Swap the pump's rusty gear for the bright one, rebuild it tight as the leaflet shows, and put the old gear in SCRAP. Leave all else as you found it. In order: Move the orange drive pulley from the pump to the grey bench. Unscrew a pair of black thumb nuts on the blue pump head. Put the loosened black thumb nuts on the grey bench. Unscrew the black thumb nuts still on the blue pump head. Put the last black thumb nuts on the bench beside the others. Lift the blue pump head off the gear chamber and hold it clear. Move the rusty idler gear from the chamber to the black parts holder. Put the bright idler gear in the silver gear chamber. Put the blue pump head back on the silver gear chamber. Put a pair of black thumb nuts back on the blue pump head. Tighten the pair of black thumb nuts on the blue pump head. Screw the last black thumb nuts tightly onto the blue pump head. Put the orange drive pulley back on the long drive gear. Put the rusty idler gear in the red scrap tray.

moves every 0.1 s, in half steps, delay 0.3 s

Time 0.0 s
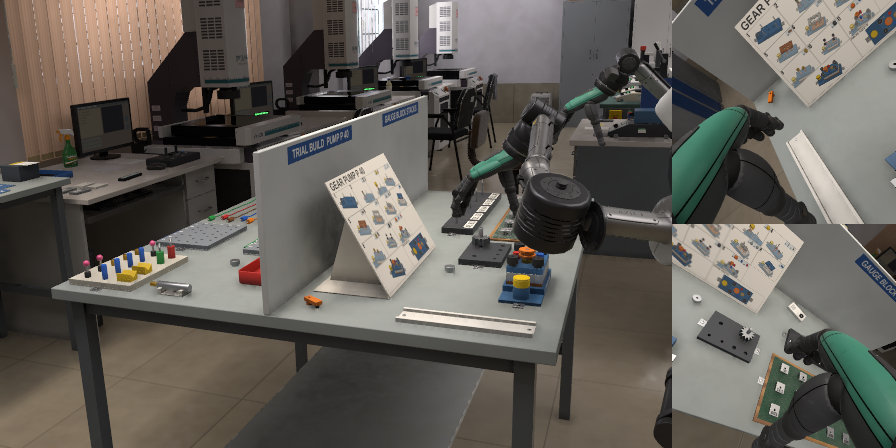C515 R649566695500600501413499549096t515488623i521606624m504606625r487607622l472604602e731575671 L574586597501600500588499452096t515512623i521394624m504394625r487393622l472396602e577564504

hold
B500497501
B500490503
B500479506
R504502506 B500468509
B500458512
B501451514
L503498503 B501446516
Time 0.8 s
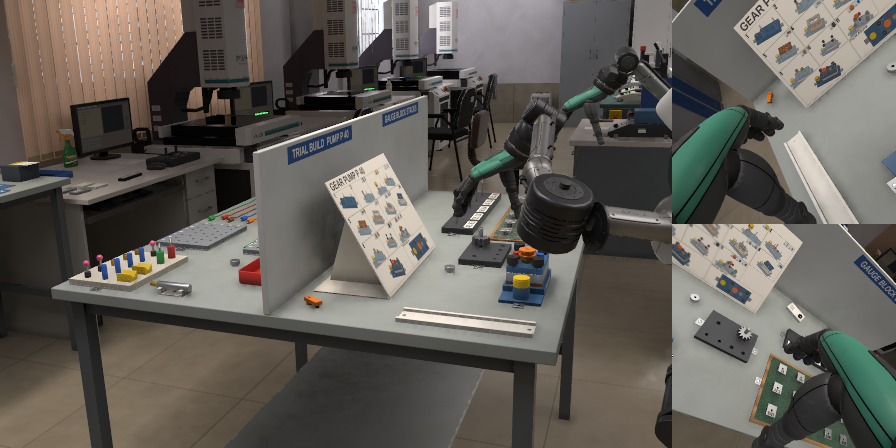C515 R650566698500600501412499548096t515488623i521606624m504606625r487607622l472604602e732575675 L575586599501600501588499453096t515512623i521394624m504394625r487393622l472396602e580564506

B501443517
B501442518
B501444517
B501448515
B500454513
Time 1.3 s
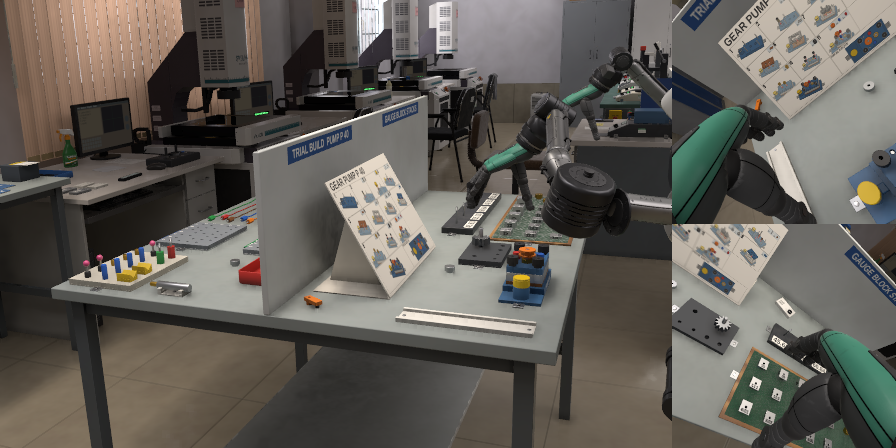C515 R654566720500600501410499543096t515488623i521606624m504606625r487607622l472604602e737575699 L585586617501600500591499458096t515512623i521394624m504394625r487393622l472396602e593564523

B500461512
B500470509
B501481506
B500492502
hold
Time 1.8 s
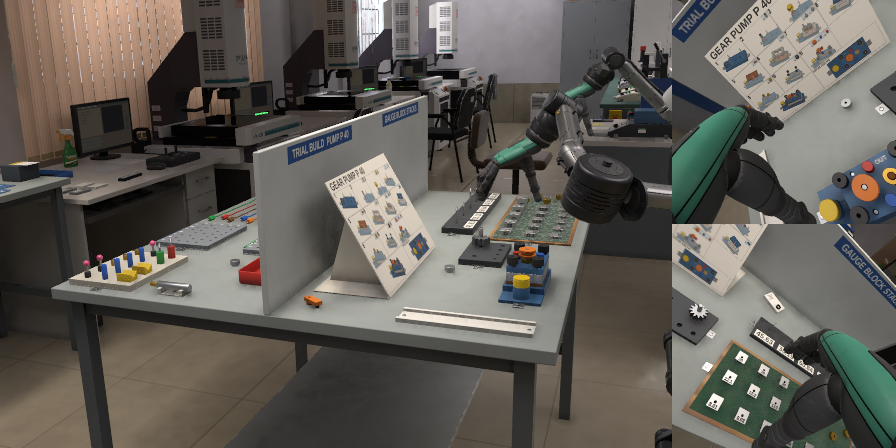C515 R657567740500600500408499538096t515488623i521606624m504606625r487607622l472604602e741575724 L593586634501600500593499462096t515512623i521394624m504394625r487393622l472396602e607564541

hold
hold
hold
hold
hold
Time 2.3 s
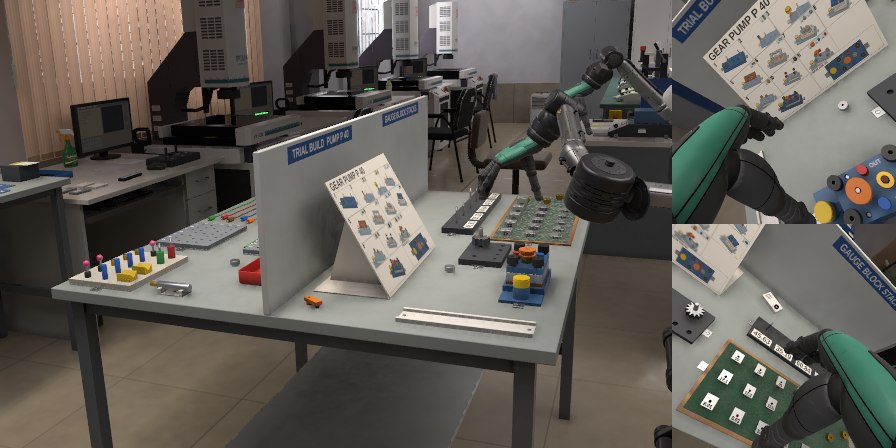C515 R657566742500600501407499538096t515488623i521606624m504606625r487607622l472604602e742575729 L594586635501600500593499463096t515512623i521394624m504394625r487393622l472396602e609564544

hold
hold
hold
Li501500500r500508501l500502501
Li502500500m501500500r500538496l502520507
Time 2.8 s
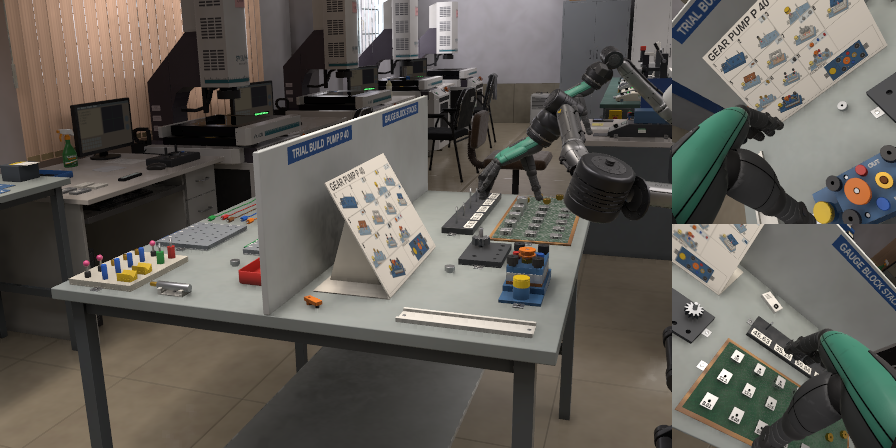C515 R657566742500600501407499538096t515488623i521606624m504606625r487607622l472604602e742575729 L594586636501600500593499463096t515512623i521394624m504394625r487393622l472396602e609564544

Li502500500m502500500r502563471l505551498
Lr502553450l507562471
Lr502526452l505541452
Lr501504473l502514464
Ll500500483
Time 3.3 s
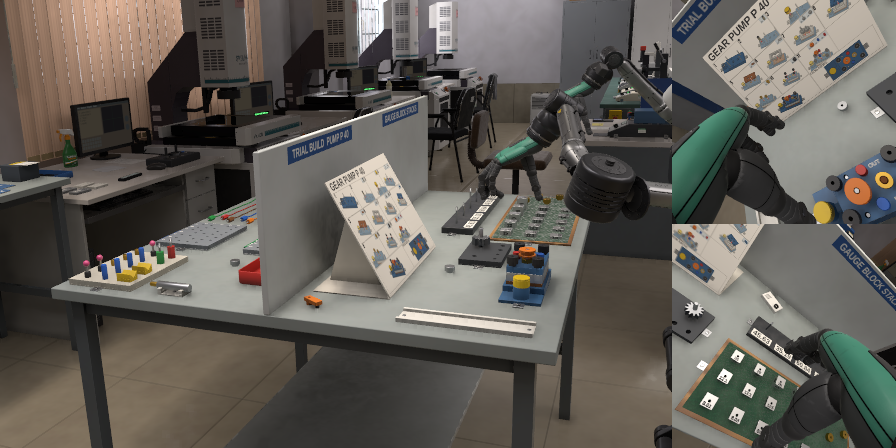C515 R657566742500600501407499538096t515488623i521606624m504606625r487607622l472604602e742575729 L594586636501600500593499463096t515512623i523394624m505394625r488448606l475435607e609564544

Ll500499495
Lr500500499
Ri501500500r500492501l500499501 Lr500500499
Ri502500500m501500500r500462496l502480507 Ll501500499
Rm502500500r502437471l505448498
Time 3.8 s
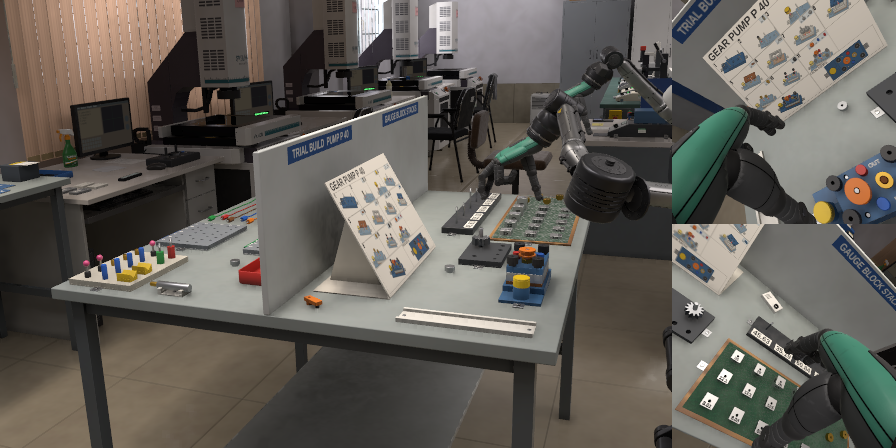C515 R657566742500600501407499538096t515488623i521606624m504606625r487607622l472604602e742575729 L594586636501600500593499463096t515512623i523394624m506394625r490460567l478461561e609564544

Rm502500500r502447450l507438471
Ri501500500r502474452l505459452
Rr501496473l502487464
Rl500500483
Rr500500497
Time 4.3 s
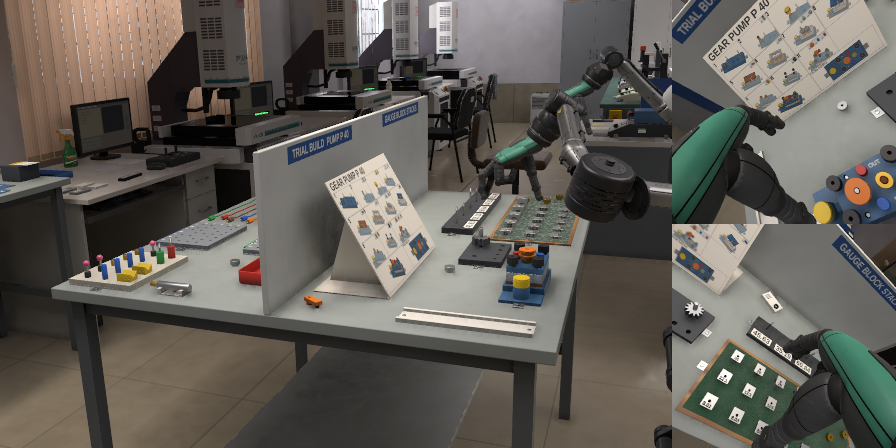C515 R657566742500600501407499538096t515488623i523606624m506606625r489541583l478542589e742575729 L594586636501600500593499463096t515512623i523394624m506394625r490460566l479461560e609564544

R492514477500484500500t500505501i500491501m500494500l501501497 L506506502500516500500t500495501i501509501m500506500
R478538439500456500500t500511501i500486501m500489500r500500499 L516520504500544500500t500489501i501514501m500511500
R464558409500434500500t500512501i500486500m500488500 L523532507500566500500t500489501i500514500m500512500
R459564399498426499500t500513500i500489500m500488500l500500499 L523536507500572500500t500487500i500511500m500512500
R462564398498426499500t500512500i500488500m500488500 L525534508500574500500t500488500i500512500m500512500
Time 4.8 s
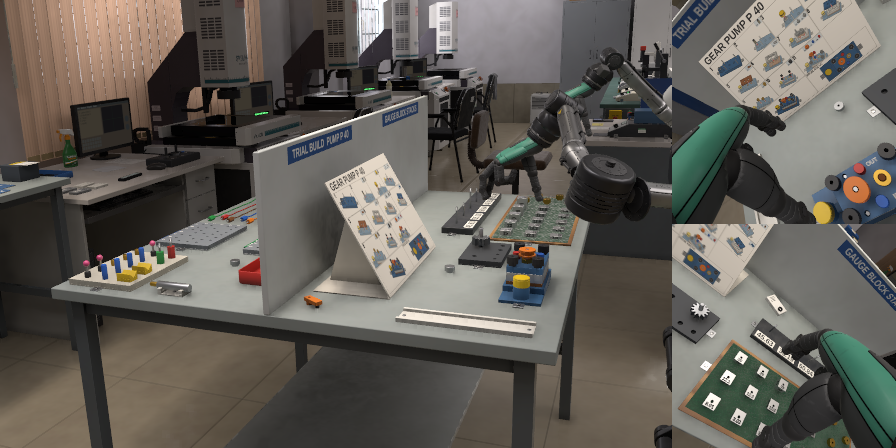C515 R656568739500600501405499531096t515491624i524599625m506603625r490540566l479539561e741577729 L595587636501600500590499456096t515509624i524400625m506397625r490460566l479461560e609565544

R463564396498426499500t500513500i500487500m500488500 L526534506500574500500t500488500i500506500m500512500
R463564396498426499500t500513500i500489500m500488500 L527534509500574500500t500494500i500505500m500505500e505530478
R462566398497426501500t500510500i500495500m500489500 L525534508500574500500t500496500i500503500m500505500e503526488
R460566397497424501500t500503500i500497500m500495500 L523536507500574500500t500501500i500501500m501500500
R460566397499424502500t500502500i500499500m500497500 L522534509501574498500t500486499i499507500m500508499r500500499l500499499
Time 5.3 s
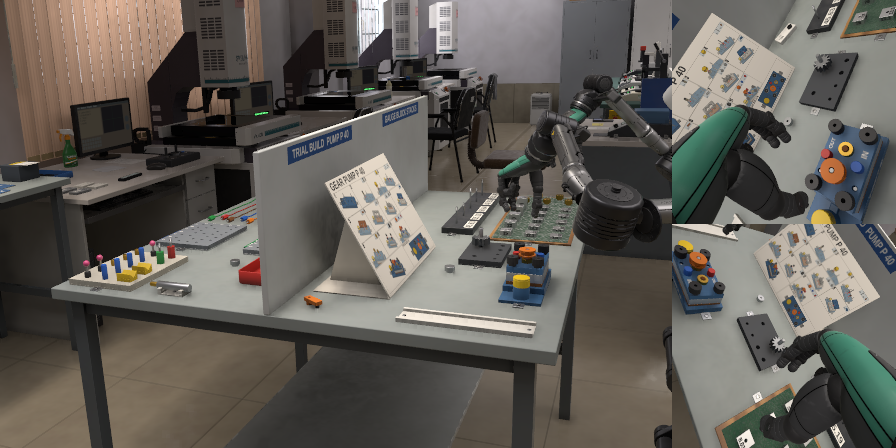C515 R646585714500600501405501468055t515511624i524578625m506583625r490540566l479539560e731591729 L601595638500600500546500411058t515490624i524418625m506417625r490460566l479461560e610574536

R459564399500426500500t500503499i500497499m500497499 L522534509501574498500t500498500i500501500m500502500r499500500l500499500
R461564400500426500500t501518496i499490498m500490497r500500498l500500498 L523534507500574500500t500489499i500506499m500506499r500500499l500500499
R470550421497442501500t500503500i500498500m500498500r500501500l501500500 L519528506500560500500t500504500i500498500m500498500r500500501l500501500
R485524457497470501500t500497501i500503501m500503501r500500501l500500501 L511514505500532500500
Rt499491502r500500501l500500501 Ll500500501
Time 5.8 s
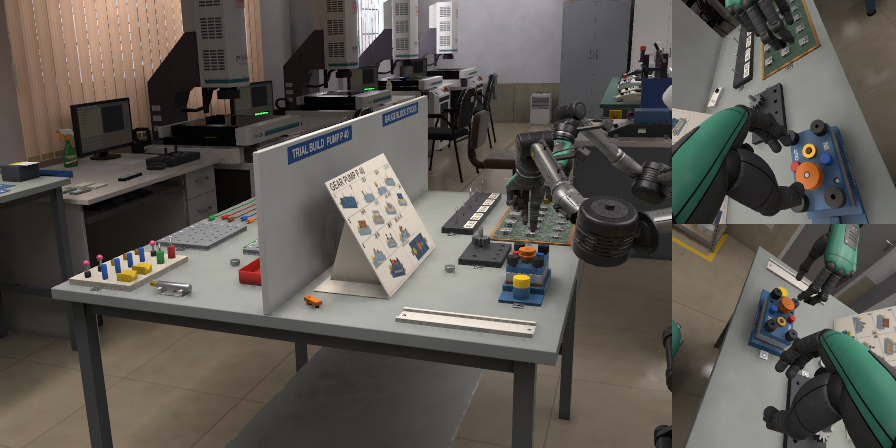C515 R636602688500600501445501416039t515520624i524573625m506574625r490540566l479539559e713603726 L607604640500600500482500402045t515482624i523423625m506422625r490460566l479460559e610581537

R504498502 L503498499
hold
hold
L482534497
L470564494
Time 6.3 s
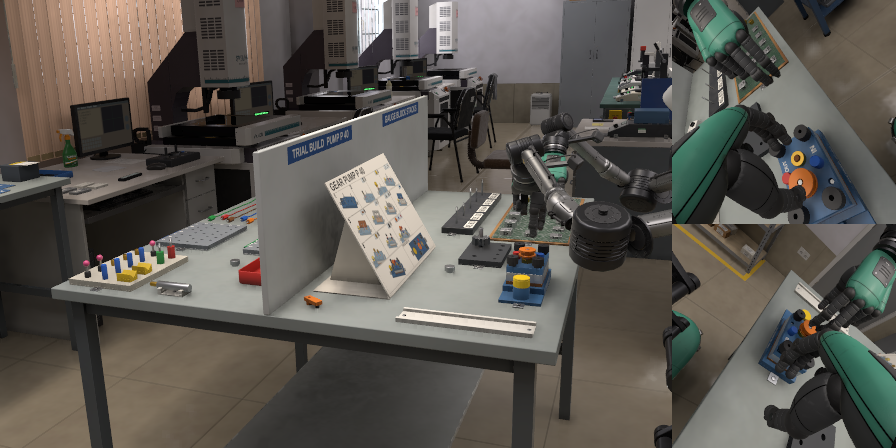C515 R633607680500600500463500407040t515519624i523574625m506574625r490540566l478539560e703607722 L609607641500600500462500407050t515485624i523421625m506421625r490460567l478461560e609585541

L476568495e506522490
L493548497
L501524498
hold
hold
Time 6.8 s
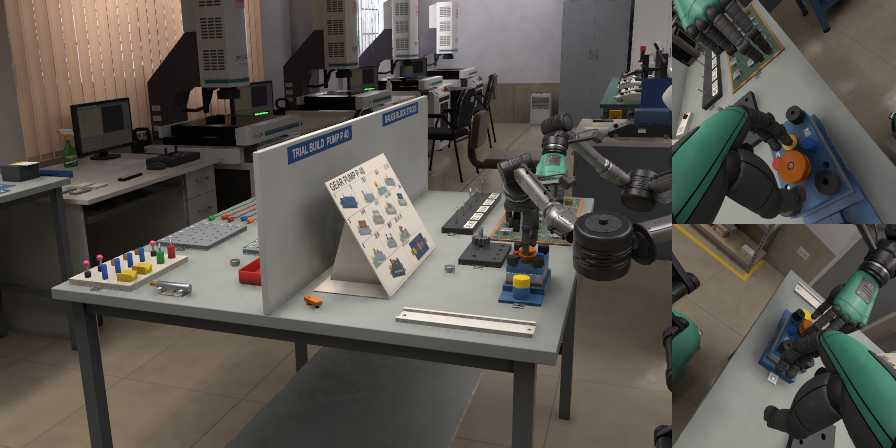C515 R633607680500600500463500407040t515519624i523574625m506574625r490540566l478539560e703607722 L605618640500600500463500407050t515485624i523421625m506421625r490460567l478461560e610588539

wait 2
Rt500503500i500498500m500498500 L499498502t500497500i500503500m500502500
Rt501509498i500496499m500496499r500500499 Lt500494500i500505500m500504500
Rt500502500i500498500m500498500r500500501 Lm500504500
Rr500500501 Lt500496500i500505500m500504500
Lt500497500i500505500m500504500
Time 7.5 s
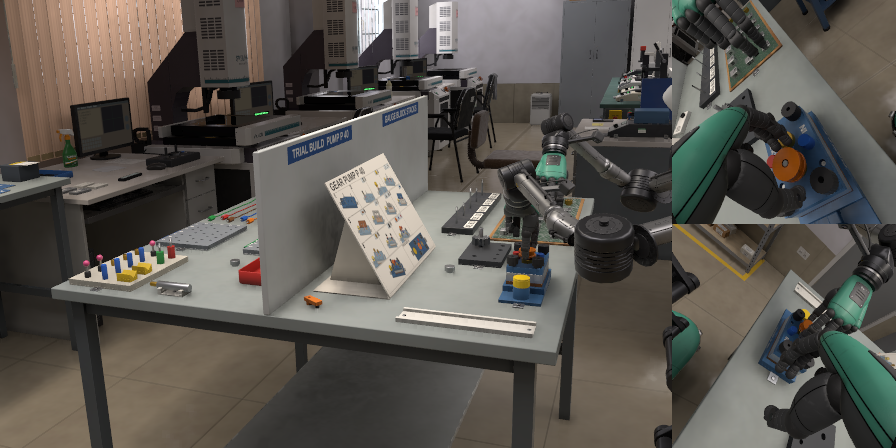C515 R633607680500600500462500407038t515521624i523573625m506573625r490540566l478539560e704607722 L605620640500600500463500407047t515484624i523423625m506421625r490460567l478461560e611589538

Lt500497500i500505500m500504500
Lt500497500i500505500m500504500
Rr500500499 Lt500496500i500505500m500504500
Lt500501500i501500500m500504501
Lm500504500
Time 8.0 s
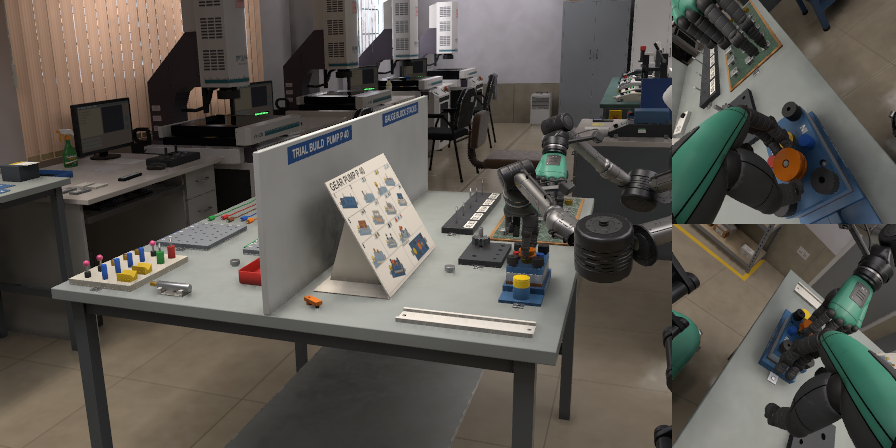C515 R633607680500600500462500407035t515522624i523571625m506572625r490540567l478539560e704607722 L605620641500600500463500407034t515478624i523430626m506428625r490460567l478461560e611589539

Lt500499500i500502499m500499500
Lt501486497i499509498m500505498r500500498l501500498
Lt502473493i498515497m500511496r500500497l501500497
L500498500t503469489i498517495m500514494
L500492500t503470490r500500497l501500497
L500486500t503469489i497518494m499515494r500500497
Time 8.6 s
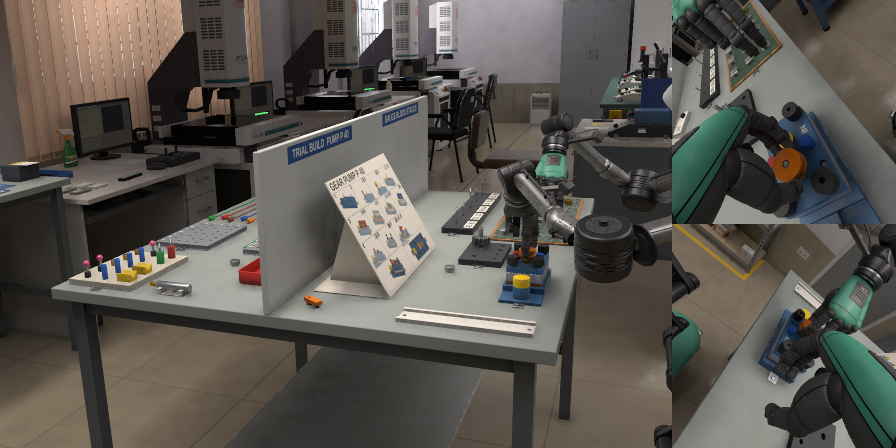C515 R633607680500600500462500407035t515522624i523571625m506572625r490540566l478539560e704607722 L605620641500600500463500407030t515477624i524432625m506432625r490460566l479461559e611589539

L500480500t504467488i497519494m499516494l501499498
L502474501t504466487r500500497l500500498
L503472499499500502500l500500498
L503484499t505467487m499516493r500499497l500500498
L500478500
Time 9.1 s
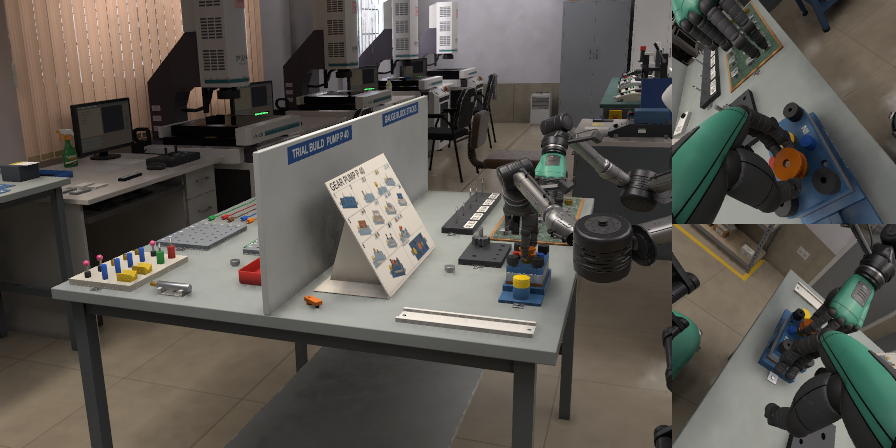C515 R633607680500600500462500407035t515522624i523571625m506572625r490540566l478539560e704607722 L604618641500600500463501407027t514475624i524433625m506433625r490460561l479460555e610589539

R496502494500496500500 L494472493500494500500
R481510466502472501500e461496489 L473474461500470500500i496520493r500499498l500499499
R465520438502446501500e427488479 L448484422500442500500
R454524418500432500500e409478469 L430492398500424500500
R451526415500430500500e405472463 L427498392500418500500r499499499l500499499
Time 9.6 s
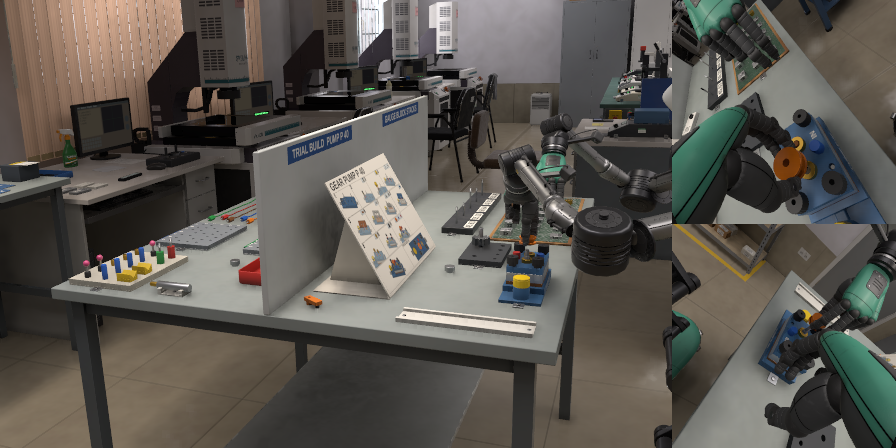C515 R632608678500600500469500405035t515522624i523571625m506572625r490540566l478539560e701607721 L603611638500600500470500405027t515474624i524433626m506433625r490459558l479460553e611586536

R452524417500430500500e406460459 L430500396500418500500
R458524424500436500500e416456457 L436510402500424500500
R472514452499460502500e448466470 L449536425500442500500
R491506481499484502500e481486488 L467564450499460502500
L486584477499480502500
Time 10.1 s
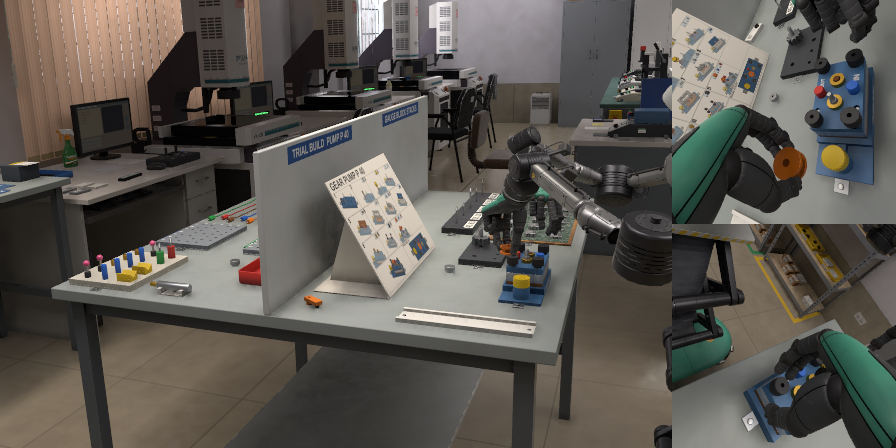C515 R621614660501600501523500403035t515522624i523571625m506572625r490540566l478539560e681601714 L586611614500600500532500405027t515474624i523432626m505433625r490458556l478459551e620582515

L496588494
L500586500
L501578498
L503558499
L502536501500500500500
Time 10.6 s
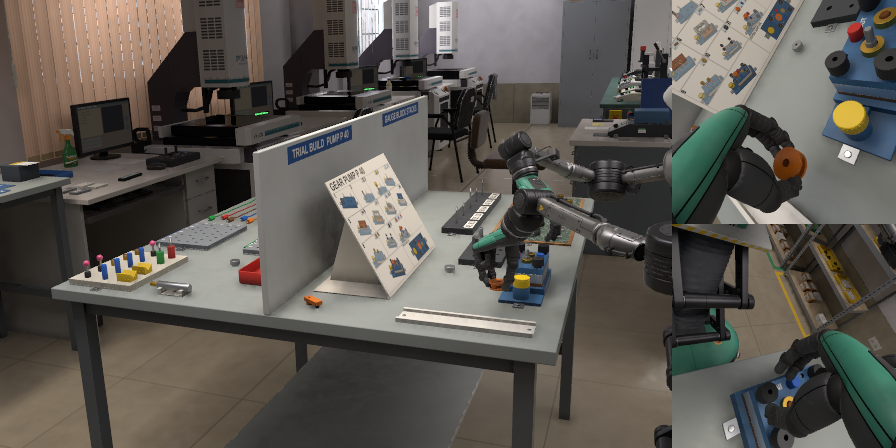C515 R618615656500600500535500406035t515522624i523571625m506572625r490540566l478539560e675597710 L580629605500600500554500416027t515474624i523432626m505433625r490458556l478459551e627584506

L501516503
hold
hold
hold
Lt503468488r500499499
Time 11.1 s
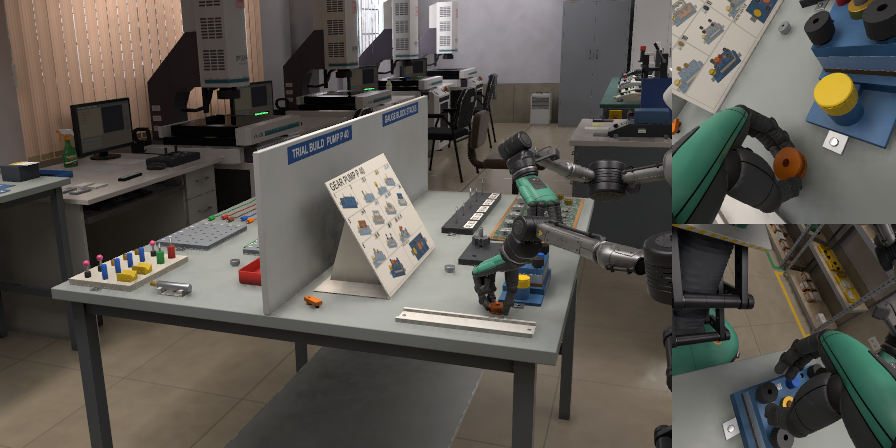C515 R618615655500600500535500406035t515522624i523571625m506572625r490540566l478539560e675597710 L580640605500600500554500416027t515474624i523432626m505433625r490458556l478459551e628588506

hold
L500496500
hold
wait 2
R500502500 Lt502475492i499516495m500512495
R501506498 Lt501491498i500505499m500504499
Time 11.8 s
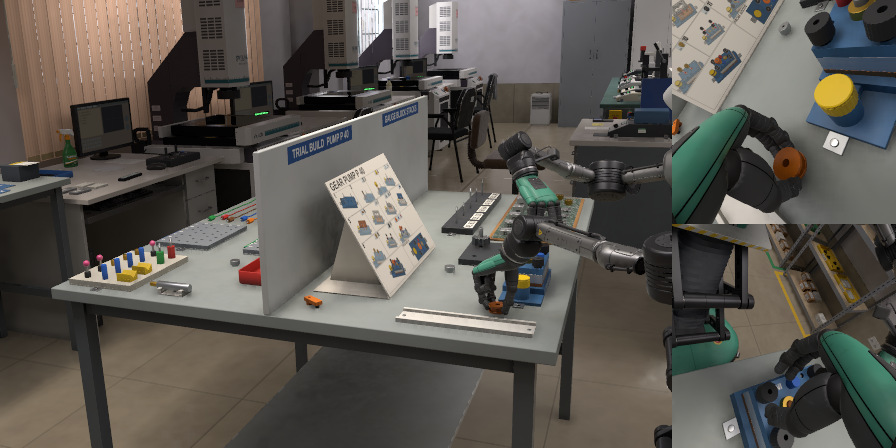C515 R618615655500600500535500406035t515522624i523571625m506572625r490540566l478539560e675597710 L580640605500600500554500416027t515474624i523433626m505433625r490457556l478459551e628588507

R501508498 Lt500501500i500499500m500499500
R501506498 Lt500501500
R500506500 Lt500501500i499498500m500498500
R500506500 Lt500501500i499498500m500498500
R500506500 Lt500505500i499495500m500494500r500501501l500501501
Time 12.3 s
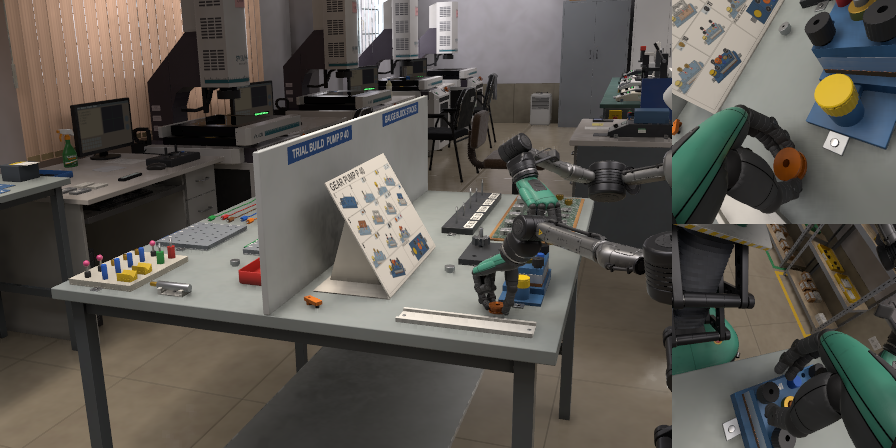C515 R618616655500600500535500406035t515522624i523571625m506572625r490540566l478539560e675597710 L580640605500600500554500416030t515477624i524431626m505432625r490457556l478459551e628588507

R502506501 L500492500t501507500i500493500m500492500r500501502l501502503
R502506501 L500460500500504500500t501505500i501495500m501494500r500502506l501502505
R500504500 L500422500500508500500m501498500r500501504l501501503
R501504498 L501400503500510500500l500500502e492470503
R501504498 L506400511500510500500r500502503l500500502
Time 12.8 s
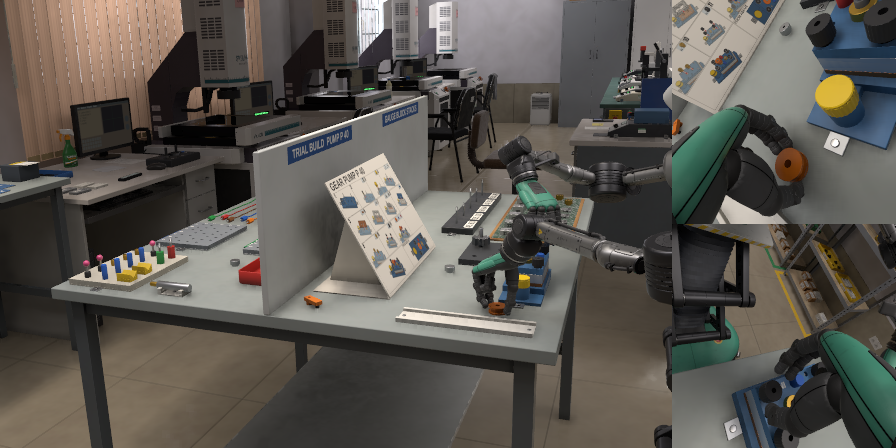C515 R618618655500600500535500406035t515522624i523571625m506572625r490540566l478539560e675598710 L580639605500600500554500416043t515482624i523424626m505424625r490458558l478460553e628588507

R502506501 L518418540500512500500t500499500
L533442572500514500500r500501503
R499506502 L542470597498514499500r500500502l501500502
R500504500 L547488608500514500500e449504581
R500506500 L546506603500512500500r500499501e457506578
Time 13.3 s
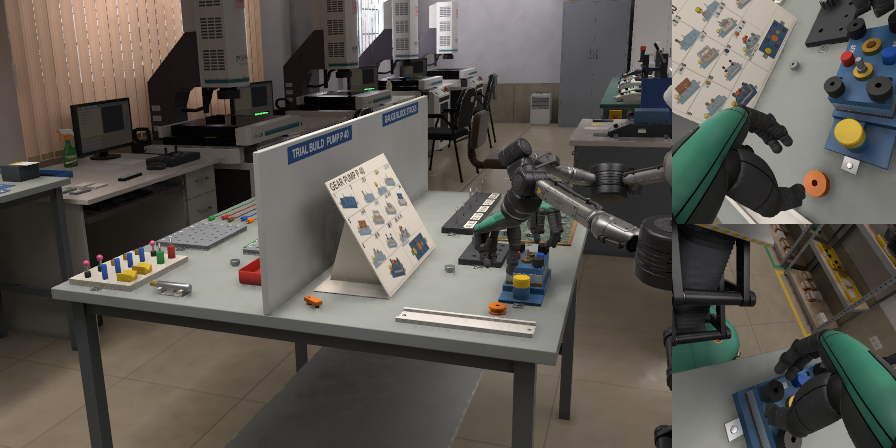C515 R618620655500600500535500406035t515522624i523571625m506572625r490540566l478539560e676599710 L582616610499600500545500411045t515483624i524423626m506424625r490461563l478461557e625583509

R500504500 L540516586500510500500r500499501l500500501e468508567
R500504500 L526530552
R501504498 L511536520
R501502498 L501526503
hold
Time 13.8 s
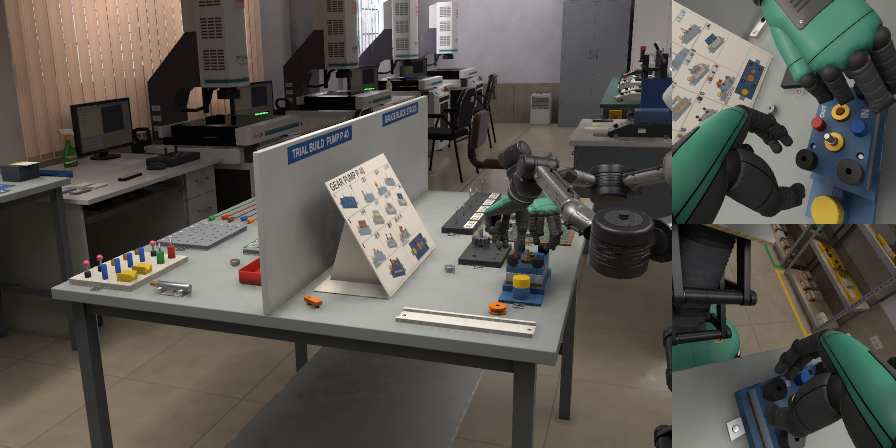C515 R618621655500600500535500406035t515522624i523571625m506572625r490540566l478539560e676600710 L594616635500600499536499407045t515483624i524423626m506424625r490460566l479461559e613584528

L499500497502500501500
hold
L500500500
hold
hold
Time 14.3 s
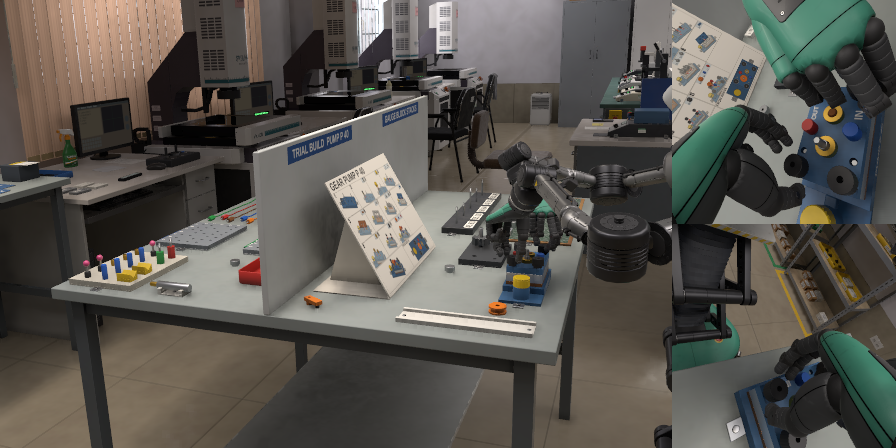C515 R618621655500600500535500406035t515522624i523571625m506572625r490540566l478539560e676600710 L594620636500600500536500407045t515483624i524423626m506424625r490460566l478461559e613586529

Rt500505500i500495500m500495500 Lt500495500i500507499m500506500
Lt500490500m500511500
Rt500505500i500495500m500495500 Li500506500m500505500
Rt500506499i500497499m500498499 Lt500496500i500504500m500505500
Rt502520494i499490497m500491497r500501498l501500498 Lt500498500i500504500
Rt500505498i500497499m500497499r500501500l501500500 Lt501489497i499505499m500507498r500500499l500500499
Rt501514496i499493499m500494499r500500498l500500498 Lt503471489i498513496m499514494r500500497l500500498
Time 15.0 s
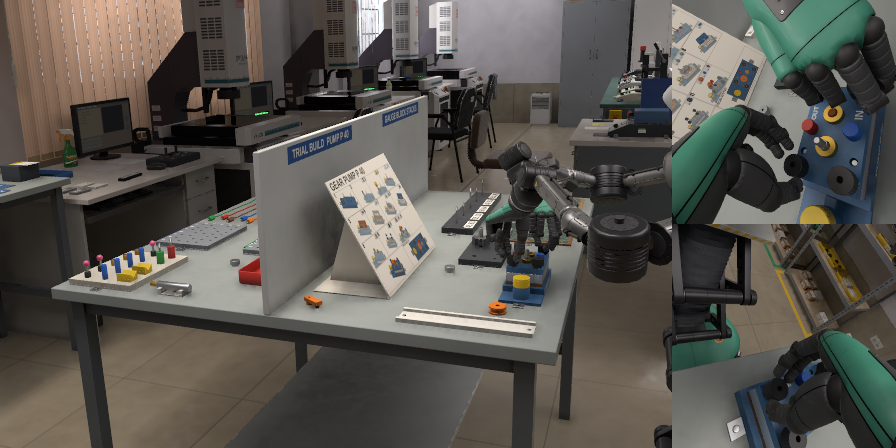C515 R618621655500600500535500406025t515527624i523566625m506567625r490540566l478539560e676600710 L594621636500600500536500407029t515474624i524430625m506432625r490460566l478461559e613586529

Rt502517495i499491498m500493498r500500497l500500497 Lt505459480i497519493m499519491l501500497
R514498502498498499500t502517495i499492498m500494498 L516498504t504467485i498514495m499511495r500500497l501499497
R537498504t501513497i499494499m500496499r500500497l501501498 L544500507501500498500t504475490m500505498r500500497
R523498496t502510498i500498500m500498500r500500497l501501498 L534504501t504488497i500509498m500502500l501499498
R474498479t506508498i500502500m500498499l501501498 L493506486t504497500i500506499m501499501r500500497l500500498
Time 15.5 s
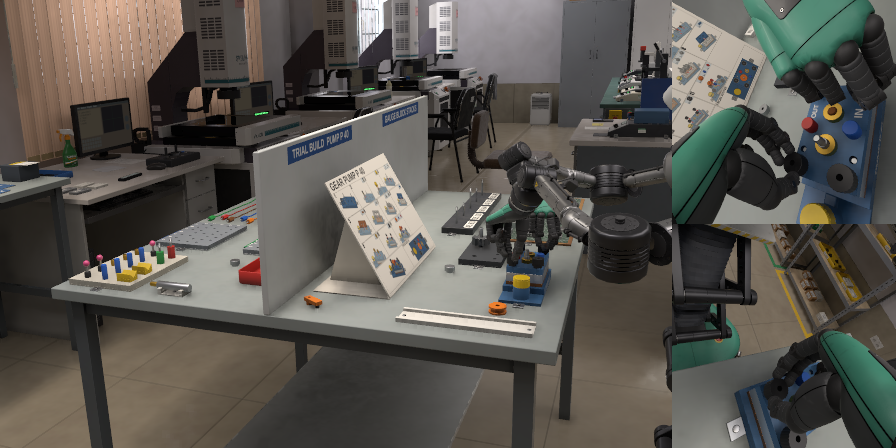C515 R618621655500600501535501406018t515530624i523563625m506563624r490540564l479539557e676600710 L594621635499600499536500407014t514468622i523435624m506443621r490460563l478461557e613586529

R447498476t505506499m500499500r500500497l500500498 L466506484t506503502i500503500m501498502l500500498
R452498491t497504499m500501500r500501498l500501498 L460506497t505506502i499503499r500499497l500500498
R494502515t495502500i500498500r500501499l500501500 L495508517t501507502i499502499m500496501l500499498
R553502535t498500500r500501501l500500501e553506545 L553504535t499510503i500498501m500494502r500500504l500501503e491498522
R581500529t500496501i501502501m500502501r500499505l500499504 L580498526t499508502i501497501m500494502l500501504e496496509
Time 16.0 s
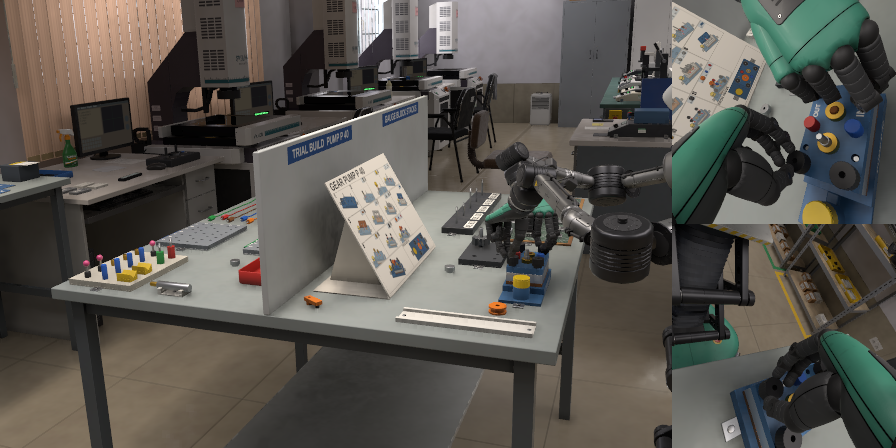C515 R616621654500600500536499407020t519528624i524564625m506562624r490541559l479540554e673600707 L593620634500600500536500407007t515459621i524434625m506442623r490460559l479460554e614586528

R565500505 L569496500500502500500t506505502
R508500475i500501500 L511496474t507499500r500500502
R440500456r500500502l500500502 L442500457t502499500r500500502l500500502
R417500470r500500502 L416504472r500500502
R437500506t494502500l500500502 L431504504t499499500m499507498r500500502
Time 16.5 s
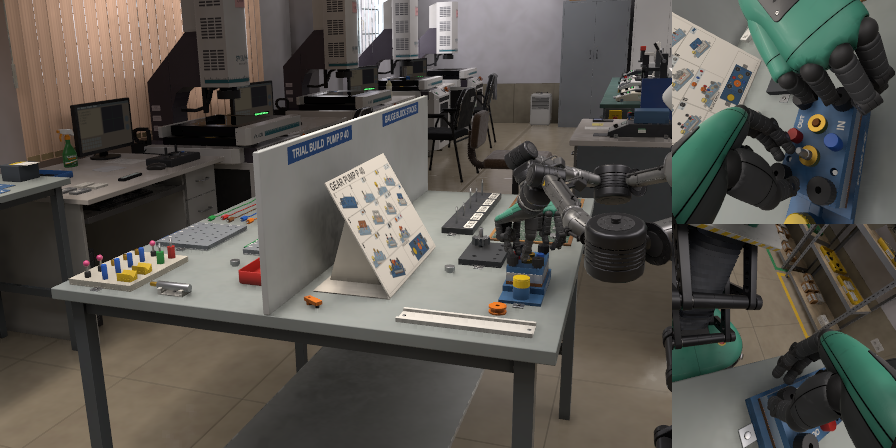C515 R624621657500600500536500407022t515529624i524565626m506566626r491540562l479540556e681600713 L601621637500600500535500406024t514473625i524434625m506435625r490460562l478461556e613586530

R494502534t494505499r500500502 L491502533i498506499m500503499r500500502l501500502
R558498548t499501500 L558496548i499502500
R583498530l500499501 L584496528
R564498496t501500500i500493499 L568498493e506494481
R509500467m501494498 L508500464t506494499i500499500
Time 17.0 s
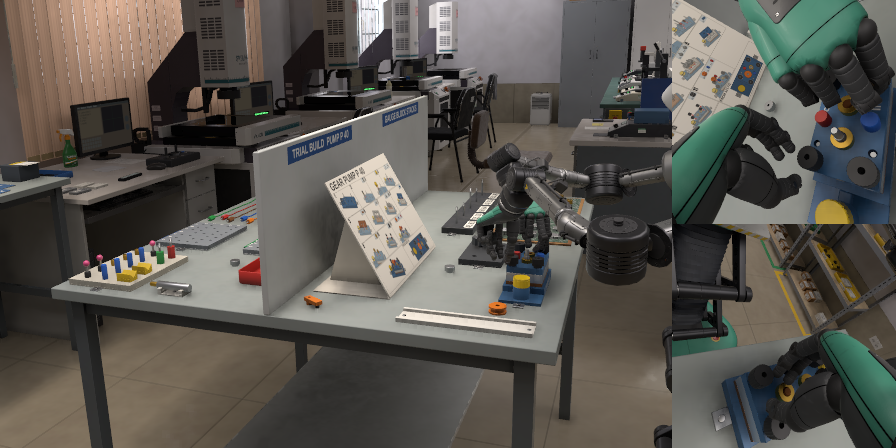C515 R613622655501600500536499407023t515528625i524566626m506566626r490540565l478540559e673599707 L589621635501600500535500406023t515472625i524434625m506434625r490460565l478461559e613587530

R444500453m500499499l501500500 L442500452t502498500
R419500471e440480456 L416500472
R437500506t494502499 L430504506t499500500
R493502534t495505499 L491504533i499506499
R558498548t499501499 L559498546i500502500
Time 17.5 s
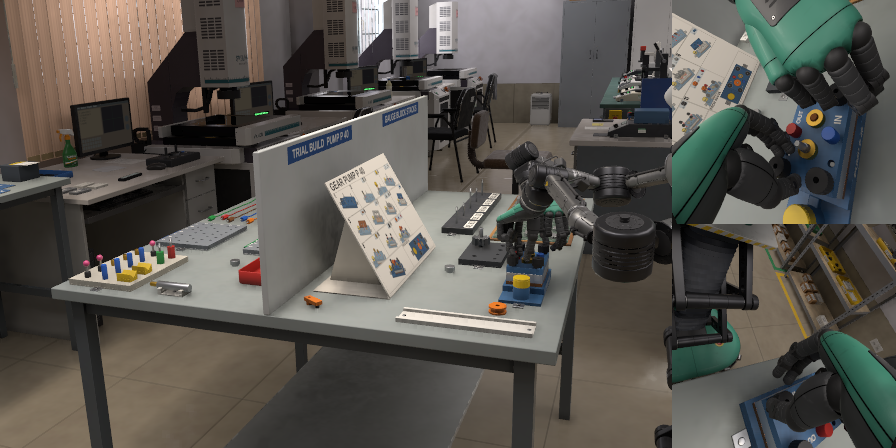C515 R620621654500600500536500407025t521526625i524565626m506565625r491540566l478539560e676601709 L598620635500600500535500406026t516472624i523434625m507428627r490460566l479461560e614586527

R583498530 L584496528
R566500497i500493498 L568496493t506498500
R511500468i500498499m501494499 L507498466t506494499m500499500
R444500453m500498500 L442500452t502499500
R419500471 L418502473e503490486
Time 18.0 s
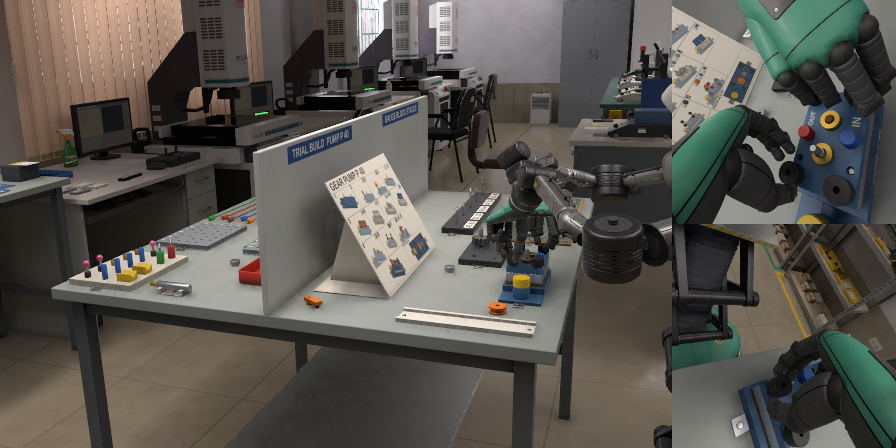C515 R621621657500600500536500407026t515528624i524567626m506571626r491540566l479539560e679600712 L598621638501600500535500406028t510477625i524435626m506435625r490460566l479461560e612587532

R437502506 L433504505t499500500m499507498
R493502534t496505499m500501500e511490515 L491502533
R558498548t499502500 L556498547m500501500
R583496530 L582496527
R566500497 L570496494t506498500
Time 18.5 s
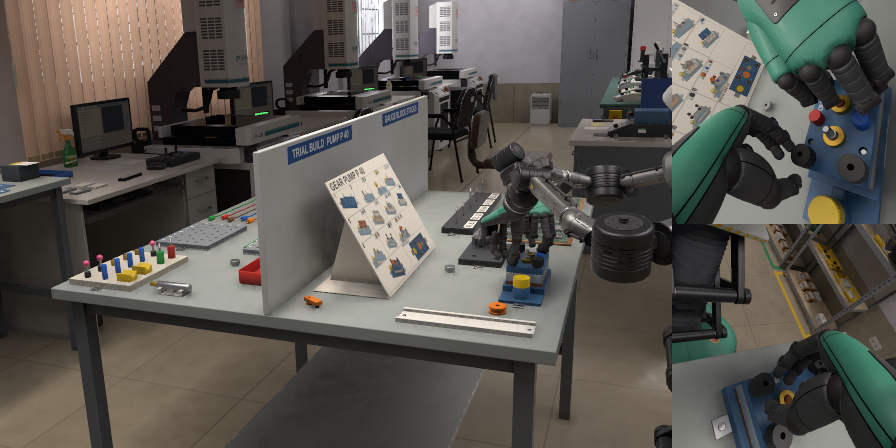C515 R613622653501600500536499407024t516526624i524565625m506565625r491540566l479539560e672599706 L589621634501600500535500406024t516472624i524433626m506433625r490460566l479461560e613586528

R509500467m501494499 L510498465t507493500
R444500453 L442502452t502498500
R419500471m500499500 L416502472
R437500506 L433504505m499507498
R493502534t496505499m500501500 L491504533t499501500
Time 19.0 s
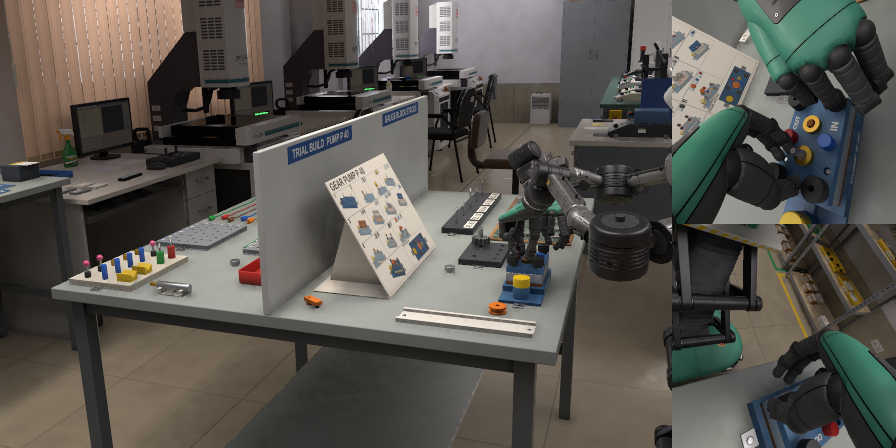C515 R624621656500600499536500407023t515528624i524566625m506566625r491540566l479539560e680601712 L601620636500600500535500406023t515472624i524434626m506434625r490460566l479461560e613586528

R558498548t499501500 L556498547
R583498530 L582496527e495496511
R566500497t501500500 L570496494
R509500467m500494498 L510498465t506494499
R444500453m500498499 L444502453t502498500
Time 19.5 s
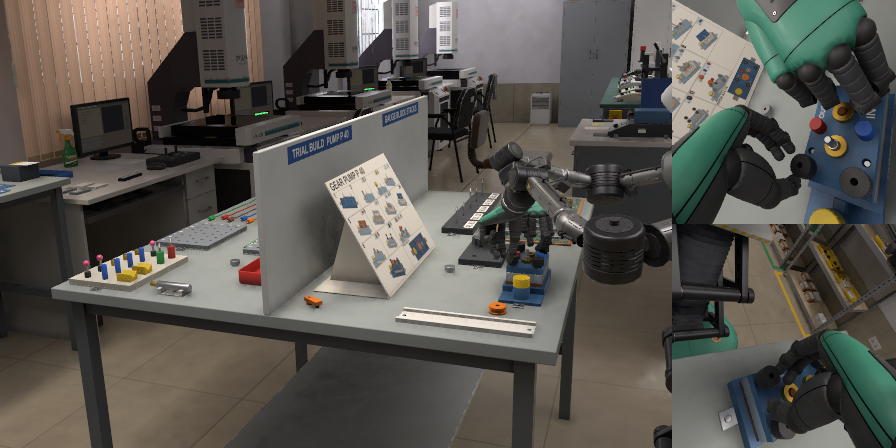C515 R616621656501600499536499407026t514528624i524572626m506566626r491540566l479539560e676600710 L592621637501600500536500407026t510475625i524434626m506434625r490460566l479461560e612587531

R419500471e440480456 L416502472
R437500506t494502499e468478478 L430504506t499500500
R493500534t494505499 L489502532
R558498548t499501500 L559496546
R583500530 L584496528
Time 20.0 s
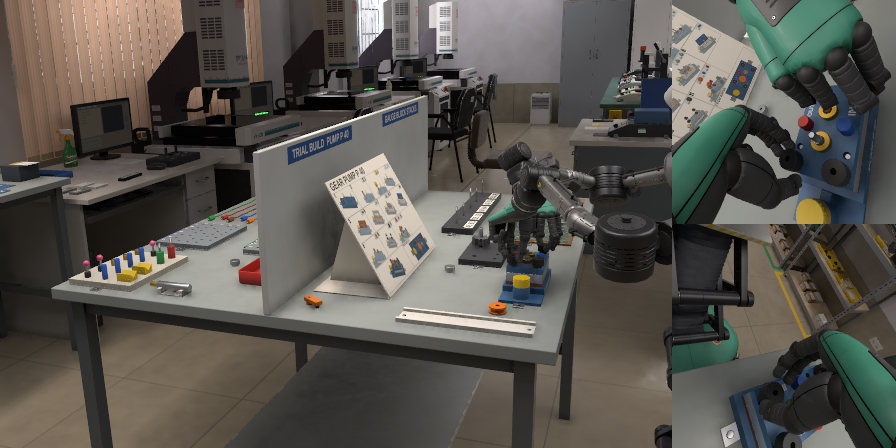C515 R616621653500600500535499406027t519523625i524565625m506565625r491540566l479539560e673599707 L593621633500600500535500406027t516472624i525429627m507432626r490460566l479461560e614586527

R566500497 L568496493t505498500
R509500467 L507498466t506494500
R444500453m500499500 L441500454t502498500
R419500471 L418502473e503490486
R437500506 L433504505t499500500e491492516
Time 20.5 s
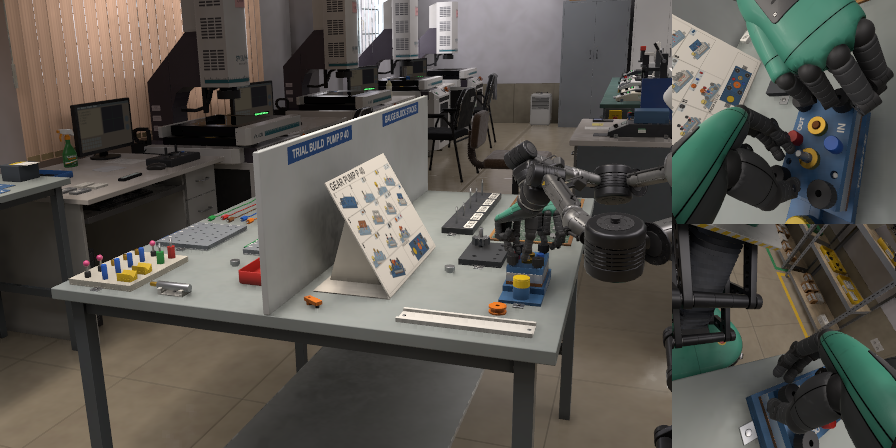C515 R624621657500600500536500407024t515528624i524566625m506567625r491540566l479539560e681601713 L601621638500600500535500406025t514474624i524434626m506434625r490460566l479461560e613587530

R494502534t495505499 L491502533
R558498548t499502500 L556498547t499501500
R570498531 L568496528
R526500500t501500500 L530496495t506498500
R489502480e483492489 L489500478t508492499
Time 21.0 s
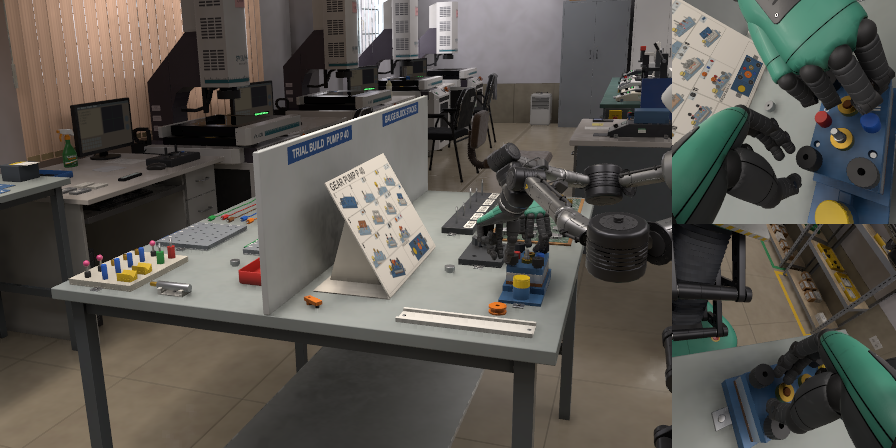C515 R614621655500600499536499407025t514528624i523570626m506566625r491540566l479539560e676600710 L591621637501600500535500406023t514472625i524434626m506434625r490460566l479461560e612586531

R480500481m500494498e483492489 L480504481t502497499
R490500492 Lt500499500
Rm500498500
Rm500501500 Lt498499500
hold
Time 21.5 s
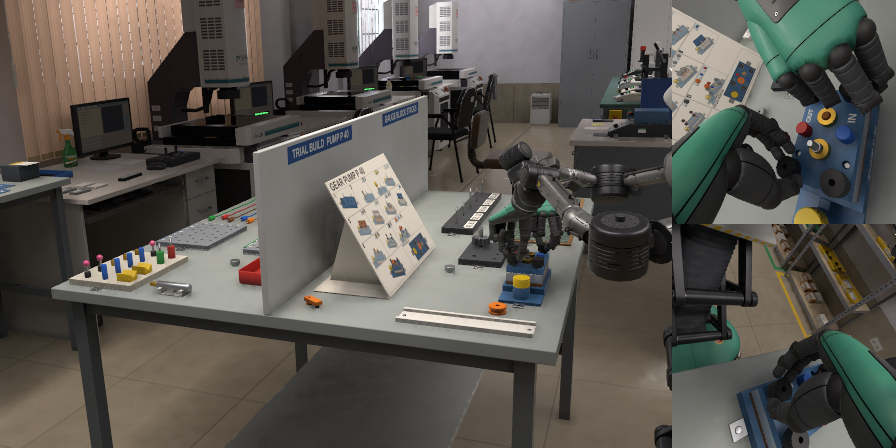C515 R619621655500600500536500407023t515528624i524565625m507566625r491540566l479539560e677599710 L595621636500600500535500406023t517472624i524434626m506434625r490460566l479461560e613586529

R504500500m500501500 L504498500
R527500498 L525498497
R539500494 L539498494
R498498480 L499500482t501500500
R440498471 L443500470
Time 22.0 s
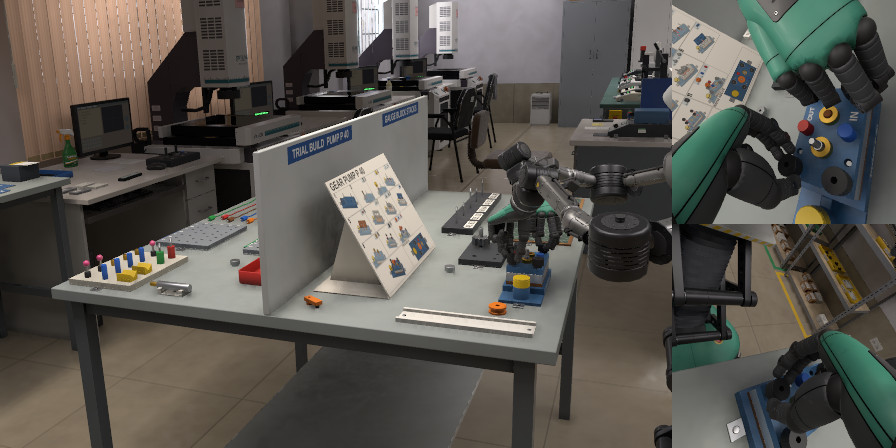C515 R619621655500600500536500407023t515528624i524565625m507566625r491540566l479539560e676600710 L595621636500600500535500406023t515472624i524434626m506434625r490460566l479461560e613586529

R430498486 L428502486m499507498
R461500512t493506499 L457504510i499503499m499507498
R527502535 L525502534i499504499m500501500
R572498540t499501500 L577496538i500501499e491496522
R551498519 L577494512m500498501
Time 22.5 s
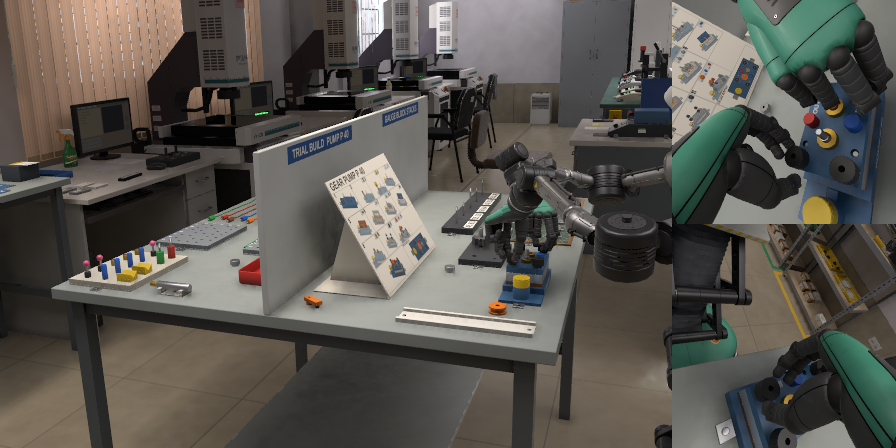C515 R614621652500600499536499407025t517525625i524565625m507566625r491540566l479539560e672599707 L591621633500600500535500406025t515472624i524431626m506434625r490460566l479461560e614586527

R499498491t501499500i500498500 L539496484i500499500
R474500479m500496499 L468502461
L419504460
L420502489
L460502523i499505499m500505498
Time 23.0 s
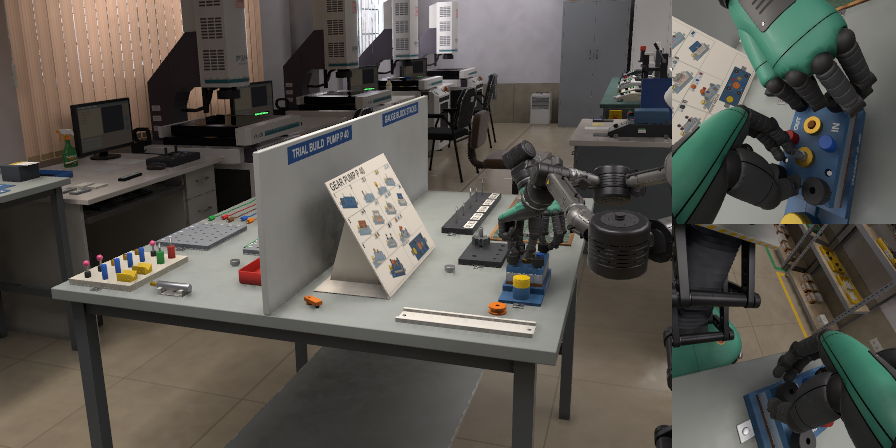C515 R621621657500600499536499407024t515528624i524566625m507568626r491540566l479539560e678600711 L602620637500600500535500406023t515472624i524435625m506434625r490460566l479461560e613586529

Rm500501500 L527498544
Rm500501500 L568498539i500501500
L548498509
L507498483t510492500m500499501
L479498476t505493499e507492477
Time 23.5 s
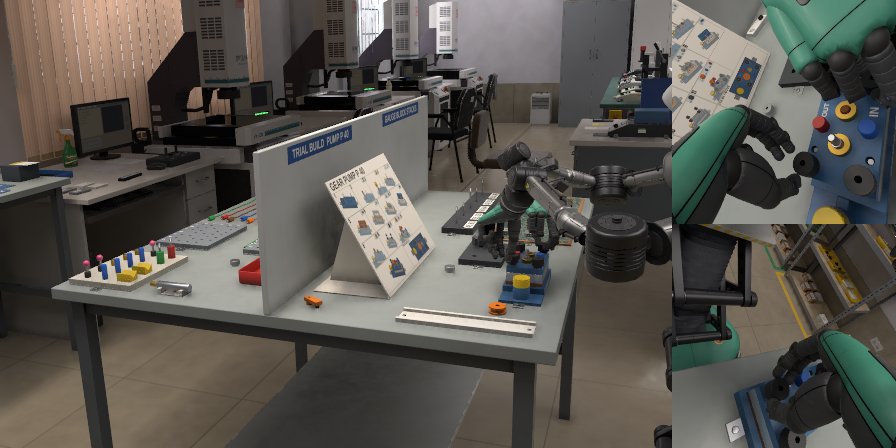C515 R618621655500600500536500407023t515527624i524565625m507565625r491540566l479539560e676600710 L591621637501600500535500406024t513473624i524434625m506434625r490460566l479461560e612586531

hold
hold
hold
Rt500498500i500503500m500503500 Lt498501500i500497500m500498500
L500500500t498502500
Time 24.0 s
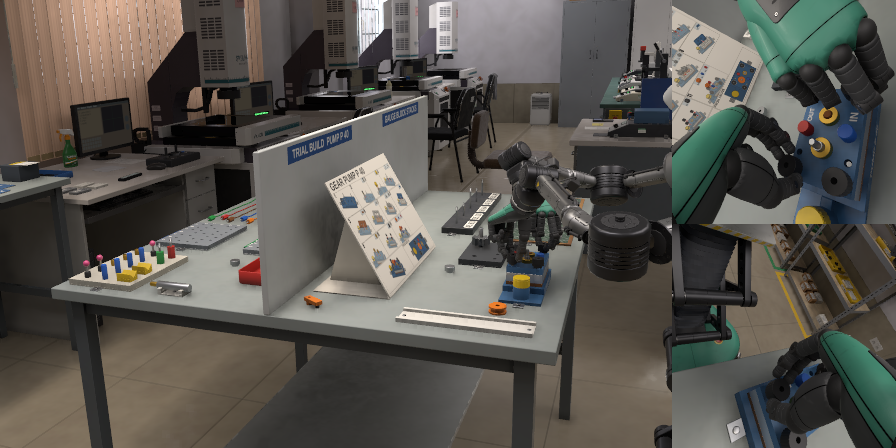C515 R618621655500600500536500407024t515527624i524565625m507566625r491540566l479539560e676600710 L595621636500600500535500406023t518472624i524434625m506434626r490460566l479461560e613586529

Ri500503500 Lt497502500
hold
R500500500500508500500 L500500500500506500500t499502500
R500500500500544500500e532500526 L500500500500544500500
R502500501500584500500 L500500500498584499500t500501500
R502500501500608500500 L500498500500606500500
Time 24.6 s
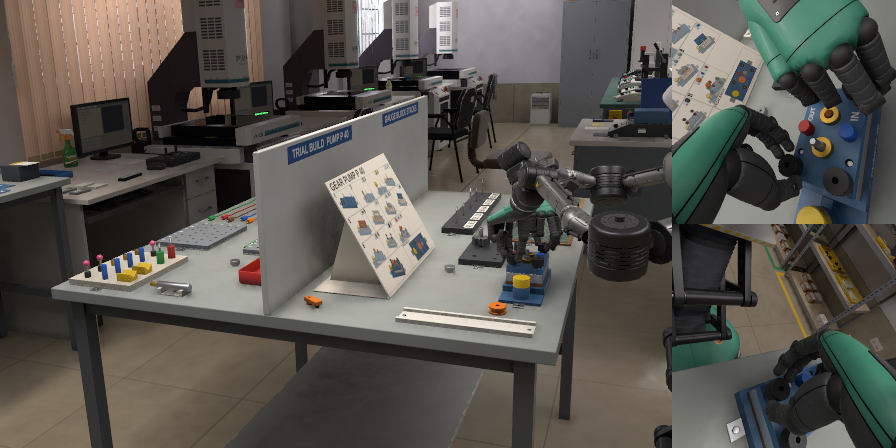C515 R618621655500600500536500407029t515525624i524569625m507569625r491540566l479539560e676600710 L595621636500600500535500406028t515474624i524431625m506432626r490460566l479461560e613586529

R502500501500612500500 L500498500500612500500
R500498500500612500500 L498500499500612500500
R501498498500612500500 L497500501500612500500
R501500498500612500500 L497498501500612500500
R503500499500612500500 L497498501498614499500e492484609
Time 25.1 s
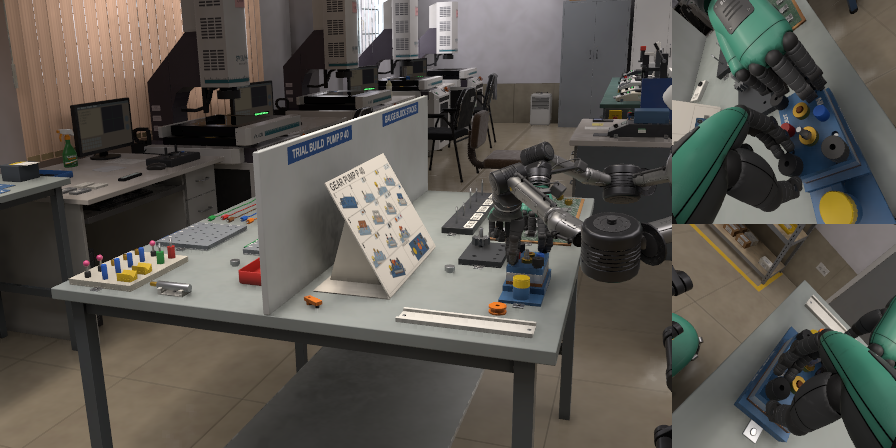C515 R618622655501600500460501408029t515525624i524569625m507569625r491540566l479539560e693601720 L595621636500600499460500408029t515475624i524431625m506432626r490460566l479461560e610589540

R501500498500612500500 L498500499498614499500e496470609
R498498499500612500500 L500500500498612499500e502446600
R498498499500608500500 L501500498497608501500m500497500e507430589
R500496500502604501500 L502500496499606502500e513416574
R503498499503598499500e422492453 L500500496499598502500e518412566
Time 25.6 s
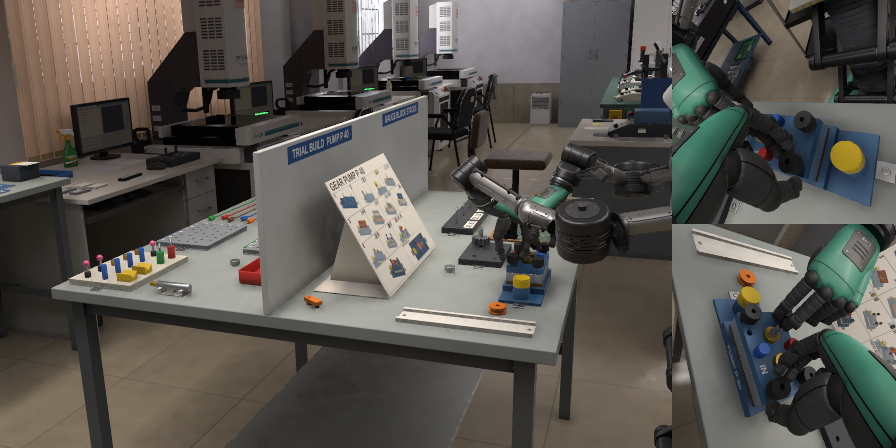C515 R618622655501600500402501482029t515525624i524569625m507569625r491540566l479539560e693601721 L595621636501600501401501483027t515475624i524431625m506435625r490460566l479461560e608583565

R501500498503590499500e423454462 L497500497498588499500e526416558
R500500500503578497500e433408479 L496498498498576499500e524436547
R499500502503548497500e458424491 L498500499500546500500
L501500498500518500500
R500500500 L501500498
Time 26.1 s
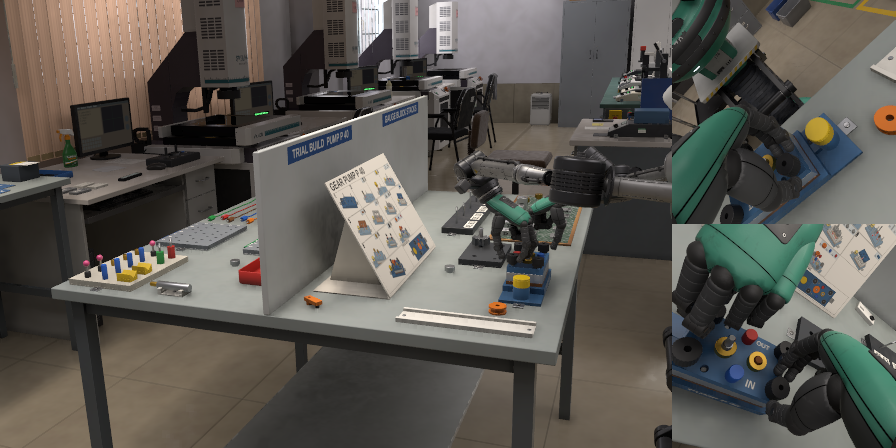C515 R618621655499600499418500557029t515525624i524569625m507569625r491540566l479539560e679598713 L595621636501600500418500558029t515475624i524431625m506431625r490460566l479461560e612566579

R502500501500500500500
hold
hold
R500498496t500504500i500496500m500497500e496490498 L506500502t500497500i500503500m500503500
R498496495t500505500i500495500m500495500e496484500 L508498506t500495500i500505500m500505500
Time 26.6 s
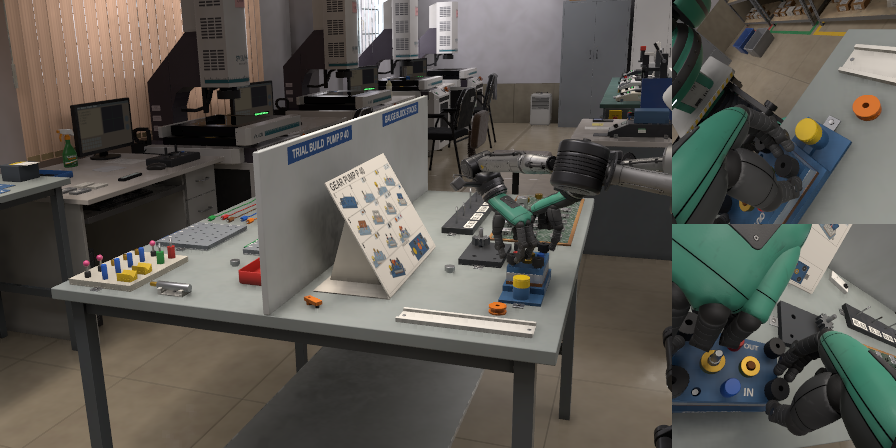C515 R618621655500600500432500573029t515525624i524569625m507569625r491540566l479539560e674589711 L595621636501600500432501573029t515475624i524431625m506431625r490460566l479461560e614563582

Rt500505500i500495500e496480500 Lt500495500
Rt499500500i500495500m500495500 Lt500496500i500505500m500505500
Rt500499500i500495500m499500500e501482503 Lt500501500i499500500m500505500
Rt500502500i500499500m500499500 Lt500499500i500501500m500501500
Rt501509498i499498499m500498499r500500499l500500499e501480503 Lt500493498i499504499m500502499r500500499l500500499
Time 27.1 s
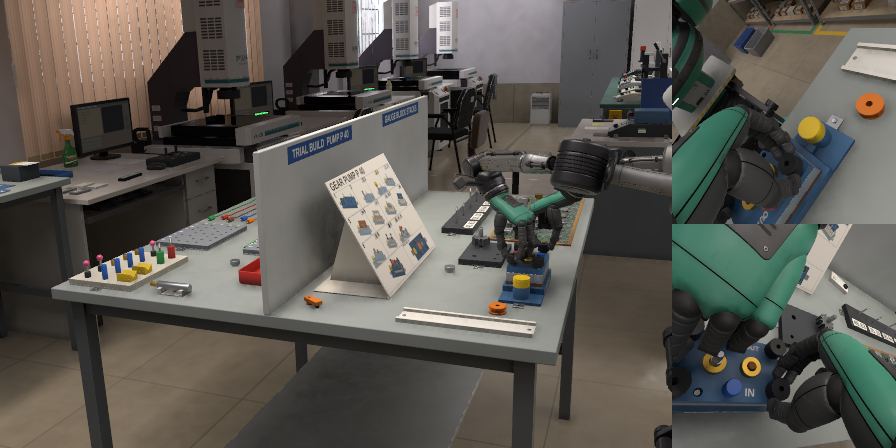C515 R618621655500600500432500573022t515528625i524564626m507565625r491540566l479539560e673586712 L596621636501600500432501573022t515472625i524435625m506435625r490460566l479461560e614563583

Rt501513497i499496498m500495498r500500497l500500497e499480502 Lt501488497i499506498m500504497r500500497l500500497
R502498501t501510497m500496498 L500498500t501491498m500504498
R502496501500494500500t501510497m500495498r500500497l501500497e504476506 L500496500500494500500t501490497m500504498r500500497l501500497
R502496501498458499500r499500497l501501498e533468531 L500496500499458502500r500500497l501499498e495502485
R500498500498420499500l501501498 L501498498499420502500m500505498r500500497l501499498
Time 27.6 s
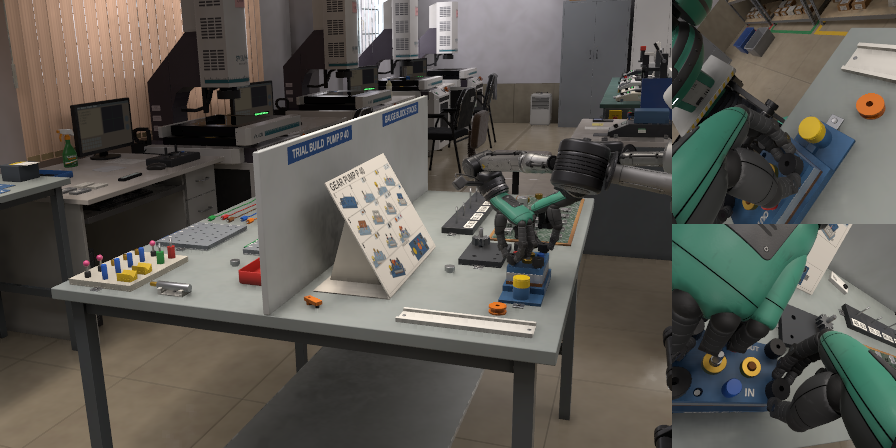C515 R618621655500600500432500573019t515529624i524563626m506564625r491540565l479539558e673582712 L596621636501600500432501573020t515471624i524436626m506436625r490460565l479461559e614562583

R503498499498398499500t501511497i499494498r500500497l500500498 L501498498499398502500t501489497i499507498r500500497l500500498e483498441
R501498498499392502500t500513496m499495498l500500498 L501498498502392501500t502487497m500506498r500500497l500500498
R501498498497390501500t500514496i499493498m499494498r500501497l500500498 L501498498502392501500t502486496i499507498l500500498
R503498499497392501500l500501498 L503498499502392501500r500499498l500499498
R501496498497392501500r500501498 L503498499502392501500l500499498
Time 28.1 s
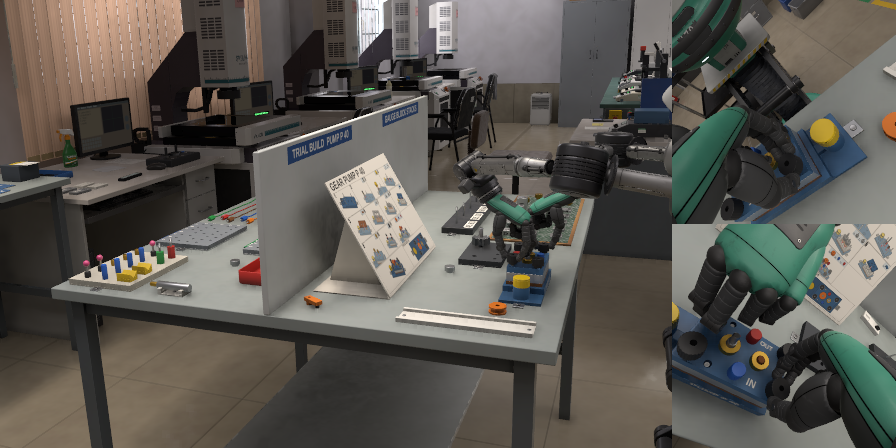C515 R618621655501600500404501527018t516530624i524563625m507564625r490540560l479540554e688578723 L596621637500600499404500527019t514470624i523436625m506437625r491460560l479460554e611562572

R501496498497392501500 L503498499502392501500t503486496r499499499
R500498500497392501500r500501499l500501499 L503498499502392501500e512478397
R500498500497392501500 L503498499503392499500r499499499l500499499
R500496500497392501500 L503500499503392499500e527456423
R501496498497392501500r499501499 L504500500502394501500
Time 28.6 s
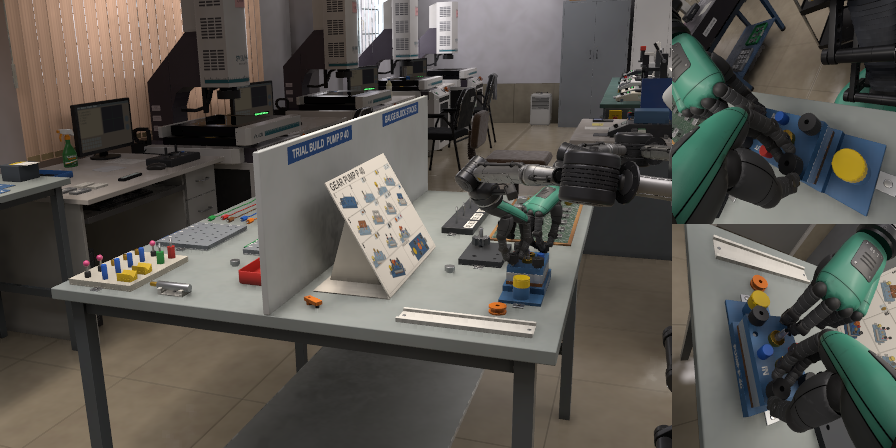C515 R618621655501600501417501445018t515530624i524562625m505563625r490541557l479541552e698580727 L595620636499600499417499445019t514470624i524436625m506437625r490459557l479459552e609562551

R501496498497400501500 L504498500500402500500r500498499e538416475
R501498498497406501500 L506500500500410500500
R501496498500418500500t498514496m501496498 L504500502500422500500e553382544
R503496499502432501500e448490463 L503500499500436500500
R503498499502444501500 L502500496497444501500e550414562
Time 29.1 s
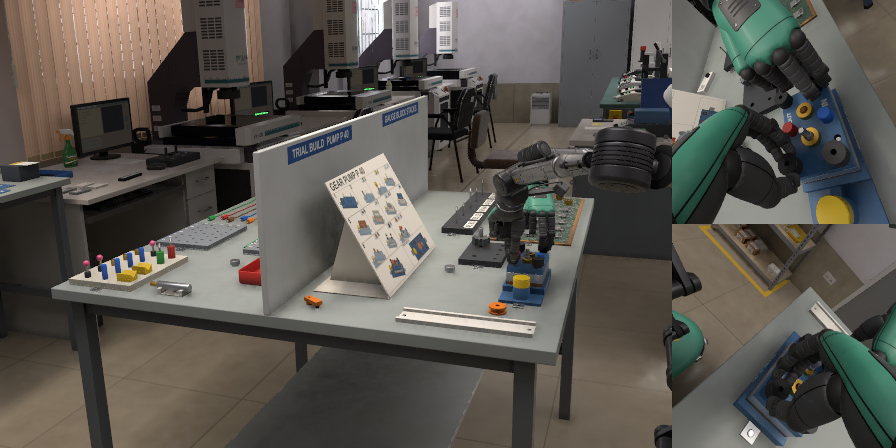C515 R618621655500600500493500400018t517529624i524562625m506562625r490542556l478542551e687584722 L595620636500600500494500400019t514470624i523437625m506437625r490458556l478458551e616549535

R502500501500448500500e460486471 L502500496497448501500t505485496e534450544
R502502501503444499500 L501502498497446501500e519472532
R500500500503438499500 L501502498497438501500e504492523
R503500499502430501500e457486457 L500502500497430503500e486514514
R503500499500440500500e464474466 L498500499498440504500e475526507
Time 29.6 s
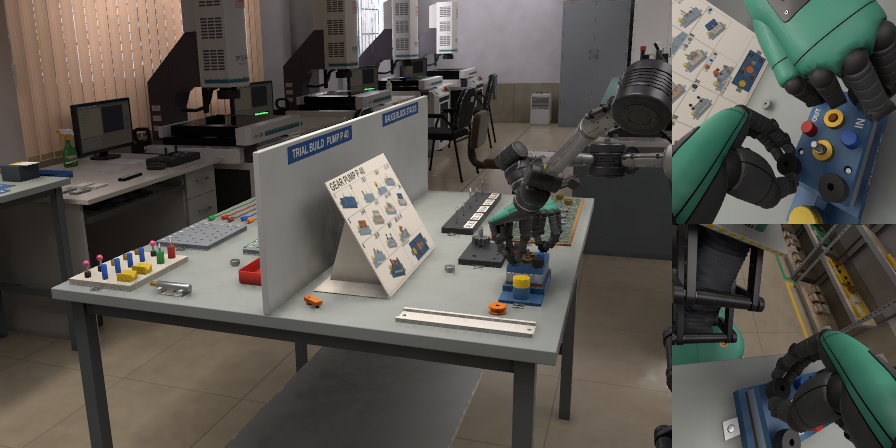C515 R618621655500600498549499413018t514530624i524562625m507564625r490542556l478542551e674584713 L595620636500600500550500413018t513470624i523437625m506436625r490457556l478458551e627526546

R500496500502466501500 L498498499498466504500e480522501
Re492480493
Rt502513496m499493497 L500498500497498501500
hold
R502500501
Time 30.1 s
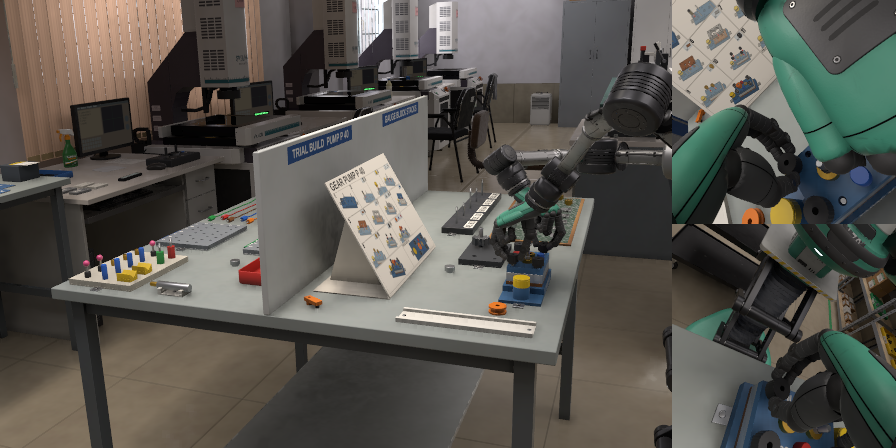C515 R618621655500600499584499446018t514530624i524562625m507564625r490542556l478542551e666579705 L595620636500600501584501446019t515469624i524436625m506436625r490457556l478458551e625529548

hold
hold
hold
R502498501 L500498500
hold
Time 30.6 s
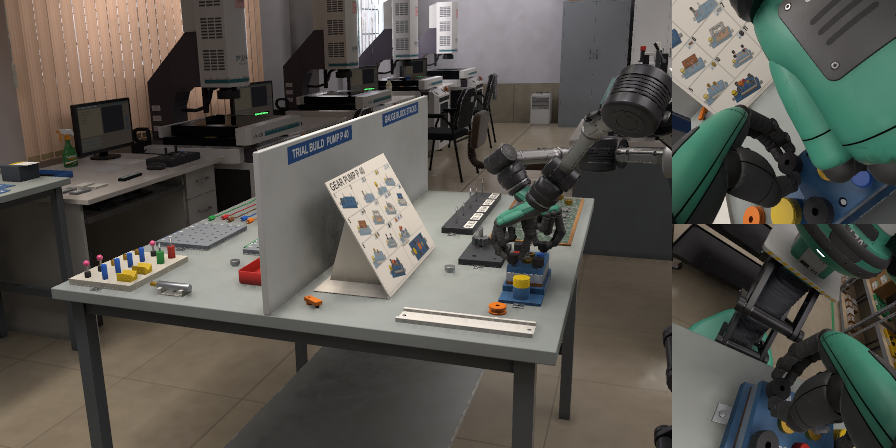C515 R618620655500600500584500446018t515530624i524562625m506564625r490542556l478542551e666578705 L595620636499600500585500447019t516469624i524436625m506436625r490457556l478458551e625529548

R502498501 Lt502487496i499509498
hold
hold
R500476500 L500492500e496508490
R496456500500508500500 L500484500e492512482
R476456501500542500500 L494468500500506500500e493516469
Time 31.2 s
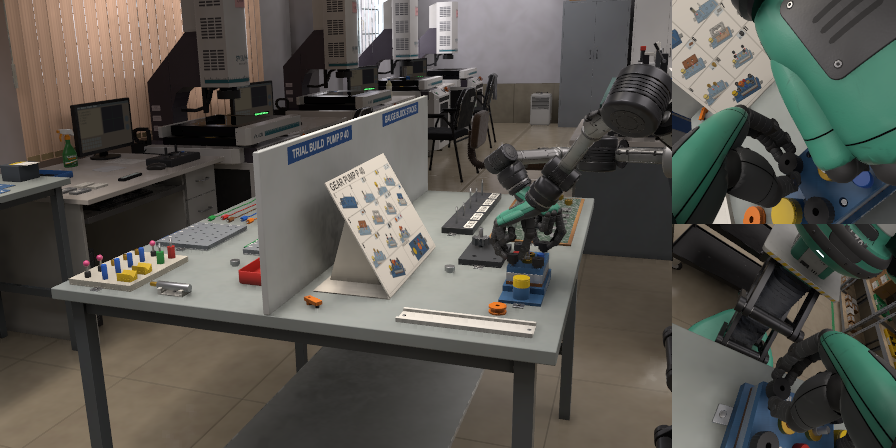C515 R618620655500600500584500446018t515530624i524562625m506564625r490542556l478542551e666578705 L595620636499600500585500447019t516469624i524436626m506437625r490457556l478458551e625529548

R457472504501578498500 L482456497502516501500e491524458
R446490506501596498500 L460466497500534500500e475556440
R441496506500600500500 L438484494500548500500e468572441
R441502506500602500500 L427502489500556500500
R444502505500602500500 L427508489502556501500
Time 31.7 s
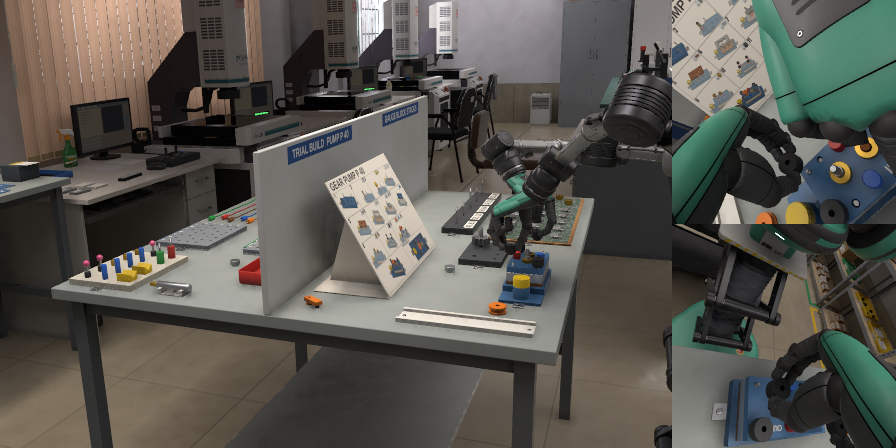C515 R613613656501600500560500420018t515530624i524562625m506564625r490542556l478542551e667575707 L593613636499600500580501441019t516469624i524436626m506437625r490457556l478458551e623532542

R446500506501602503500e535488532 L438522492501550503500
R443500507501602503500e532476526 L450534495501540503500
R443502507501602503500e525472519 L469548496499526502500t501487496
R444506505500602500500e514466508 L486552497500512500500
R446520506500600500500 L499556497500504500500
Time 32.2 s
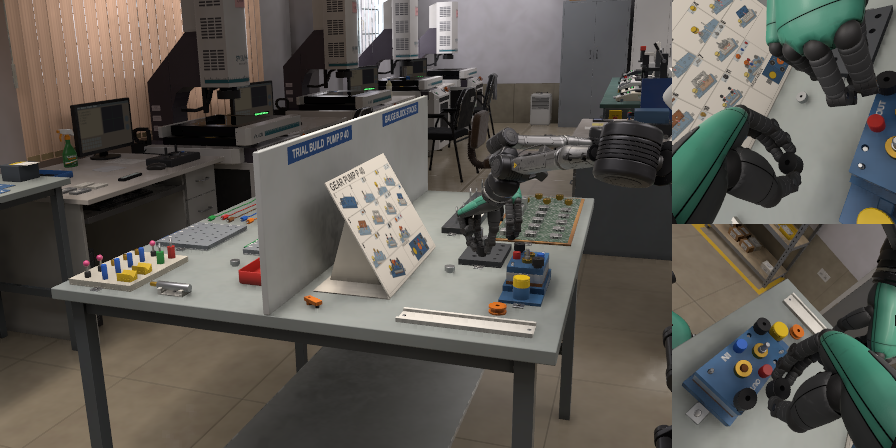C515 R598613657501600500476500403018t515530624i524562625m506564625r490542556l478542551e675574714 L576616634500600500547500412019t516469624i524436626m506437625r490457556l478458551e616549533

R448538505501594503500 L500554500
R465566501501566503500 L500552500
R481584499501534503500 L500548500
R496590500 L500536500
R500580500e493526497 L502524501
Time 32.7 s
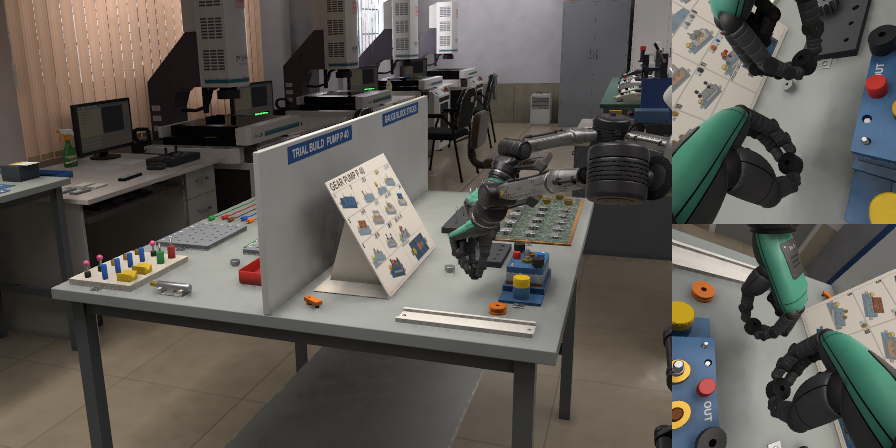C515 R584618659501600499412501453018t515530624i524562625m506564625r490542556l478542551e677566715 L573629633500600500539500408019t516470624i524436626m506437625r490457556l478458551e613557535

R502558501 L503516499m500504499e498502504
R501534498 L503514499e499500502
R501514498 Le499500502
R503506499500502500500
Rt502513497m500495499
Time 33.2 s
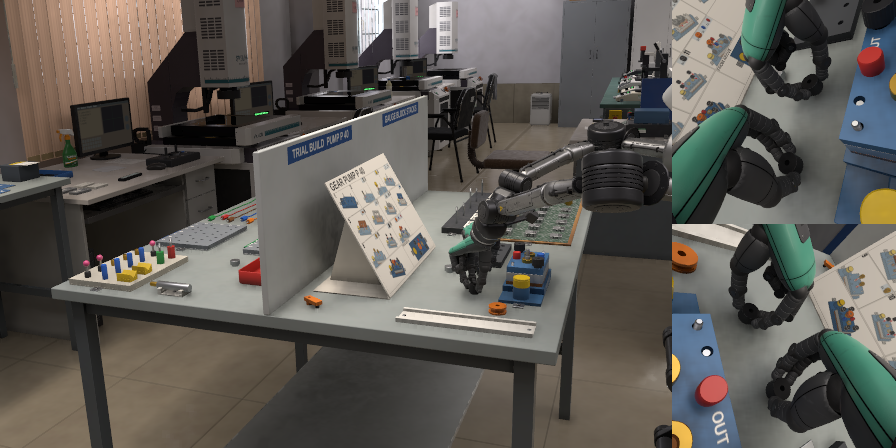C515 R583637659500600500408500461018t515530624i524562625m506564625r490542556l478542551e675572714 L573637633500600500539500408019t515469624i524436626m506436625r490457556l478458551e612560536

hold
Rt501510498i499495499m500496499 Lt501490497i499506498m500504499
Rt500503499i499498499m500498499 Lt500497499i500502499m500501499
Rt500499500i500501500m500500499 Lt500501500i500499500m500499500
Rt500499500m500501500 Lt500501500i500499500
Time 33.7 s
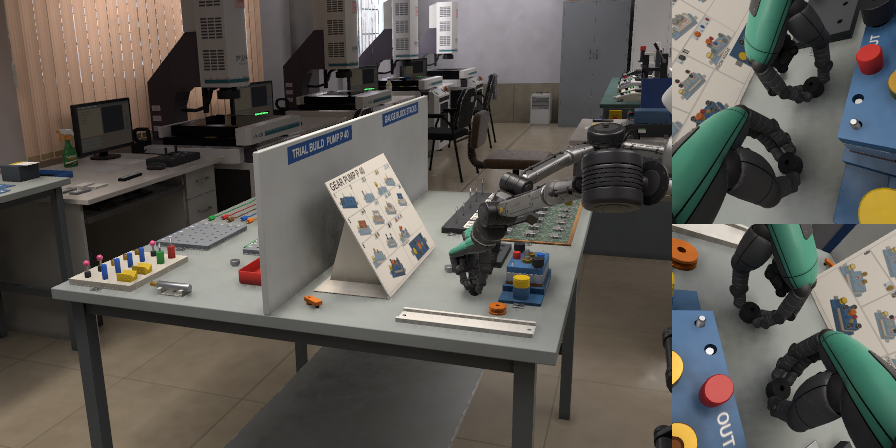C515 R583638659500600500408500462018t515530624i524562625m506564625r490542556l478542551e674573714 L573637633500600500539500408019t515469624i524436626m506436625r490457556l478458551e612560536

Rt500499500i500502500m500502500 Lt500501500i500498500m500498500
Rt500498500i500502500m500503500 Lt500502500i500497500m500497500
Rt500494500i500507500m500506500r500499501l500499501 Lt501506500i500494500m500494500r500501501l500501501
Ri500507500m500506500r500497503l500500503 Lm500494500r500501502
Rr500498506l500499504 Lt500504500i499496500m500496500r500502506l501502505
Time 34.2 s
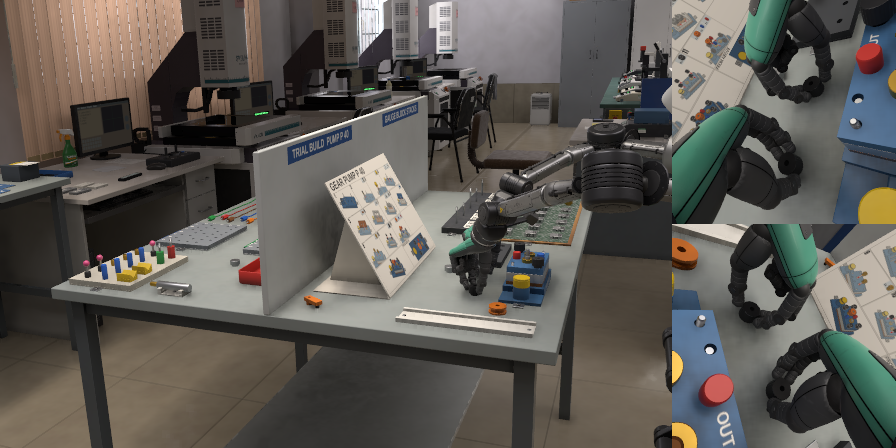C515 R583638659500600500408500462022t515528624i524564625m506565625r490542556l478542551e674573714 L573638633500600500539500408023t515472624i524434625m506434625r490457556l478458551e612560536

Rm500502501l501497504 Lt500502500r500501504l500501504
Rl501498504 Lr500501507l501501506
Rr500500502l501499504
Rr500500502 Lr500501503l501501503
Rr500500502 Lr500500502
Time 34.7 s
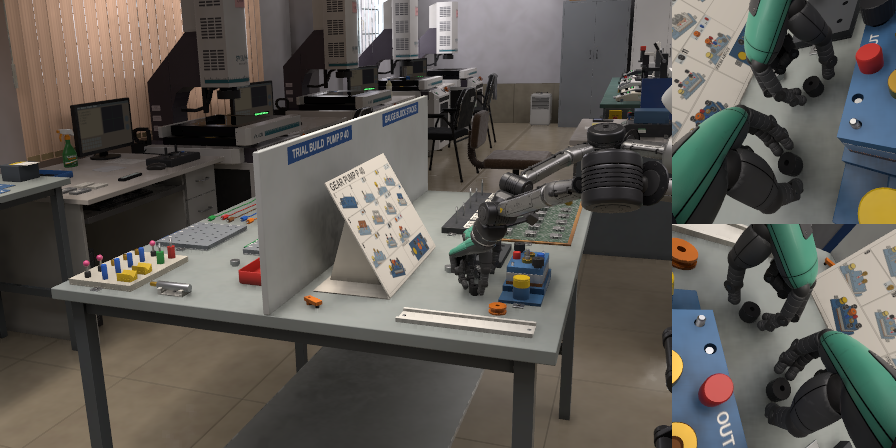C515 R583638659500600500408500462035t515522624i524571625m506572625r490540562l478539556e674573714 L573638633500600500539500408035t515478624i524428625m506428625r490459561l478460555e612560536

R500494500r500500502 L500492500500504500500l500500501
R500472500r500500502 L500462500500516500500r500500501l500500501
R500446500e506474500 L500426500500530500500
R500428500e508466501 L504404500500544500500
R502424501e508466501 L513404499500554500500
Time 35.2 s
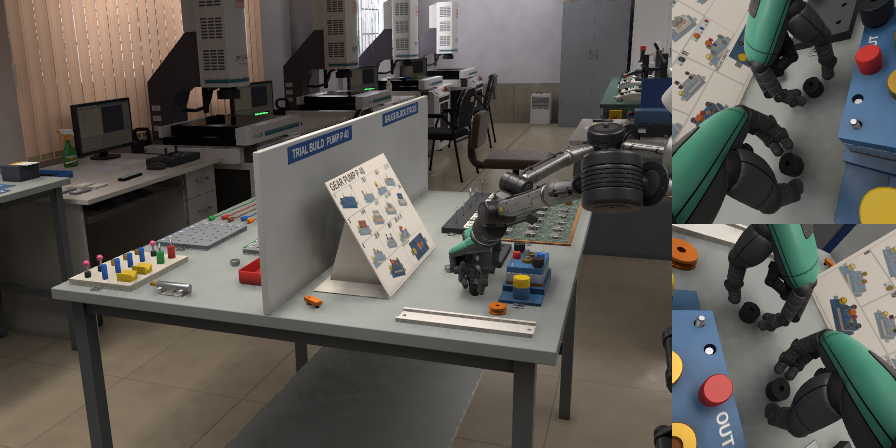C515 R583636659500600500408500462035t515522624i524571625m506572626r490540565l479539559e675572714 L573635633500600500535500406035t515478624i523428625m506428625r490460566l479461559e612561536

R513432501 L538430496500570500500
R525434502 L560450496500582500500
R549450503 L578476495500590500500e491518518
R570468503 L587490494498592499500e492510525
R585486504 L591500494498592499500e489514532
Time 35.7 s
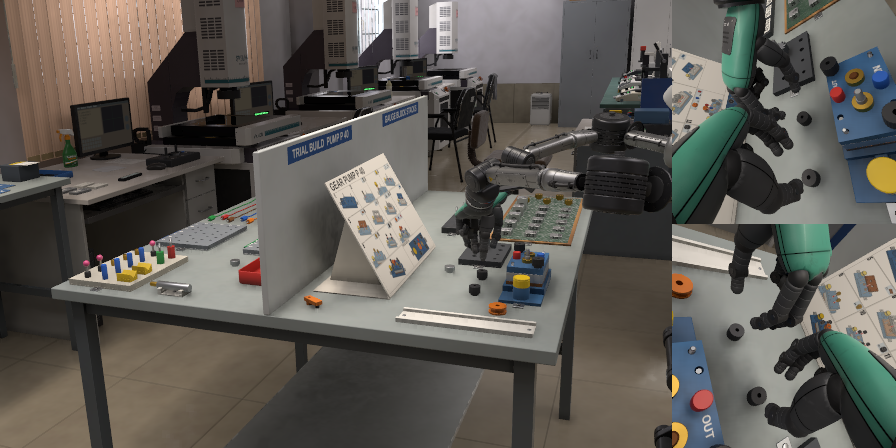C515 R585618659500600500408500462035t515522624i524571625m506572626r490540566l479539559e678565715 L580615633499600500483500401035t515478624i523428625m506428625r490460566l479461560e612562534

R585496504 L590502496498592499500e489512537
R564516502 L584514496498586499500e489510543
R536522502 L571516497498574499500
R517530501 L545530497498546499500
R507532499 L519538497498520499500
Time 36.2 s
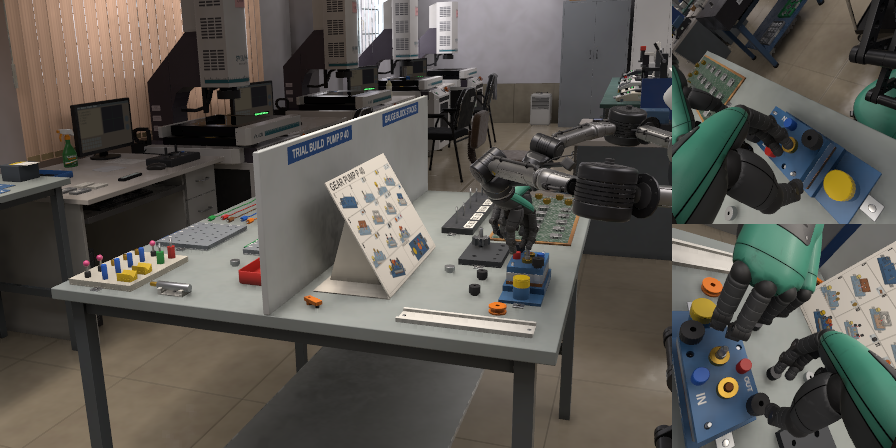C515 R603615660499600499408499462035t515522624i524571625m506572626r490540566l479539559e689563722 L600614631499600501422499437035t515478624i523428625m506428625r490460566l479461560e610565540

R501520498 L503526497
hold
L500500500
hold
Rt500503500i499498500m500497500 Lt500498500i500503500m500503500
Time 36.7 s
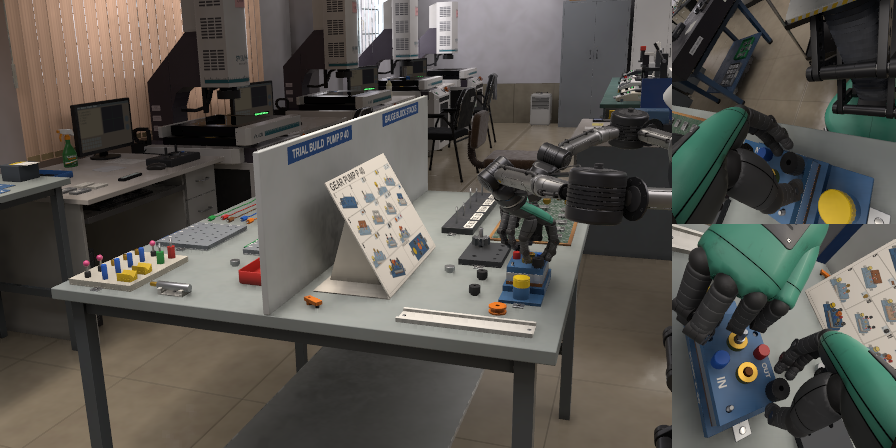C515 R606621660500600500408500462035t515522624i524571625m506572626r490540566l479539559e693565724 L608621631499600500408499462035t515478624i523428625m506428625r490460566l479461560e608568545

Rt500505500i499495500m500494500 Lt500496500i500505500m500505500
Rt500505500 Lt500496500i500505500m500505500
Rt500505499i500498500m500497499 Lt500496500i500504500m500504500
Rt502522493i499490497m500490496r500501498l500500498 Lt500495499i500504499m500503499r500500499
Rt500505499i500498500m500497499r500501500l501500500 Lt501480494i499511497m500509496r500500497l500500498
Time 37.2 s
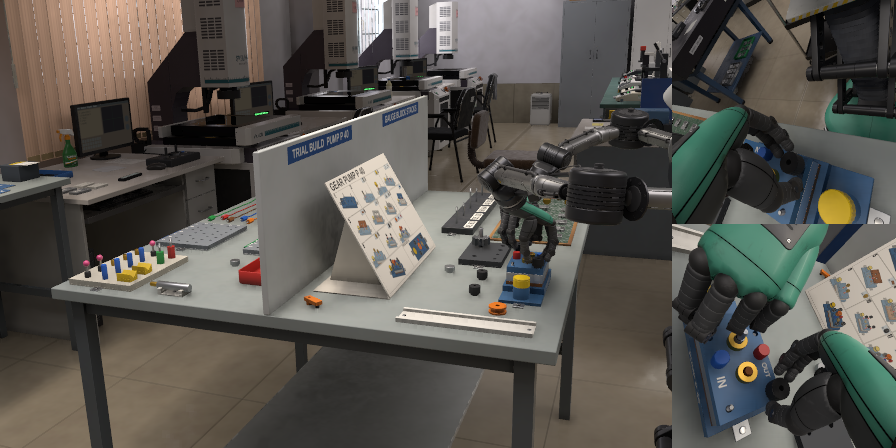C515 R606621660500600500408500462028t515525624i523568625m506568626r490540566l479539559e693565724 L608621631499600500408499461029t515475624i523431626m506432625r490460566l479461560e608568545

R500498496t501514496i499494498m500492497r500501498l500500498 L502500496t503468487i498517494m499515493l501500497
R501498477t501514496i499494498m500491497r500500497l501500497 L505498476501500498500t503474489i498515495m499513494r500500497
R501498466t501513496m500492497 L508496464t502481494i498512497m499510497r500500497l501499497
R487498501t503512497i500498500m500494498r500500497 L494496500t504490497i499507498m501507498r500500497
R472496547t504510498m500495499r500500497l500501498e511502505 L478498543t506493498i499504499m501507498r500500497l500500498e491496563
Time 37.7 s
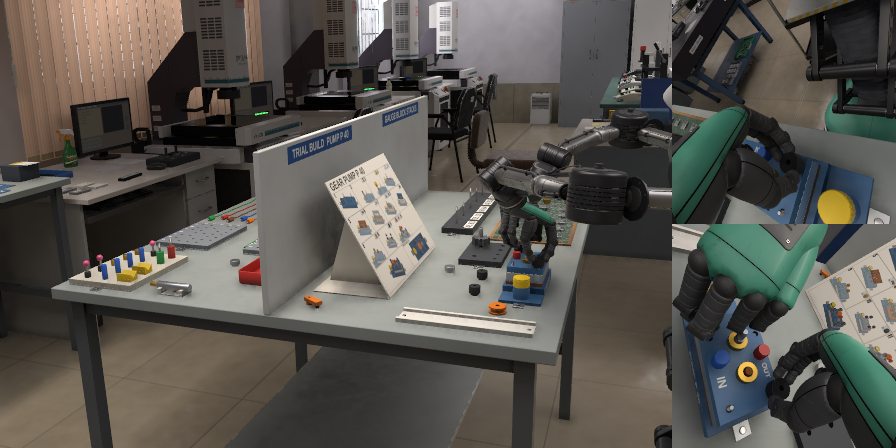C515 R606621660500600500408500462019t515531623i523564624m506565625r490541564l479539558e692565724 L608621631499600500408499461017t515467623i524435625m506436624r490460564l479461557e608568545

R481498557502500501500t502509498i501502501m500498500l500500498 L485500552t504495499i499503499m501506498r500500497l500500498
R502500538t494507498r500501497l500501498 L504500536t496498499i499506499m500499500l500500498
R525506480t496504499m500500501l500501498 L528504479t499502501m500499501r500499498l500499498
R538502429t499492502i500502501m500505501r500500504l500499504 L538498429t500509503i501496501m500495502r500500504l500501503
R522498420i500500501l500499504 L516496424t503508503
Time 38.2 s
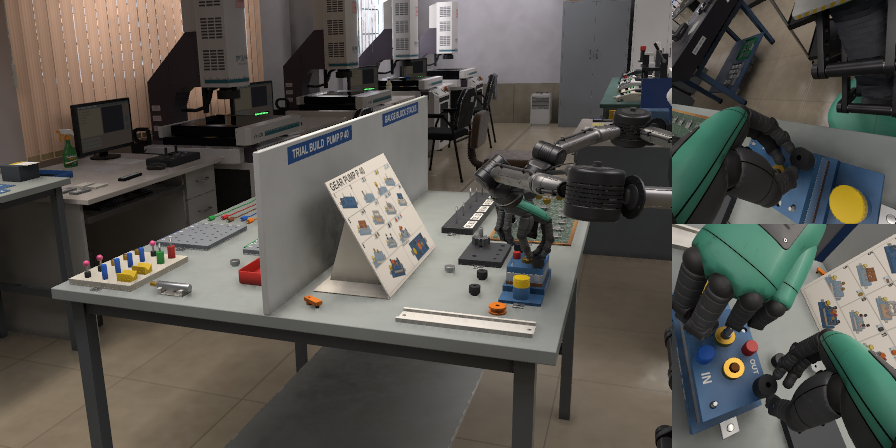C515 R603620664500600500408500461013t517534623i523563625m506561624r490540560l479540554e693565724 L607620635500600500408500461010t516463622i523436625m506440623r490460559l479460554e608568550

R494498452t502495501i500498500 L490498455t510502502e505500472
R465498522r500500502l500500502e489498495 L464498524t504499500r500500502l500500502e494498536
R460502577r500500502 L458502576t500499500r500500502e487496585
R487500579r500500502l500500502 L484502580r500500502l500500502
R519504549t492506499r500500502 L519504544m500506498r500500502
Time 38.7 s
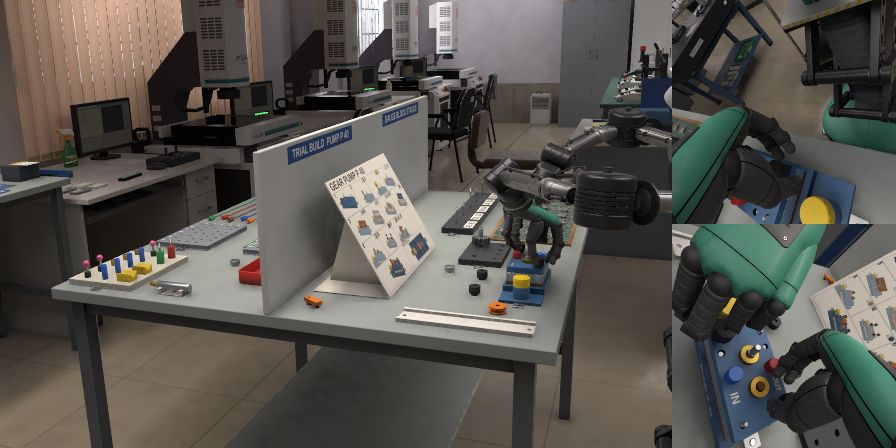C515 R605620654500600501408500462023t515528624i523564625m506566625r490541563l478539557e689564723 L608620625500600501408500461025t515473625i524434625m506433626r490460563l479461556e609568539

R543502474 L544500477i499504499m500501499r500500502l501500502
R545496423l501500501 L545496423m500499500
R517496416 L512496423
R485500453i500493498 L481498456t509493499e505500472
R459500522i500498499m501496499e482498491 L457498526t503497499e492496540
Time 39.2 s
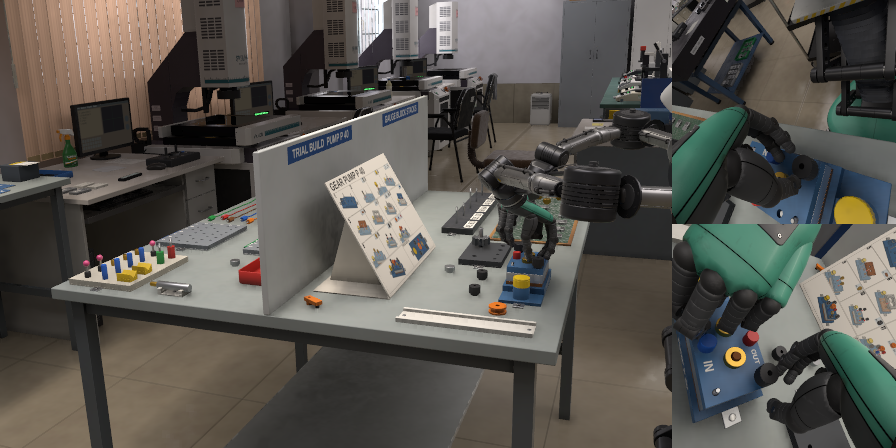C515 R606621664500600500407500462027t515528624i523573627m506566625r490541566l478539559e695565726 L610621634500600500408500461025t509475625i524434625m506436625r490460566l479461559e608568548

R456502575m500499500 L455500577i500499500e487498583
R488500577i500501501 L484500580e492498572
R519502549 L519504544i498505499m499506498
R545502475 L544502477m500501500
R545496423 L545498423
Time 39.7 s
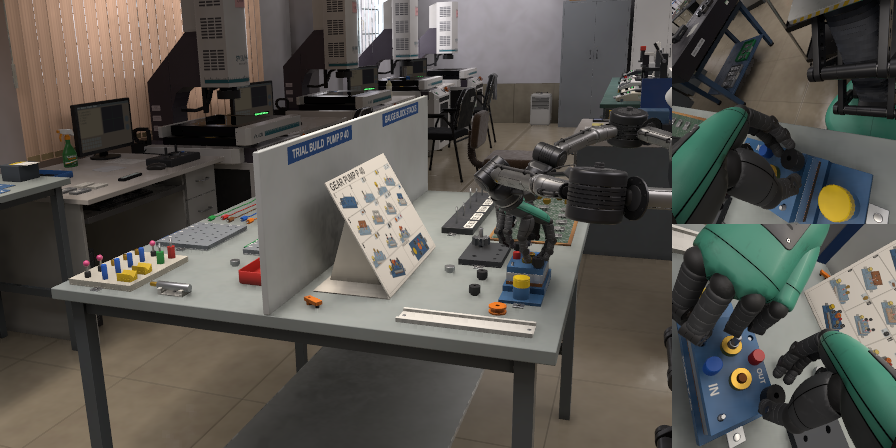C515 R602620663500600500408500462028t520523625i524565625m506566625r490541566l479539560e690564723 L606620633500600500408500462027t515472624i525429626m506432626r490460566l479461560e608568547

R517498416 L512496423
R484500450i500492498 L481498456e505500472
R459498522i500498499m501496499 L458498524e493496538
R456500575 L455500577e487498583
R488500577i500502500 L484500580e491496574
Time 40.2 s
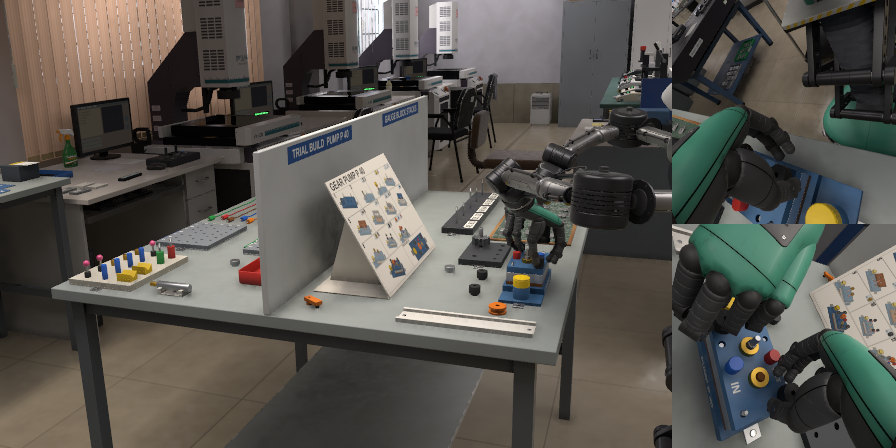C515 R606621654500600501408500462023t515528624i524566626m506567626r490541566l479539560e690564723 L610620625500600501408500461024t515473624i523435625m506434625r490460566l479461560e609568539

R519502549t491505499 L519502544m499506498
R545502475 L543502474m500501500
R545496423t500501500 L545498423
R515496415t501500500i501496500e464486483 L512496423
R485500448i500491499e457486478 L483498456
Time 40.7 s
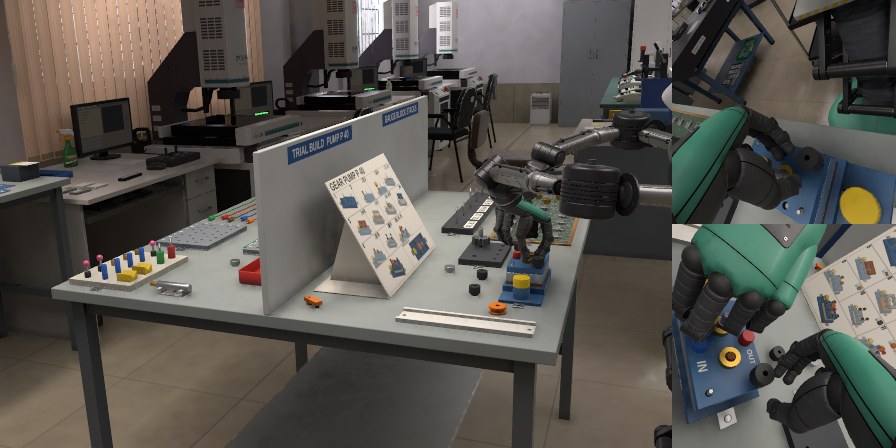C515 R605621667500600500408500462024t514528624i524566625m507565625r490541566l479539560e695565725 L608621637500600499408500462022t515472624i523434625m506437624r490460566l479461560e608567551

R459498522i500498500 L457498526
R458502576 L455500577e487498583
R490502578 L484502580e492494572
R519502549t491505499 L519502544m499506498
R543502474 L542502476m500501499
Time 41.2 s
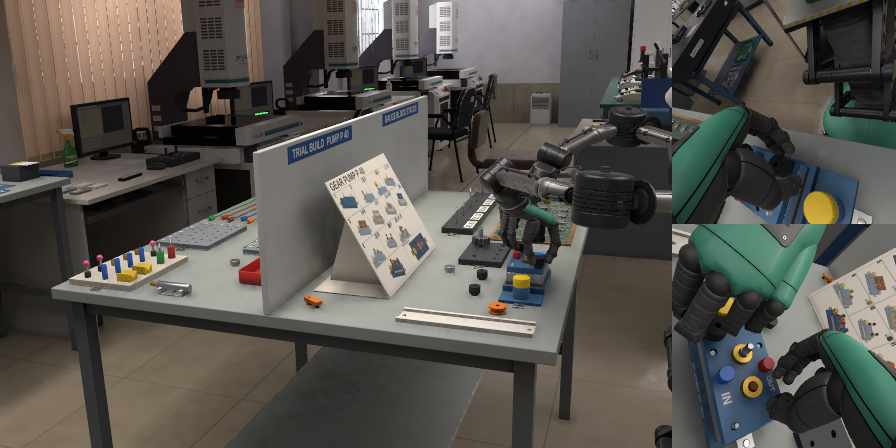C515 R603620657500600500408501461024t520526625i524565625m507566625r490541566l479539560e689564722 L607620628500600501408501462027t515472624i524434625m508427627r490460566l479461560e609568542

R543496422t499501500 L545496423m500499500
R518498414 L512496423
R486500451i500492499m500497499 L483498456e505500472
R459498522i500498500m500497499 L458498524e493496538
R456502575i500501500 L455502577e487498583
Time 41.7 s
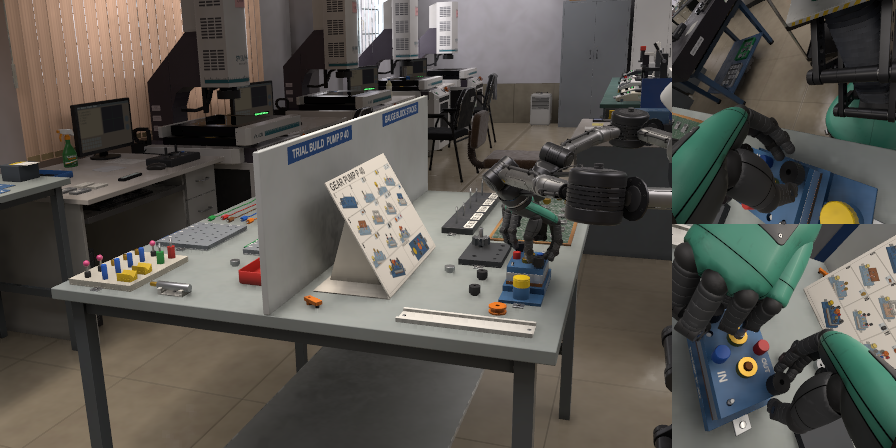C515 R607621659500600500407500462027t515528624i524568626m506571627r490541566l479539560e694564725 L611621628500600500408500461028t511478625i523434625m506434625r490460566l479461560e609568543

R488500577i500501500 L484502580
R520502547i500501500 L519504544m499506498
R543502474 L543502474m500501500
R544496425e492486494 L545496423
R517496416 L512496423
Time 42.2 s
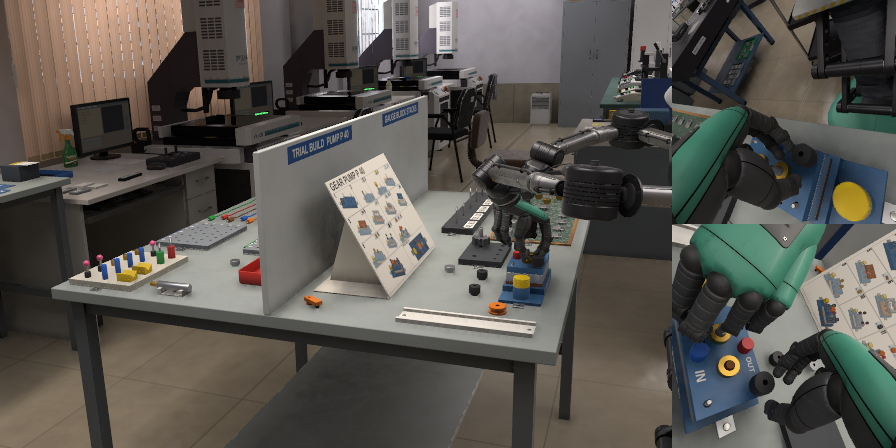C515 R603621666500600500408500462025t515526625i524566625m507566625r490541566l479539560e692565724 L606620637500600500408500462024t515472624i524433625m506434625r490460566l479461560e608568550

R486498451i500492499 L481498456t508493500
R459500522i500498500 L457498526e493498538
R456502575 L455500577t500499500e487496583
R488502577i500501500 L484502580e490494576
R519502549 L519502544m499506498e498498527
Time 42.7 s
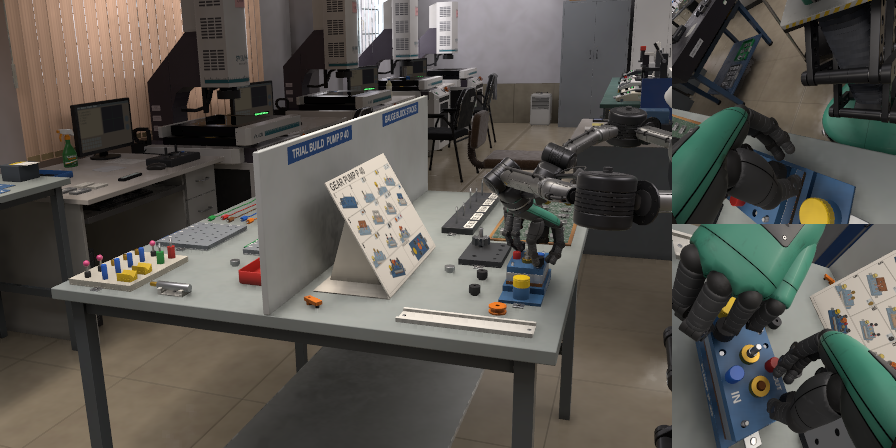C515 R605620654500600501408500462023t515528624i524565625m507566625r490541566l479539560e690564723 L608620625500600501408500461023t515472624i523435625m507434625r490460566l479461560e610568539

R545502475 L542502476e504496463
R545496428 L545496428m500499500
R518496440 L515496448
R489500489i500491498 L487498495t509494500
R479500519i500498500m500494499 L478498521
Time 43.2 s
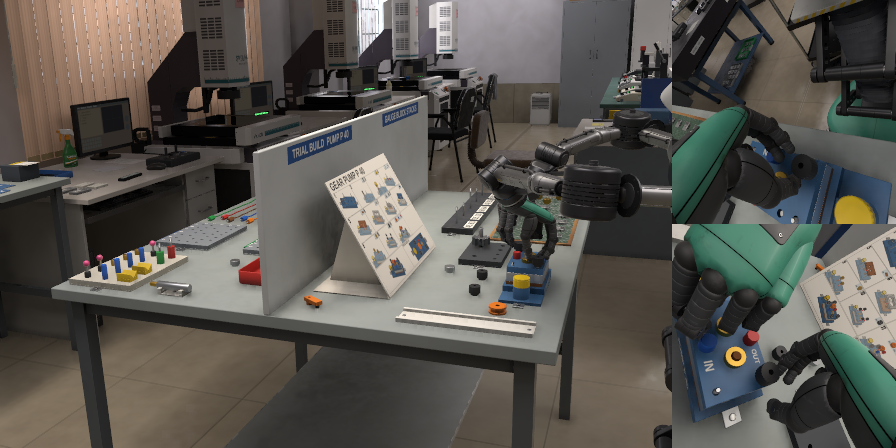C515 R606621664500600500407500462027t515527625i523574627m507566625r490541566l479539560e695565726 L610621634500600500408500461024t510474624i523434625m506436624r490460566l479461560e608567548

Rm500496499 Lt501499500
Ri500501500m499497499 L498502506
Rm500500499 Lt498499499
Rm500501500
hold
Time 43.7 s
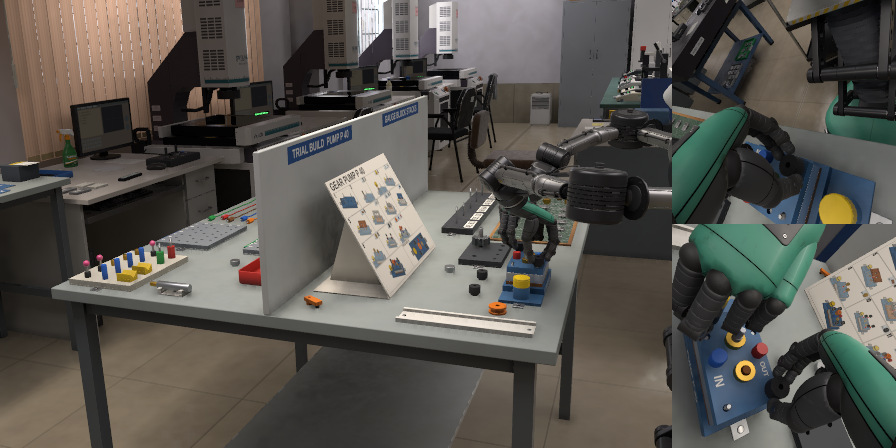C515 R605621661500600500408500462023t515528625i524566626m507565625r490541566l479539560e692565724 L608620631500600500408500461024t516473625i523435625m506434625r490460566l479461560e609568545

R501498487 L501498487
R498498462 L498498462
R488498476 L488498478t500499500
R471500534e500500500 L469500533e493498543
R476500570e523502512 L473502567m500506499e489498573
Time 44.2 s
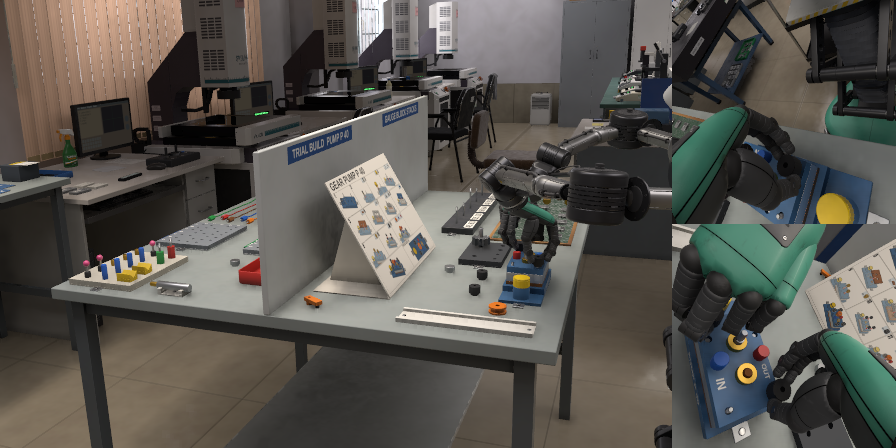C515 R605621659500600500408500462024t514527625i524566625m506566625r490541566l479539560e692565724 L609620629500600500408500461024t515472624i523435625m506433625r490460566l479461560e609568544

R499500566t495504499 L496502561i500501500m499510498e495498550
R525502512t495508498 L523502512i499507499m500503499e502492496
R542502444t499502499 L542500444i500502500
R532496418 L533496431t500501500m500499500
R503498434 L504498476t503499500
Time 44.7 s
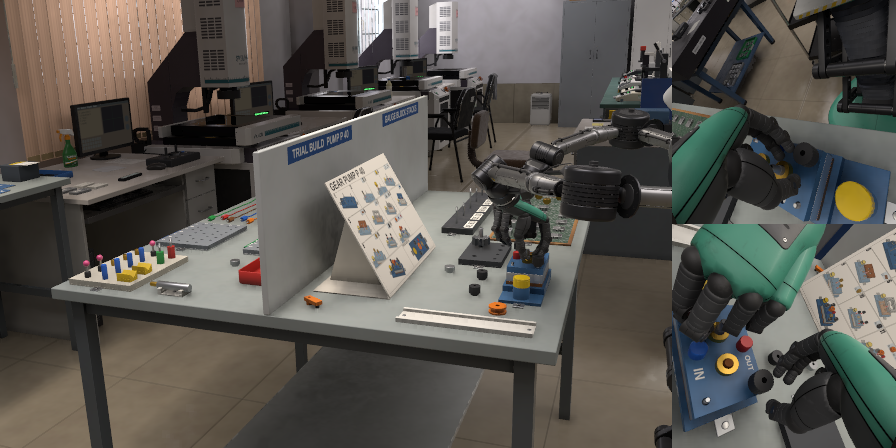C515 R603621666500600500408500462024t515527625i524566625m506566625r490541566l479539560e693565724 L606621637500600500408500462023t515472624i524434625m506435625r490460566l479461560e608568551

R474500494t501499501 L484500517t503497500m500499501
R455502562 L484502524
R471504570
R506500526t493503499
R525500482t494507498 L500498500t499499500
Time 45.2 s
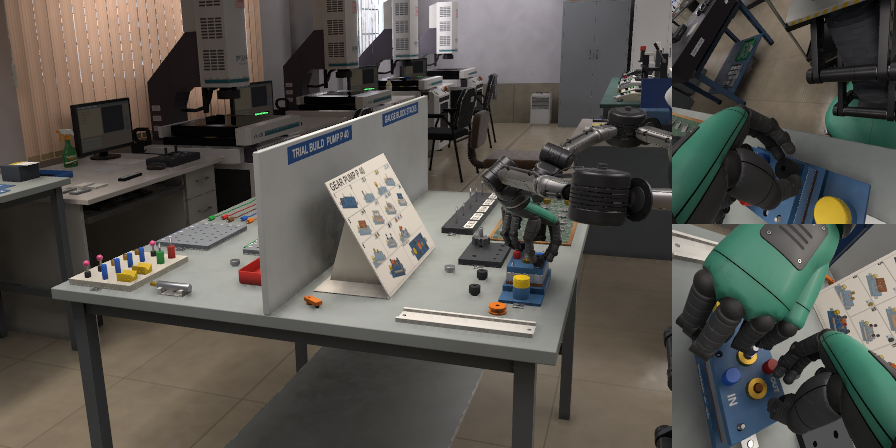C515 R604621656500600500408501462023t516528624i524565625m506566625r490541566l479539560e689564722 L609620630500600500408500461024t515473624i524435625m506434625r490460566l479461560e609568544

R519498480t499502499
hold
R502498501
hold
Rt501497500i500503500m500503500 Lt500502500i500497500m500497500
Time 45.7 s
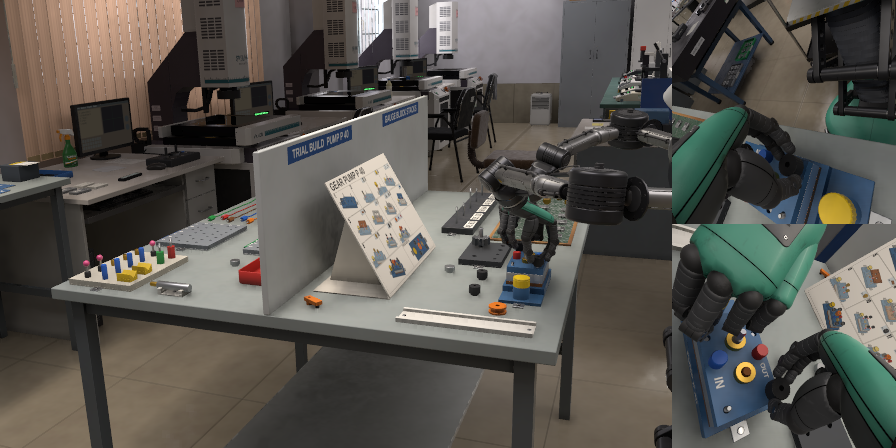C515 R605621660500600500408500462023t514528624i524566625m506566625r490541566l479539560e692565724 L608620631500600500408500461024t515473625i524435625m506434626r490460566l479461560e608568545

Lt500503500
Li500497500
hold
R500500500500514500500e497488497 L500500500500514500500
R500500500500542500500 L498500499500542500500
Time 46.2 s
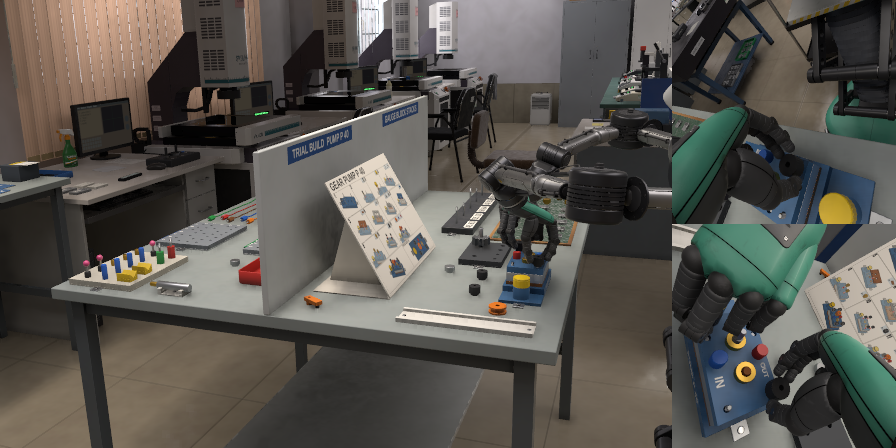C515 R605621660500600500408500462028t515525624i524568625m506568625r490541566l479539560e692565724 L608620631500600500408500461028t515475625i524432625m507432626r490460566l479461560e609568545

R500500500502564501500 L498500499500564500500e495500560
R500498500502572501500 L500498500498572499500
R500498500502558501500 L500498500498558499500
R500500500500532500500 L502500501500530500500
hold
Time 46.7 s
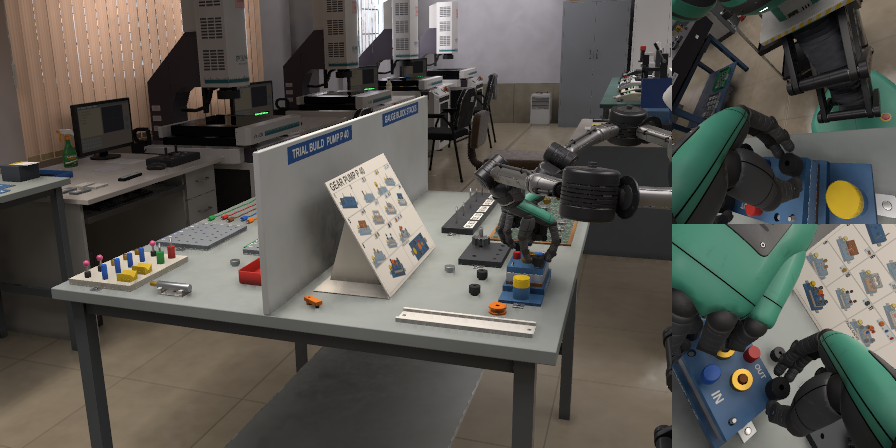C515 R605621660500600500400500492029t515525624i524569625m506569625r490541566l479539560e691563723 L608620631500600501400500492030t515476625i524431625m507431626r490460566l479461560e608568551

hold
hold
R501498498t500504500i500496500m500495500 L501500498t500493500i500505500m500506500
R502498496
Rt500504500i500496500m500495500 L501500498t500494500i500505500m500506500
Rt500503500i500496500m500495500 Lt500500499i500505500m500501500
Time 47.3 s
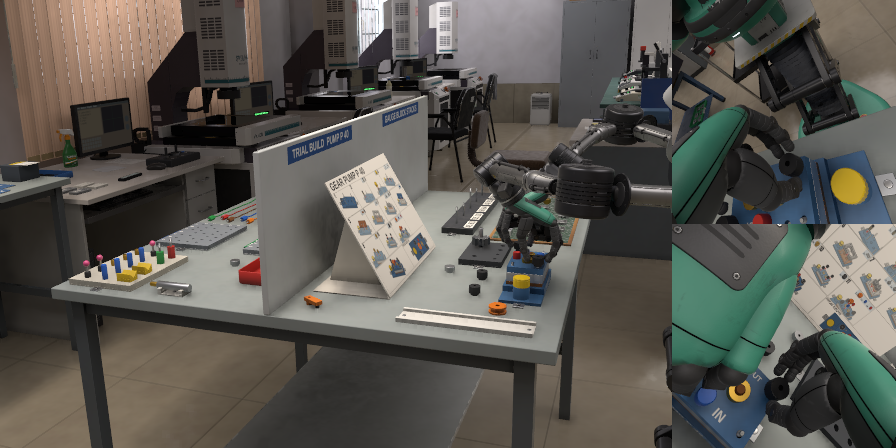C515 R605621660500600500401500512029t515525624i524569625m506569625r490541566l479539560e687561721 L608620631500600500401500511030t515476625i524431625m507431626r490460566l479461560e608569558

Rt500499500i500495500m500500499 Li500506500m500501499
Rt499500500i500499500m500499499 Lt501494498i499502499m500504498
Rt500506498i499498499m500496498r500500499l500500499 Lt501488498i499503499m500506498r500500498l500500498
Rt501510497i499496498m500494498r500500497l500500497 Lt501486497i499503498r500500497
Rt501508499i499496499l501500497 Lt501488497i499504498m499506498l501500497
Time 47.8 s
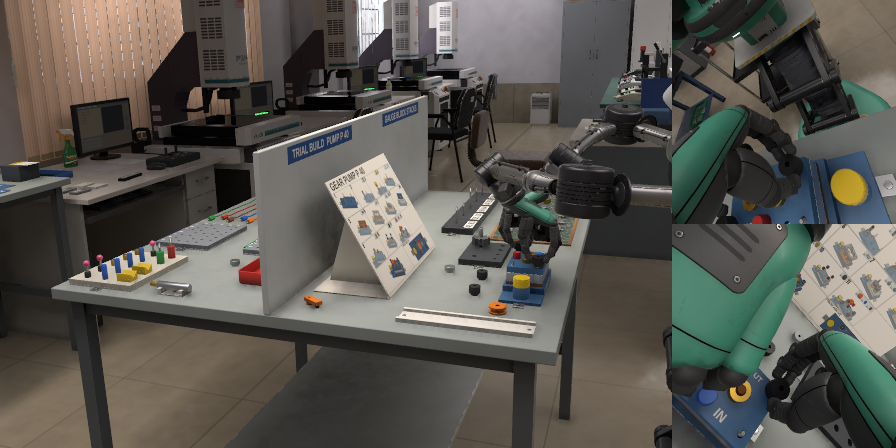C515 R605621660500600500401500512021t515528624i524563626m507565625r490541566l479539560e687561721 L609620631500600500401500511021t515472624i524438626m507436626r490460566l479461560e608569558

Rt501508499r500500497 Li499505498r500500497
Rr500500497l501501497 Lr500500497l501499497
R501496498500494500500t501508498 L503496499500494500500
R501496498500458500500r500500497l500500498 L502496501500460500500r500500497l500500498e501492466
R501498498498420499500i499496498m499494498r500500497l500500498 L502496501500422500500l500500498
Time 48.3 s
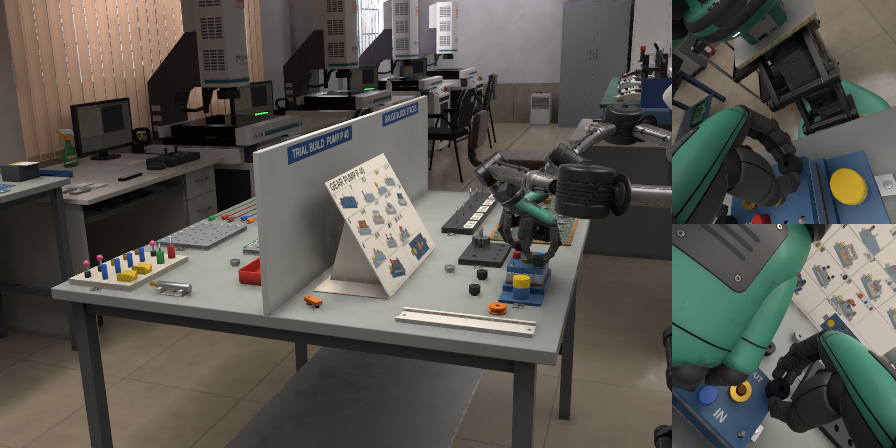C515 R605621660500600500401500512019t515530624i524563625m507564625r490540562l479539556e687561721 L608620631500600500401500511018t515470624i524437625m506437626r491460562l480461556e608569558

R503496499497402501500 L503496499500402500500t501487497i499506499m500507498r499500497l500500498
R501496498497404501500t500511497i500495498m500494498r500501497l500501498 L504496500500402500500t501486496i499507498m500507497l500499498e513492410
R501496498499406502500t500512497i500494499m500493498 L504496500500406500500t502484496m500508497r500499498
R501496498499406502500t500512496 L504498500502408501500m500507497l500499499e523478423
R501498498499402502500i499496499r499501499l500501499e463548485 L504496502502406501500l500499499
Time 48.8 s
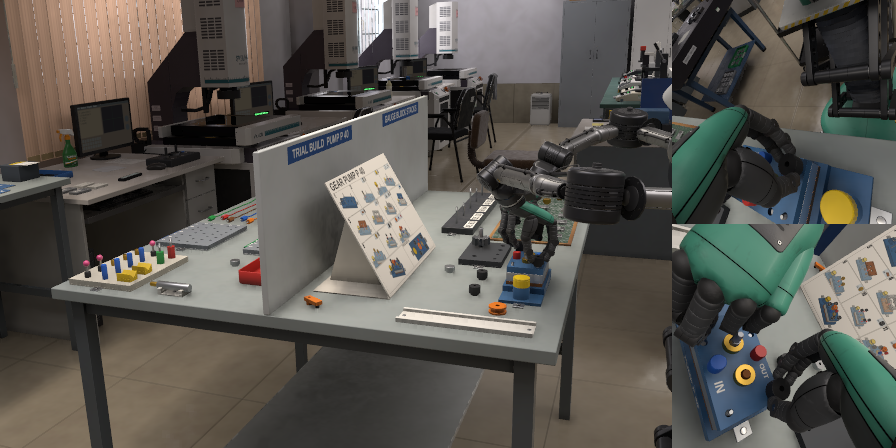C515 R605621660501600500412501453019t515530624i523563625m506563625r490541558l479540553e692565724 L608620631500600499412500452018t514470624i524437625m506437626r490460558l479460553e609567542

R500500500498398499500 L504496502502400501500r499499499
R502500501498398499500 L504496502502400501500
R502500501498406499500r500501499e437516459 L506496502503408499500e527444470
R502500501500414500500 L506496502501418498500t503484495r500498499
R502500501500418500500 L506498502500422500500
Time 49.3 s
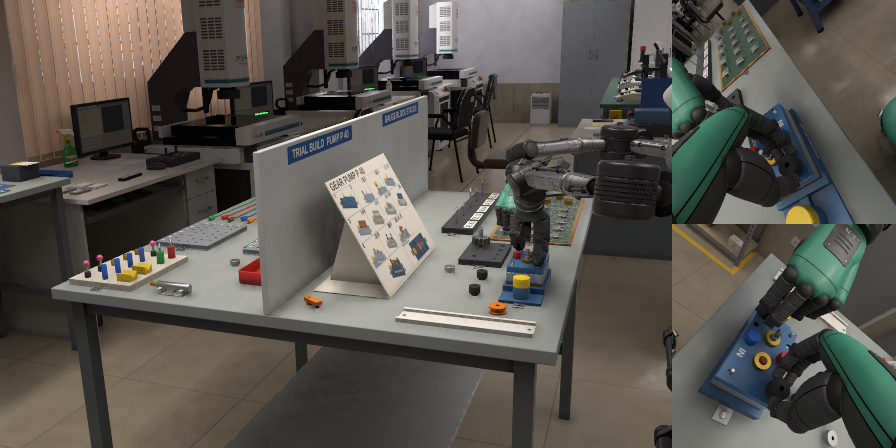C515 R605620660500600500477500403018t515530624i524563625m506563625r490542556l478541551e682575719 L608620631500600499479499402018t514470625i524438625m506437625r490459556l478459551e616560525

R502500501500420500500e442498446 L504498502497422501500e503480508
R502500501502418501500e444486440 L504498502497418501500e489510515
R502500501502408501500 L502498501497408501500t506484496i499504499m500509497
R502500501502398501500e441486422 L502498501498398504500
R504500502503394499500e448470420 L500498500498394504500
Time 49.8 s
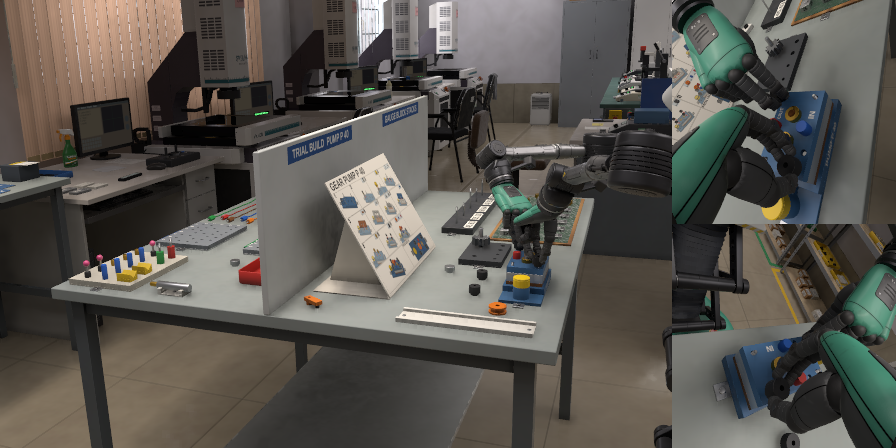C515 R605620660500600499541499409018t515530624i524563625m506563626r490543556l478541551e670577710 L608620631501600499541499409018t512470624i524439625m506436626r490457556l478459551e619551525

R503500503504392500500e458446422 L500498500497392503500t505486496i499507498
R501500503504392500500e473432428 L498498499497392503500
R500498504504398502500t499511497m500493496e481432440 L498496499497398503500
R501496503503434499500 L498496499497432503500
R501494503503472499500
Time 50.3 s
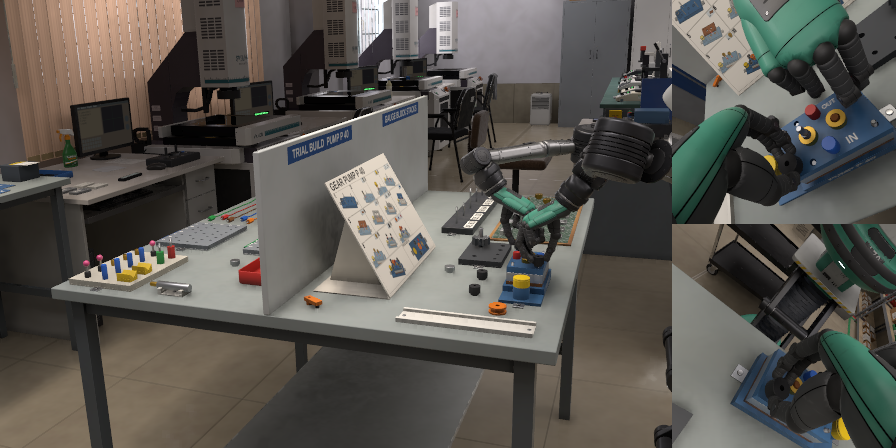C515 R605621660500600499597500475018t515530624i524563625m506563626r490543556l478541551e657570692 L608620631501600501597500475018t516469625i524437625m506436626r490457556l478459551e615548540

Re500490494 L498498499t500485496
hold
hold
hold
R501478503502502501500e503480497 L500492500
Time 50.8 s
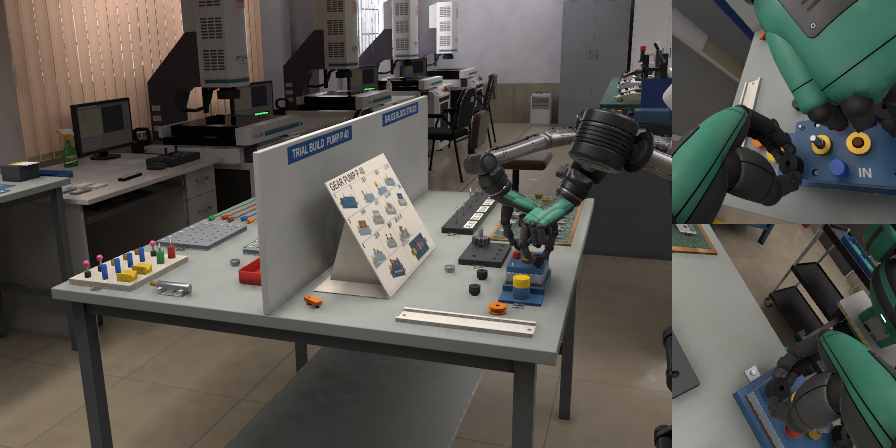C515 R605620660500600499599500514018t515530624i524563625m506563625r490543556l478541551e655561684 L608620631499600500599501513018t517469625i524437625m506437626r490457556l478459551e614546554

R499456502502510501500e508460490 L497482501500502500500
R491456505502542501500e505474493 L490466504500512500500t499485495
R485472509500576500500e503498508 L481458509500526500500
R481490514500596500500 L466470519500544500500
R479496515500600500500 L453488524500556500500
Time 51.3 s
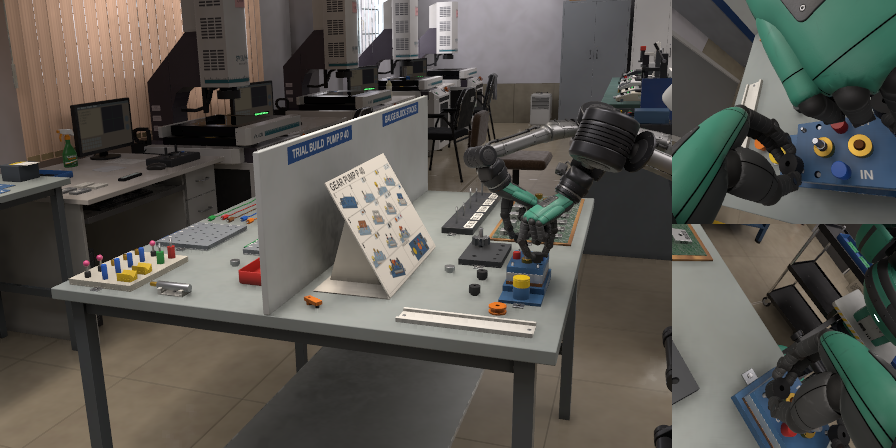C515 R605615660500600500600500509018t515530624i524563625m506563625r490543556l478541551e656557683 L608617631500600499599501512018t516469625i524437625m506437626r490457556l478459551e614545554

R479500513500600500500e522524561 L448498526501562498500
R479498513500600500500e533522572 L449500524501564498500
R481500514500600500500e543516578 L449500524502566501500e496526464
R482500512499600502500e553516582 L449500524502566501500e497524471
R482498512499600502500e561512579 L446500526502564501500e497524481
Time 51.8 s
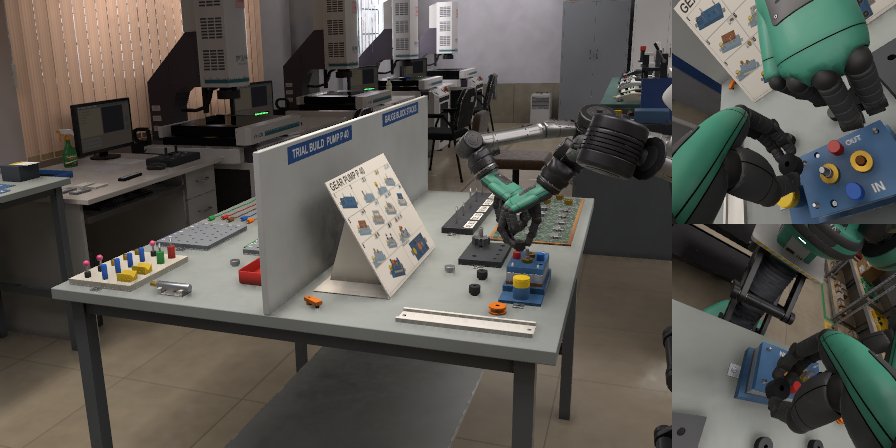C515 R600613664500600501573500432018t515530624i524563625m506563625r490543556l478541551e658559690 L598612636500600499595499470018t515469625i524437625m506437626r490457556l478459551e614547545

R481498514501600503500e564502572 L448506526502564501500
R479498513501600503500e566484560 L447512524502564501500
R482500512501600503500e562476549 L450526521500560500500
R482500512499600502500e558462537 L463540517502544501500
R481506514500600500500e550454521 L478556511503528499500
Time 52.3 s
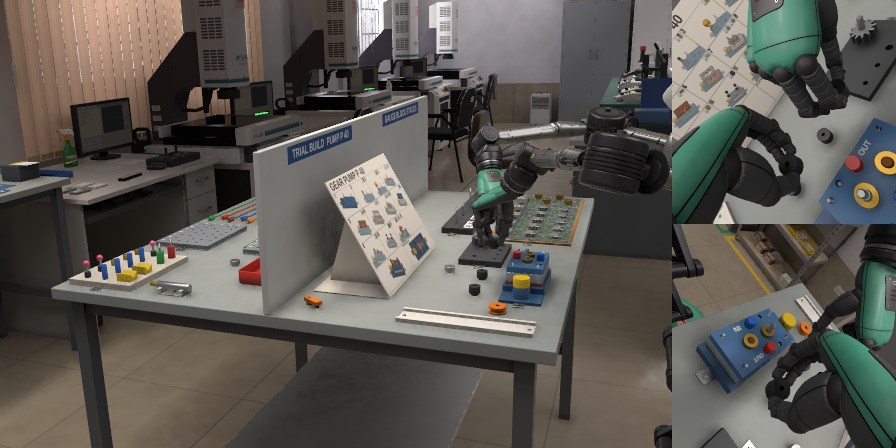C515 R595612667501600501493501400018t515530624i524563625m506563625r490543556l478541551e671562709 L584613643499600499564500423018t515469625i524437625m506437626r490457556l478459551e613553539

R481516514501598503500e532440500 L490556504502514501500
R485540511502592501500e516436483 L498560499500506500500
R489562506501564503500e498468484 L500556500
R494580504501534503500e487516499 L500554500
R500590500502512501500e484554513 L502546501
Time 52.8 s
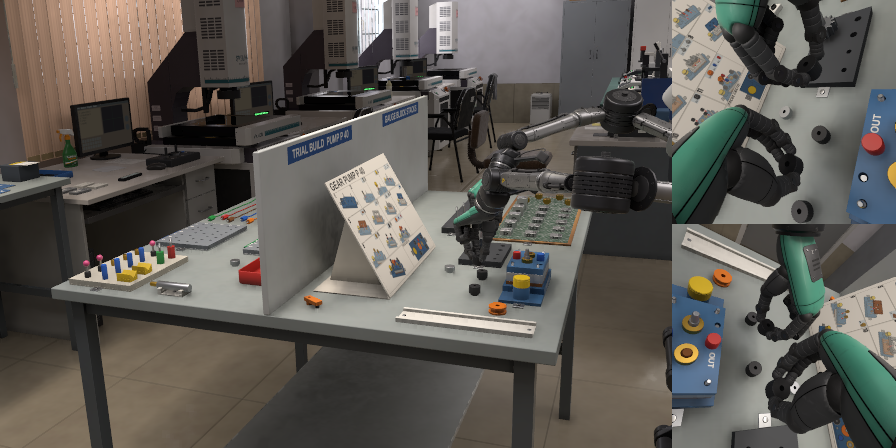C515 R590615671501600500419500441018t515530624i524563625m506563625r490543556l478541551e684552716 L577625646499600499539500408018t515469625i524437625m506437626r490457556l478459551e610563542

R500580500e485552511 L500530500
R502560501 L501522498
R500534500 L501514498
R501514498
hold
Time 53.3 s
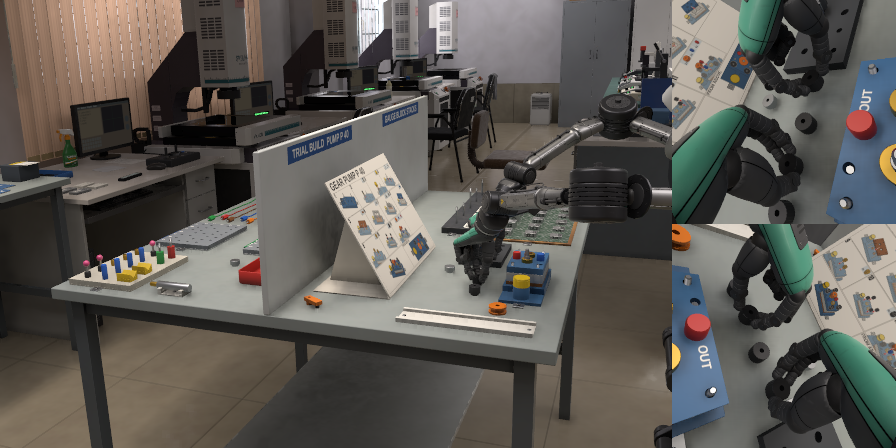C515 R588635672500600500408500461018t515530624i524563625m506563625r490543556l478541551e681556716 L577636646500600499538499408018t515469625i524437625m506437626r490457556l478459551e609568543

L500502500
L500502500
Rt499509498i499497499m500494498 Lt500488496i499505498m500506497
Rt500503499i500499499m500498499 Lt500495499i500502500m500502499
Rt500499500i500501500m500501500 Lt500501500i500499500m500499500
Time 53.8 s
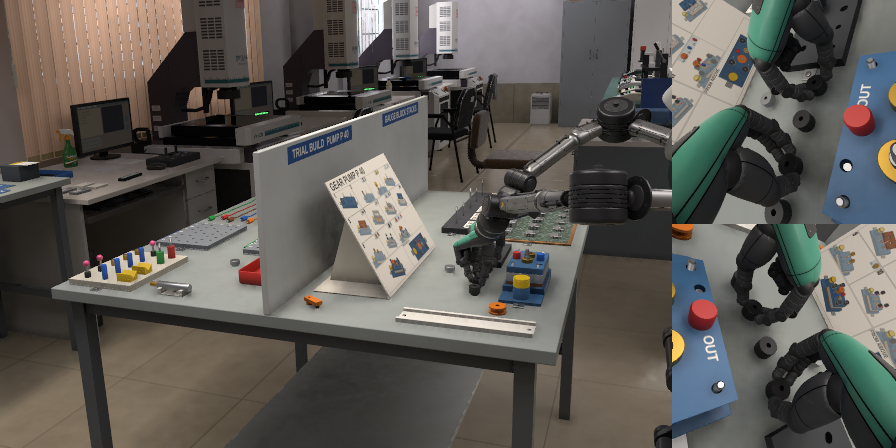C515 R588638671500600500408500461018t515530624i524563625m506563625r490543556l478541551e680558716 L577637646499600500539500408018t515470625i524438625m506437626r490457556l478459551e609568543

Lt500501500i500499500m500499500
Rt500499500i500502500m500502500 Lt500501500i500498500m500498500
Rt500498500i500503500m500502500 Lt500502500i500497500m500498500
Rt500495500i500506500m500506500r500500501l500500501 Lt500505500i500495500m500494500r500500501l500500501
Rt500489500i500511500m500511500r500500503l500500503 Lm500495500r500502504l500500503
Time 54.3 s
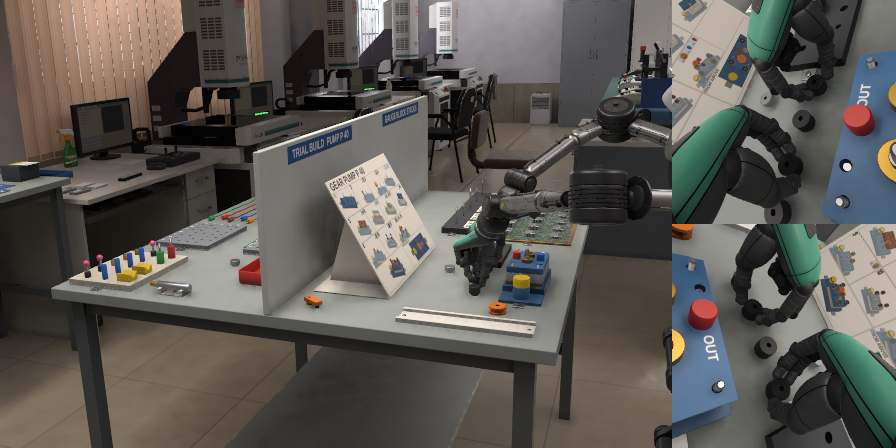C515 R588638671500600500408500461021t514528624i524564625m506564625r490543556l478541551e680558716 L577638646499600499539500408021t515472625i524436625m506436626r490457556l478459551e609569543

Rt501485500i500515500m500516500r500499503l500499503 Lt500502500m500497500r500501503l500501503
Rt501482501i500518501m500517501r500498507l501498505 Lr500502506l501502505
Rt500481500i500518500m500518500l500499503 Lr500501505l500501503
Rt500481500i500518500m500518500r500500504l500500503 Li499500500r500500504l500500503
Rt500486500i500513500m500514500r500500502l500500502 Lr500500502l500500502
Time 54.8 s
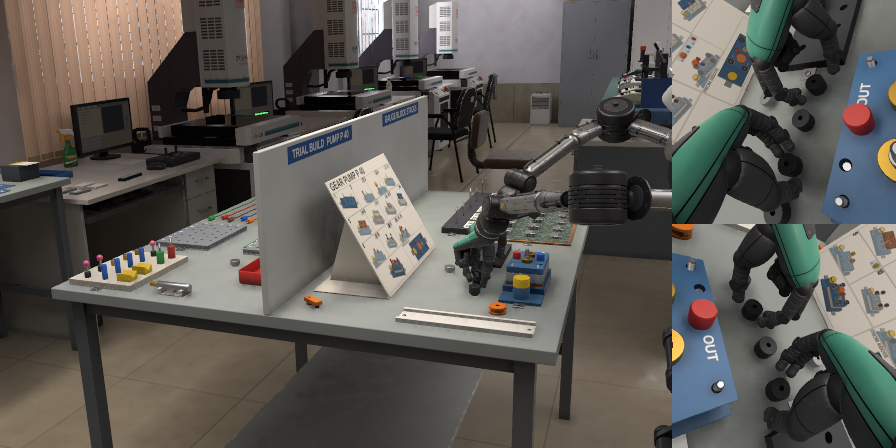C515 R588638671500600500408500461049t515515624i524578625m506579625r490542559l478541554e680558716 L577638646500600499539500408031t514476625i524431625m506430626r490458559l478459554e609569543

Ri500508500r500500502 Lr500500502
hold
Rl501500501 Lr500500502l501500501
hold
hold
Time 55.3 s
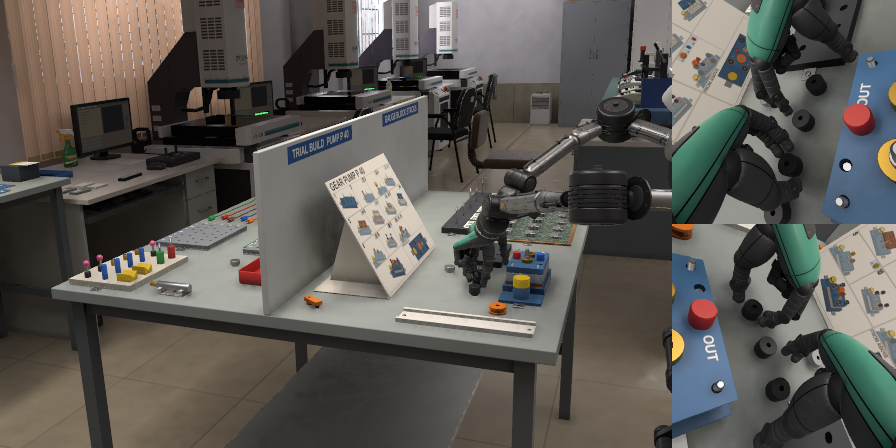C515 R588638671500600500408500461094t515492624i524602625m506601626r490541566l479540559e680558716 L577638646500600499539500408031t514476625i523431625m506430626r490460566l479460559e609569543

Rl500499501 Ll500501501
hold
R500496500500502500500 L500496500
R500464500500514500500e508488506 L500470500500504500500
R500426500500528500500e517468501 L500440500500508500500
R504400495500538500500 L500418500500510500500
R512402486502544501500 L500420496500510500500
R530424458503550499500 L491424479500512500500
R549452429501556498500 L483434458500516500500
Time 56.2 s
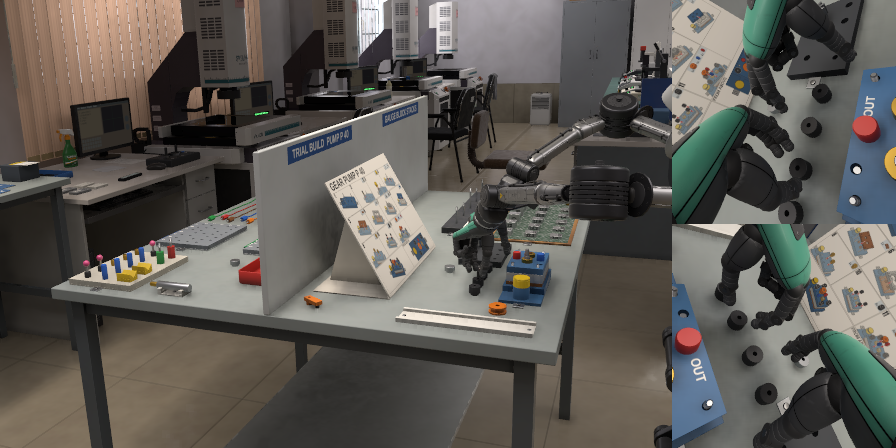C515 R589626671500600500403500477094t515492624i524602625m506601625r490541566l479539560e683552716 L577628646500600499534500406031t514476625i523431625m506430626r490460566l479461560e609565542

R563478409501556498500e483436446 L473456435500518500500
R568492403502554501500e473444435 L465478416500518500500
R560510417502544501500e467462439 L462494409500518500500
R546524437500534500500e465482449 L464502409498516499500
R525520465499520497500 L474500442498510499500
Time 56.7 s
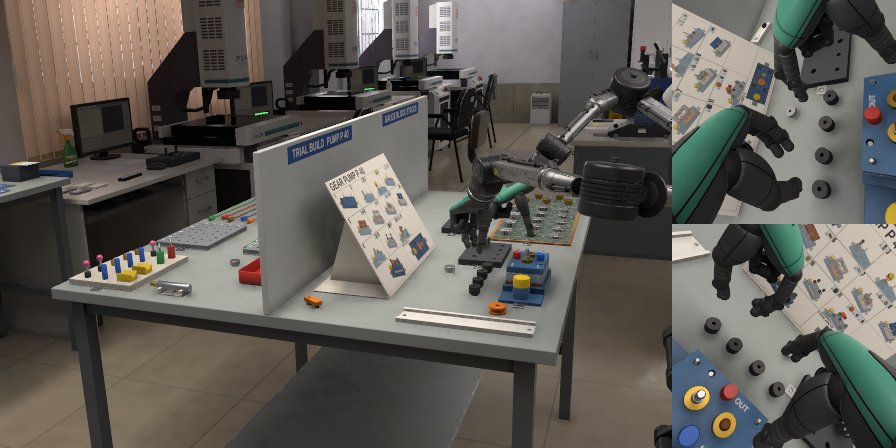C515 R599614656500600500402500518094t515492624i524602625m506601625r490541566l479539560e684539708 L573614636499600500523500403031t514476625i523431625m506430626r490460566l479461560e611564536

L490500477
hold
L501498503
R500502500 L500500500500500500500
R500520496
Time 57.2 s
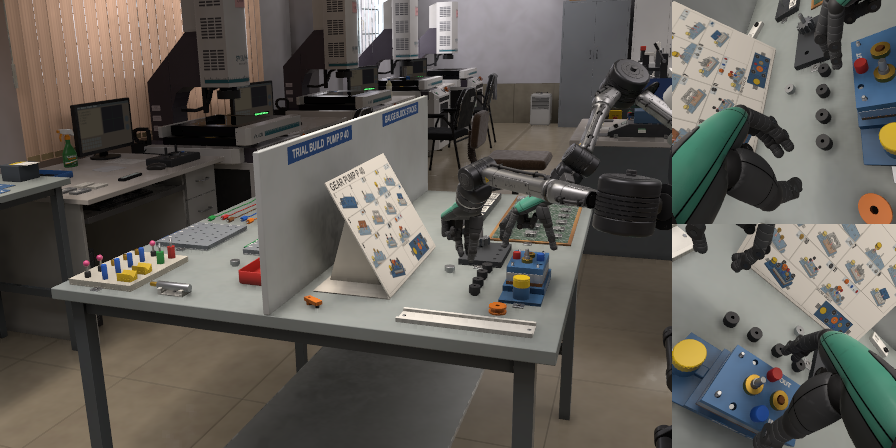C515 R607617645500600500408500538094t515492624i524602625m506601625r490541566l479539560e677533698 L567614621500600500514500401031t514476625i523431625m506430626r490460566l479461560e614567526

R500540496 L500500500
R500548496
R501540498
R500524500
R500508500499498502500
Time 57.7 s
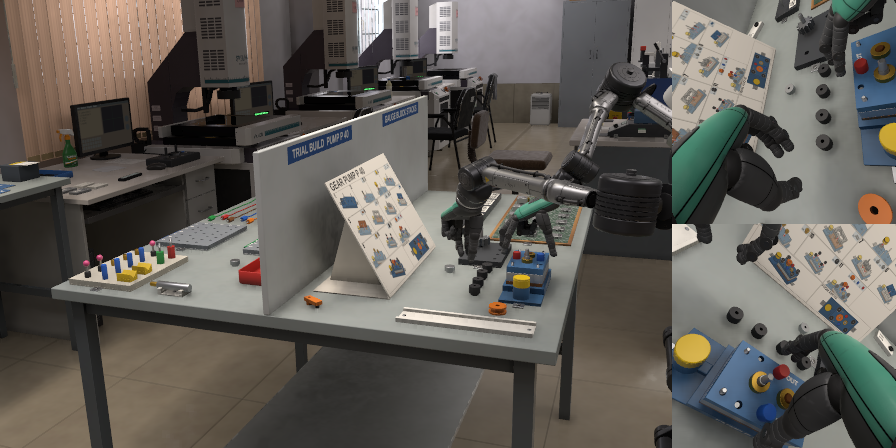C515 R607623645500600500407500538094t515492624i524602625m506601625r490541566l479539560e675535697 L567614621500600499514500401031t514476625i523431625m506430626r490460566l479461560e614567526

hold
hold
R502500501t500502500i500498500m500498500
Rt500505500i500495500m500495500
Ri500495500
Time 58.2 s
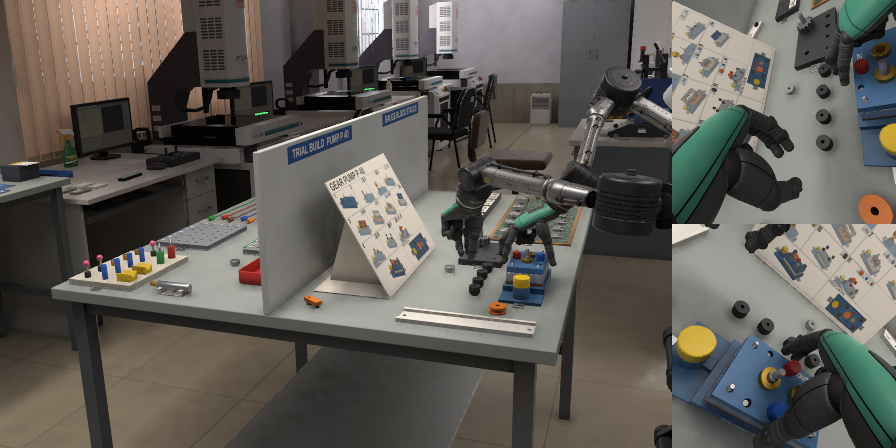C515 R606627644500600500407500537094t515492624i524602625m506601625r490541566l479539560e673538697 L567614621500600499514500401031t514476625i523431625m506430626r490460566l479461560e614567526

Rt500504500i500496500m500495500
Rt500504500i500495500m500495500
Rt500505500m500495500
Ri500496500m500495500
Rt499500500i500499500m501500500
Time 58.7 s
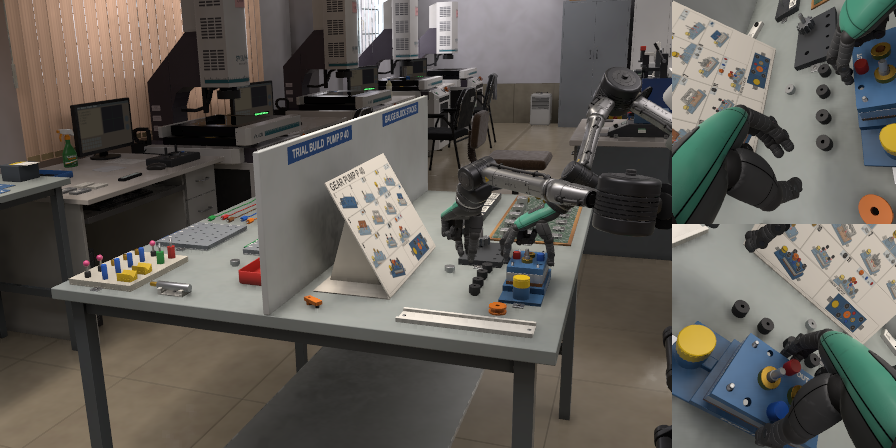C515 R607627645500600500407500537082t515498625i524595626m506595625r490541566l479539560e673538697 L567614621500600499514499401031t514476625i523431625m506430626r490460566l479461560e614567526

Rt500510501i500495501m500495500r500500499l500500499
Rt501522500i499490501m500490499r500500497l501500497
Rt502531498i499485500m499485498
Ri499485500r500500497l501501497
Rt502530498i499484500m500485498r500500497l501501497
hold
Rr500500497l500500498
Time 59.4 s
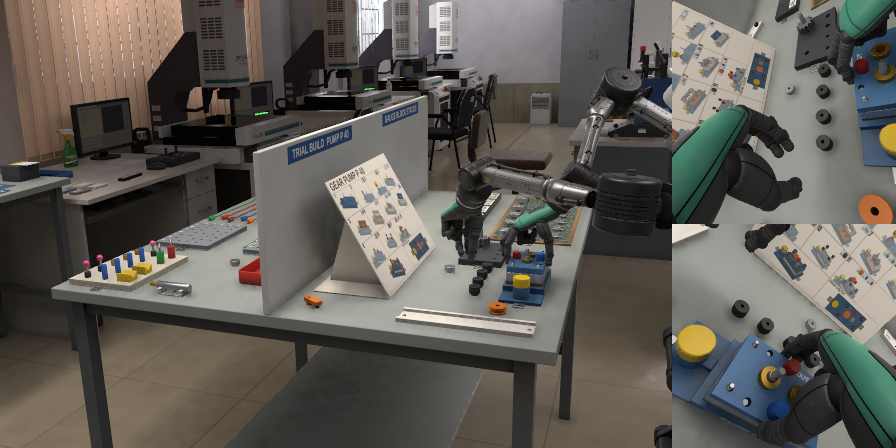C515 R607627645500600500407500537075t515503625i524592626m506592625r490540563l479539557e673538697 L567614621500600499514499401031t514476625i523431625m506430626r490460566l479461560e614567526

hold
Rr500501497l500500498
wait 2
Rr499501498l500501499
hold
R500494500e502492494
R500488500r500501499l500501499
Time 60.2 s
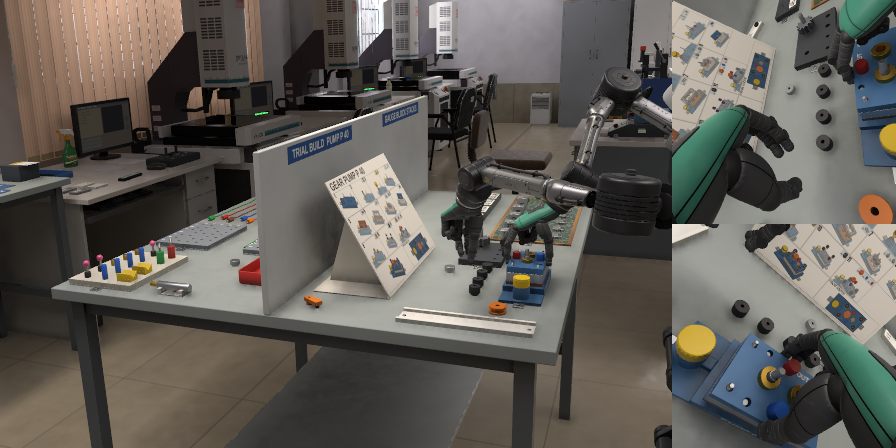C515 R607627645500600500407500537074t515503625i524592626m506592625r490541557l479540552e673538697 L567614621500600499514499401031t514476625i523431625m506430626r490460566l479461560e614567526

R500474500
R500462500
R500458500
R501456498
R501454498
R503454503
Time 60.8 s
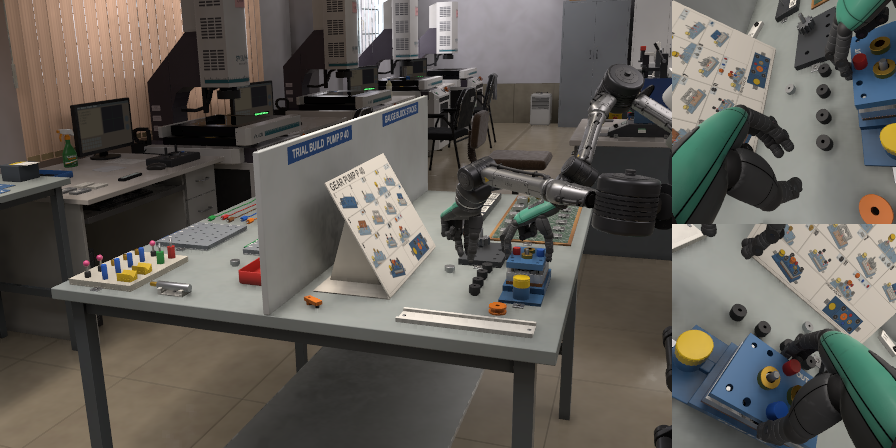C515 R606623645500600500407500537074t515503625i524592626m506592625r490543556l478542551e675536697 L567614621500600499514499401031t514476625i523431625m506430626r490460566l479461560e614567526

R514462534501488498500e546490536
R530468569501472498500e580502569 L506498502500498500500
R539472594498464499500 L536498523500478500500
R543476600497460501500e612560607 L569498548500454500500e507466494
R548480600499462502500 L591498563500440500500e505450509
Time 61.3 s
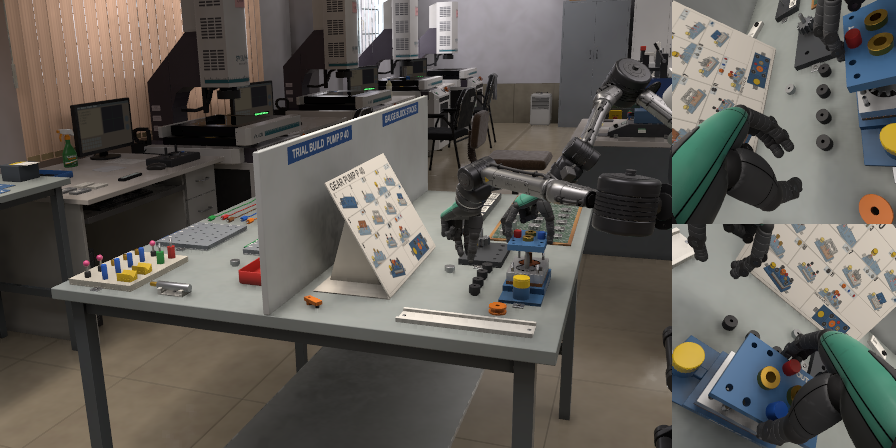C515 R607613647500600500406500535074t516502625i524592626m506592625r490543556l478542551e681533701 L567614621500600500514500401031t514476625i523431625m506430626r490460566l479461560e614567526

R554484596500462500500e619586579 L594498565500436500500
R559482593500464500500e623590559 L594500565500434500500e484470550
R569484595501468498500e627600544 L596500567502428501500e477476577
R579482593500470500500 L597500570502426501500
R588484590500474500500 L594504567501430503500
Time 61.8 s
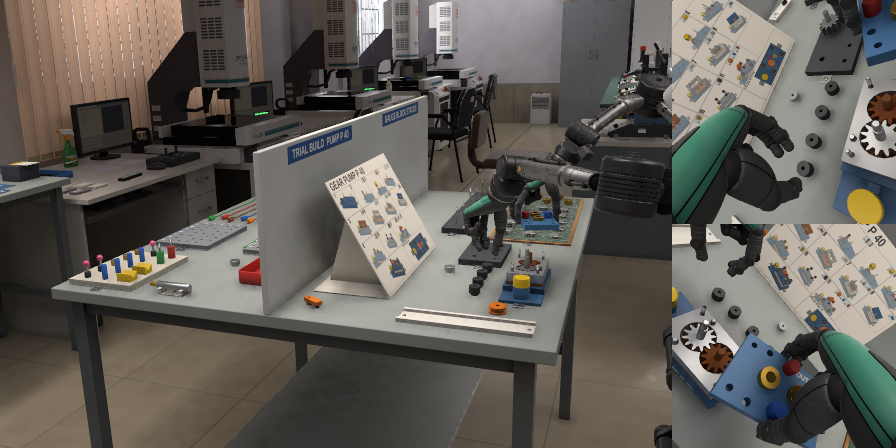C515 R619608671500600500400500502074t516503625i524592626m506592625r490543556l478542551e709546724 L583614632500600499549499413031t514476625i523431625m506430626r490460566l479461560e615559528

R594484586500476500500 L579514556499442502500
R596484583501478498500 L548528535500462500500
R582486568501482498500 L523542514501482498500e497506544
R548490537501490498500t500530498m499485499r500501500 L506546500501494498500
R515494511 L499540497
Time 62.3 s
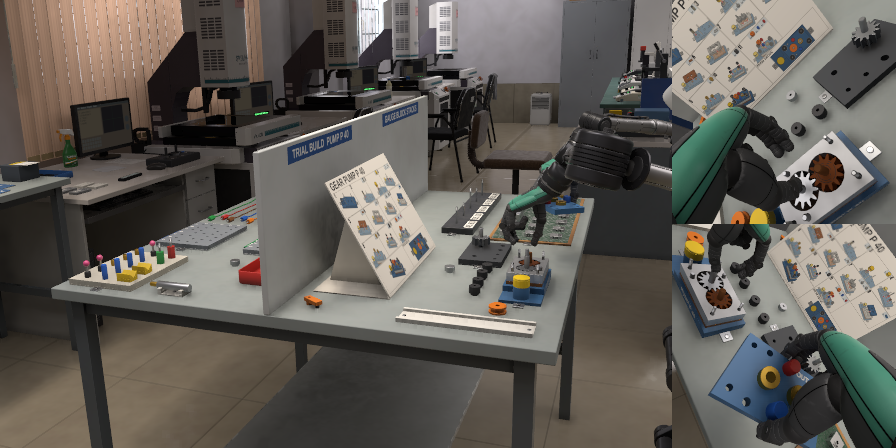C515 R639605695499600500402499478074t516502625i524592626m506592625r490543556l478542551e741572729 L606616649499600499589501455031t514476625i523431625m506430626r490460566l479461560e611553553

L499522497
hold
hold
hold
hold
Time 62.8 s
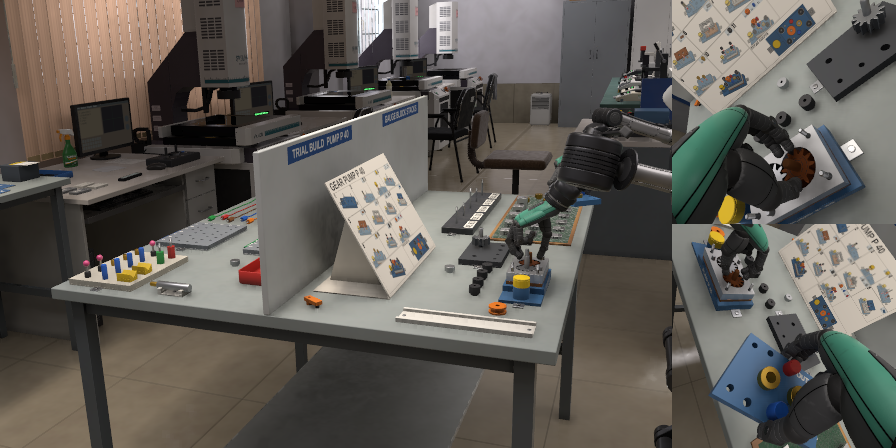C515 R650604704500600500405499470074t515502625i524592626m506592626r490543556l478542551e751582725 L609625650500600499593500462031t514476625i523431625m506430626r490460566l479461560e610556560

hold
R499496497
hold
hold
hold
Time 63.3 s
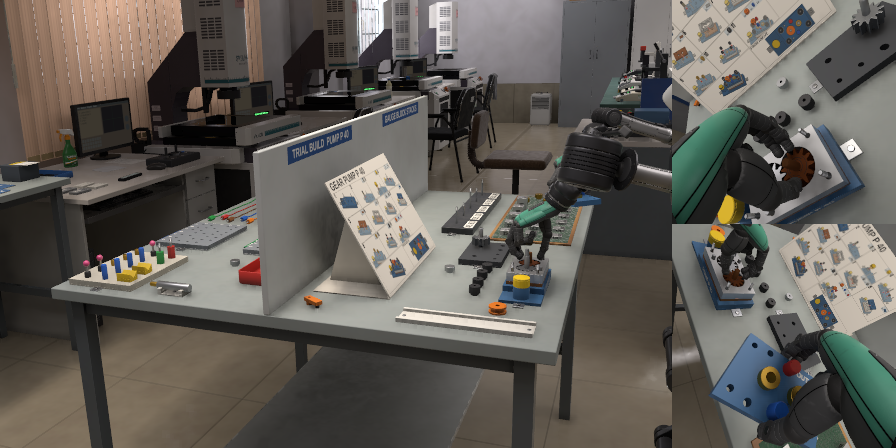C515 R650604704500600500405500470074t515502625i524592626m506592626r490543556l478542551e751582725 L609625650500600499593500462031t514476625i523431625m506430626r490460566l479461560e610556560

L502498501t501494499i500504500m500505499
Lm500506499
R500496500 L503498499t500495500i500504500m500506500
L503498499t500497500i500505500m500505500
Lt500497500m500505500
Lt500496500i500505500m500505500
Li500505500m500505500
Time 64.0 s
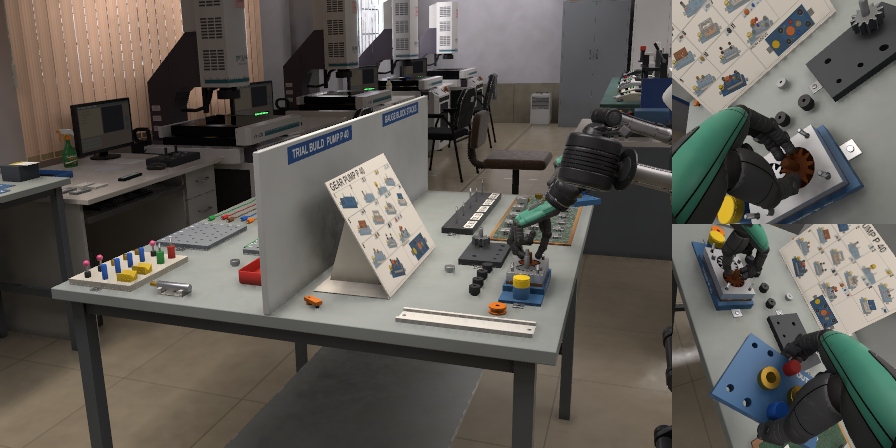C515 R650604704500600500405500470074t515502625i524592626m506592626r490543556l478542551e751582725 L609625651500600499593500462021t515470624i523435625m506436625r490460566l479461560e610556560

Lt500496500i500505500m500505500
Lt500496500i500505500m500501500
Lt500496500i500505500m500499500
Lt499500500i500501500m500502500
Lt500496499i499502499m500505499r500500499l500500499
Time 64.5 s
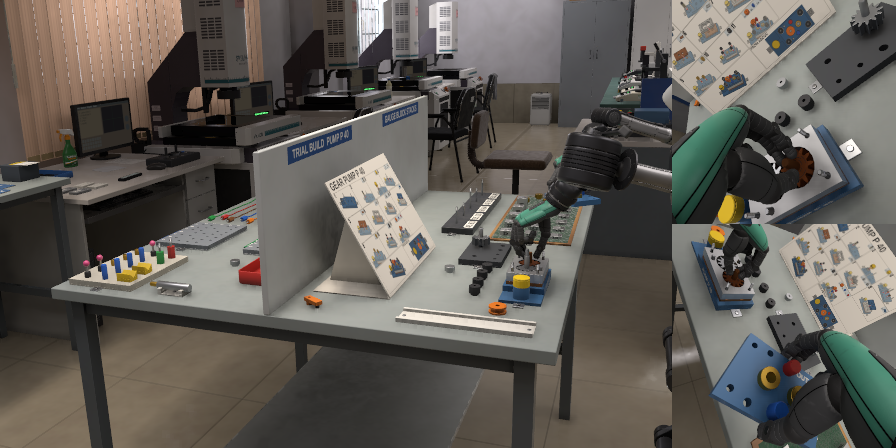C515 R650604704500600500405500470074t515502625i524592626m506592626r490543556l478542551e751582725 L609625651500600499593500462009t515466624i523442625m507443626r490460566l479461560e610556560

Lt501493498i499504498m499506498r500500497l501500497
hold
L501492498t501492497i499505498m500505497r500500497l501499497
L501482498m500505498r500500497l501499497
L500476500r500500497
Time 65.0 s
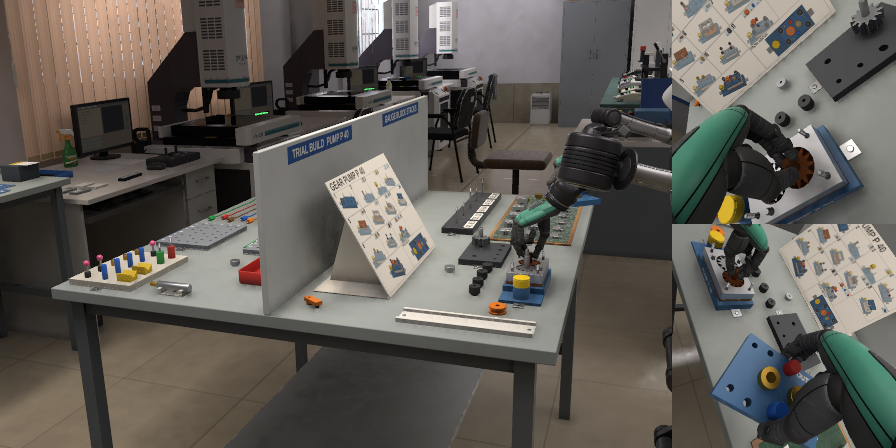C515 R650604704500600500405500470074t515502625i524592626m506592626r490543556l478542551e751582725 L609625651500600499593500462005t515464624i524444625m506444626r490460564l479461558e610556560

L500472500t501490497i499505498r500500497l500500498
L500464500t501489497i499506498m500505498r500500497l500500498
L501452498l500500498
L501440498m500506497r500499497l500499498e510470491
L497434503
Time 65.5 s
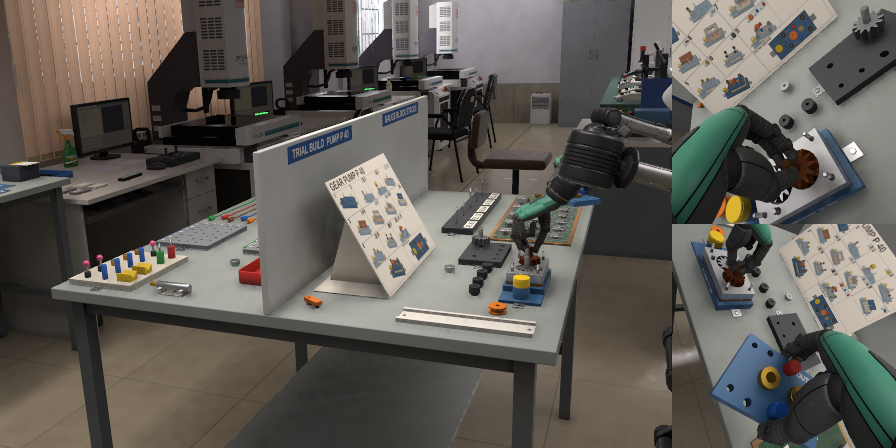C515 R650604704500600500405500470074t515502625i524592626m506592626r490543556l478542551e751582725 L609620651500600499592500462004t515463624i524445625m506445625r490460560l479460554e610555559

L481444531500508500500
L464462561500518500500r499499499l500499499
L448484585500526500500
L440498599502530501500e500522563
L438504604502530501500r500498499e505522573
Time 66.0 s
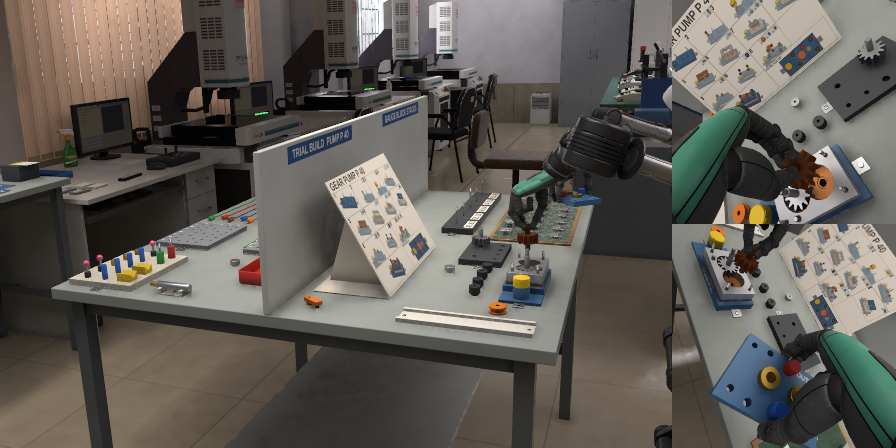C515 R650604704500600500405500470074t515502625i524592626m506592626r490543556l478542551e751582725 L606606656500600499590500457003t515463624i524445625m507445625r490459557l479459551e612550561

L440506603502528501500
L445516592504524502500
L451530582504518502500
L459544568503510503500
L469550554
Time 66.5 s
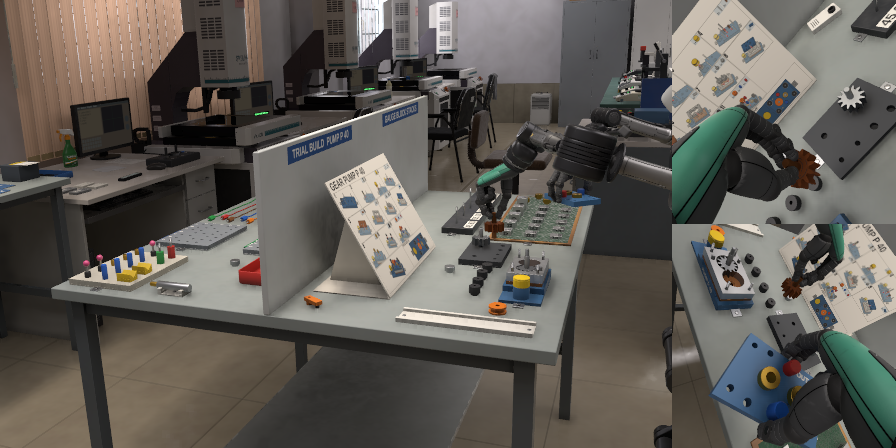C515 R650604704500600500405500470074t515502625i524592626m506592626r490543556l478542551e751582725 L591608681501600499577499436003t516463624i524445625m507445625r490457556l478459551e614557579

L483550532
L492544514
L497526501e502508505
L500508500
hold
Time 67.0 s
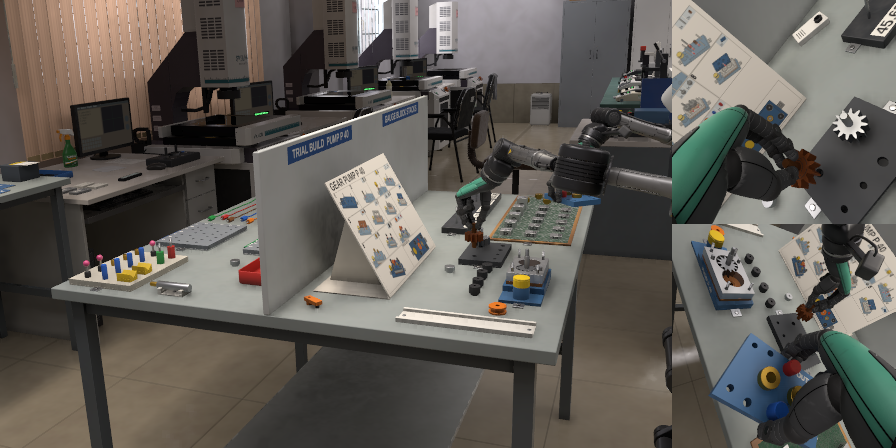C515 R650604704500600500405500470074t515502625i524592626m506592626r490543556l478542551e751582725 L584620693500600500574500433003t516463624i524445625m507445625r490457556l478459551e617566591

hold
hold
hold
L504500500
L508504501e498510504
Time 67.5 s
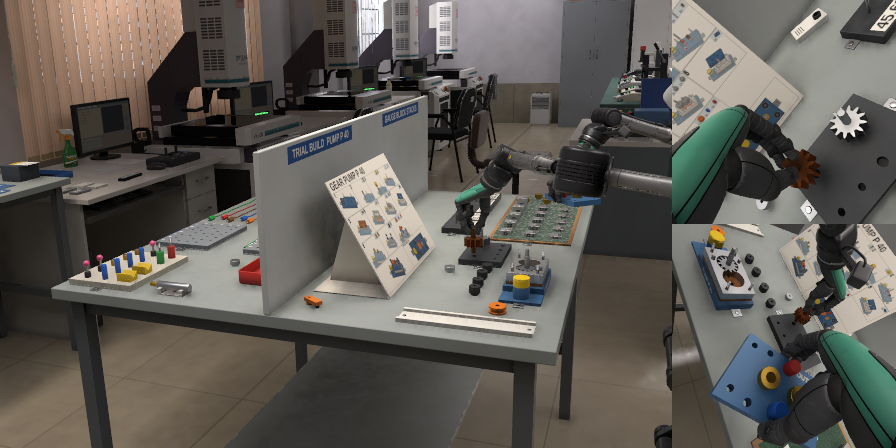C515 R650604704500600500405500470074t515502625i524592626m506592626r490543556l478542551e751582725 L584621693500600500574500433003t516463624i524445625m507445625r490457556l478459551e617566591

L508506501e497516501
L504506500e497516497
L501504498
L501504498
L500502500
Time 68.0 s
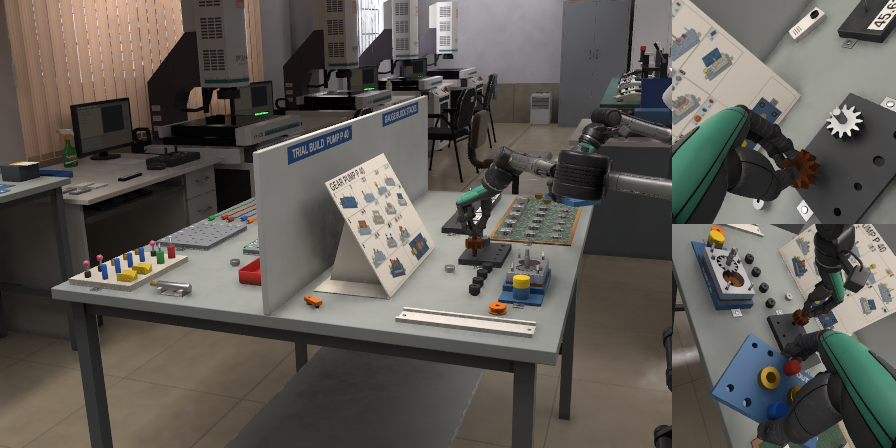C515 R650604704500600500405500470074t515502625i524592626m506592626r490543556l478542551e751582725 L585622694500600500574500433003t516463624i524445625m507445625r490457556l478459551e617568591

L502504501
L503506499
L503508499
L501508498
L501508498
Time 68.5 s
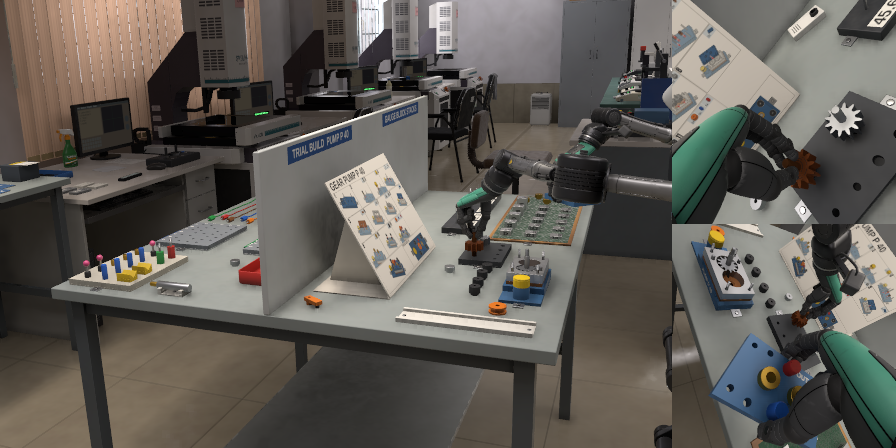C515 R650604704500600500405500470074t515502625i524592626m506592626r490543556l478542551e751582725 L585624694500600500574500433003t516463624i524445625m507445625r490457556l478459551e617570591

hold
hold
hold
hold
hold
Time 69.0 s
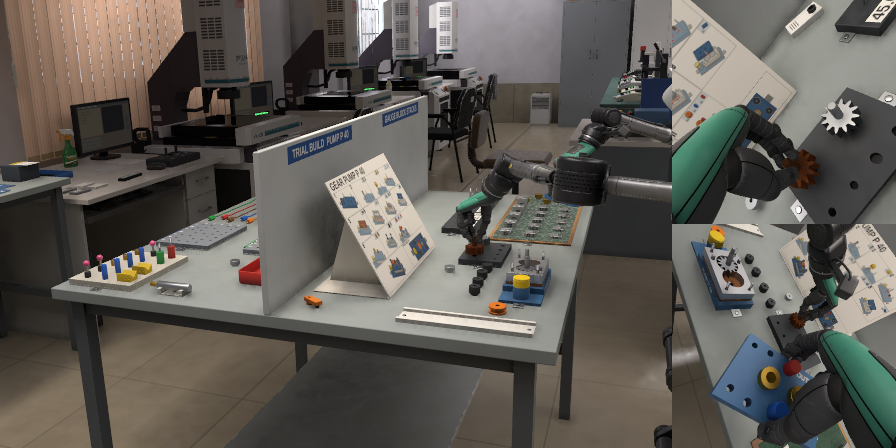C515 R650604704500600500405500470074t515502625i524592626m506592626r490543556l478542551e751582725 L585626693500600500574500433003t516463624i524445625m507445625r490457556l478459551e617571591

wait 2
L501498498t500494498i499503499m500503499
Lt501500500i500501500m500501500
Lt500501500i500499500m500499500
Lt500501500i500498500m500498500
Lt500502500i500498500m500497500
Lt500503500i500497500m500497500
Lt500508500i500491500m500491500r500502504l500500502
Lt499510500i500489500m500489500r500501503l500501503
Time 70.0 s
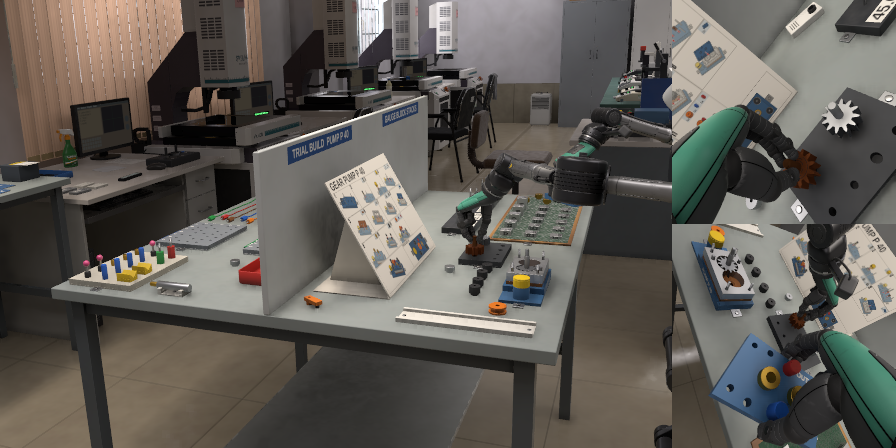C515 R650604704500600500405500470074t515502625i524592626m506592626r490543556l478542551e751582725 L585626693500600500574500433007t516465625i524443626m507444626r490457556l478459551e617571591

Lt499507500r500502507l501502506
Lr500501504
Lr500500504l500500503
Lr500500502l500500502
Lr500500502l500500502
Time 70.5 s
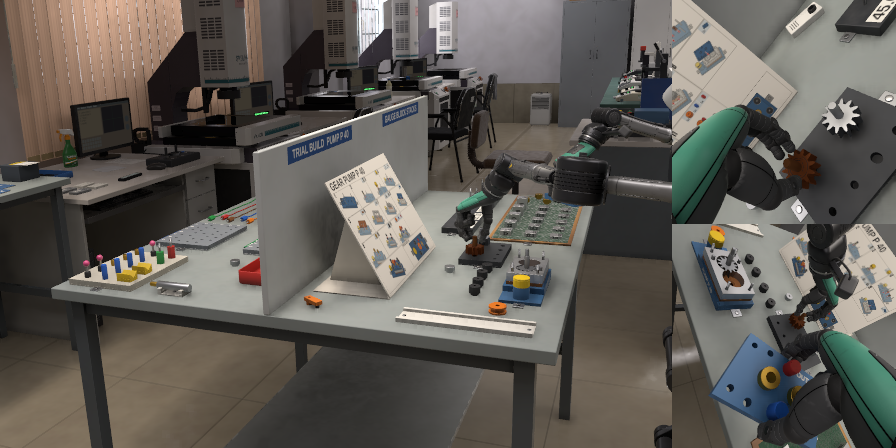C515 R650604704500600500405500470074t515502625i524592626m506592626r490543556l478542551e751582725 L585626693500600500574500433028t515475625i524432626m507432626r490458560l478460554e617571591

hold
Rt502530497 Lr500501501
Lr500501501l500500501
Lr500501501
hold
L501488498
L500470500
L507462516
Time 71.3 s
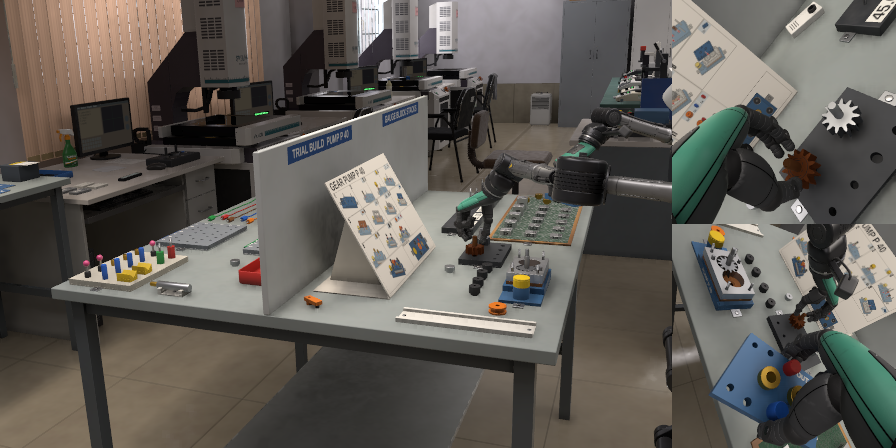C515 R650604704500600500405500470074t515503625i524592626m506592626r490543556l478542551e751582725 L585626693500600500574500433030t515476625i524431626m507431626r490460566l478461560e617571591

L517470542e526506543
L528484563e543514569
L531494578
L528502574
L523510555
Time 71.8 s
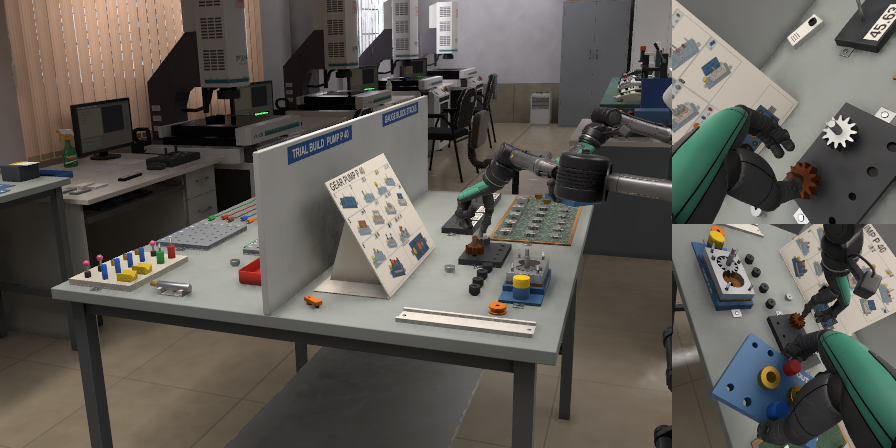C515 R650604704500600500405500470074t515503625i524592626m506592626r490543556l478542551e751582725 L588620698500600500574500433030t515476625i524431626m507431626r490460566l478461560e619570595

L514512529501502503500
hold
hold
hold
hold
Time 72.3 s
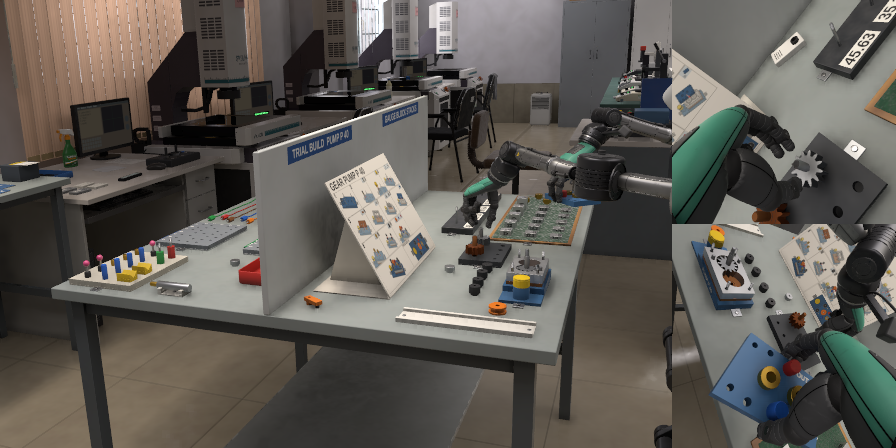C515 R650604704500600500405500470074t515503625i524592626m506592626r490543556l478542551e751582725 L593622712500600500574500432030t515475625i524431626m507431626r490460566l478461560e634574612

L502508501500510500500
L504516502500522500500
L506522502501528498500
L506520502501526498500
L504512500500518500500
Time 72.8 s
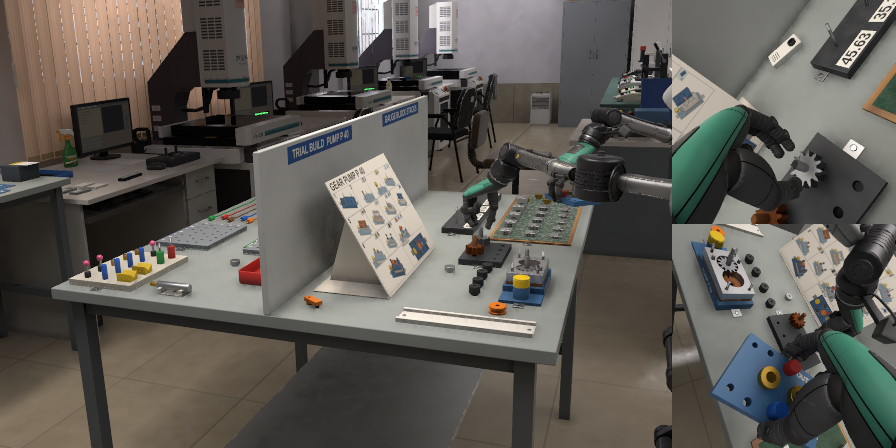C515 R650604704500600500405500470074t515503625i524592626m506592626r490543556l478542551e751582725 L593623712500600500571500429030t515476625i524431626m507431626r490460566l478461560e634574612

L501504498
hold
hold
Lt500496500i499504500m500504500
L502498501t500494500i499506500m500506500
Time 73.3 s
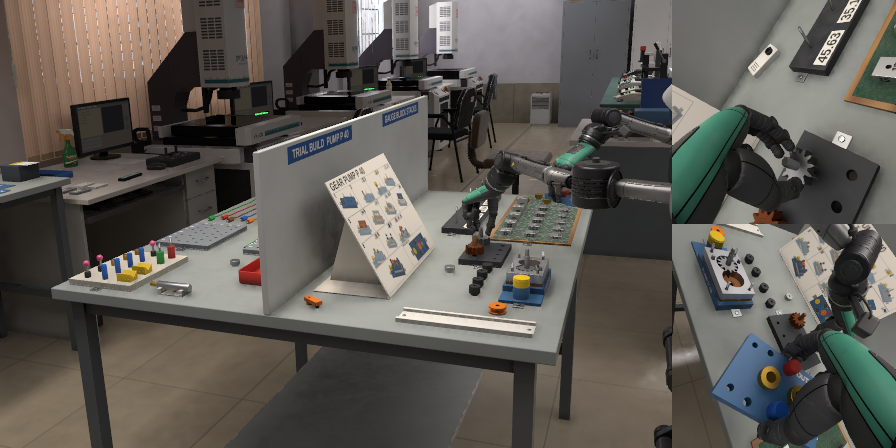C515 R650604704500600500405500470074t515503625i524592626m506592626r490543556l478542551e751582725 L594627712500600500559500419030t515475625i524431626m507431626r490460566l478461560e632577610

Li500506500m500506500
Lt500495500i500506500m500506500
Lt500495500i500506500m500506500
Rt501529498 Lt500495500i500506500m500506500
Lt500495500i500506500m500507500
Lt500495499i500506499m500507499
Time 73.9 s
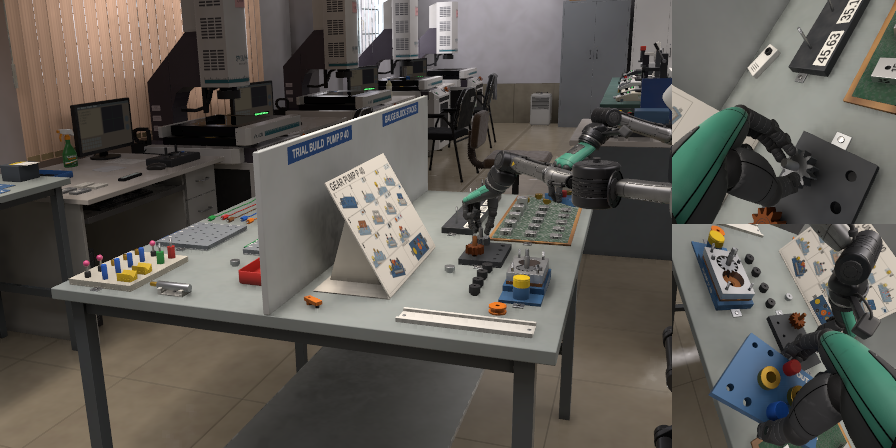C515 R650604704500600500405500470074t515503625i524592626m506592626r490543556l478542551e751582725 L594627713500600500559500419017t515469625i524438626m507438626r490460566l478461560e632577610

Lt500499500i500507500m500502499
Lt500495498i499502499m499503498
L501500498t501490497i499503498m499504497r500499498l501500498
Lr500500497
Lm500504498r500500497l501500497
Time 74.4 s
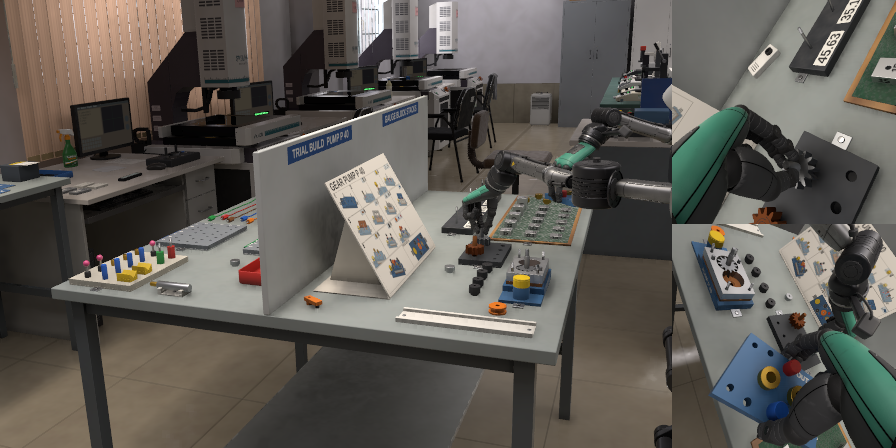C515 R650604704500600500405500470074t515503625i524592626m506592626r490543556l478542551e751582725 L594627713500600500559500419006t515466625i524446626m507445626r490460566l478461560e632577610

Lr500500497
Lr500500497l501500498
Lr500500497l500500498
hold
Lr500500497l500500498
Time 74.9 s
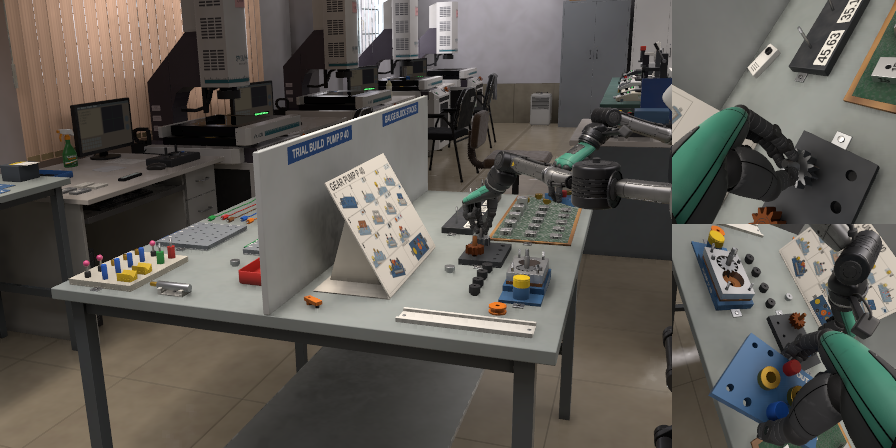C515 R650604704500600500405500470074t515502625i524592626m506592626r490543556l478542551e751582725 L594627712500600500559500419004t515464624i524445625m506445625r490460562l479460556e632577610

hold
Lr500499498l500499498
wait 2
Lr499499499l500499499
hold
L501496498
L501490498i499504498r500498499
L500480500
L500468500
L503456499t500491497m500505498
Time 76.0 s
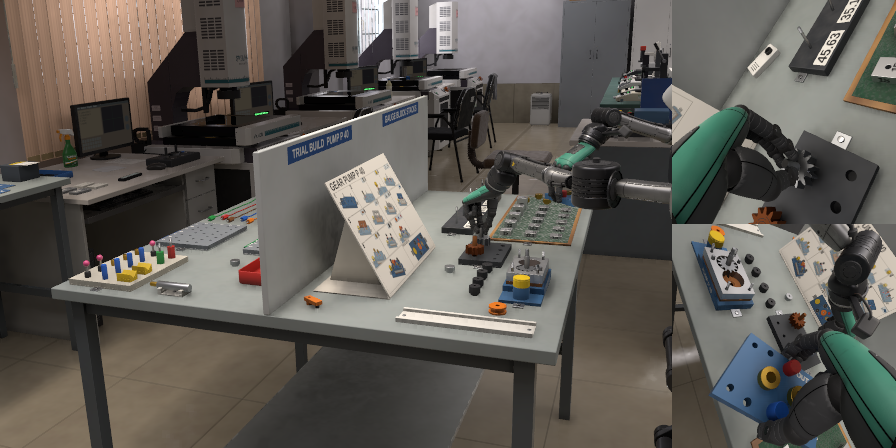C515 R650604704500600500405500470074t515502625i524592626m506592626r490543556l478542551e751582725 L594627712500600500559500419004t515464624i524445625m506445626r490458557l478459552e632577610

L501436498t500489497i498505499m499506498l500500499
L500422494500498500500t500489496m499506497
L506420474500490500500
L514434450500482500500i499506498
L520460420501472498500
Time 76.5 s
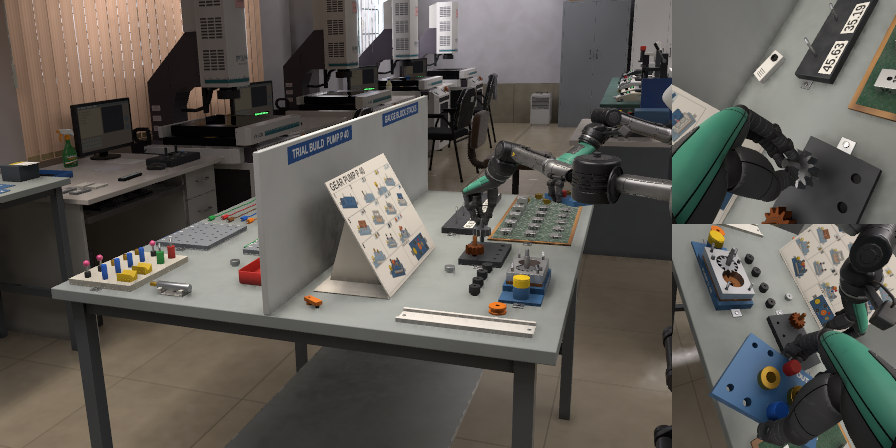C515 R650604704500600500405500470074t515502625i524592626m506592626r490543556l478542551e751582725 L594619712500600500559500419004t515463624i524445625m507444626r490457556l478459551e632573610

Rt500530498m500485498 L526486400501466498500
L528500390501462498500
L530502391498460499500e460480419
L530500391498460499500e470478425
L531500394498462499500e477482430
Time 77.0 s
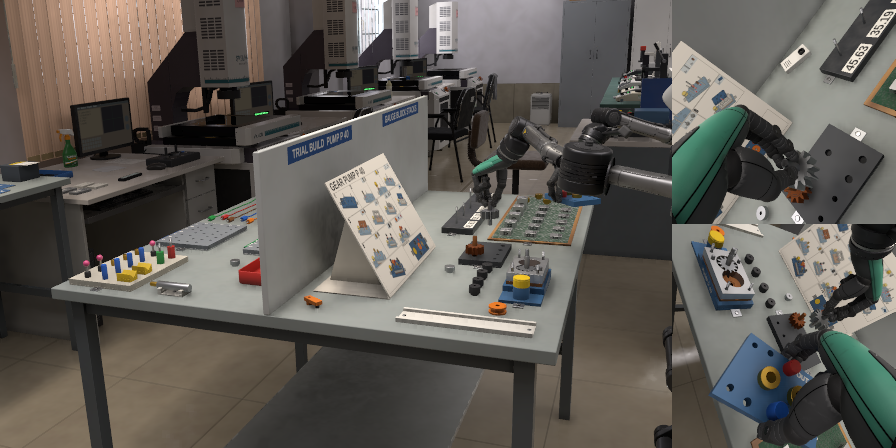C515 R650604704500600500405500470074t515502625i524592626m506592626r490543556l478542551e751582725 L598605699500600501572500431003t515463624i524446626m506445626r490457556l478459551e620566595

L529498393499462497500e481486431
L529500393497460497500e486488440
L527500392497460497500e489492443
L527502398498462499500e492494447
L521514427498472499500
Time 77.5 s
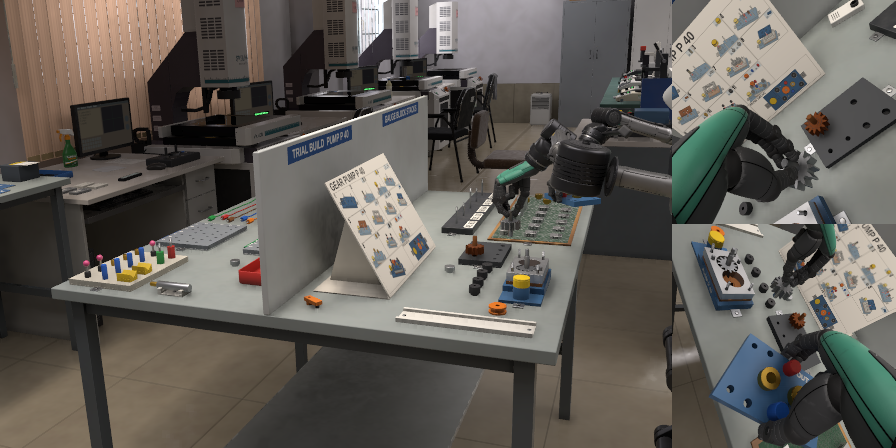C515 R650604704500600500405500470074t514502625i524592626m506592626r490543556l478542551e751582725 L604605672499600502591501459003t515463624i524446626m506445626r490457556l478459551e611561575

L513528458496484498500
L507538483
Rt502530498i499485500 L502538494
L500536500
L501534498
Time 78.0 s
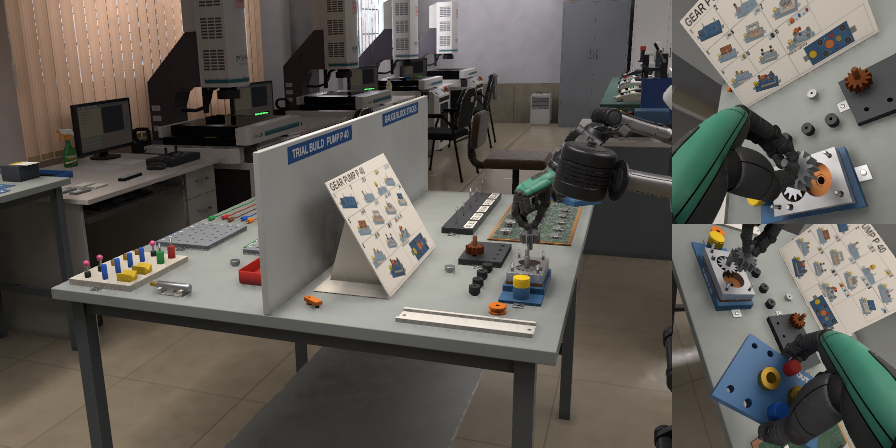C515 R650604704500600500405500470074t514502625i524592626m506592626r490543556l478542551e751582725 L610608651500600501599500485003t515463624i524446626m506445626r490457556l478459551e609561564

L503522499
hold
hold
hold
L501498498503508503500
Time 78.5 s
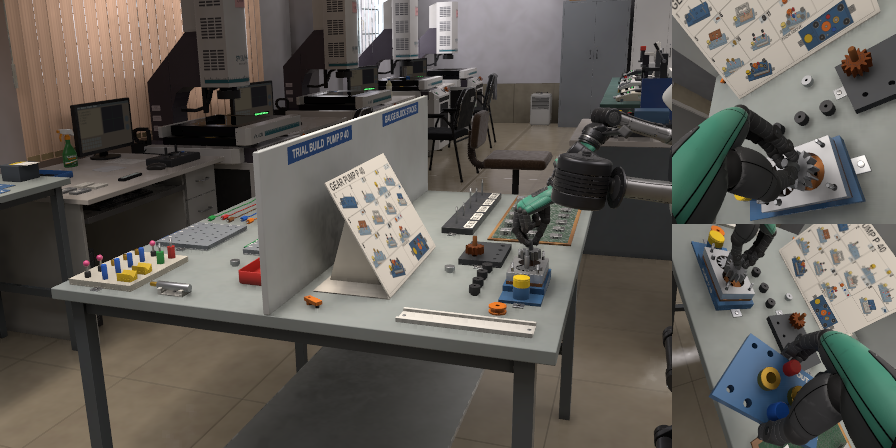C515 R650604704500600500405500470074t514502625i524591626m506592625r490543556l478542551e751582725 L610617651500600500599500485003t515463624i524446626m506445626r490457556l478459551e609566564

Rt503530498 L501500498504516506500
L502500496504522506500
L503500499504520506500e499494480
L503500499502512505500
Lt499491497i498506497
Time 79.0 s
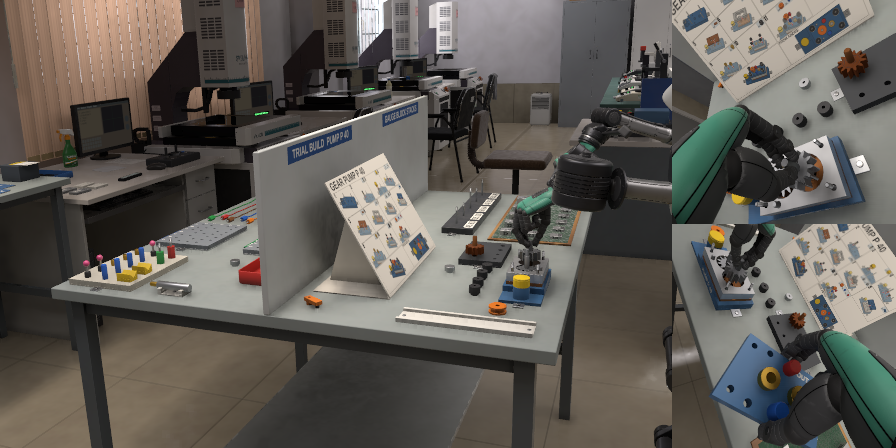C515 R650604704500600500405500470074t515502625i524591626m506592625r490543556l478542551e751582725 L610618651498600502598503478003t515463624i524446626m506445626r490457556l478459551e608566561

hold
hold
L498500499
L498504499499498502500
L500508500
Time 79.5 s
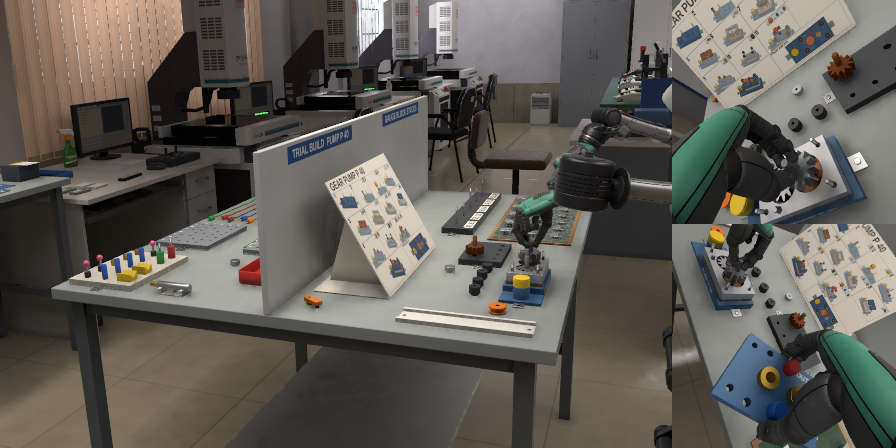C515 R650604704500600500405500470074t516502625i524591626m506591625r490543556l478542551e751582725 L610618651495600503596505471003t514463624i523446625m506445626r490457556l478459551e608565560

L503508499
L501508498
L501506498
hold
hold
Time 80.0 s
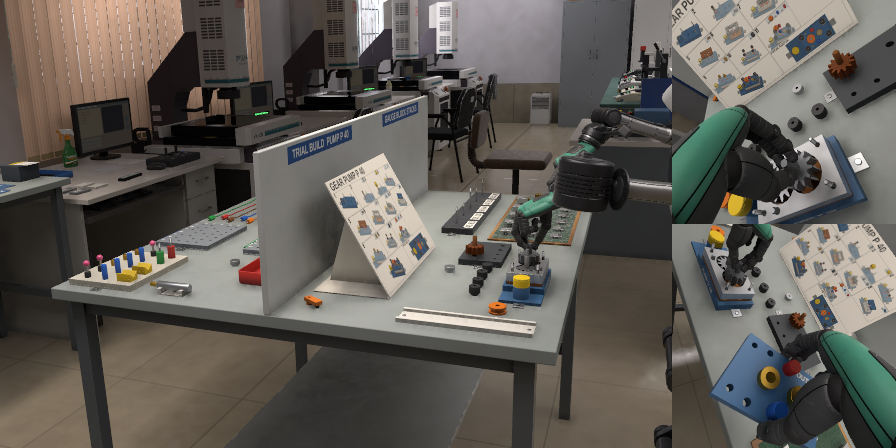C515 R650604704500600500405500470074t516502625i524591626m506591625r490543556l478542551e751582725 L609620651494600502596506472003t514463624i523446625m506445626r490457556l478459551e608566560

hold
L503504499
L503510499
L502512501499498502500
L500510500
L501512498
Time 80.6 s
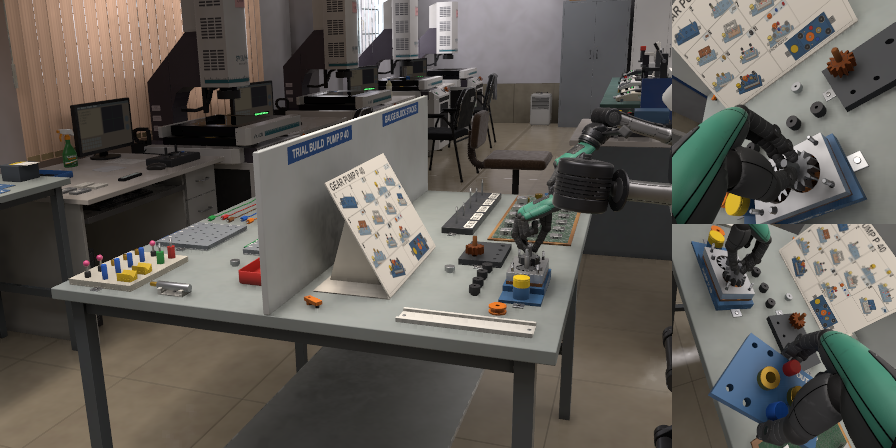C515 R650604704500600500405500470074t516502625i524591626m506591625r490543556l478542551e751582725 L609621651494600502596506472003t514463624i523446625m506445626r490457556l478459551e608567560

L501512498
hold
hold
Rt500530498
hold
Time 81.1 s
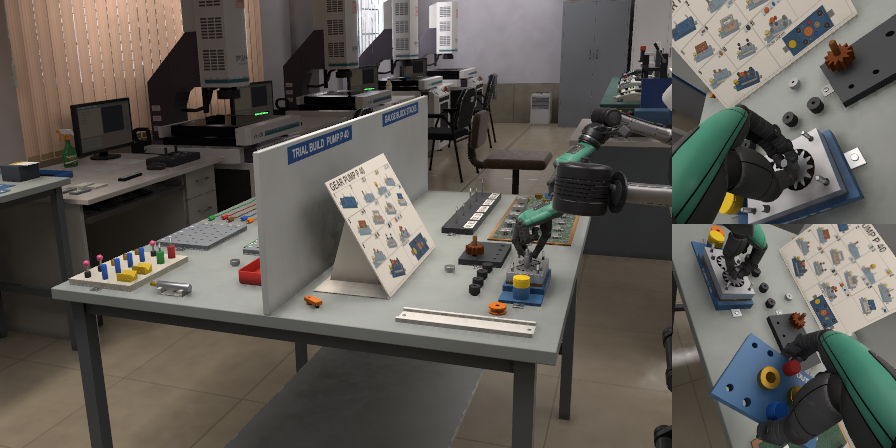C515 R650604704500600500405500470074t516502625i524591626m506591625r490543556l478542551e751582725 L609625651494600502596507473003t514463624i523446625m506445626r490457556l478459551e608568561

L501500498t501493498i499504499m500505498
Lt500497499i500501499m500502499
Lt500501500i500499500m500499500
Lt500501500i500499500m500499500
Lt500502500i500498500m500498500
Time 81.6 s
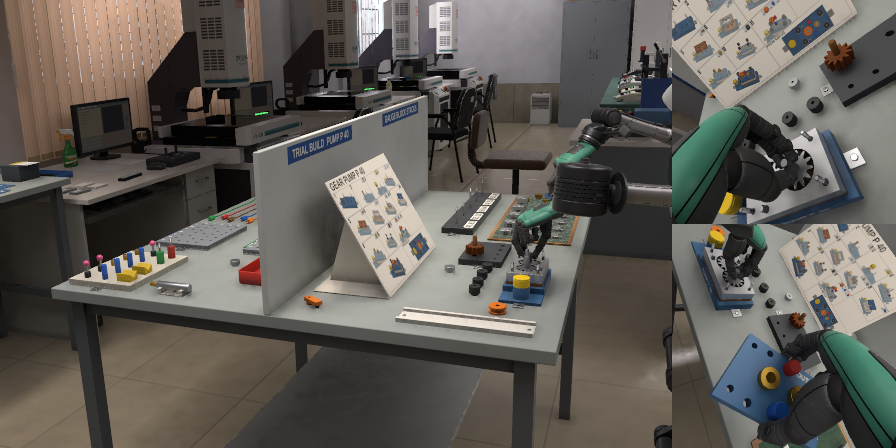C515 R650604704500600500405500470074t515502625i524591626m506591625r490543556l478542551e751582725 L609625651494600502596507473003t514463624i523446625m506445626r490457556l478459551e608568561

Lt500502500i500498500m500497500
Lt500506500i500493500m500493500r500501501l500501501
Lt500511500i500487500m500488499r500500503
Lt501510500i500488500r500501505l500501504
Lr500503505l501501503
Lr500502505l501501506
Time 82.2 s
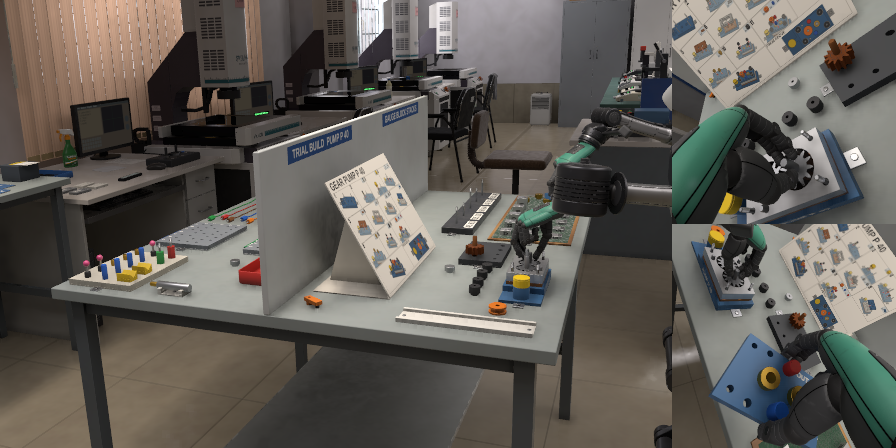C515 R650604704500600500405500470074t515502625i524591626m506591625r490543556l478542551e751582725 L609625651494600502596507473011t514467624i524442625m506440626r490457556l478459551e608569561

Lr500501504
Rt502530498 Ll501500504
Lr500500502
Lr500500502
hold
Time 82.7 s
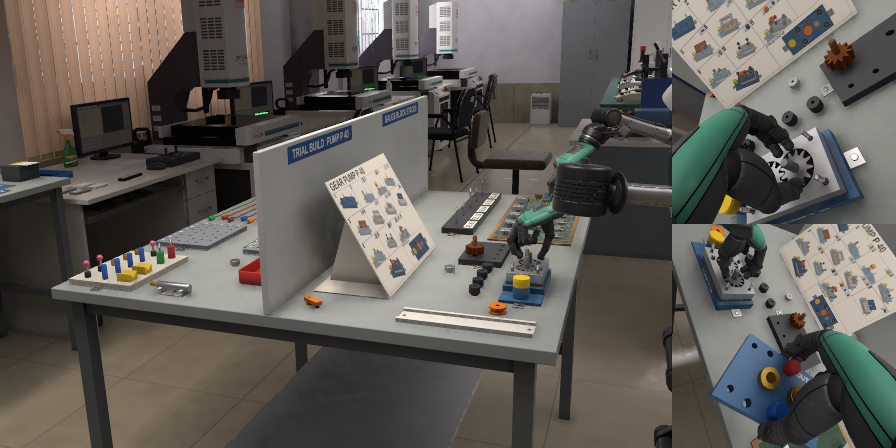C515 R650604704500600500405500470074t515502625i524591626m506591625r490543556l478542551e751582725 L609625651494600502596507473032t515477624i524430625m506430625r490460564l478461557e608569561

R494498493 L500492500499502497500
R459502464500510500500 L491460496497514492500
R422506433501520498500 L475428488496530490500
R400510411501526498500 L438438468497552492500e505480403
R396510405502528501500 L403470452500568496500
R404512402501532503500e366400495 L385492442501576498500
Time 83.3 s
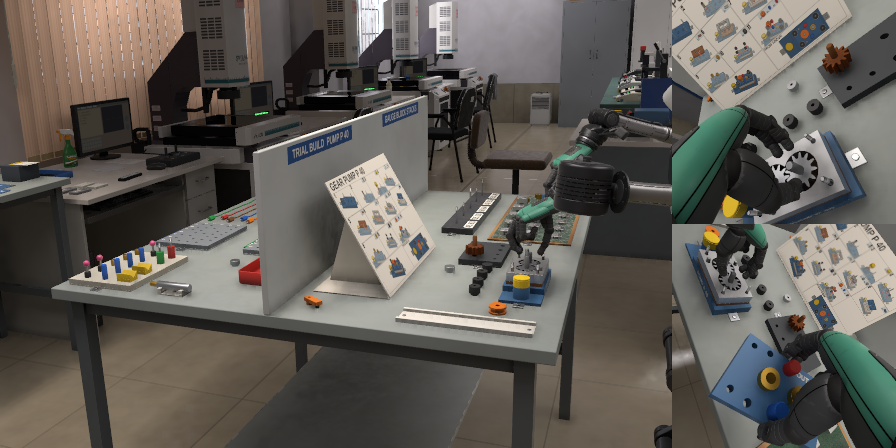C515 R645605700500600499403500474074t515502625i524591626m506591625r490543556l478542551e749579726 L609620651497600501594503467032t515477624i524430625m506430625r490460566l479461559e608568560

R414514400501536503500 L385502442501576498500
R425514393501542503500 L395516446502570501500
R433514384501548503500 L407534453502560501500
R442516379501552503500e342436411 L441562469502540501500
R447518381503550503500e353448394 L476578486
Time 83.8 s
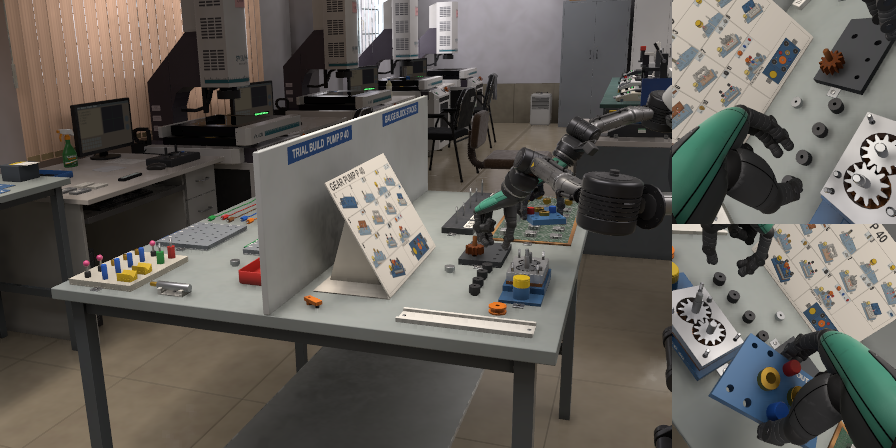C515 R621609676501600500400501501074t515502625i524591626m506591625r490543556l478542551e717555728 L584615638501600500559499419032t515477624i524430625m506430625r490460566l479461559e611569535

R460514403501534503500e391470408 L497560497499504502500
R474510431501516503500e431492437 L503526499
R488502467499506502500e469498470
Re491498490 L504498502
hold
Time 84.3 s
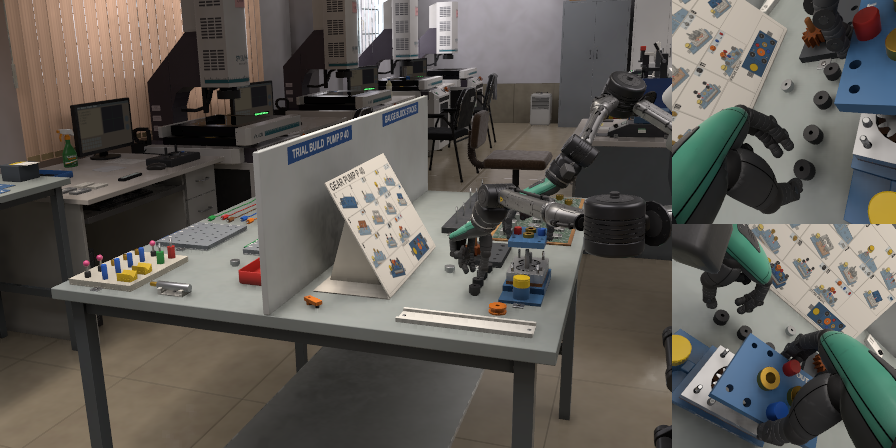C515 R607614648501600501407501537074t515502625i524591626m506591625r490543556l478542551e680541707 L573629633501600500539500408032t515477624i524430625m506430625r490460566l479461559e612577531

R502496501
hold
R502502496500498500500
R502506494500496500500
R502512496
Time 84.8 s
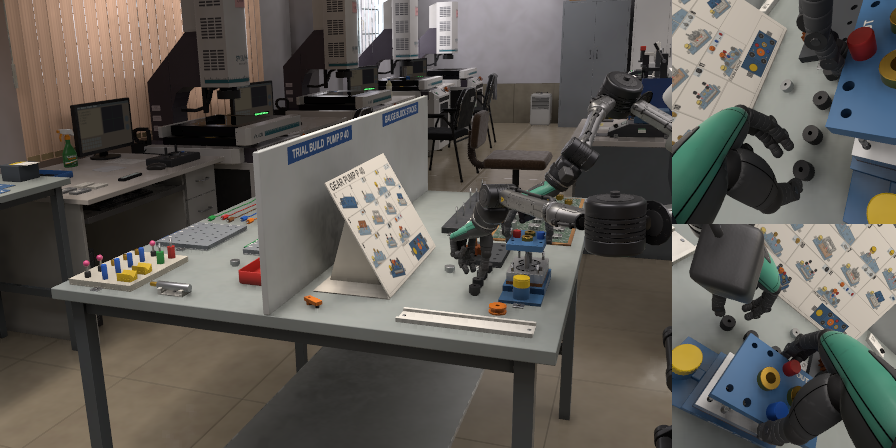C515 R606614645500600500408500538074t515502625i524591626m506591625r490543556l478542551e676541703 L573629633500600500539500408032t515477624i524430625m506430625r490460566l479461559e612577531

R501514498
R503516499
R503514499
R500508500
hold
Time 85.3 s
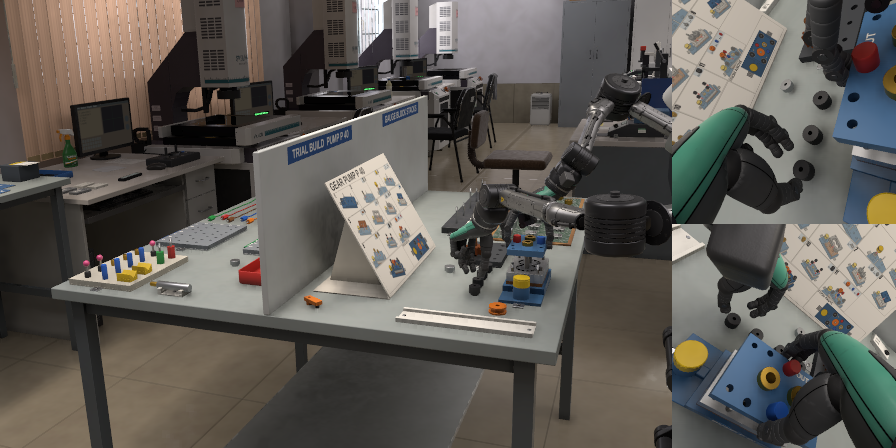C515 R606617645500600500407500537074t515502625i524591626m506591625r490543556l478542551e675542703 L573629633500600500539500408032t515477624i524430625m506430625r490460566l479461559e612577531

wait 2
R503500499
R503504499501500498500
R503506499
R500506500
R500506500
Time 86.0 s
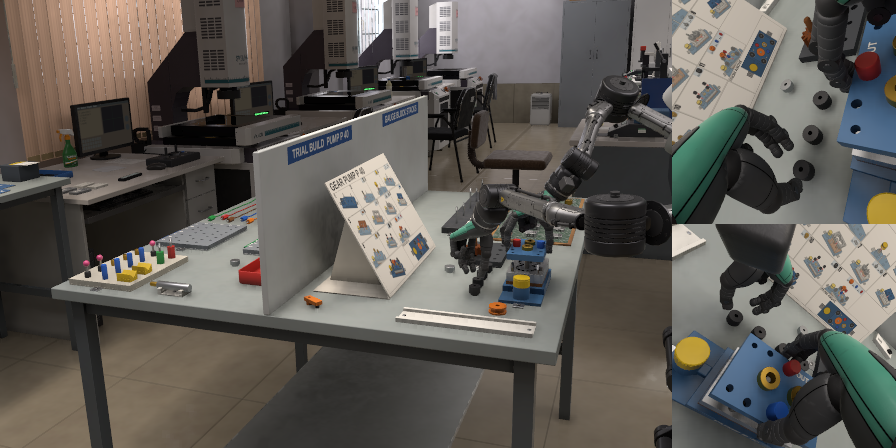C515 R606620645500600500407500537074t515502625i524591626m506591625r490543556l478542551e674543703 L573629633500600500539500408032t515477624i524430625m506430625r490460566l479461559e612577531

R502506501
R503506499
R503506499
R501504498
hold
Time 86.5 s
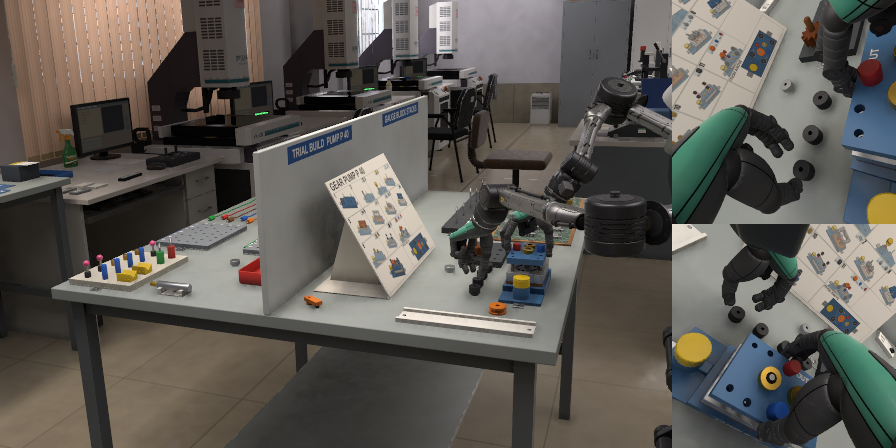C515 R606622645501600501407501537074t515502625i524591626m506591625r490543556l478542551e673544703 L573629633500600500539500408032t515477624i524430625m506430625r490460566l479461559e612577531

hold
hold
R500498500
R500502500502500501500
R501506498
R501506498
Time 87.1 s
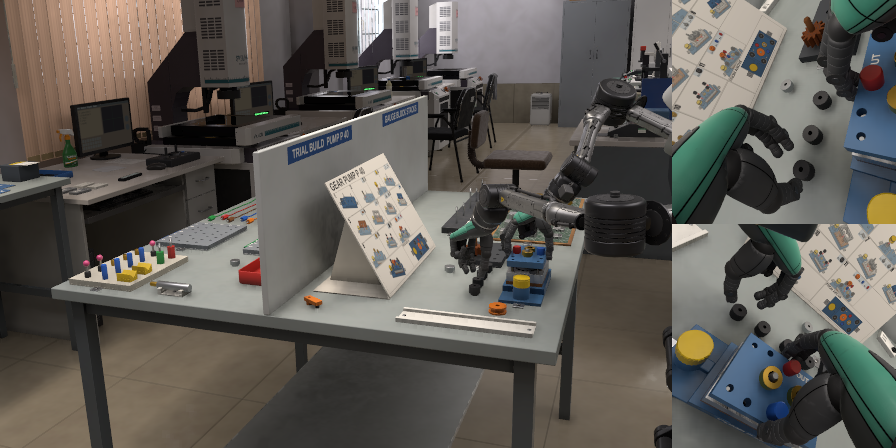C515 R606624645501600501407501537074t515502625i524591626m506591625r490543556l478542551e673545703 L573629633500600500539500408032t515477624i524430625m506430625r490460566l479461559e612577531

R502506501e498498495
R502506501
R501504498
R500504500
R500502500
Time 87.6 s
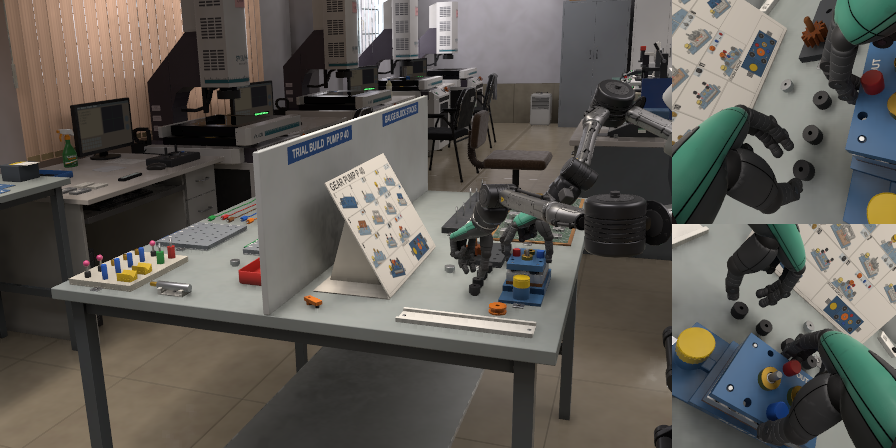C515 R606626645501600502407500537074t515502625i524591626m506591625r490543556l478542551e672545702 L573629633500600500539500408032t515477624i524430625m506430625r490460566l479461559e612577531

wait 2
R502500501t501515500i500493500m500493499
Rt500499500i500499500m500499500
Ri500501500m500501500
Rt500499500i500501500m500501500
Rt500499500i500502500m500502500
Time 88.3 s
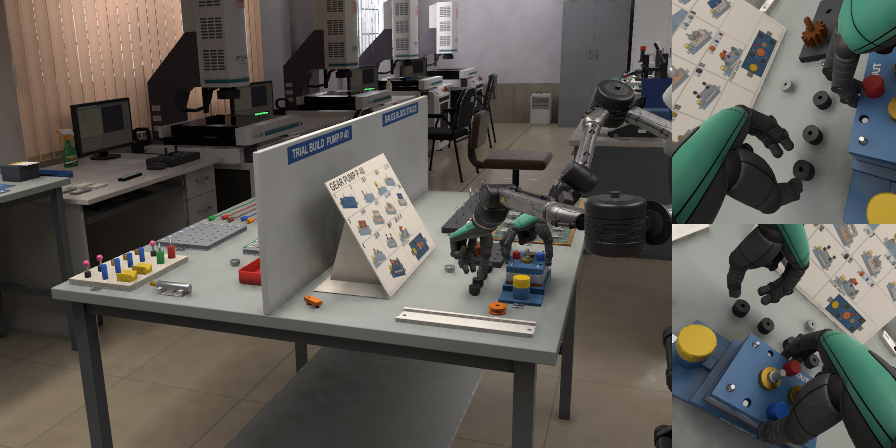C515 R606627645501600502407500537075t515502625i524592625m506592625r490543556l478542551e671546702 L573629633500600500539500408032t515477624i524430625m506430625r490460566l479461559e612577531

Rt500498500i500503500m500503500
Rt500495500i500506500m500506500r500498503l500499503
Rr500499503
Rr500498506l501498506
Rl500499504
R501498498l500500503
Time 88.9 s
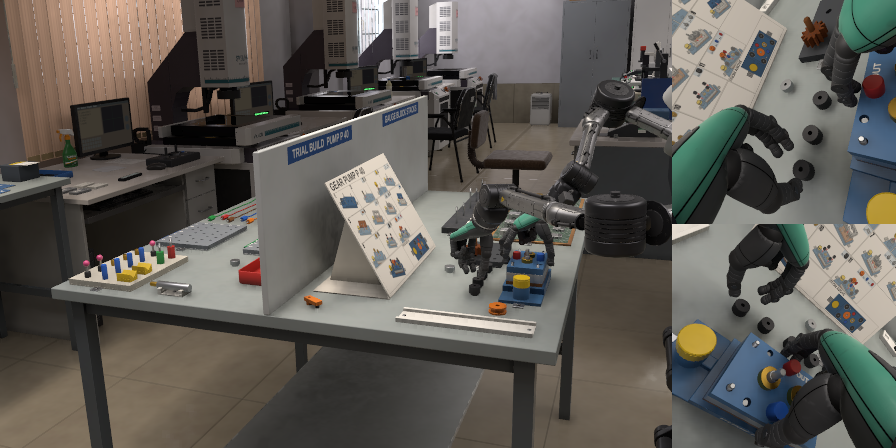C515 R606627645501600502407500537087t515496624i524598625m506598625r490542557l478541552e671546702 L573629633500600500539500408032t515477624i524430625m506430625r490460566l479461559e612577531

Rr500500502l500500502
R500486500r500500502
R500468500r500500502
R500452500r500500502l501500501
R500446500l501500501
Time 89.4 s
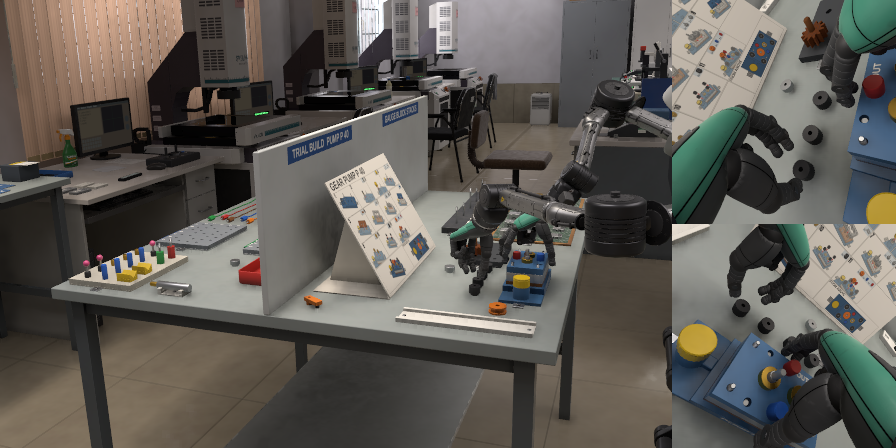C515 R607627644501600502407500537091t515494624i524600625m506599625r490541563l478540558e671546702 L573629633500600500539500408032t515477624i524430625m506430625r490460566l479461559e612577531

R500456500e513480499
Rr500499501 L500500500
R500494500
hold
hold
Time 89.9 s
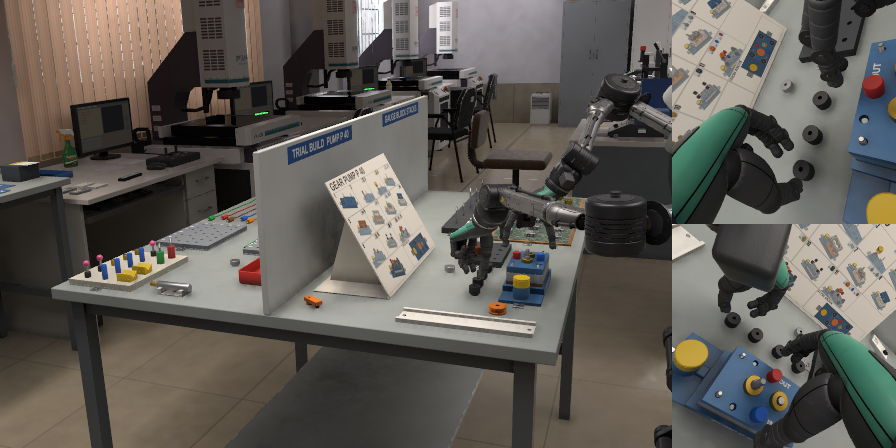C515 R606616645501600502407500537091t515494624i524600625m506599625r490541565l479539559e675542702 L574629633500600500539500408032t515477624i524430625m506430625r490460566l479461559e612577531

hold
R470492516498470499500t500503500i500497500m500497500
R437486532496442500500t500509500i500491500m500492500
R417488548495426502500t500512500i500488500m500488500e525540549
R417496548496422500500t500511500i500488500m500488500e512544535
R422514543497428501500t500511500i500488500m500488500e495552522
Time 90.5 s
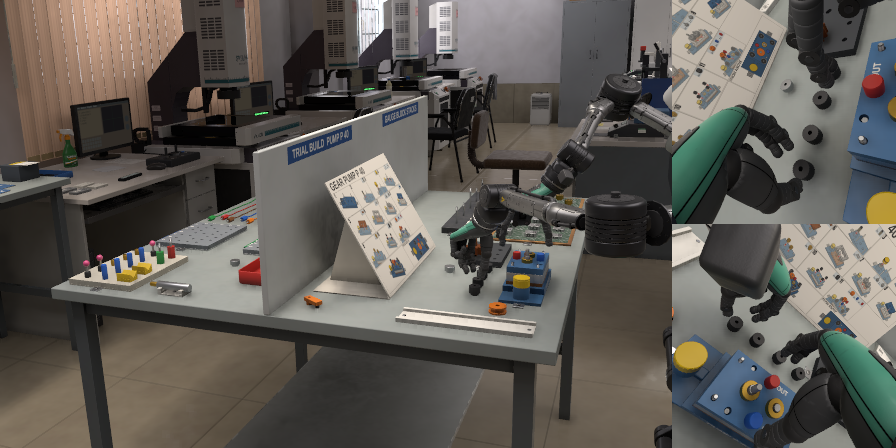C515 R603615646501600501403501525087t515496624i524597625m506598625r490540566l479539559e676542704 L574629633500600500539500408032t515477624i524430625m506430625r490460566l479461559e612577531

R431538537499436502500t500511500i500488500m500488500
R453558526498458504500t500510500i500488500m500488500
R479574513498480504500t500510500i500495500m500493500
R497558503t500508500i500495500m500495500
Rt500503500i500497500m500497500
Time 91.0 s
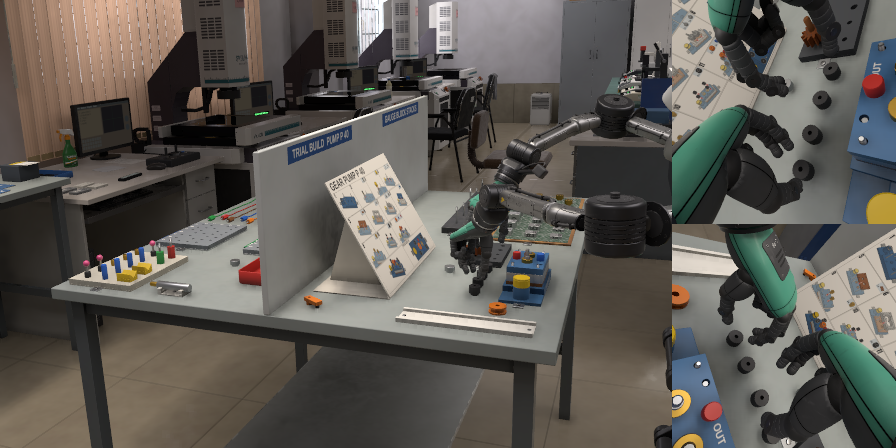C515 R584619657501600500406502466049t515514625i524578625m506578625r490540566l479539559e676555711 L573629633500600500539500408032t515477624i524430625m506430625r490460566l479461559e612577531

R501504498i500499500m500499500
R501500498500500500500t500508498i499495499m500495499r500501499l500500499
Rt500502500i500499500m500499500r500501500l500500501
Rt500510498i500494499m500495499r500500499l500500499
Rt500497501i500501501m500502501r500500501l500500501
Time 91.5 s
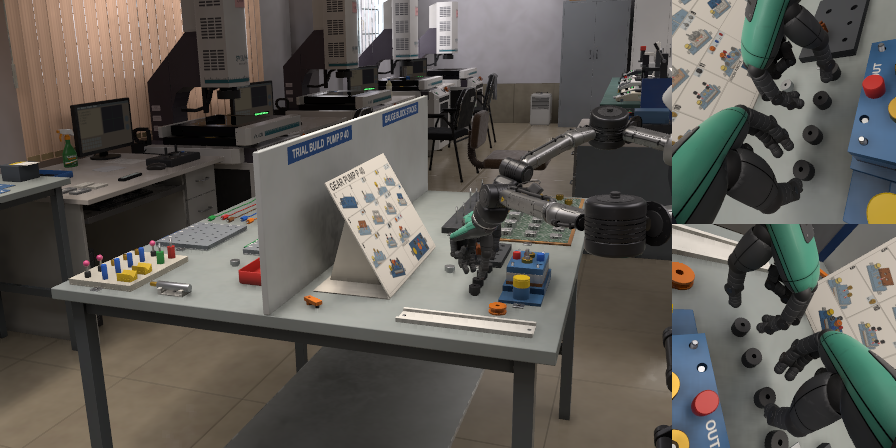C515 R582629658500600500408500461033t515523624i524571625m506571625r490540566l479539559e674562712 L573629633500600500539500408032t515477624i524430625m506430625r490460566l479461559e612577531

R502508501i500502500m500502500 L500506500
R501520503e500502500 L500518500
R503528503e498506499 L500528500
R501528503e498506499 L502530501
R503530503 L502528501
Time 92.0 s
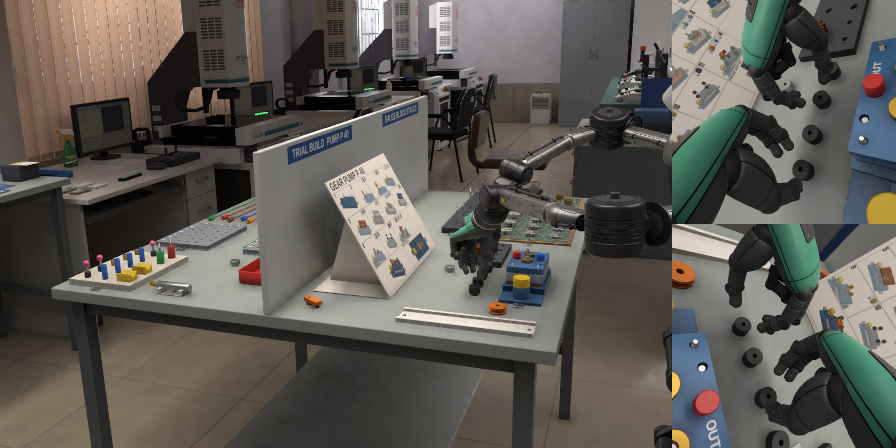C515 R582630658500600500408500461031t515524624i523570625m506570625r490540566l479539560e674562712 L573630633500600500539500408032t515477624i524430625m506430625r490460566l479461559e612577531

R503530503 L502528501
R501520503 L500518500
L500510500
R501502498
hold
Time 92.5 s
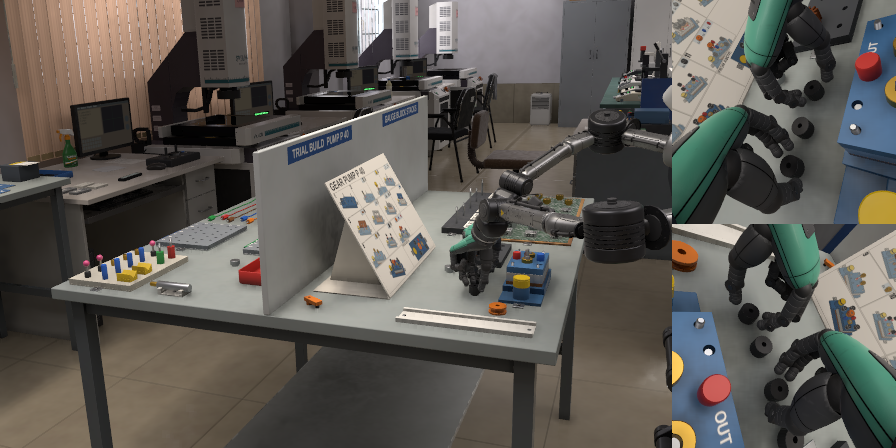C515 R583637659500600500408500461032t515523625i524570625m506571625r490540566l479539560e673564712 L573637633500600500539500408032t515477624i524430625m506430625r490460566l479461559e612580531

hold
R500498500
hold
R499498502
R499498502
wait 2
Rt500505499i500497500m500497500 Lt500497500i500503500m501503500
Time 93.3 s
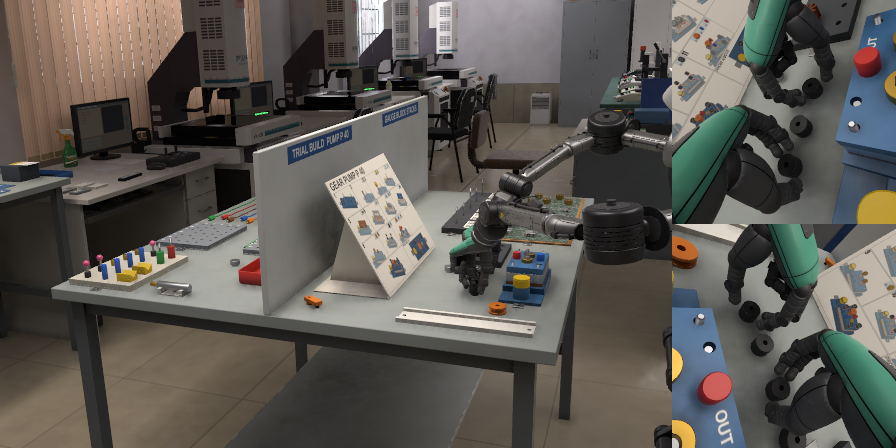C515 R583638659500600500408500461032t515523625i524570625m506571625r490540566l479539560e673565712 L573638633500600500539500408032t515477624i524430625m506430625r490460566l479461559e612581531

R501498498t500506499i500496500m500496500 Lt500496500i500504500m501504500
Rt500506500m500496500 L500498500i500504500
Ri500496500m500496500 Lt500497500i500504500m500504500
Rt500503500i500496500m500496500 Lt500497500i500504500m500504500
Rt500504500i500496500m500496500 Lt500497500i500504500m500504500
Rt500501500i500501500m501500500 Lt500501500i500504500m500499500
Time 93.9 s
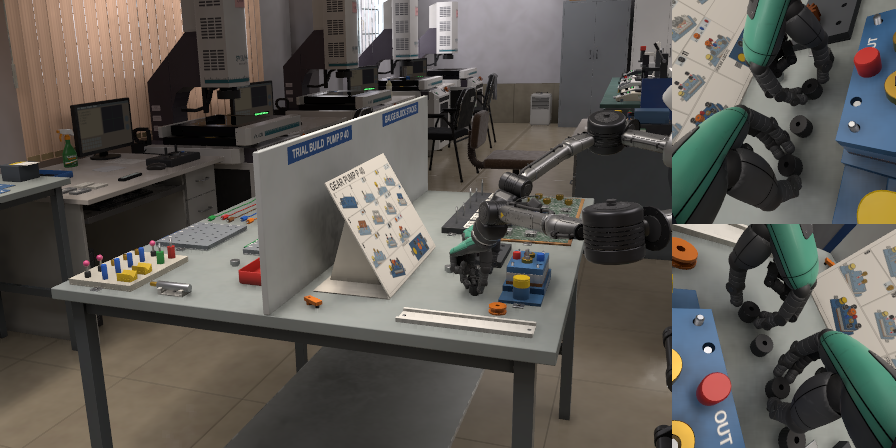C515 R583638659500600500408500461023t515529624i524567625m506567625r490540566l479539560e673565712 L573638633500600500539500408025t515473624i524434625m507434625r490460566l479461559e612581531

Rt500506498i500499499m500498499r500500499l500500499 Lt500499500i500499500m499500500
Rt501511497i499496499m500496498r500500497l500500497 Lt500494498i500501499m500503499r500500499
R503494499500498500500t501514495i499493498m499493497l501500497 L500496500t501488497i499503498m500505498r500500497l500500497
R503458499500482500500t501512496r500500497 L500474500500494500500t501494499i499503499m500503499
R502416501500464500500t501512496i499493498r500500497l501501498 L500450500500486500500t501494499m500504499r500500497
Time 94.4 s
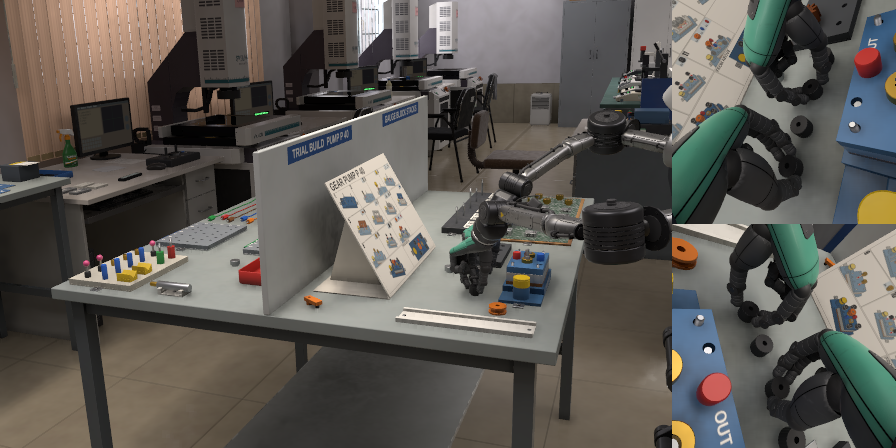C515 R583638659500600500408500461020t516531624i524565625m506565625r490540566l478539559e673565712 L573638633500600500539500408022t515473624i524437625m506435625r490460566l479461559e612580531

R506392500499446502500l501500498 L500436500500482500500t501493499i500504500r500500497l501499498e502468496
R516398498499434502500t500512497r500500497l500500498 L502434501500482500500t500491498i500504499m500505498l501499498e501466498
R535422495500418500500r500500497l500500498 L504434500500480500500t500490498i499505499r500500497l501499498
R550454495501404498500 L509438499500478500500i499505499m499506498r500500497l500500498
R561478493498398499500r500501497l500501498e486526492 L523442503499472502500t501489497l500500498
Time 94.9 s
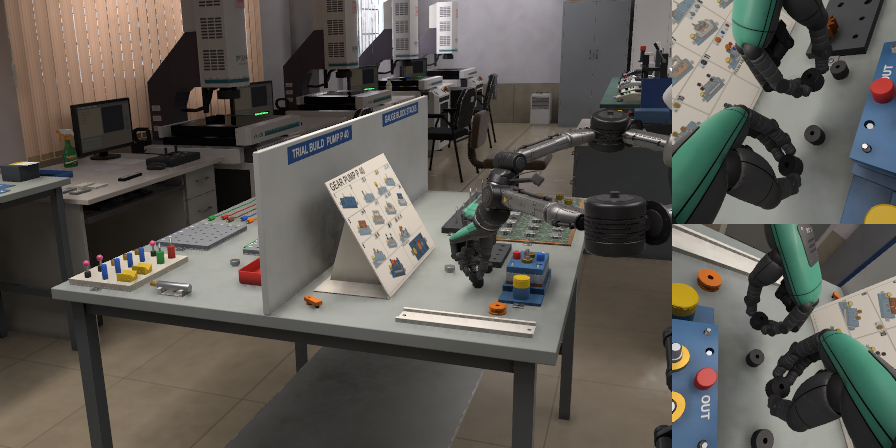C515 R584621659500600500422500437018t516532624i524565625m506564625r490540561l479540555e675564713 L573628633500600500547500412020t515471624i524437625m507436625r490460562l479460556e612577531

R568492493498396499500e480518485 L541452506499466502500i499506498r500499497l500500498
R570498492501396498500e478514480 L562468508500462500500t502487497m500507498l500499498
R570500492501396498500r499501499l500501499e472510473 L574484509500462500500t502487496i499507498
R570502492501398498500e474506474 L574498509498464499500m500507497r499499499
R570502492501398498500e473502472 L566502508501468498500t501486496
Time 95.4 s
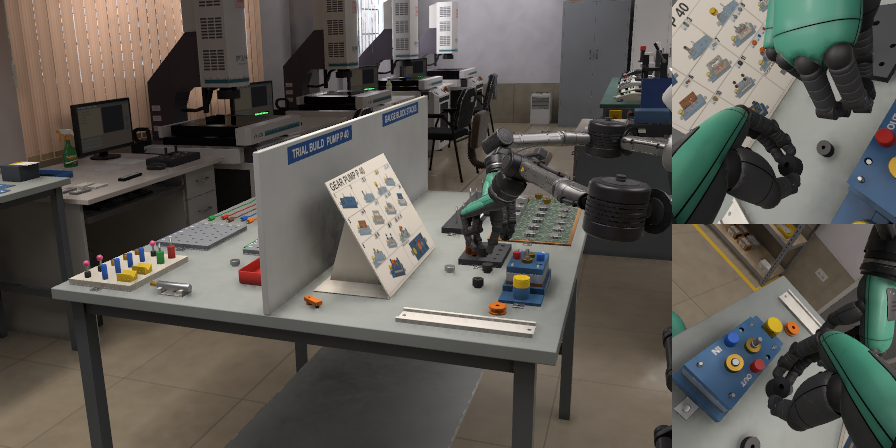C515 R598613657499600500495500400018t515532624i524564625m506564625r491541557l479541552e673569712 L579614634499600500567501426019t515471624i524438625m506437625r490459558l479459552e612570531

R568506493501402498500r500501499l500500499e476502475 L543512505501478498500r500499499
R559510494501410498500e482502480 L523516503
R538520496503442497500 L506520500498496499500
R516526498503474497500 L500516500
R504520500
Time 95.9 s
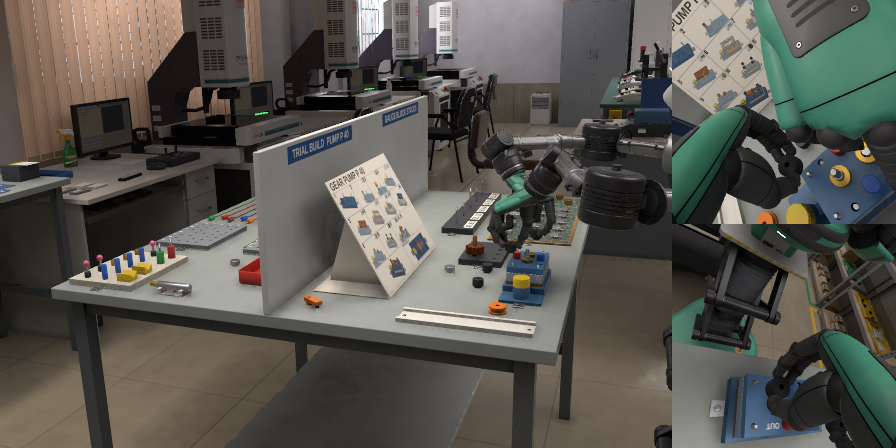C515 R616613655499600499578500438018t515532624i524564625m506564625r490542556l478542551e667571706 L595615636500600501584501446018t515470624i524438625m506437625r490458556l479459551e611567535

L502504501
hold
hold
R500500500
hold
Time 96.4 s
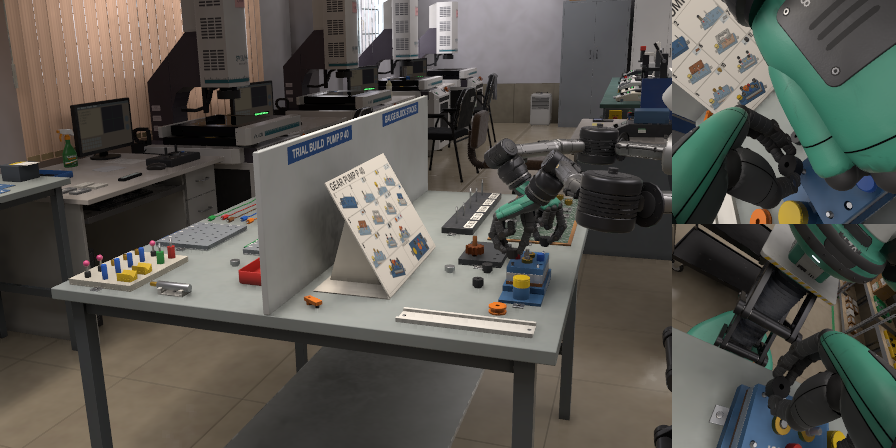C515 R618617655500600500585500447018t515532624i524564625m506564625r490543556l478542551e666572705 L595617636500600500585500447018t515470624i524438625m506437625r490458556l479459551e610568536

hold
R500502500
hold
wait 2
R499506502 L502504501
R498512504 L504510502
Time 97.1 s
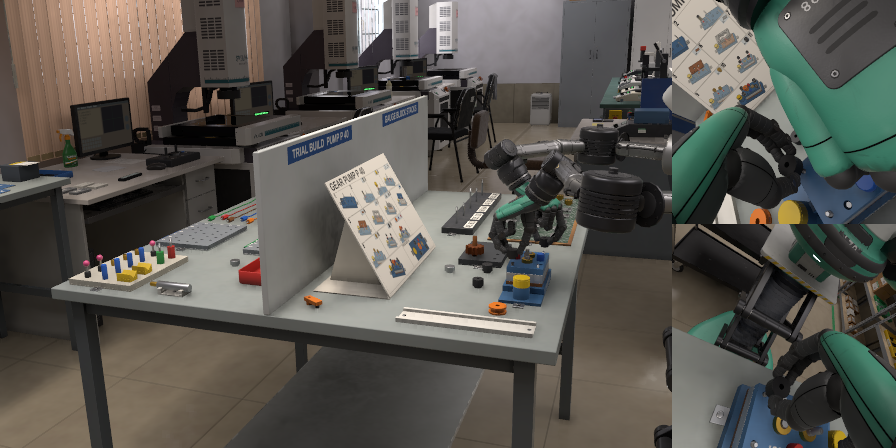C515 R618617655500600500585500447018t515532624i524564625m506564625r490543556l478542551e666572705 L595617636500600500585500447018t515470624i524438625m506437625r490458556l479459551e610568536

R498516504 L504514500
R499512502 L503512499e501498498
R500508500 L500508500
R500506500 L500506500
R500506500
hold
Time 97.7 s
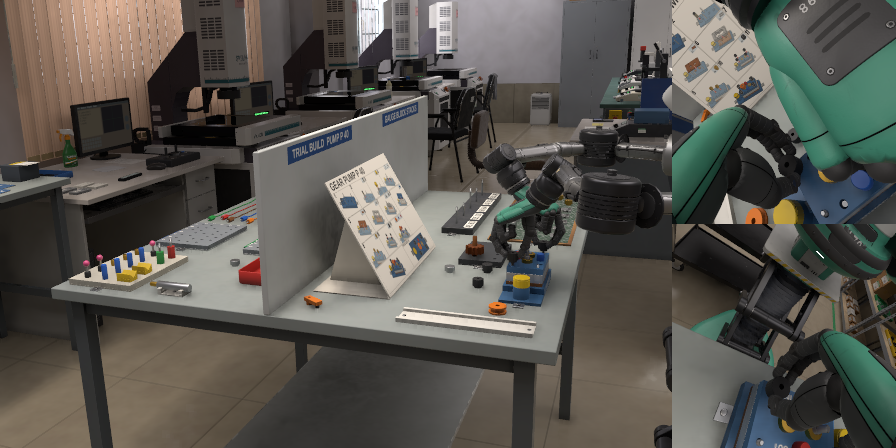C515 R618620655500600500585500447018t515532624i524564625m506564625r490543556l478542551e666574705 L595620636500600500585500447018t515470624i524438625m506437625r490458556l479459551e610569536

hold
R502500501499544502500 L502500501501544498500
R502502501499588502500e556502560 L503502499499588497500
R504502502500608500500 L503500499500606500500
R504502502500604500500 L503500499502604501500
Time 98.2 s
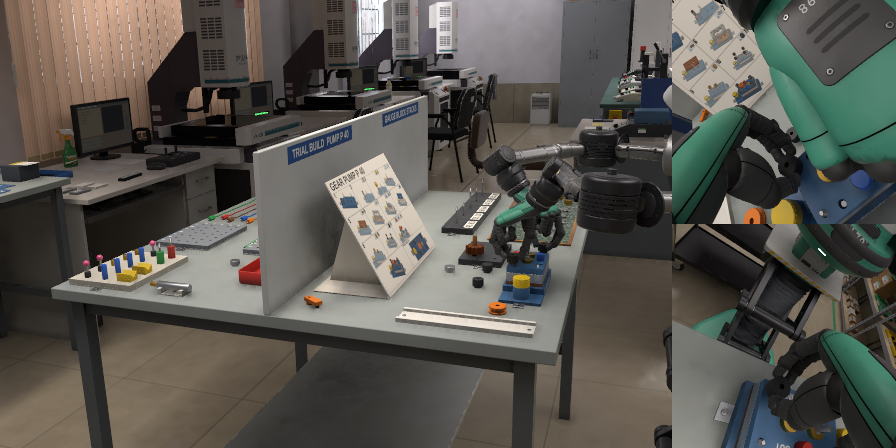C515 R618621655500600500585500447018t515532624i524564625m506564625r490543556l478542551e666574705 L595620636500600500585500447018t515470624i524438625m506437625r490458556l479459551e610569536

R502502501500600500500e577494555 L500502500502600501500
R502502501500600500500 L498502499500598500500
R502502501500600500500 L498500499500600500500e487538538
R502502501499602502500 L498502499500602500500
R503502499499602502500e565470527 L496502498500604500500
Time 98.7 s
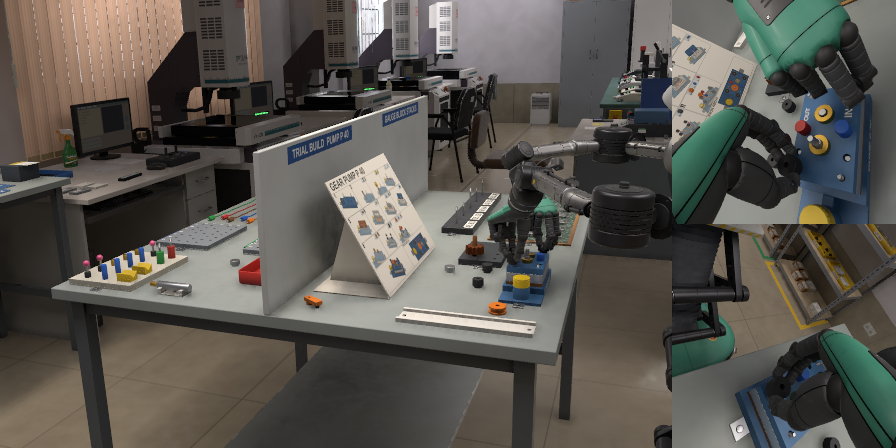C515 R618621655500600501518501402018t514532624i524564625m506564625r490543556l478542551e682574719 L595620636500600500518500402018t515470624i524438625m506437625r490458556l479459551e613573528

R504504500499600502500 L496500498500600500500
R503504499500594500500t503512496i499493498 L496500500498596499500
R503502499500582500500 L496500500497582501500
R502498501500550500500 L498496499499550502500
R502494501500520500500 L498492499499520502500
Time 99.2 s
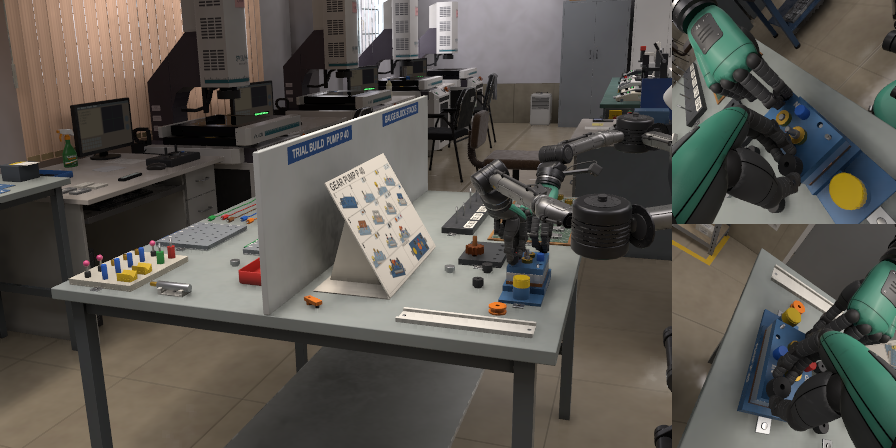C515 R618621655500600500436500424018t514532624i524564625m506565625r490543556l478542551e698568727 L596620636500600501436501423018t515470624i524438625m506437625r490458556l479459551e609581542

hold
Lt500488496i498509497r499499500
hold
L498494499
Rt502508498i499495499m500495499 Lt500492498i499506498m500505498
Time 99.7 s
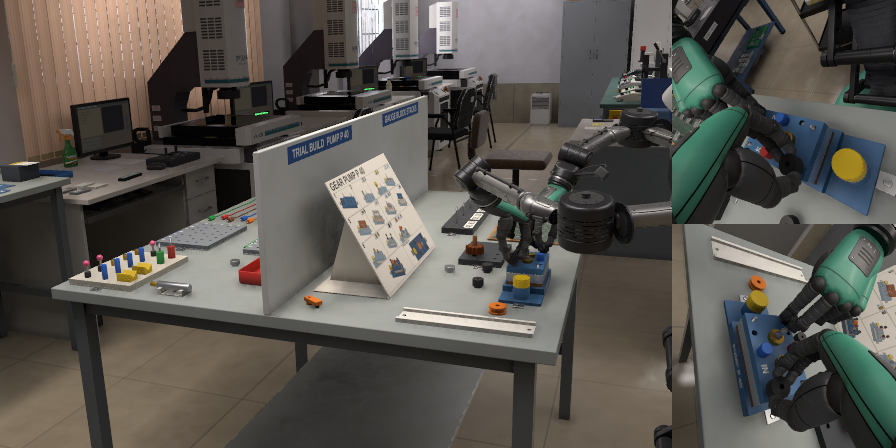C515 R619621655500600499411500454018t515532624i524564625m506565625r490543556l478542551e700565727 L595620636501600501411501454018t516470624i524437626m506437625r490458556l479459551e607581553

Rt500502500i500499500m500499500 Lt500498500i500501500m500501500
Rt500499500i500501500m500501500 Lt500501500i500499500m500499500
Rt500499500i500501500 L498494499t500501500i500499500m500499500
Rt500498499i500502499m500502499 Lt500502500i500499500m500498500
Rt500497500 Lt500503500i500498500
Rt500498500i500502500m500502500 Li500497500m500497500
Rm500501500
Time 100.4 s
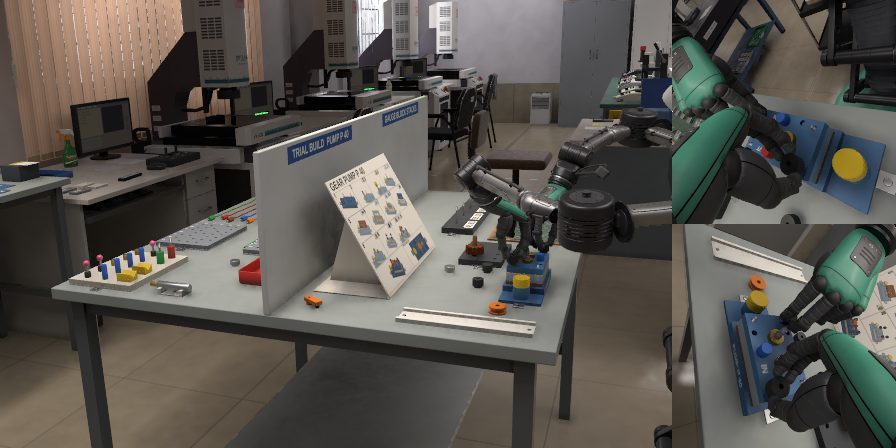C515 R619620655500600500412500453022t515530624i524567625m506567625r490543556l478542551e700565727 L595619636500600500411501454022t516471624i524434626m506435626r490457556l478459551e607581553

Rt500498500i500500501r500500503l500499504 Li500498499r500502502l500501502
Rt500497500r500499504l500499503 Lt499501500r500502504l501503503
R500500500500490500500i499500500r500498507l501498506 L500500500500488500500r500501503l500502505
R500500500500456500500l501499503 L502500501500456500500r500501506e503494456
R500500500500424500500r500501503l500500503 L503500499500424500500l500500502
R498498499500408500500r500500502l500500502 L503500499500408500500r500500504l501500502
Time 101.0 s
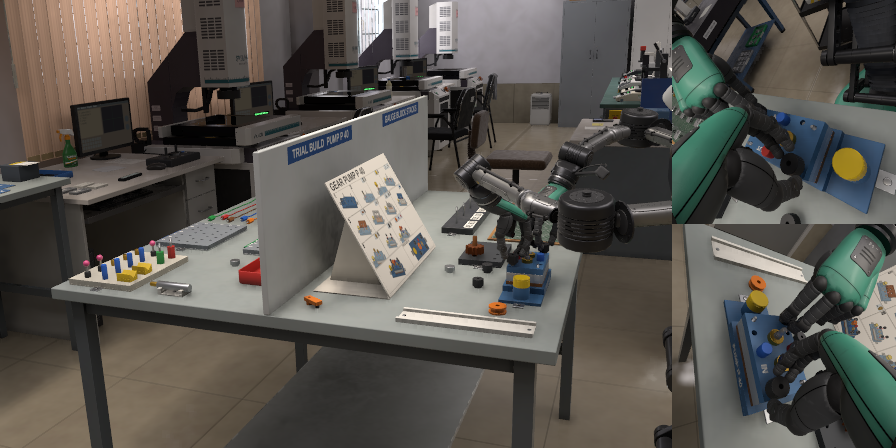C515 R619620655500600500412500453027t515526624i524568626m506569625r490542559l478541554e700565727 L595619636500600500412500453029t516474624i524431625m506431626r490459559l479461554e607581553

R498498499499402502500r500500502e460524488 L504500500502404501500r500500502
R498500499497400501500 L504500502502400501500r500500502l501500502
R498500499498398499500r500499501l501500501 L504498502503398499500e519472439
R500500500500398500500t500499501r500499501 L504498502503400499500l500500502
R500500500499402502500e426508454 L504498502503404499500l500500501
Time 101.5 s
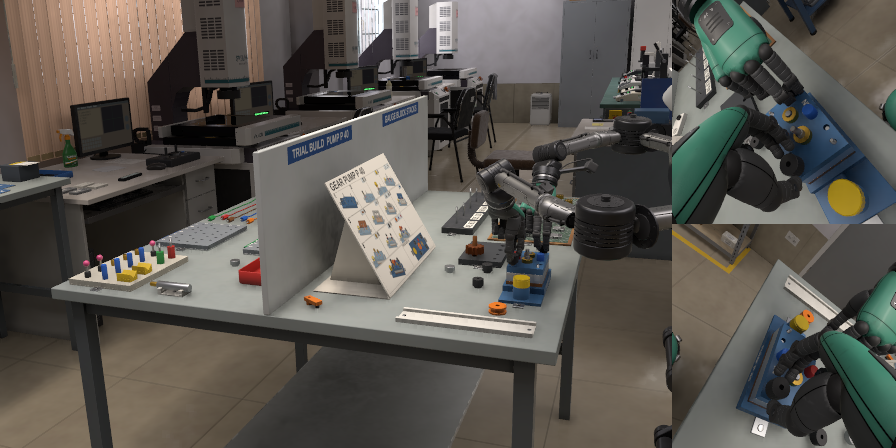C515 R618621656500600500462500408028t515526624i523569625m506569625r490541565l478539558e695569726 L595620636500600499462499407029t515475624i524431625m506431626r490460565l479461558e610579537

R500500500499432502500m501500500 L504500502503432499500
R498498499500470500500
hold
hold
Rt501503500i500499500m500499501 L500498500t500499500i500501500m500503499
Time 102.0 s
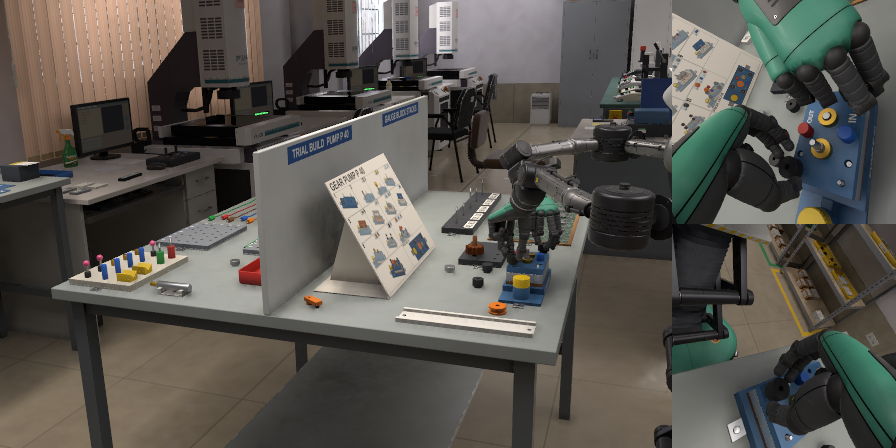C515 R618621655499600499534500406029t514524625i523569625m506569625r490540566l479539559e679573717 L595620636500600501535501406029t515475624i524431625m506431626r490460566l479461559e613573528

Rt501505499m500499500 Lt500497500
Rt502519495i499492498m499493498r500501498l500500499 Lt501481495i499508498m500510496r500500498l500500499
Rt500502500i500499500m500499500r500501500l500500501 Lt500498500i500502500m500501500r501500500l501500500
Rt501514496i500494498m500494498r500500499l500500499 Lt501488497i499504499m500504499r500500499l501500499
R486502488t502519494i499492498m500491497r500500497l500500497 L483500489t502478492i499507498m500510496r500500497l501499498
R469504474502500501500t501517494i499493498m499493497l501500497 L467504476497500501500t502474490i499510497m500511495l501500497
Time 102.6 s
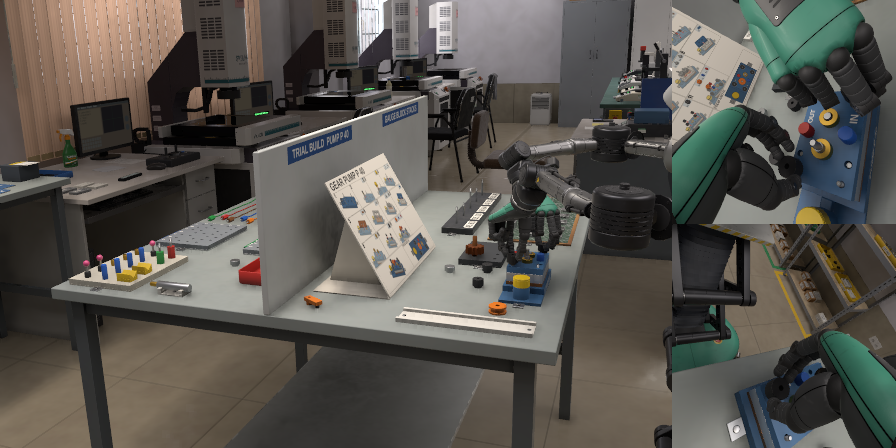C515 R618621655500600500535500406022t515530624i523566625m506566625r490540566l479539559e678573717 L595620636500600500535500406022t515471624i524433625m506435624r490460566l478461559e613573528

R502502486t500514496i499494499m499495499r500500497l501500497 L495504487t500478493m499511496r500500497
R553502509t498509497i499496499m500501501r500500497l501501498 L542504509t496484495i498509498m499507498r500500497l500500498
R561502525t502506499i500499500m500503502l500500498 L556504527t496491497i498509498m500500501l500500498
R537500530t511506500i500501501m500503501r500500497l500500498e530498521 L544504535t500494498i498506499r500500497l500500498
R485498511t510505500i501503501r500501498l500500498e481496488 L501504518t506496499i499502499m502502500r500499497l500499498
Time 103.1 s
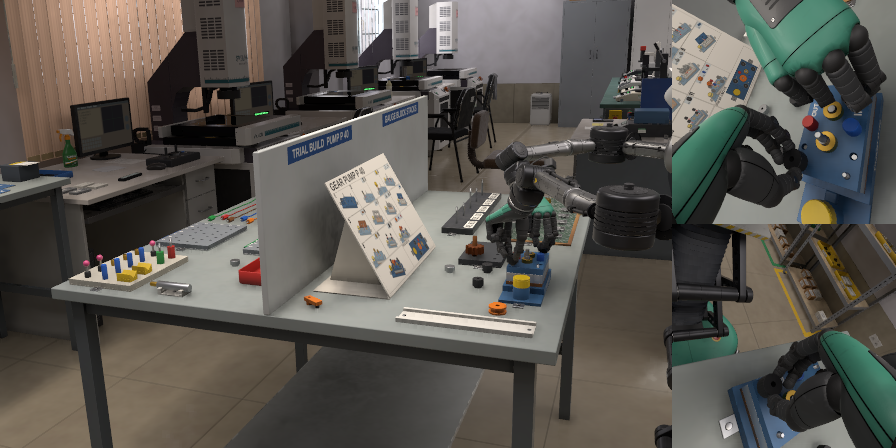C515 R616621654499600501535501406015t514532623i523564624m506559622r490540562l479540556e676573715 L594620634500600500535500406015t519466623i525432625m506441622r490460562l479461556e614573526

R434498486t501501500i501501500l500501499e438496455 L445502491t509495500i500497501m501503499l500499498e502500496
R432500466t498493501i501502500m500498499r500499504l500498504 L434502466t502497500i500496501m501500500
R467502460m500496499l500498504 L463502459t496496499r499499500l500499500
R528504484t498495501i499497500r500498504 L528504484m500498501r500499501l500500501
R580498516t499498500m501500500r500500502l500500502 L579496517t500504501i501499501m500497501r500501505l500501504
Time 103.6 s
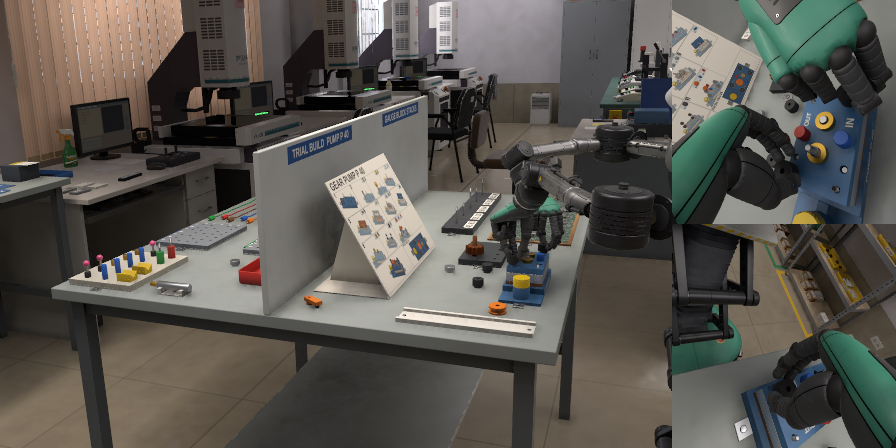C515 R618621656500600500535500406019t518534624i524565625m506569626r491541558l479540553e677573716 L595620637500600499535499406020t519472624i523437624m506438624r490459558l479460553e612574529

R573496543m500502501r500500502 L578496543r500501504
R531496550t508505500e532496522 L538498550i501508499
R465498522r499500502l501500501e478494485 L467500521r500500502l500500502
R416500483t501501500r499501501e434496451 L415502485r500500502
R426502454r500501501l500501501e435500452 L429504456r500500502l501500502
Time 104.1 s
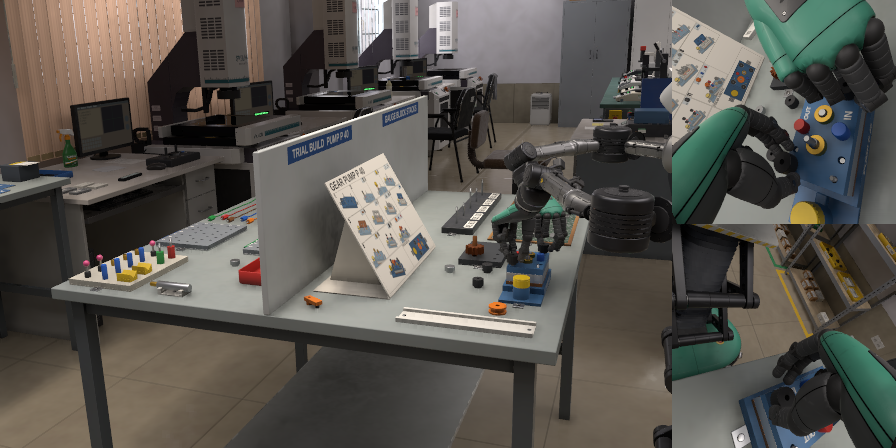C515 R624621657499600500535501406025t513526624i524565626m506566625r491539564l478538558e683574720 L600621638500600499535499406024t515472624i524433626m506433626r490460562l478461556e612573530

R468504452i499498499m499490497r500501501 L467502448t491496499i500499500r500500502
R534504481i498495499m500497499 L534502480t495495499r500500502l501500501
R582496516i500499500 L582496516t499499500l500500501e501490498
R571496542m500502501 L577496545i500502500e487488531
R530496547t506505500 L536498549i500509499e483492547
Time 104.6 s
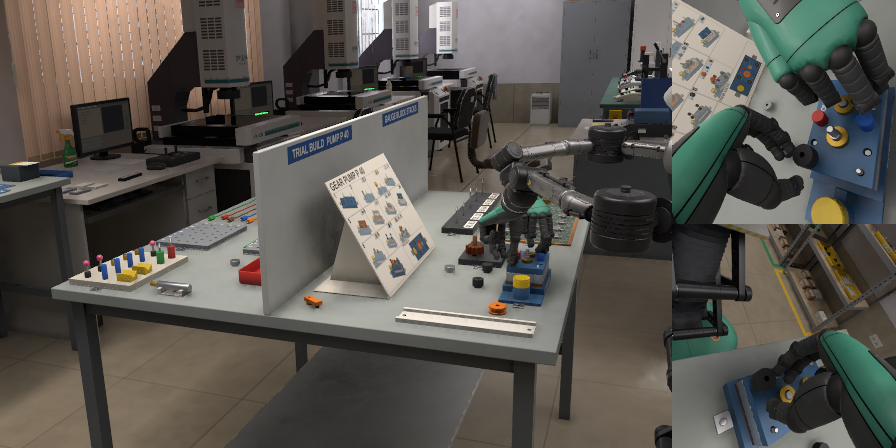C515 R613622652500600501535500406024t515528624i524566626m506566625r490540566l479539559e674573713 L590621632500600499535499406024t516474625i524435625m506434625r490460565l479461559e613574526

R464498520 L466500520i500502500
R416500483 L416502483
R426504454 L429504456
R468504452i499498499m499491497 L467502450t491496499
R532504481i498495499m500498499e519494517 L536502480t496496499
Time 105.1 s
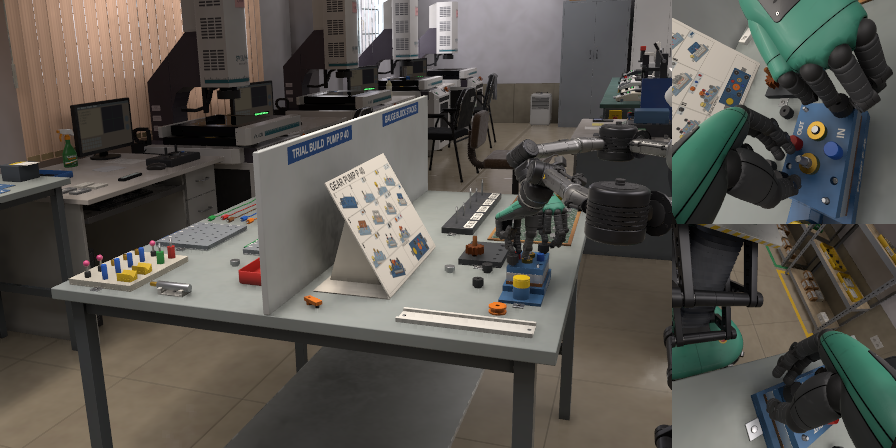C515 R622621660499600500535500406024t515528625i524565626m507568626r490540566l478539559e682573719 L598620640499600499535499406023t515473625i524435626m506434625r490460566l479461559e612573531

R584498517e559492546 L584498517t500499500e499492497
R573496543e560496544 L578496543
R530496547 L536498549t501500500i500508498
R464498520 L467498521
R416502483 L415504485
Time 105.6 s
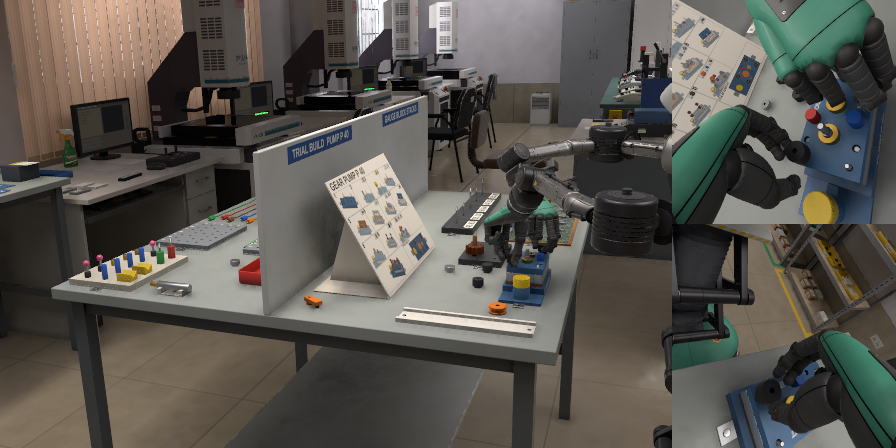C515 R619622653499600501535501406027t509523625i523565625m506565625r490540566l478539559e679573717 L595621633500600500536500407028t514472625i524427627m506433626r490460566l479461559e614574525

R425502456 L427502457
R468502452m498491498 L467502448t491496499i500499500
R533502479e519492517 L536502480
R583498515m500499500e559492546 L584496517
R573498543m500502501e560498544 L577496545i501501500
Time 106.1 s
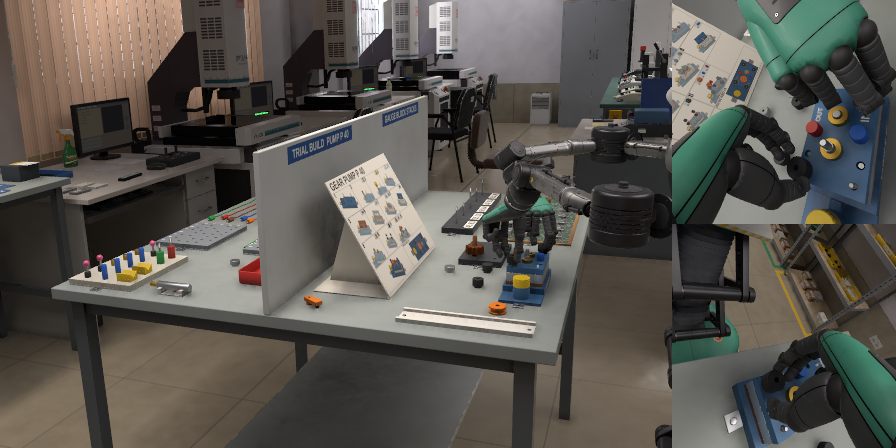C515 R614621655500600500535500406026t515528625i524570626m507567625r490540566l478539559e675574714 L590620635500600499535499406027t519476625i524435625m506434625r490460566l479461559e613573529

R530498547e532502522 L536496549i501508499
R464498520m500501500e479502487 L466500519
R415500485e435500454 L416502483i500501500
R425500456 L429502458
R470502453m499491498 L467500450
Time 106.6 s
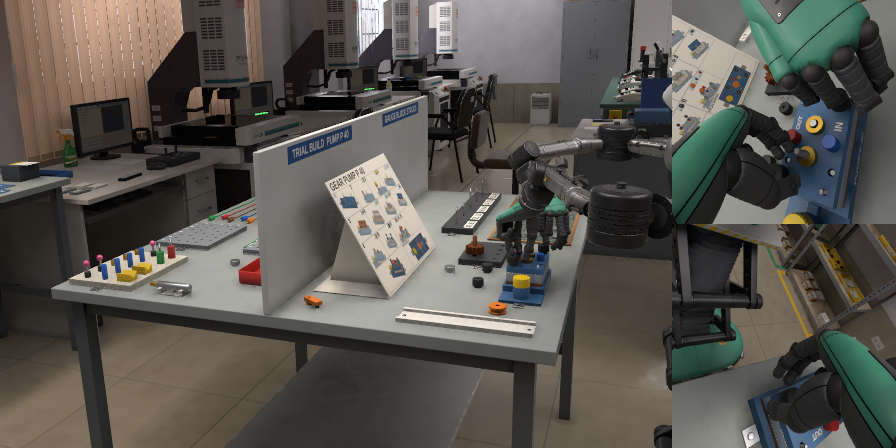C515 R623621659499600500535501406023t515528625i523565626m506566626r490540566l478539559e682573719 L600620640500600499535499406023t515472624i524434625m506434625r490460566l479461559e612573531

R534502480m500498500 L536502480e512494470
R582498516 L584498517e500488500
R571496542 L578496543i500501500
R530496547 L534498549i500508499
R464498520 L466498520i500502500
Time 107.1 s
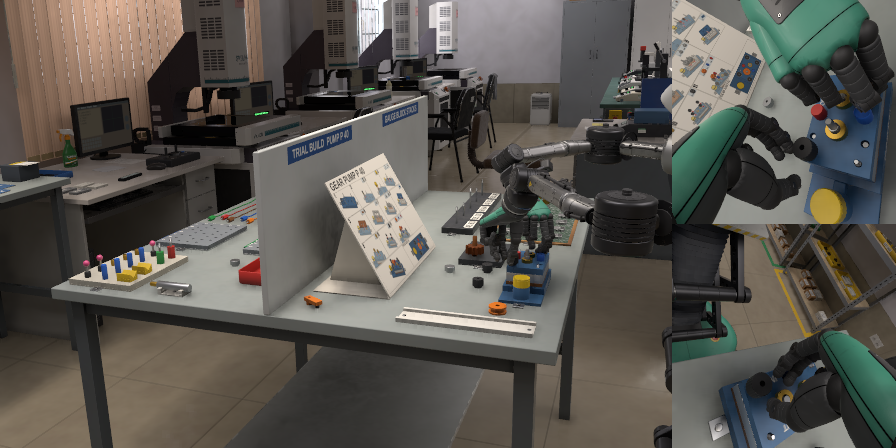C515 R615622651500600501535501406022t515528625i523566626m506564625r490540566l478539559e675573714 L591621632500600500535500406024t515472624i524433625m506434625r490460566l479461559e614574525

R415502485e435496452 L417502485
R425502456m499498499 L429502458
R470502453m499491497 L467502448
R534504480m500498499 L535504478t495496499
R582498516 L584498517t499499500
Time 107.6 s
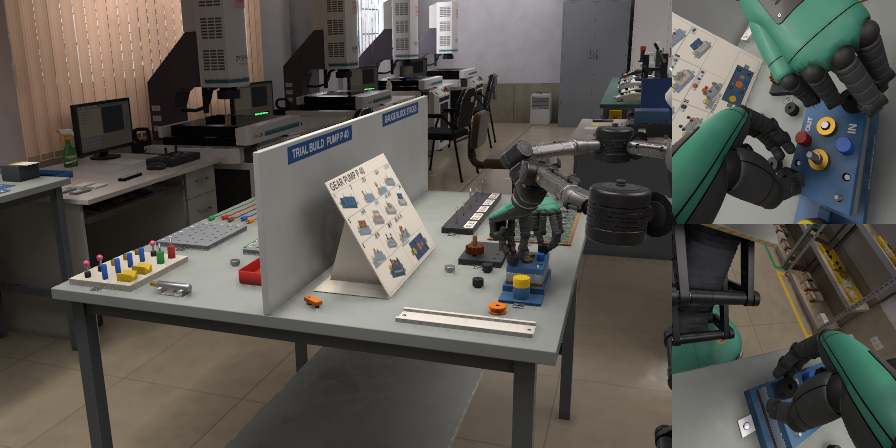C515 R618621657500600500535500406028t515528625i524568626m507573628r490540566l478539559e678574716 L595620638500600499535499406026t524475625i524435626m506434625r490460566l479461559e612573531

R571496544m500502501 L577496545t501500500
R530498547e532496522 L536498549t501500500i500509498
R464498520 L467498521i500502499
R417500485 L419502486
R440502471 L442502472i500499500
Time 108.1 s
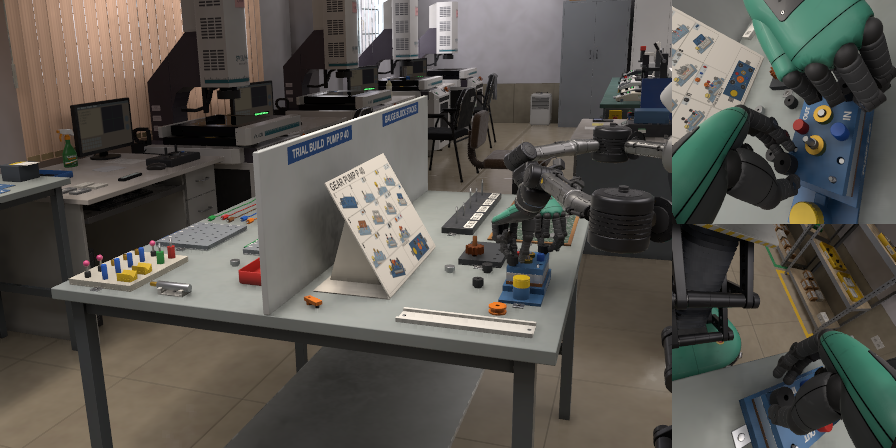C515 R623621656499600501535501406025t513525625i523565626m506565625r490540566l478539559e682574719 L599621636500600500535500406026t514472624i524433626m506431626r490460566l479461559e613573528

R496502483m498490497 L494504478t490497500e508494481
R527502498i499493498m500497499 L528502496t494494499
Ri500495499 L524496504t499498500
Rm500501501 Lt501500500
R501500498
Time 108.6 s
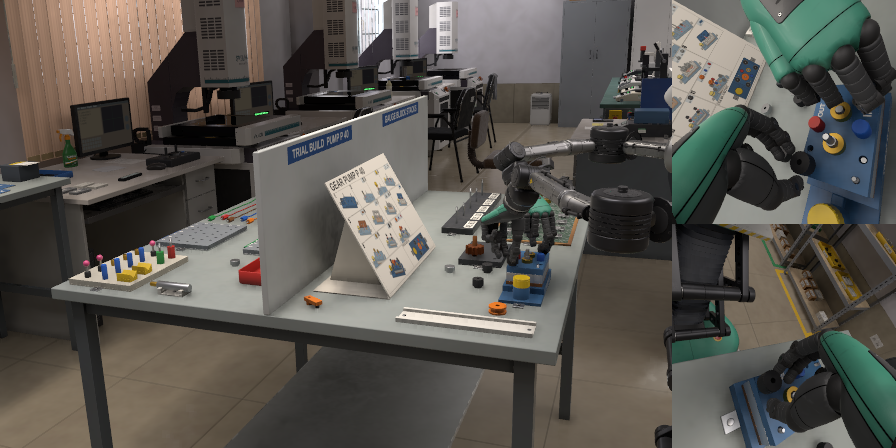C515 R615621655500600501535501406024t515528625i524568626m506566625r490540566l478539559e677574715 L592621635501600500535499406024t515474625i524435625m506434625r490460566l479461559e613574528

hold
hold
R483500482i499500500 L483500482
R474500468 L476500469
R515500485i499500500e503494503 L515500485
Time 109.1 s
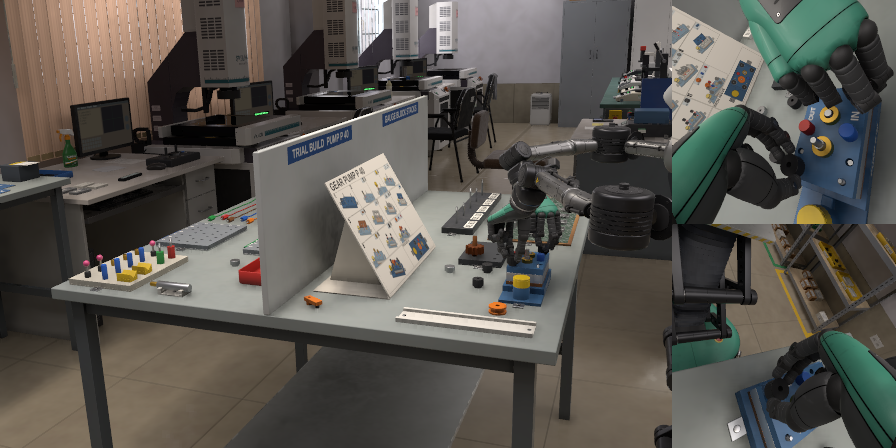C515 R618621655500600501535501406022t515528625i524564625m506566626r490540566l478539559e678574717 L595620636500600499535499406024t515473625i524434625m506434625r490460566l479461559e613573528

R562500517i500501500e549492538 L561502514
R561498540 L563502537i499509499
R523496538t507507499i501501500 L528500537i499508499
R459496509t502503499 L460498507i500501500m500504499
R417500475 L417500477
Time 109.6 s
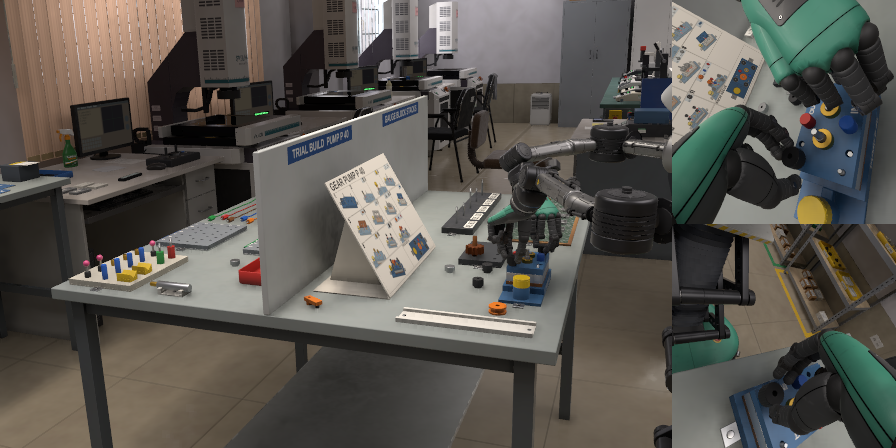C515 R619622654499600501535501406028t509522625i523565625m506566626r490540566l478539559e679573718 L596620634500600500536500407028t515473625i524429626m506430626r490460566l479461559e613573526

R433502457t499499500m500497499 L435504458
R481502462m500496498e479494483 L481504462t495496499i500499500e514496467
R548500494m500499499e531492526 L551500493
R587496525e566496551 L587494525t500499500
R563498546e557500541 L572498547
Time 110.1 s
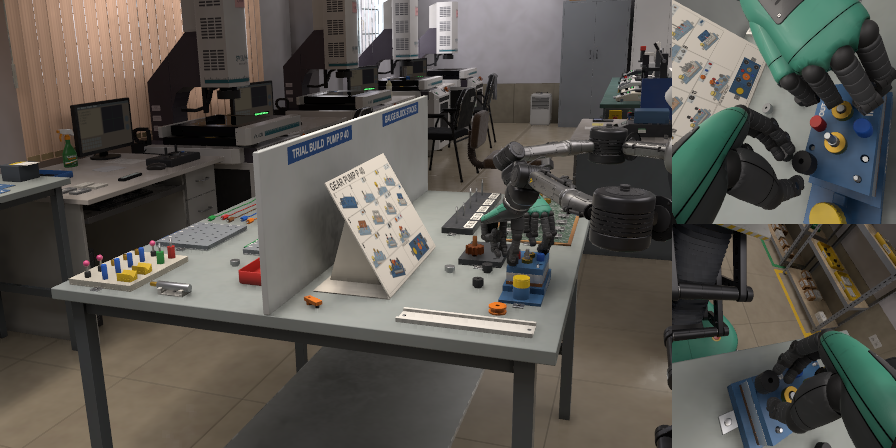C515 R613621653500600500535500406024t516528624i524567626m506567626r490540566l478539559e674574713 L590620634500600499535499406024t516474625i524435625m506435625r490460566l479461559e613574527

R519498544t509506500 L525500545i500507499
R453498515 L453498513i500502500
R416502478t501501500 L416502478
R430500454 L437502454i500499500
R476502453m498490498 L477504452t490496499
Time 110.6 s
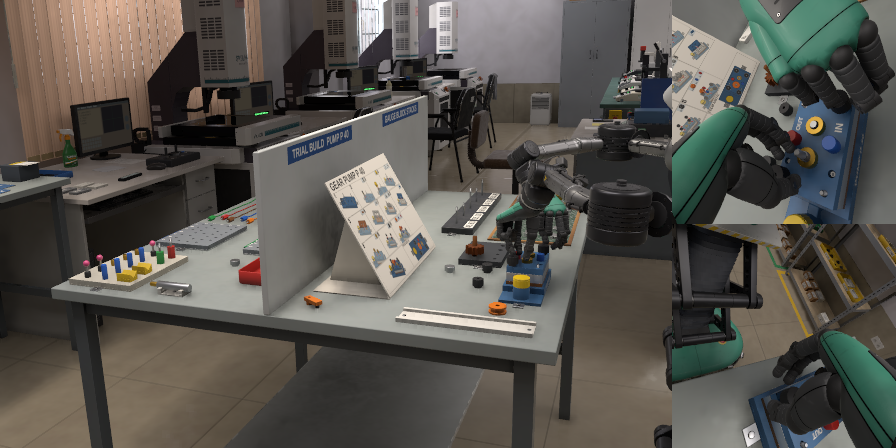C515 R623621659499600500535501406024t514527624i524566625m506566625r490540566l478539559e683573720 L600620639499600499535499406023t515472625i524434625m506434625r490460566l479461559e612572530

R543502485i498495499m500498500e526494521 L545504486
R584498522i499499500e564492550 L586496522
R565496546 L573496547i501503500
R520498545t510505500m500501500 L526498547i500509499m501502499
R455496514t503503500 L457498515500500500500i500503500
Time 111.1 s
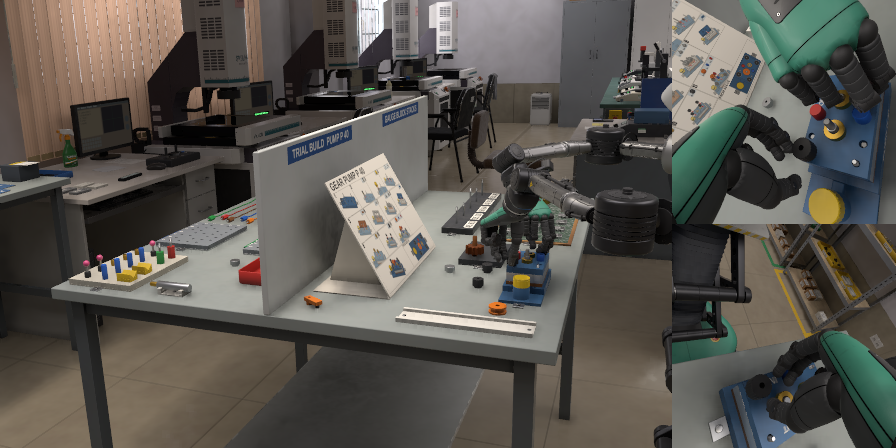C515 R615622651500600501535501406022t515528624i524566625m506564625r490540566l478539559e675573715 L591621632500600500536500407025t515472624i523431626m506435625r490460566l479461559e614574525

R420500480t500501500 L416502478i500501500e503498493
R447500472 L437502453i500499500
R500502485i499497499m498490497 L474506448t490500500
R522504498i499493498m500497499 L544510483t492500500
R518500503i500495499m500499500 L580498520t498500500
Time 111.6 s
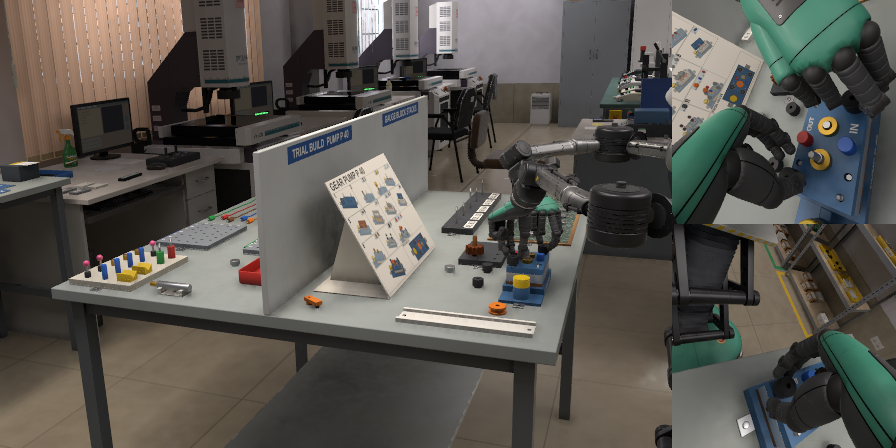C515 R618621657500600500536500407028t516528624i524568626m508574627r490540566l478539559e677574716 L595620639501600499535499406023t526472624i524435626m507434625r490460566l479461559e612573530

R510498502m500501501 L553496528t499500500
L504500517t501500500i501509498
Ri499497499 L479498504i500503499m501506499
Lm500504499
Ri500501500 Li500499500m500501500
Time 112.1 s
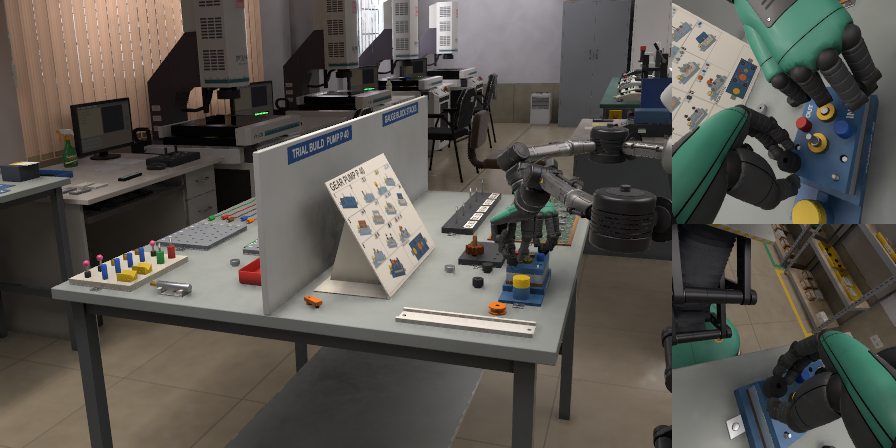C515 R618621655500600500535501406023t515528624i524566625m506566625r490540566l478539559e678574717 L597621635500600499536500407026t514472624i524433626m506430626r490460566l479461559e613574527

hold
Rt500503500i500502501m500496500 Lt500498500i500502500m500503500
Rt500505500m500494500 Lt500501500i500504500m500505500
Rt500505500m500499499 Lm500505500
Rt500506498i500497499m500496498 Lt500495499i499501500m500502499
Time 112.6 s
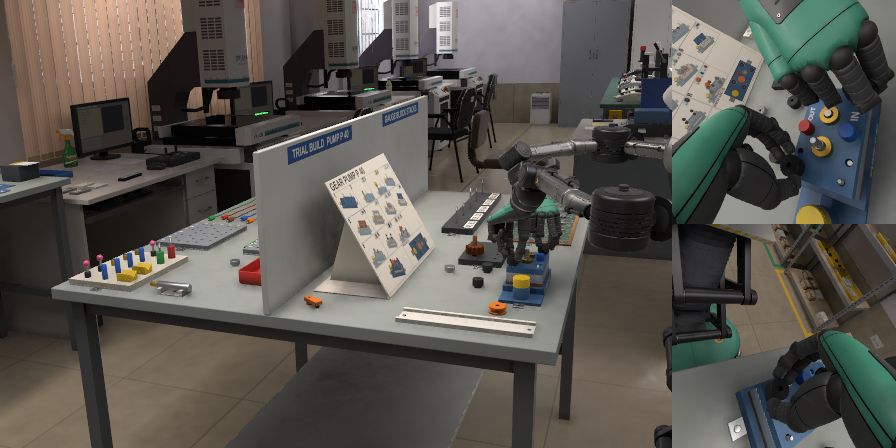C515 R618621655500600500535501406022t515529625i524566625m506565626r490540566l478539559e678574717 L595620636500600499535499406022t515472624i524435625m507435626r490460566l479461559e613574528

Rt501516494i499491497m500491495r500500497l501500498 Lt501484496i499505498m499507496r500500498l500500498
Rt502525490i498487496m499486494 Lt502474491i498510496m499511494r500500497
Rt502519493i499491497m500488495r500500497l501500497 Lt503472490i498512496m499513494l501500497
Rt501518494i499493498m500490496r500500497 Li498513496r500500497
Rr500500497l501500498 Lr500500497l501499498
Rr500500497l500500498 Ll501499498
R500498500500502500500 L500498500500504500500r500500497l500500498
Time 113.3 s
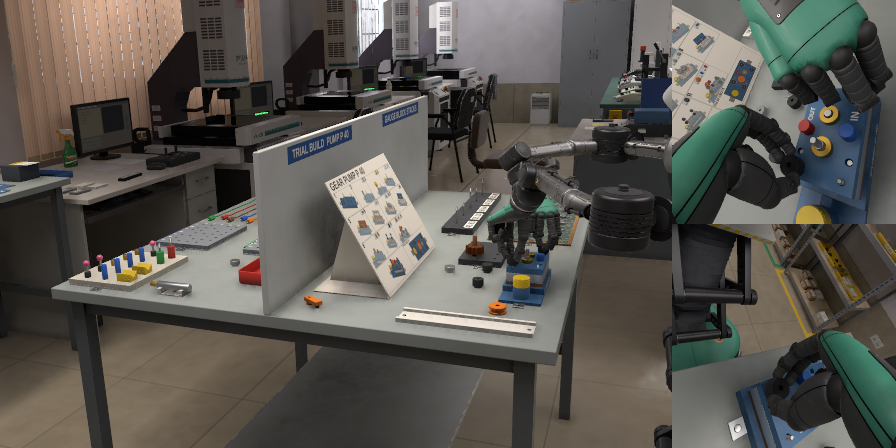C515 R618621655500600501535501406017t515532624i523563625m506564625r490540563l479539557e678574717 L595621636500600499535499406018t515470624i524437625m506437625r490460563l479461557e613574528

R500498500500524500500r500501497l500500498e515490511 L500500500500524500500l500500498
R500498500500546500500 L500500500500546500500
R501498498500560500500t502520493i499492498m499489496r500501497l500501498 L500500500500558500500r500499498l500499498
R501498498500562500500t504522492i499491497m499487495 L500500500500562500500
R498498499499562502500t507525490i498491497m499486494r500501498e546486525 L500500500500562500500t499475490i498513495r500499498l500499498
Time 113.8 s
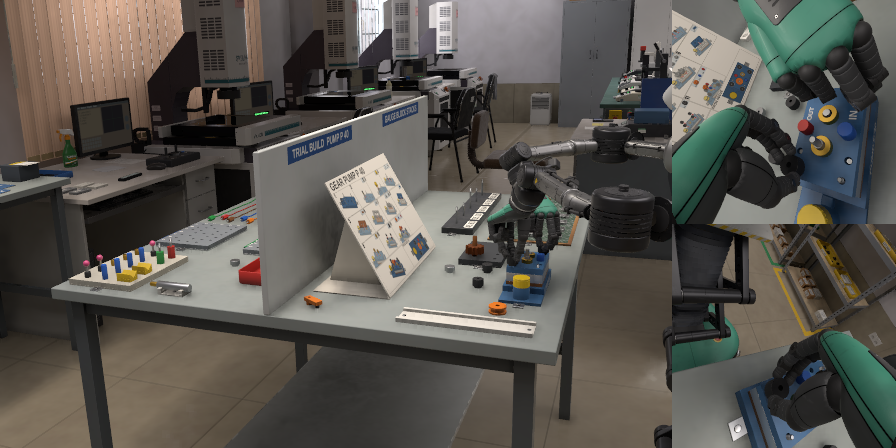C515 R618622655500600501529501404018t515531624i524563625m506564625r490540559l479539554e679573718 L595621636500600499529499404017t515470624i524437625m506438625r490460559l479460554e613574528

R498498499499562502500t509526490i498491497m499485494l500501499 L502500501500562500500t496475490m500510496r499499498e489512532
R498498499501564503500r499501499 L503500499500564500500
R498498499502560501500t510526490r499502499l500501499 L503500499500560500500t491476490i498515494r499499499
R498498499500540500500 L503500499500540500500t489477491r500498499
Rt512526490m499484493 L503500499498518499500
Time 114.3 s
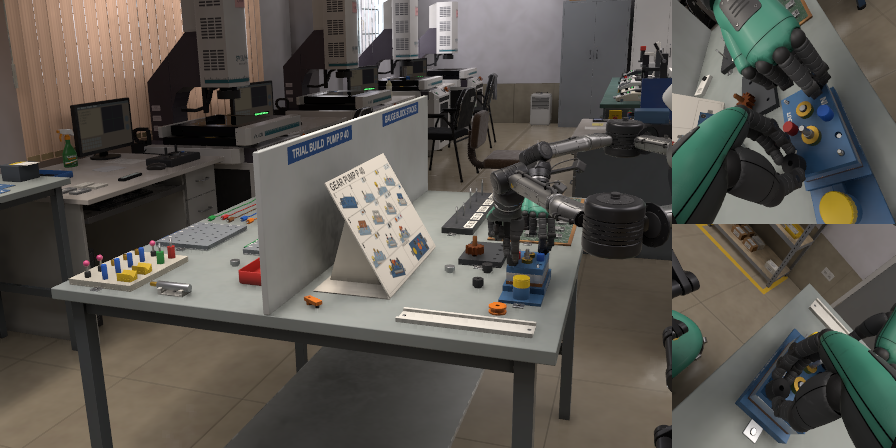C515 R618621655500600500477500403016t511532623i524562624m507565625r490542556l478541552e691570724 L594621636500600499478499402015t523468624i523436625m505440624r490459557l478459551e611578532

Rt514526490i497491497 Lt487477491i499516495
hold
Rt511520493i498493498m500488495 Lt494483494i499512496m501506497
Rt504507498i499498499m500496498 Lt496494499i499504499m500502499
R497498501t500499500i500501500m500501500 Lt500501500i499500500m500499500
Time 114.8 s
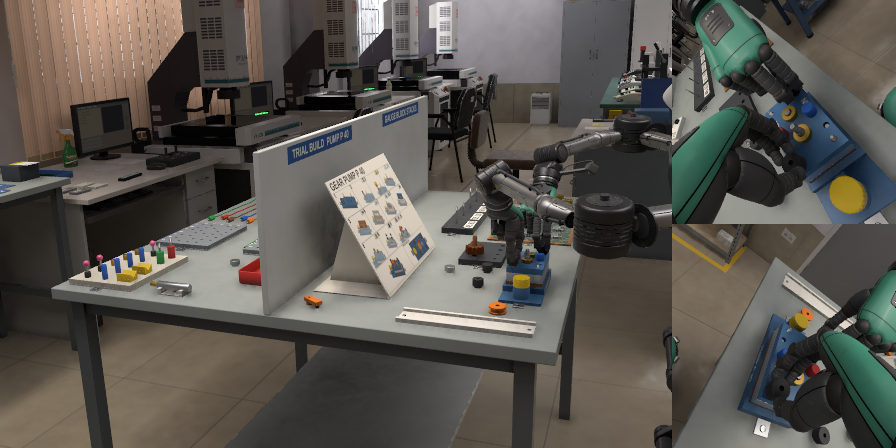C515 R619621655500600500451500413016t509532623i525561624m505564625r490543556l478542551e695568726 L595620636500600500451500413015t523468623i523435625m505441624r490457556l478459551e610579538

Rt500499500i500502500m500501500 Lt499501500i500499500
Rt500499500i500502500m500502500 Lt499502500i500498500m500498500
Rt500498500i500501500m500503500 Lt499502500i500498500m500497500
Rt501493500i500505500m500506500r500499501l500499501 Lt498506500i500495500m500492500r500501501l500501501
Rt504494500i499507500m501504500r500499502 Lt495506500i501495500m501490500r500501502l501502503
Rt505496501m501502500r500498506l501498505 Lt494505501i501498500m502492501r500502506l501502505
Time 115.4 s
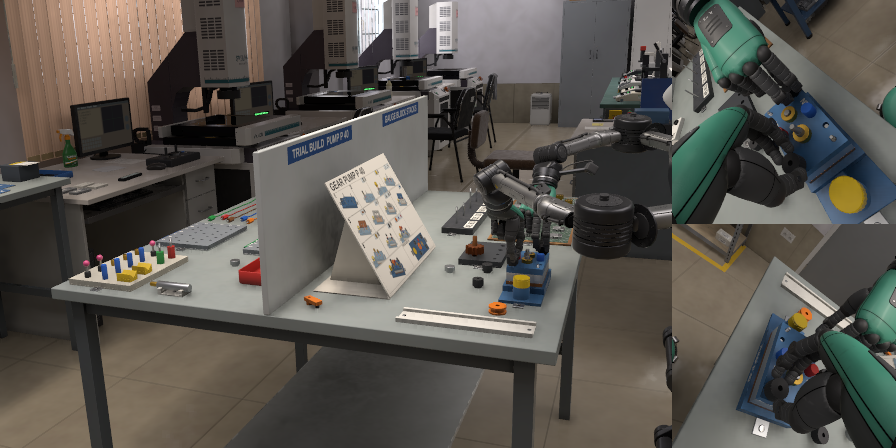C515 R618621655500600500451500413020t508530624i525564625m505566625r490543556l478542551e695568726 L595620636500600500451500413019t524470624i522433625m504439625r490457556l478459551e610579538

Rt504498501i499502501r500499504l501499504 Lt494502501i501501500m502497501r500501504
Rt503499501r500499507 Lr500501507
Rt502500500r500499505l501499503 Lt497500500r500501505l500500502
R497494501500502500500r500499504 L500494500500498500500
R484474508499510502500l501499502 L491474505500484500500r500500502l500500502
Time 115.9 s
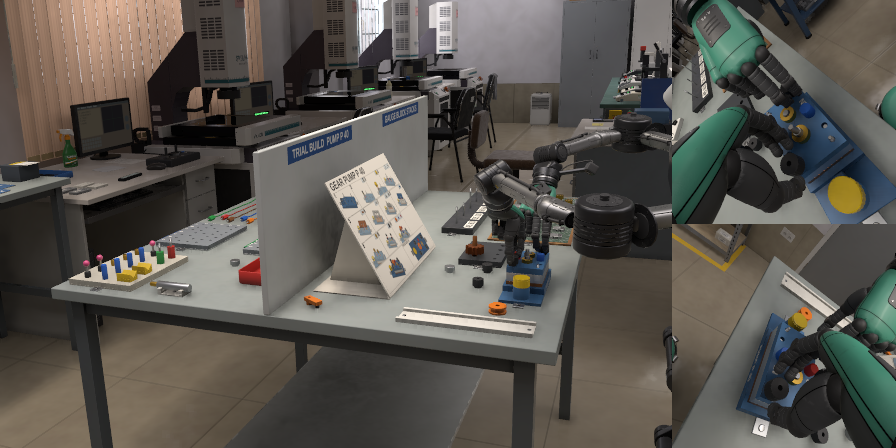C515 R618621655500600500451500413033t513523624i524571625m506571625r490541560l478540555e695568726 L595621636500600499451499413033t518476624i523429625m506429625r490459561l479461555e610579538

R465454518501522503500r500500501l500500502 L478456512502466501500
R438462535502540501500 L464464520502446501500l500500502e501470492
R416484548500556500500 L453486524500430500500
R402498555500562500500e472480484 L448500526500422500500
R402504555500562500500e465478479 L447508528500422500500
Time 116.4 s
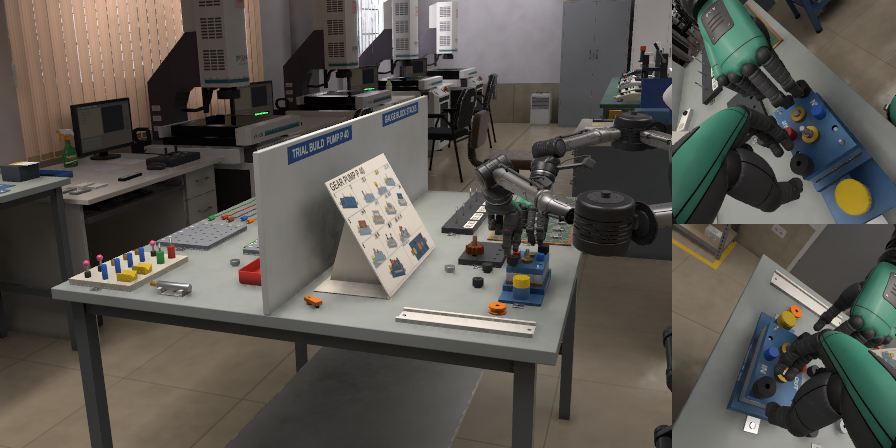C515 R615617657499600500445500417032t515523624i524570626m506571625r490540566l479538558e695567726 L593616637500600500461500408032t515476624i524430625m506429626r490460566l478461558e610577538

R416522546502552501500e465486479 L453526524501430503500
R438546535501540503500 L464546520501442503500
R466566519501524503500 L480564511501464503500
R488574508 L492568503
R499550502 L500548500
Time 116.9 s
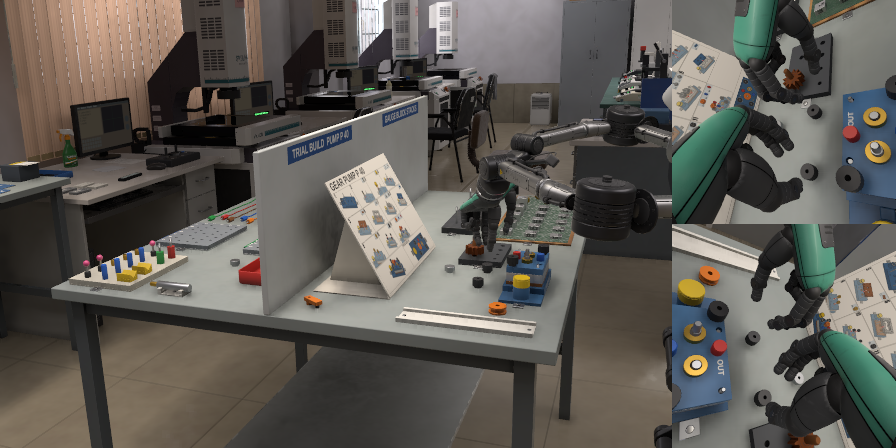C515 R593616670500600500412500452032t515523624i524570626m506571625r490540566l478539559e687562721 L580616643501600499523499403032t515476624i524430625m506429626r490460566l478461559e609572539

R500520500
R501500498 L503502499500500500500
hold
hold
hold
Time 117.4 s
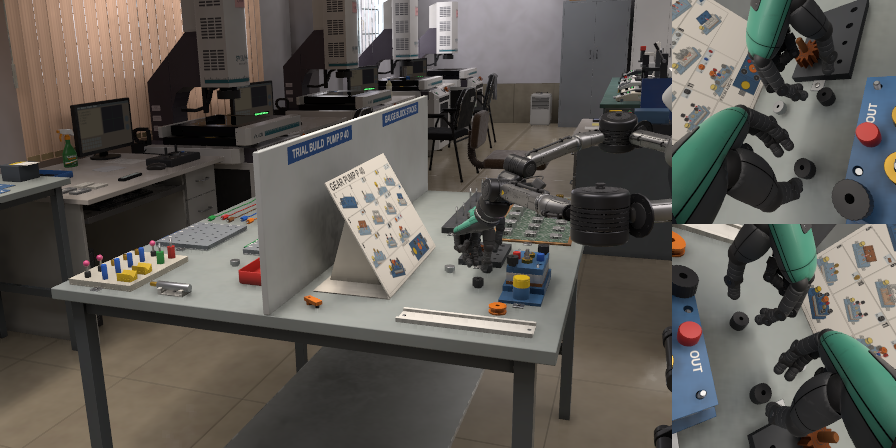C515 R588629673499600501408500462032t515523624i524570626m506571625r490540566l478539559e684566720 L577629645500600500538500408032t515476624i524430625m506429626r490460566l478461559e609575540

R501512498 L499510502e500498500
R501524498498500499500 L499522502e499502502
R503532497 L501528503e500508506
R503530499 L501530503e500512504
R502528496 L500526504e500510504
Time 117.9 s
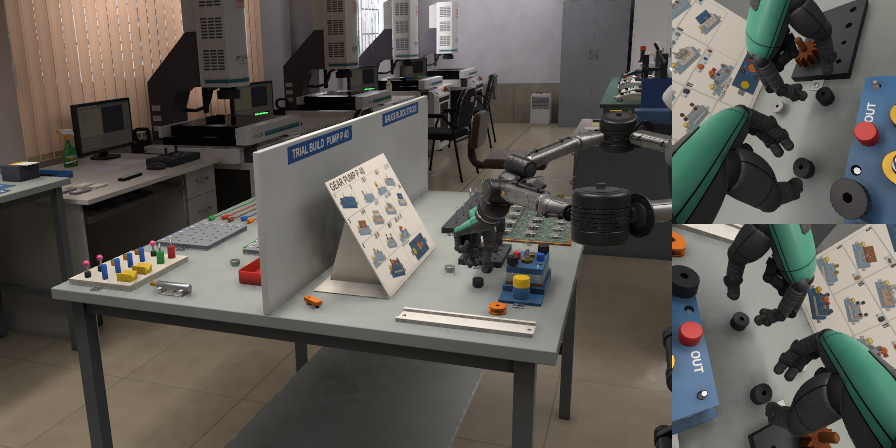C515 R588629672499600501408500462032t515523624i524570626m506571625r490540566l478539559e684567720 L578629645500600500538500408032t515476624i524430625m506429626r490460566l478461559e609575540

R503530497 L502530501e498512504
R501518498 L499516502
R500506500498500499500 L500506500
hold
hold
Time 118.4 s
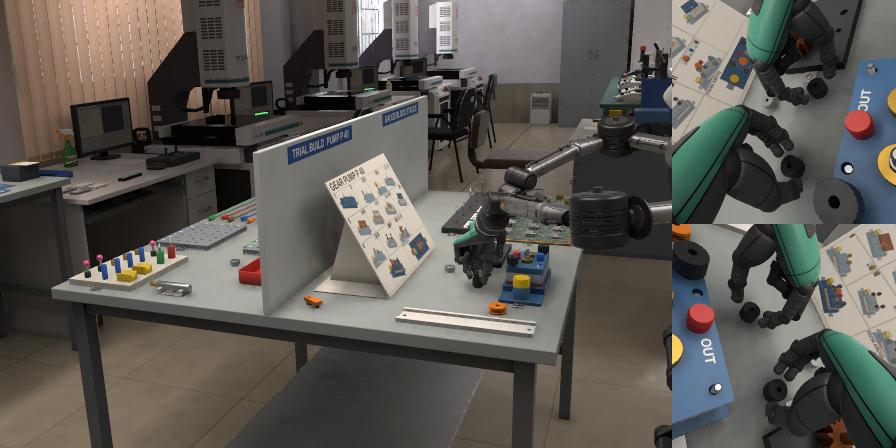C515 R588637672500600500408500462032t515523624i524570626m506571625r490540566l478539559e683569720 L578637646500600499538499408032t515476624i524430625m506429626r490460566l478461559e609578541

hold
hold
R500500500t500505500i500494500m500495500 L498500499t500495500i500505500m500506500
R500502500
Ri500494500m500495500 Lt500495500i500505500m500506500
Rt500504500i500494500m500495500 Lt500495500i500505500m500506500
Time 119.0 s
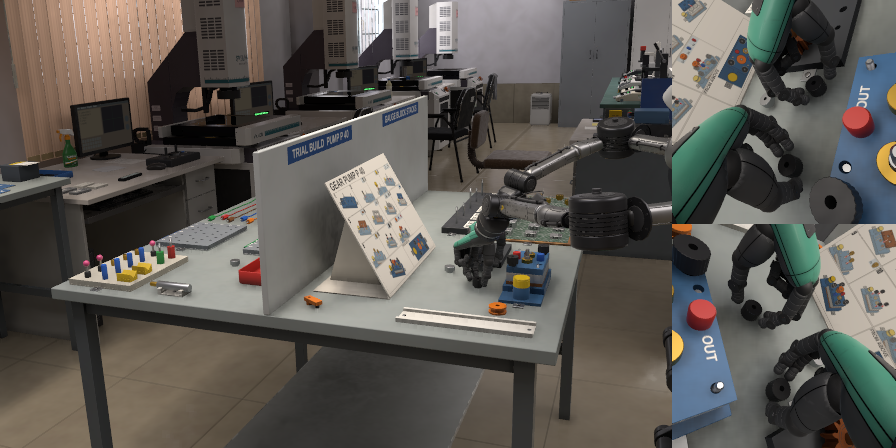C515 R588638672500600499408500462032t515523624i524570626m506571625r490540566l478539559e683570720 L578638646500600500538500408032t515476624i524430625m506429626r490460566l478461559e609578541

Rt500504500i500494500m500495500 Li500505500m500506500
Rt500499500i500498500m500494500 Lt500499500i500501500m500502500
Rt501504499i499497499m500498499 Lt500493498i500502499m500503498r500500499
R502492501500498500500t501511497i499495498m500497498r500500498l501501498 L501496498t501487496i499504498m500505497r500500497l501500497
R500458500502482501500t501517495i499493497m500496497r500500497 L500472500502494501500t501484495i499506498m499507497
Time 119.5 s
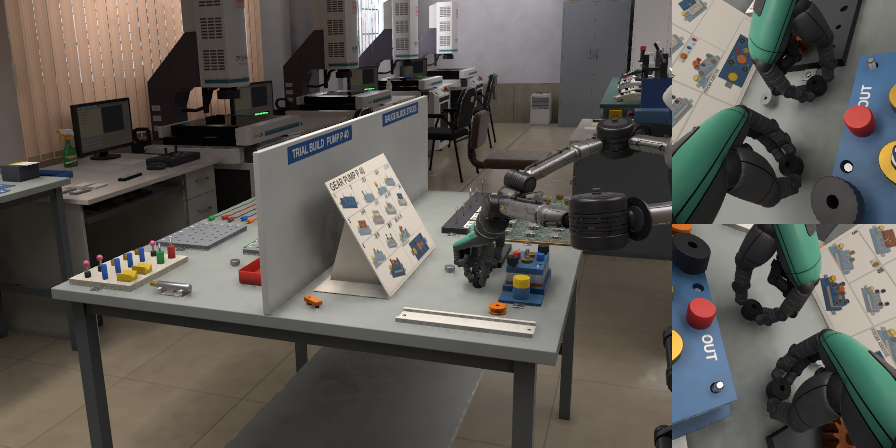C515 R588638672500600499408500462020t515528625i524562626m506564626r490540566l478539559e683570720 L577638646500600500538500408020t515472625i524437626m506437626r490460566l478461559e609578541

R500418500502466501500m500495497l501501497e503480499 L500442500502486501500m499507497r500500497
R503396497500450500500i498492498m499493498r500500497 L500424500500482500500i499508498m499508497r500500497l501499497
R509400495500438500500m499493498r500500497l500500498 L503422499500480500500r500500497
R515426489500422500500r500500497l500500498 L513426495500478500500r500500497
R522452483500408500500 L523428490500476500500r500500497l500500498
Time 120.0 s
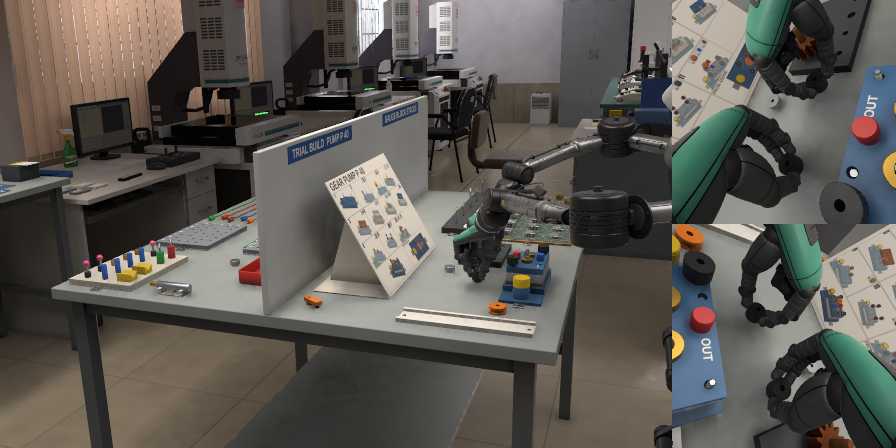C515 R588631672500600500413500451018t515530624i525561625m507563625r490540564l479540557e684569720 L577632646500600500542500409018t515469624i524436625m506437626r490460563l479461557e609576541

R528474479499402497500i499491497m500493497r500501497l500501498e454514470 L546448478500474500500e510466476
R533488477499400497500e449510462 L568468467500474500500r500499497l500500498e511472468
R533496477500400500500e445508454 L581486460498474499500e509482467
R533500477500400500500r500501498l500501498e446506448 L586492460498474499500e510486471
R533502479501400498500e446504443 L586500460498474499500r499499499l500499499e513488473
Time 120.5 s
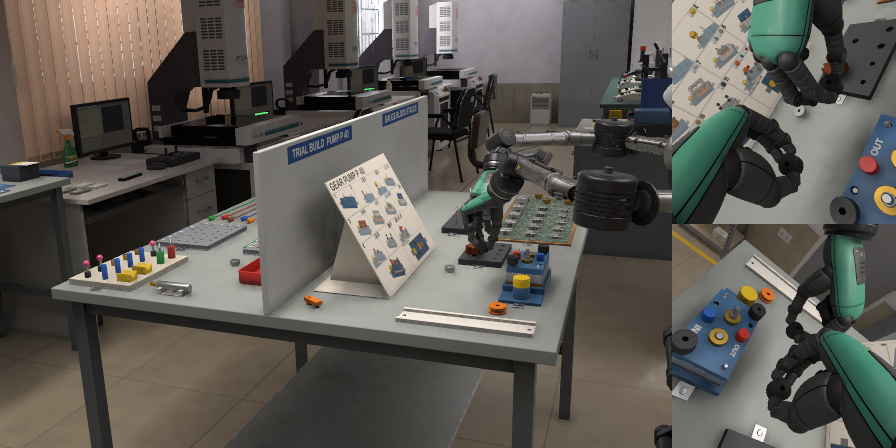C515 R593614669500600500464500407018t515530624i524562626m506563626r490540560l479540554e678570716 L582614643500600501560501420018t515470624i524437625m506438626r490460559l479460553e610567538

R534504480501402498500e450500443 L583502461500476500500
R533506479501406498500r500501499e457500446 L562510469499482497500
R530512480503414499500e467500454 L537516483499490497500r500498499l500499499
R518522488503444499500 L518522492
R508524497503476499500 L507520499
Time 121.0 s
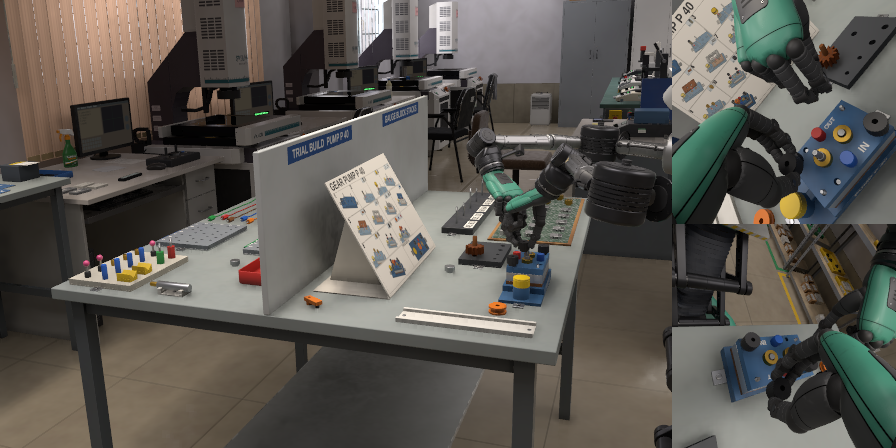C515 R601613663499600499548500412017t515529624i525561626m506562625r490542557l478542551e665571704 L603613633499600501577501436018t515470624i524437625m506438626r490458557l479459551e613564530

R502516501
R502508501 L501504503
hold
L501500498
R500500500
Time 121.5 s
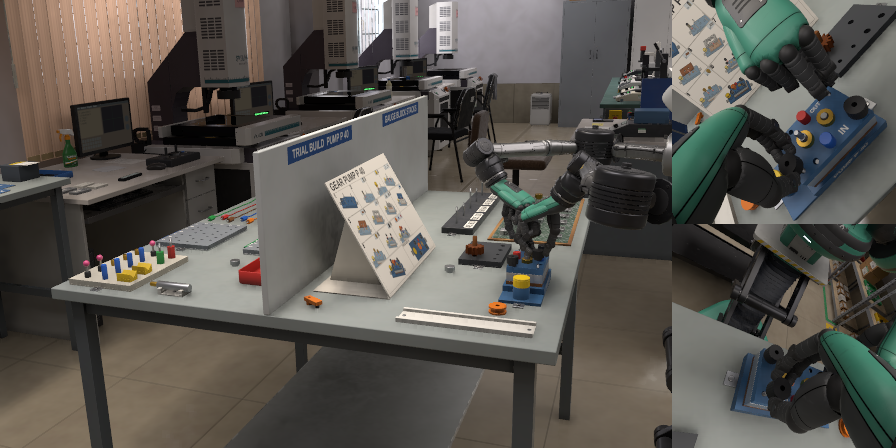C515 R605617660500600500580500439017t515529624i525561626m506562625r490543556l478542551e661572698 L608617631500600500579500439018t515470624i524437625m506438626r490457556l478458550e613565530

R501506503 L501506498
R501514503 L502514496
R501516503 L502516496
R500512500 L501512498
R500510500 L500508500
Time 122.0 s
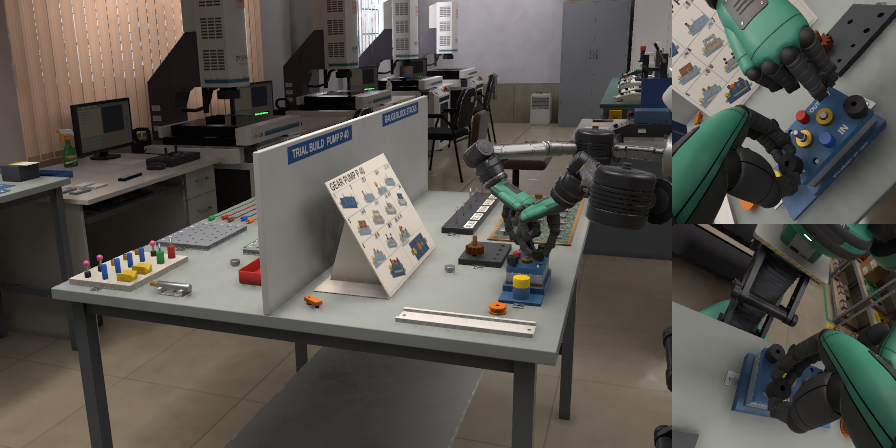C515 R605618660500600500579500439017t515529624i525561626m506562625r490543556l478542551e661573698 L608617631500600500579500439018t515470624i524437625m506438626r490457556l478458550e613565530

R502508501 L500508500
R502506501
hold
hold
hold
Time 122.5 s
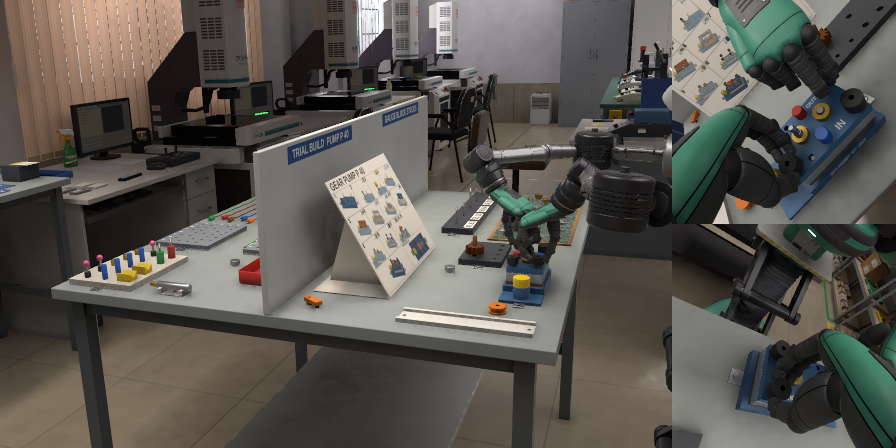C515 R605621661500600500579501439017t515529624i524561626m506562625r490543556l478542551e661574698 L608621630500600500579500439018t515470624i524437625m506438626r490457556l478458550e613567529

R500500500500544500500 L503502499500542500500
R502502501500588500500e549504565 L503502499500586500500e524504447
R503502499500606500500 L501502498500604500500t499487496m501508497
R503502499500600500500 L500502500500600500500
R503502499500596500500t504514496e572496566 L500502500501598498500
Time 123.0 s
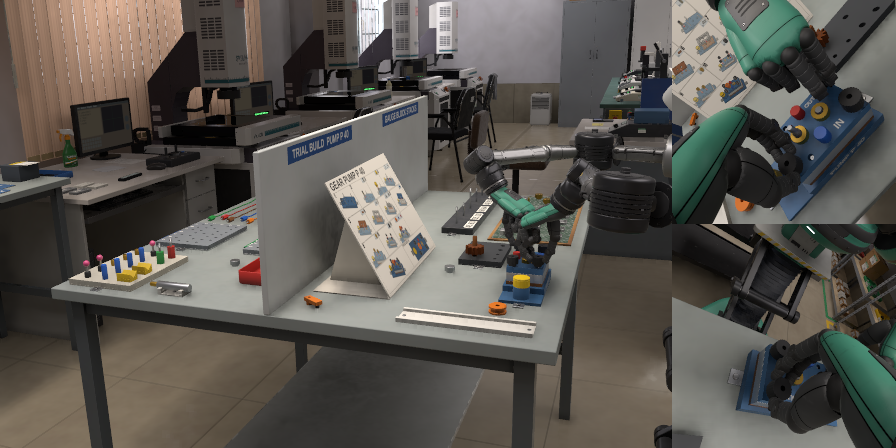C515 R605622660500600501573501432017t514530624i525561626m506563625r490543556l478542551e662575700 L608621630500600500573500432017t515469624i524437625m505438626r490457556l478458550e613567527

R503502499499596502500 L498502499503596499500
R503502499499598502500 L498502499502596501500e484542528
R503502499500600500500 L498502499500600500500
R503504499500602500500e559464531 L496504498498602499500
R503504499500600500500 L496504498500600500500
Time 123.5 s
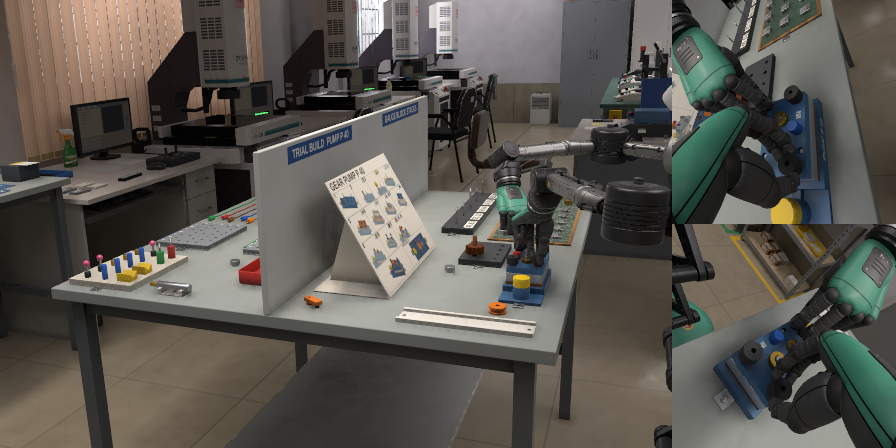C515 R605622660500600501495501400017t514529624i525560625m506563625r490543556l478542551e679574717 L608621630500600500495500400018t515470624i524437625m507437626r490457556l478458550e615571522

R503504497499594502500 L496502498500596500500
R503504497500588500500 L496502498498588499500
R503500497500560500500 L496498498498560499500t501487497i498508498
R503496497500528500500 L496494498
R503494497 L496494498499506502500
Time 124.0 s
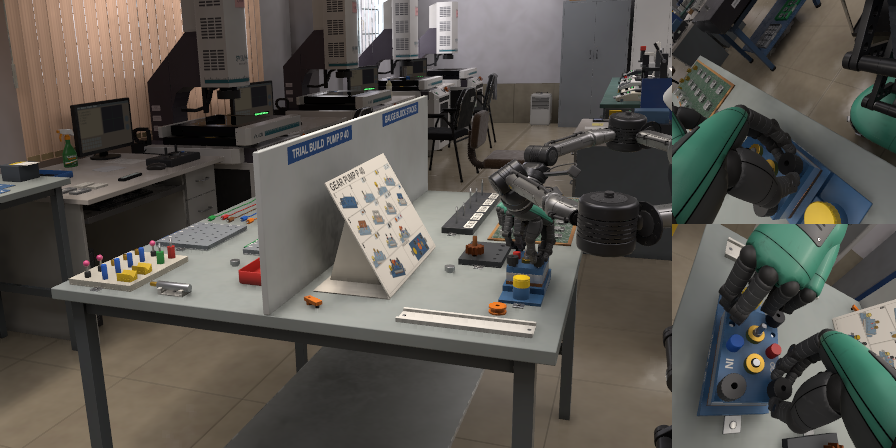C515 R605622660500600501421500438017t514530624i525561626m506563625r490543556l478542551e692566724 L608621631500600501421500438018t515469624i524437625m507437626r490457556l478458550e610578537

hold
Li498510497
hold
Rt503511498i498492498m500493498 Lt500490497i499508497m499508497
Rt501504499i499497499m500497499 Lt500496499i500503499m500503499
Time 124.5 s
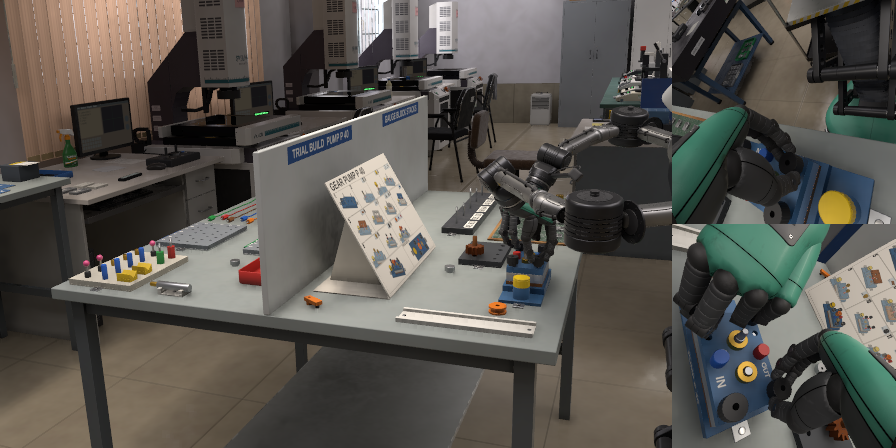C515 R605621660500600500408500462018t514530624i525561626m506563626r490543556l478542551e692563724 L608620631500600500408500461018t515469624i523436626m507436626r490457556l478458550e608579545

Rt500499500i500501500m500501500 Lt500501500i500499500m500499500
Lt500501500i500499500
Rt500498500i500501500m500502500 Lt500502500i500499500m500499500
Ri500501500 Lt500503500i500498500m500498500
Lt500502500m500499499
R500500500t500501500m500500499 Li499499500
R499500502 L499500502
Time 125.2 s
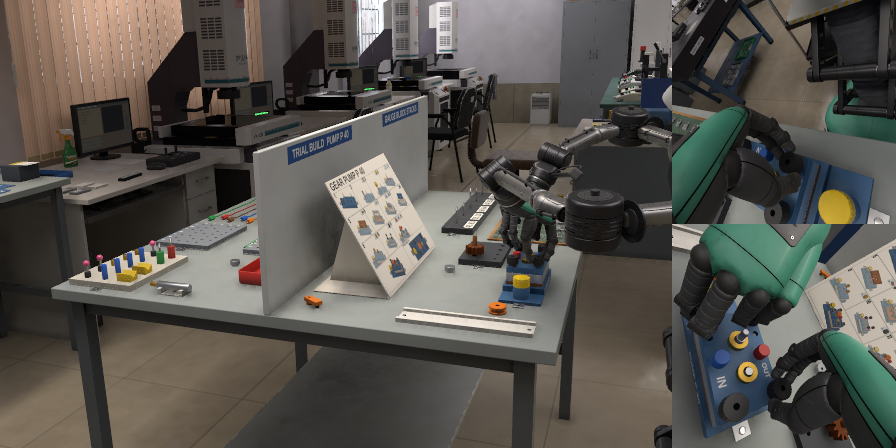C515 R606621660500600500408500462022t514528624i525563626m506566626r490543556l478542551e692563724 L608620631500600500408500461023t515471624i524433626m507434627r490457556l478458550e608579545

R486500518 L489502517
R472498532e496498498 L482504529e496494535
R489498495e490492494 L499502493i500502499
R519498443i500501499r500499501l500499501e481486488 L524500441i500503499
R538500438t501500500i499502499r500499504l500498504e493490495 L537500435i500503499
R534496471t506504500r500499504 L533498472i500503500
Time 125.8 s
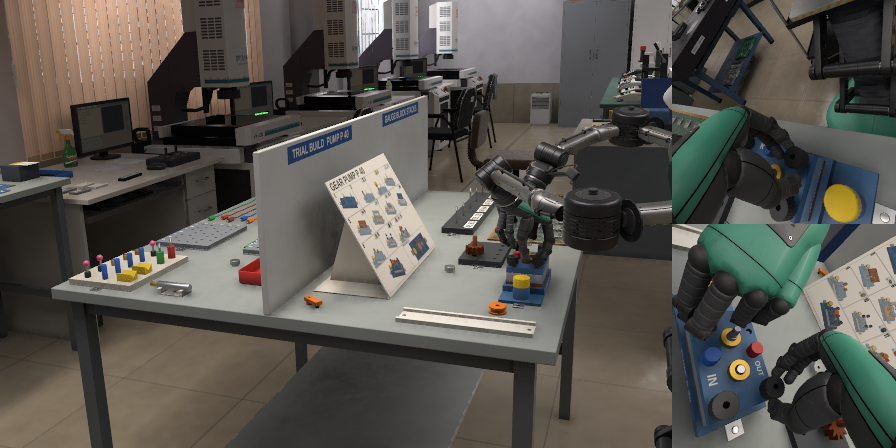C515 R602621664500600500408500462022t514528624i525564626m506567625r490543556l478542551e691563723 L606621634500600500408500461026t515472624i523430626m507433626r490457556l478458550e608578548

R504498536r500499504l501499503 L504498536i500501500r500501502l500501501
R475500581t501500500m500499500r500499504l501500503 L475500583i500501500m500501500r500502504l500501503
R459502568r500499504l501500503 L459500568r500504505l501502506
R461502521r500500502l500500502 L462500519t497497499r500502506
R490498455i500498500r500500502l500500502 L490498455l500500503
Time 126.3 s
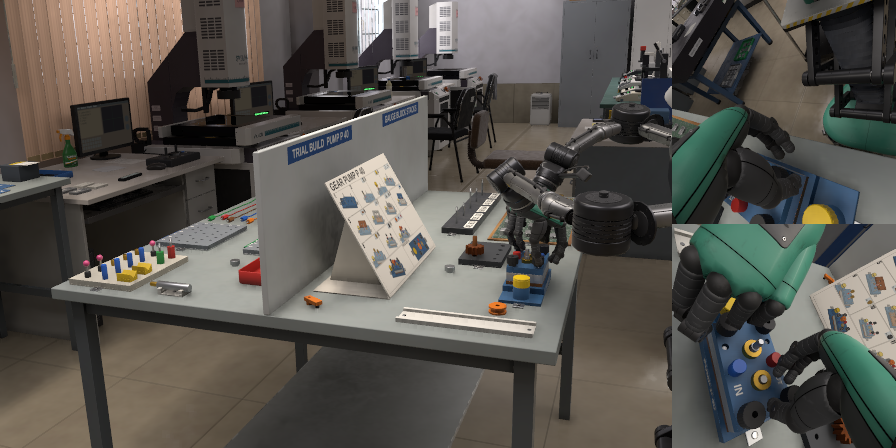C515 R608620657500600501408500461023t515529624i524566625m506567626r490541561l478540555e692562724 L611620627499600501408500461025t515472624i524433626m507433626r490457556l478458551e609578541

R524496415i500499500e473482482 L524498415r500499503l500500502e511498416
R546498435 L548500431r500500502l500500502e512496429
R550498479t508506500 L547500476i500507499m500504499r500500502e505498472
R516498545 L516498541i500502500e493498538
R480502585t500501500r500500501 L480502585l501500501e486500581
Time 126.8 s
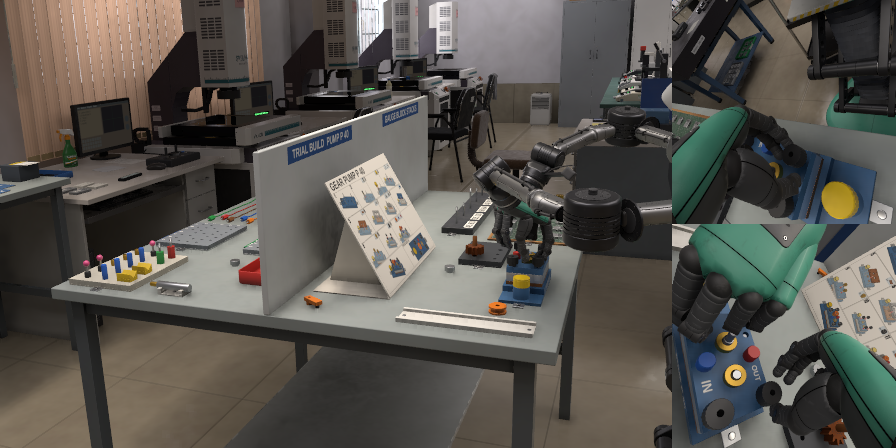C515 R603621659500600500408500462029t508522624i524566625m506566625r490540565l479539559e690562722 L607620630500600501408500461027t515471624i523429626m506430627r490460563l478460557e608579543

R452502569 L456500566r500500501e490498572
R452506523m500493498 L455502520t492495500e498498527
R484500459i499496499m500499499 L483498456t497497500
R522496416 L520498415t499499500
R547496433m500501500 L546500430t500501500
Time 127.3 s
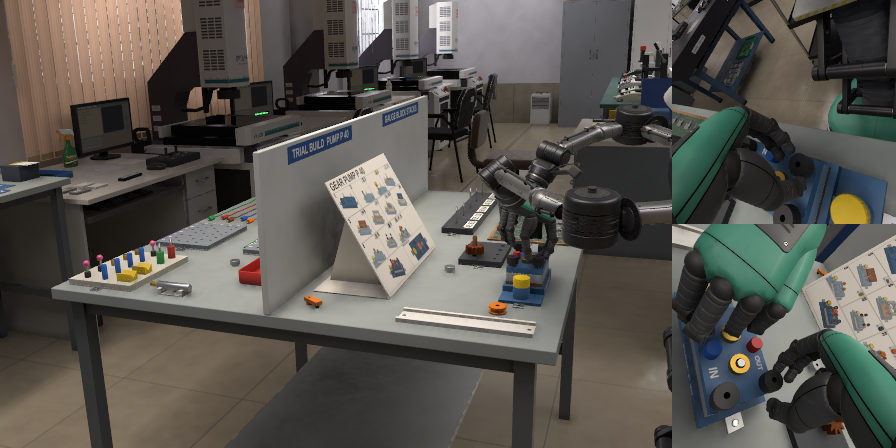C515 R604621665500600500408500461025t515528624i525569626m506567626r490540566l479539559e694563725 L608621635500600500408500461026t517475624i523435626m506434626r490460565l479460559e607578550

R548496477t508505500 L547500476i500507499
R517498544 L517500542i500501499m500504498
R480502585t501501500 L480500585m500501499e486494581
R454504570m499497500 L456500566i500499500
R452504523i499497500m499492499e471494486 L455500520t493494499
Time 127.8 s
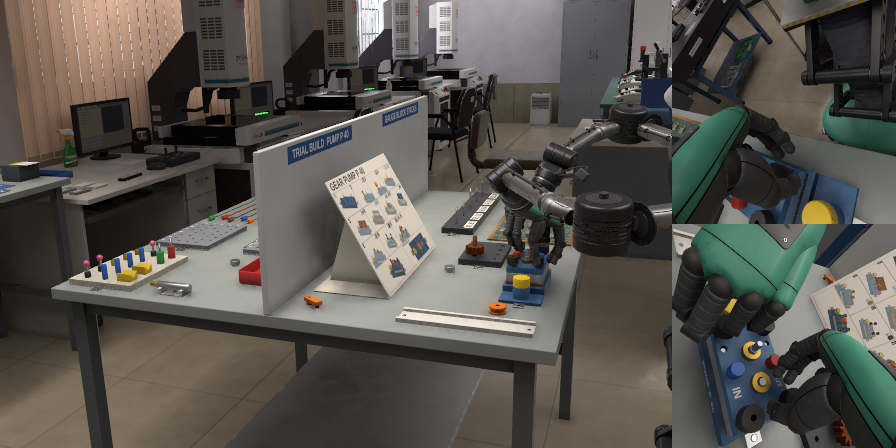C515 R608620655500600501408500462024t514527624i524565625m506566625r490540566l479539559e692561723 L611620625499600501408500461024t515472624i523434626m506433626r490460566l479460559e609579539

R483500456m500498500 L483498456
R522496416 L520498413t500499500
R546498435 L547500428
R548498477 L547500476i500507499
R517500544 L517500544t500501500i500502500m500504499e493496538
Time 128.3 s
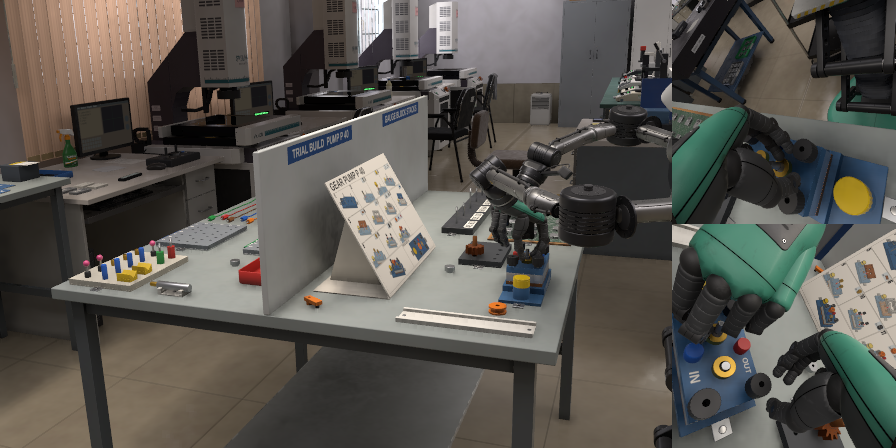C515 R601621663500600500408500462023t515528625i524566625m506565626r490540566l479539559e691562723 L605621634500600500408500461023t515471624i523432626m506434625r490460566l479460559e608578548

R480502585 L480502585m500501500e486492581
R454502570 L456500566i500499500
R453504524m499493498 L455500520t492495499
R483500458i499496499m500499499e463488480 L483498456t498497499
R521496418e471480482 L520498413
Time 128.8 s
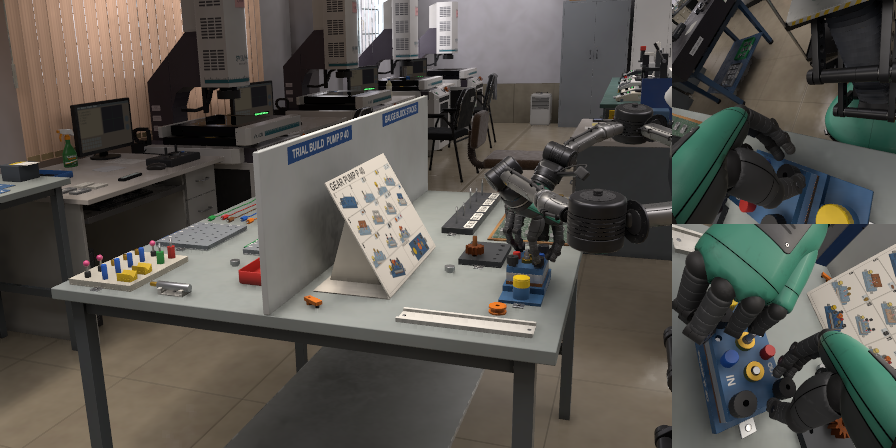C515 R607620661499600500408499461027t515528624i525568626m507572627r490540566l479539559e695562725 L610620632500600500408500461028t522477625i524435626m506434625r490460566l479460559e608578546

R547496433e496484494 L546498430t500501500
R551498476 L547500476i500507498
R517500544i500501500 L516502541i500502500
R478500584 L478500584
R452502569 L456502566
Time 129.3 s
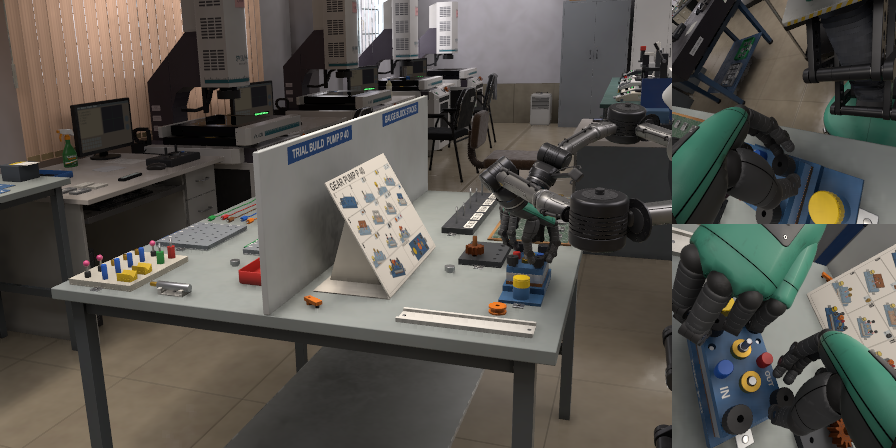C515 R606620656500600500408500461026t513525625i524565625m507566625r490540566l479539559e690560722 L609620626499600500408499461025t515472624i524433626m506431626r490460566l479460559e609578540

R453504524m499493499 L457500521
R484500459i499496500e463488480 L486500455e504496458
R521498418e470480479 L520498413e512496414
R545498432m500501500 L544500429i501502499e512498429
R548496477m500501500 L547500476i500506498
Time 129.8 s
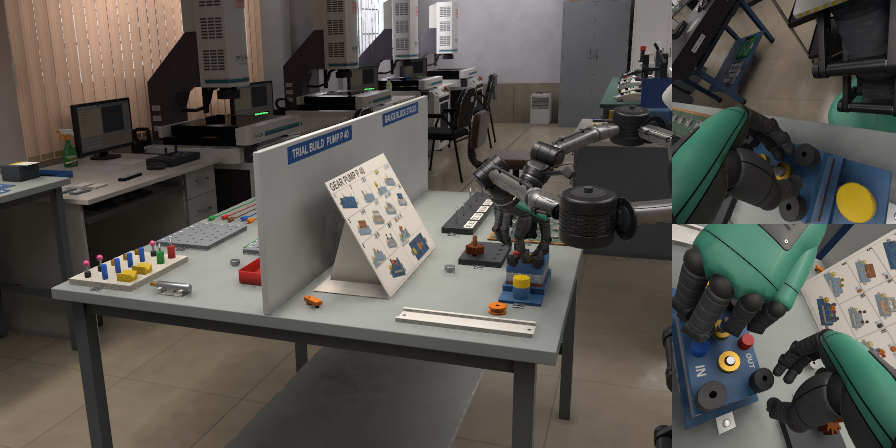C515 R602621666500600500408500462024t515528624i524567625m507566625r490540566l479539559e693563724 L605621636500600500408500461023t515472624i524435626m506434625r490460566l479460559e607579551

R517498544 L517500542i500501499
R480502585 L480500585
R454504570m499497499 L456500566
R452504523i499497499m499492498 L455500520t493495499i500499501
R483500456i499496499m500498500 L483500456e504496463
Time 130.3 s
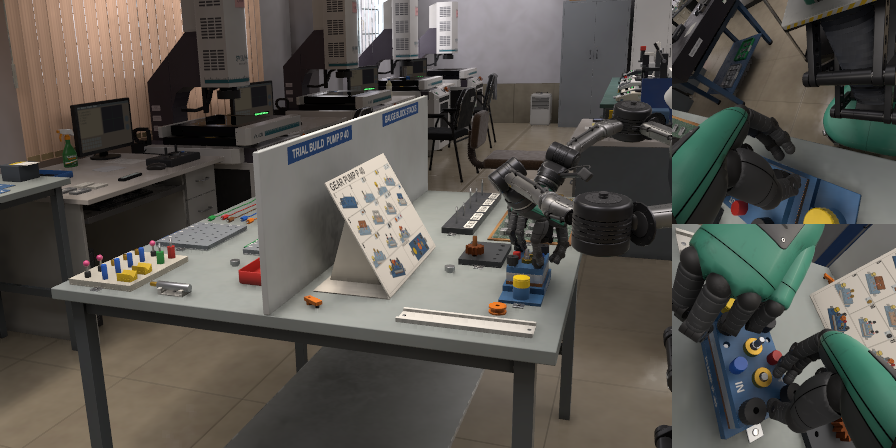C515 R609620657499600500408500461025t515528625i523565626m507569626r490540566l479539559e694561724 L612620628499600501408500461023t515472624i524435625m506434625r490460566l479460559e609578542

R522496416 L520498415e512496418
R546496435 L546498430i500503499e512498429
R550498477 L548500477i500507498e504502474
R517500544 L516500541i500502500e493500538
R481502583 L482502581e487498579
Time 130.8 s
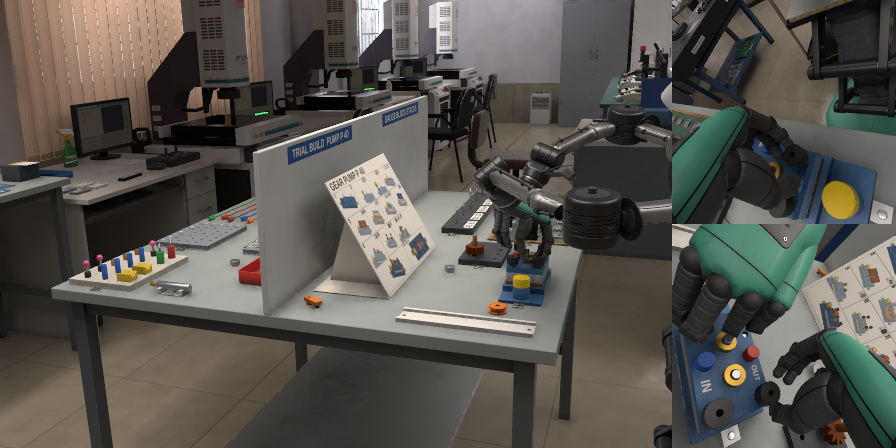C515 R605621657500600500408500462028t511523625i523565626m507566626r490540566l479539559e690560722 L608620628500600500408500461027t515472624i524431626m506429627r490460566l479460559e609578540

R471502555i500501500 L473500550
R485506500m498492497 L487502495
R500500470i499493499m499498499 L498498469t498496500
Ri500495499 Lt500499500
R501498492i500496499m500501500
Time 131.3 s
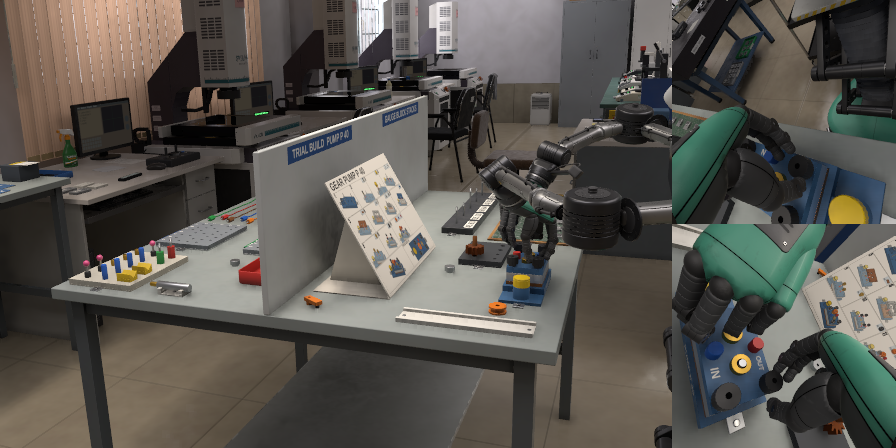C515 R605621664500600500408500461026t515528624i524571627m507567626r490540566l479539559e695562725 L609621634500600500408500461026t516475625i524435626m506434625r490460566l479460559e608578548

Ri500499500
Ri500501500
hold
R493498508i500501500e497494497 L491498505
R473498524e492494494 L474498522
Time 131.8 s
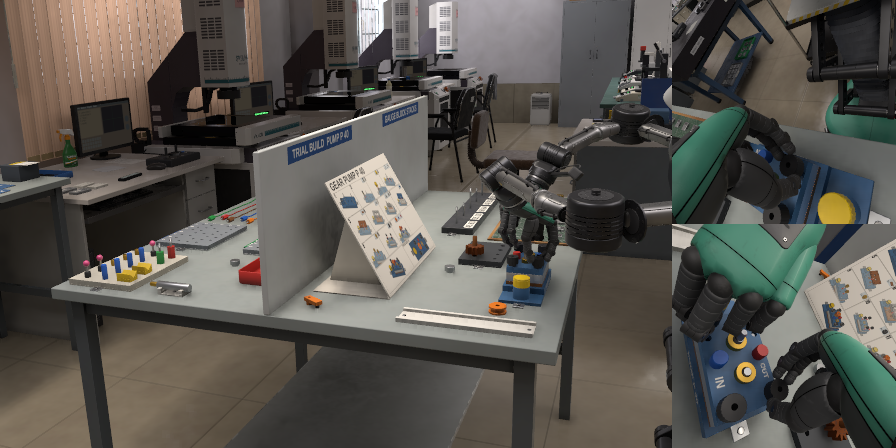C515 R605621660500600500408500462022t515528625i524564625m506566625r490540566l479539559e692562724 L608621631500600500408500461023t515473624i524435626m506434625r490460566l479460559e608579545

R474498511t499500500 L474500511
R501502461 L501502461i499504499
R532500433 L527500433i499506498
R544498451t504504499 L539500451i499509498e511498448
R527496502t506507499 L525502502i500503499e499494502
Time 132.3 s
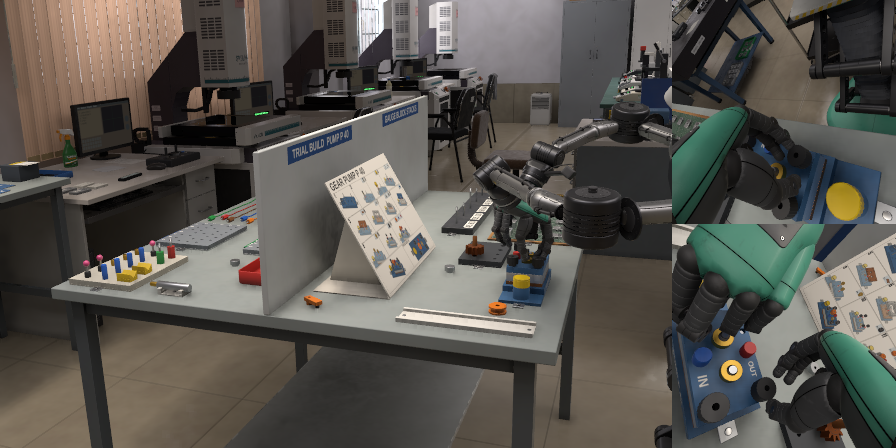C515 R602621663500600500408500462024t515527625i524566625m506566625r490540566l479539559e691561723 L606620633500600500408500462026t515472624i525429627m506434625r490460566l479460559e608579548

R493498564t502502500 L493500564i500499500e489494565
R467504581 L467502581e488500582
R455504551 L457498547e494498552
R474502489 L474500485e500500494
R508496428 L508498428e508500432
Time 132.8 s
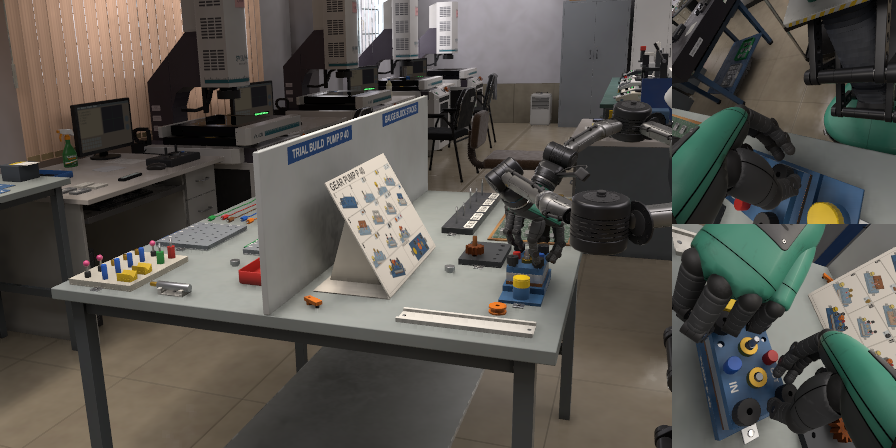C515 R606620661499600501408500461025t515528624i524567626m506568626r490540566l479539559e694561724 L609621632500600500408500461026t517475625i523435625m506434625r490460566l479460559e608578549

R538496418 L536498418
R554498453 L550500451i501508499
R534498512500500500500t506506499 L533500509
R497500570t501502499 L498500568
R465502581e518506509 L465500581
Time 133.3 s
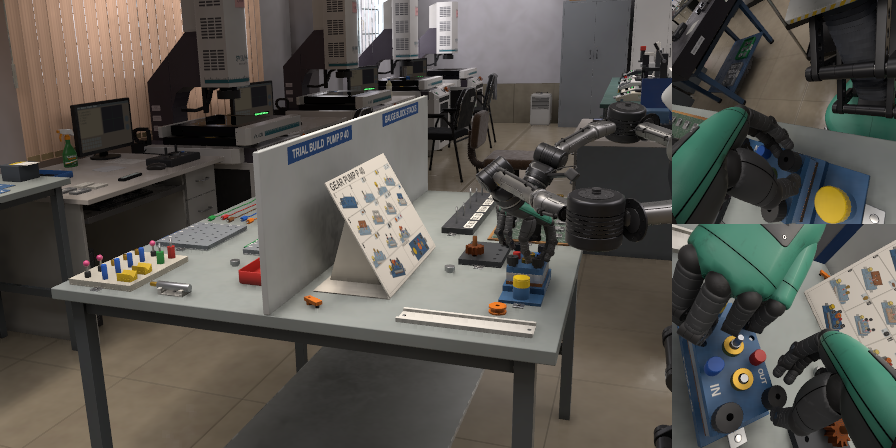C515 R605621657500600500408500462029t510522625i524566625m506566625r490540566l479539559e690560722 L608620628500600500408500461027t515472624i523432625m506429627r490460566l479460559e609578541

R450504549t499499500m499492498 L451500545
R464504492i498494499 L469502487t495495499e500494494
R502498432m500499500 L503498430t499499500
R537496420 L535496419
R554496453 L552500448
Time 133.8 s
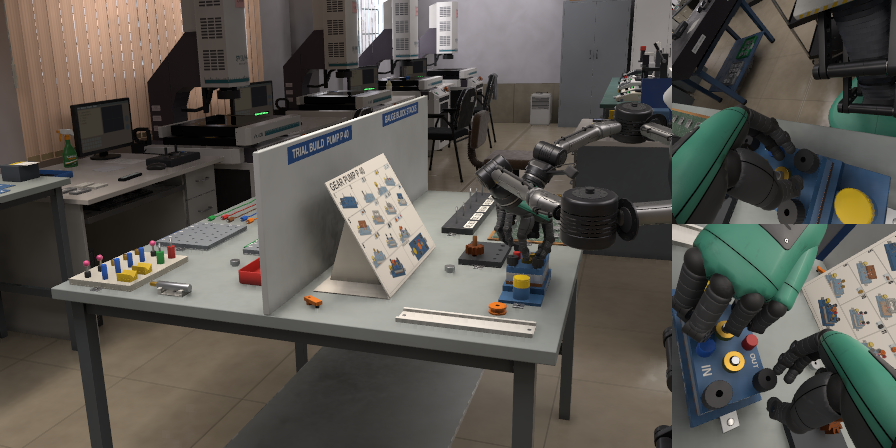C515 R602621666500600500408500461023t515528624i524567626m506566625r490540566l479539559e691561723 L605621636500600500408500461023t515472624i524435625m506434625r490460566l479460559e608579550

R536496508t508506500 L536502502i500504499
R498500568t502502500i500501500 L498500564
R474502574 L465502581e488494582
R474506531t499500500 L451500547i500499500
R491508485i499497500m500496499e479490489 L467500491t493495499
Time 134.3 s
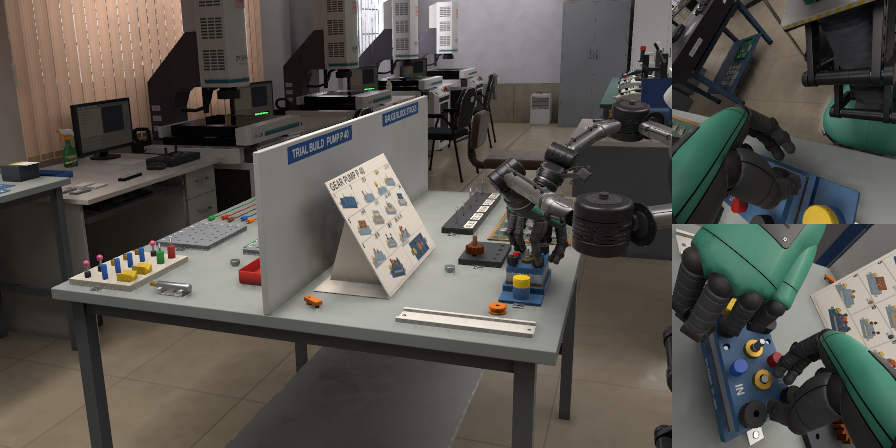C515 R609620656500600501408500461024t515527624i523565625m506566625r490540566l479539559e693560723 L612620626499600501408500461024t514472624i524435625m506434625r490460566l479460559e609579540

R500506474i499495499m500499500 L502498432t499498499
Ri500496499 L528498427
Ri500497499m500501500 L524500473t501500500i501508499
Ri500497500 L508502516e496494524
L500500526i500501500m500506498
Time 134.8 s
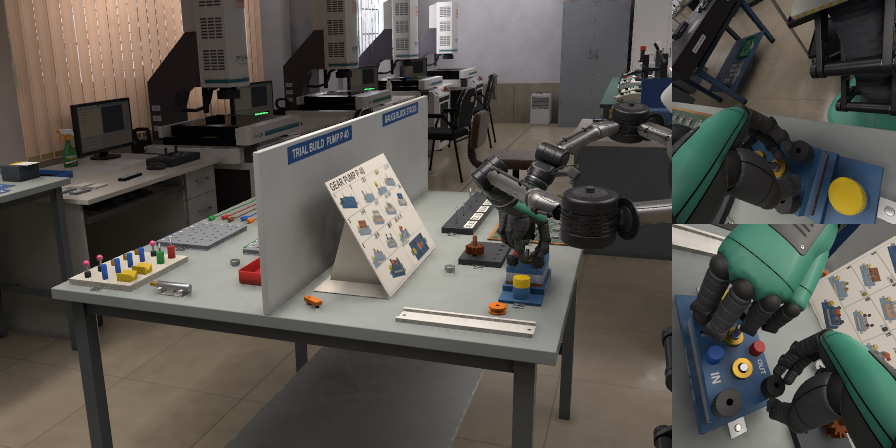C515 R605621662500600500408500462024t515528624i524567626m506565625r490540566l479539559e693560723 L606621632500600500408500461027t514472624i523427626m506434625r490460566l479460559e608579546

Ri500501500
L501500503m500501500
hold
hold
Lm500499500
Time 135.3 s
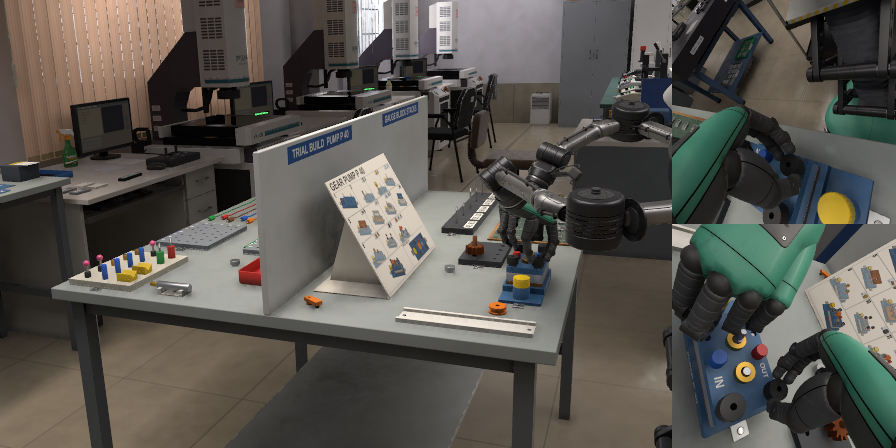C515 R605621660500600500408500461023t515527624i524565625m506566625r490540566l479539559e692560723 L608621631500600500408500461023t515472624i524435625m506435625r490460566l479460559e608578545

R502498501
hold
hold
hold
R500498500t500505500i500496500m500495500 Lt500495500i500504500m500505500
hold
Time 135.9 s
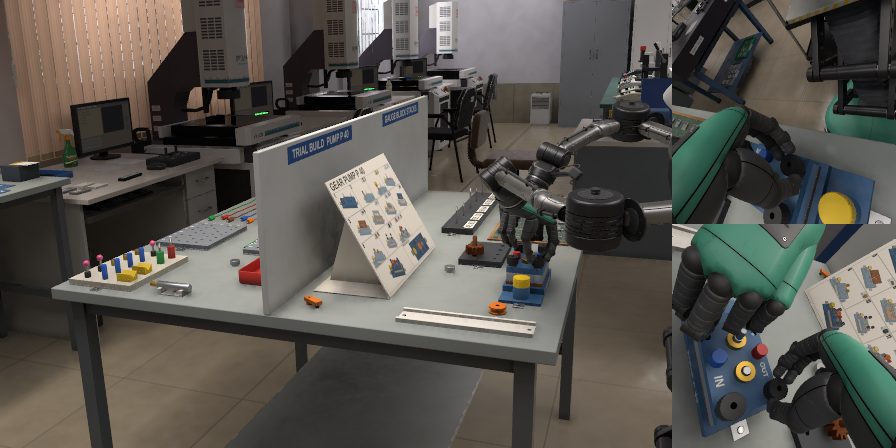C515 R605621660500600500408500461024t515528624i524566625m506566625r490540566l479539559e692560723 L608621631500600500408500461024t515472624i524435625m506434625r490460566l479460559e608578545

Rt500502500i500501500m500498500 Lt499500500i500505500m500505500
Rt501510497i499497499m500496498r500500499 Lt500494498i499502499m500502499
Rt502520493i498491497m499492496r500500497l500500498 Lt501483495i498506498m500506497r500500498l500500498
Rt502524491i498488496m499489495 Lt503473490i498511496m499511494r500500497
Rr500500497l501500497 Lt503471489i498513495m499512494l500500497
Rt504524491i498488496m500488495r500500497 Lt504472489i498514495m499513494r500500497
Rt504525490i498488496m500487494l501501498 Lr500500497l501500498
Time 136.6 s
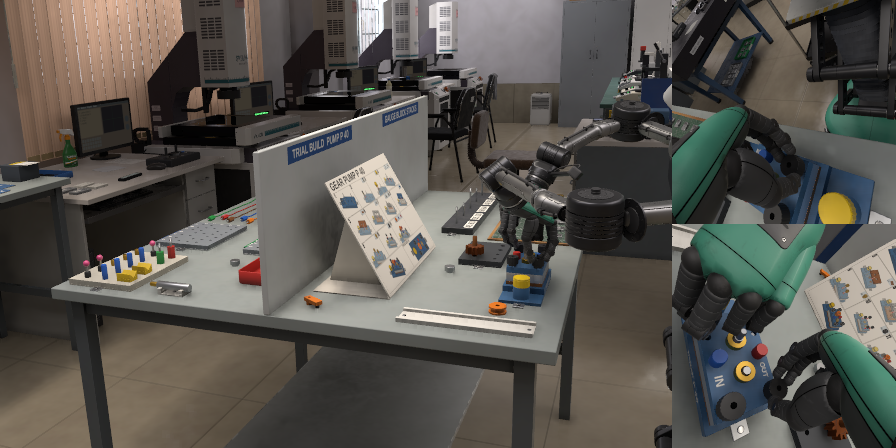C515 R605620660500600500408500461018t515531624i523564625m506564625r490540564l478540558e692560723 L608621631500600500408500461019t515470624i524437625m506437625r490460565l479460558e608578545

Rr500500497l500500498 Lr500500497l501499498
R500498500500512500500l500500498 L500498500500512500500r500500497l500499498
R500500500500536500500r499500497l500500498 L500498500500536500500
R500500500502556501500 L500498500500556500500r500499497l500500498
R500500500502566501500i498487496r500501498l500501498 L500498500498564499500
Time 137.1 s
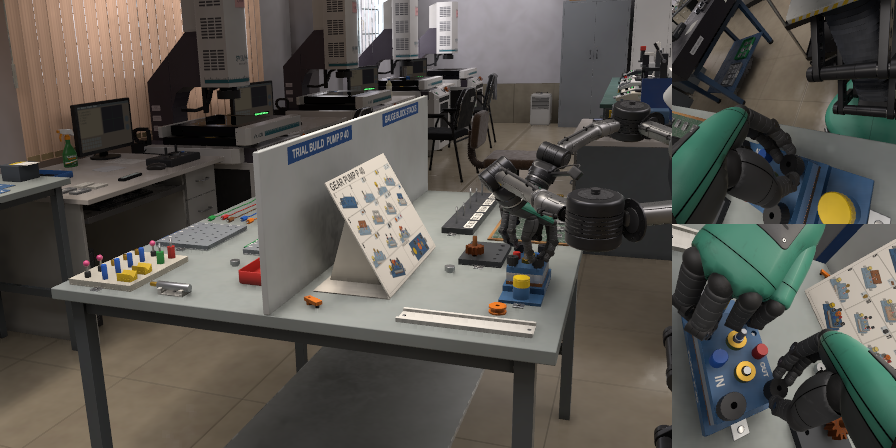C515 R605620660500600500408500462017t514532624i523564625m506564625r491540560l479540554e692560723 L608621631500600500408500462017t514469624i524438625m505438625r490460560l479460555e608578545

R499500502502568501500 L501498498498566499500t500473489m501511495l500499498e498492558
R499502502502568501500t508524490i498488496e463482474 L499498497498566499500
R502506501500556500500t505519493m500489496r499501499l500501499 L500498496500556500500t495474490i498515495m501509496r499499499e500482541
R502506501501532498500t505520492 L498498495499532502500
Rt506521491i499492497m499489495r499501499 Lt491474490r499499499
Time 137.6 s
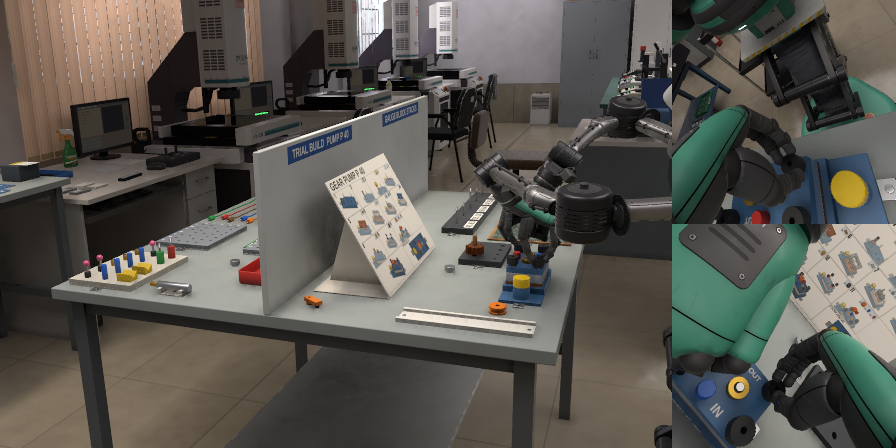C515 R605619660500600500401500511008t513537622i523559624m506562624r490541557l479541552e688556720 L609621631500600501401500511016t522469624i524437625m505440624r490459557l479459552e607578557

hold
Lt489475490r500499499
Rt506519492i498493498m500490496r500501500 Lt493486496i499509498m500505498r500499500
Rt504508497i499500500m500497498r500500503l501498502 Lt499499500i500501500m500501500r500501500e500490500
Rt503493501i500508501m500506500r500498508l501498506 Lt500501500i500499500m500499500r500501500
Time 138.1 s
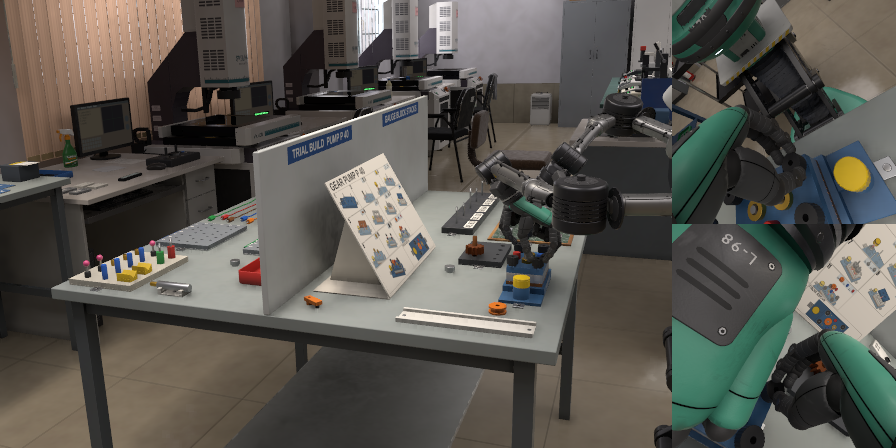C515 R605619660499600500405499530008t512537622i524558623m506561624r490542556l478542551e684554717 L609621632500600501404500529015t523468624i524436625m505440624r490458556l478458551e608576562

Rt503486502i501512502m500510501r500499506l500498505 Lt500501500i500499500m500498500
Rt503484502i500513502m501510501l500499503 Lt500502499i500498499m500498499
Rt502483502m500505501r500500502l500500502 Lt500502500i500497500m500497500
Rt502486502i499502500r500500502 Lt497508500i500493500m501491500r500500503l500501501
Rt500498500i500499500r500500502l501500502 Lt494513501i500488500m502483500r500501504l500501503
Rt499503500r500500502 L501500498t494513500m502483500r500499505l500501503
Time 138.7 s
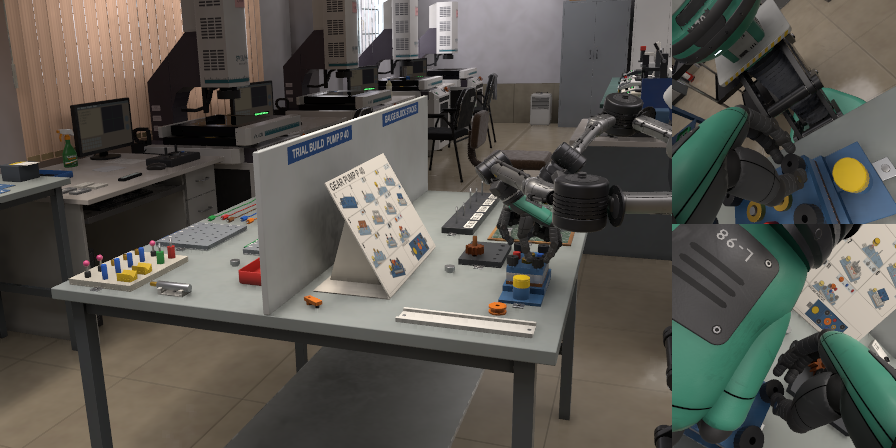C515 R605620660500600500405500530024t514531623i524569625m506569625r490541563l478539556e684554717 L609620631500600500405500530020t524470624i524434626m504437625r490459556l478458551e608575562

Rl501500501 Lt495509500m501492500r500501505l501501506
Rt500503500l500500501 Lt497504500r500501504
Lr500502503l501501504
Rt500501500 Lr500500502
Lt499500500r500500502e500488500
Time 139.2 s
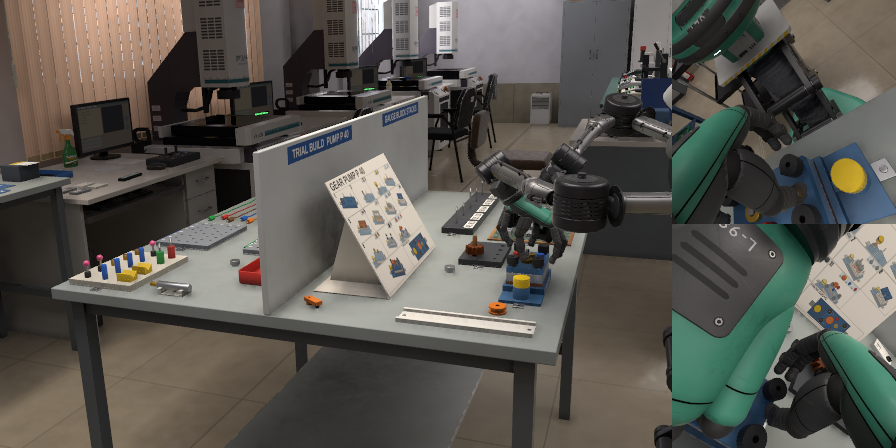C515 R605620660500600500405500530034t515522624i524570625m506571625r490541566l479539559e684555717 L608620631500600500405499530049t517484624i524421625m506419625r490459562l478460555e608575562

R500496500 L497488497498490499500
R500488500 L489462489498470499500
R500480500 L478456480498446499500e500480448
R502476501500498500500 L471470471500424500500e501484423
R507480503501494498500 L465490464501412503500e505504403
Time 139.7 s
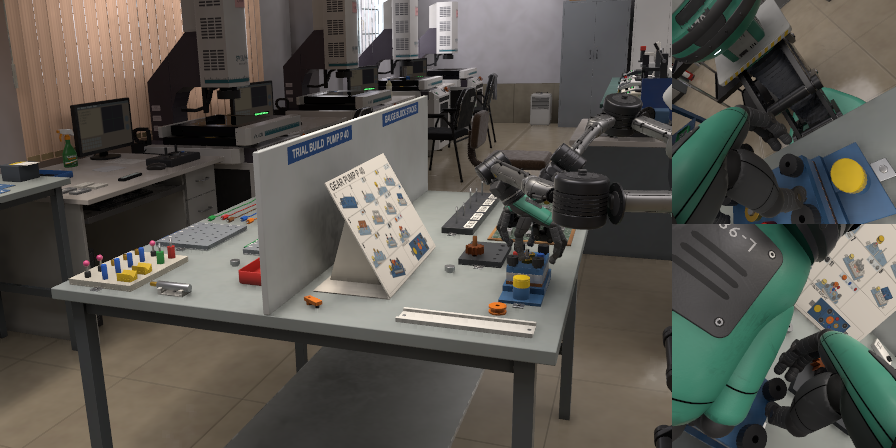C515 R605620660500600500405500530032t515523624i524570625m506571625r490541566l478539559e684554717 L608619630500600499403500525051t515486625i524421625m506420625r490460566l479461559e608573560

R514486508500488500500 L463498463501406503500e512512397
R519492512500484500500 L462500465502406501500e520508398
R522494515498482499500 L464498466502406501500e527502403
R525498517499480497500 L467500465500406500500e535498404
R524500514500480500500 L465500464500406500500e538496412
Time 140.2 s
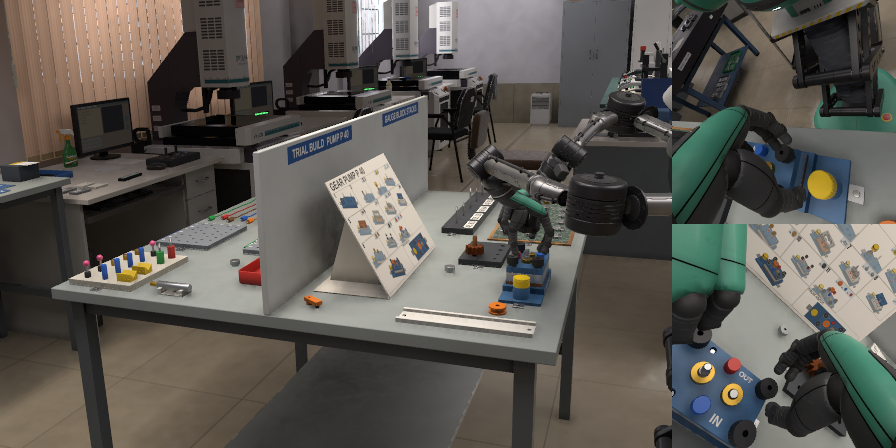C515 R607616661501600500403501526032t515523624i524570625m506571625r490541566l478539559e687554718 L600614623499600499407499464051t515486625i524421625m506420625r490460566l479461559e609572542

R523498514500480500500 L462498465502406501500e542494420
R524500514500480500500 L464498466501406503500e542494429
R522496515500480500500 L464500466501406503500e543492438
R524498516500482500500 L464504466502406501500e542490446
R524498516498482499500 L465516468502410501500e535494458
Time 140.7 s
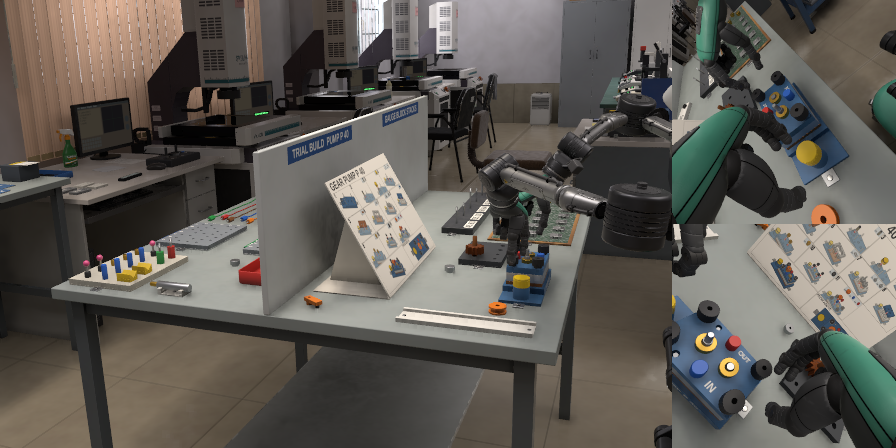C515 R612615665501600500400501509032t515523624i524570625m506571625r490541566l478539559e696556724 L590614614500600499464499407051t515486625i524421625m506420625r490460566l479461559e617571519

R524502516498480499500 L471538471500420500500
R522502515498480499500 L479562478500440500500
R522498515500480500500 L487578488500468500500
R519498512500484500500 L497572497
R510498506 L501540498
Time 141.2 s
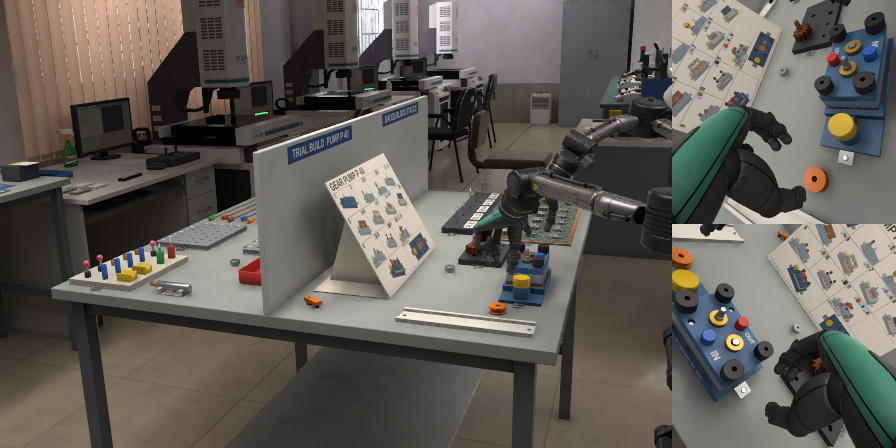C515 R618615669501600500400501492032t515523624i524570625m506570625r490541566l478539559e706559728 L581618606500600499541499409051t515486625i524421625m506420625r490460566l479461559e626570507

hold
hold
hold
L501510503
L500522504
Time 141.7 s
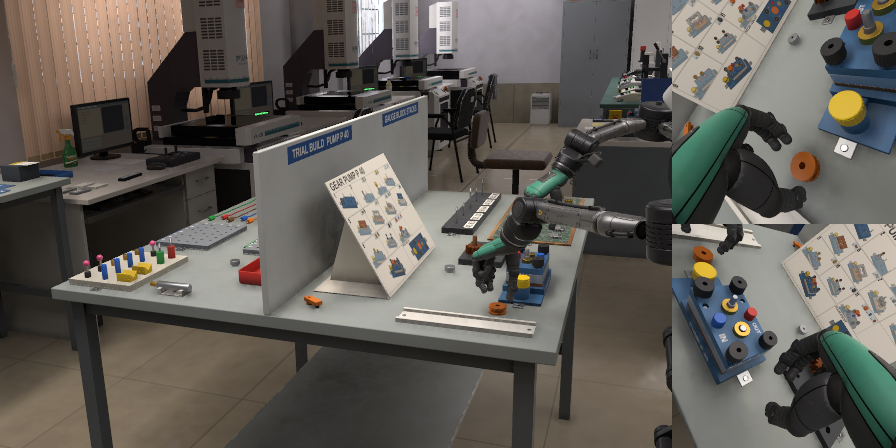C515 R622615672501600500402501481032t515523624i524570625m506571625r490541566l478539559e712561729 L580630604500600499554499416051t515486625i524421625m506420625r490460566l479461559e627574506

L502530505
L501530503502500501500
L503528503
L501526503
L501518503501500498500
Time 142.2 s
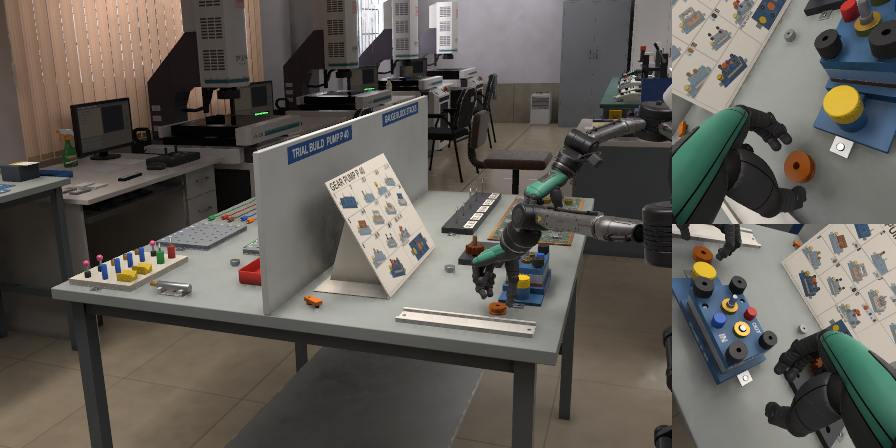C515 R622615672501600500402501482032t515523624i524570625m506571625r490541566l478539559e712561729 L580635605500600499554499416051t515486625i524421625m506420625r490460566l479461559e626574507

hold
hold
hold
Lt500495500i500505500m500505500
hold
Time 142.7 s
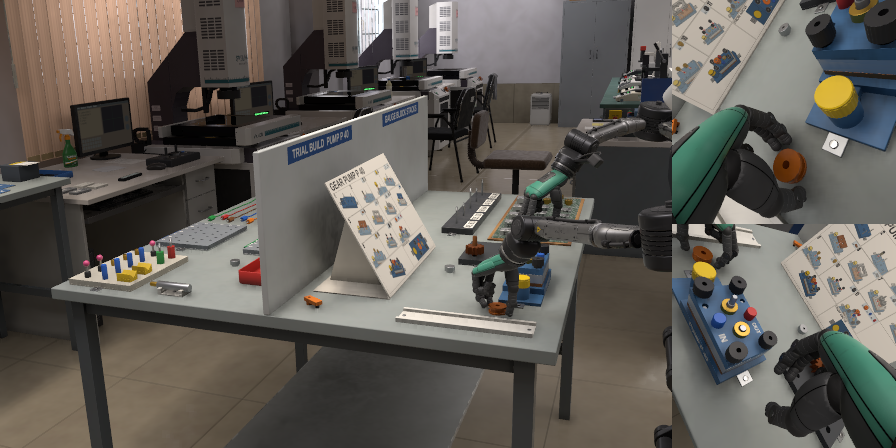C515 R622615672501600500402501482032t515523624i524570625m506571625r490541566l478539559e712561729 L580640605500600500554500416051t515486625i524421625m506420625r490460566l479461559e625576507

Lt500495500i500505500
Lt500496500i500505500m500504500
Lt500496500i500505500m500504500
Lt500496500i500505500m500504500
Lt500495500i500505500m500504500
Lt499500500i500501500m500504501
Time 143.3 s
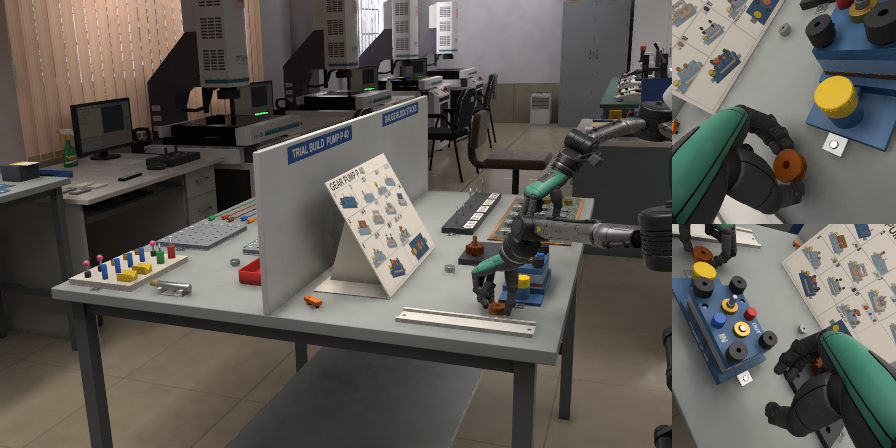C515 R622615672501600500402501482032t515523624i524570625m506571625r490541566l478539559e712561729 L580640605500600500554500416038t515480625i524428625m506427625r490460566l479461559e625576507

Lm500501501
Lt501489498i499505499m500503499r500499499
Lt502478494i498510497m500507496r500500497l500500498
Lt503472491i498514496m499511495
Lt502475492r500500497l501500497
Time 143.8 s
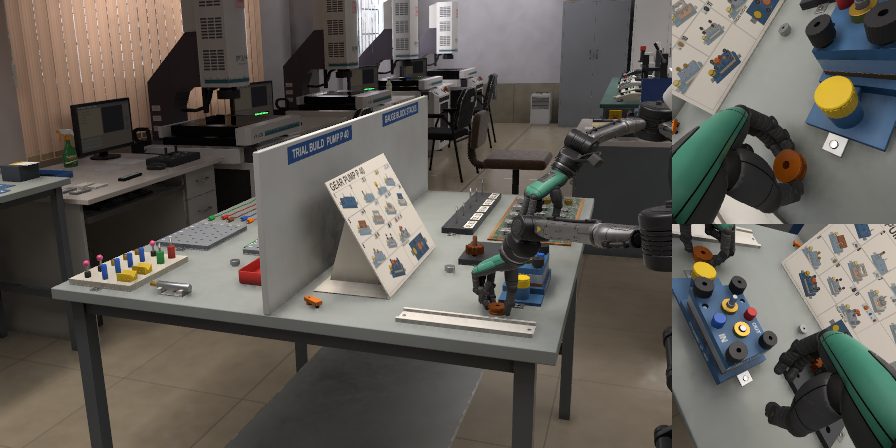C515 R622615672501600500402501482032t515523624i524570625m506571625r490541566l478539559e712561729 L580640605500600500554500416034t515479625i524431626m506430626r490460566l479461559e625576507

Li498515496m500512496r500500497
Lm500512496r500500497l501499498
Lr500500497l500500498
hold
Lt502480494i498512497m500510496r500499497l500500498
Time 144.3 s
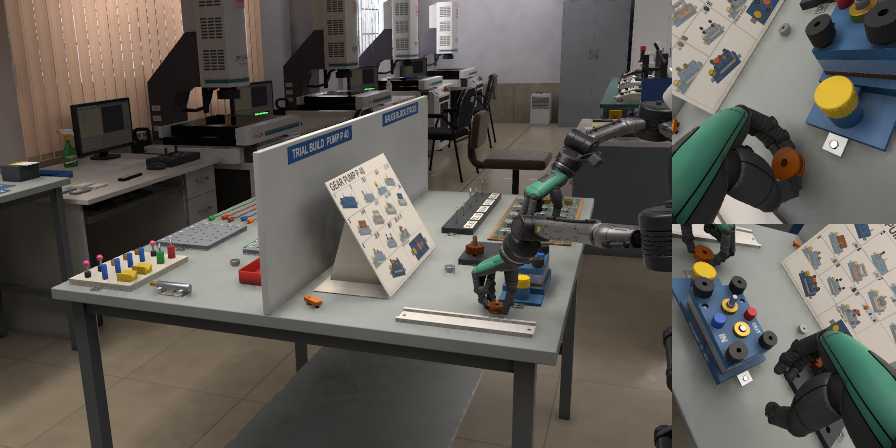C515 R622615672501600500402501482032t515523624i524570625m506571625r490541566l478539559e712561729 L580640605500600500554500416028t515474624i524432625m506431625r490460562l479461556e625576507

Lt502484496i499510498m500508498l500499498
Lr500499498l500499498
Lr500499498l500499498
Lm500508497
L501478498500508500500
L501442498499520502500r499498499l500499499
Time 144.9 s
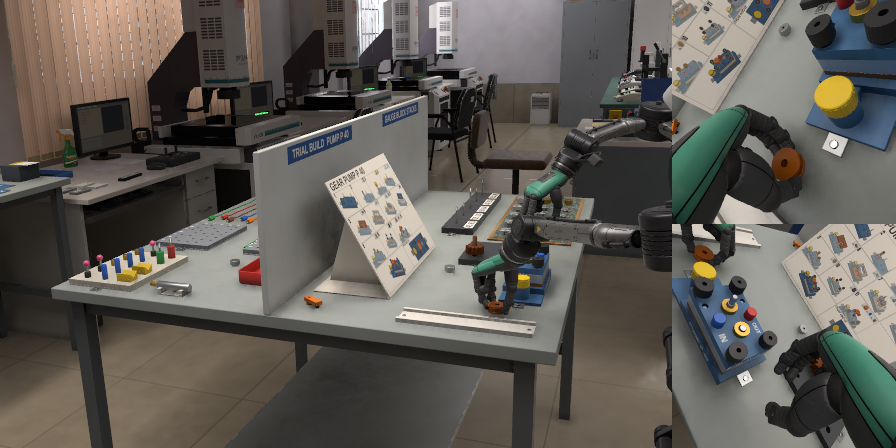C515 R622615672501600500402501482032t515523624i524570625m506571625r490541566l478539559e712561729 L580640605500600500554500416028t515475624i525432626m506431625r490459558l479460553e625576507

L498412499499532502500t502482495m500508497
L498402499500536500500t502480495i498511497m500509497e499474502
L505406509500540500500t502478493i498512496m500510496e491474511
Re500496500 L515412526500546500500t503476493i497514496m500511496e482476523
L533432550500550500500e471478540
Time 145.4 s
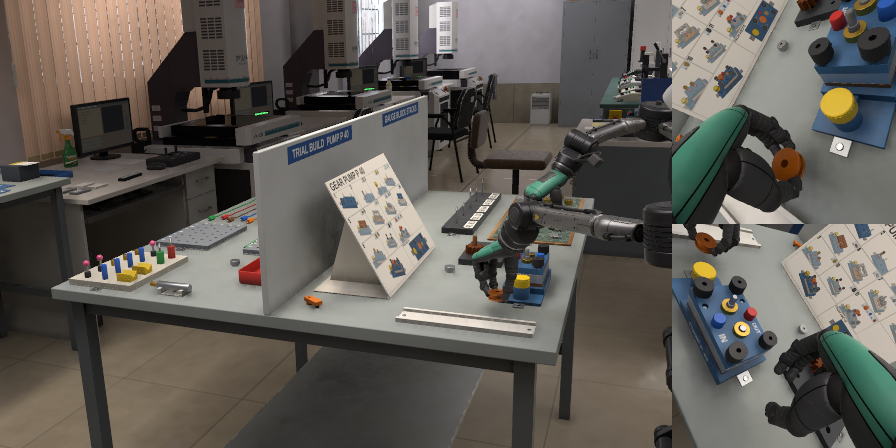C515 R622615671501600500402501482032t515523624i524570625m506571625r490541566l478539559e712561729 L580630605499600500543500410028t515475624i525432626m506431625r490457556l478458551e626574506

L551458577500550500500t502479494i498511497m500510496
L563488593498550499500t502482495i499510497m500508497
L565498600498548499500t502483496i499509498
L565502600500546500500t502482495i498510497
L564502598500544500500t502479494i498511497m500510496e463494591
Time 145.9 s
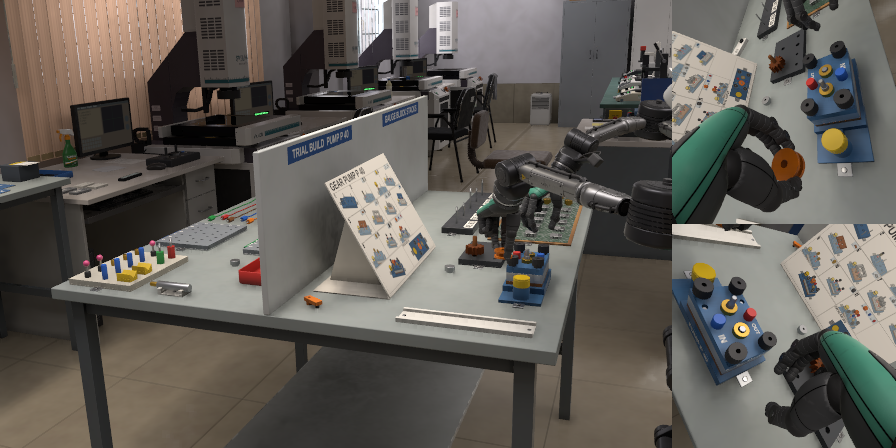C515 R622615671501600500402501482032t515523624i524570625m506570625r490541566l478539559e712561729 L586611615499600500504500400028t515475624i524433625m506431625r490457555l478458551e621568514

L551508575502536501500t503476493i498513497m499511496
L529516540502520501500t503475492i498513496
L509520510
L500512500t502483495i498510497m500508497
Lt502484496i498509498
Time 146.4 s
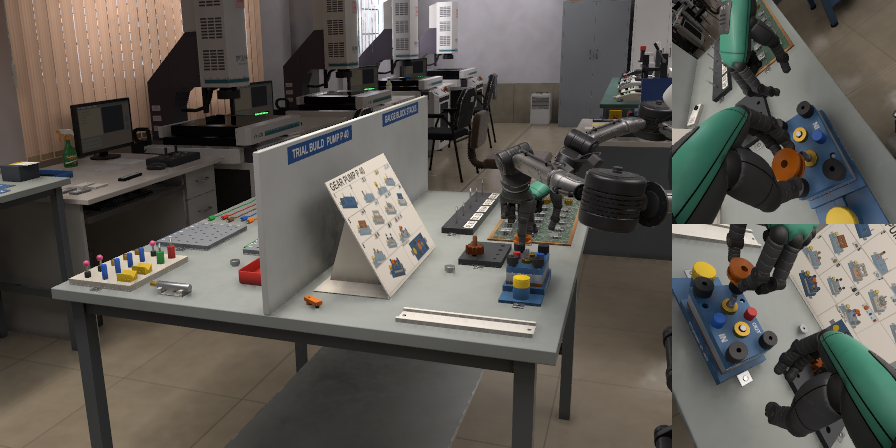C515 R622615672501600500402501482032t515523624i524570625m506570625r490541566l478539559e712561729 L603612640499600500463499407028t515475624i524433625m506432625r490457555l478458551e610568537

hold
Lt502483496
L501500498501500498500
L503500497
L507502499
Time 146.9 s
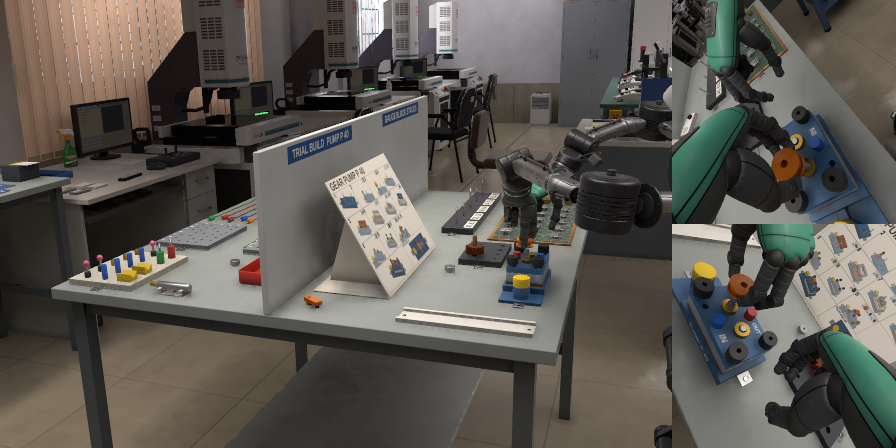C515 R622615671501600500402501482032t515523624i524570625m506570625r490541566l478539559e712561729 L603614641499600500463500407028t515475624i524432625m505432625r490457555l478458551e610569537

L509502499502500501500
L507502499
L504500500
hold
hold
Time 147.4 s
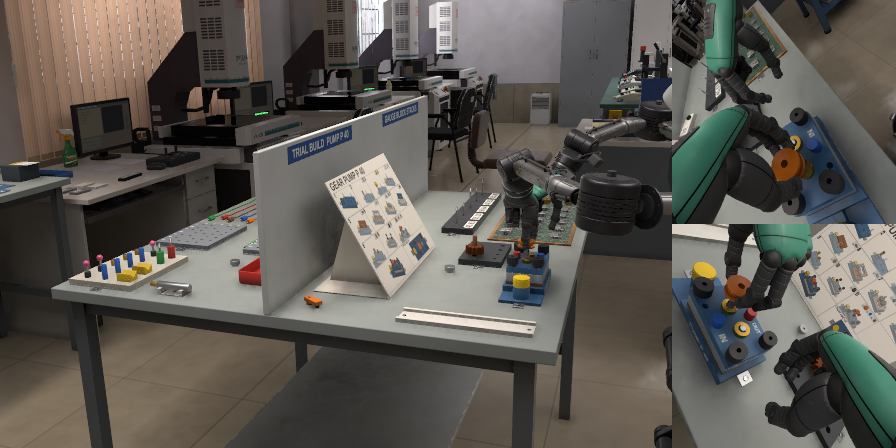C515 R622615672501600500402501482032t515523624i524570625m506570625r490541566l478539559e712561729 L605615640500600501463501407028t515475624i524432625m505432625r490457555l478458551e610570536

hold
L500502500501500498500
L500504500503500499500
L498506499
L500506500t500483495
L500508500
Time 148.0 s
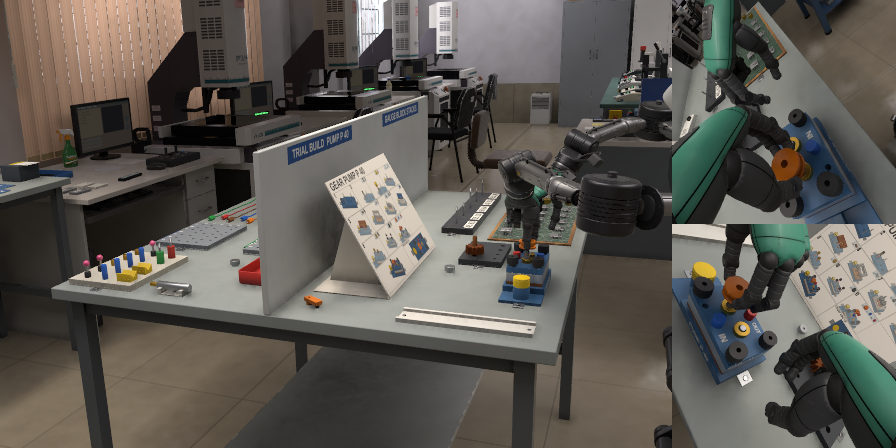C515 R622615672501600500402501482032t515523624i524570625m506570625r490541566l478539559e712561729 L605615640500600502463502407028t515475624i524432625m505432625r490457555l478458551e610570536

L500508500
L500508500
L500506500t501482496i498511497
L500504500
hold
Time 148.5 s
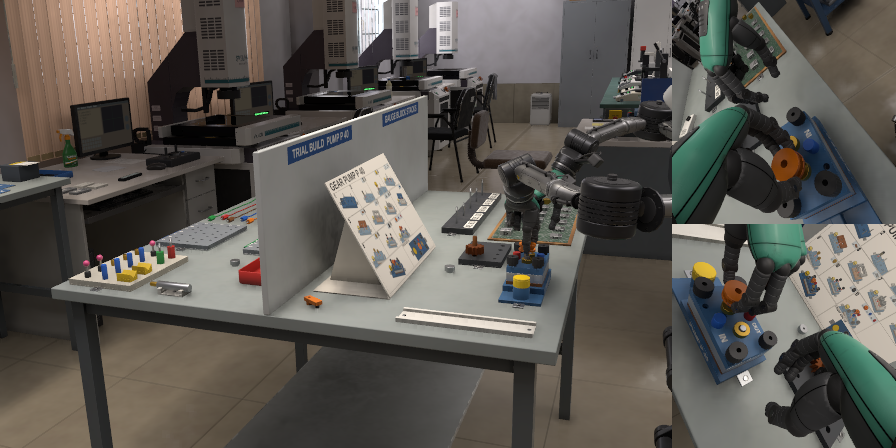C515 R622615672501600500402501482032t515523624i524570625m506570625r490541566l478539559e712561729 L605617640500600502463502407028t515475624i524432625m505432625r490457555l478458551e610571535

Li499510497
hold
Lt502479494i498511497m501509496
L500500500t503469489i497516495m500515494r500500501l500500501
L500504500t503467488i497517495
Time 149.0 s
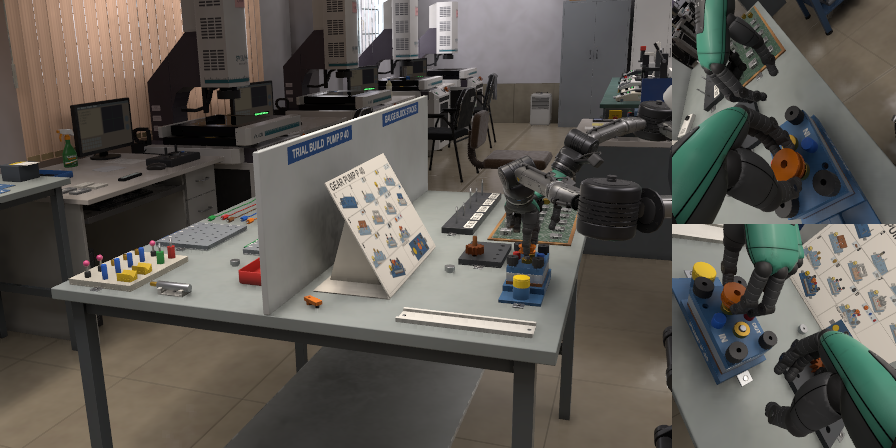C515 R622615672501600500402501482032t515523624i524570625m506570625r490541566l478539559e712561729 L605618640500600502463502407028t514475624i524433625m505432625r490457555l478458551e610571535

L500506500
L498508499r500500499l501500500
L498510499
L500512500t504464485i498520493m500518492
L500512500t505460482i497522492m500520491
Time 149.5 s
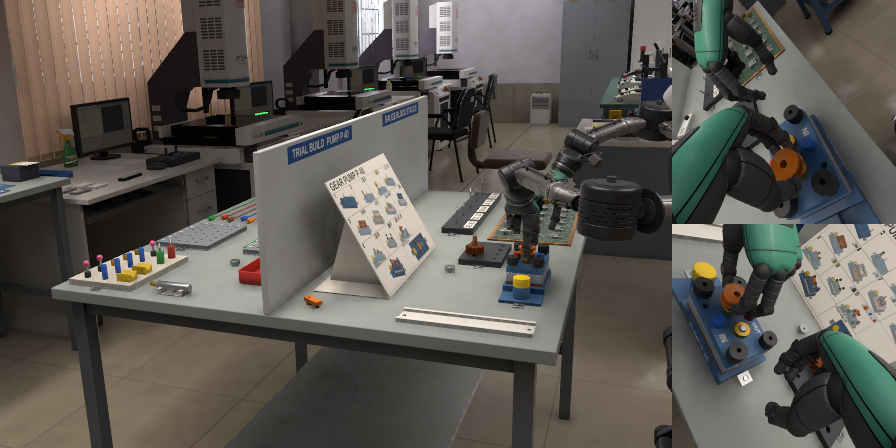C515 R622615671501600500402501482032t515523624i524570625m506570625r490541566l478539559e712561729 L605619640500600502463502407027t514474624i524433625m506431625r490457556l478458551e610572535

L500516500t506456478i496523490m499522489
L500520500i496523491
L498526499
L497530501t506457479m501522490
L497534501497500497500t506456478i497521492m502521491
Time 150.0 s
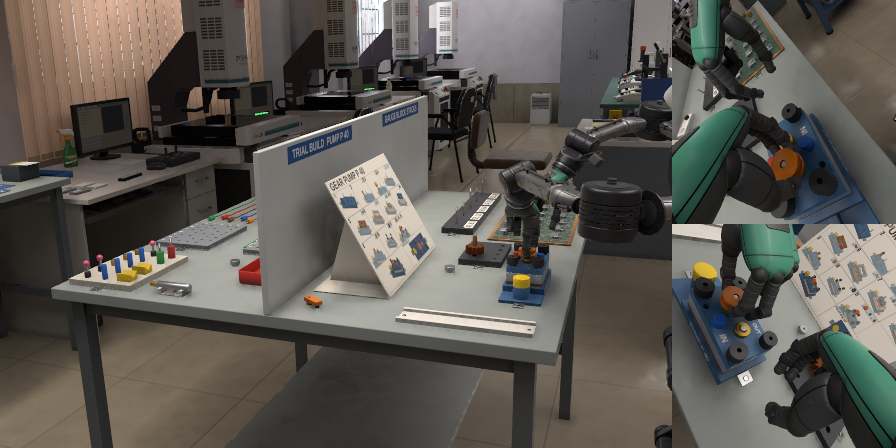C515 R622615671501600500402501482032t515523624i524570625m506570625r490541566l478539559e712561729 L605620640500600503463503407026t514474624i523434625m505432624r490457556l478458551e610572535

hold
hold
L500534500
L500532500
L500526500e499500502
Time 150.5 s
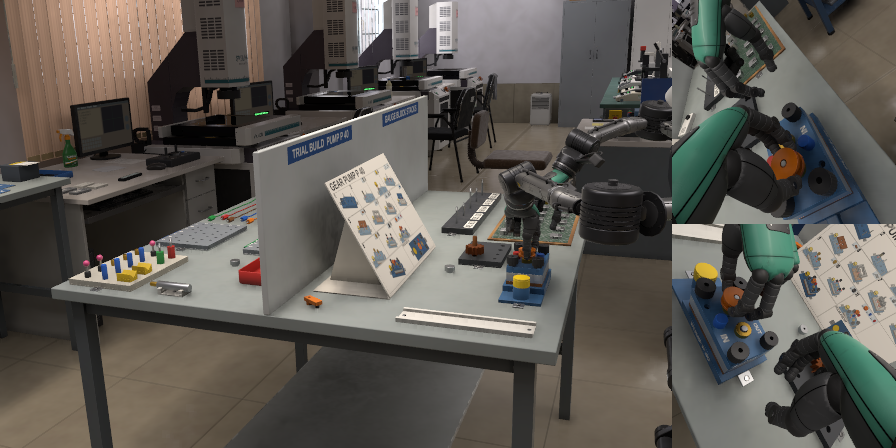C515 R622615671501600500402501482032t515523624i524570625m506570625r490541566l478539559e712561729 L605620640500600504463504407025t516473624i526435625m506431624r490457556l478458551e610573535

L500518500
L500510500
L500502500
L500500500
hold
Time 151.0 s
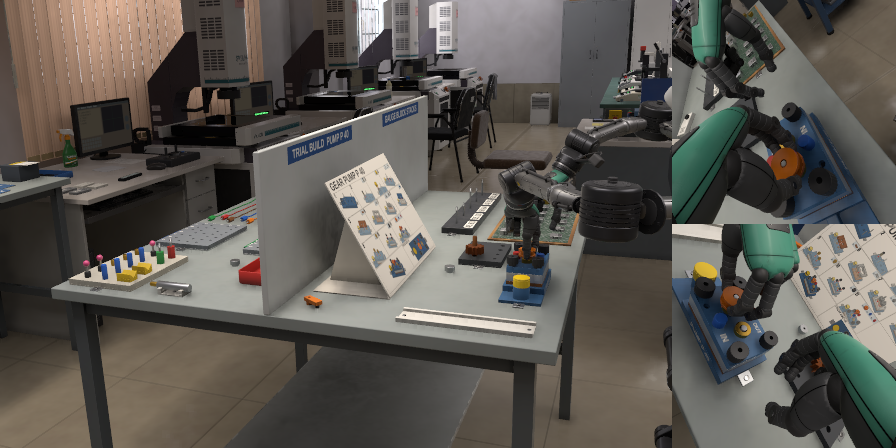C515 R622615671501600500402501482032t515523624i524570625m506570625r490541566l478539559e712561729 L605620640500600503463503407025t516473624i526435625m507431624r490457556l478458551e610572535

hold
hold
L499498502
hold
L500496500
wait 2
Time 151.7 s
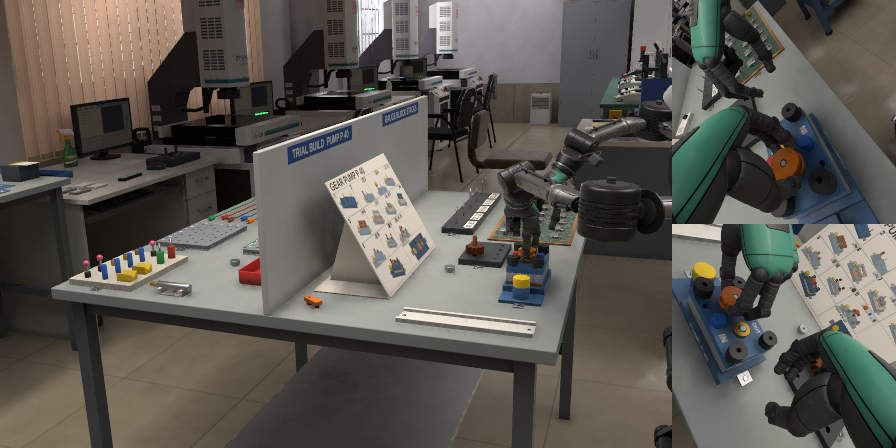C515 R622615671501600500402501482032t515523624i524570625m506570625r490541566l478539559e712561729 L605620640501600502463503407025t515473624i526435625m507431625r490457556l478458551e610572535

R531484508500480500500t500503500i500499500m500499500 Lt503476492i497511497m499512496
R565468520499458502500t501512498i499494499m500495499r500500498l501500498 Lt500500499i500501500m500501500
R591464531499444502500t500505499i500498499m500498499r500499500l501500500 Lt500501500i500499500m500499500
R600472535498436499500t500497500i500501500m501500500 Lt500501500i500499500m500498500
R603476534498432499500r500500501l500500501 Lt500501500i500498500m500498500
R597478531498434499500 L498494504500498500500t500501500i500498500m500497500
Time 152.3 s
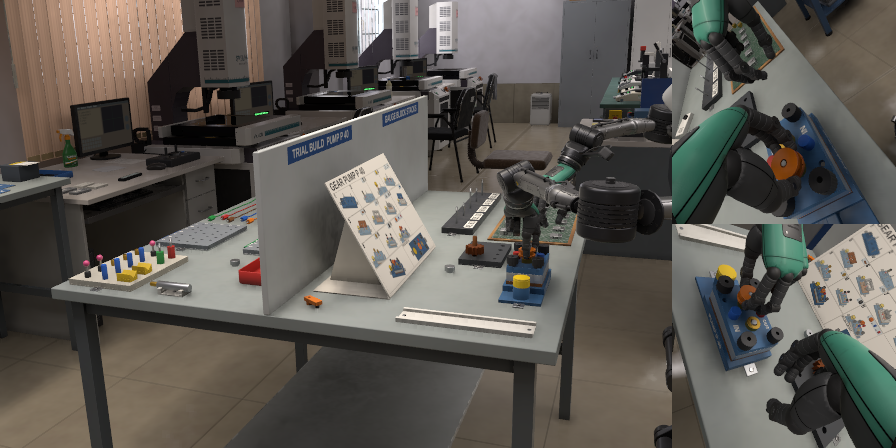C515 R630611674500600500407500464023t516530623i523567625m506568625r490541565l479539559e720563730 L605620640501600503463503407028t515475624i527434625m507430625r490457556l478458551e610572535

R565486520498456499500 L493470517497490501500t500508500i499491500m500492500r500501504l501502502
L487446536495476502500t500510500i498489500m500492500l501502503
L476456568496454500500i497492500m500496500r500502507l501502506e493452553
L465484596498436499500t500502500i498498500m500501500
L460498609500428500500t500498500r500500503l500501503
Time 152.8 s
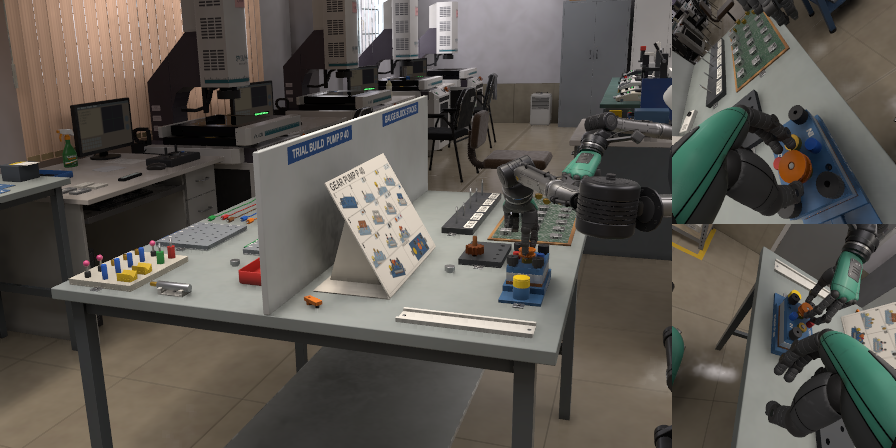C515 R651606681499600500433499426030t515524624i524569625m507569625r490540566l479539559e742573729 L604616642500600501467501406042t515481624i526427625m507423625r490458558l479459552e610571536

L460500613500426500500r500500502l500500502
L458502613501426503500r500500502l500500502e513456616
L458502613501426503500e524460625
L456502612501424503500r500500502e538472634
L458506608499428502500
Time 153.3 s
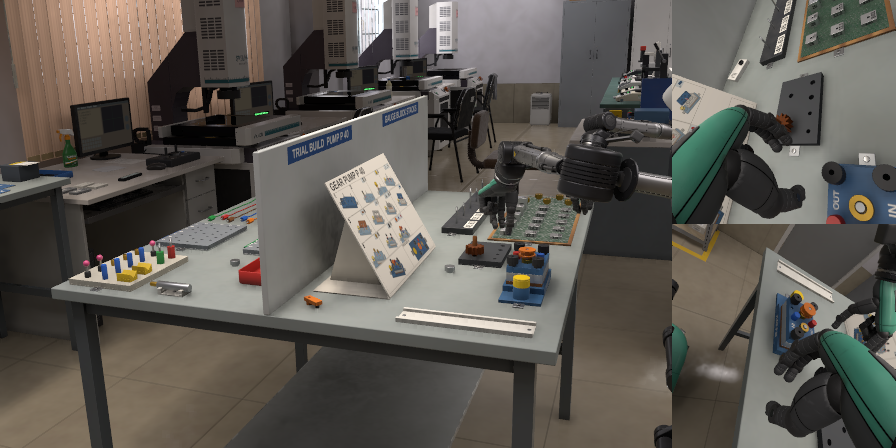C515 R651606681500600500433500425030t515524624i524569625m507569625r490540566l479539559e742573729 L595612667502600499523499403047t515484624i524423625m507422625r490459564l479461558e609560556

L471528581500446504500
L485556548500468504500e521544565
L492546519501486503500e505538526
hold
L498500499
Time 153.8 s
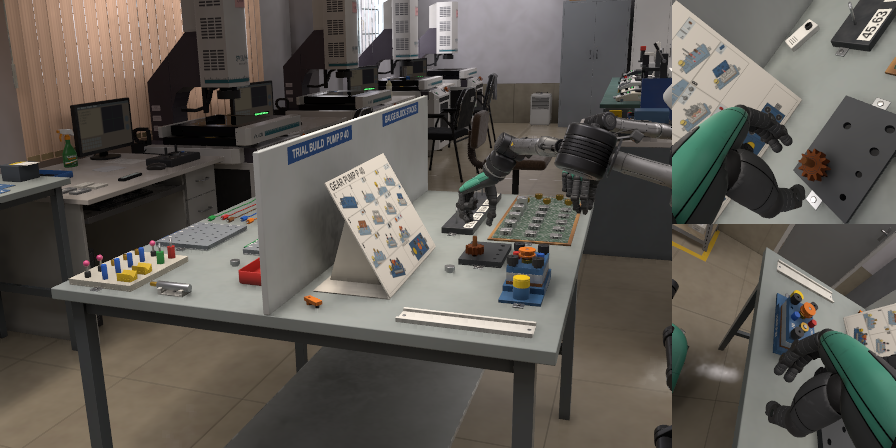C515 R651606681500600500433500425030t515524624i524569625m507569625r490540566l479539559e742573729 L587615692501600500571499430047t515484624i524423625m507422625r490459566l479461559e618556588

hold
R502500501
hold
hold
R500500500 L499502497
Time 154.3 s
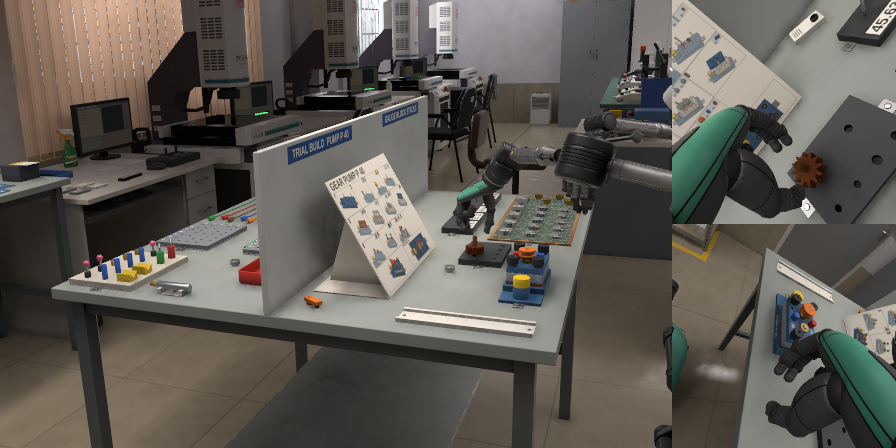C515 R651606681500600500433500426030t515524624i524569625m507569625r490540566l479539559e742573729 L586619693500600500574500432047t515484624i524423625m507422625r490459566l479461559e619561592

hold
hold
R500500500
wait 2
L500512500500498500500t500496500i500505500m499505500e497514501
L501524503e495532502
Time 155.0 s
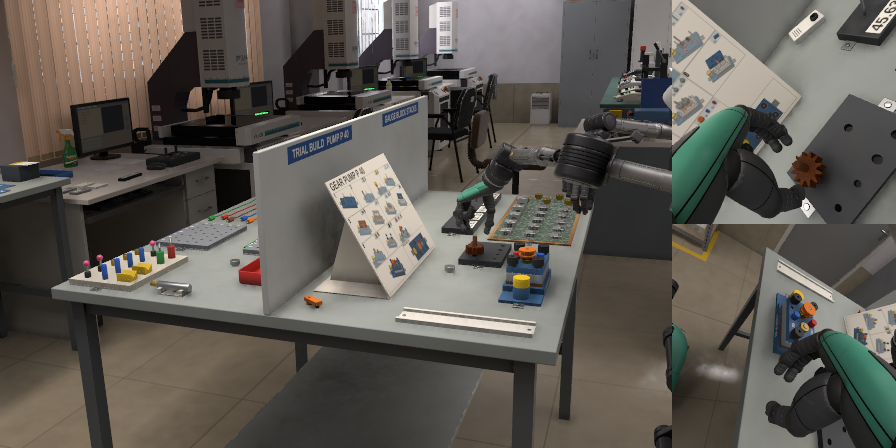C515 R651606681500600500433500426030t515524624i524569625m507569625r490540566l479539559e742574729 L586620693500600500574500432047t515484624i524423625m507422625r490459566l479461559e618561592

L501532503t500496500i500505500m500505500e494538504
L499530502t500496500i500504500m500504500e496534500
L500520500m500503500e496522498
Lt500497500e498510499
Lt500496499i499503499m500503499
Lt501482496i499510498m500509497r500500498l500500498
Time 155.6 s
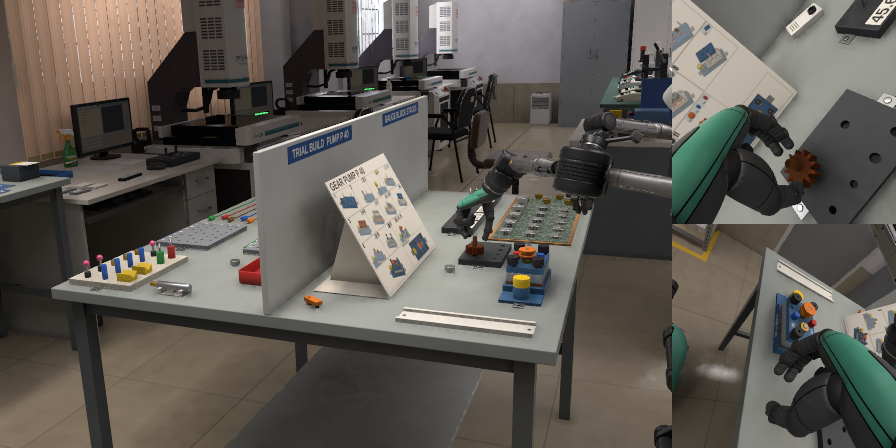C515 R651606681500600500433500426030t515524624i524569625m507569625r490540566l479539559e742573729 L586625693501600500574499433036t515479624i524429625m506428625r490459566l479461559e618568592

Lt500499500i500501500m500501500r500501500l501500500
Lt501489498i499505499m500505499r500500498l500500499
L502498501t499508502i500494501m500495502r500500501l500500501
Ll500500501
Li501495501
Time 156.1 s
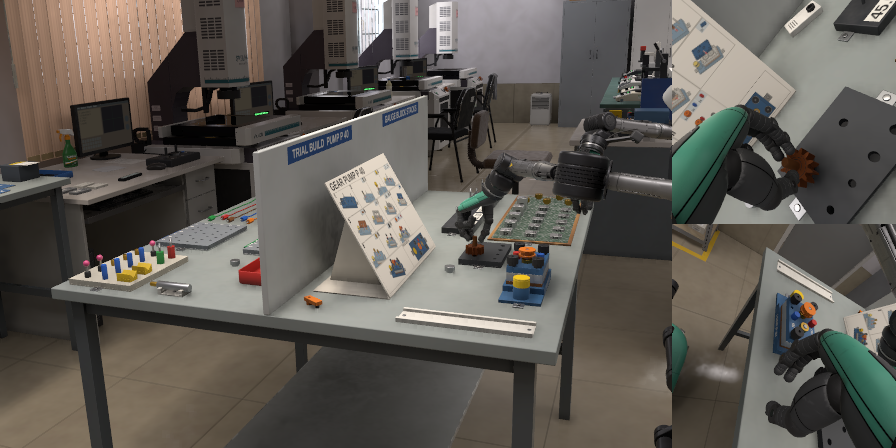C515 R651606681500600500433500425030t515524624i524569625m507569625r490540566l479539559e742574729 L586626693501600500574500433017t516467622i523436624m506436624r490460565l479461558e617569592

hold
hold
Lt500495500i500505500m500505500
Le499510497
Li500505500m500506500
Lt500496500i500505500m500506500e497514497
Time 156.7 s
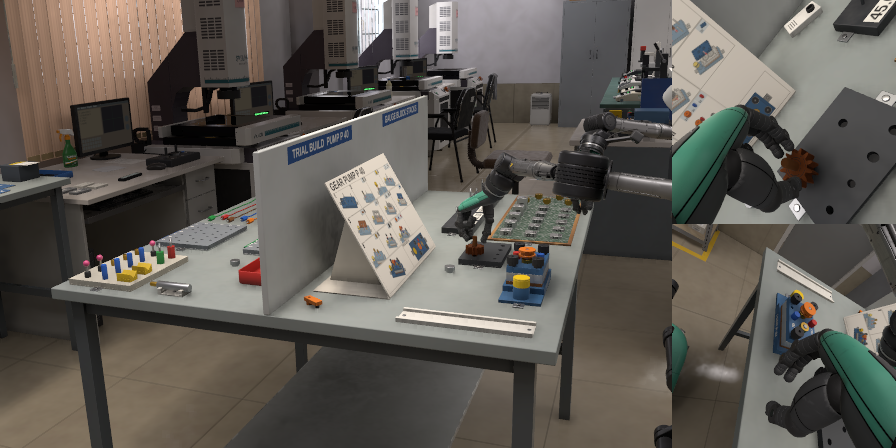C515 R651606681500600500433500426030t515524624i524569625m507569625r490540566l479539559e742574729 L586626694501600500574500433029t514475624i524431625m506431626r490460566l479461560e617569592

Li500505500m500506500
Lt500497500i500505500m500506500
L498498499501500503500t500497500i500505500m500506499
Lt500496500i500505500m500506499
Lt500496500i500505500m500506500
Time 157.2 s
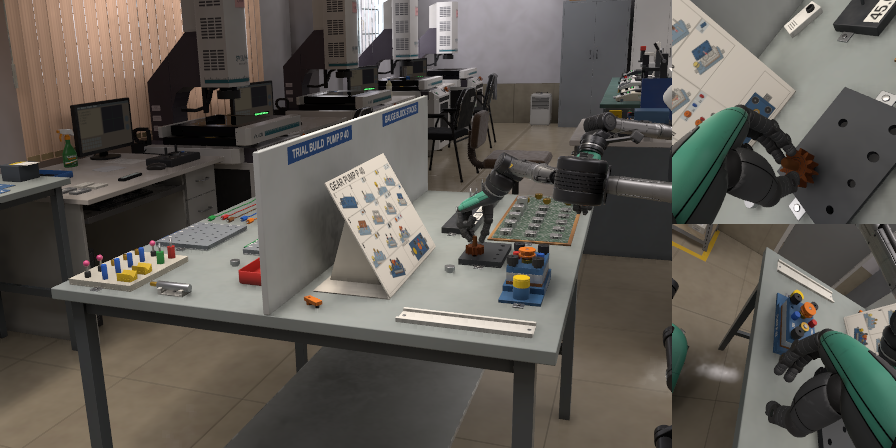C515 R651607681500600500433500425030t515524624i524569625m507569625r490540566l479539559e742574729 L586627693501600500574499433014t515468624i524439625m506440626r490460566l479461560e617571592

Lt500501500i500506500m501500500
Lt500497499i499502499m500501499
Lt501491497i499503498m500503498r500500498l500500499
Lt502485495i498504497m499505497r500500497l501500497
L502498501t501489497i499504498m499504498
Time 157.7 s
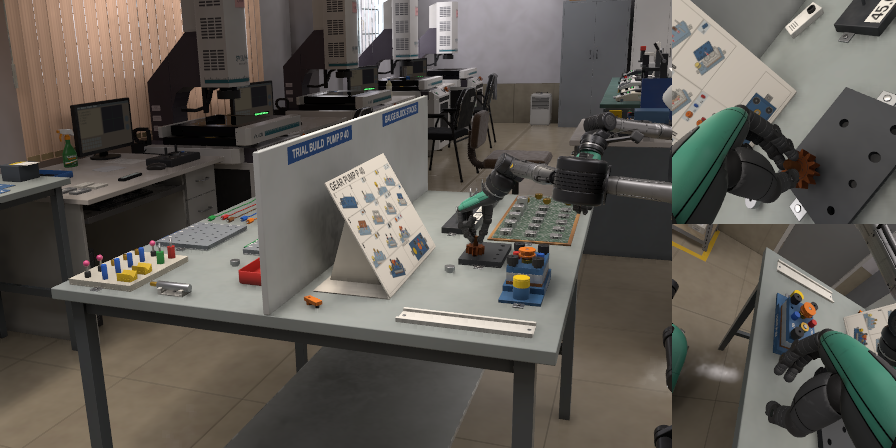C515 R651606681500600500433500426030t515524624i524569625m507569625r490540566l479539559e742574729 L586626693500600500574501433006t515466625i524445626m506446626r490460566l479461560e617571591

L502490501t501491498m499505498r500500497l501499497
L500480500i499506498r500500497l501499497
L500466500i498507498
L500456500m500502499r500500497l500500498
L500436500t501491497m500503499l500500498
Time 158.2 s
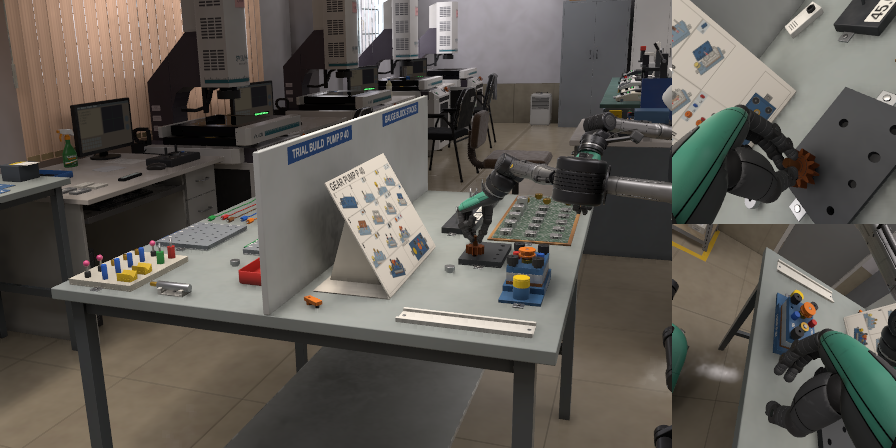C515 R651606681500600500433500426030t515524624i524569625m507569625r490540566l479539559e742574729 L586626693500600500574500433003t515463624i524444625m506447625r490460563l479461556e617571591

L502422496t501489496i498508497m500503498r500499497l500500498
L503412486t501488496i498509497m500504498l500499498
L506414470500498500500r500499498e494454472
L510428435t501488496i498510496m500505498r499499498e479458435
L517450401498496499500l500499499e470464399
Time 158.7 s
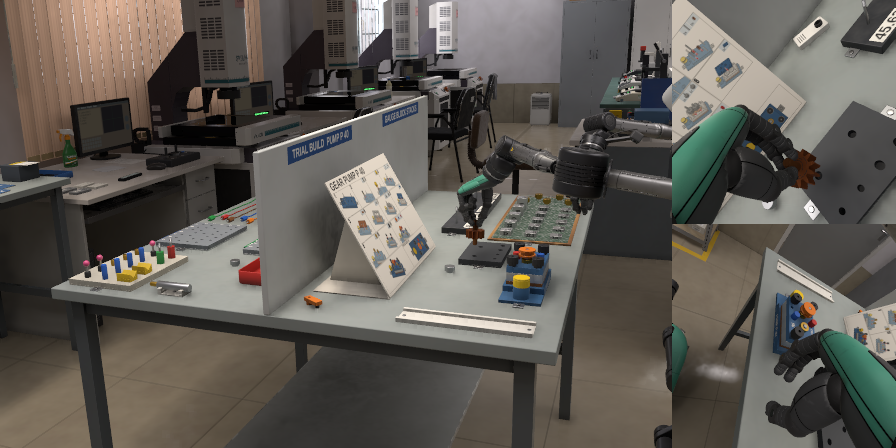C515 R651606681500600500433500426030t515524624i524569625m507569625r490540566l479539559e742574729 L586614693500600500574500433002t515463624i524444626m506448625r490460559l479460553e617566591

L520470377e468476377
L523480369499496497500m500504498r500498499e477482372
L524482367501496498500e487488367
L525488365498496499500e497496371
L524486367498496499500e509500374
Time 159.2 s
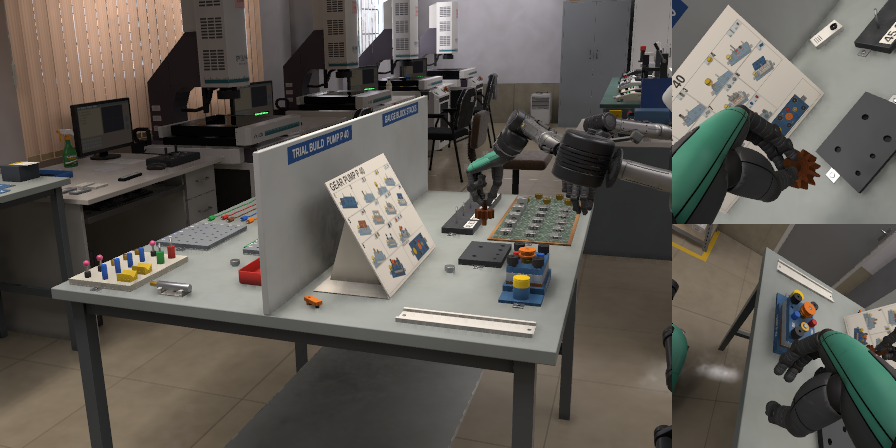C515 R651607681500600499433500425030t515524624i524569625m507569625r490540566l479539559e742574729 L589598675499600500576501435002t515463624i524444626m506449625r490458556l478458551e612557572

L522486367e519506374
L522484367499496497500e530510374
L524486367499496497500e540518376
L524486367498496499500e552522379
L522486377498496499500e558524390
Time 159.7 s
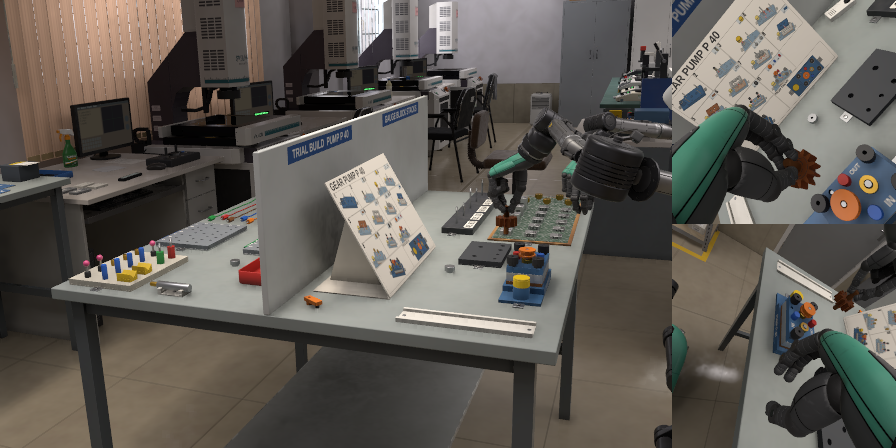C515 R651606681500600499433500426030t515524624i524569625m507569625r490540566l479539559e742573729 L595594638499600501578501438002t515463624i524444626m506449625r490457556l478458551e614556533

L514490419e543514433
L507496468
L501500498
hold
hold
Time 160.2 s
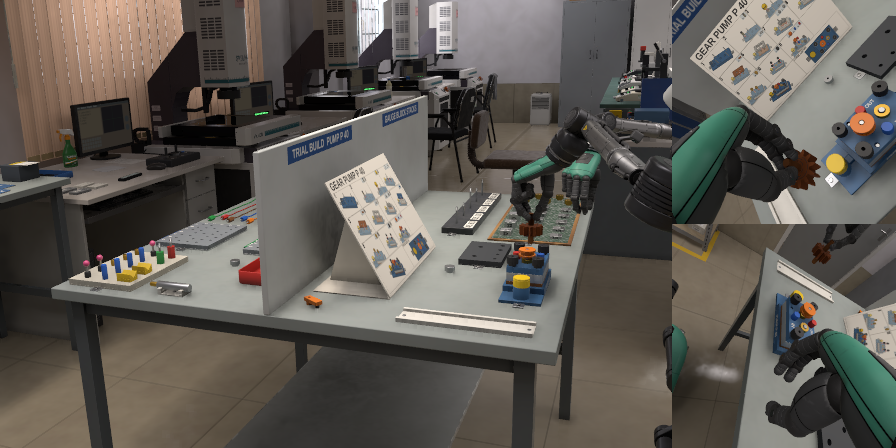C515 R651606681500600500433500426030t515524624i524569625m507569625r490540566l479539559e742573729 L599591611499600501580502440002t515463624i524444626m506449625r490457556l478458551e624561511

hold
L502498496
hold
hold
hold
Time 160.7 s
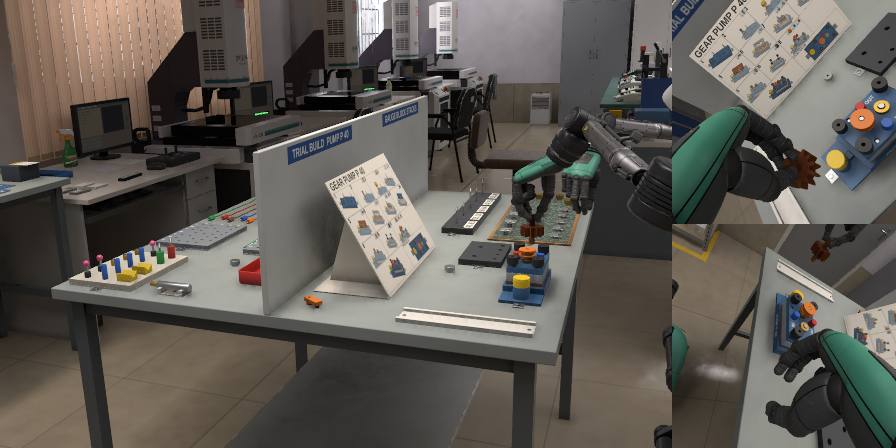C515 R651606681500600500433500425030t515524624i524569625m507569625r490540566l479539559e742573729 L599591611499600500580501440002t515463624i524444626m506449625r490457556l478458551e624561511

Lt500488495i498510496 B500501500
B498505499
B496512497
B494519495
B492525494
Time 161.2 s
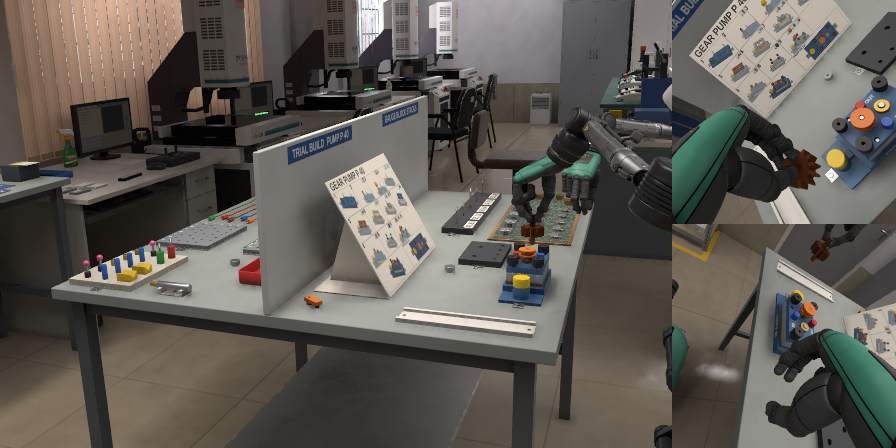C515 R651606681500600500433500425030t515524624i524569625m507569625r490540566l479539559e742573729 L599591611499600500580501440002t515463624i524445626m506449625r490457556l478458551e624561511

B490530493
B489536492
L501496498 B488541490
B486545489
B484549488
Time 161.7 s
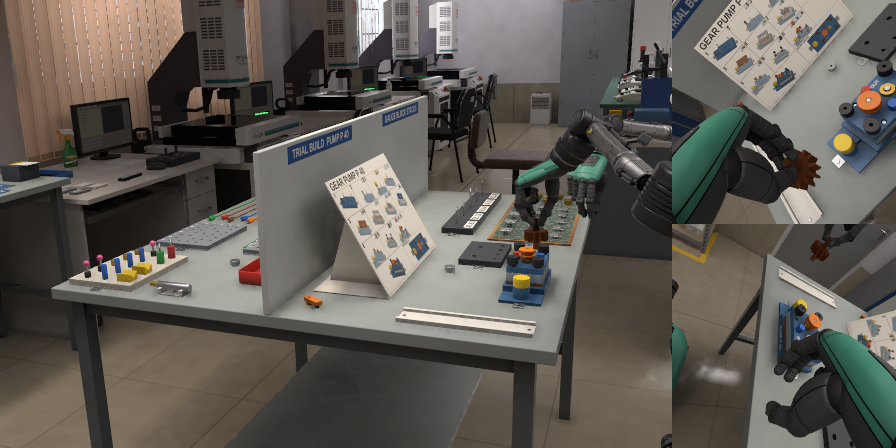C515 R652606668500600499432500427030t515524624i524569625m507569625r490540566l479539559e744573713 L598591599499600500579501438002t514463623i524445625m506449625r490457556l478458551e621561499

B483553488
B483555487
B483556486
B483557486
B482558486
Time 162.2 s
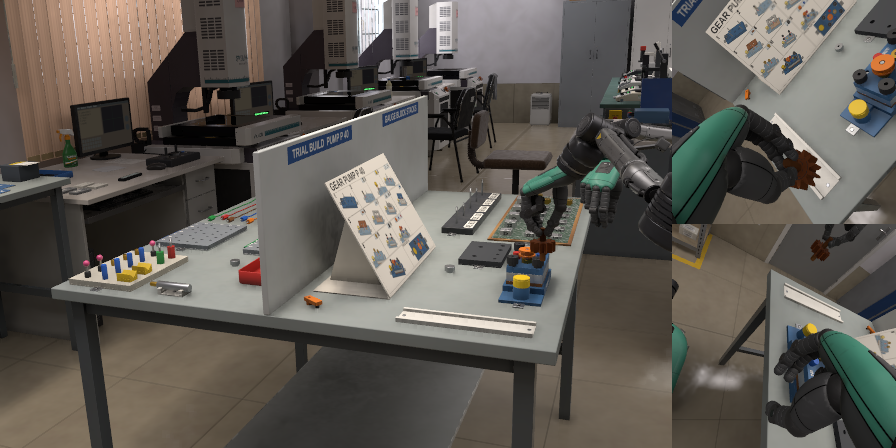C515 R652606647500600499429500430030t515524624i524569625m507569625r490540566l479539559e746573692 L596591580499600500576501435002t514463623i524445625m506449625r490457556l478458551e616561481

B482558487
B482556487
B483554487
B484551488
B486548489
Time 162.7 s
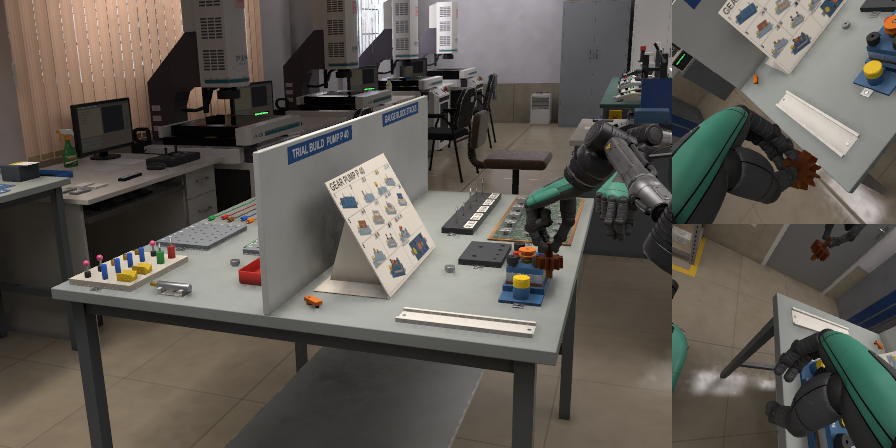C515 R651606617500600500425500434030t515524624i524569625m507569625r490540566l479539559e747573653 L592591552499600500573501431002t514463623i524445625m506449625r490457556l478458551e606561451

B487544490
B488539490
B489534492
B491529493
B493523495
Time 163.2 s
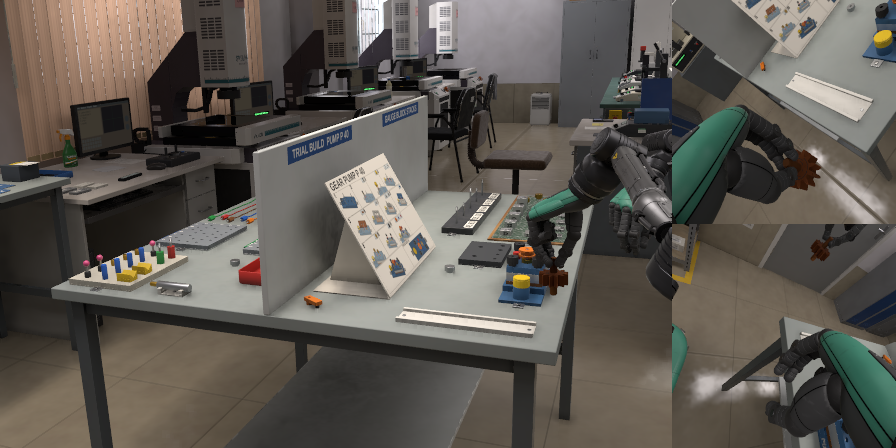C515 R650606596500600500423500436030t515524624i524569625m507569625r490540566l479539559e747573632 L588591534500600500570501429002t514463623i524445625m506449625r490457556l478458551e599561434

B495516496
B497509498
B499504499
B500503498
B502505496
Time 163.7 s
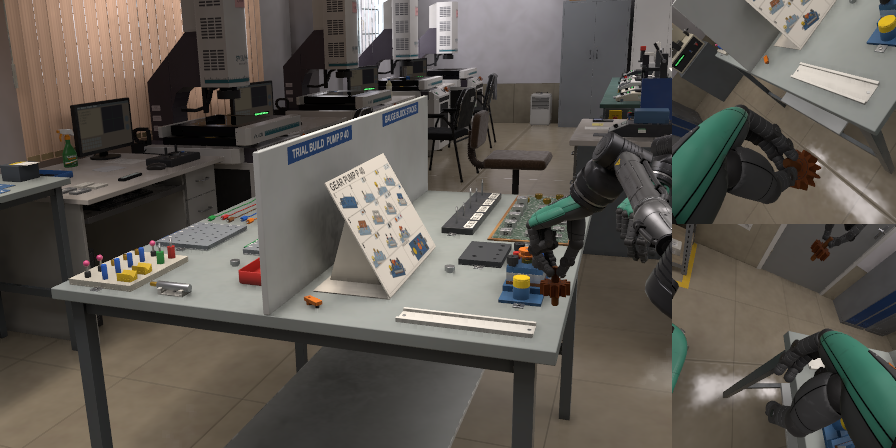C515 R648606584500600500422500438030t515524624i524569625m507569625r490540566l479539559e746573616 L585591523500600501569501427002t514463623i524445625m506449625r490457556l478458551e593561421

B503510494
B505514492
B506518489
B508521487
B509524485
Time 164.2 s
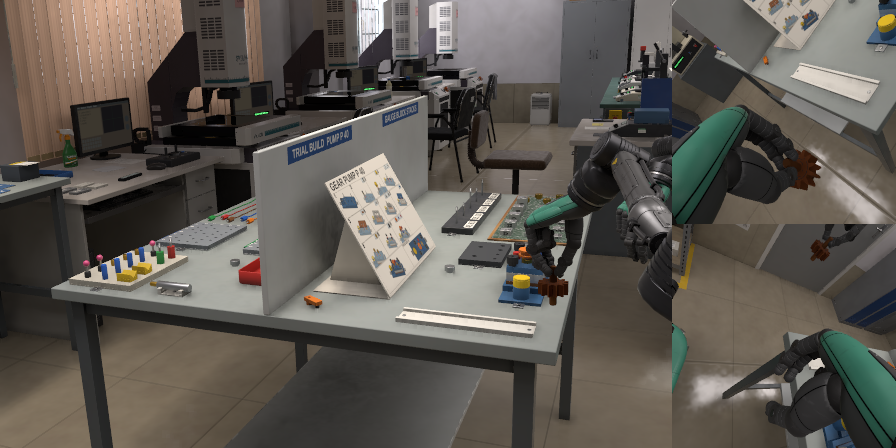C515 R648607584500600499421500439030t515524624i524569625m507569625r490540566l479539559e746573614 L584591524499600500568501426002t514463623i524445625m506449625r490457556l478458551e591561421

Lt501488497i498511496m500503499 B510528482
B512532480
B513535478
B515538476
B516541474
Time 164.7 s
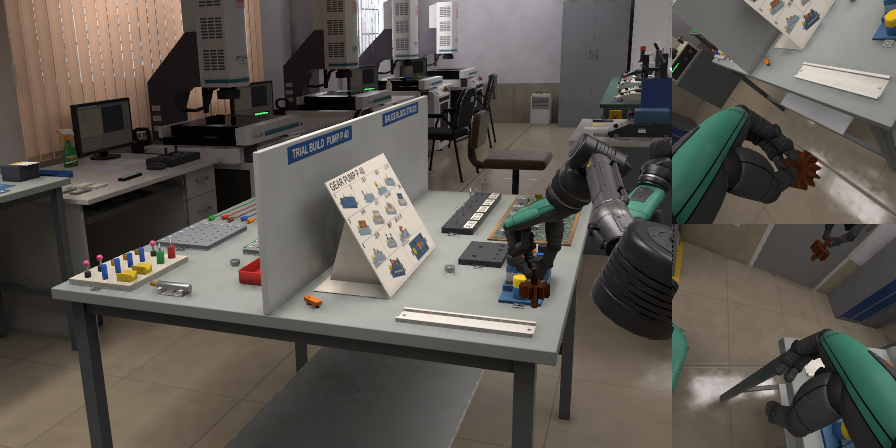C515 R642607578500600499418500443030t515524624i524569625m507569625r490540566l479539559e742573604 L575591522499600500564501423002t514463624i524446625m506448625r490457556l478458551e578561419

B517545472
Lt503487495i497509496m500505497 B518548470
B519551468
B521553466
B522556464
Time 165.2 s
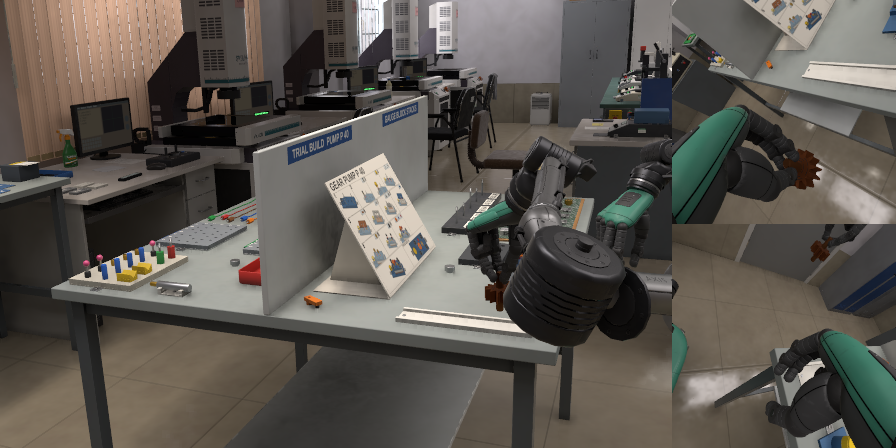C515 R632607570500600499413500451030t515524624i524569625m507569625r490540566l479539559e734573587 L560591520499600500556501417002t514463624i525446625m506448625r490457556l478458551e555561417

B523558463
B524560462
B525563460
B526565458
B526567457
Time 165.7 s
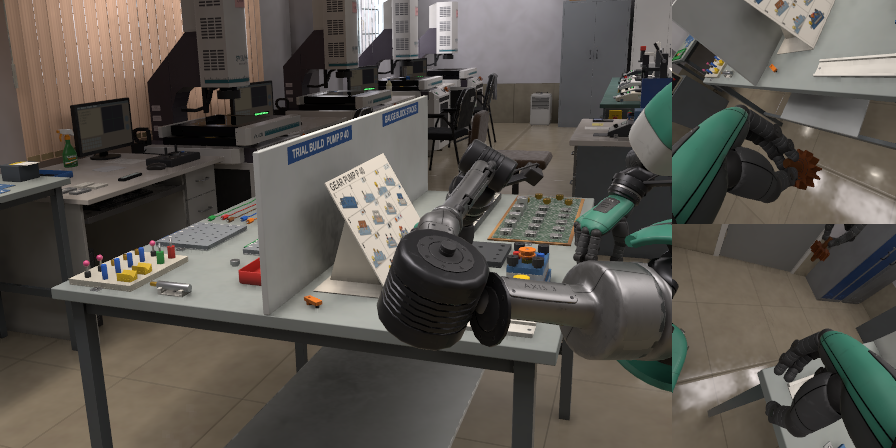C515 R615606559500600500407500463030t515524624i524569625m507569625r490540566l479539559e718573560 L537591519499600500545501410002t514463624i525446625m507448625r490457556l478458551e515561419

B527568457
B528570456
B529571455
B529572454
B529573453
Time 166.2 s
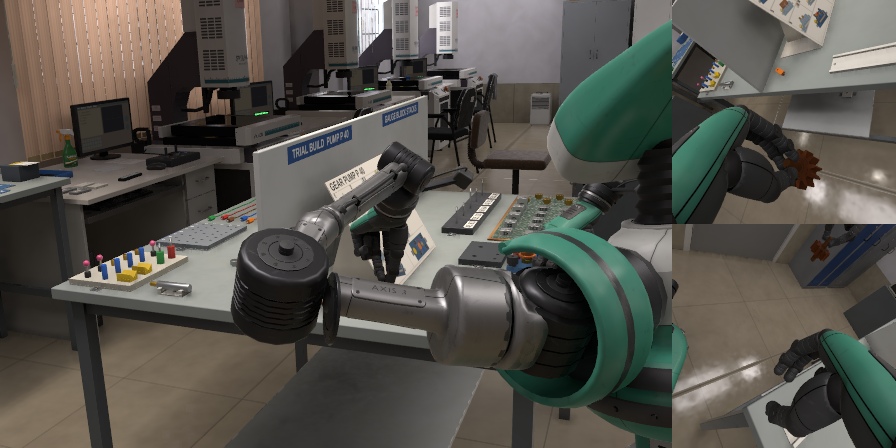C515 R598606550500600500403500476030t515524624i524569625m507569625r490540566l479539559e702573540 L515591522500600501532501405002t514463624i525446625m507448625r490457556l478458551e483561424

B530574453
Lt503488496i497510496m499503499 B530575453
B530576452
B530576452
R500500500 B531575452
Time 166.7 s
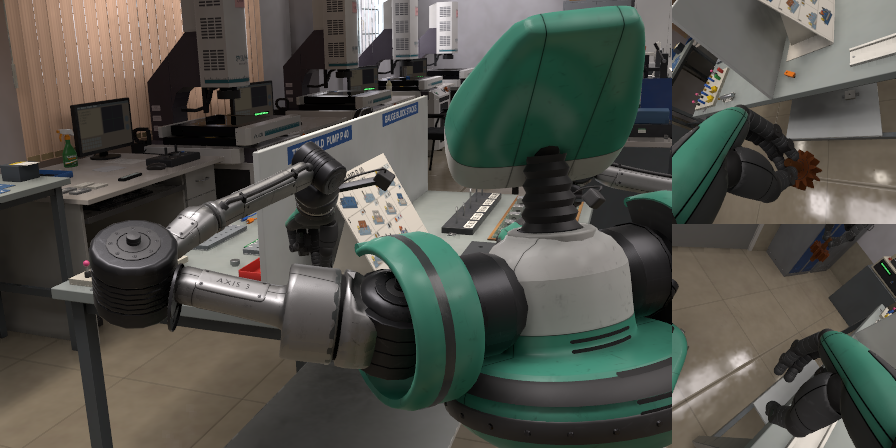C515 R575606544500600500400500493030t515524624i524569625m507569625r490540566l479539559e676573517 L489591529500600501516501401000t515463624i525445625m506450624r490457556l478458551e442561438

B531575452
B530575452
B530575452
B529574453
Lt504488496i496511495m501501499 B529573454
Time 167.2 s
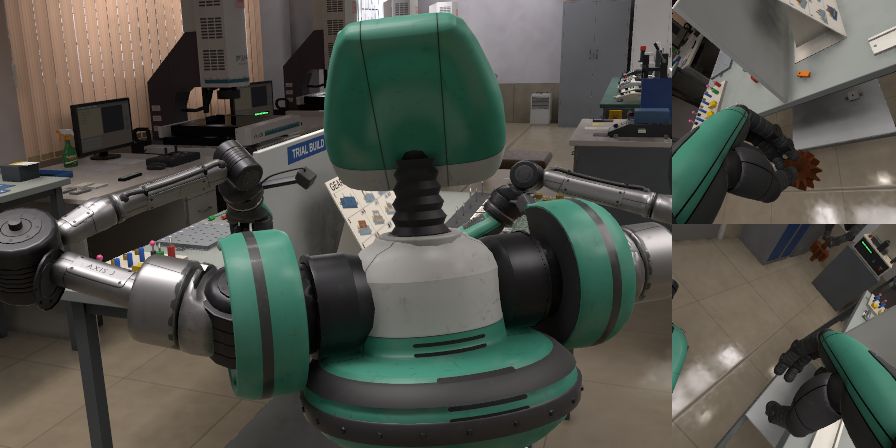C515 R548607541500600500401500512030t515524624i524569625m507569625r490540566l479539559e639573494 L460591543500600501497501400000t514463624i525445625m505450624r490457556l478458551e393561465

B529572455
B529571455
B528569455
Lt501488496i498512496m500499501 B527567457
B526566458
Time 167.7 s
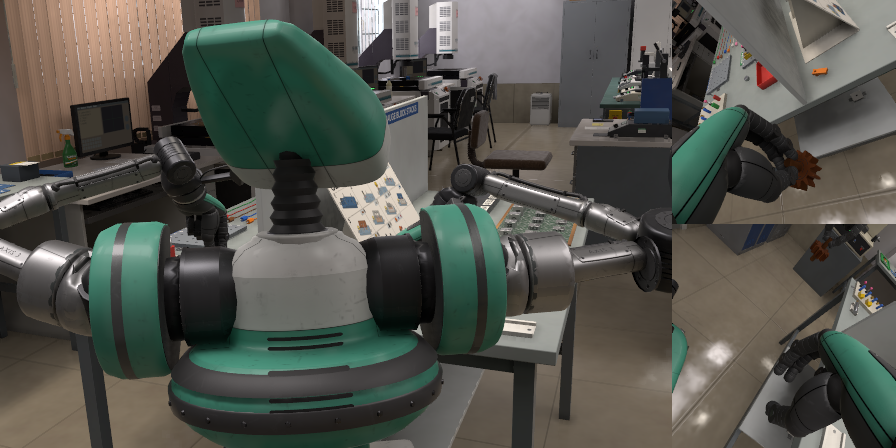C515 R526606542500600500403500526030t515524624i524569625m507569625r490540566l479539559e613573483 L440591557500600501482501402001t516463624i523444626m506451624r490457556l478458551e366561487

B525564459
Li497514494 B524562460
B523560462
B522558464
Li497512495 B522555466
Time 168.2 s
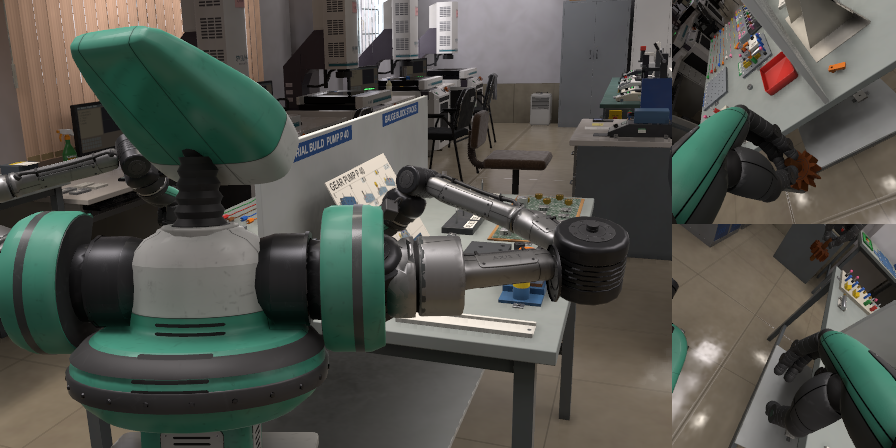C515 R504606547500600500409500542030t515524624i524569625m507569625r490540566l479539559e576573474 L421591576500600501466501406001t516462624i524444626m506450624r490457556l478458551e333561522

B521552467
B519550468
B517547470
B516544473
B516540475
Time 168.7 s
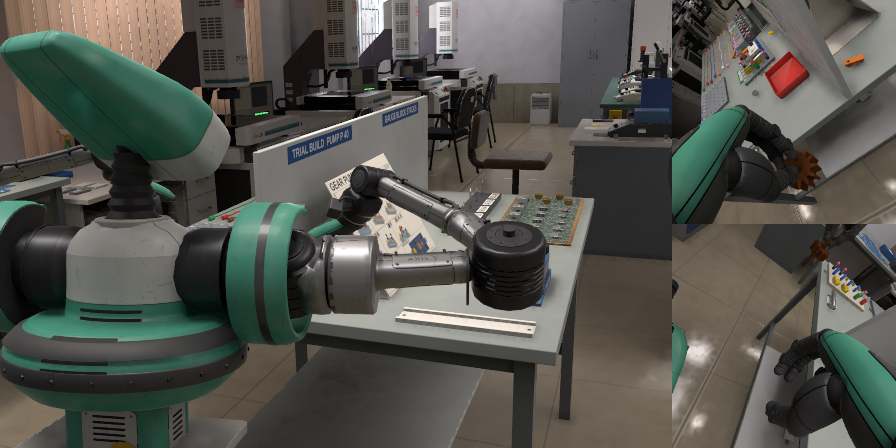C515 R489606553500600500414500552030t515524624i524569625m507569625r490540566l479539559e555573473 L409591591500600501456501410001t515463624i523444626m506450624r490457556l478458551e318561545

B514537477
B513534478
B511530481
B510527483
Lt501489496i498512495 B508523486
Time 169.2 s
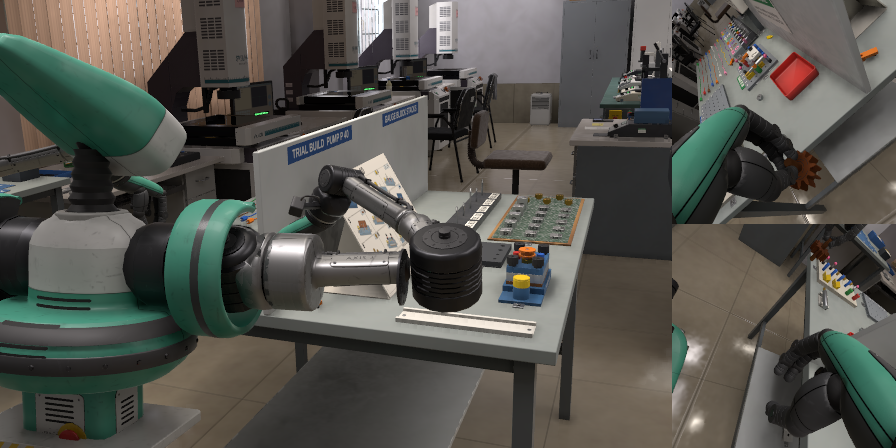C515 R477607559500600500419500559030t515524624i524569625m507569625r490540566l479539559e534573473 L401591604500600500448501415001t515463624i523444626m506450624r490457556l478458551e306561567

B507520487
B506516490
Li497513495 B505512492
L501498498 B503508495
B502504497
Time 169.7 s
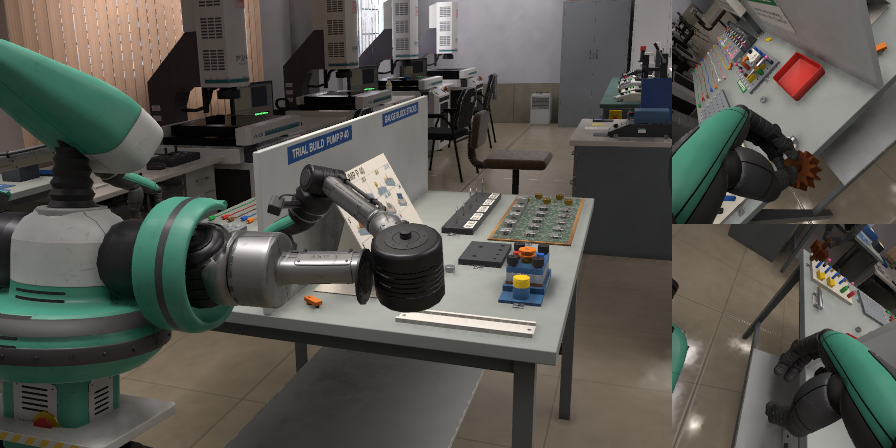C515 R470606563500600500423500564030t515524624i524569625m507569625r490540566l479539559e522573474 L397591612500600501443501418000t515462624i524445626m506450624r490457556l478458551e299561581

hold
hold
hold
hold
hold
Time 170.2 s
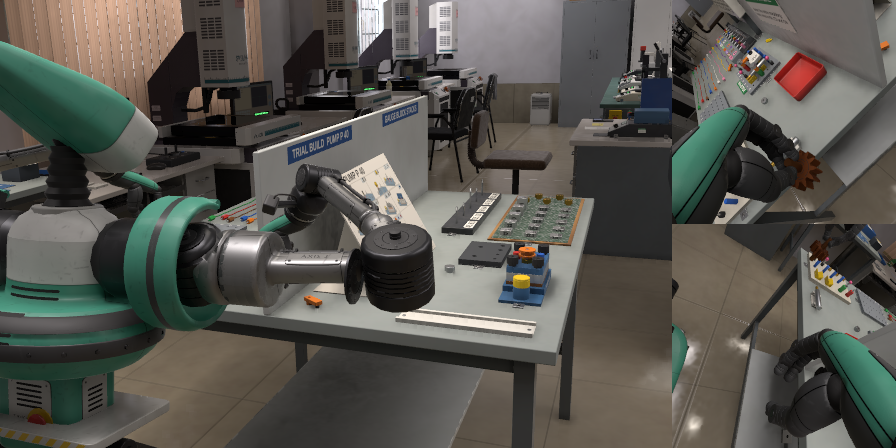C515 R469606564500600500424500565030t515524624i524569625m507569625r490540566l479539559e518573474 L397591614500600501442501418000t514463624i525445626m506449625r490457556l478458551e298561586

L531502534505506493500
L564508570509512489500
L584512591511514485500
L585512593513514484500e552508537
L583510593515516485500e554506533
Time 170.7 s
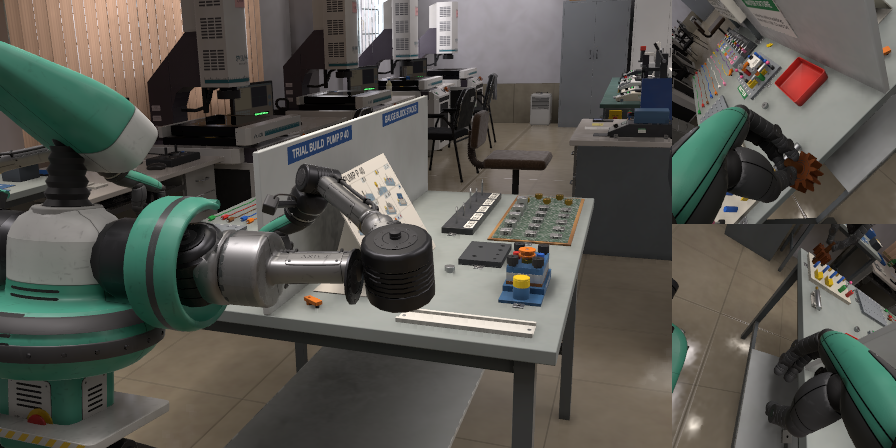C515 R468606564500600500424500565030t515524624i524569625m507569625r490540566l479539559e519573474 L400592618503600503440504420000t514463623i525445626m506449625r490457556l478458551e299561587

L581510592515516485500e560512533
L582508590515514485500t504489497e565512531
L582512590515514485500
L584510591517514485500
L583514593517514485500
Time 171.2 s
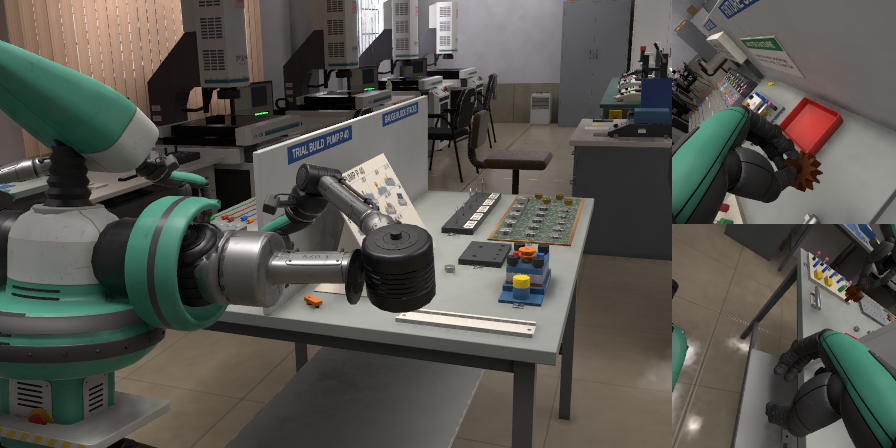C515 R469606564500600500424500565030t515524624i524569625m507569625r490540566l479539559e519573474 L422595642516598511432519430000t514463623i525445626m506449625r490457556l478458551e313563596

L581514592517514485500
L577520586517512485500e585528515
L564536570513510488500e578532510
L550556551510506491500e565538505
L534572533507504494500e546542499
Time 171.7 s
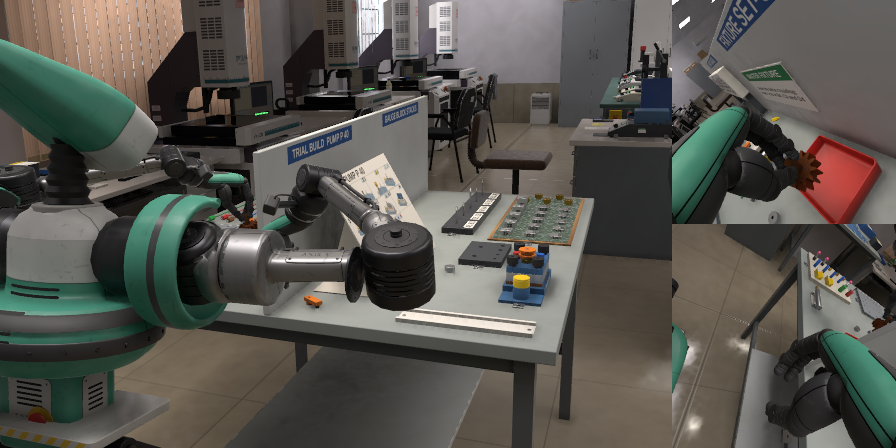C515 R469607564500600500424500565030t515524624i524569625m507569625r490540566l479539559e518573474 L444599665529594520427535442000t515463624i525445626m506449625r490457556l478458551e333569603

L521574517e531538498
L508552506
hold
hold
hold
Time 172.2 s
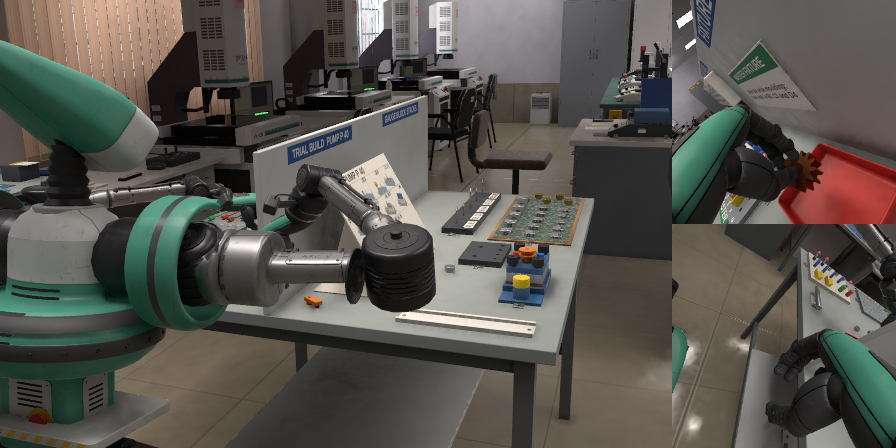C515 R469606564500600500424500565030t515524624i524569625m507569625r490540566l479539559e518573474 L454615675534591524426542447000t515463624i525445626m506449625r490457556l478458551e348578604

hold
hold
L502496501
hold
hold
hold
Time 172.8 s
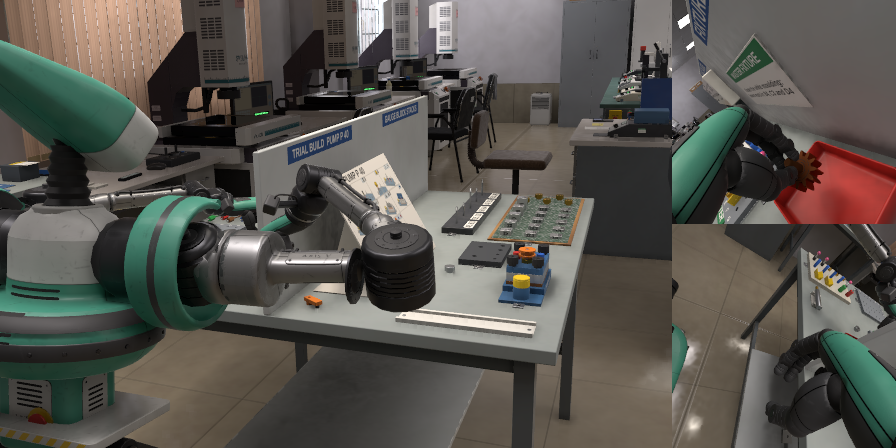C515 R469607564500600500424500565030t515524624i524569625m507569625r490540566l479539559e518573474 L454616675534591524426542447000t514463624i525445626m506449625r490457556l478458551e349579604

L502518496
L505538493
L507546494
L506536496
L503526497t505489496
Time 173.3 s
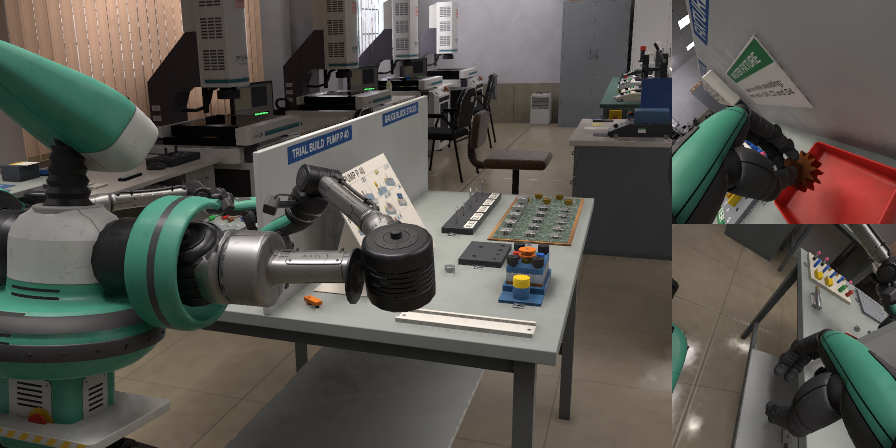C515 R469606564500600500424500565030t515524624i524569625m507569625r490540566l479539559e518573474 L454617675534591525426542447000t515463624i525445626m506449625r490457556l478458551e349580604

L499518497501498498500
L493512495505498493500
L487514490506500490500
L484514487510500487500
L485516485511500485500e460528497
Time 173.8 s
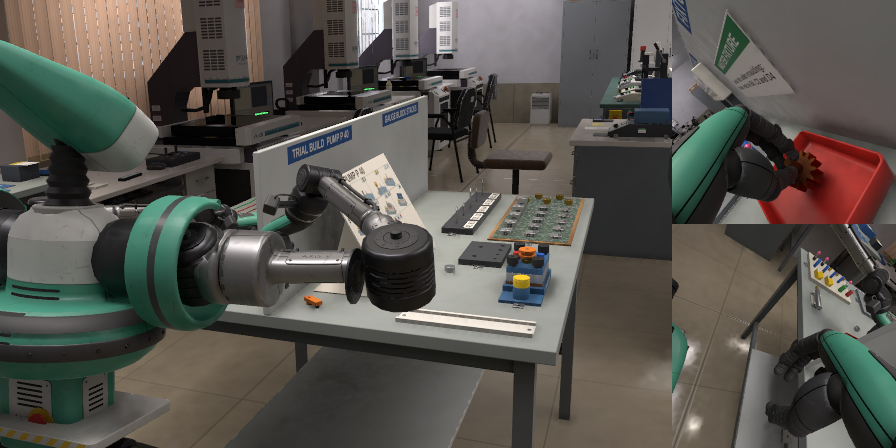C515 R469607564500600500424500565030t515524624i524569625m507569625r490540566l479539559e518573474 L456626675534591525427542447000t515463624i525445626m506449625r490457556l478458551e350584603

L485516483511502485500e462540493
L486514486510502487500e466548488
L490510494506500492500
hold
hold
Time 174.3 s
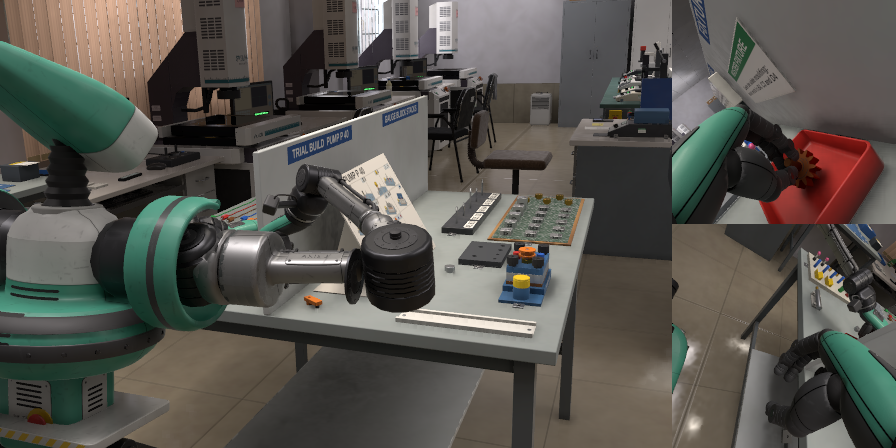C515 R469607564500600500424500565030t515524624i524569625m507569625r490540566l479539559e518573474 L452629672546583533433556452000t515463624i525445626m506450624r490457556l478458551e340593602

L500502500500500500500
hold
hold
Lt503491497i497509496
Lt501497499i499503499
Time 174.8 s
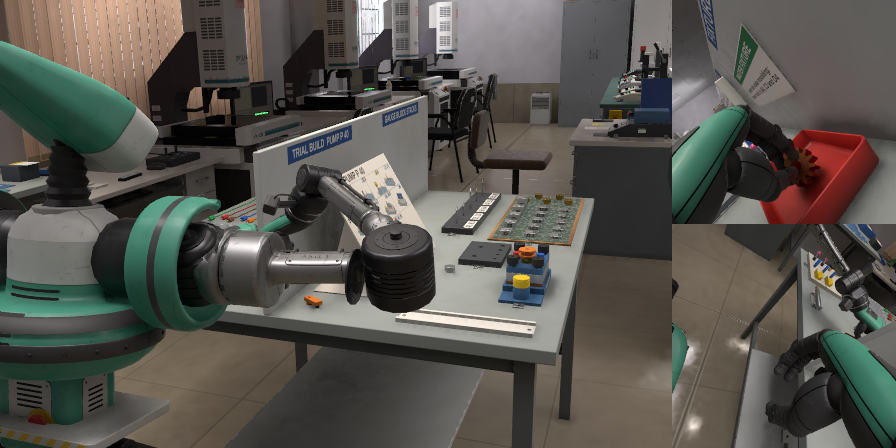C515 R469606564500600500424500565030t515524624i524569625m507569625r490540566l479539559e519573474 L451630671548581534435559453000t515463624i525445626m506450624r490457556l478458551e339595601

Lt500501500i500499500
Lt500501500i500499500m500498500
Lt500501500i500498500m500497500
Lt500502500i500498500m500496501
Lt500505500i500493500m500492501r500501501l500501501
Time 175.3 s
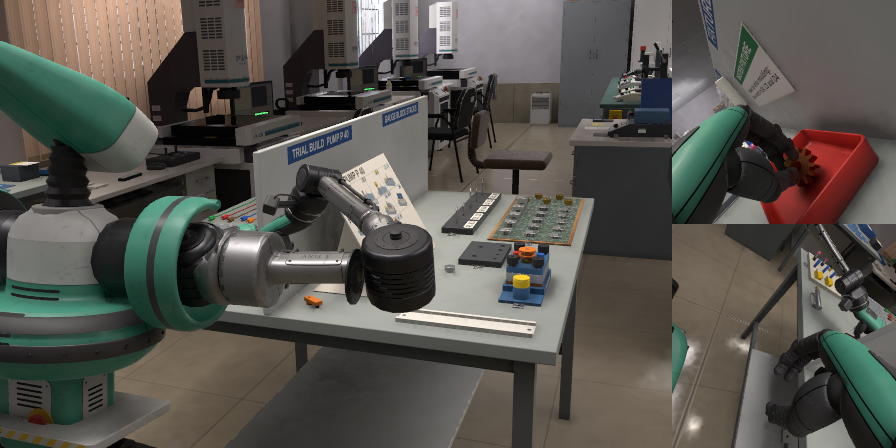C515 R469606564500600500424500565030t515524624i524569625m507569625r490540566l479539559e518573474 L451630671548581534435559452002t515464624i525444626m506450624r490457556l478458551e339596601

Lt500512500i499489500m500485501r500501502
Lt500513499i499490499m500486500r500502506l501502505
Lt500508500i499494500m500490500r500501504l501501504
Lt500500501r500501506
Lt500497500r500501505l501501503
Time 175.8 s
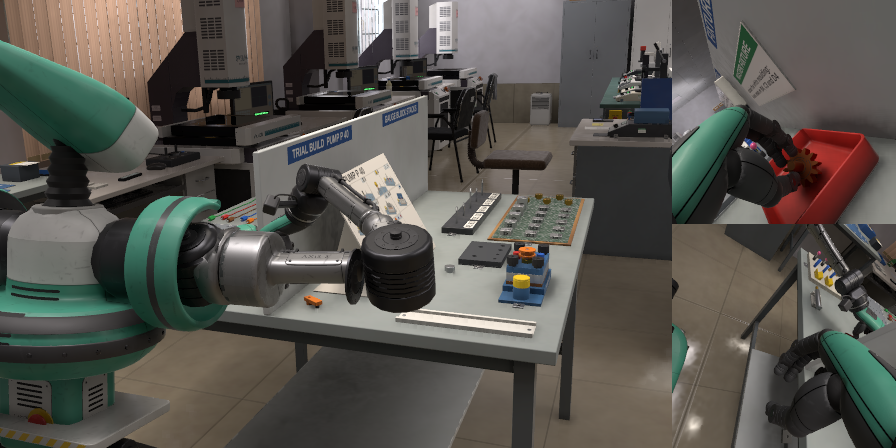C515 R469606564500600500424500565030t515524624i524569625m507569625r490540566l479539559e518573474 L451630671548581534435559452018t515471624i525437626m506441625r490458557l478459551e339595601

hold
Lt500498500l500501503
Lr500500501
hold
L499496497l500499501
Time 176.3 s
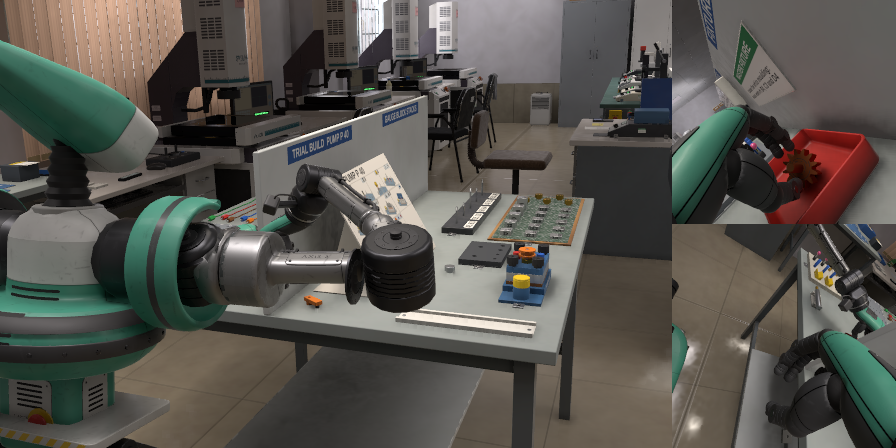C515 R469606564500600500424500565030t515524624i524569625m507569625r490540566l479539559e518573474 L451630671548581534435559452031t515476624i524431626m506431625r490460565l479461558e339595601

L493486495
L487472490
L481456488496500505500
L478442485491500511500
L473422482484500524500
L467408480475498535500
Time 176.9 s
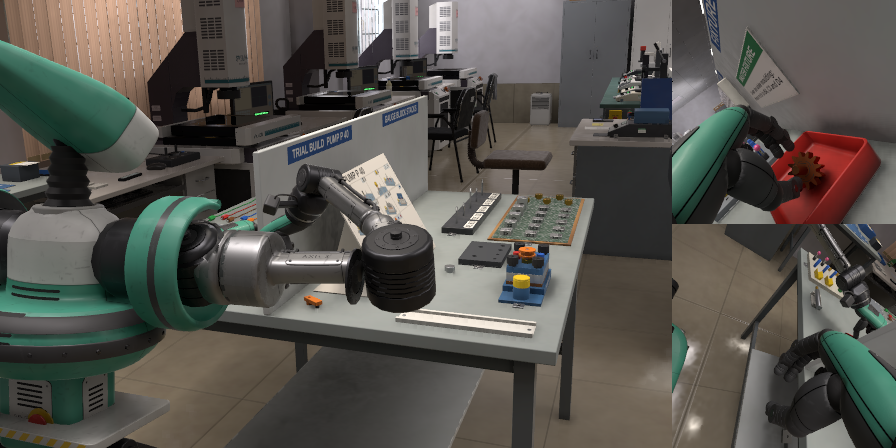C515 R469607564500600500424500565030t515524624i524569625m507569625r490540566l479539559e518573474 L449627670548581534435559452030t515476625i524431626m506431625r490460566l478461560e337595601

L465396479470498542500
L469402476470500542500
L482434482480502527500
L492474493491502511500
hold
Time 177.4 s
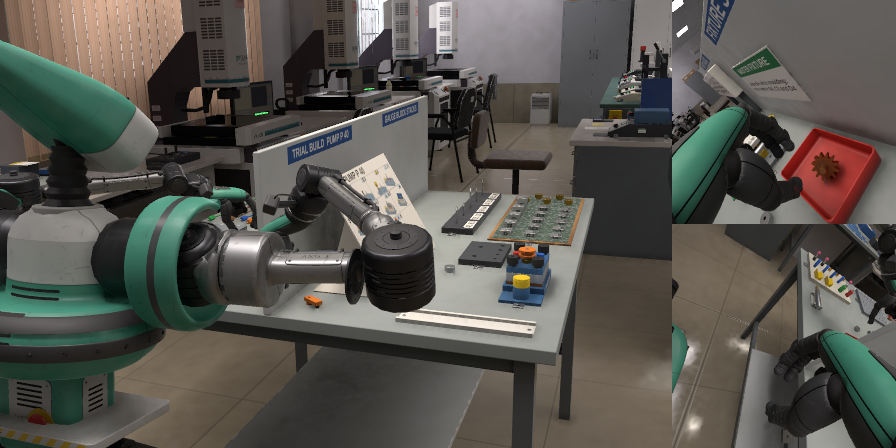C515 R469606564500600500424500565030t515524624i524569625m507569625r490540566l479539559e518573474 L440603664522596516422527443030t515476625i524431626m506431625r490460566l478461560e335568603

hold
hold
hold
hold
hold
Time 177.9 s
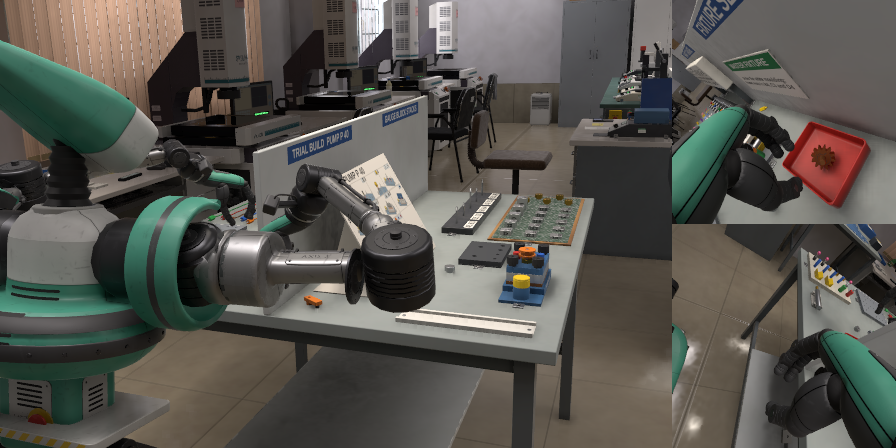C515 R469607564500600500424500565030t515524624i524569625m507569625r490540566l479539559e519573474 L439600663517598512421521443030t515475625i524431626m506431625r490460566l478461560e337566603

hold
hold
hold
hold
hold
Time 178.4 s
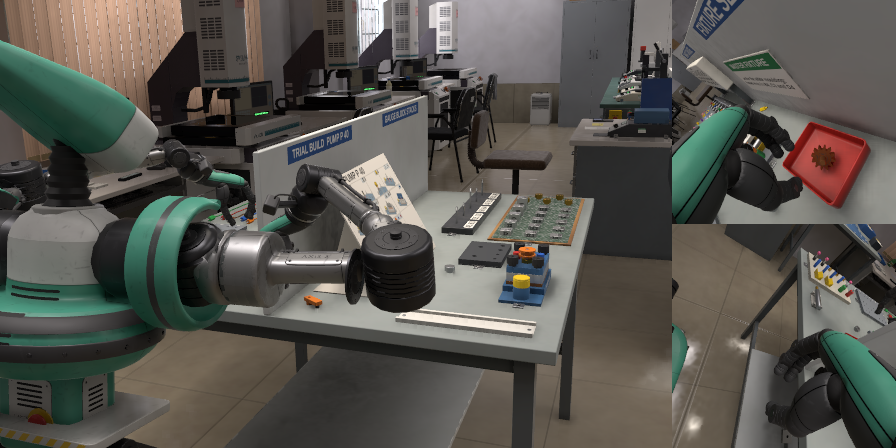C515 R469606564500600500424500565030t515524624i524569625m507569625r490540566l479539559e518573474 L439600663517598512421521443030t515476625i524431626m506431625r490460566l478461560e337566603

hold
hold
hold
hold
hold
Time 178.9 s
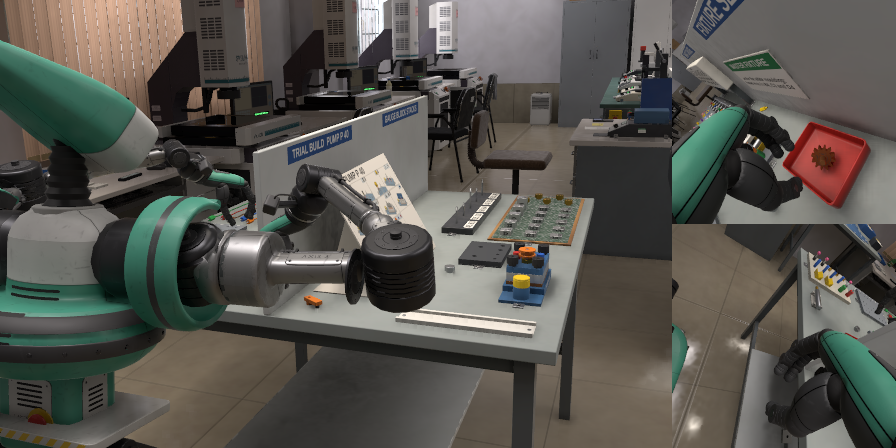C515 R469606564500600500424500565030t515524624i524569625m507569625r490540566l479539559e518573474 L439600663517598512421521443030t515476625i524431626m506431625r490460566l478461560e337566603

done
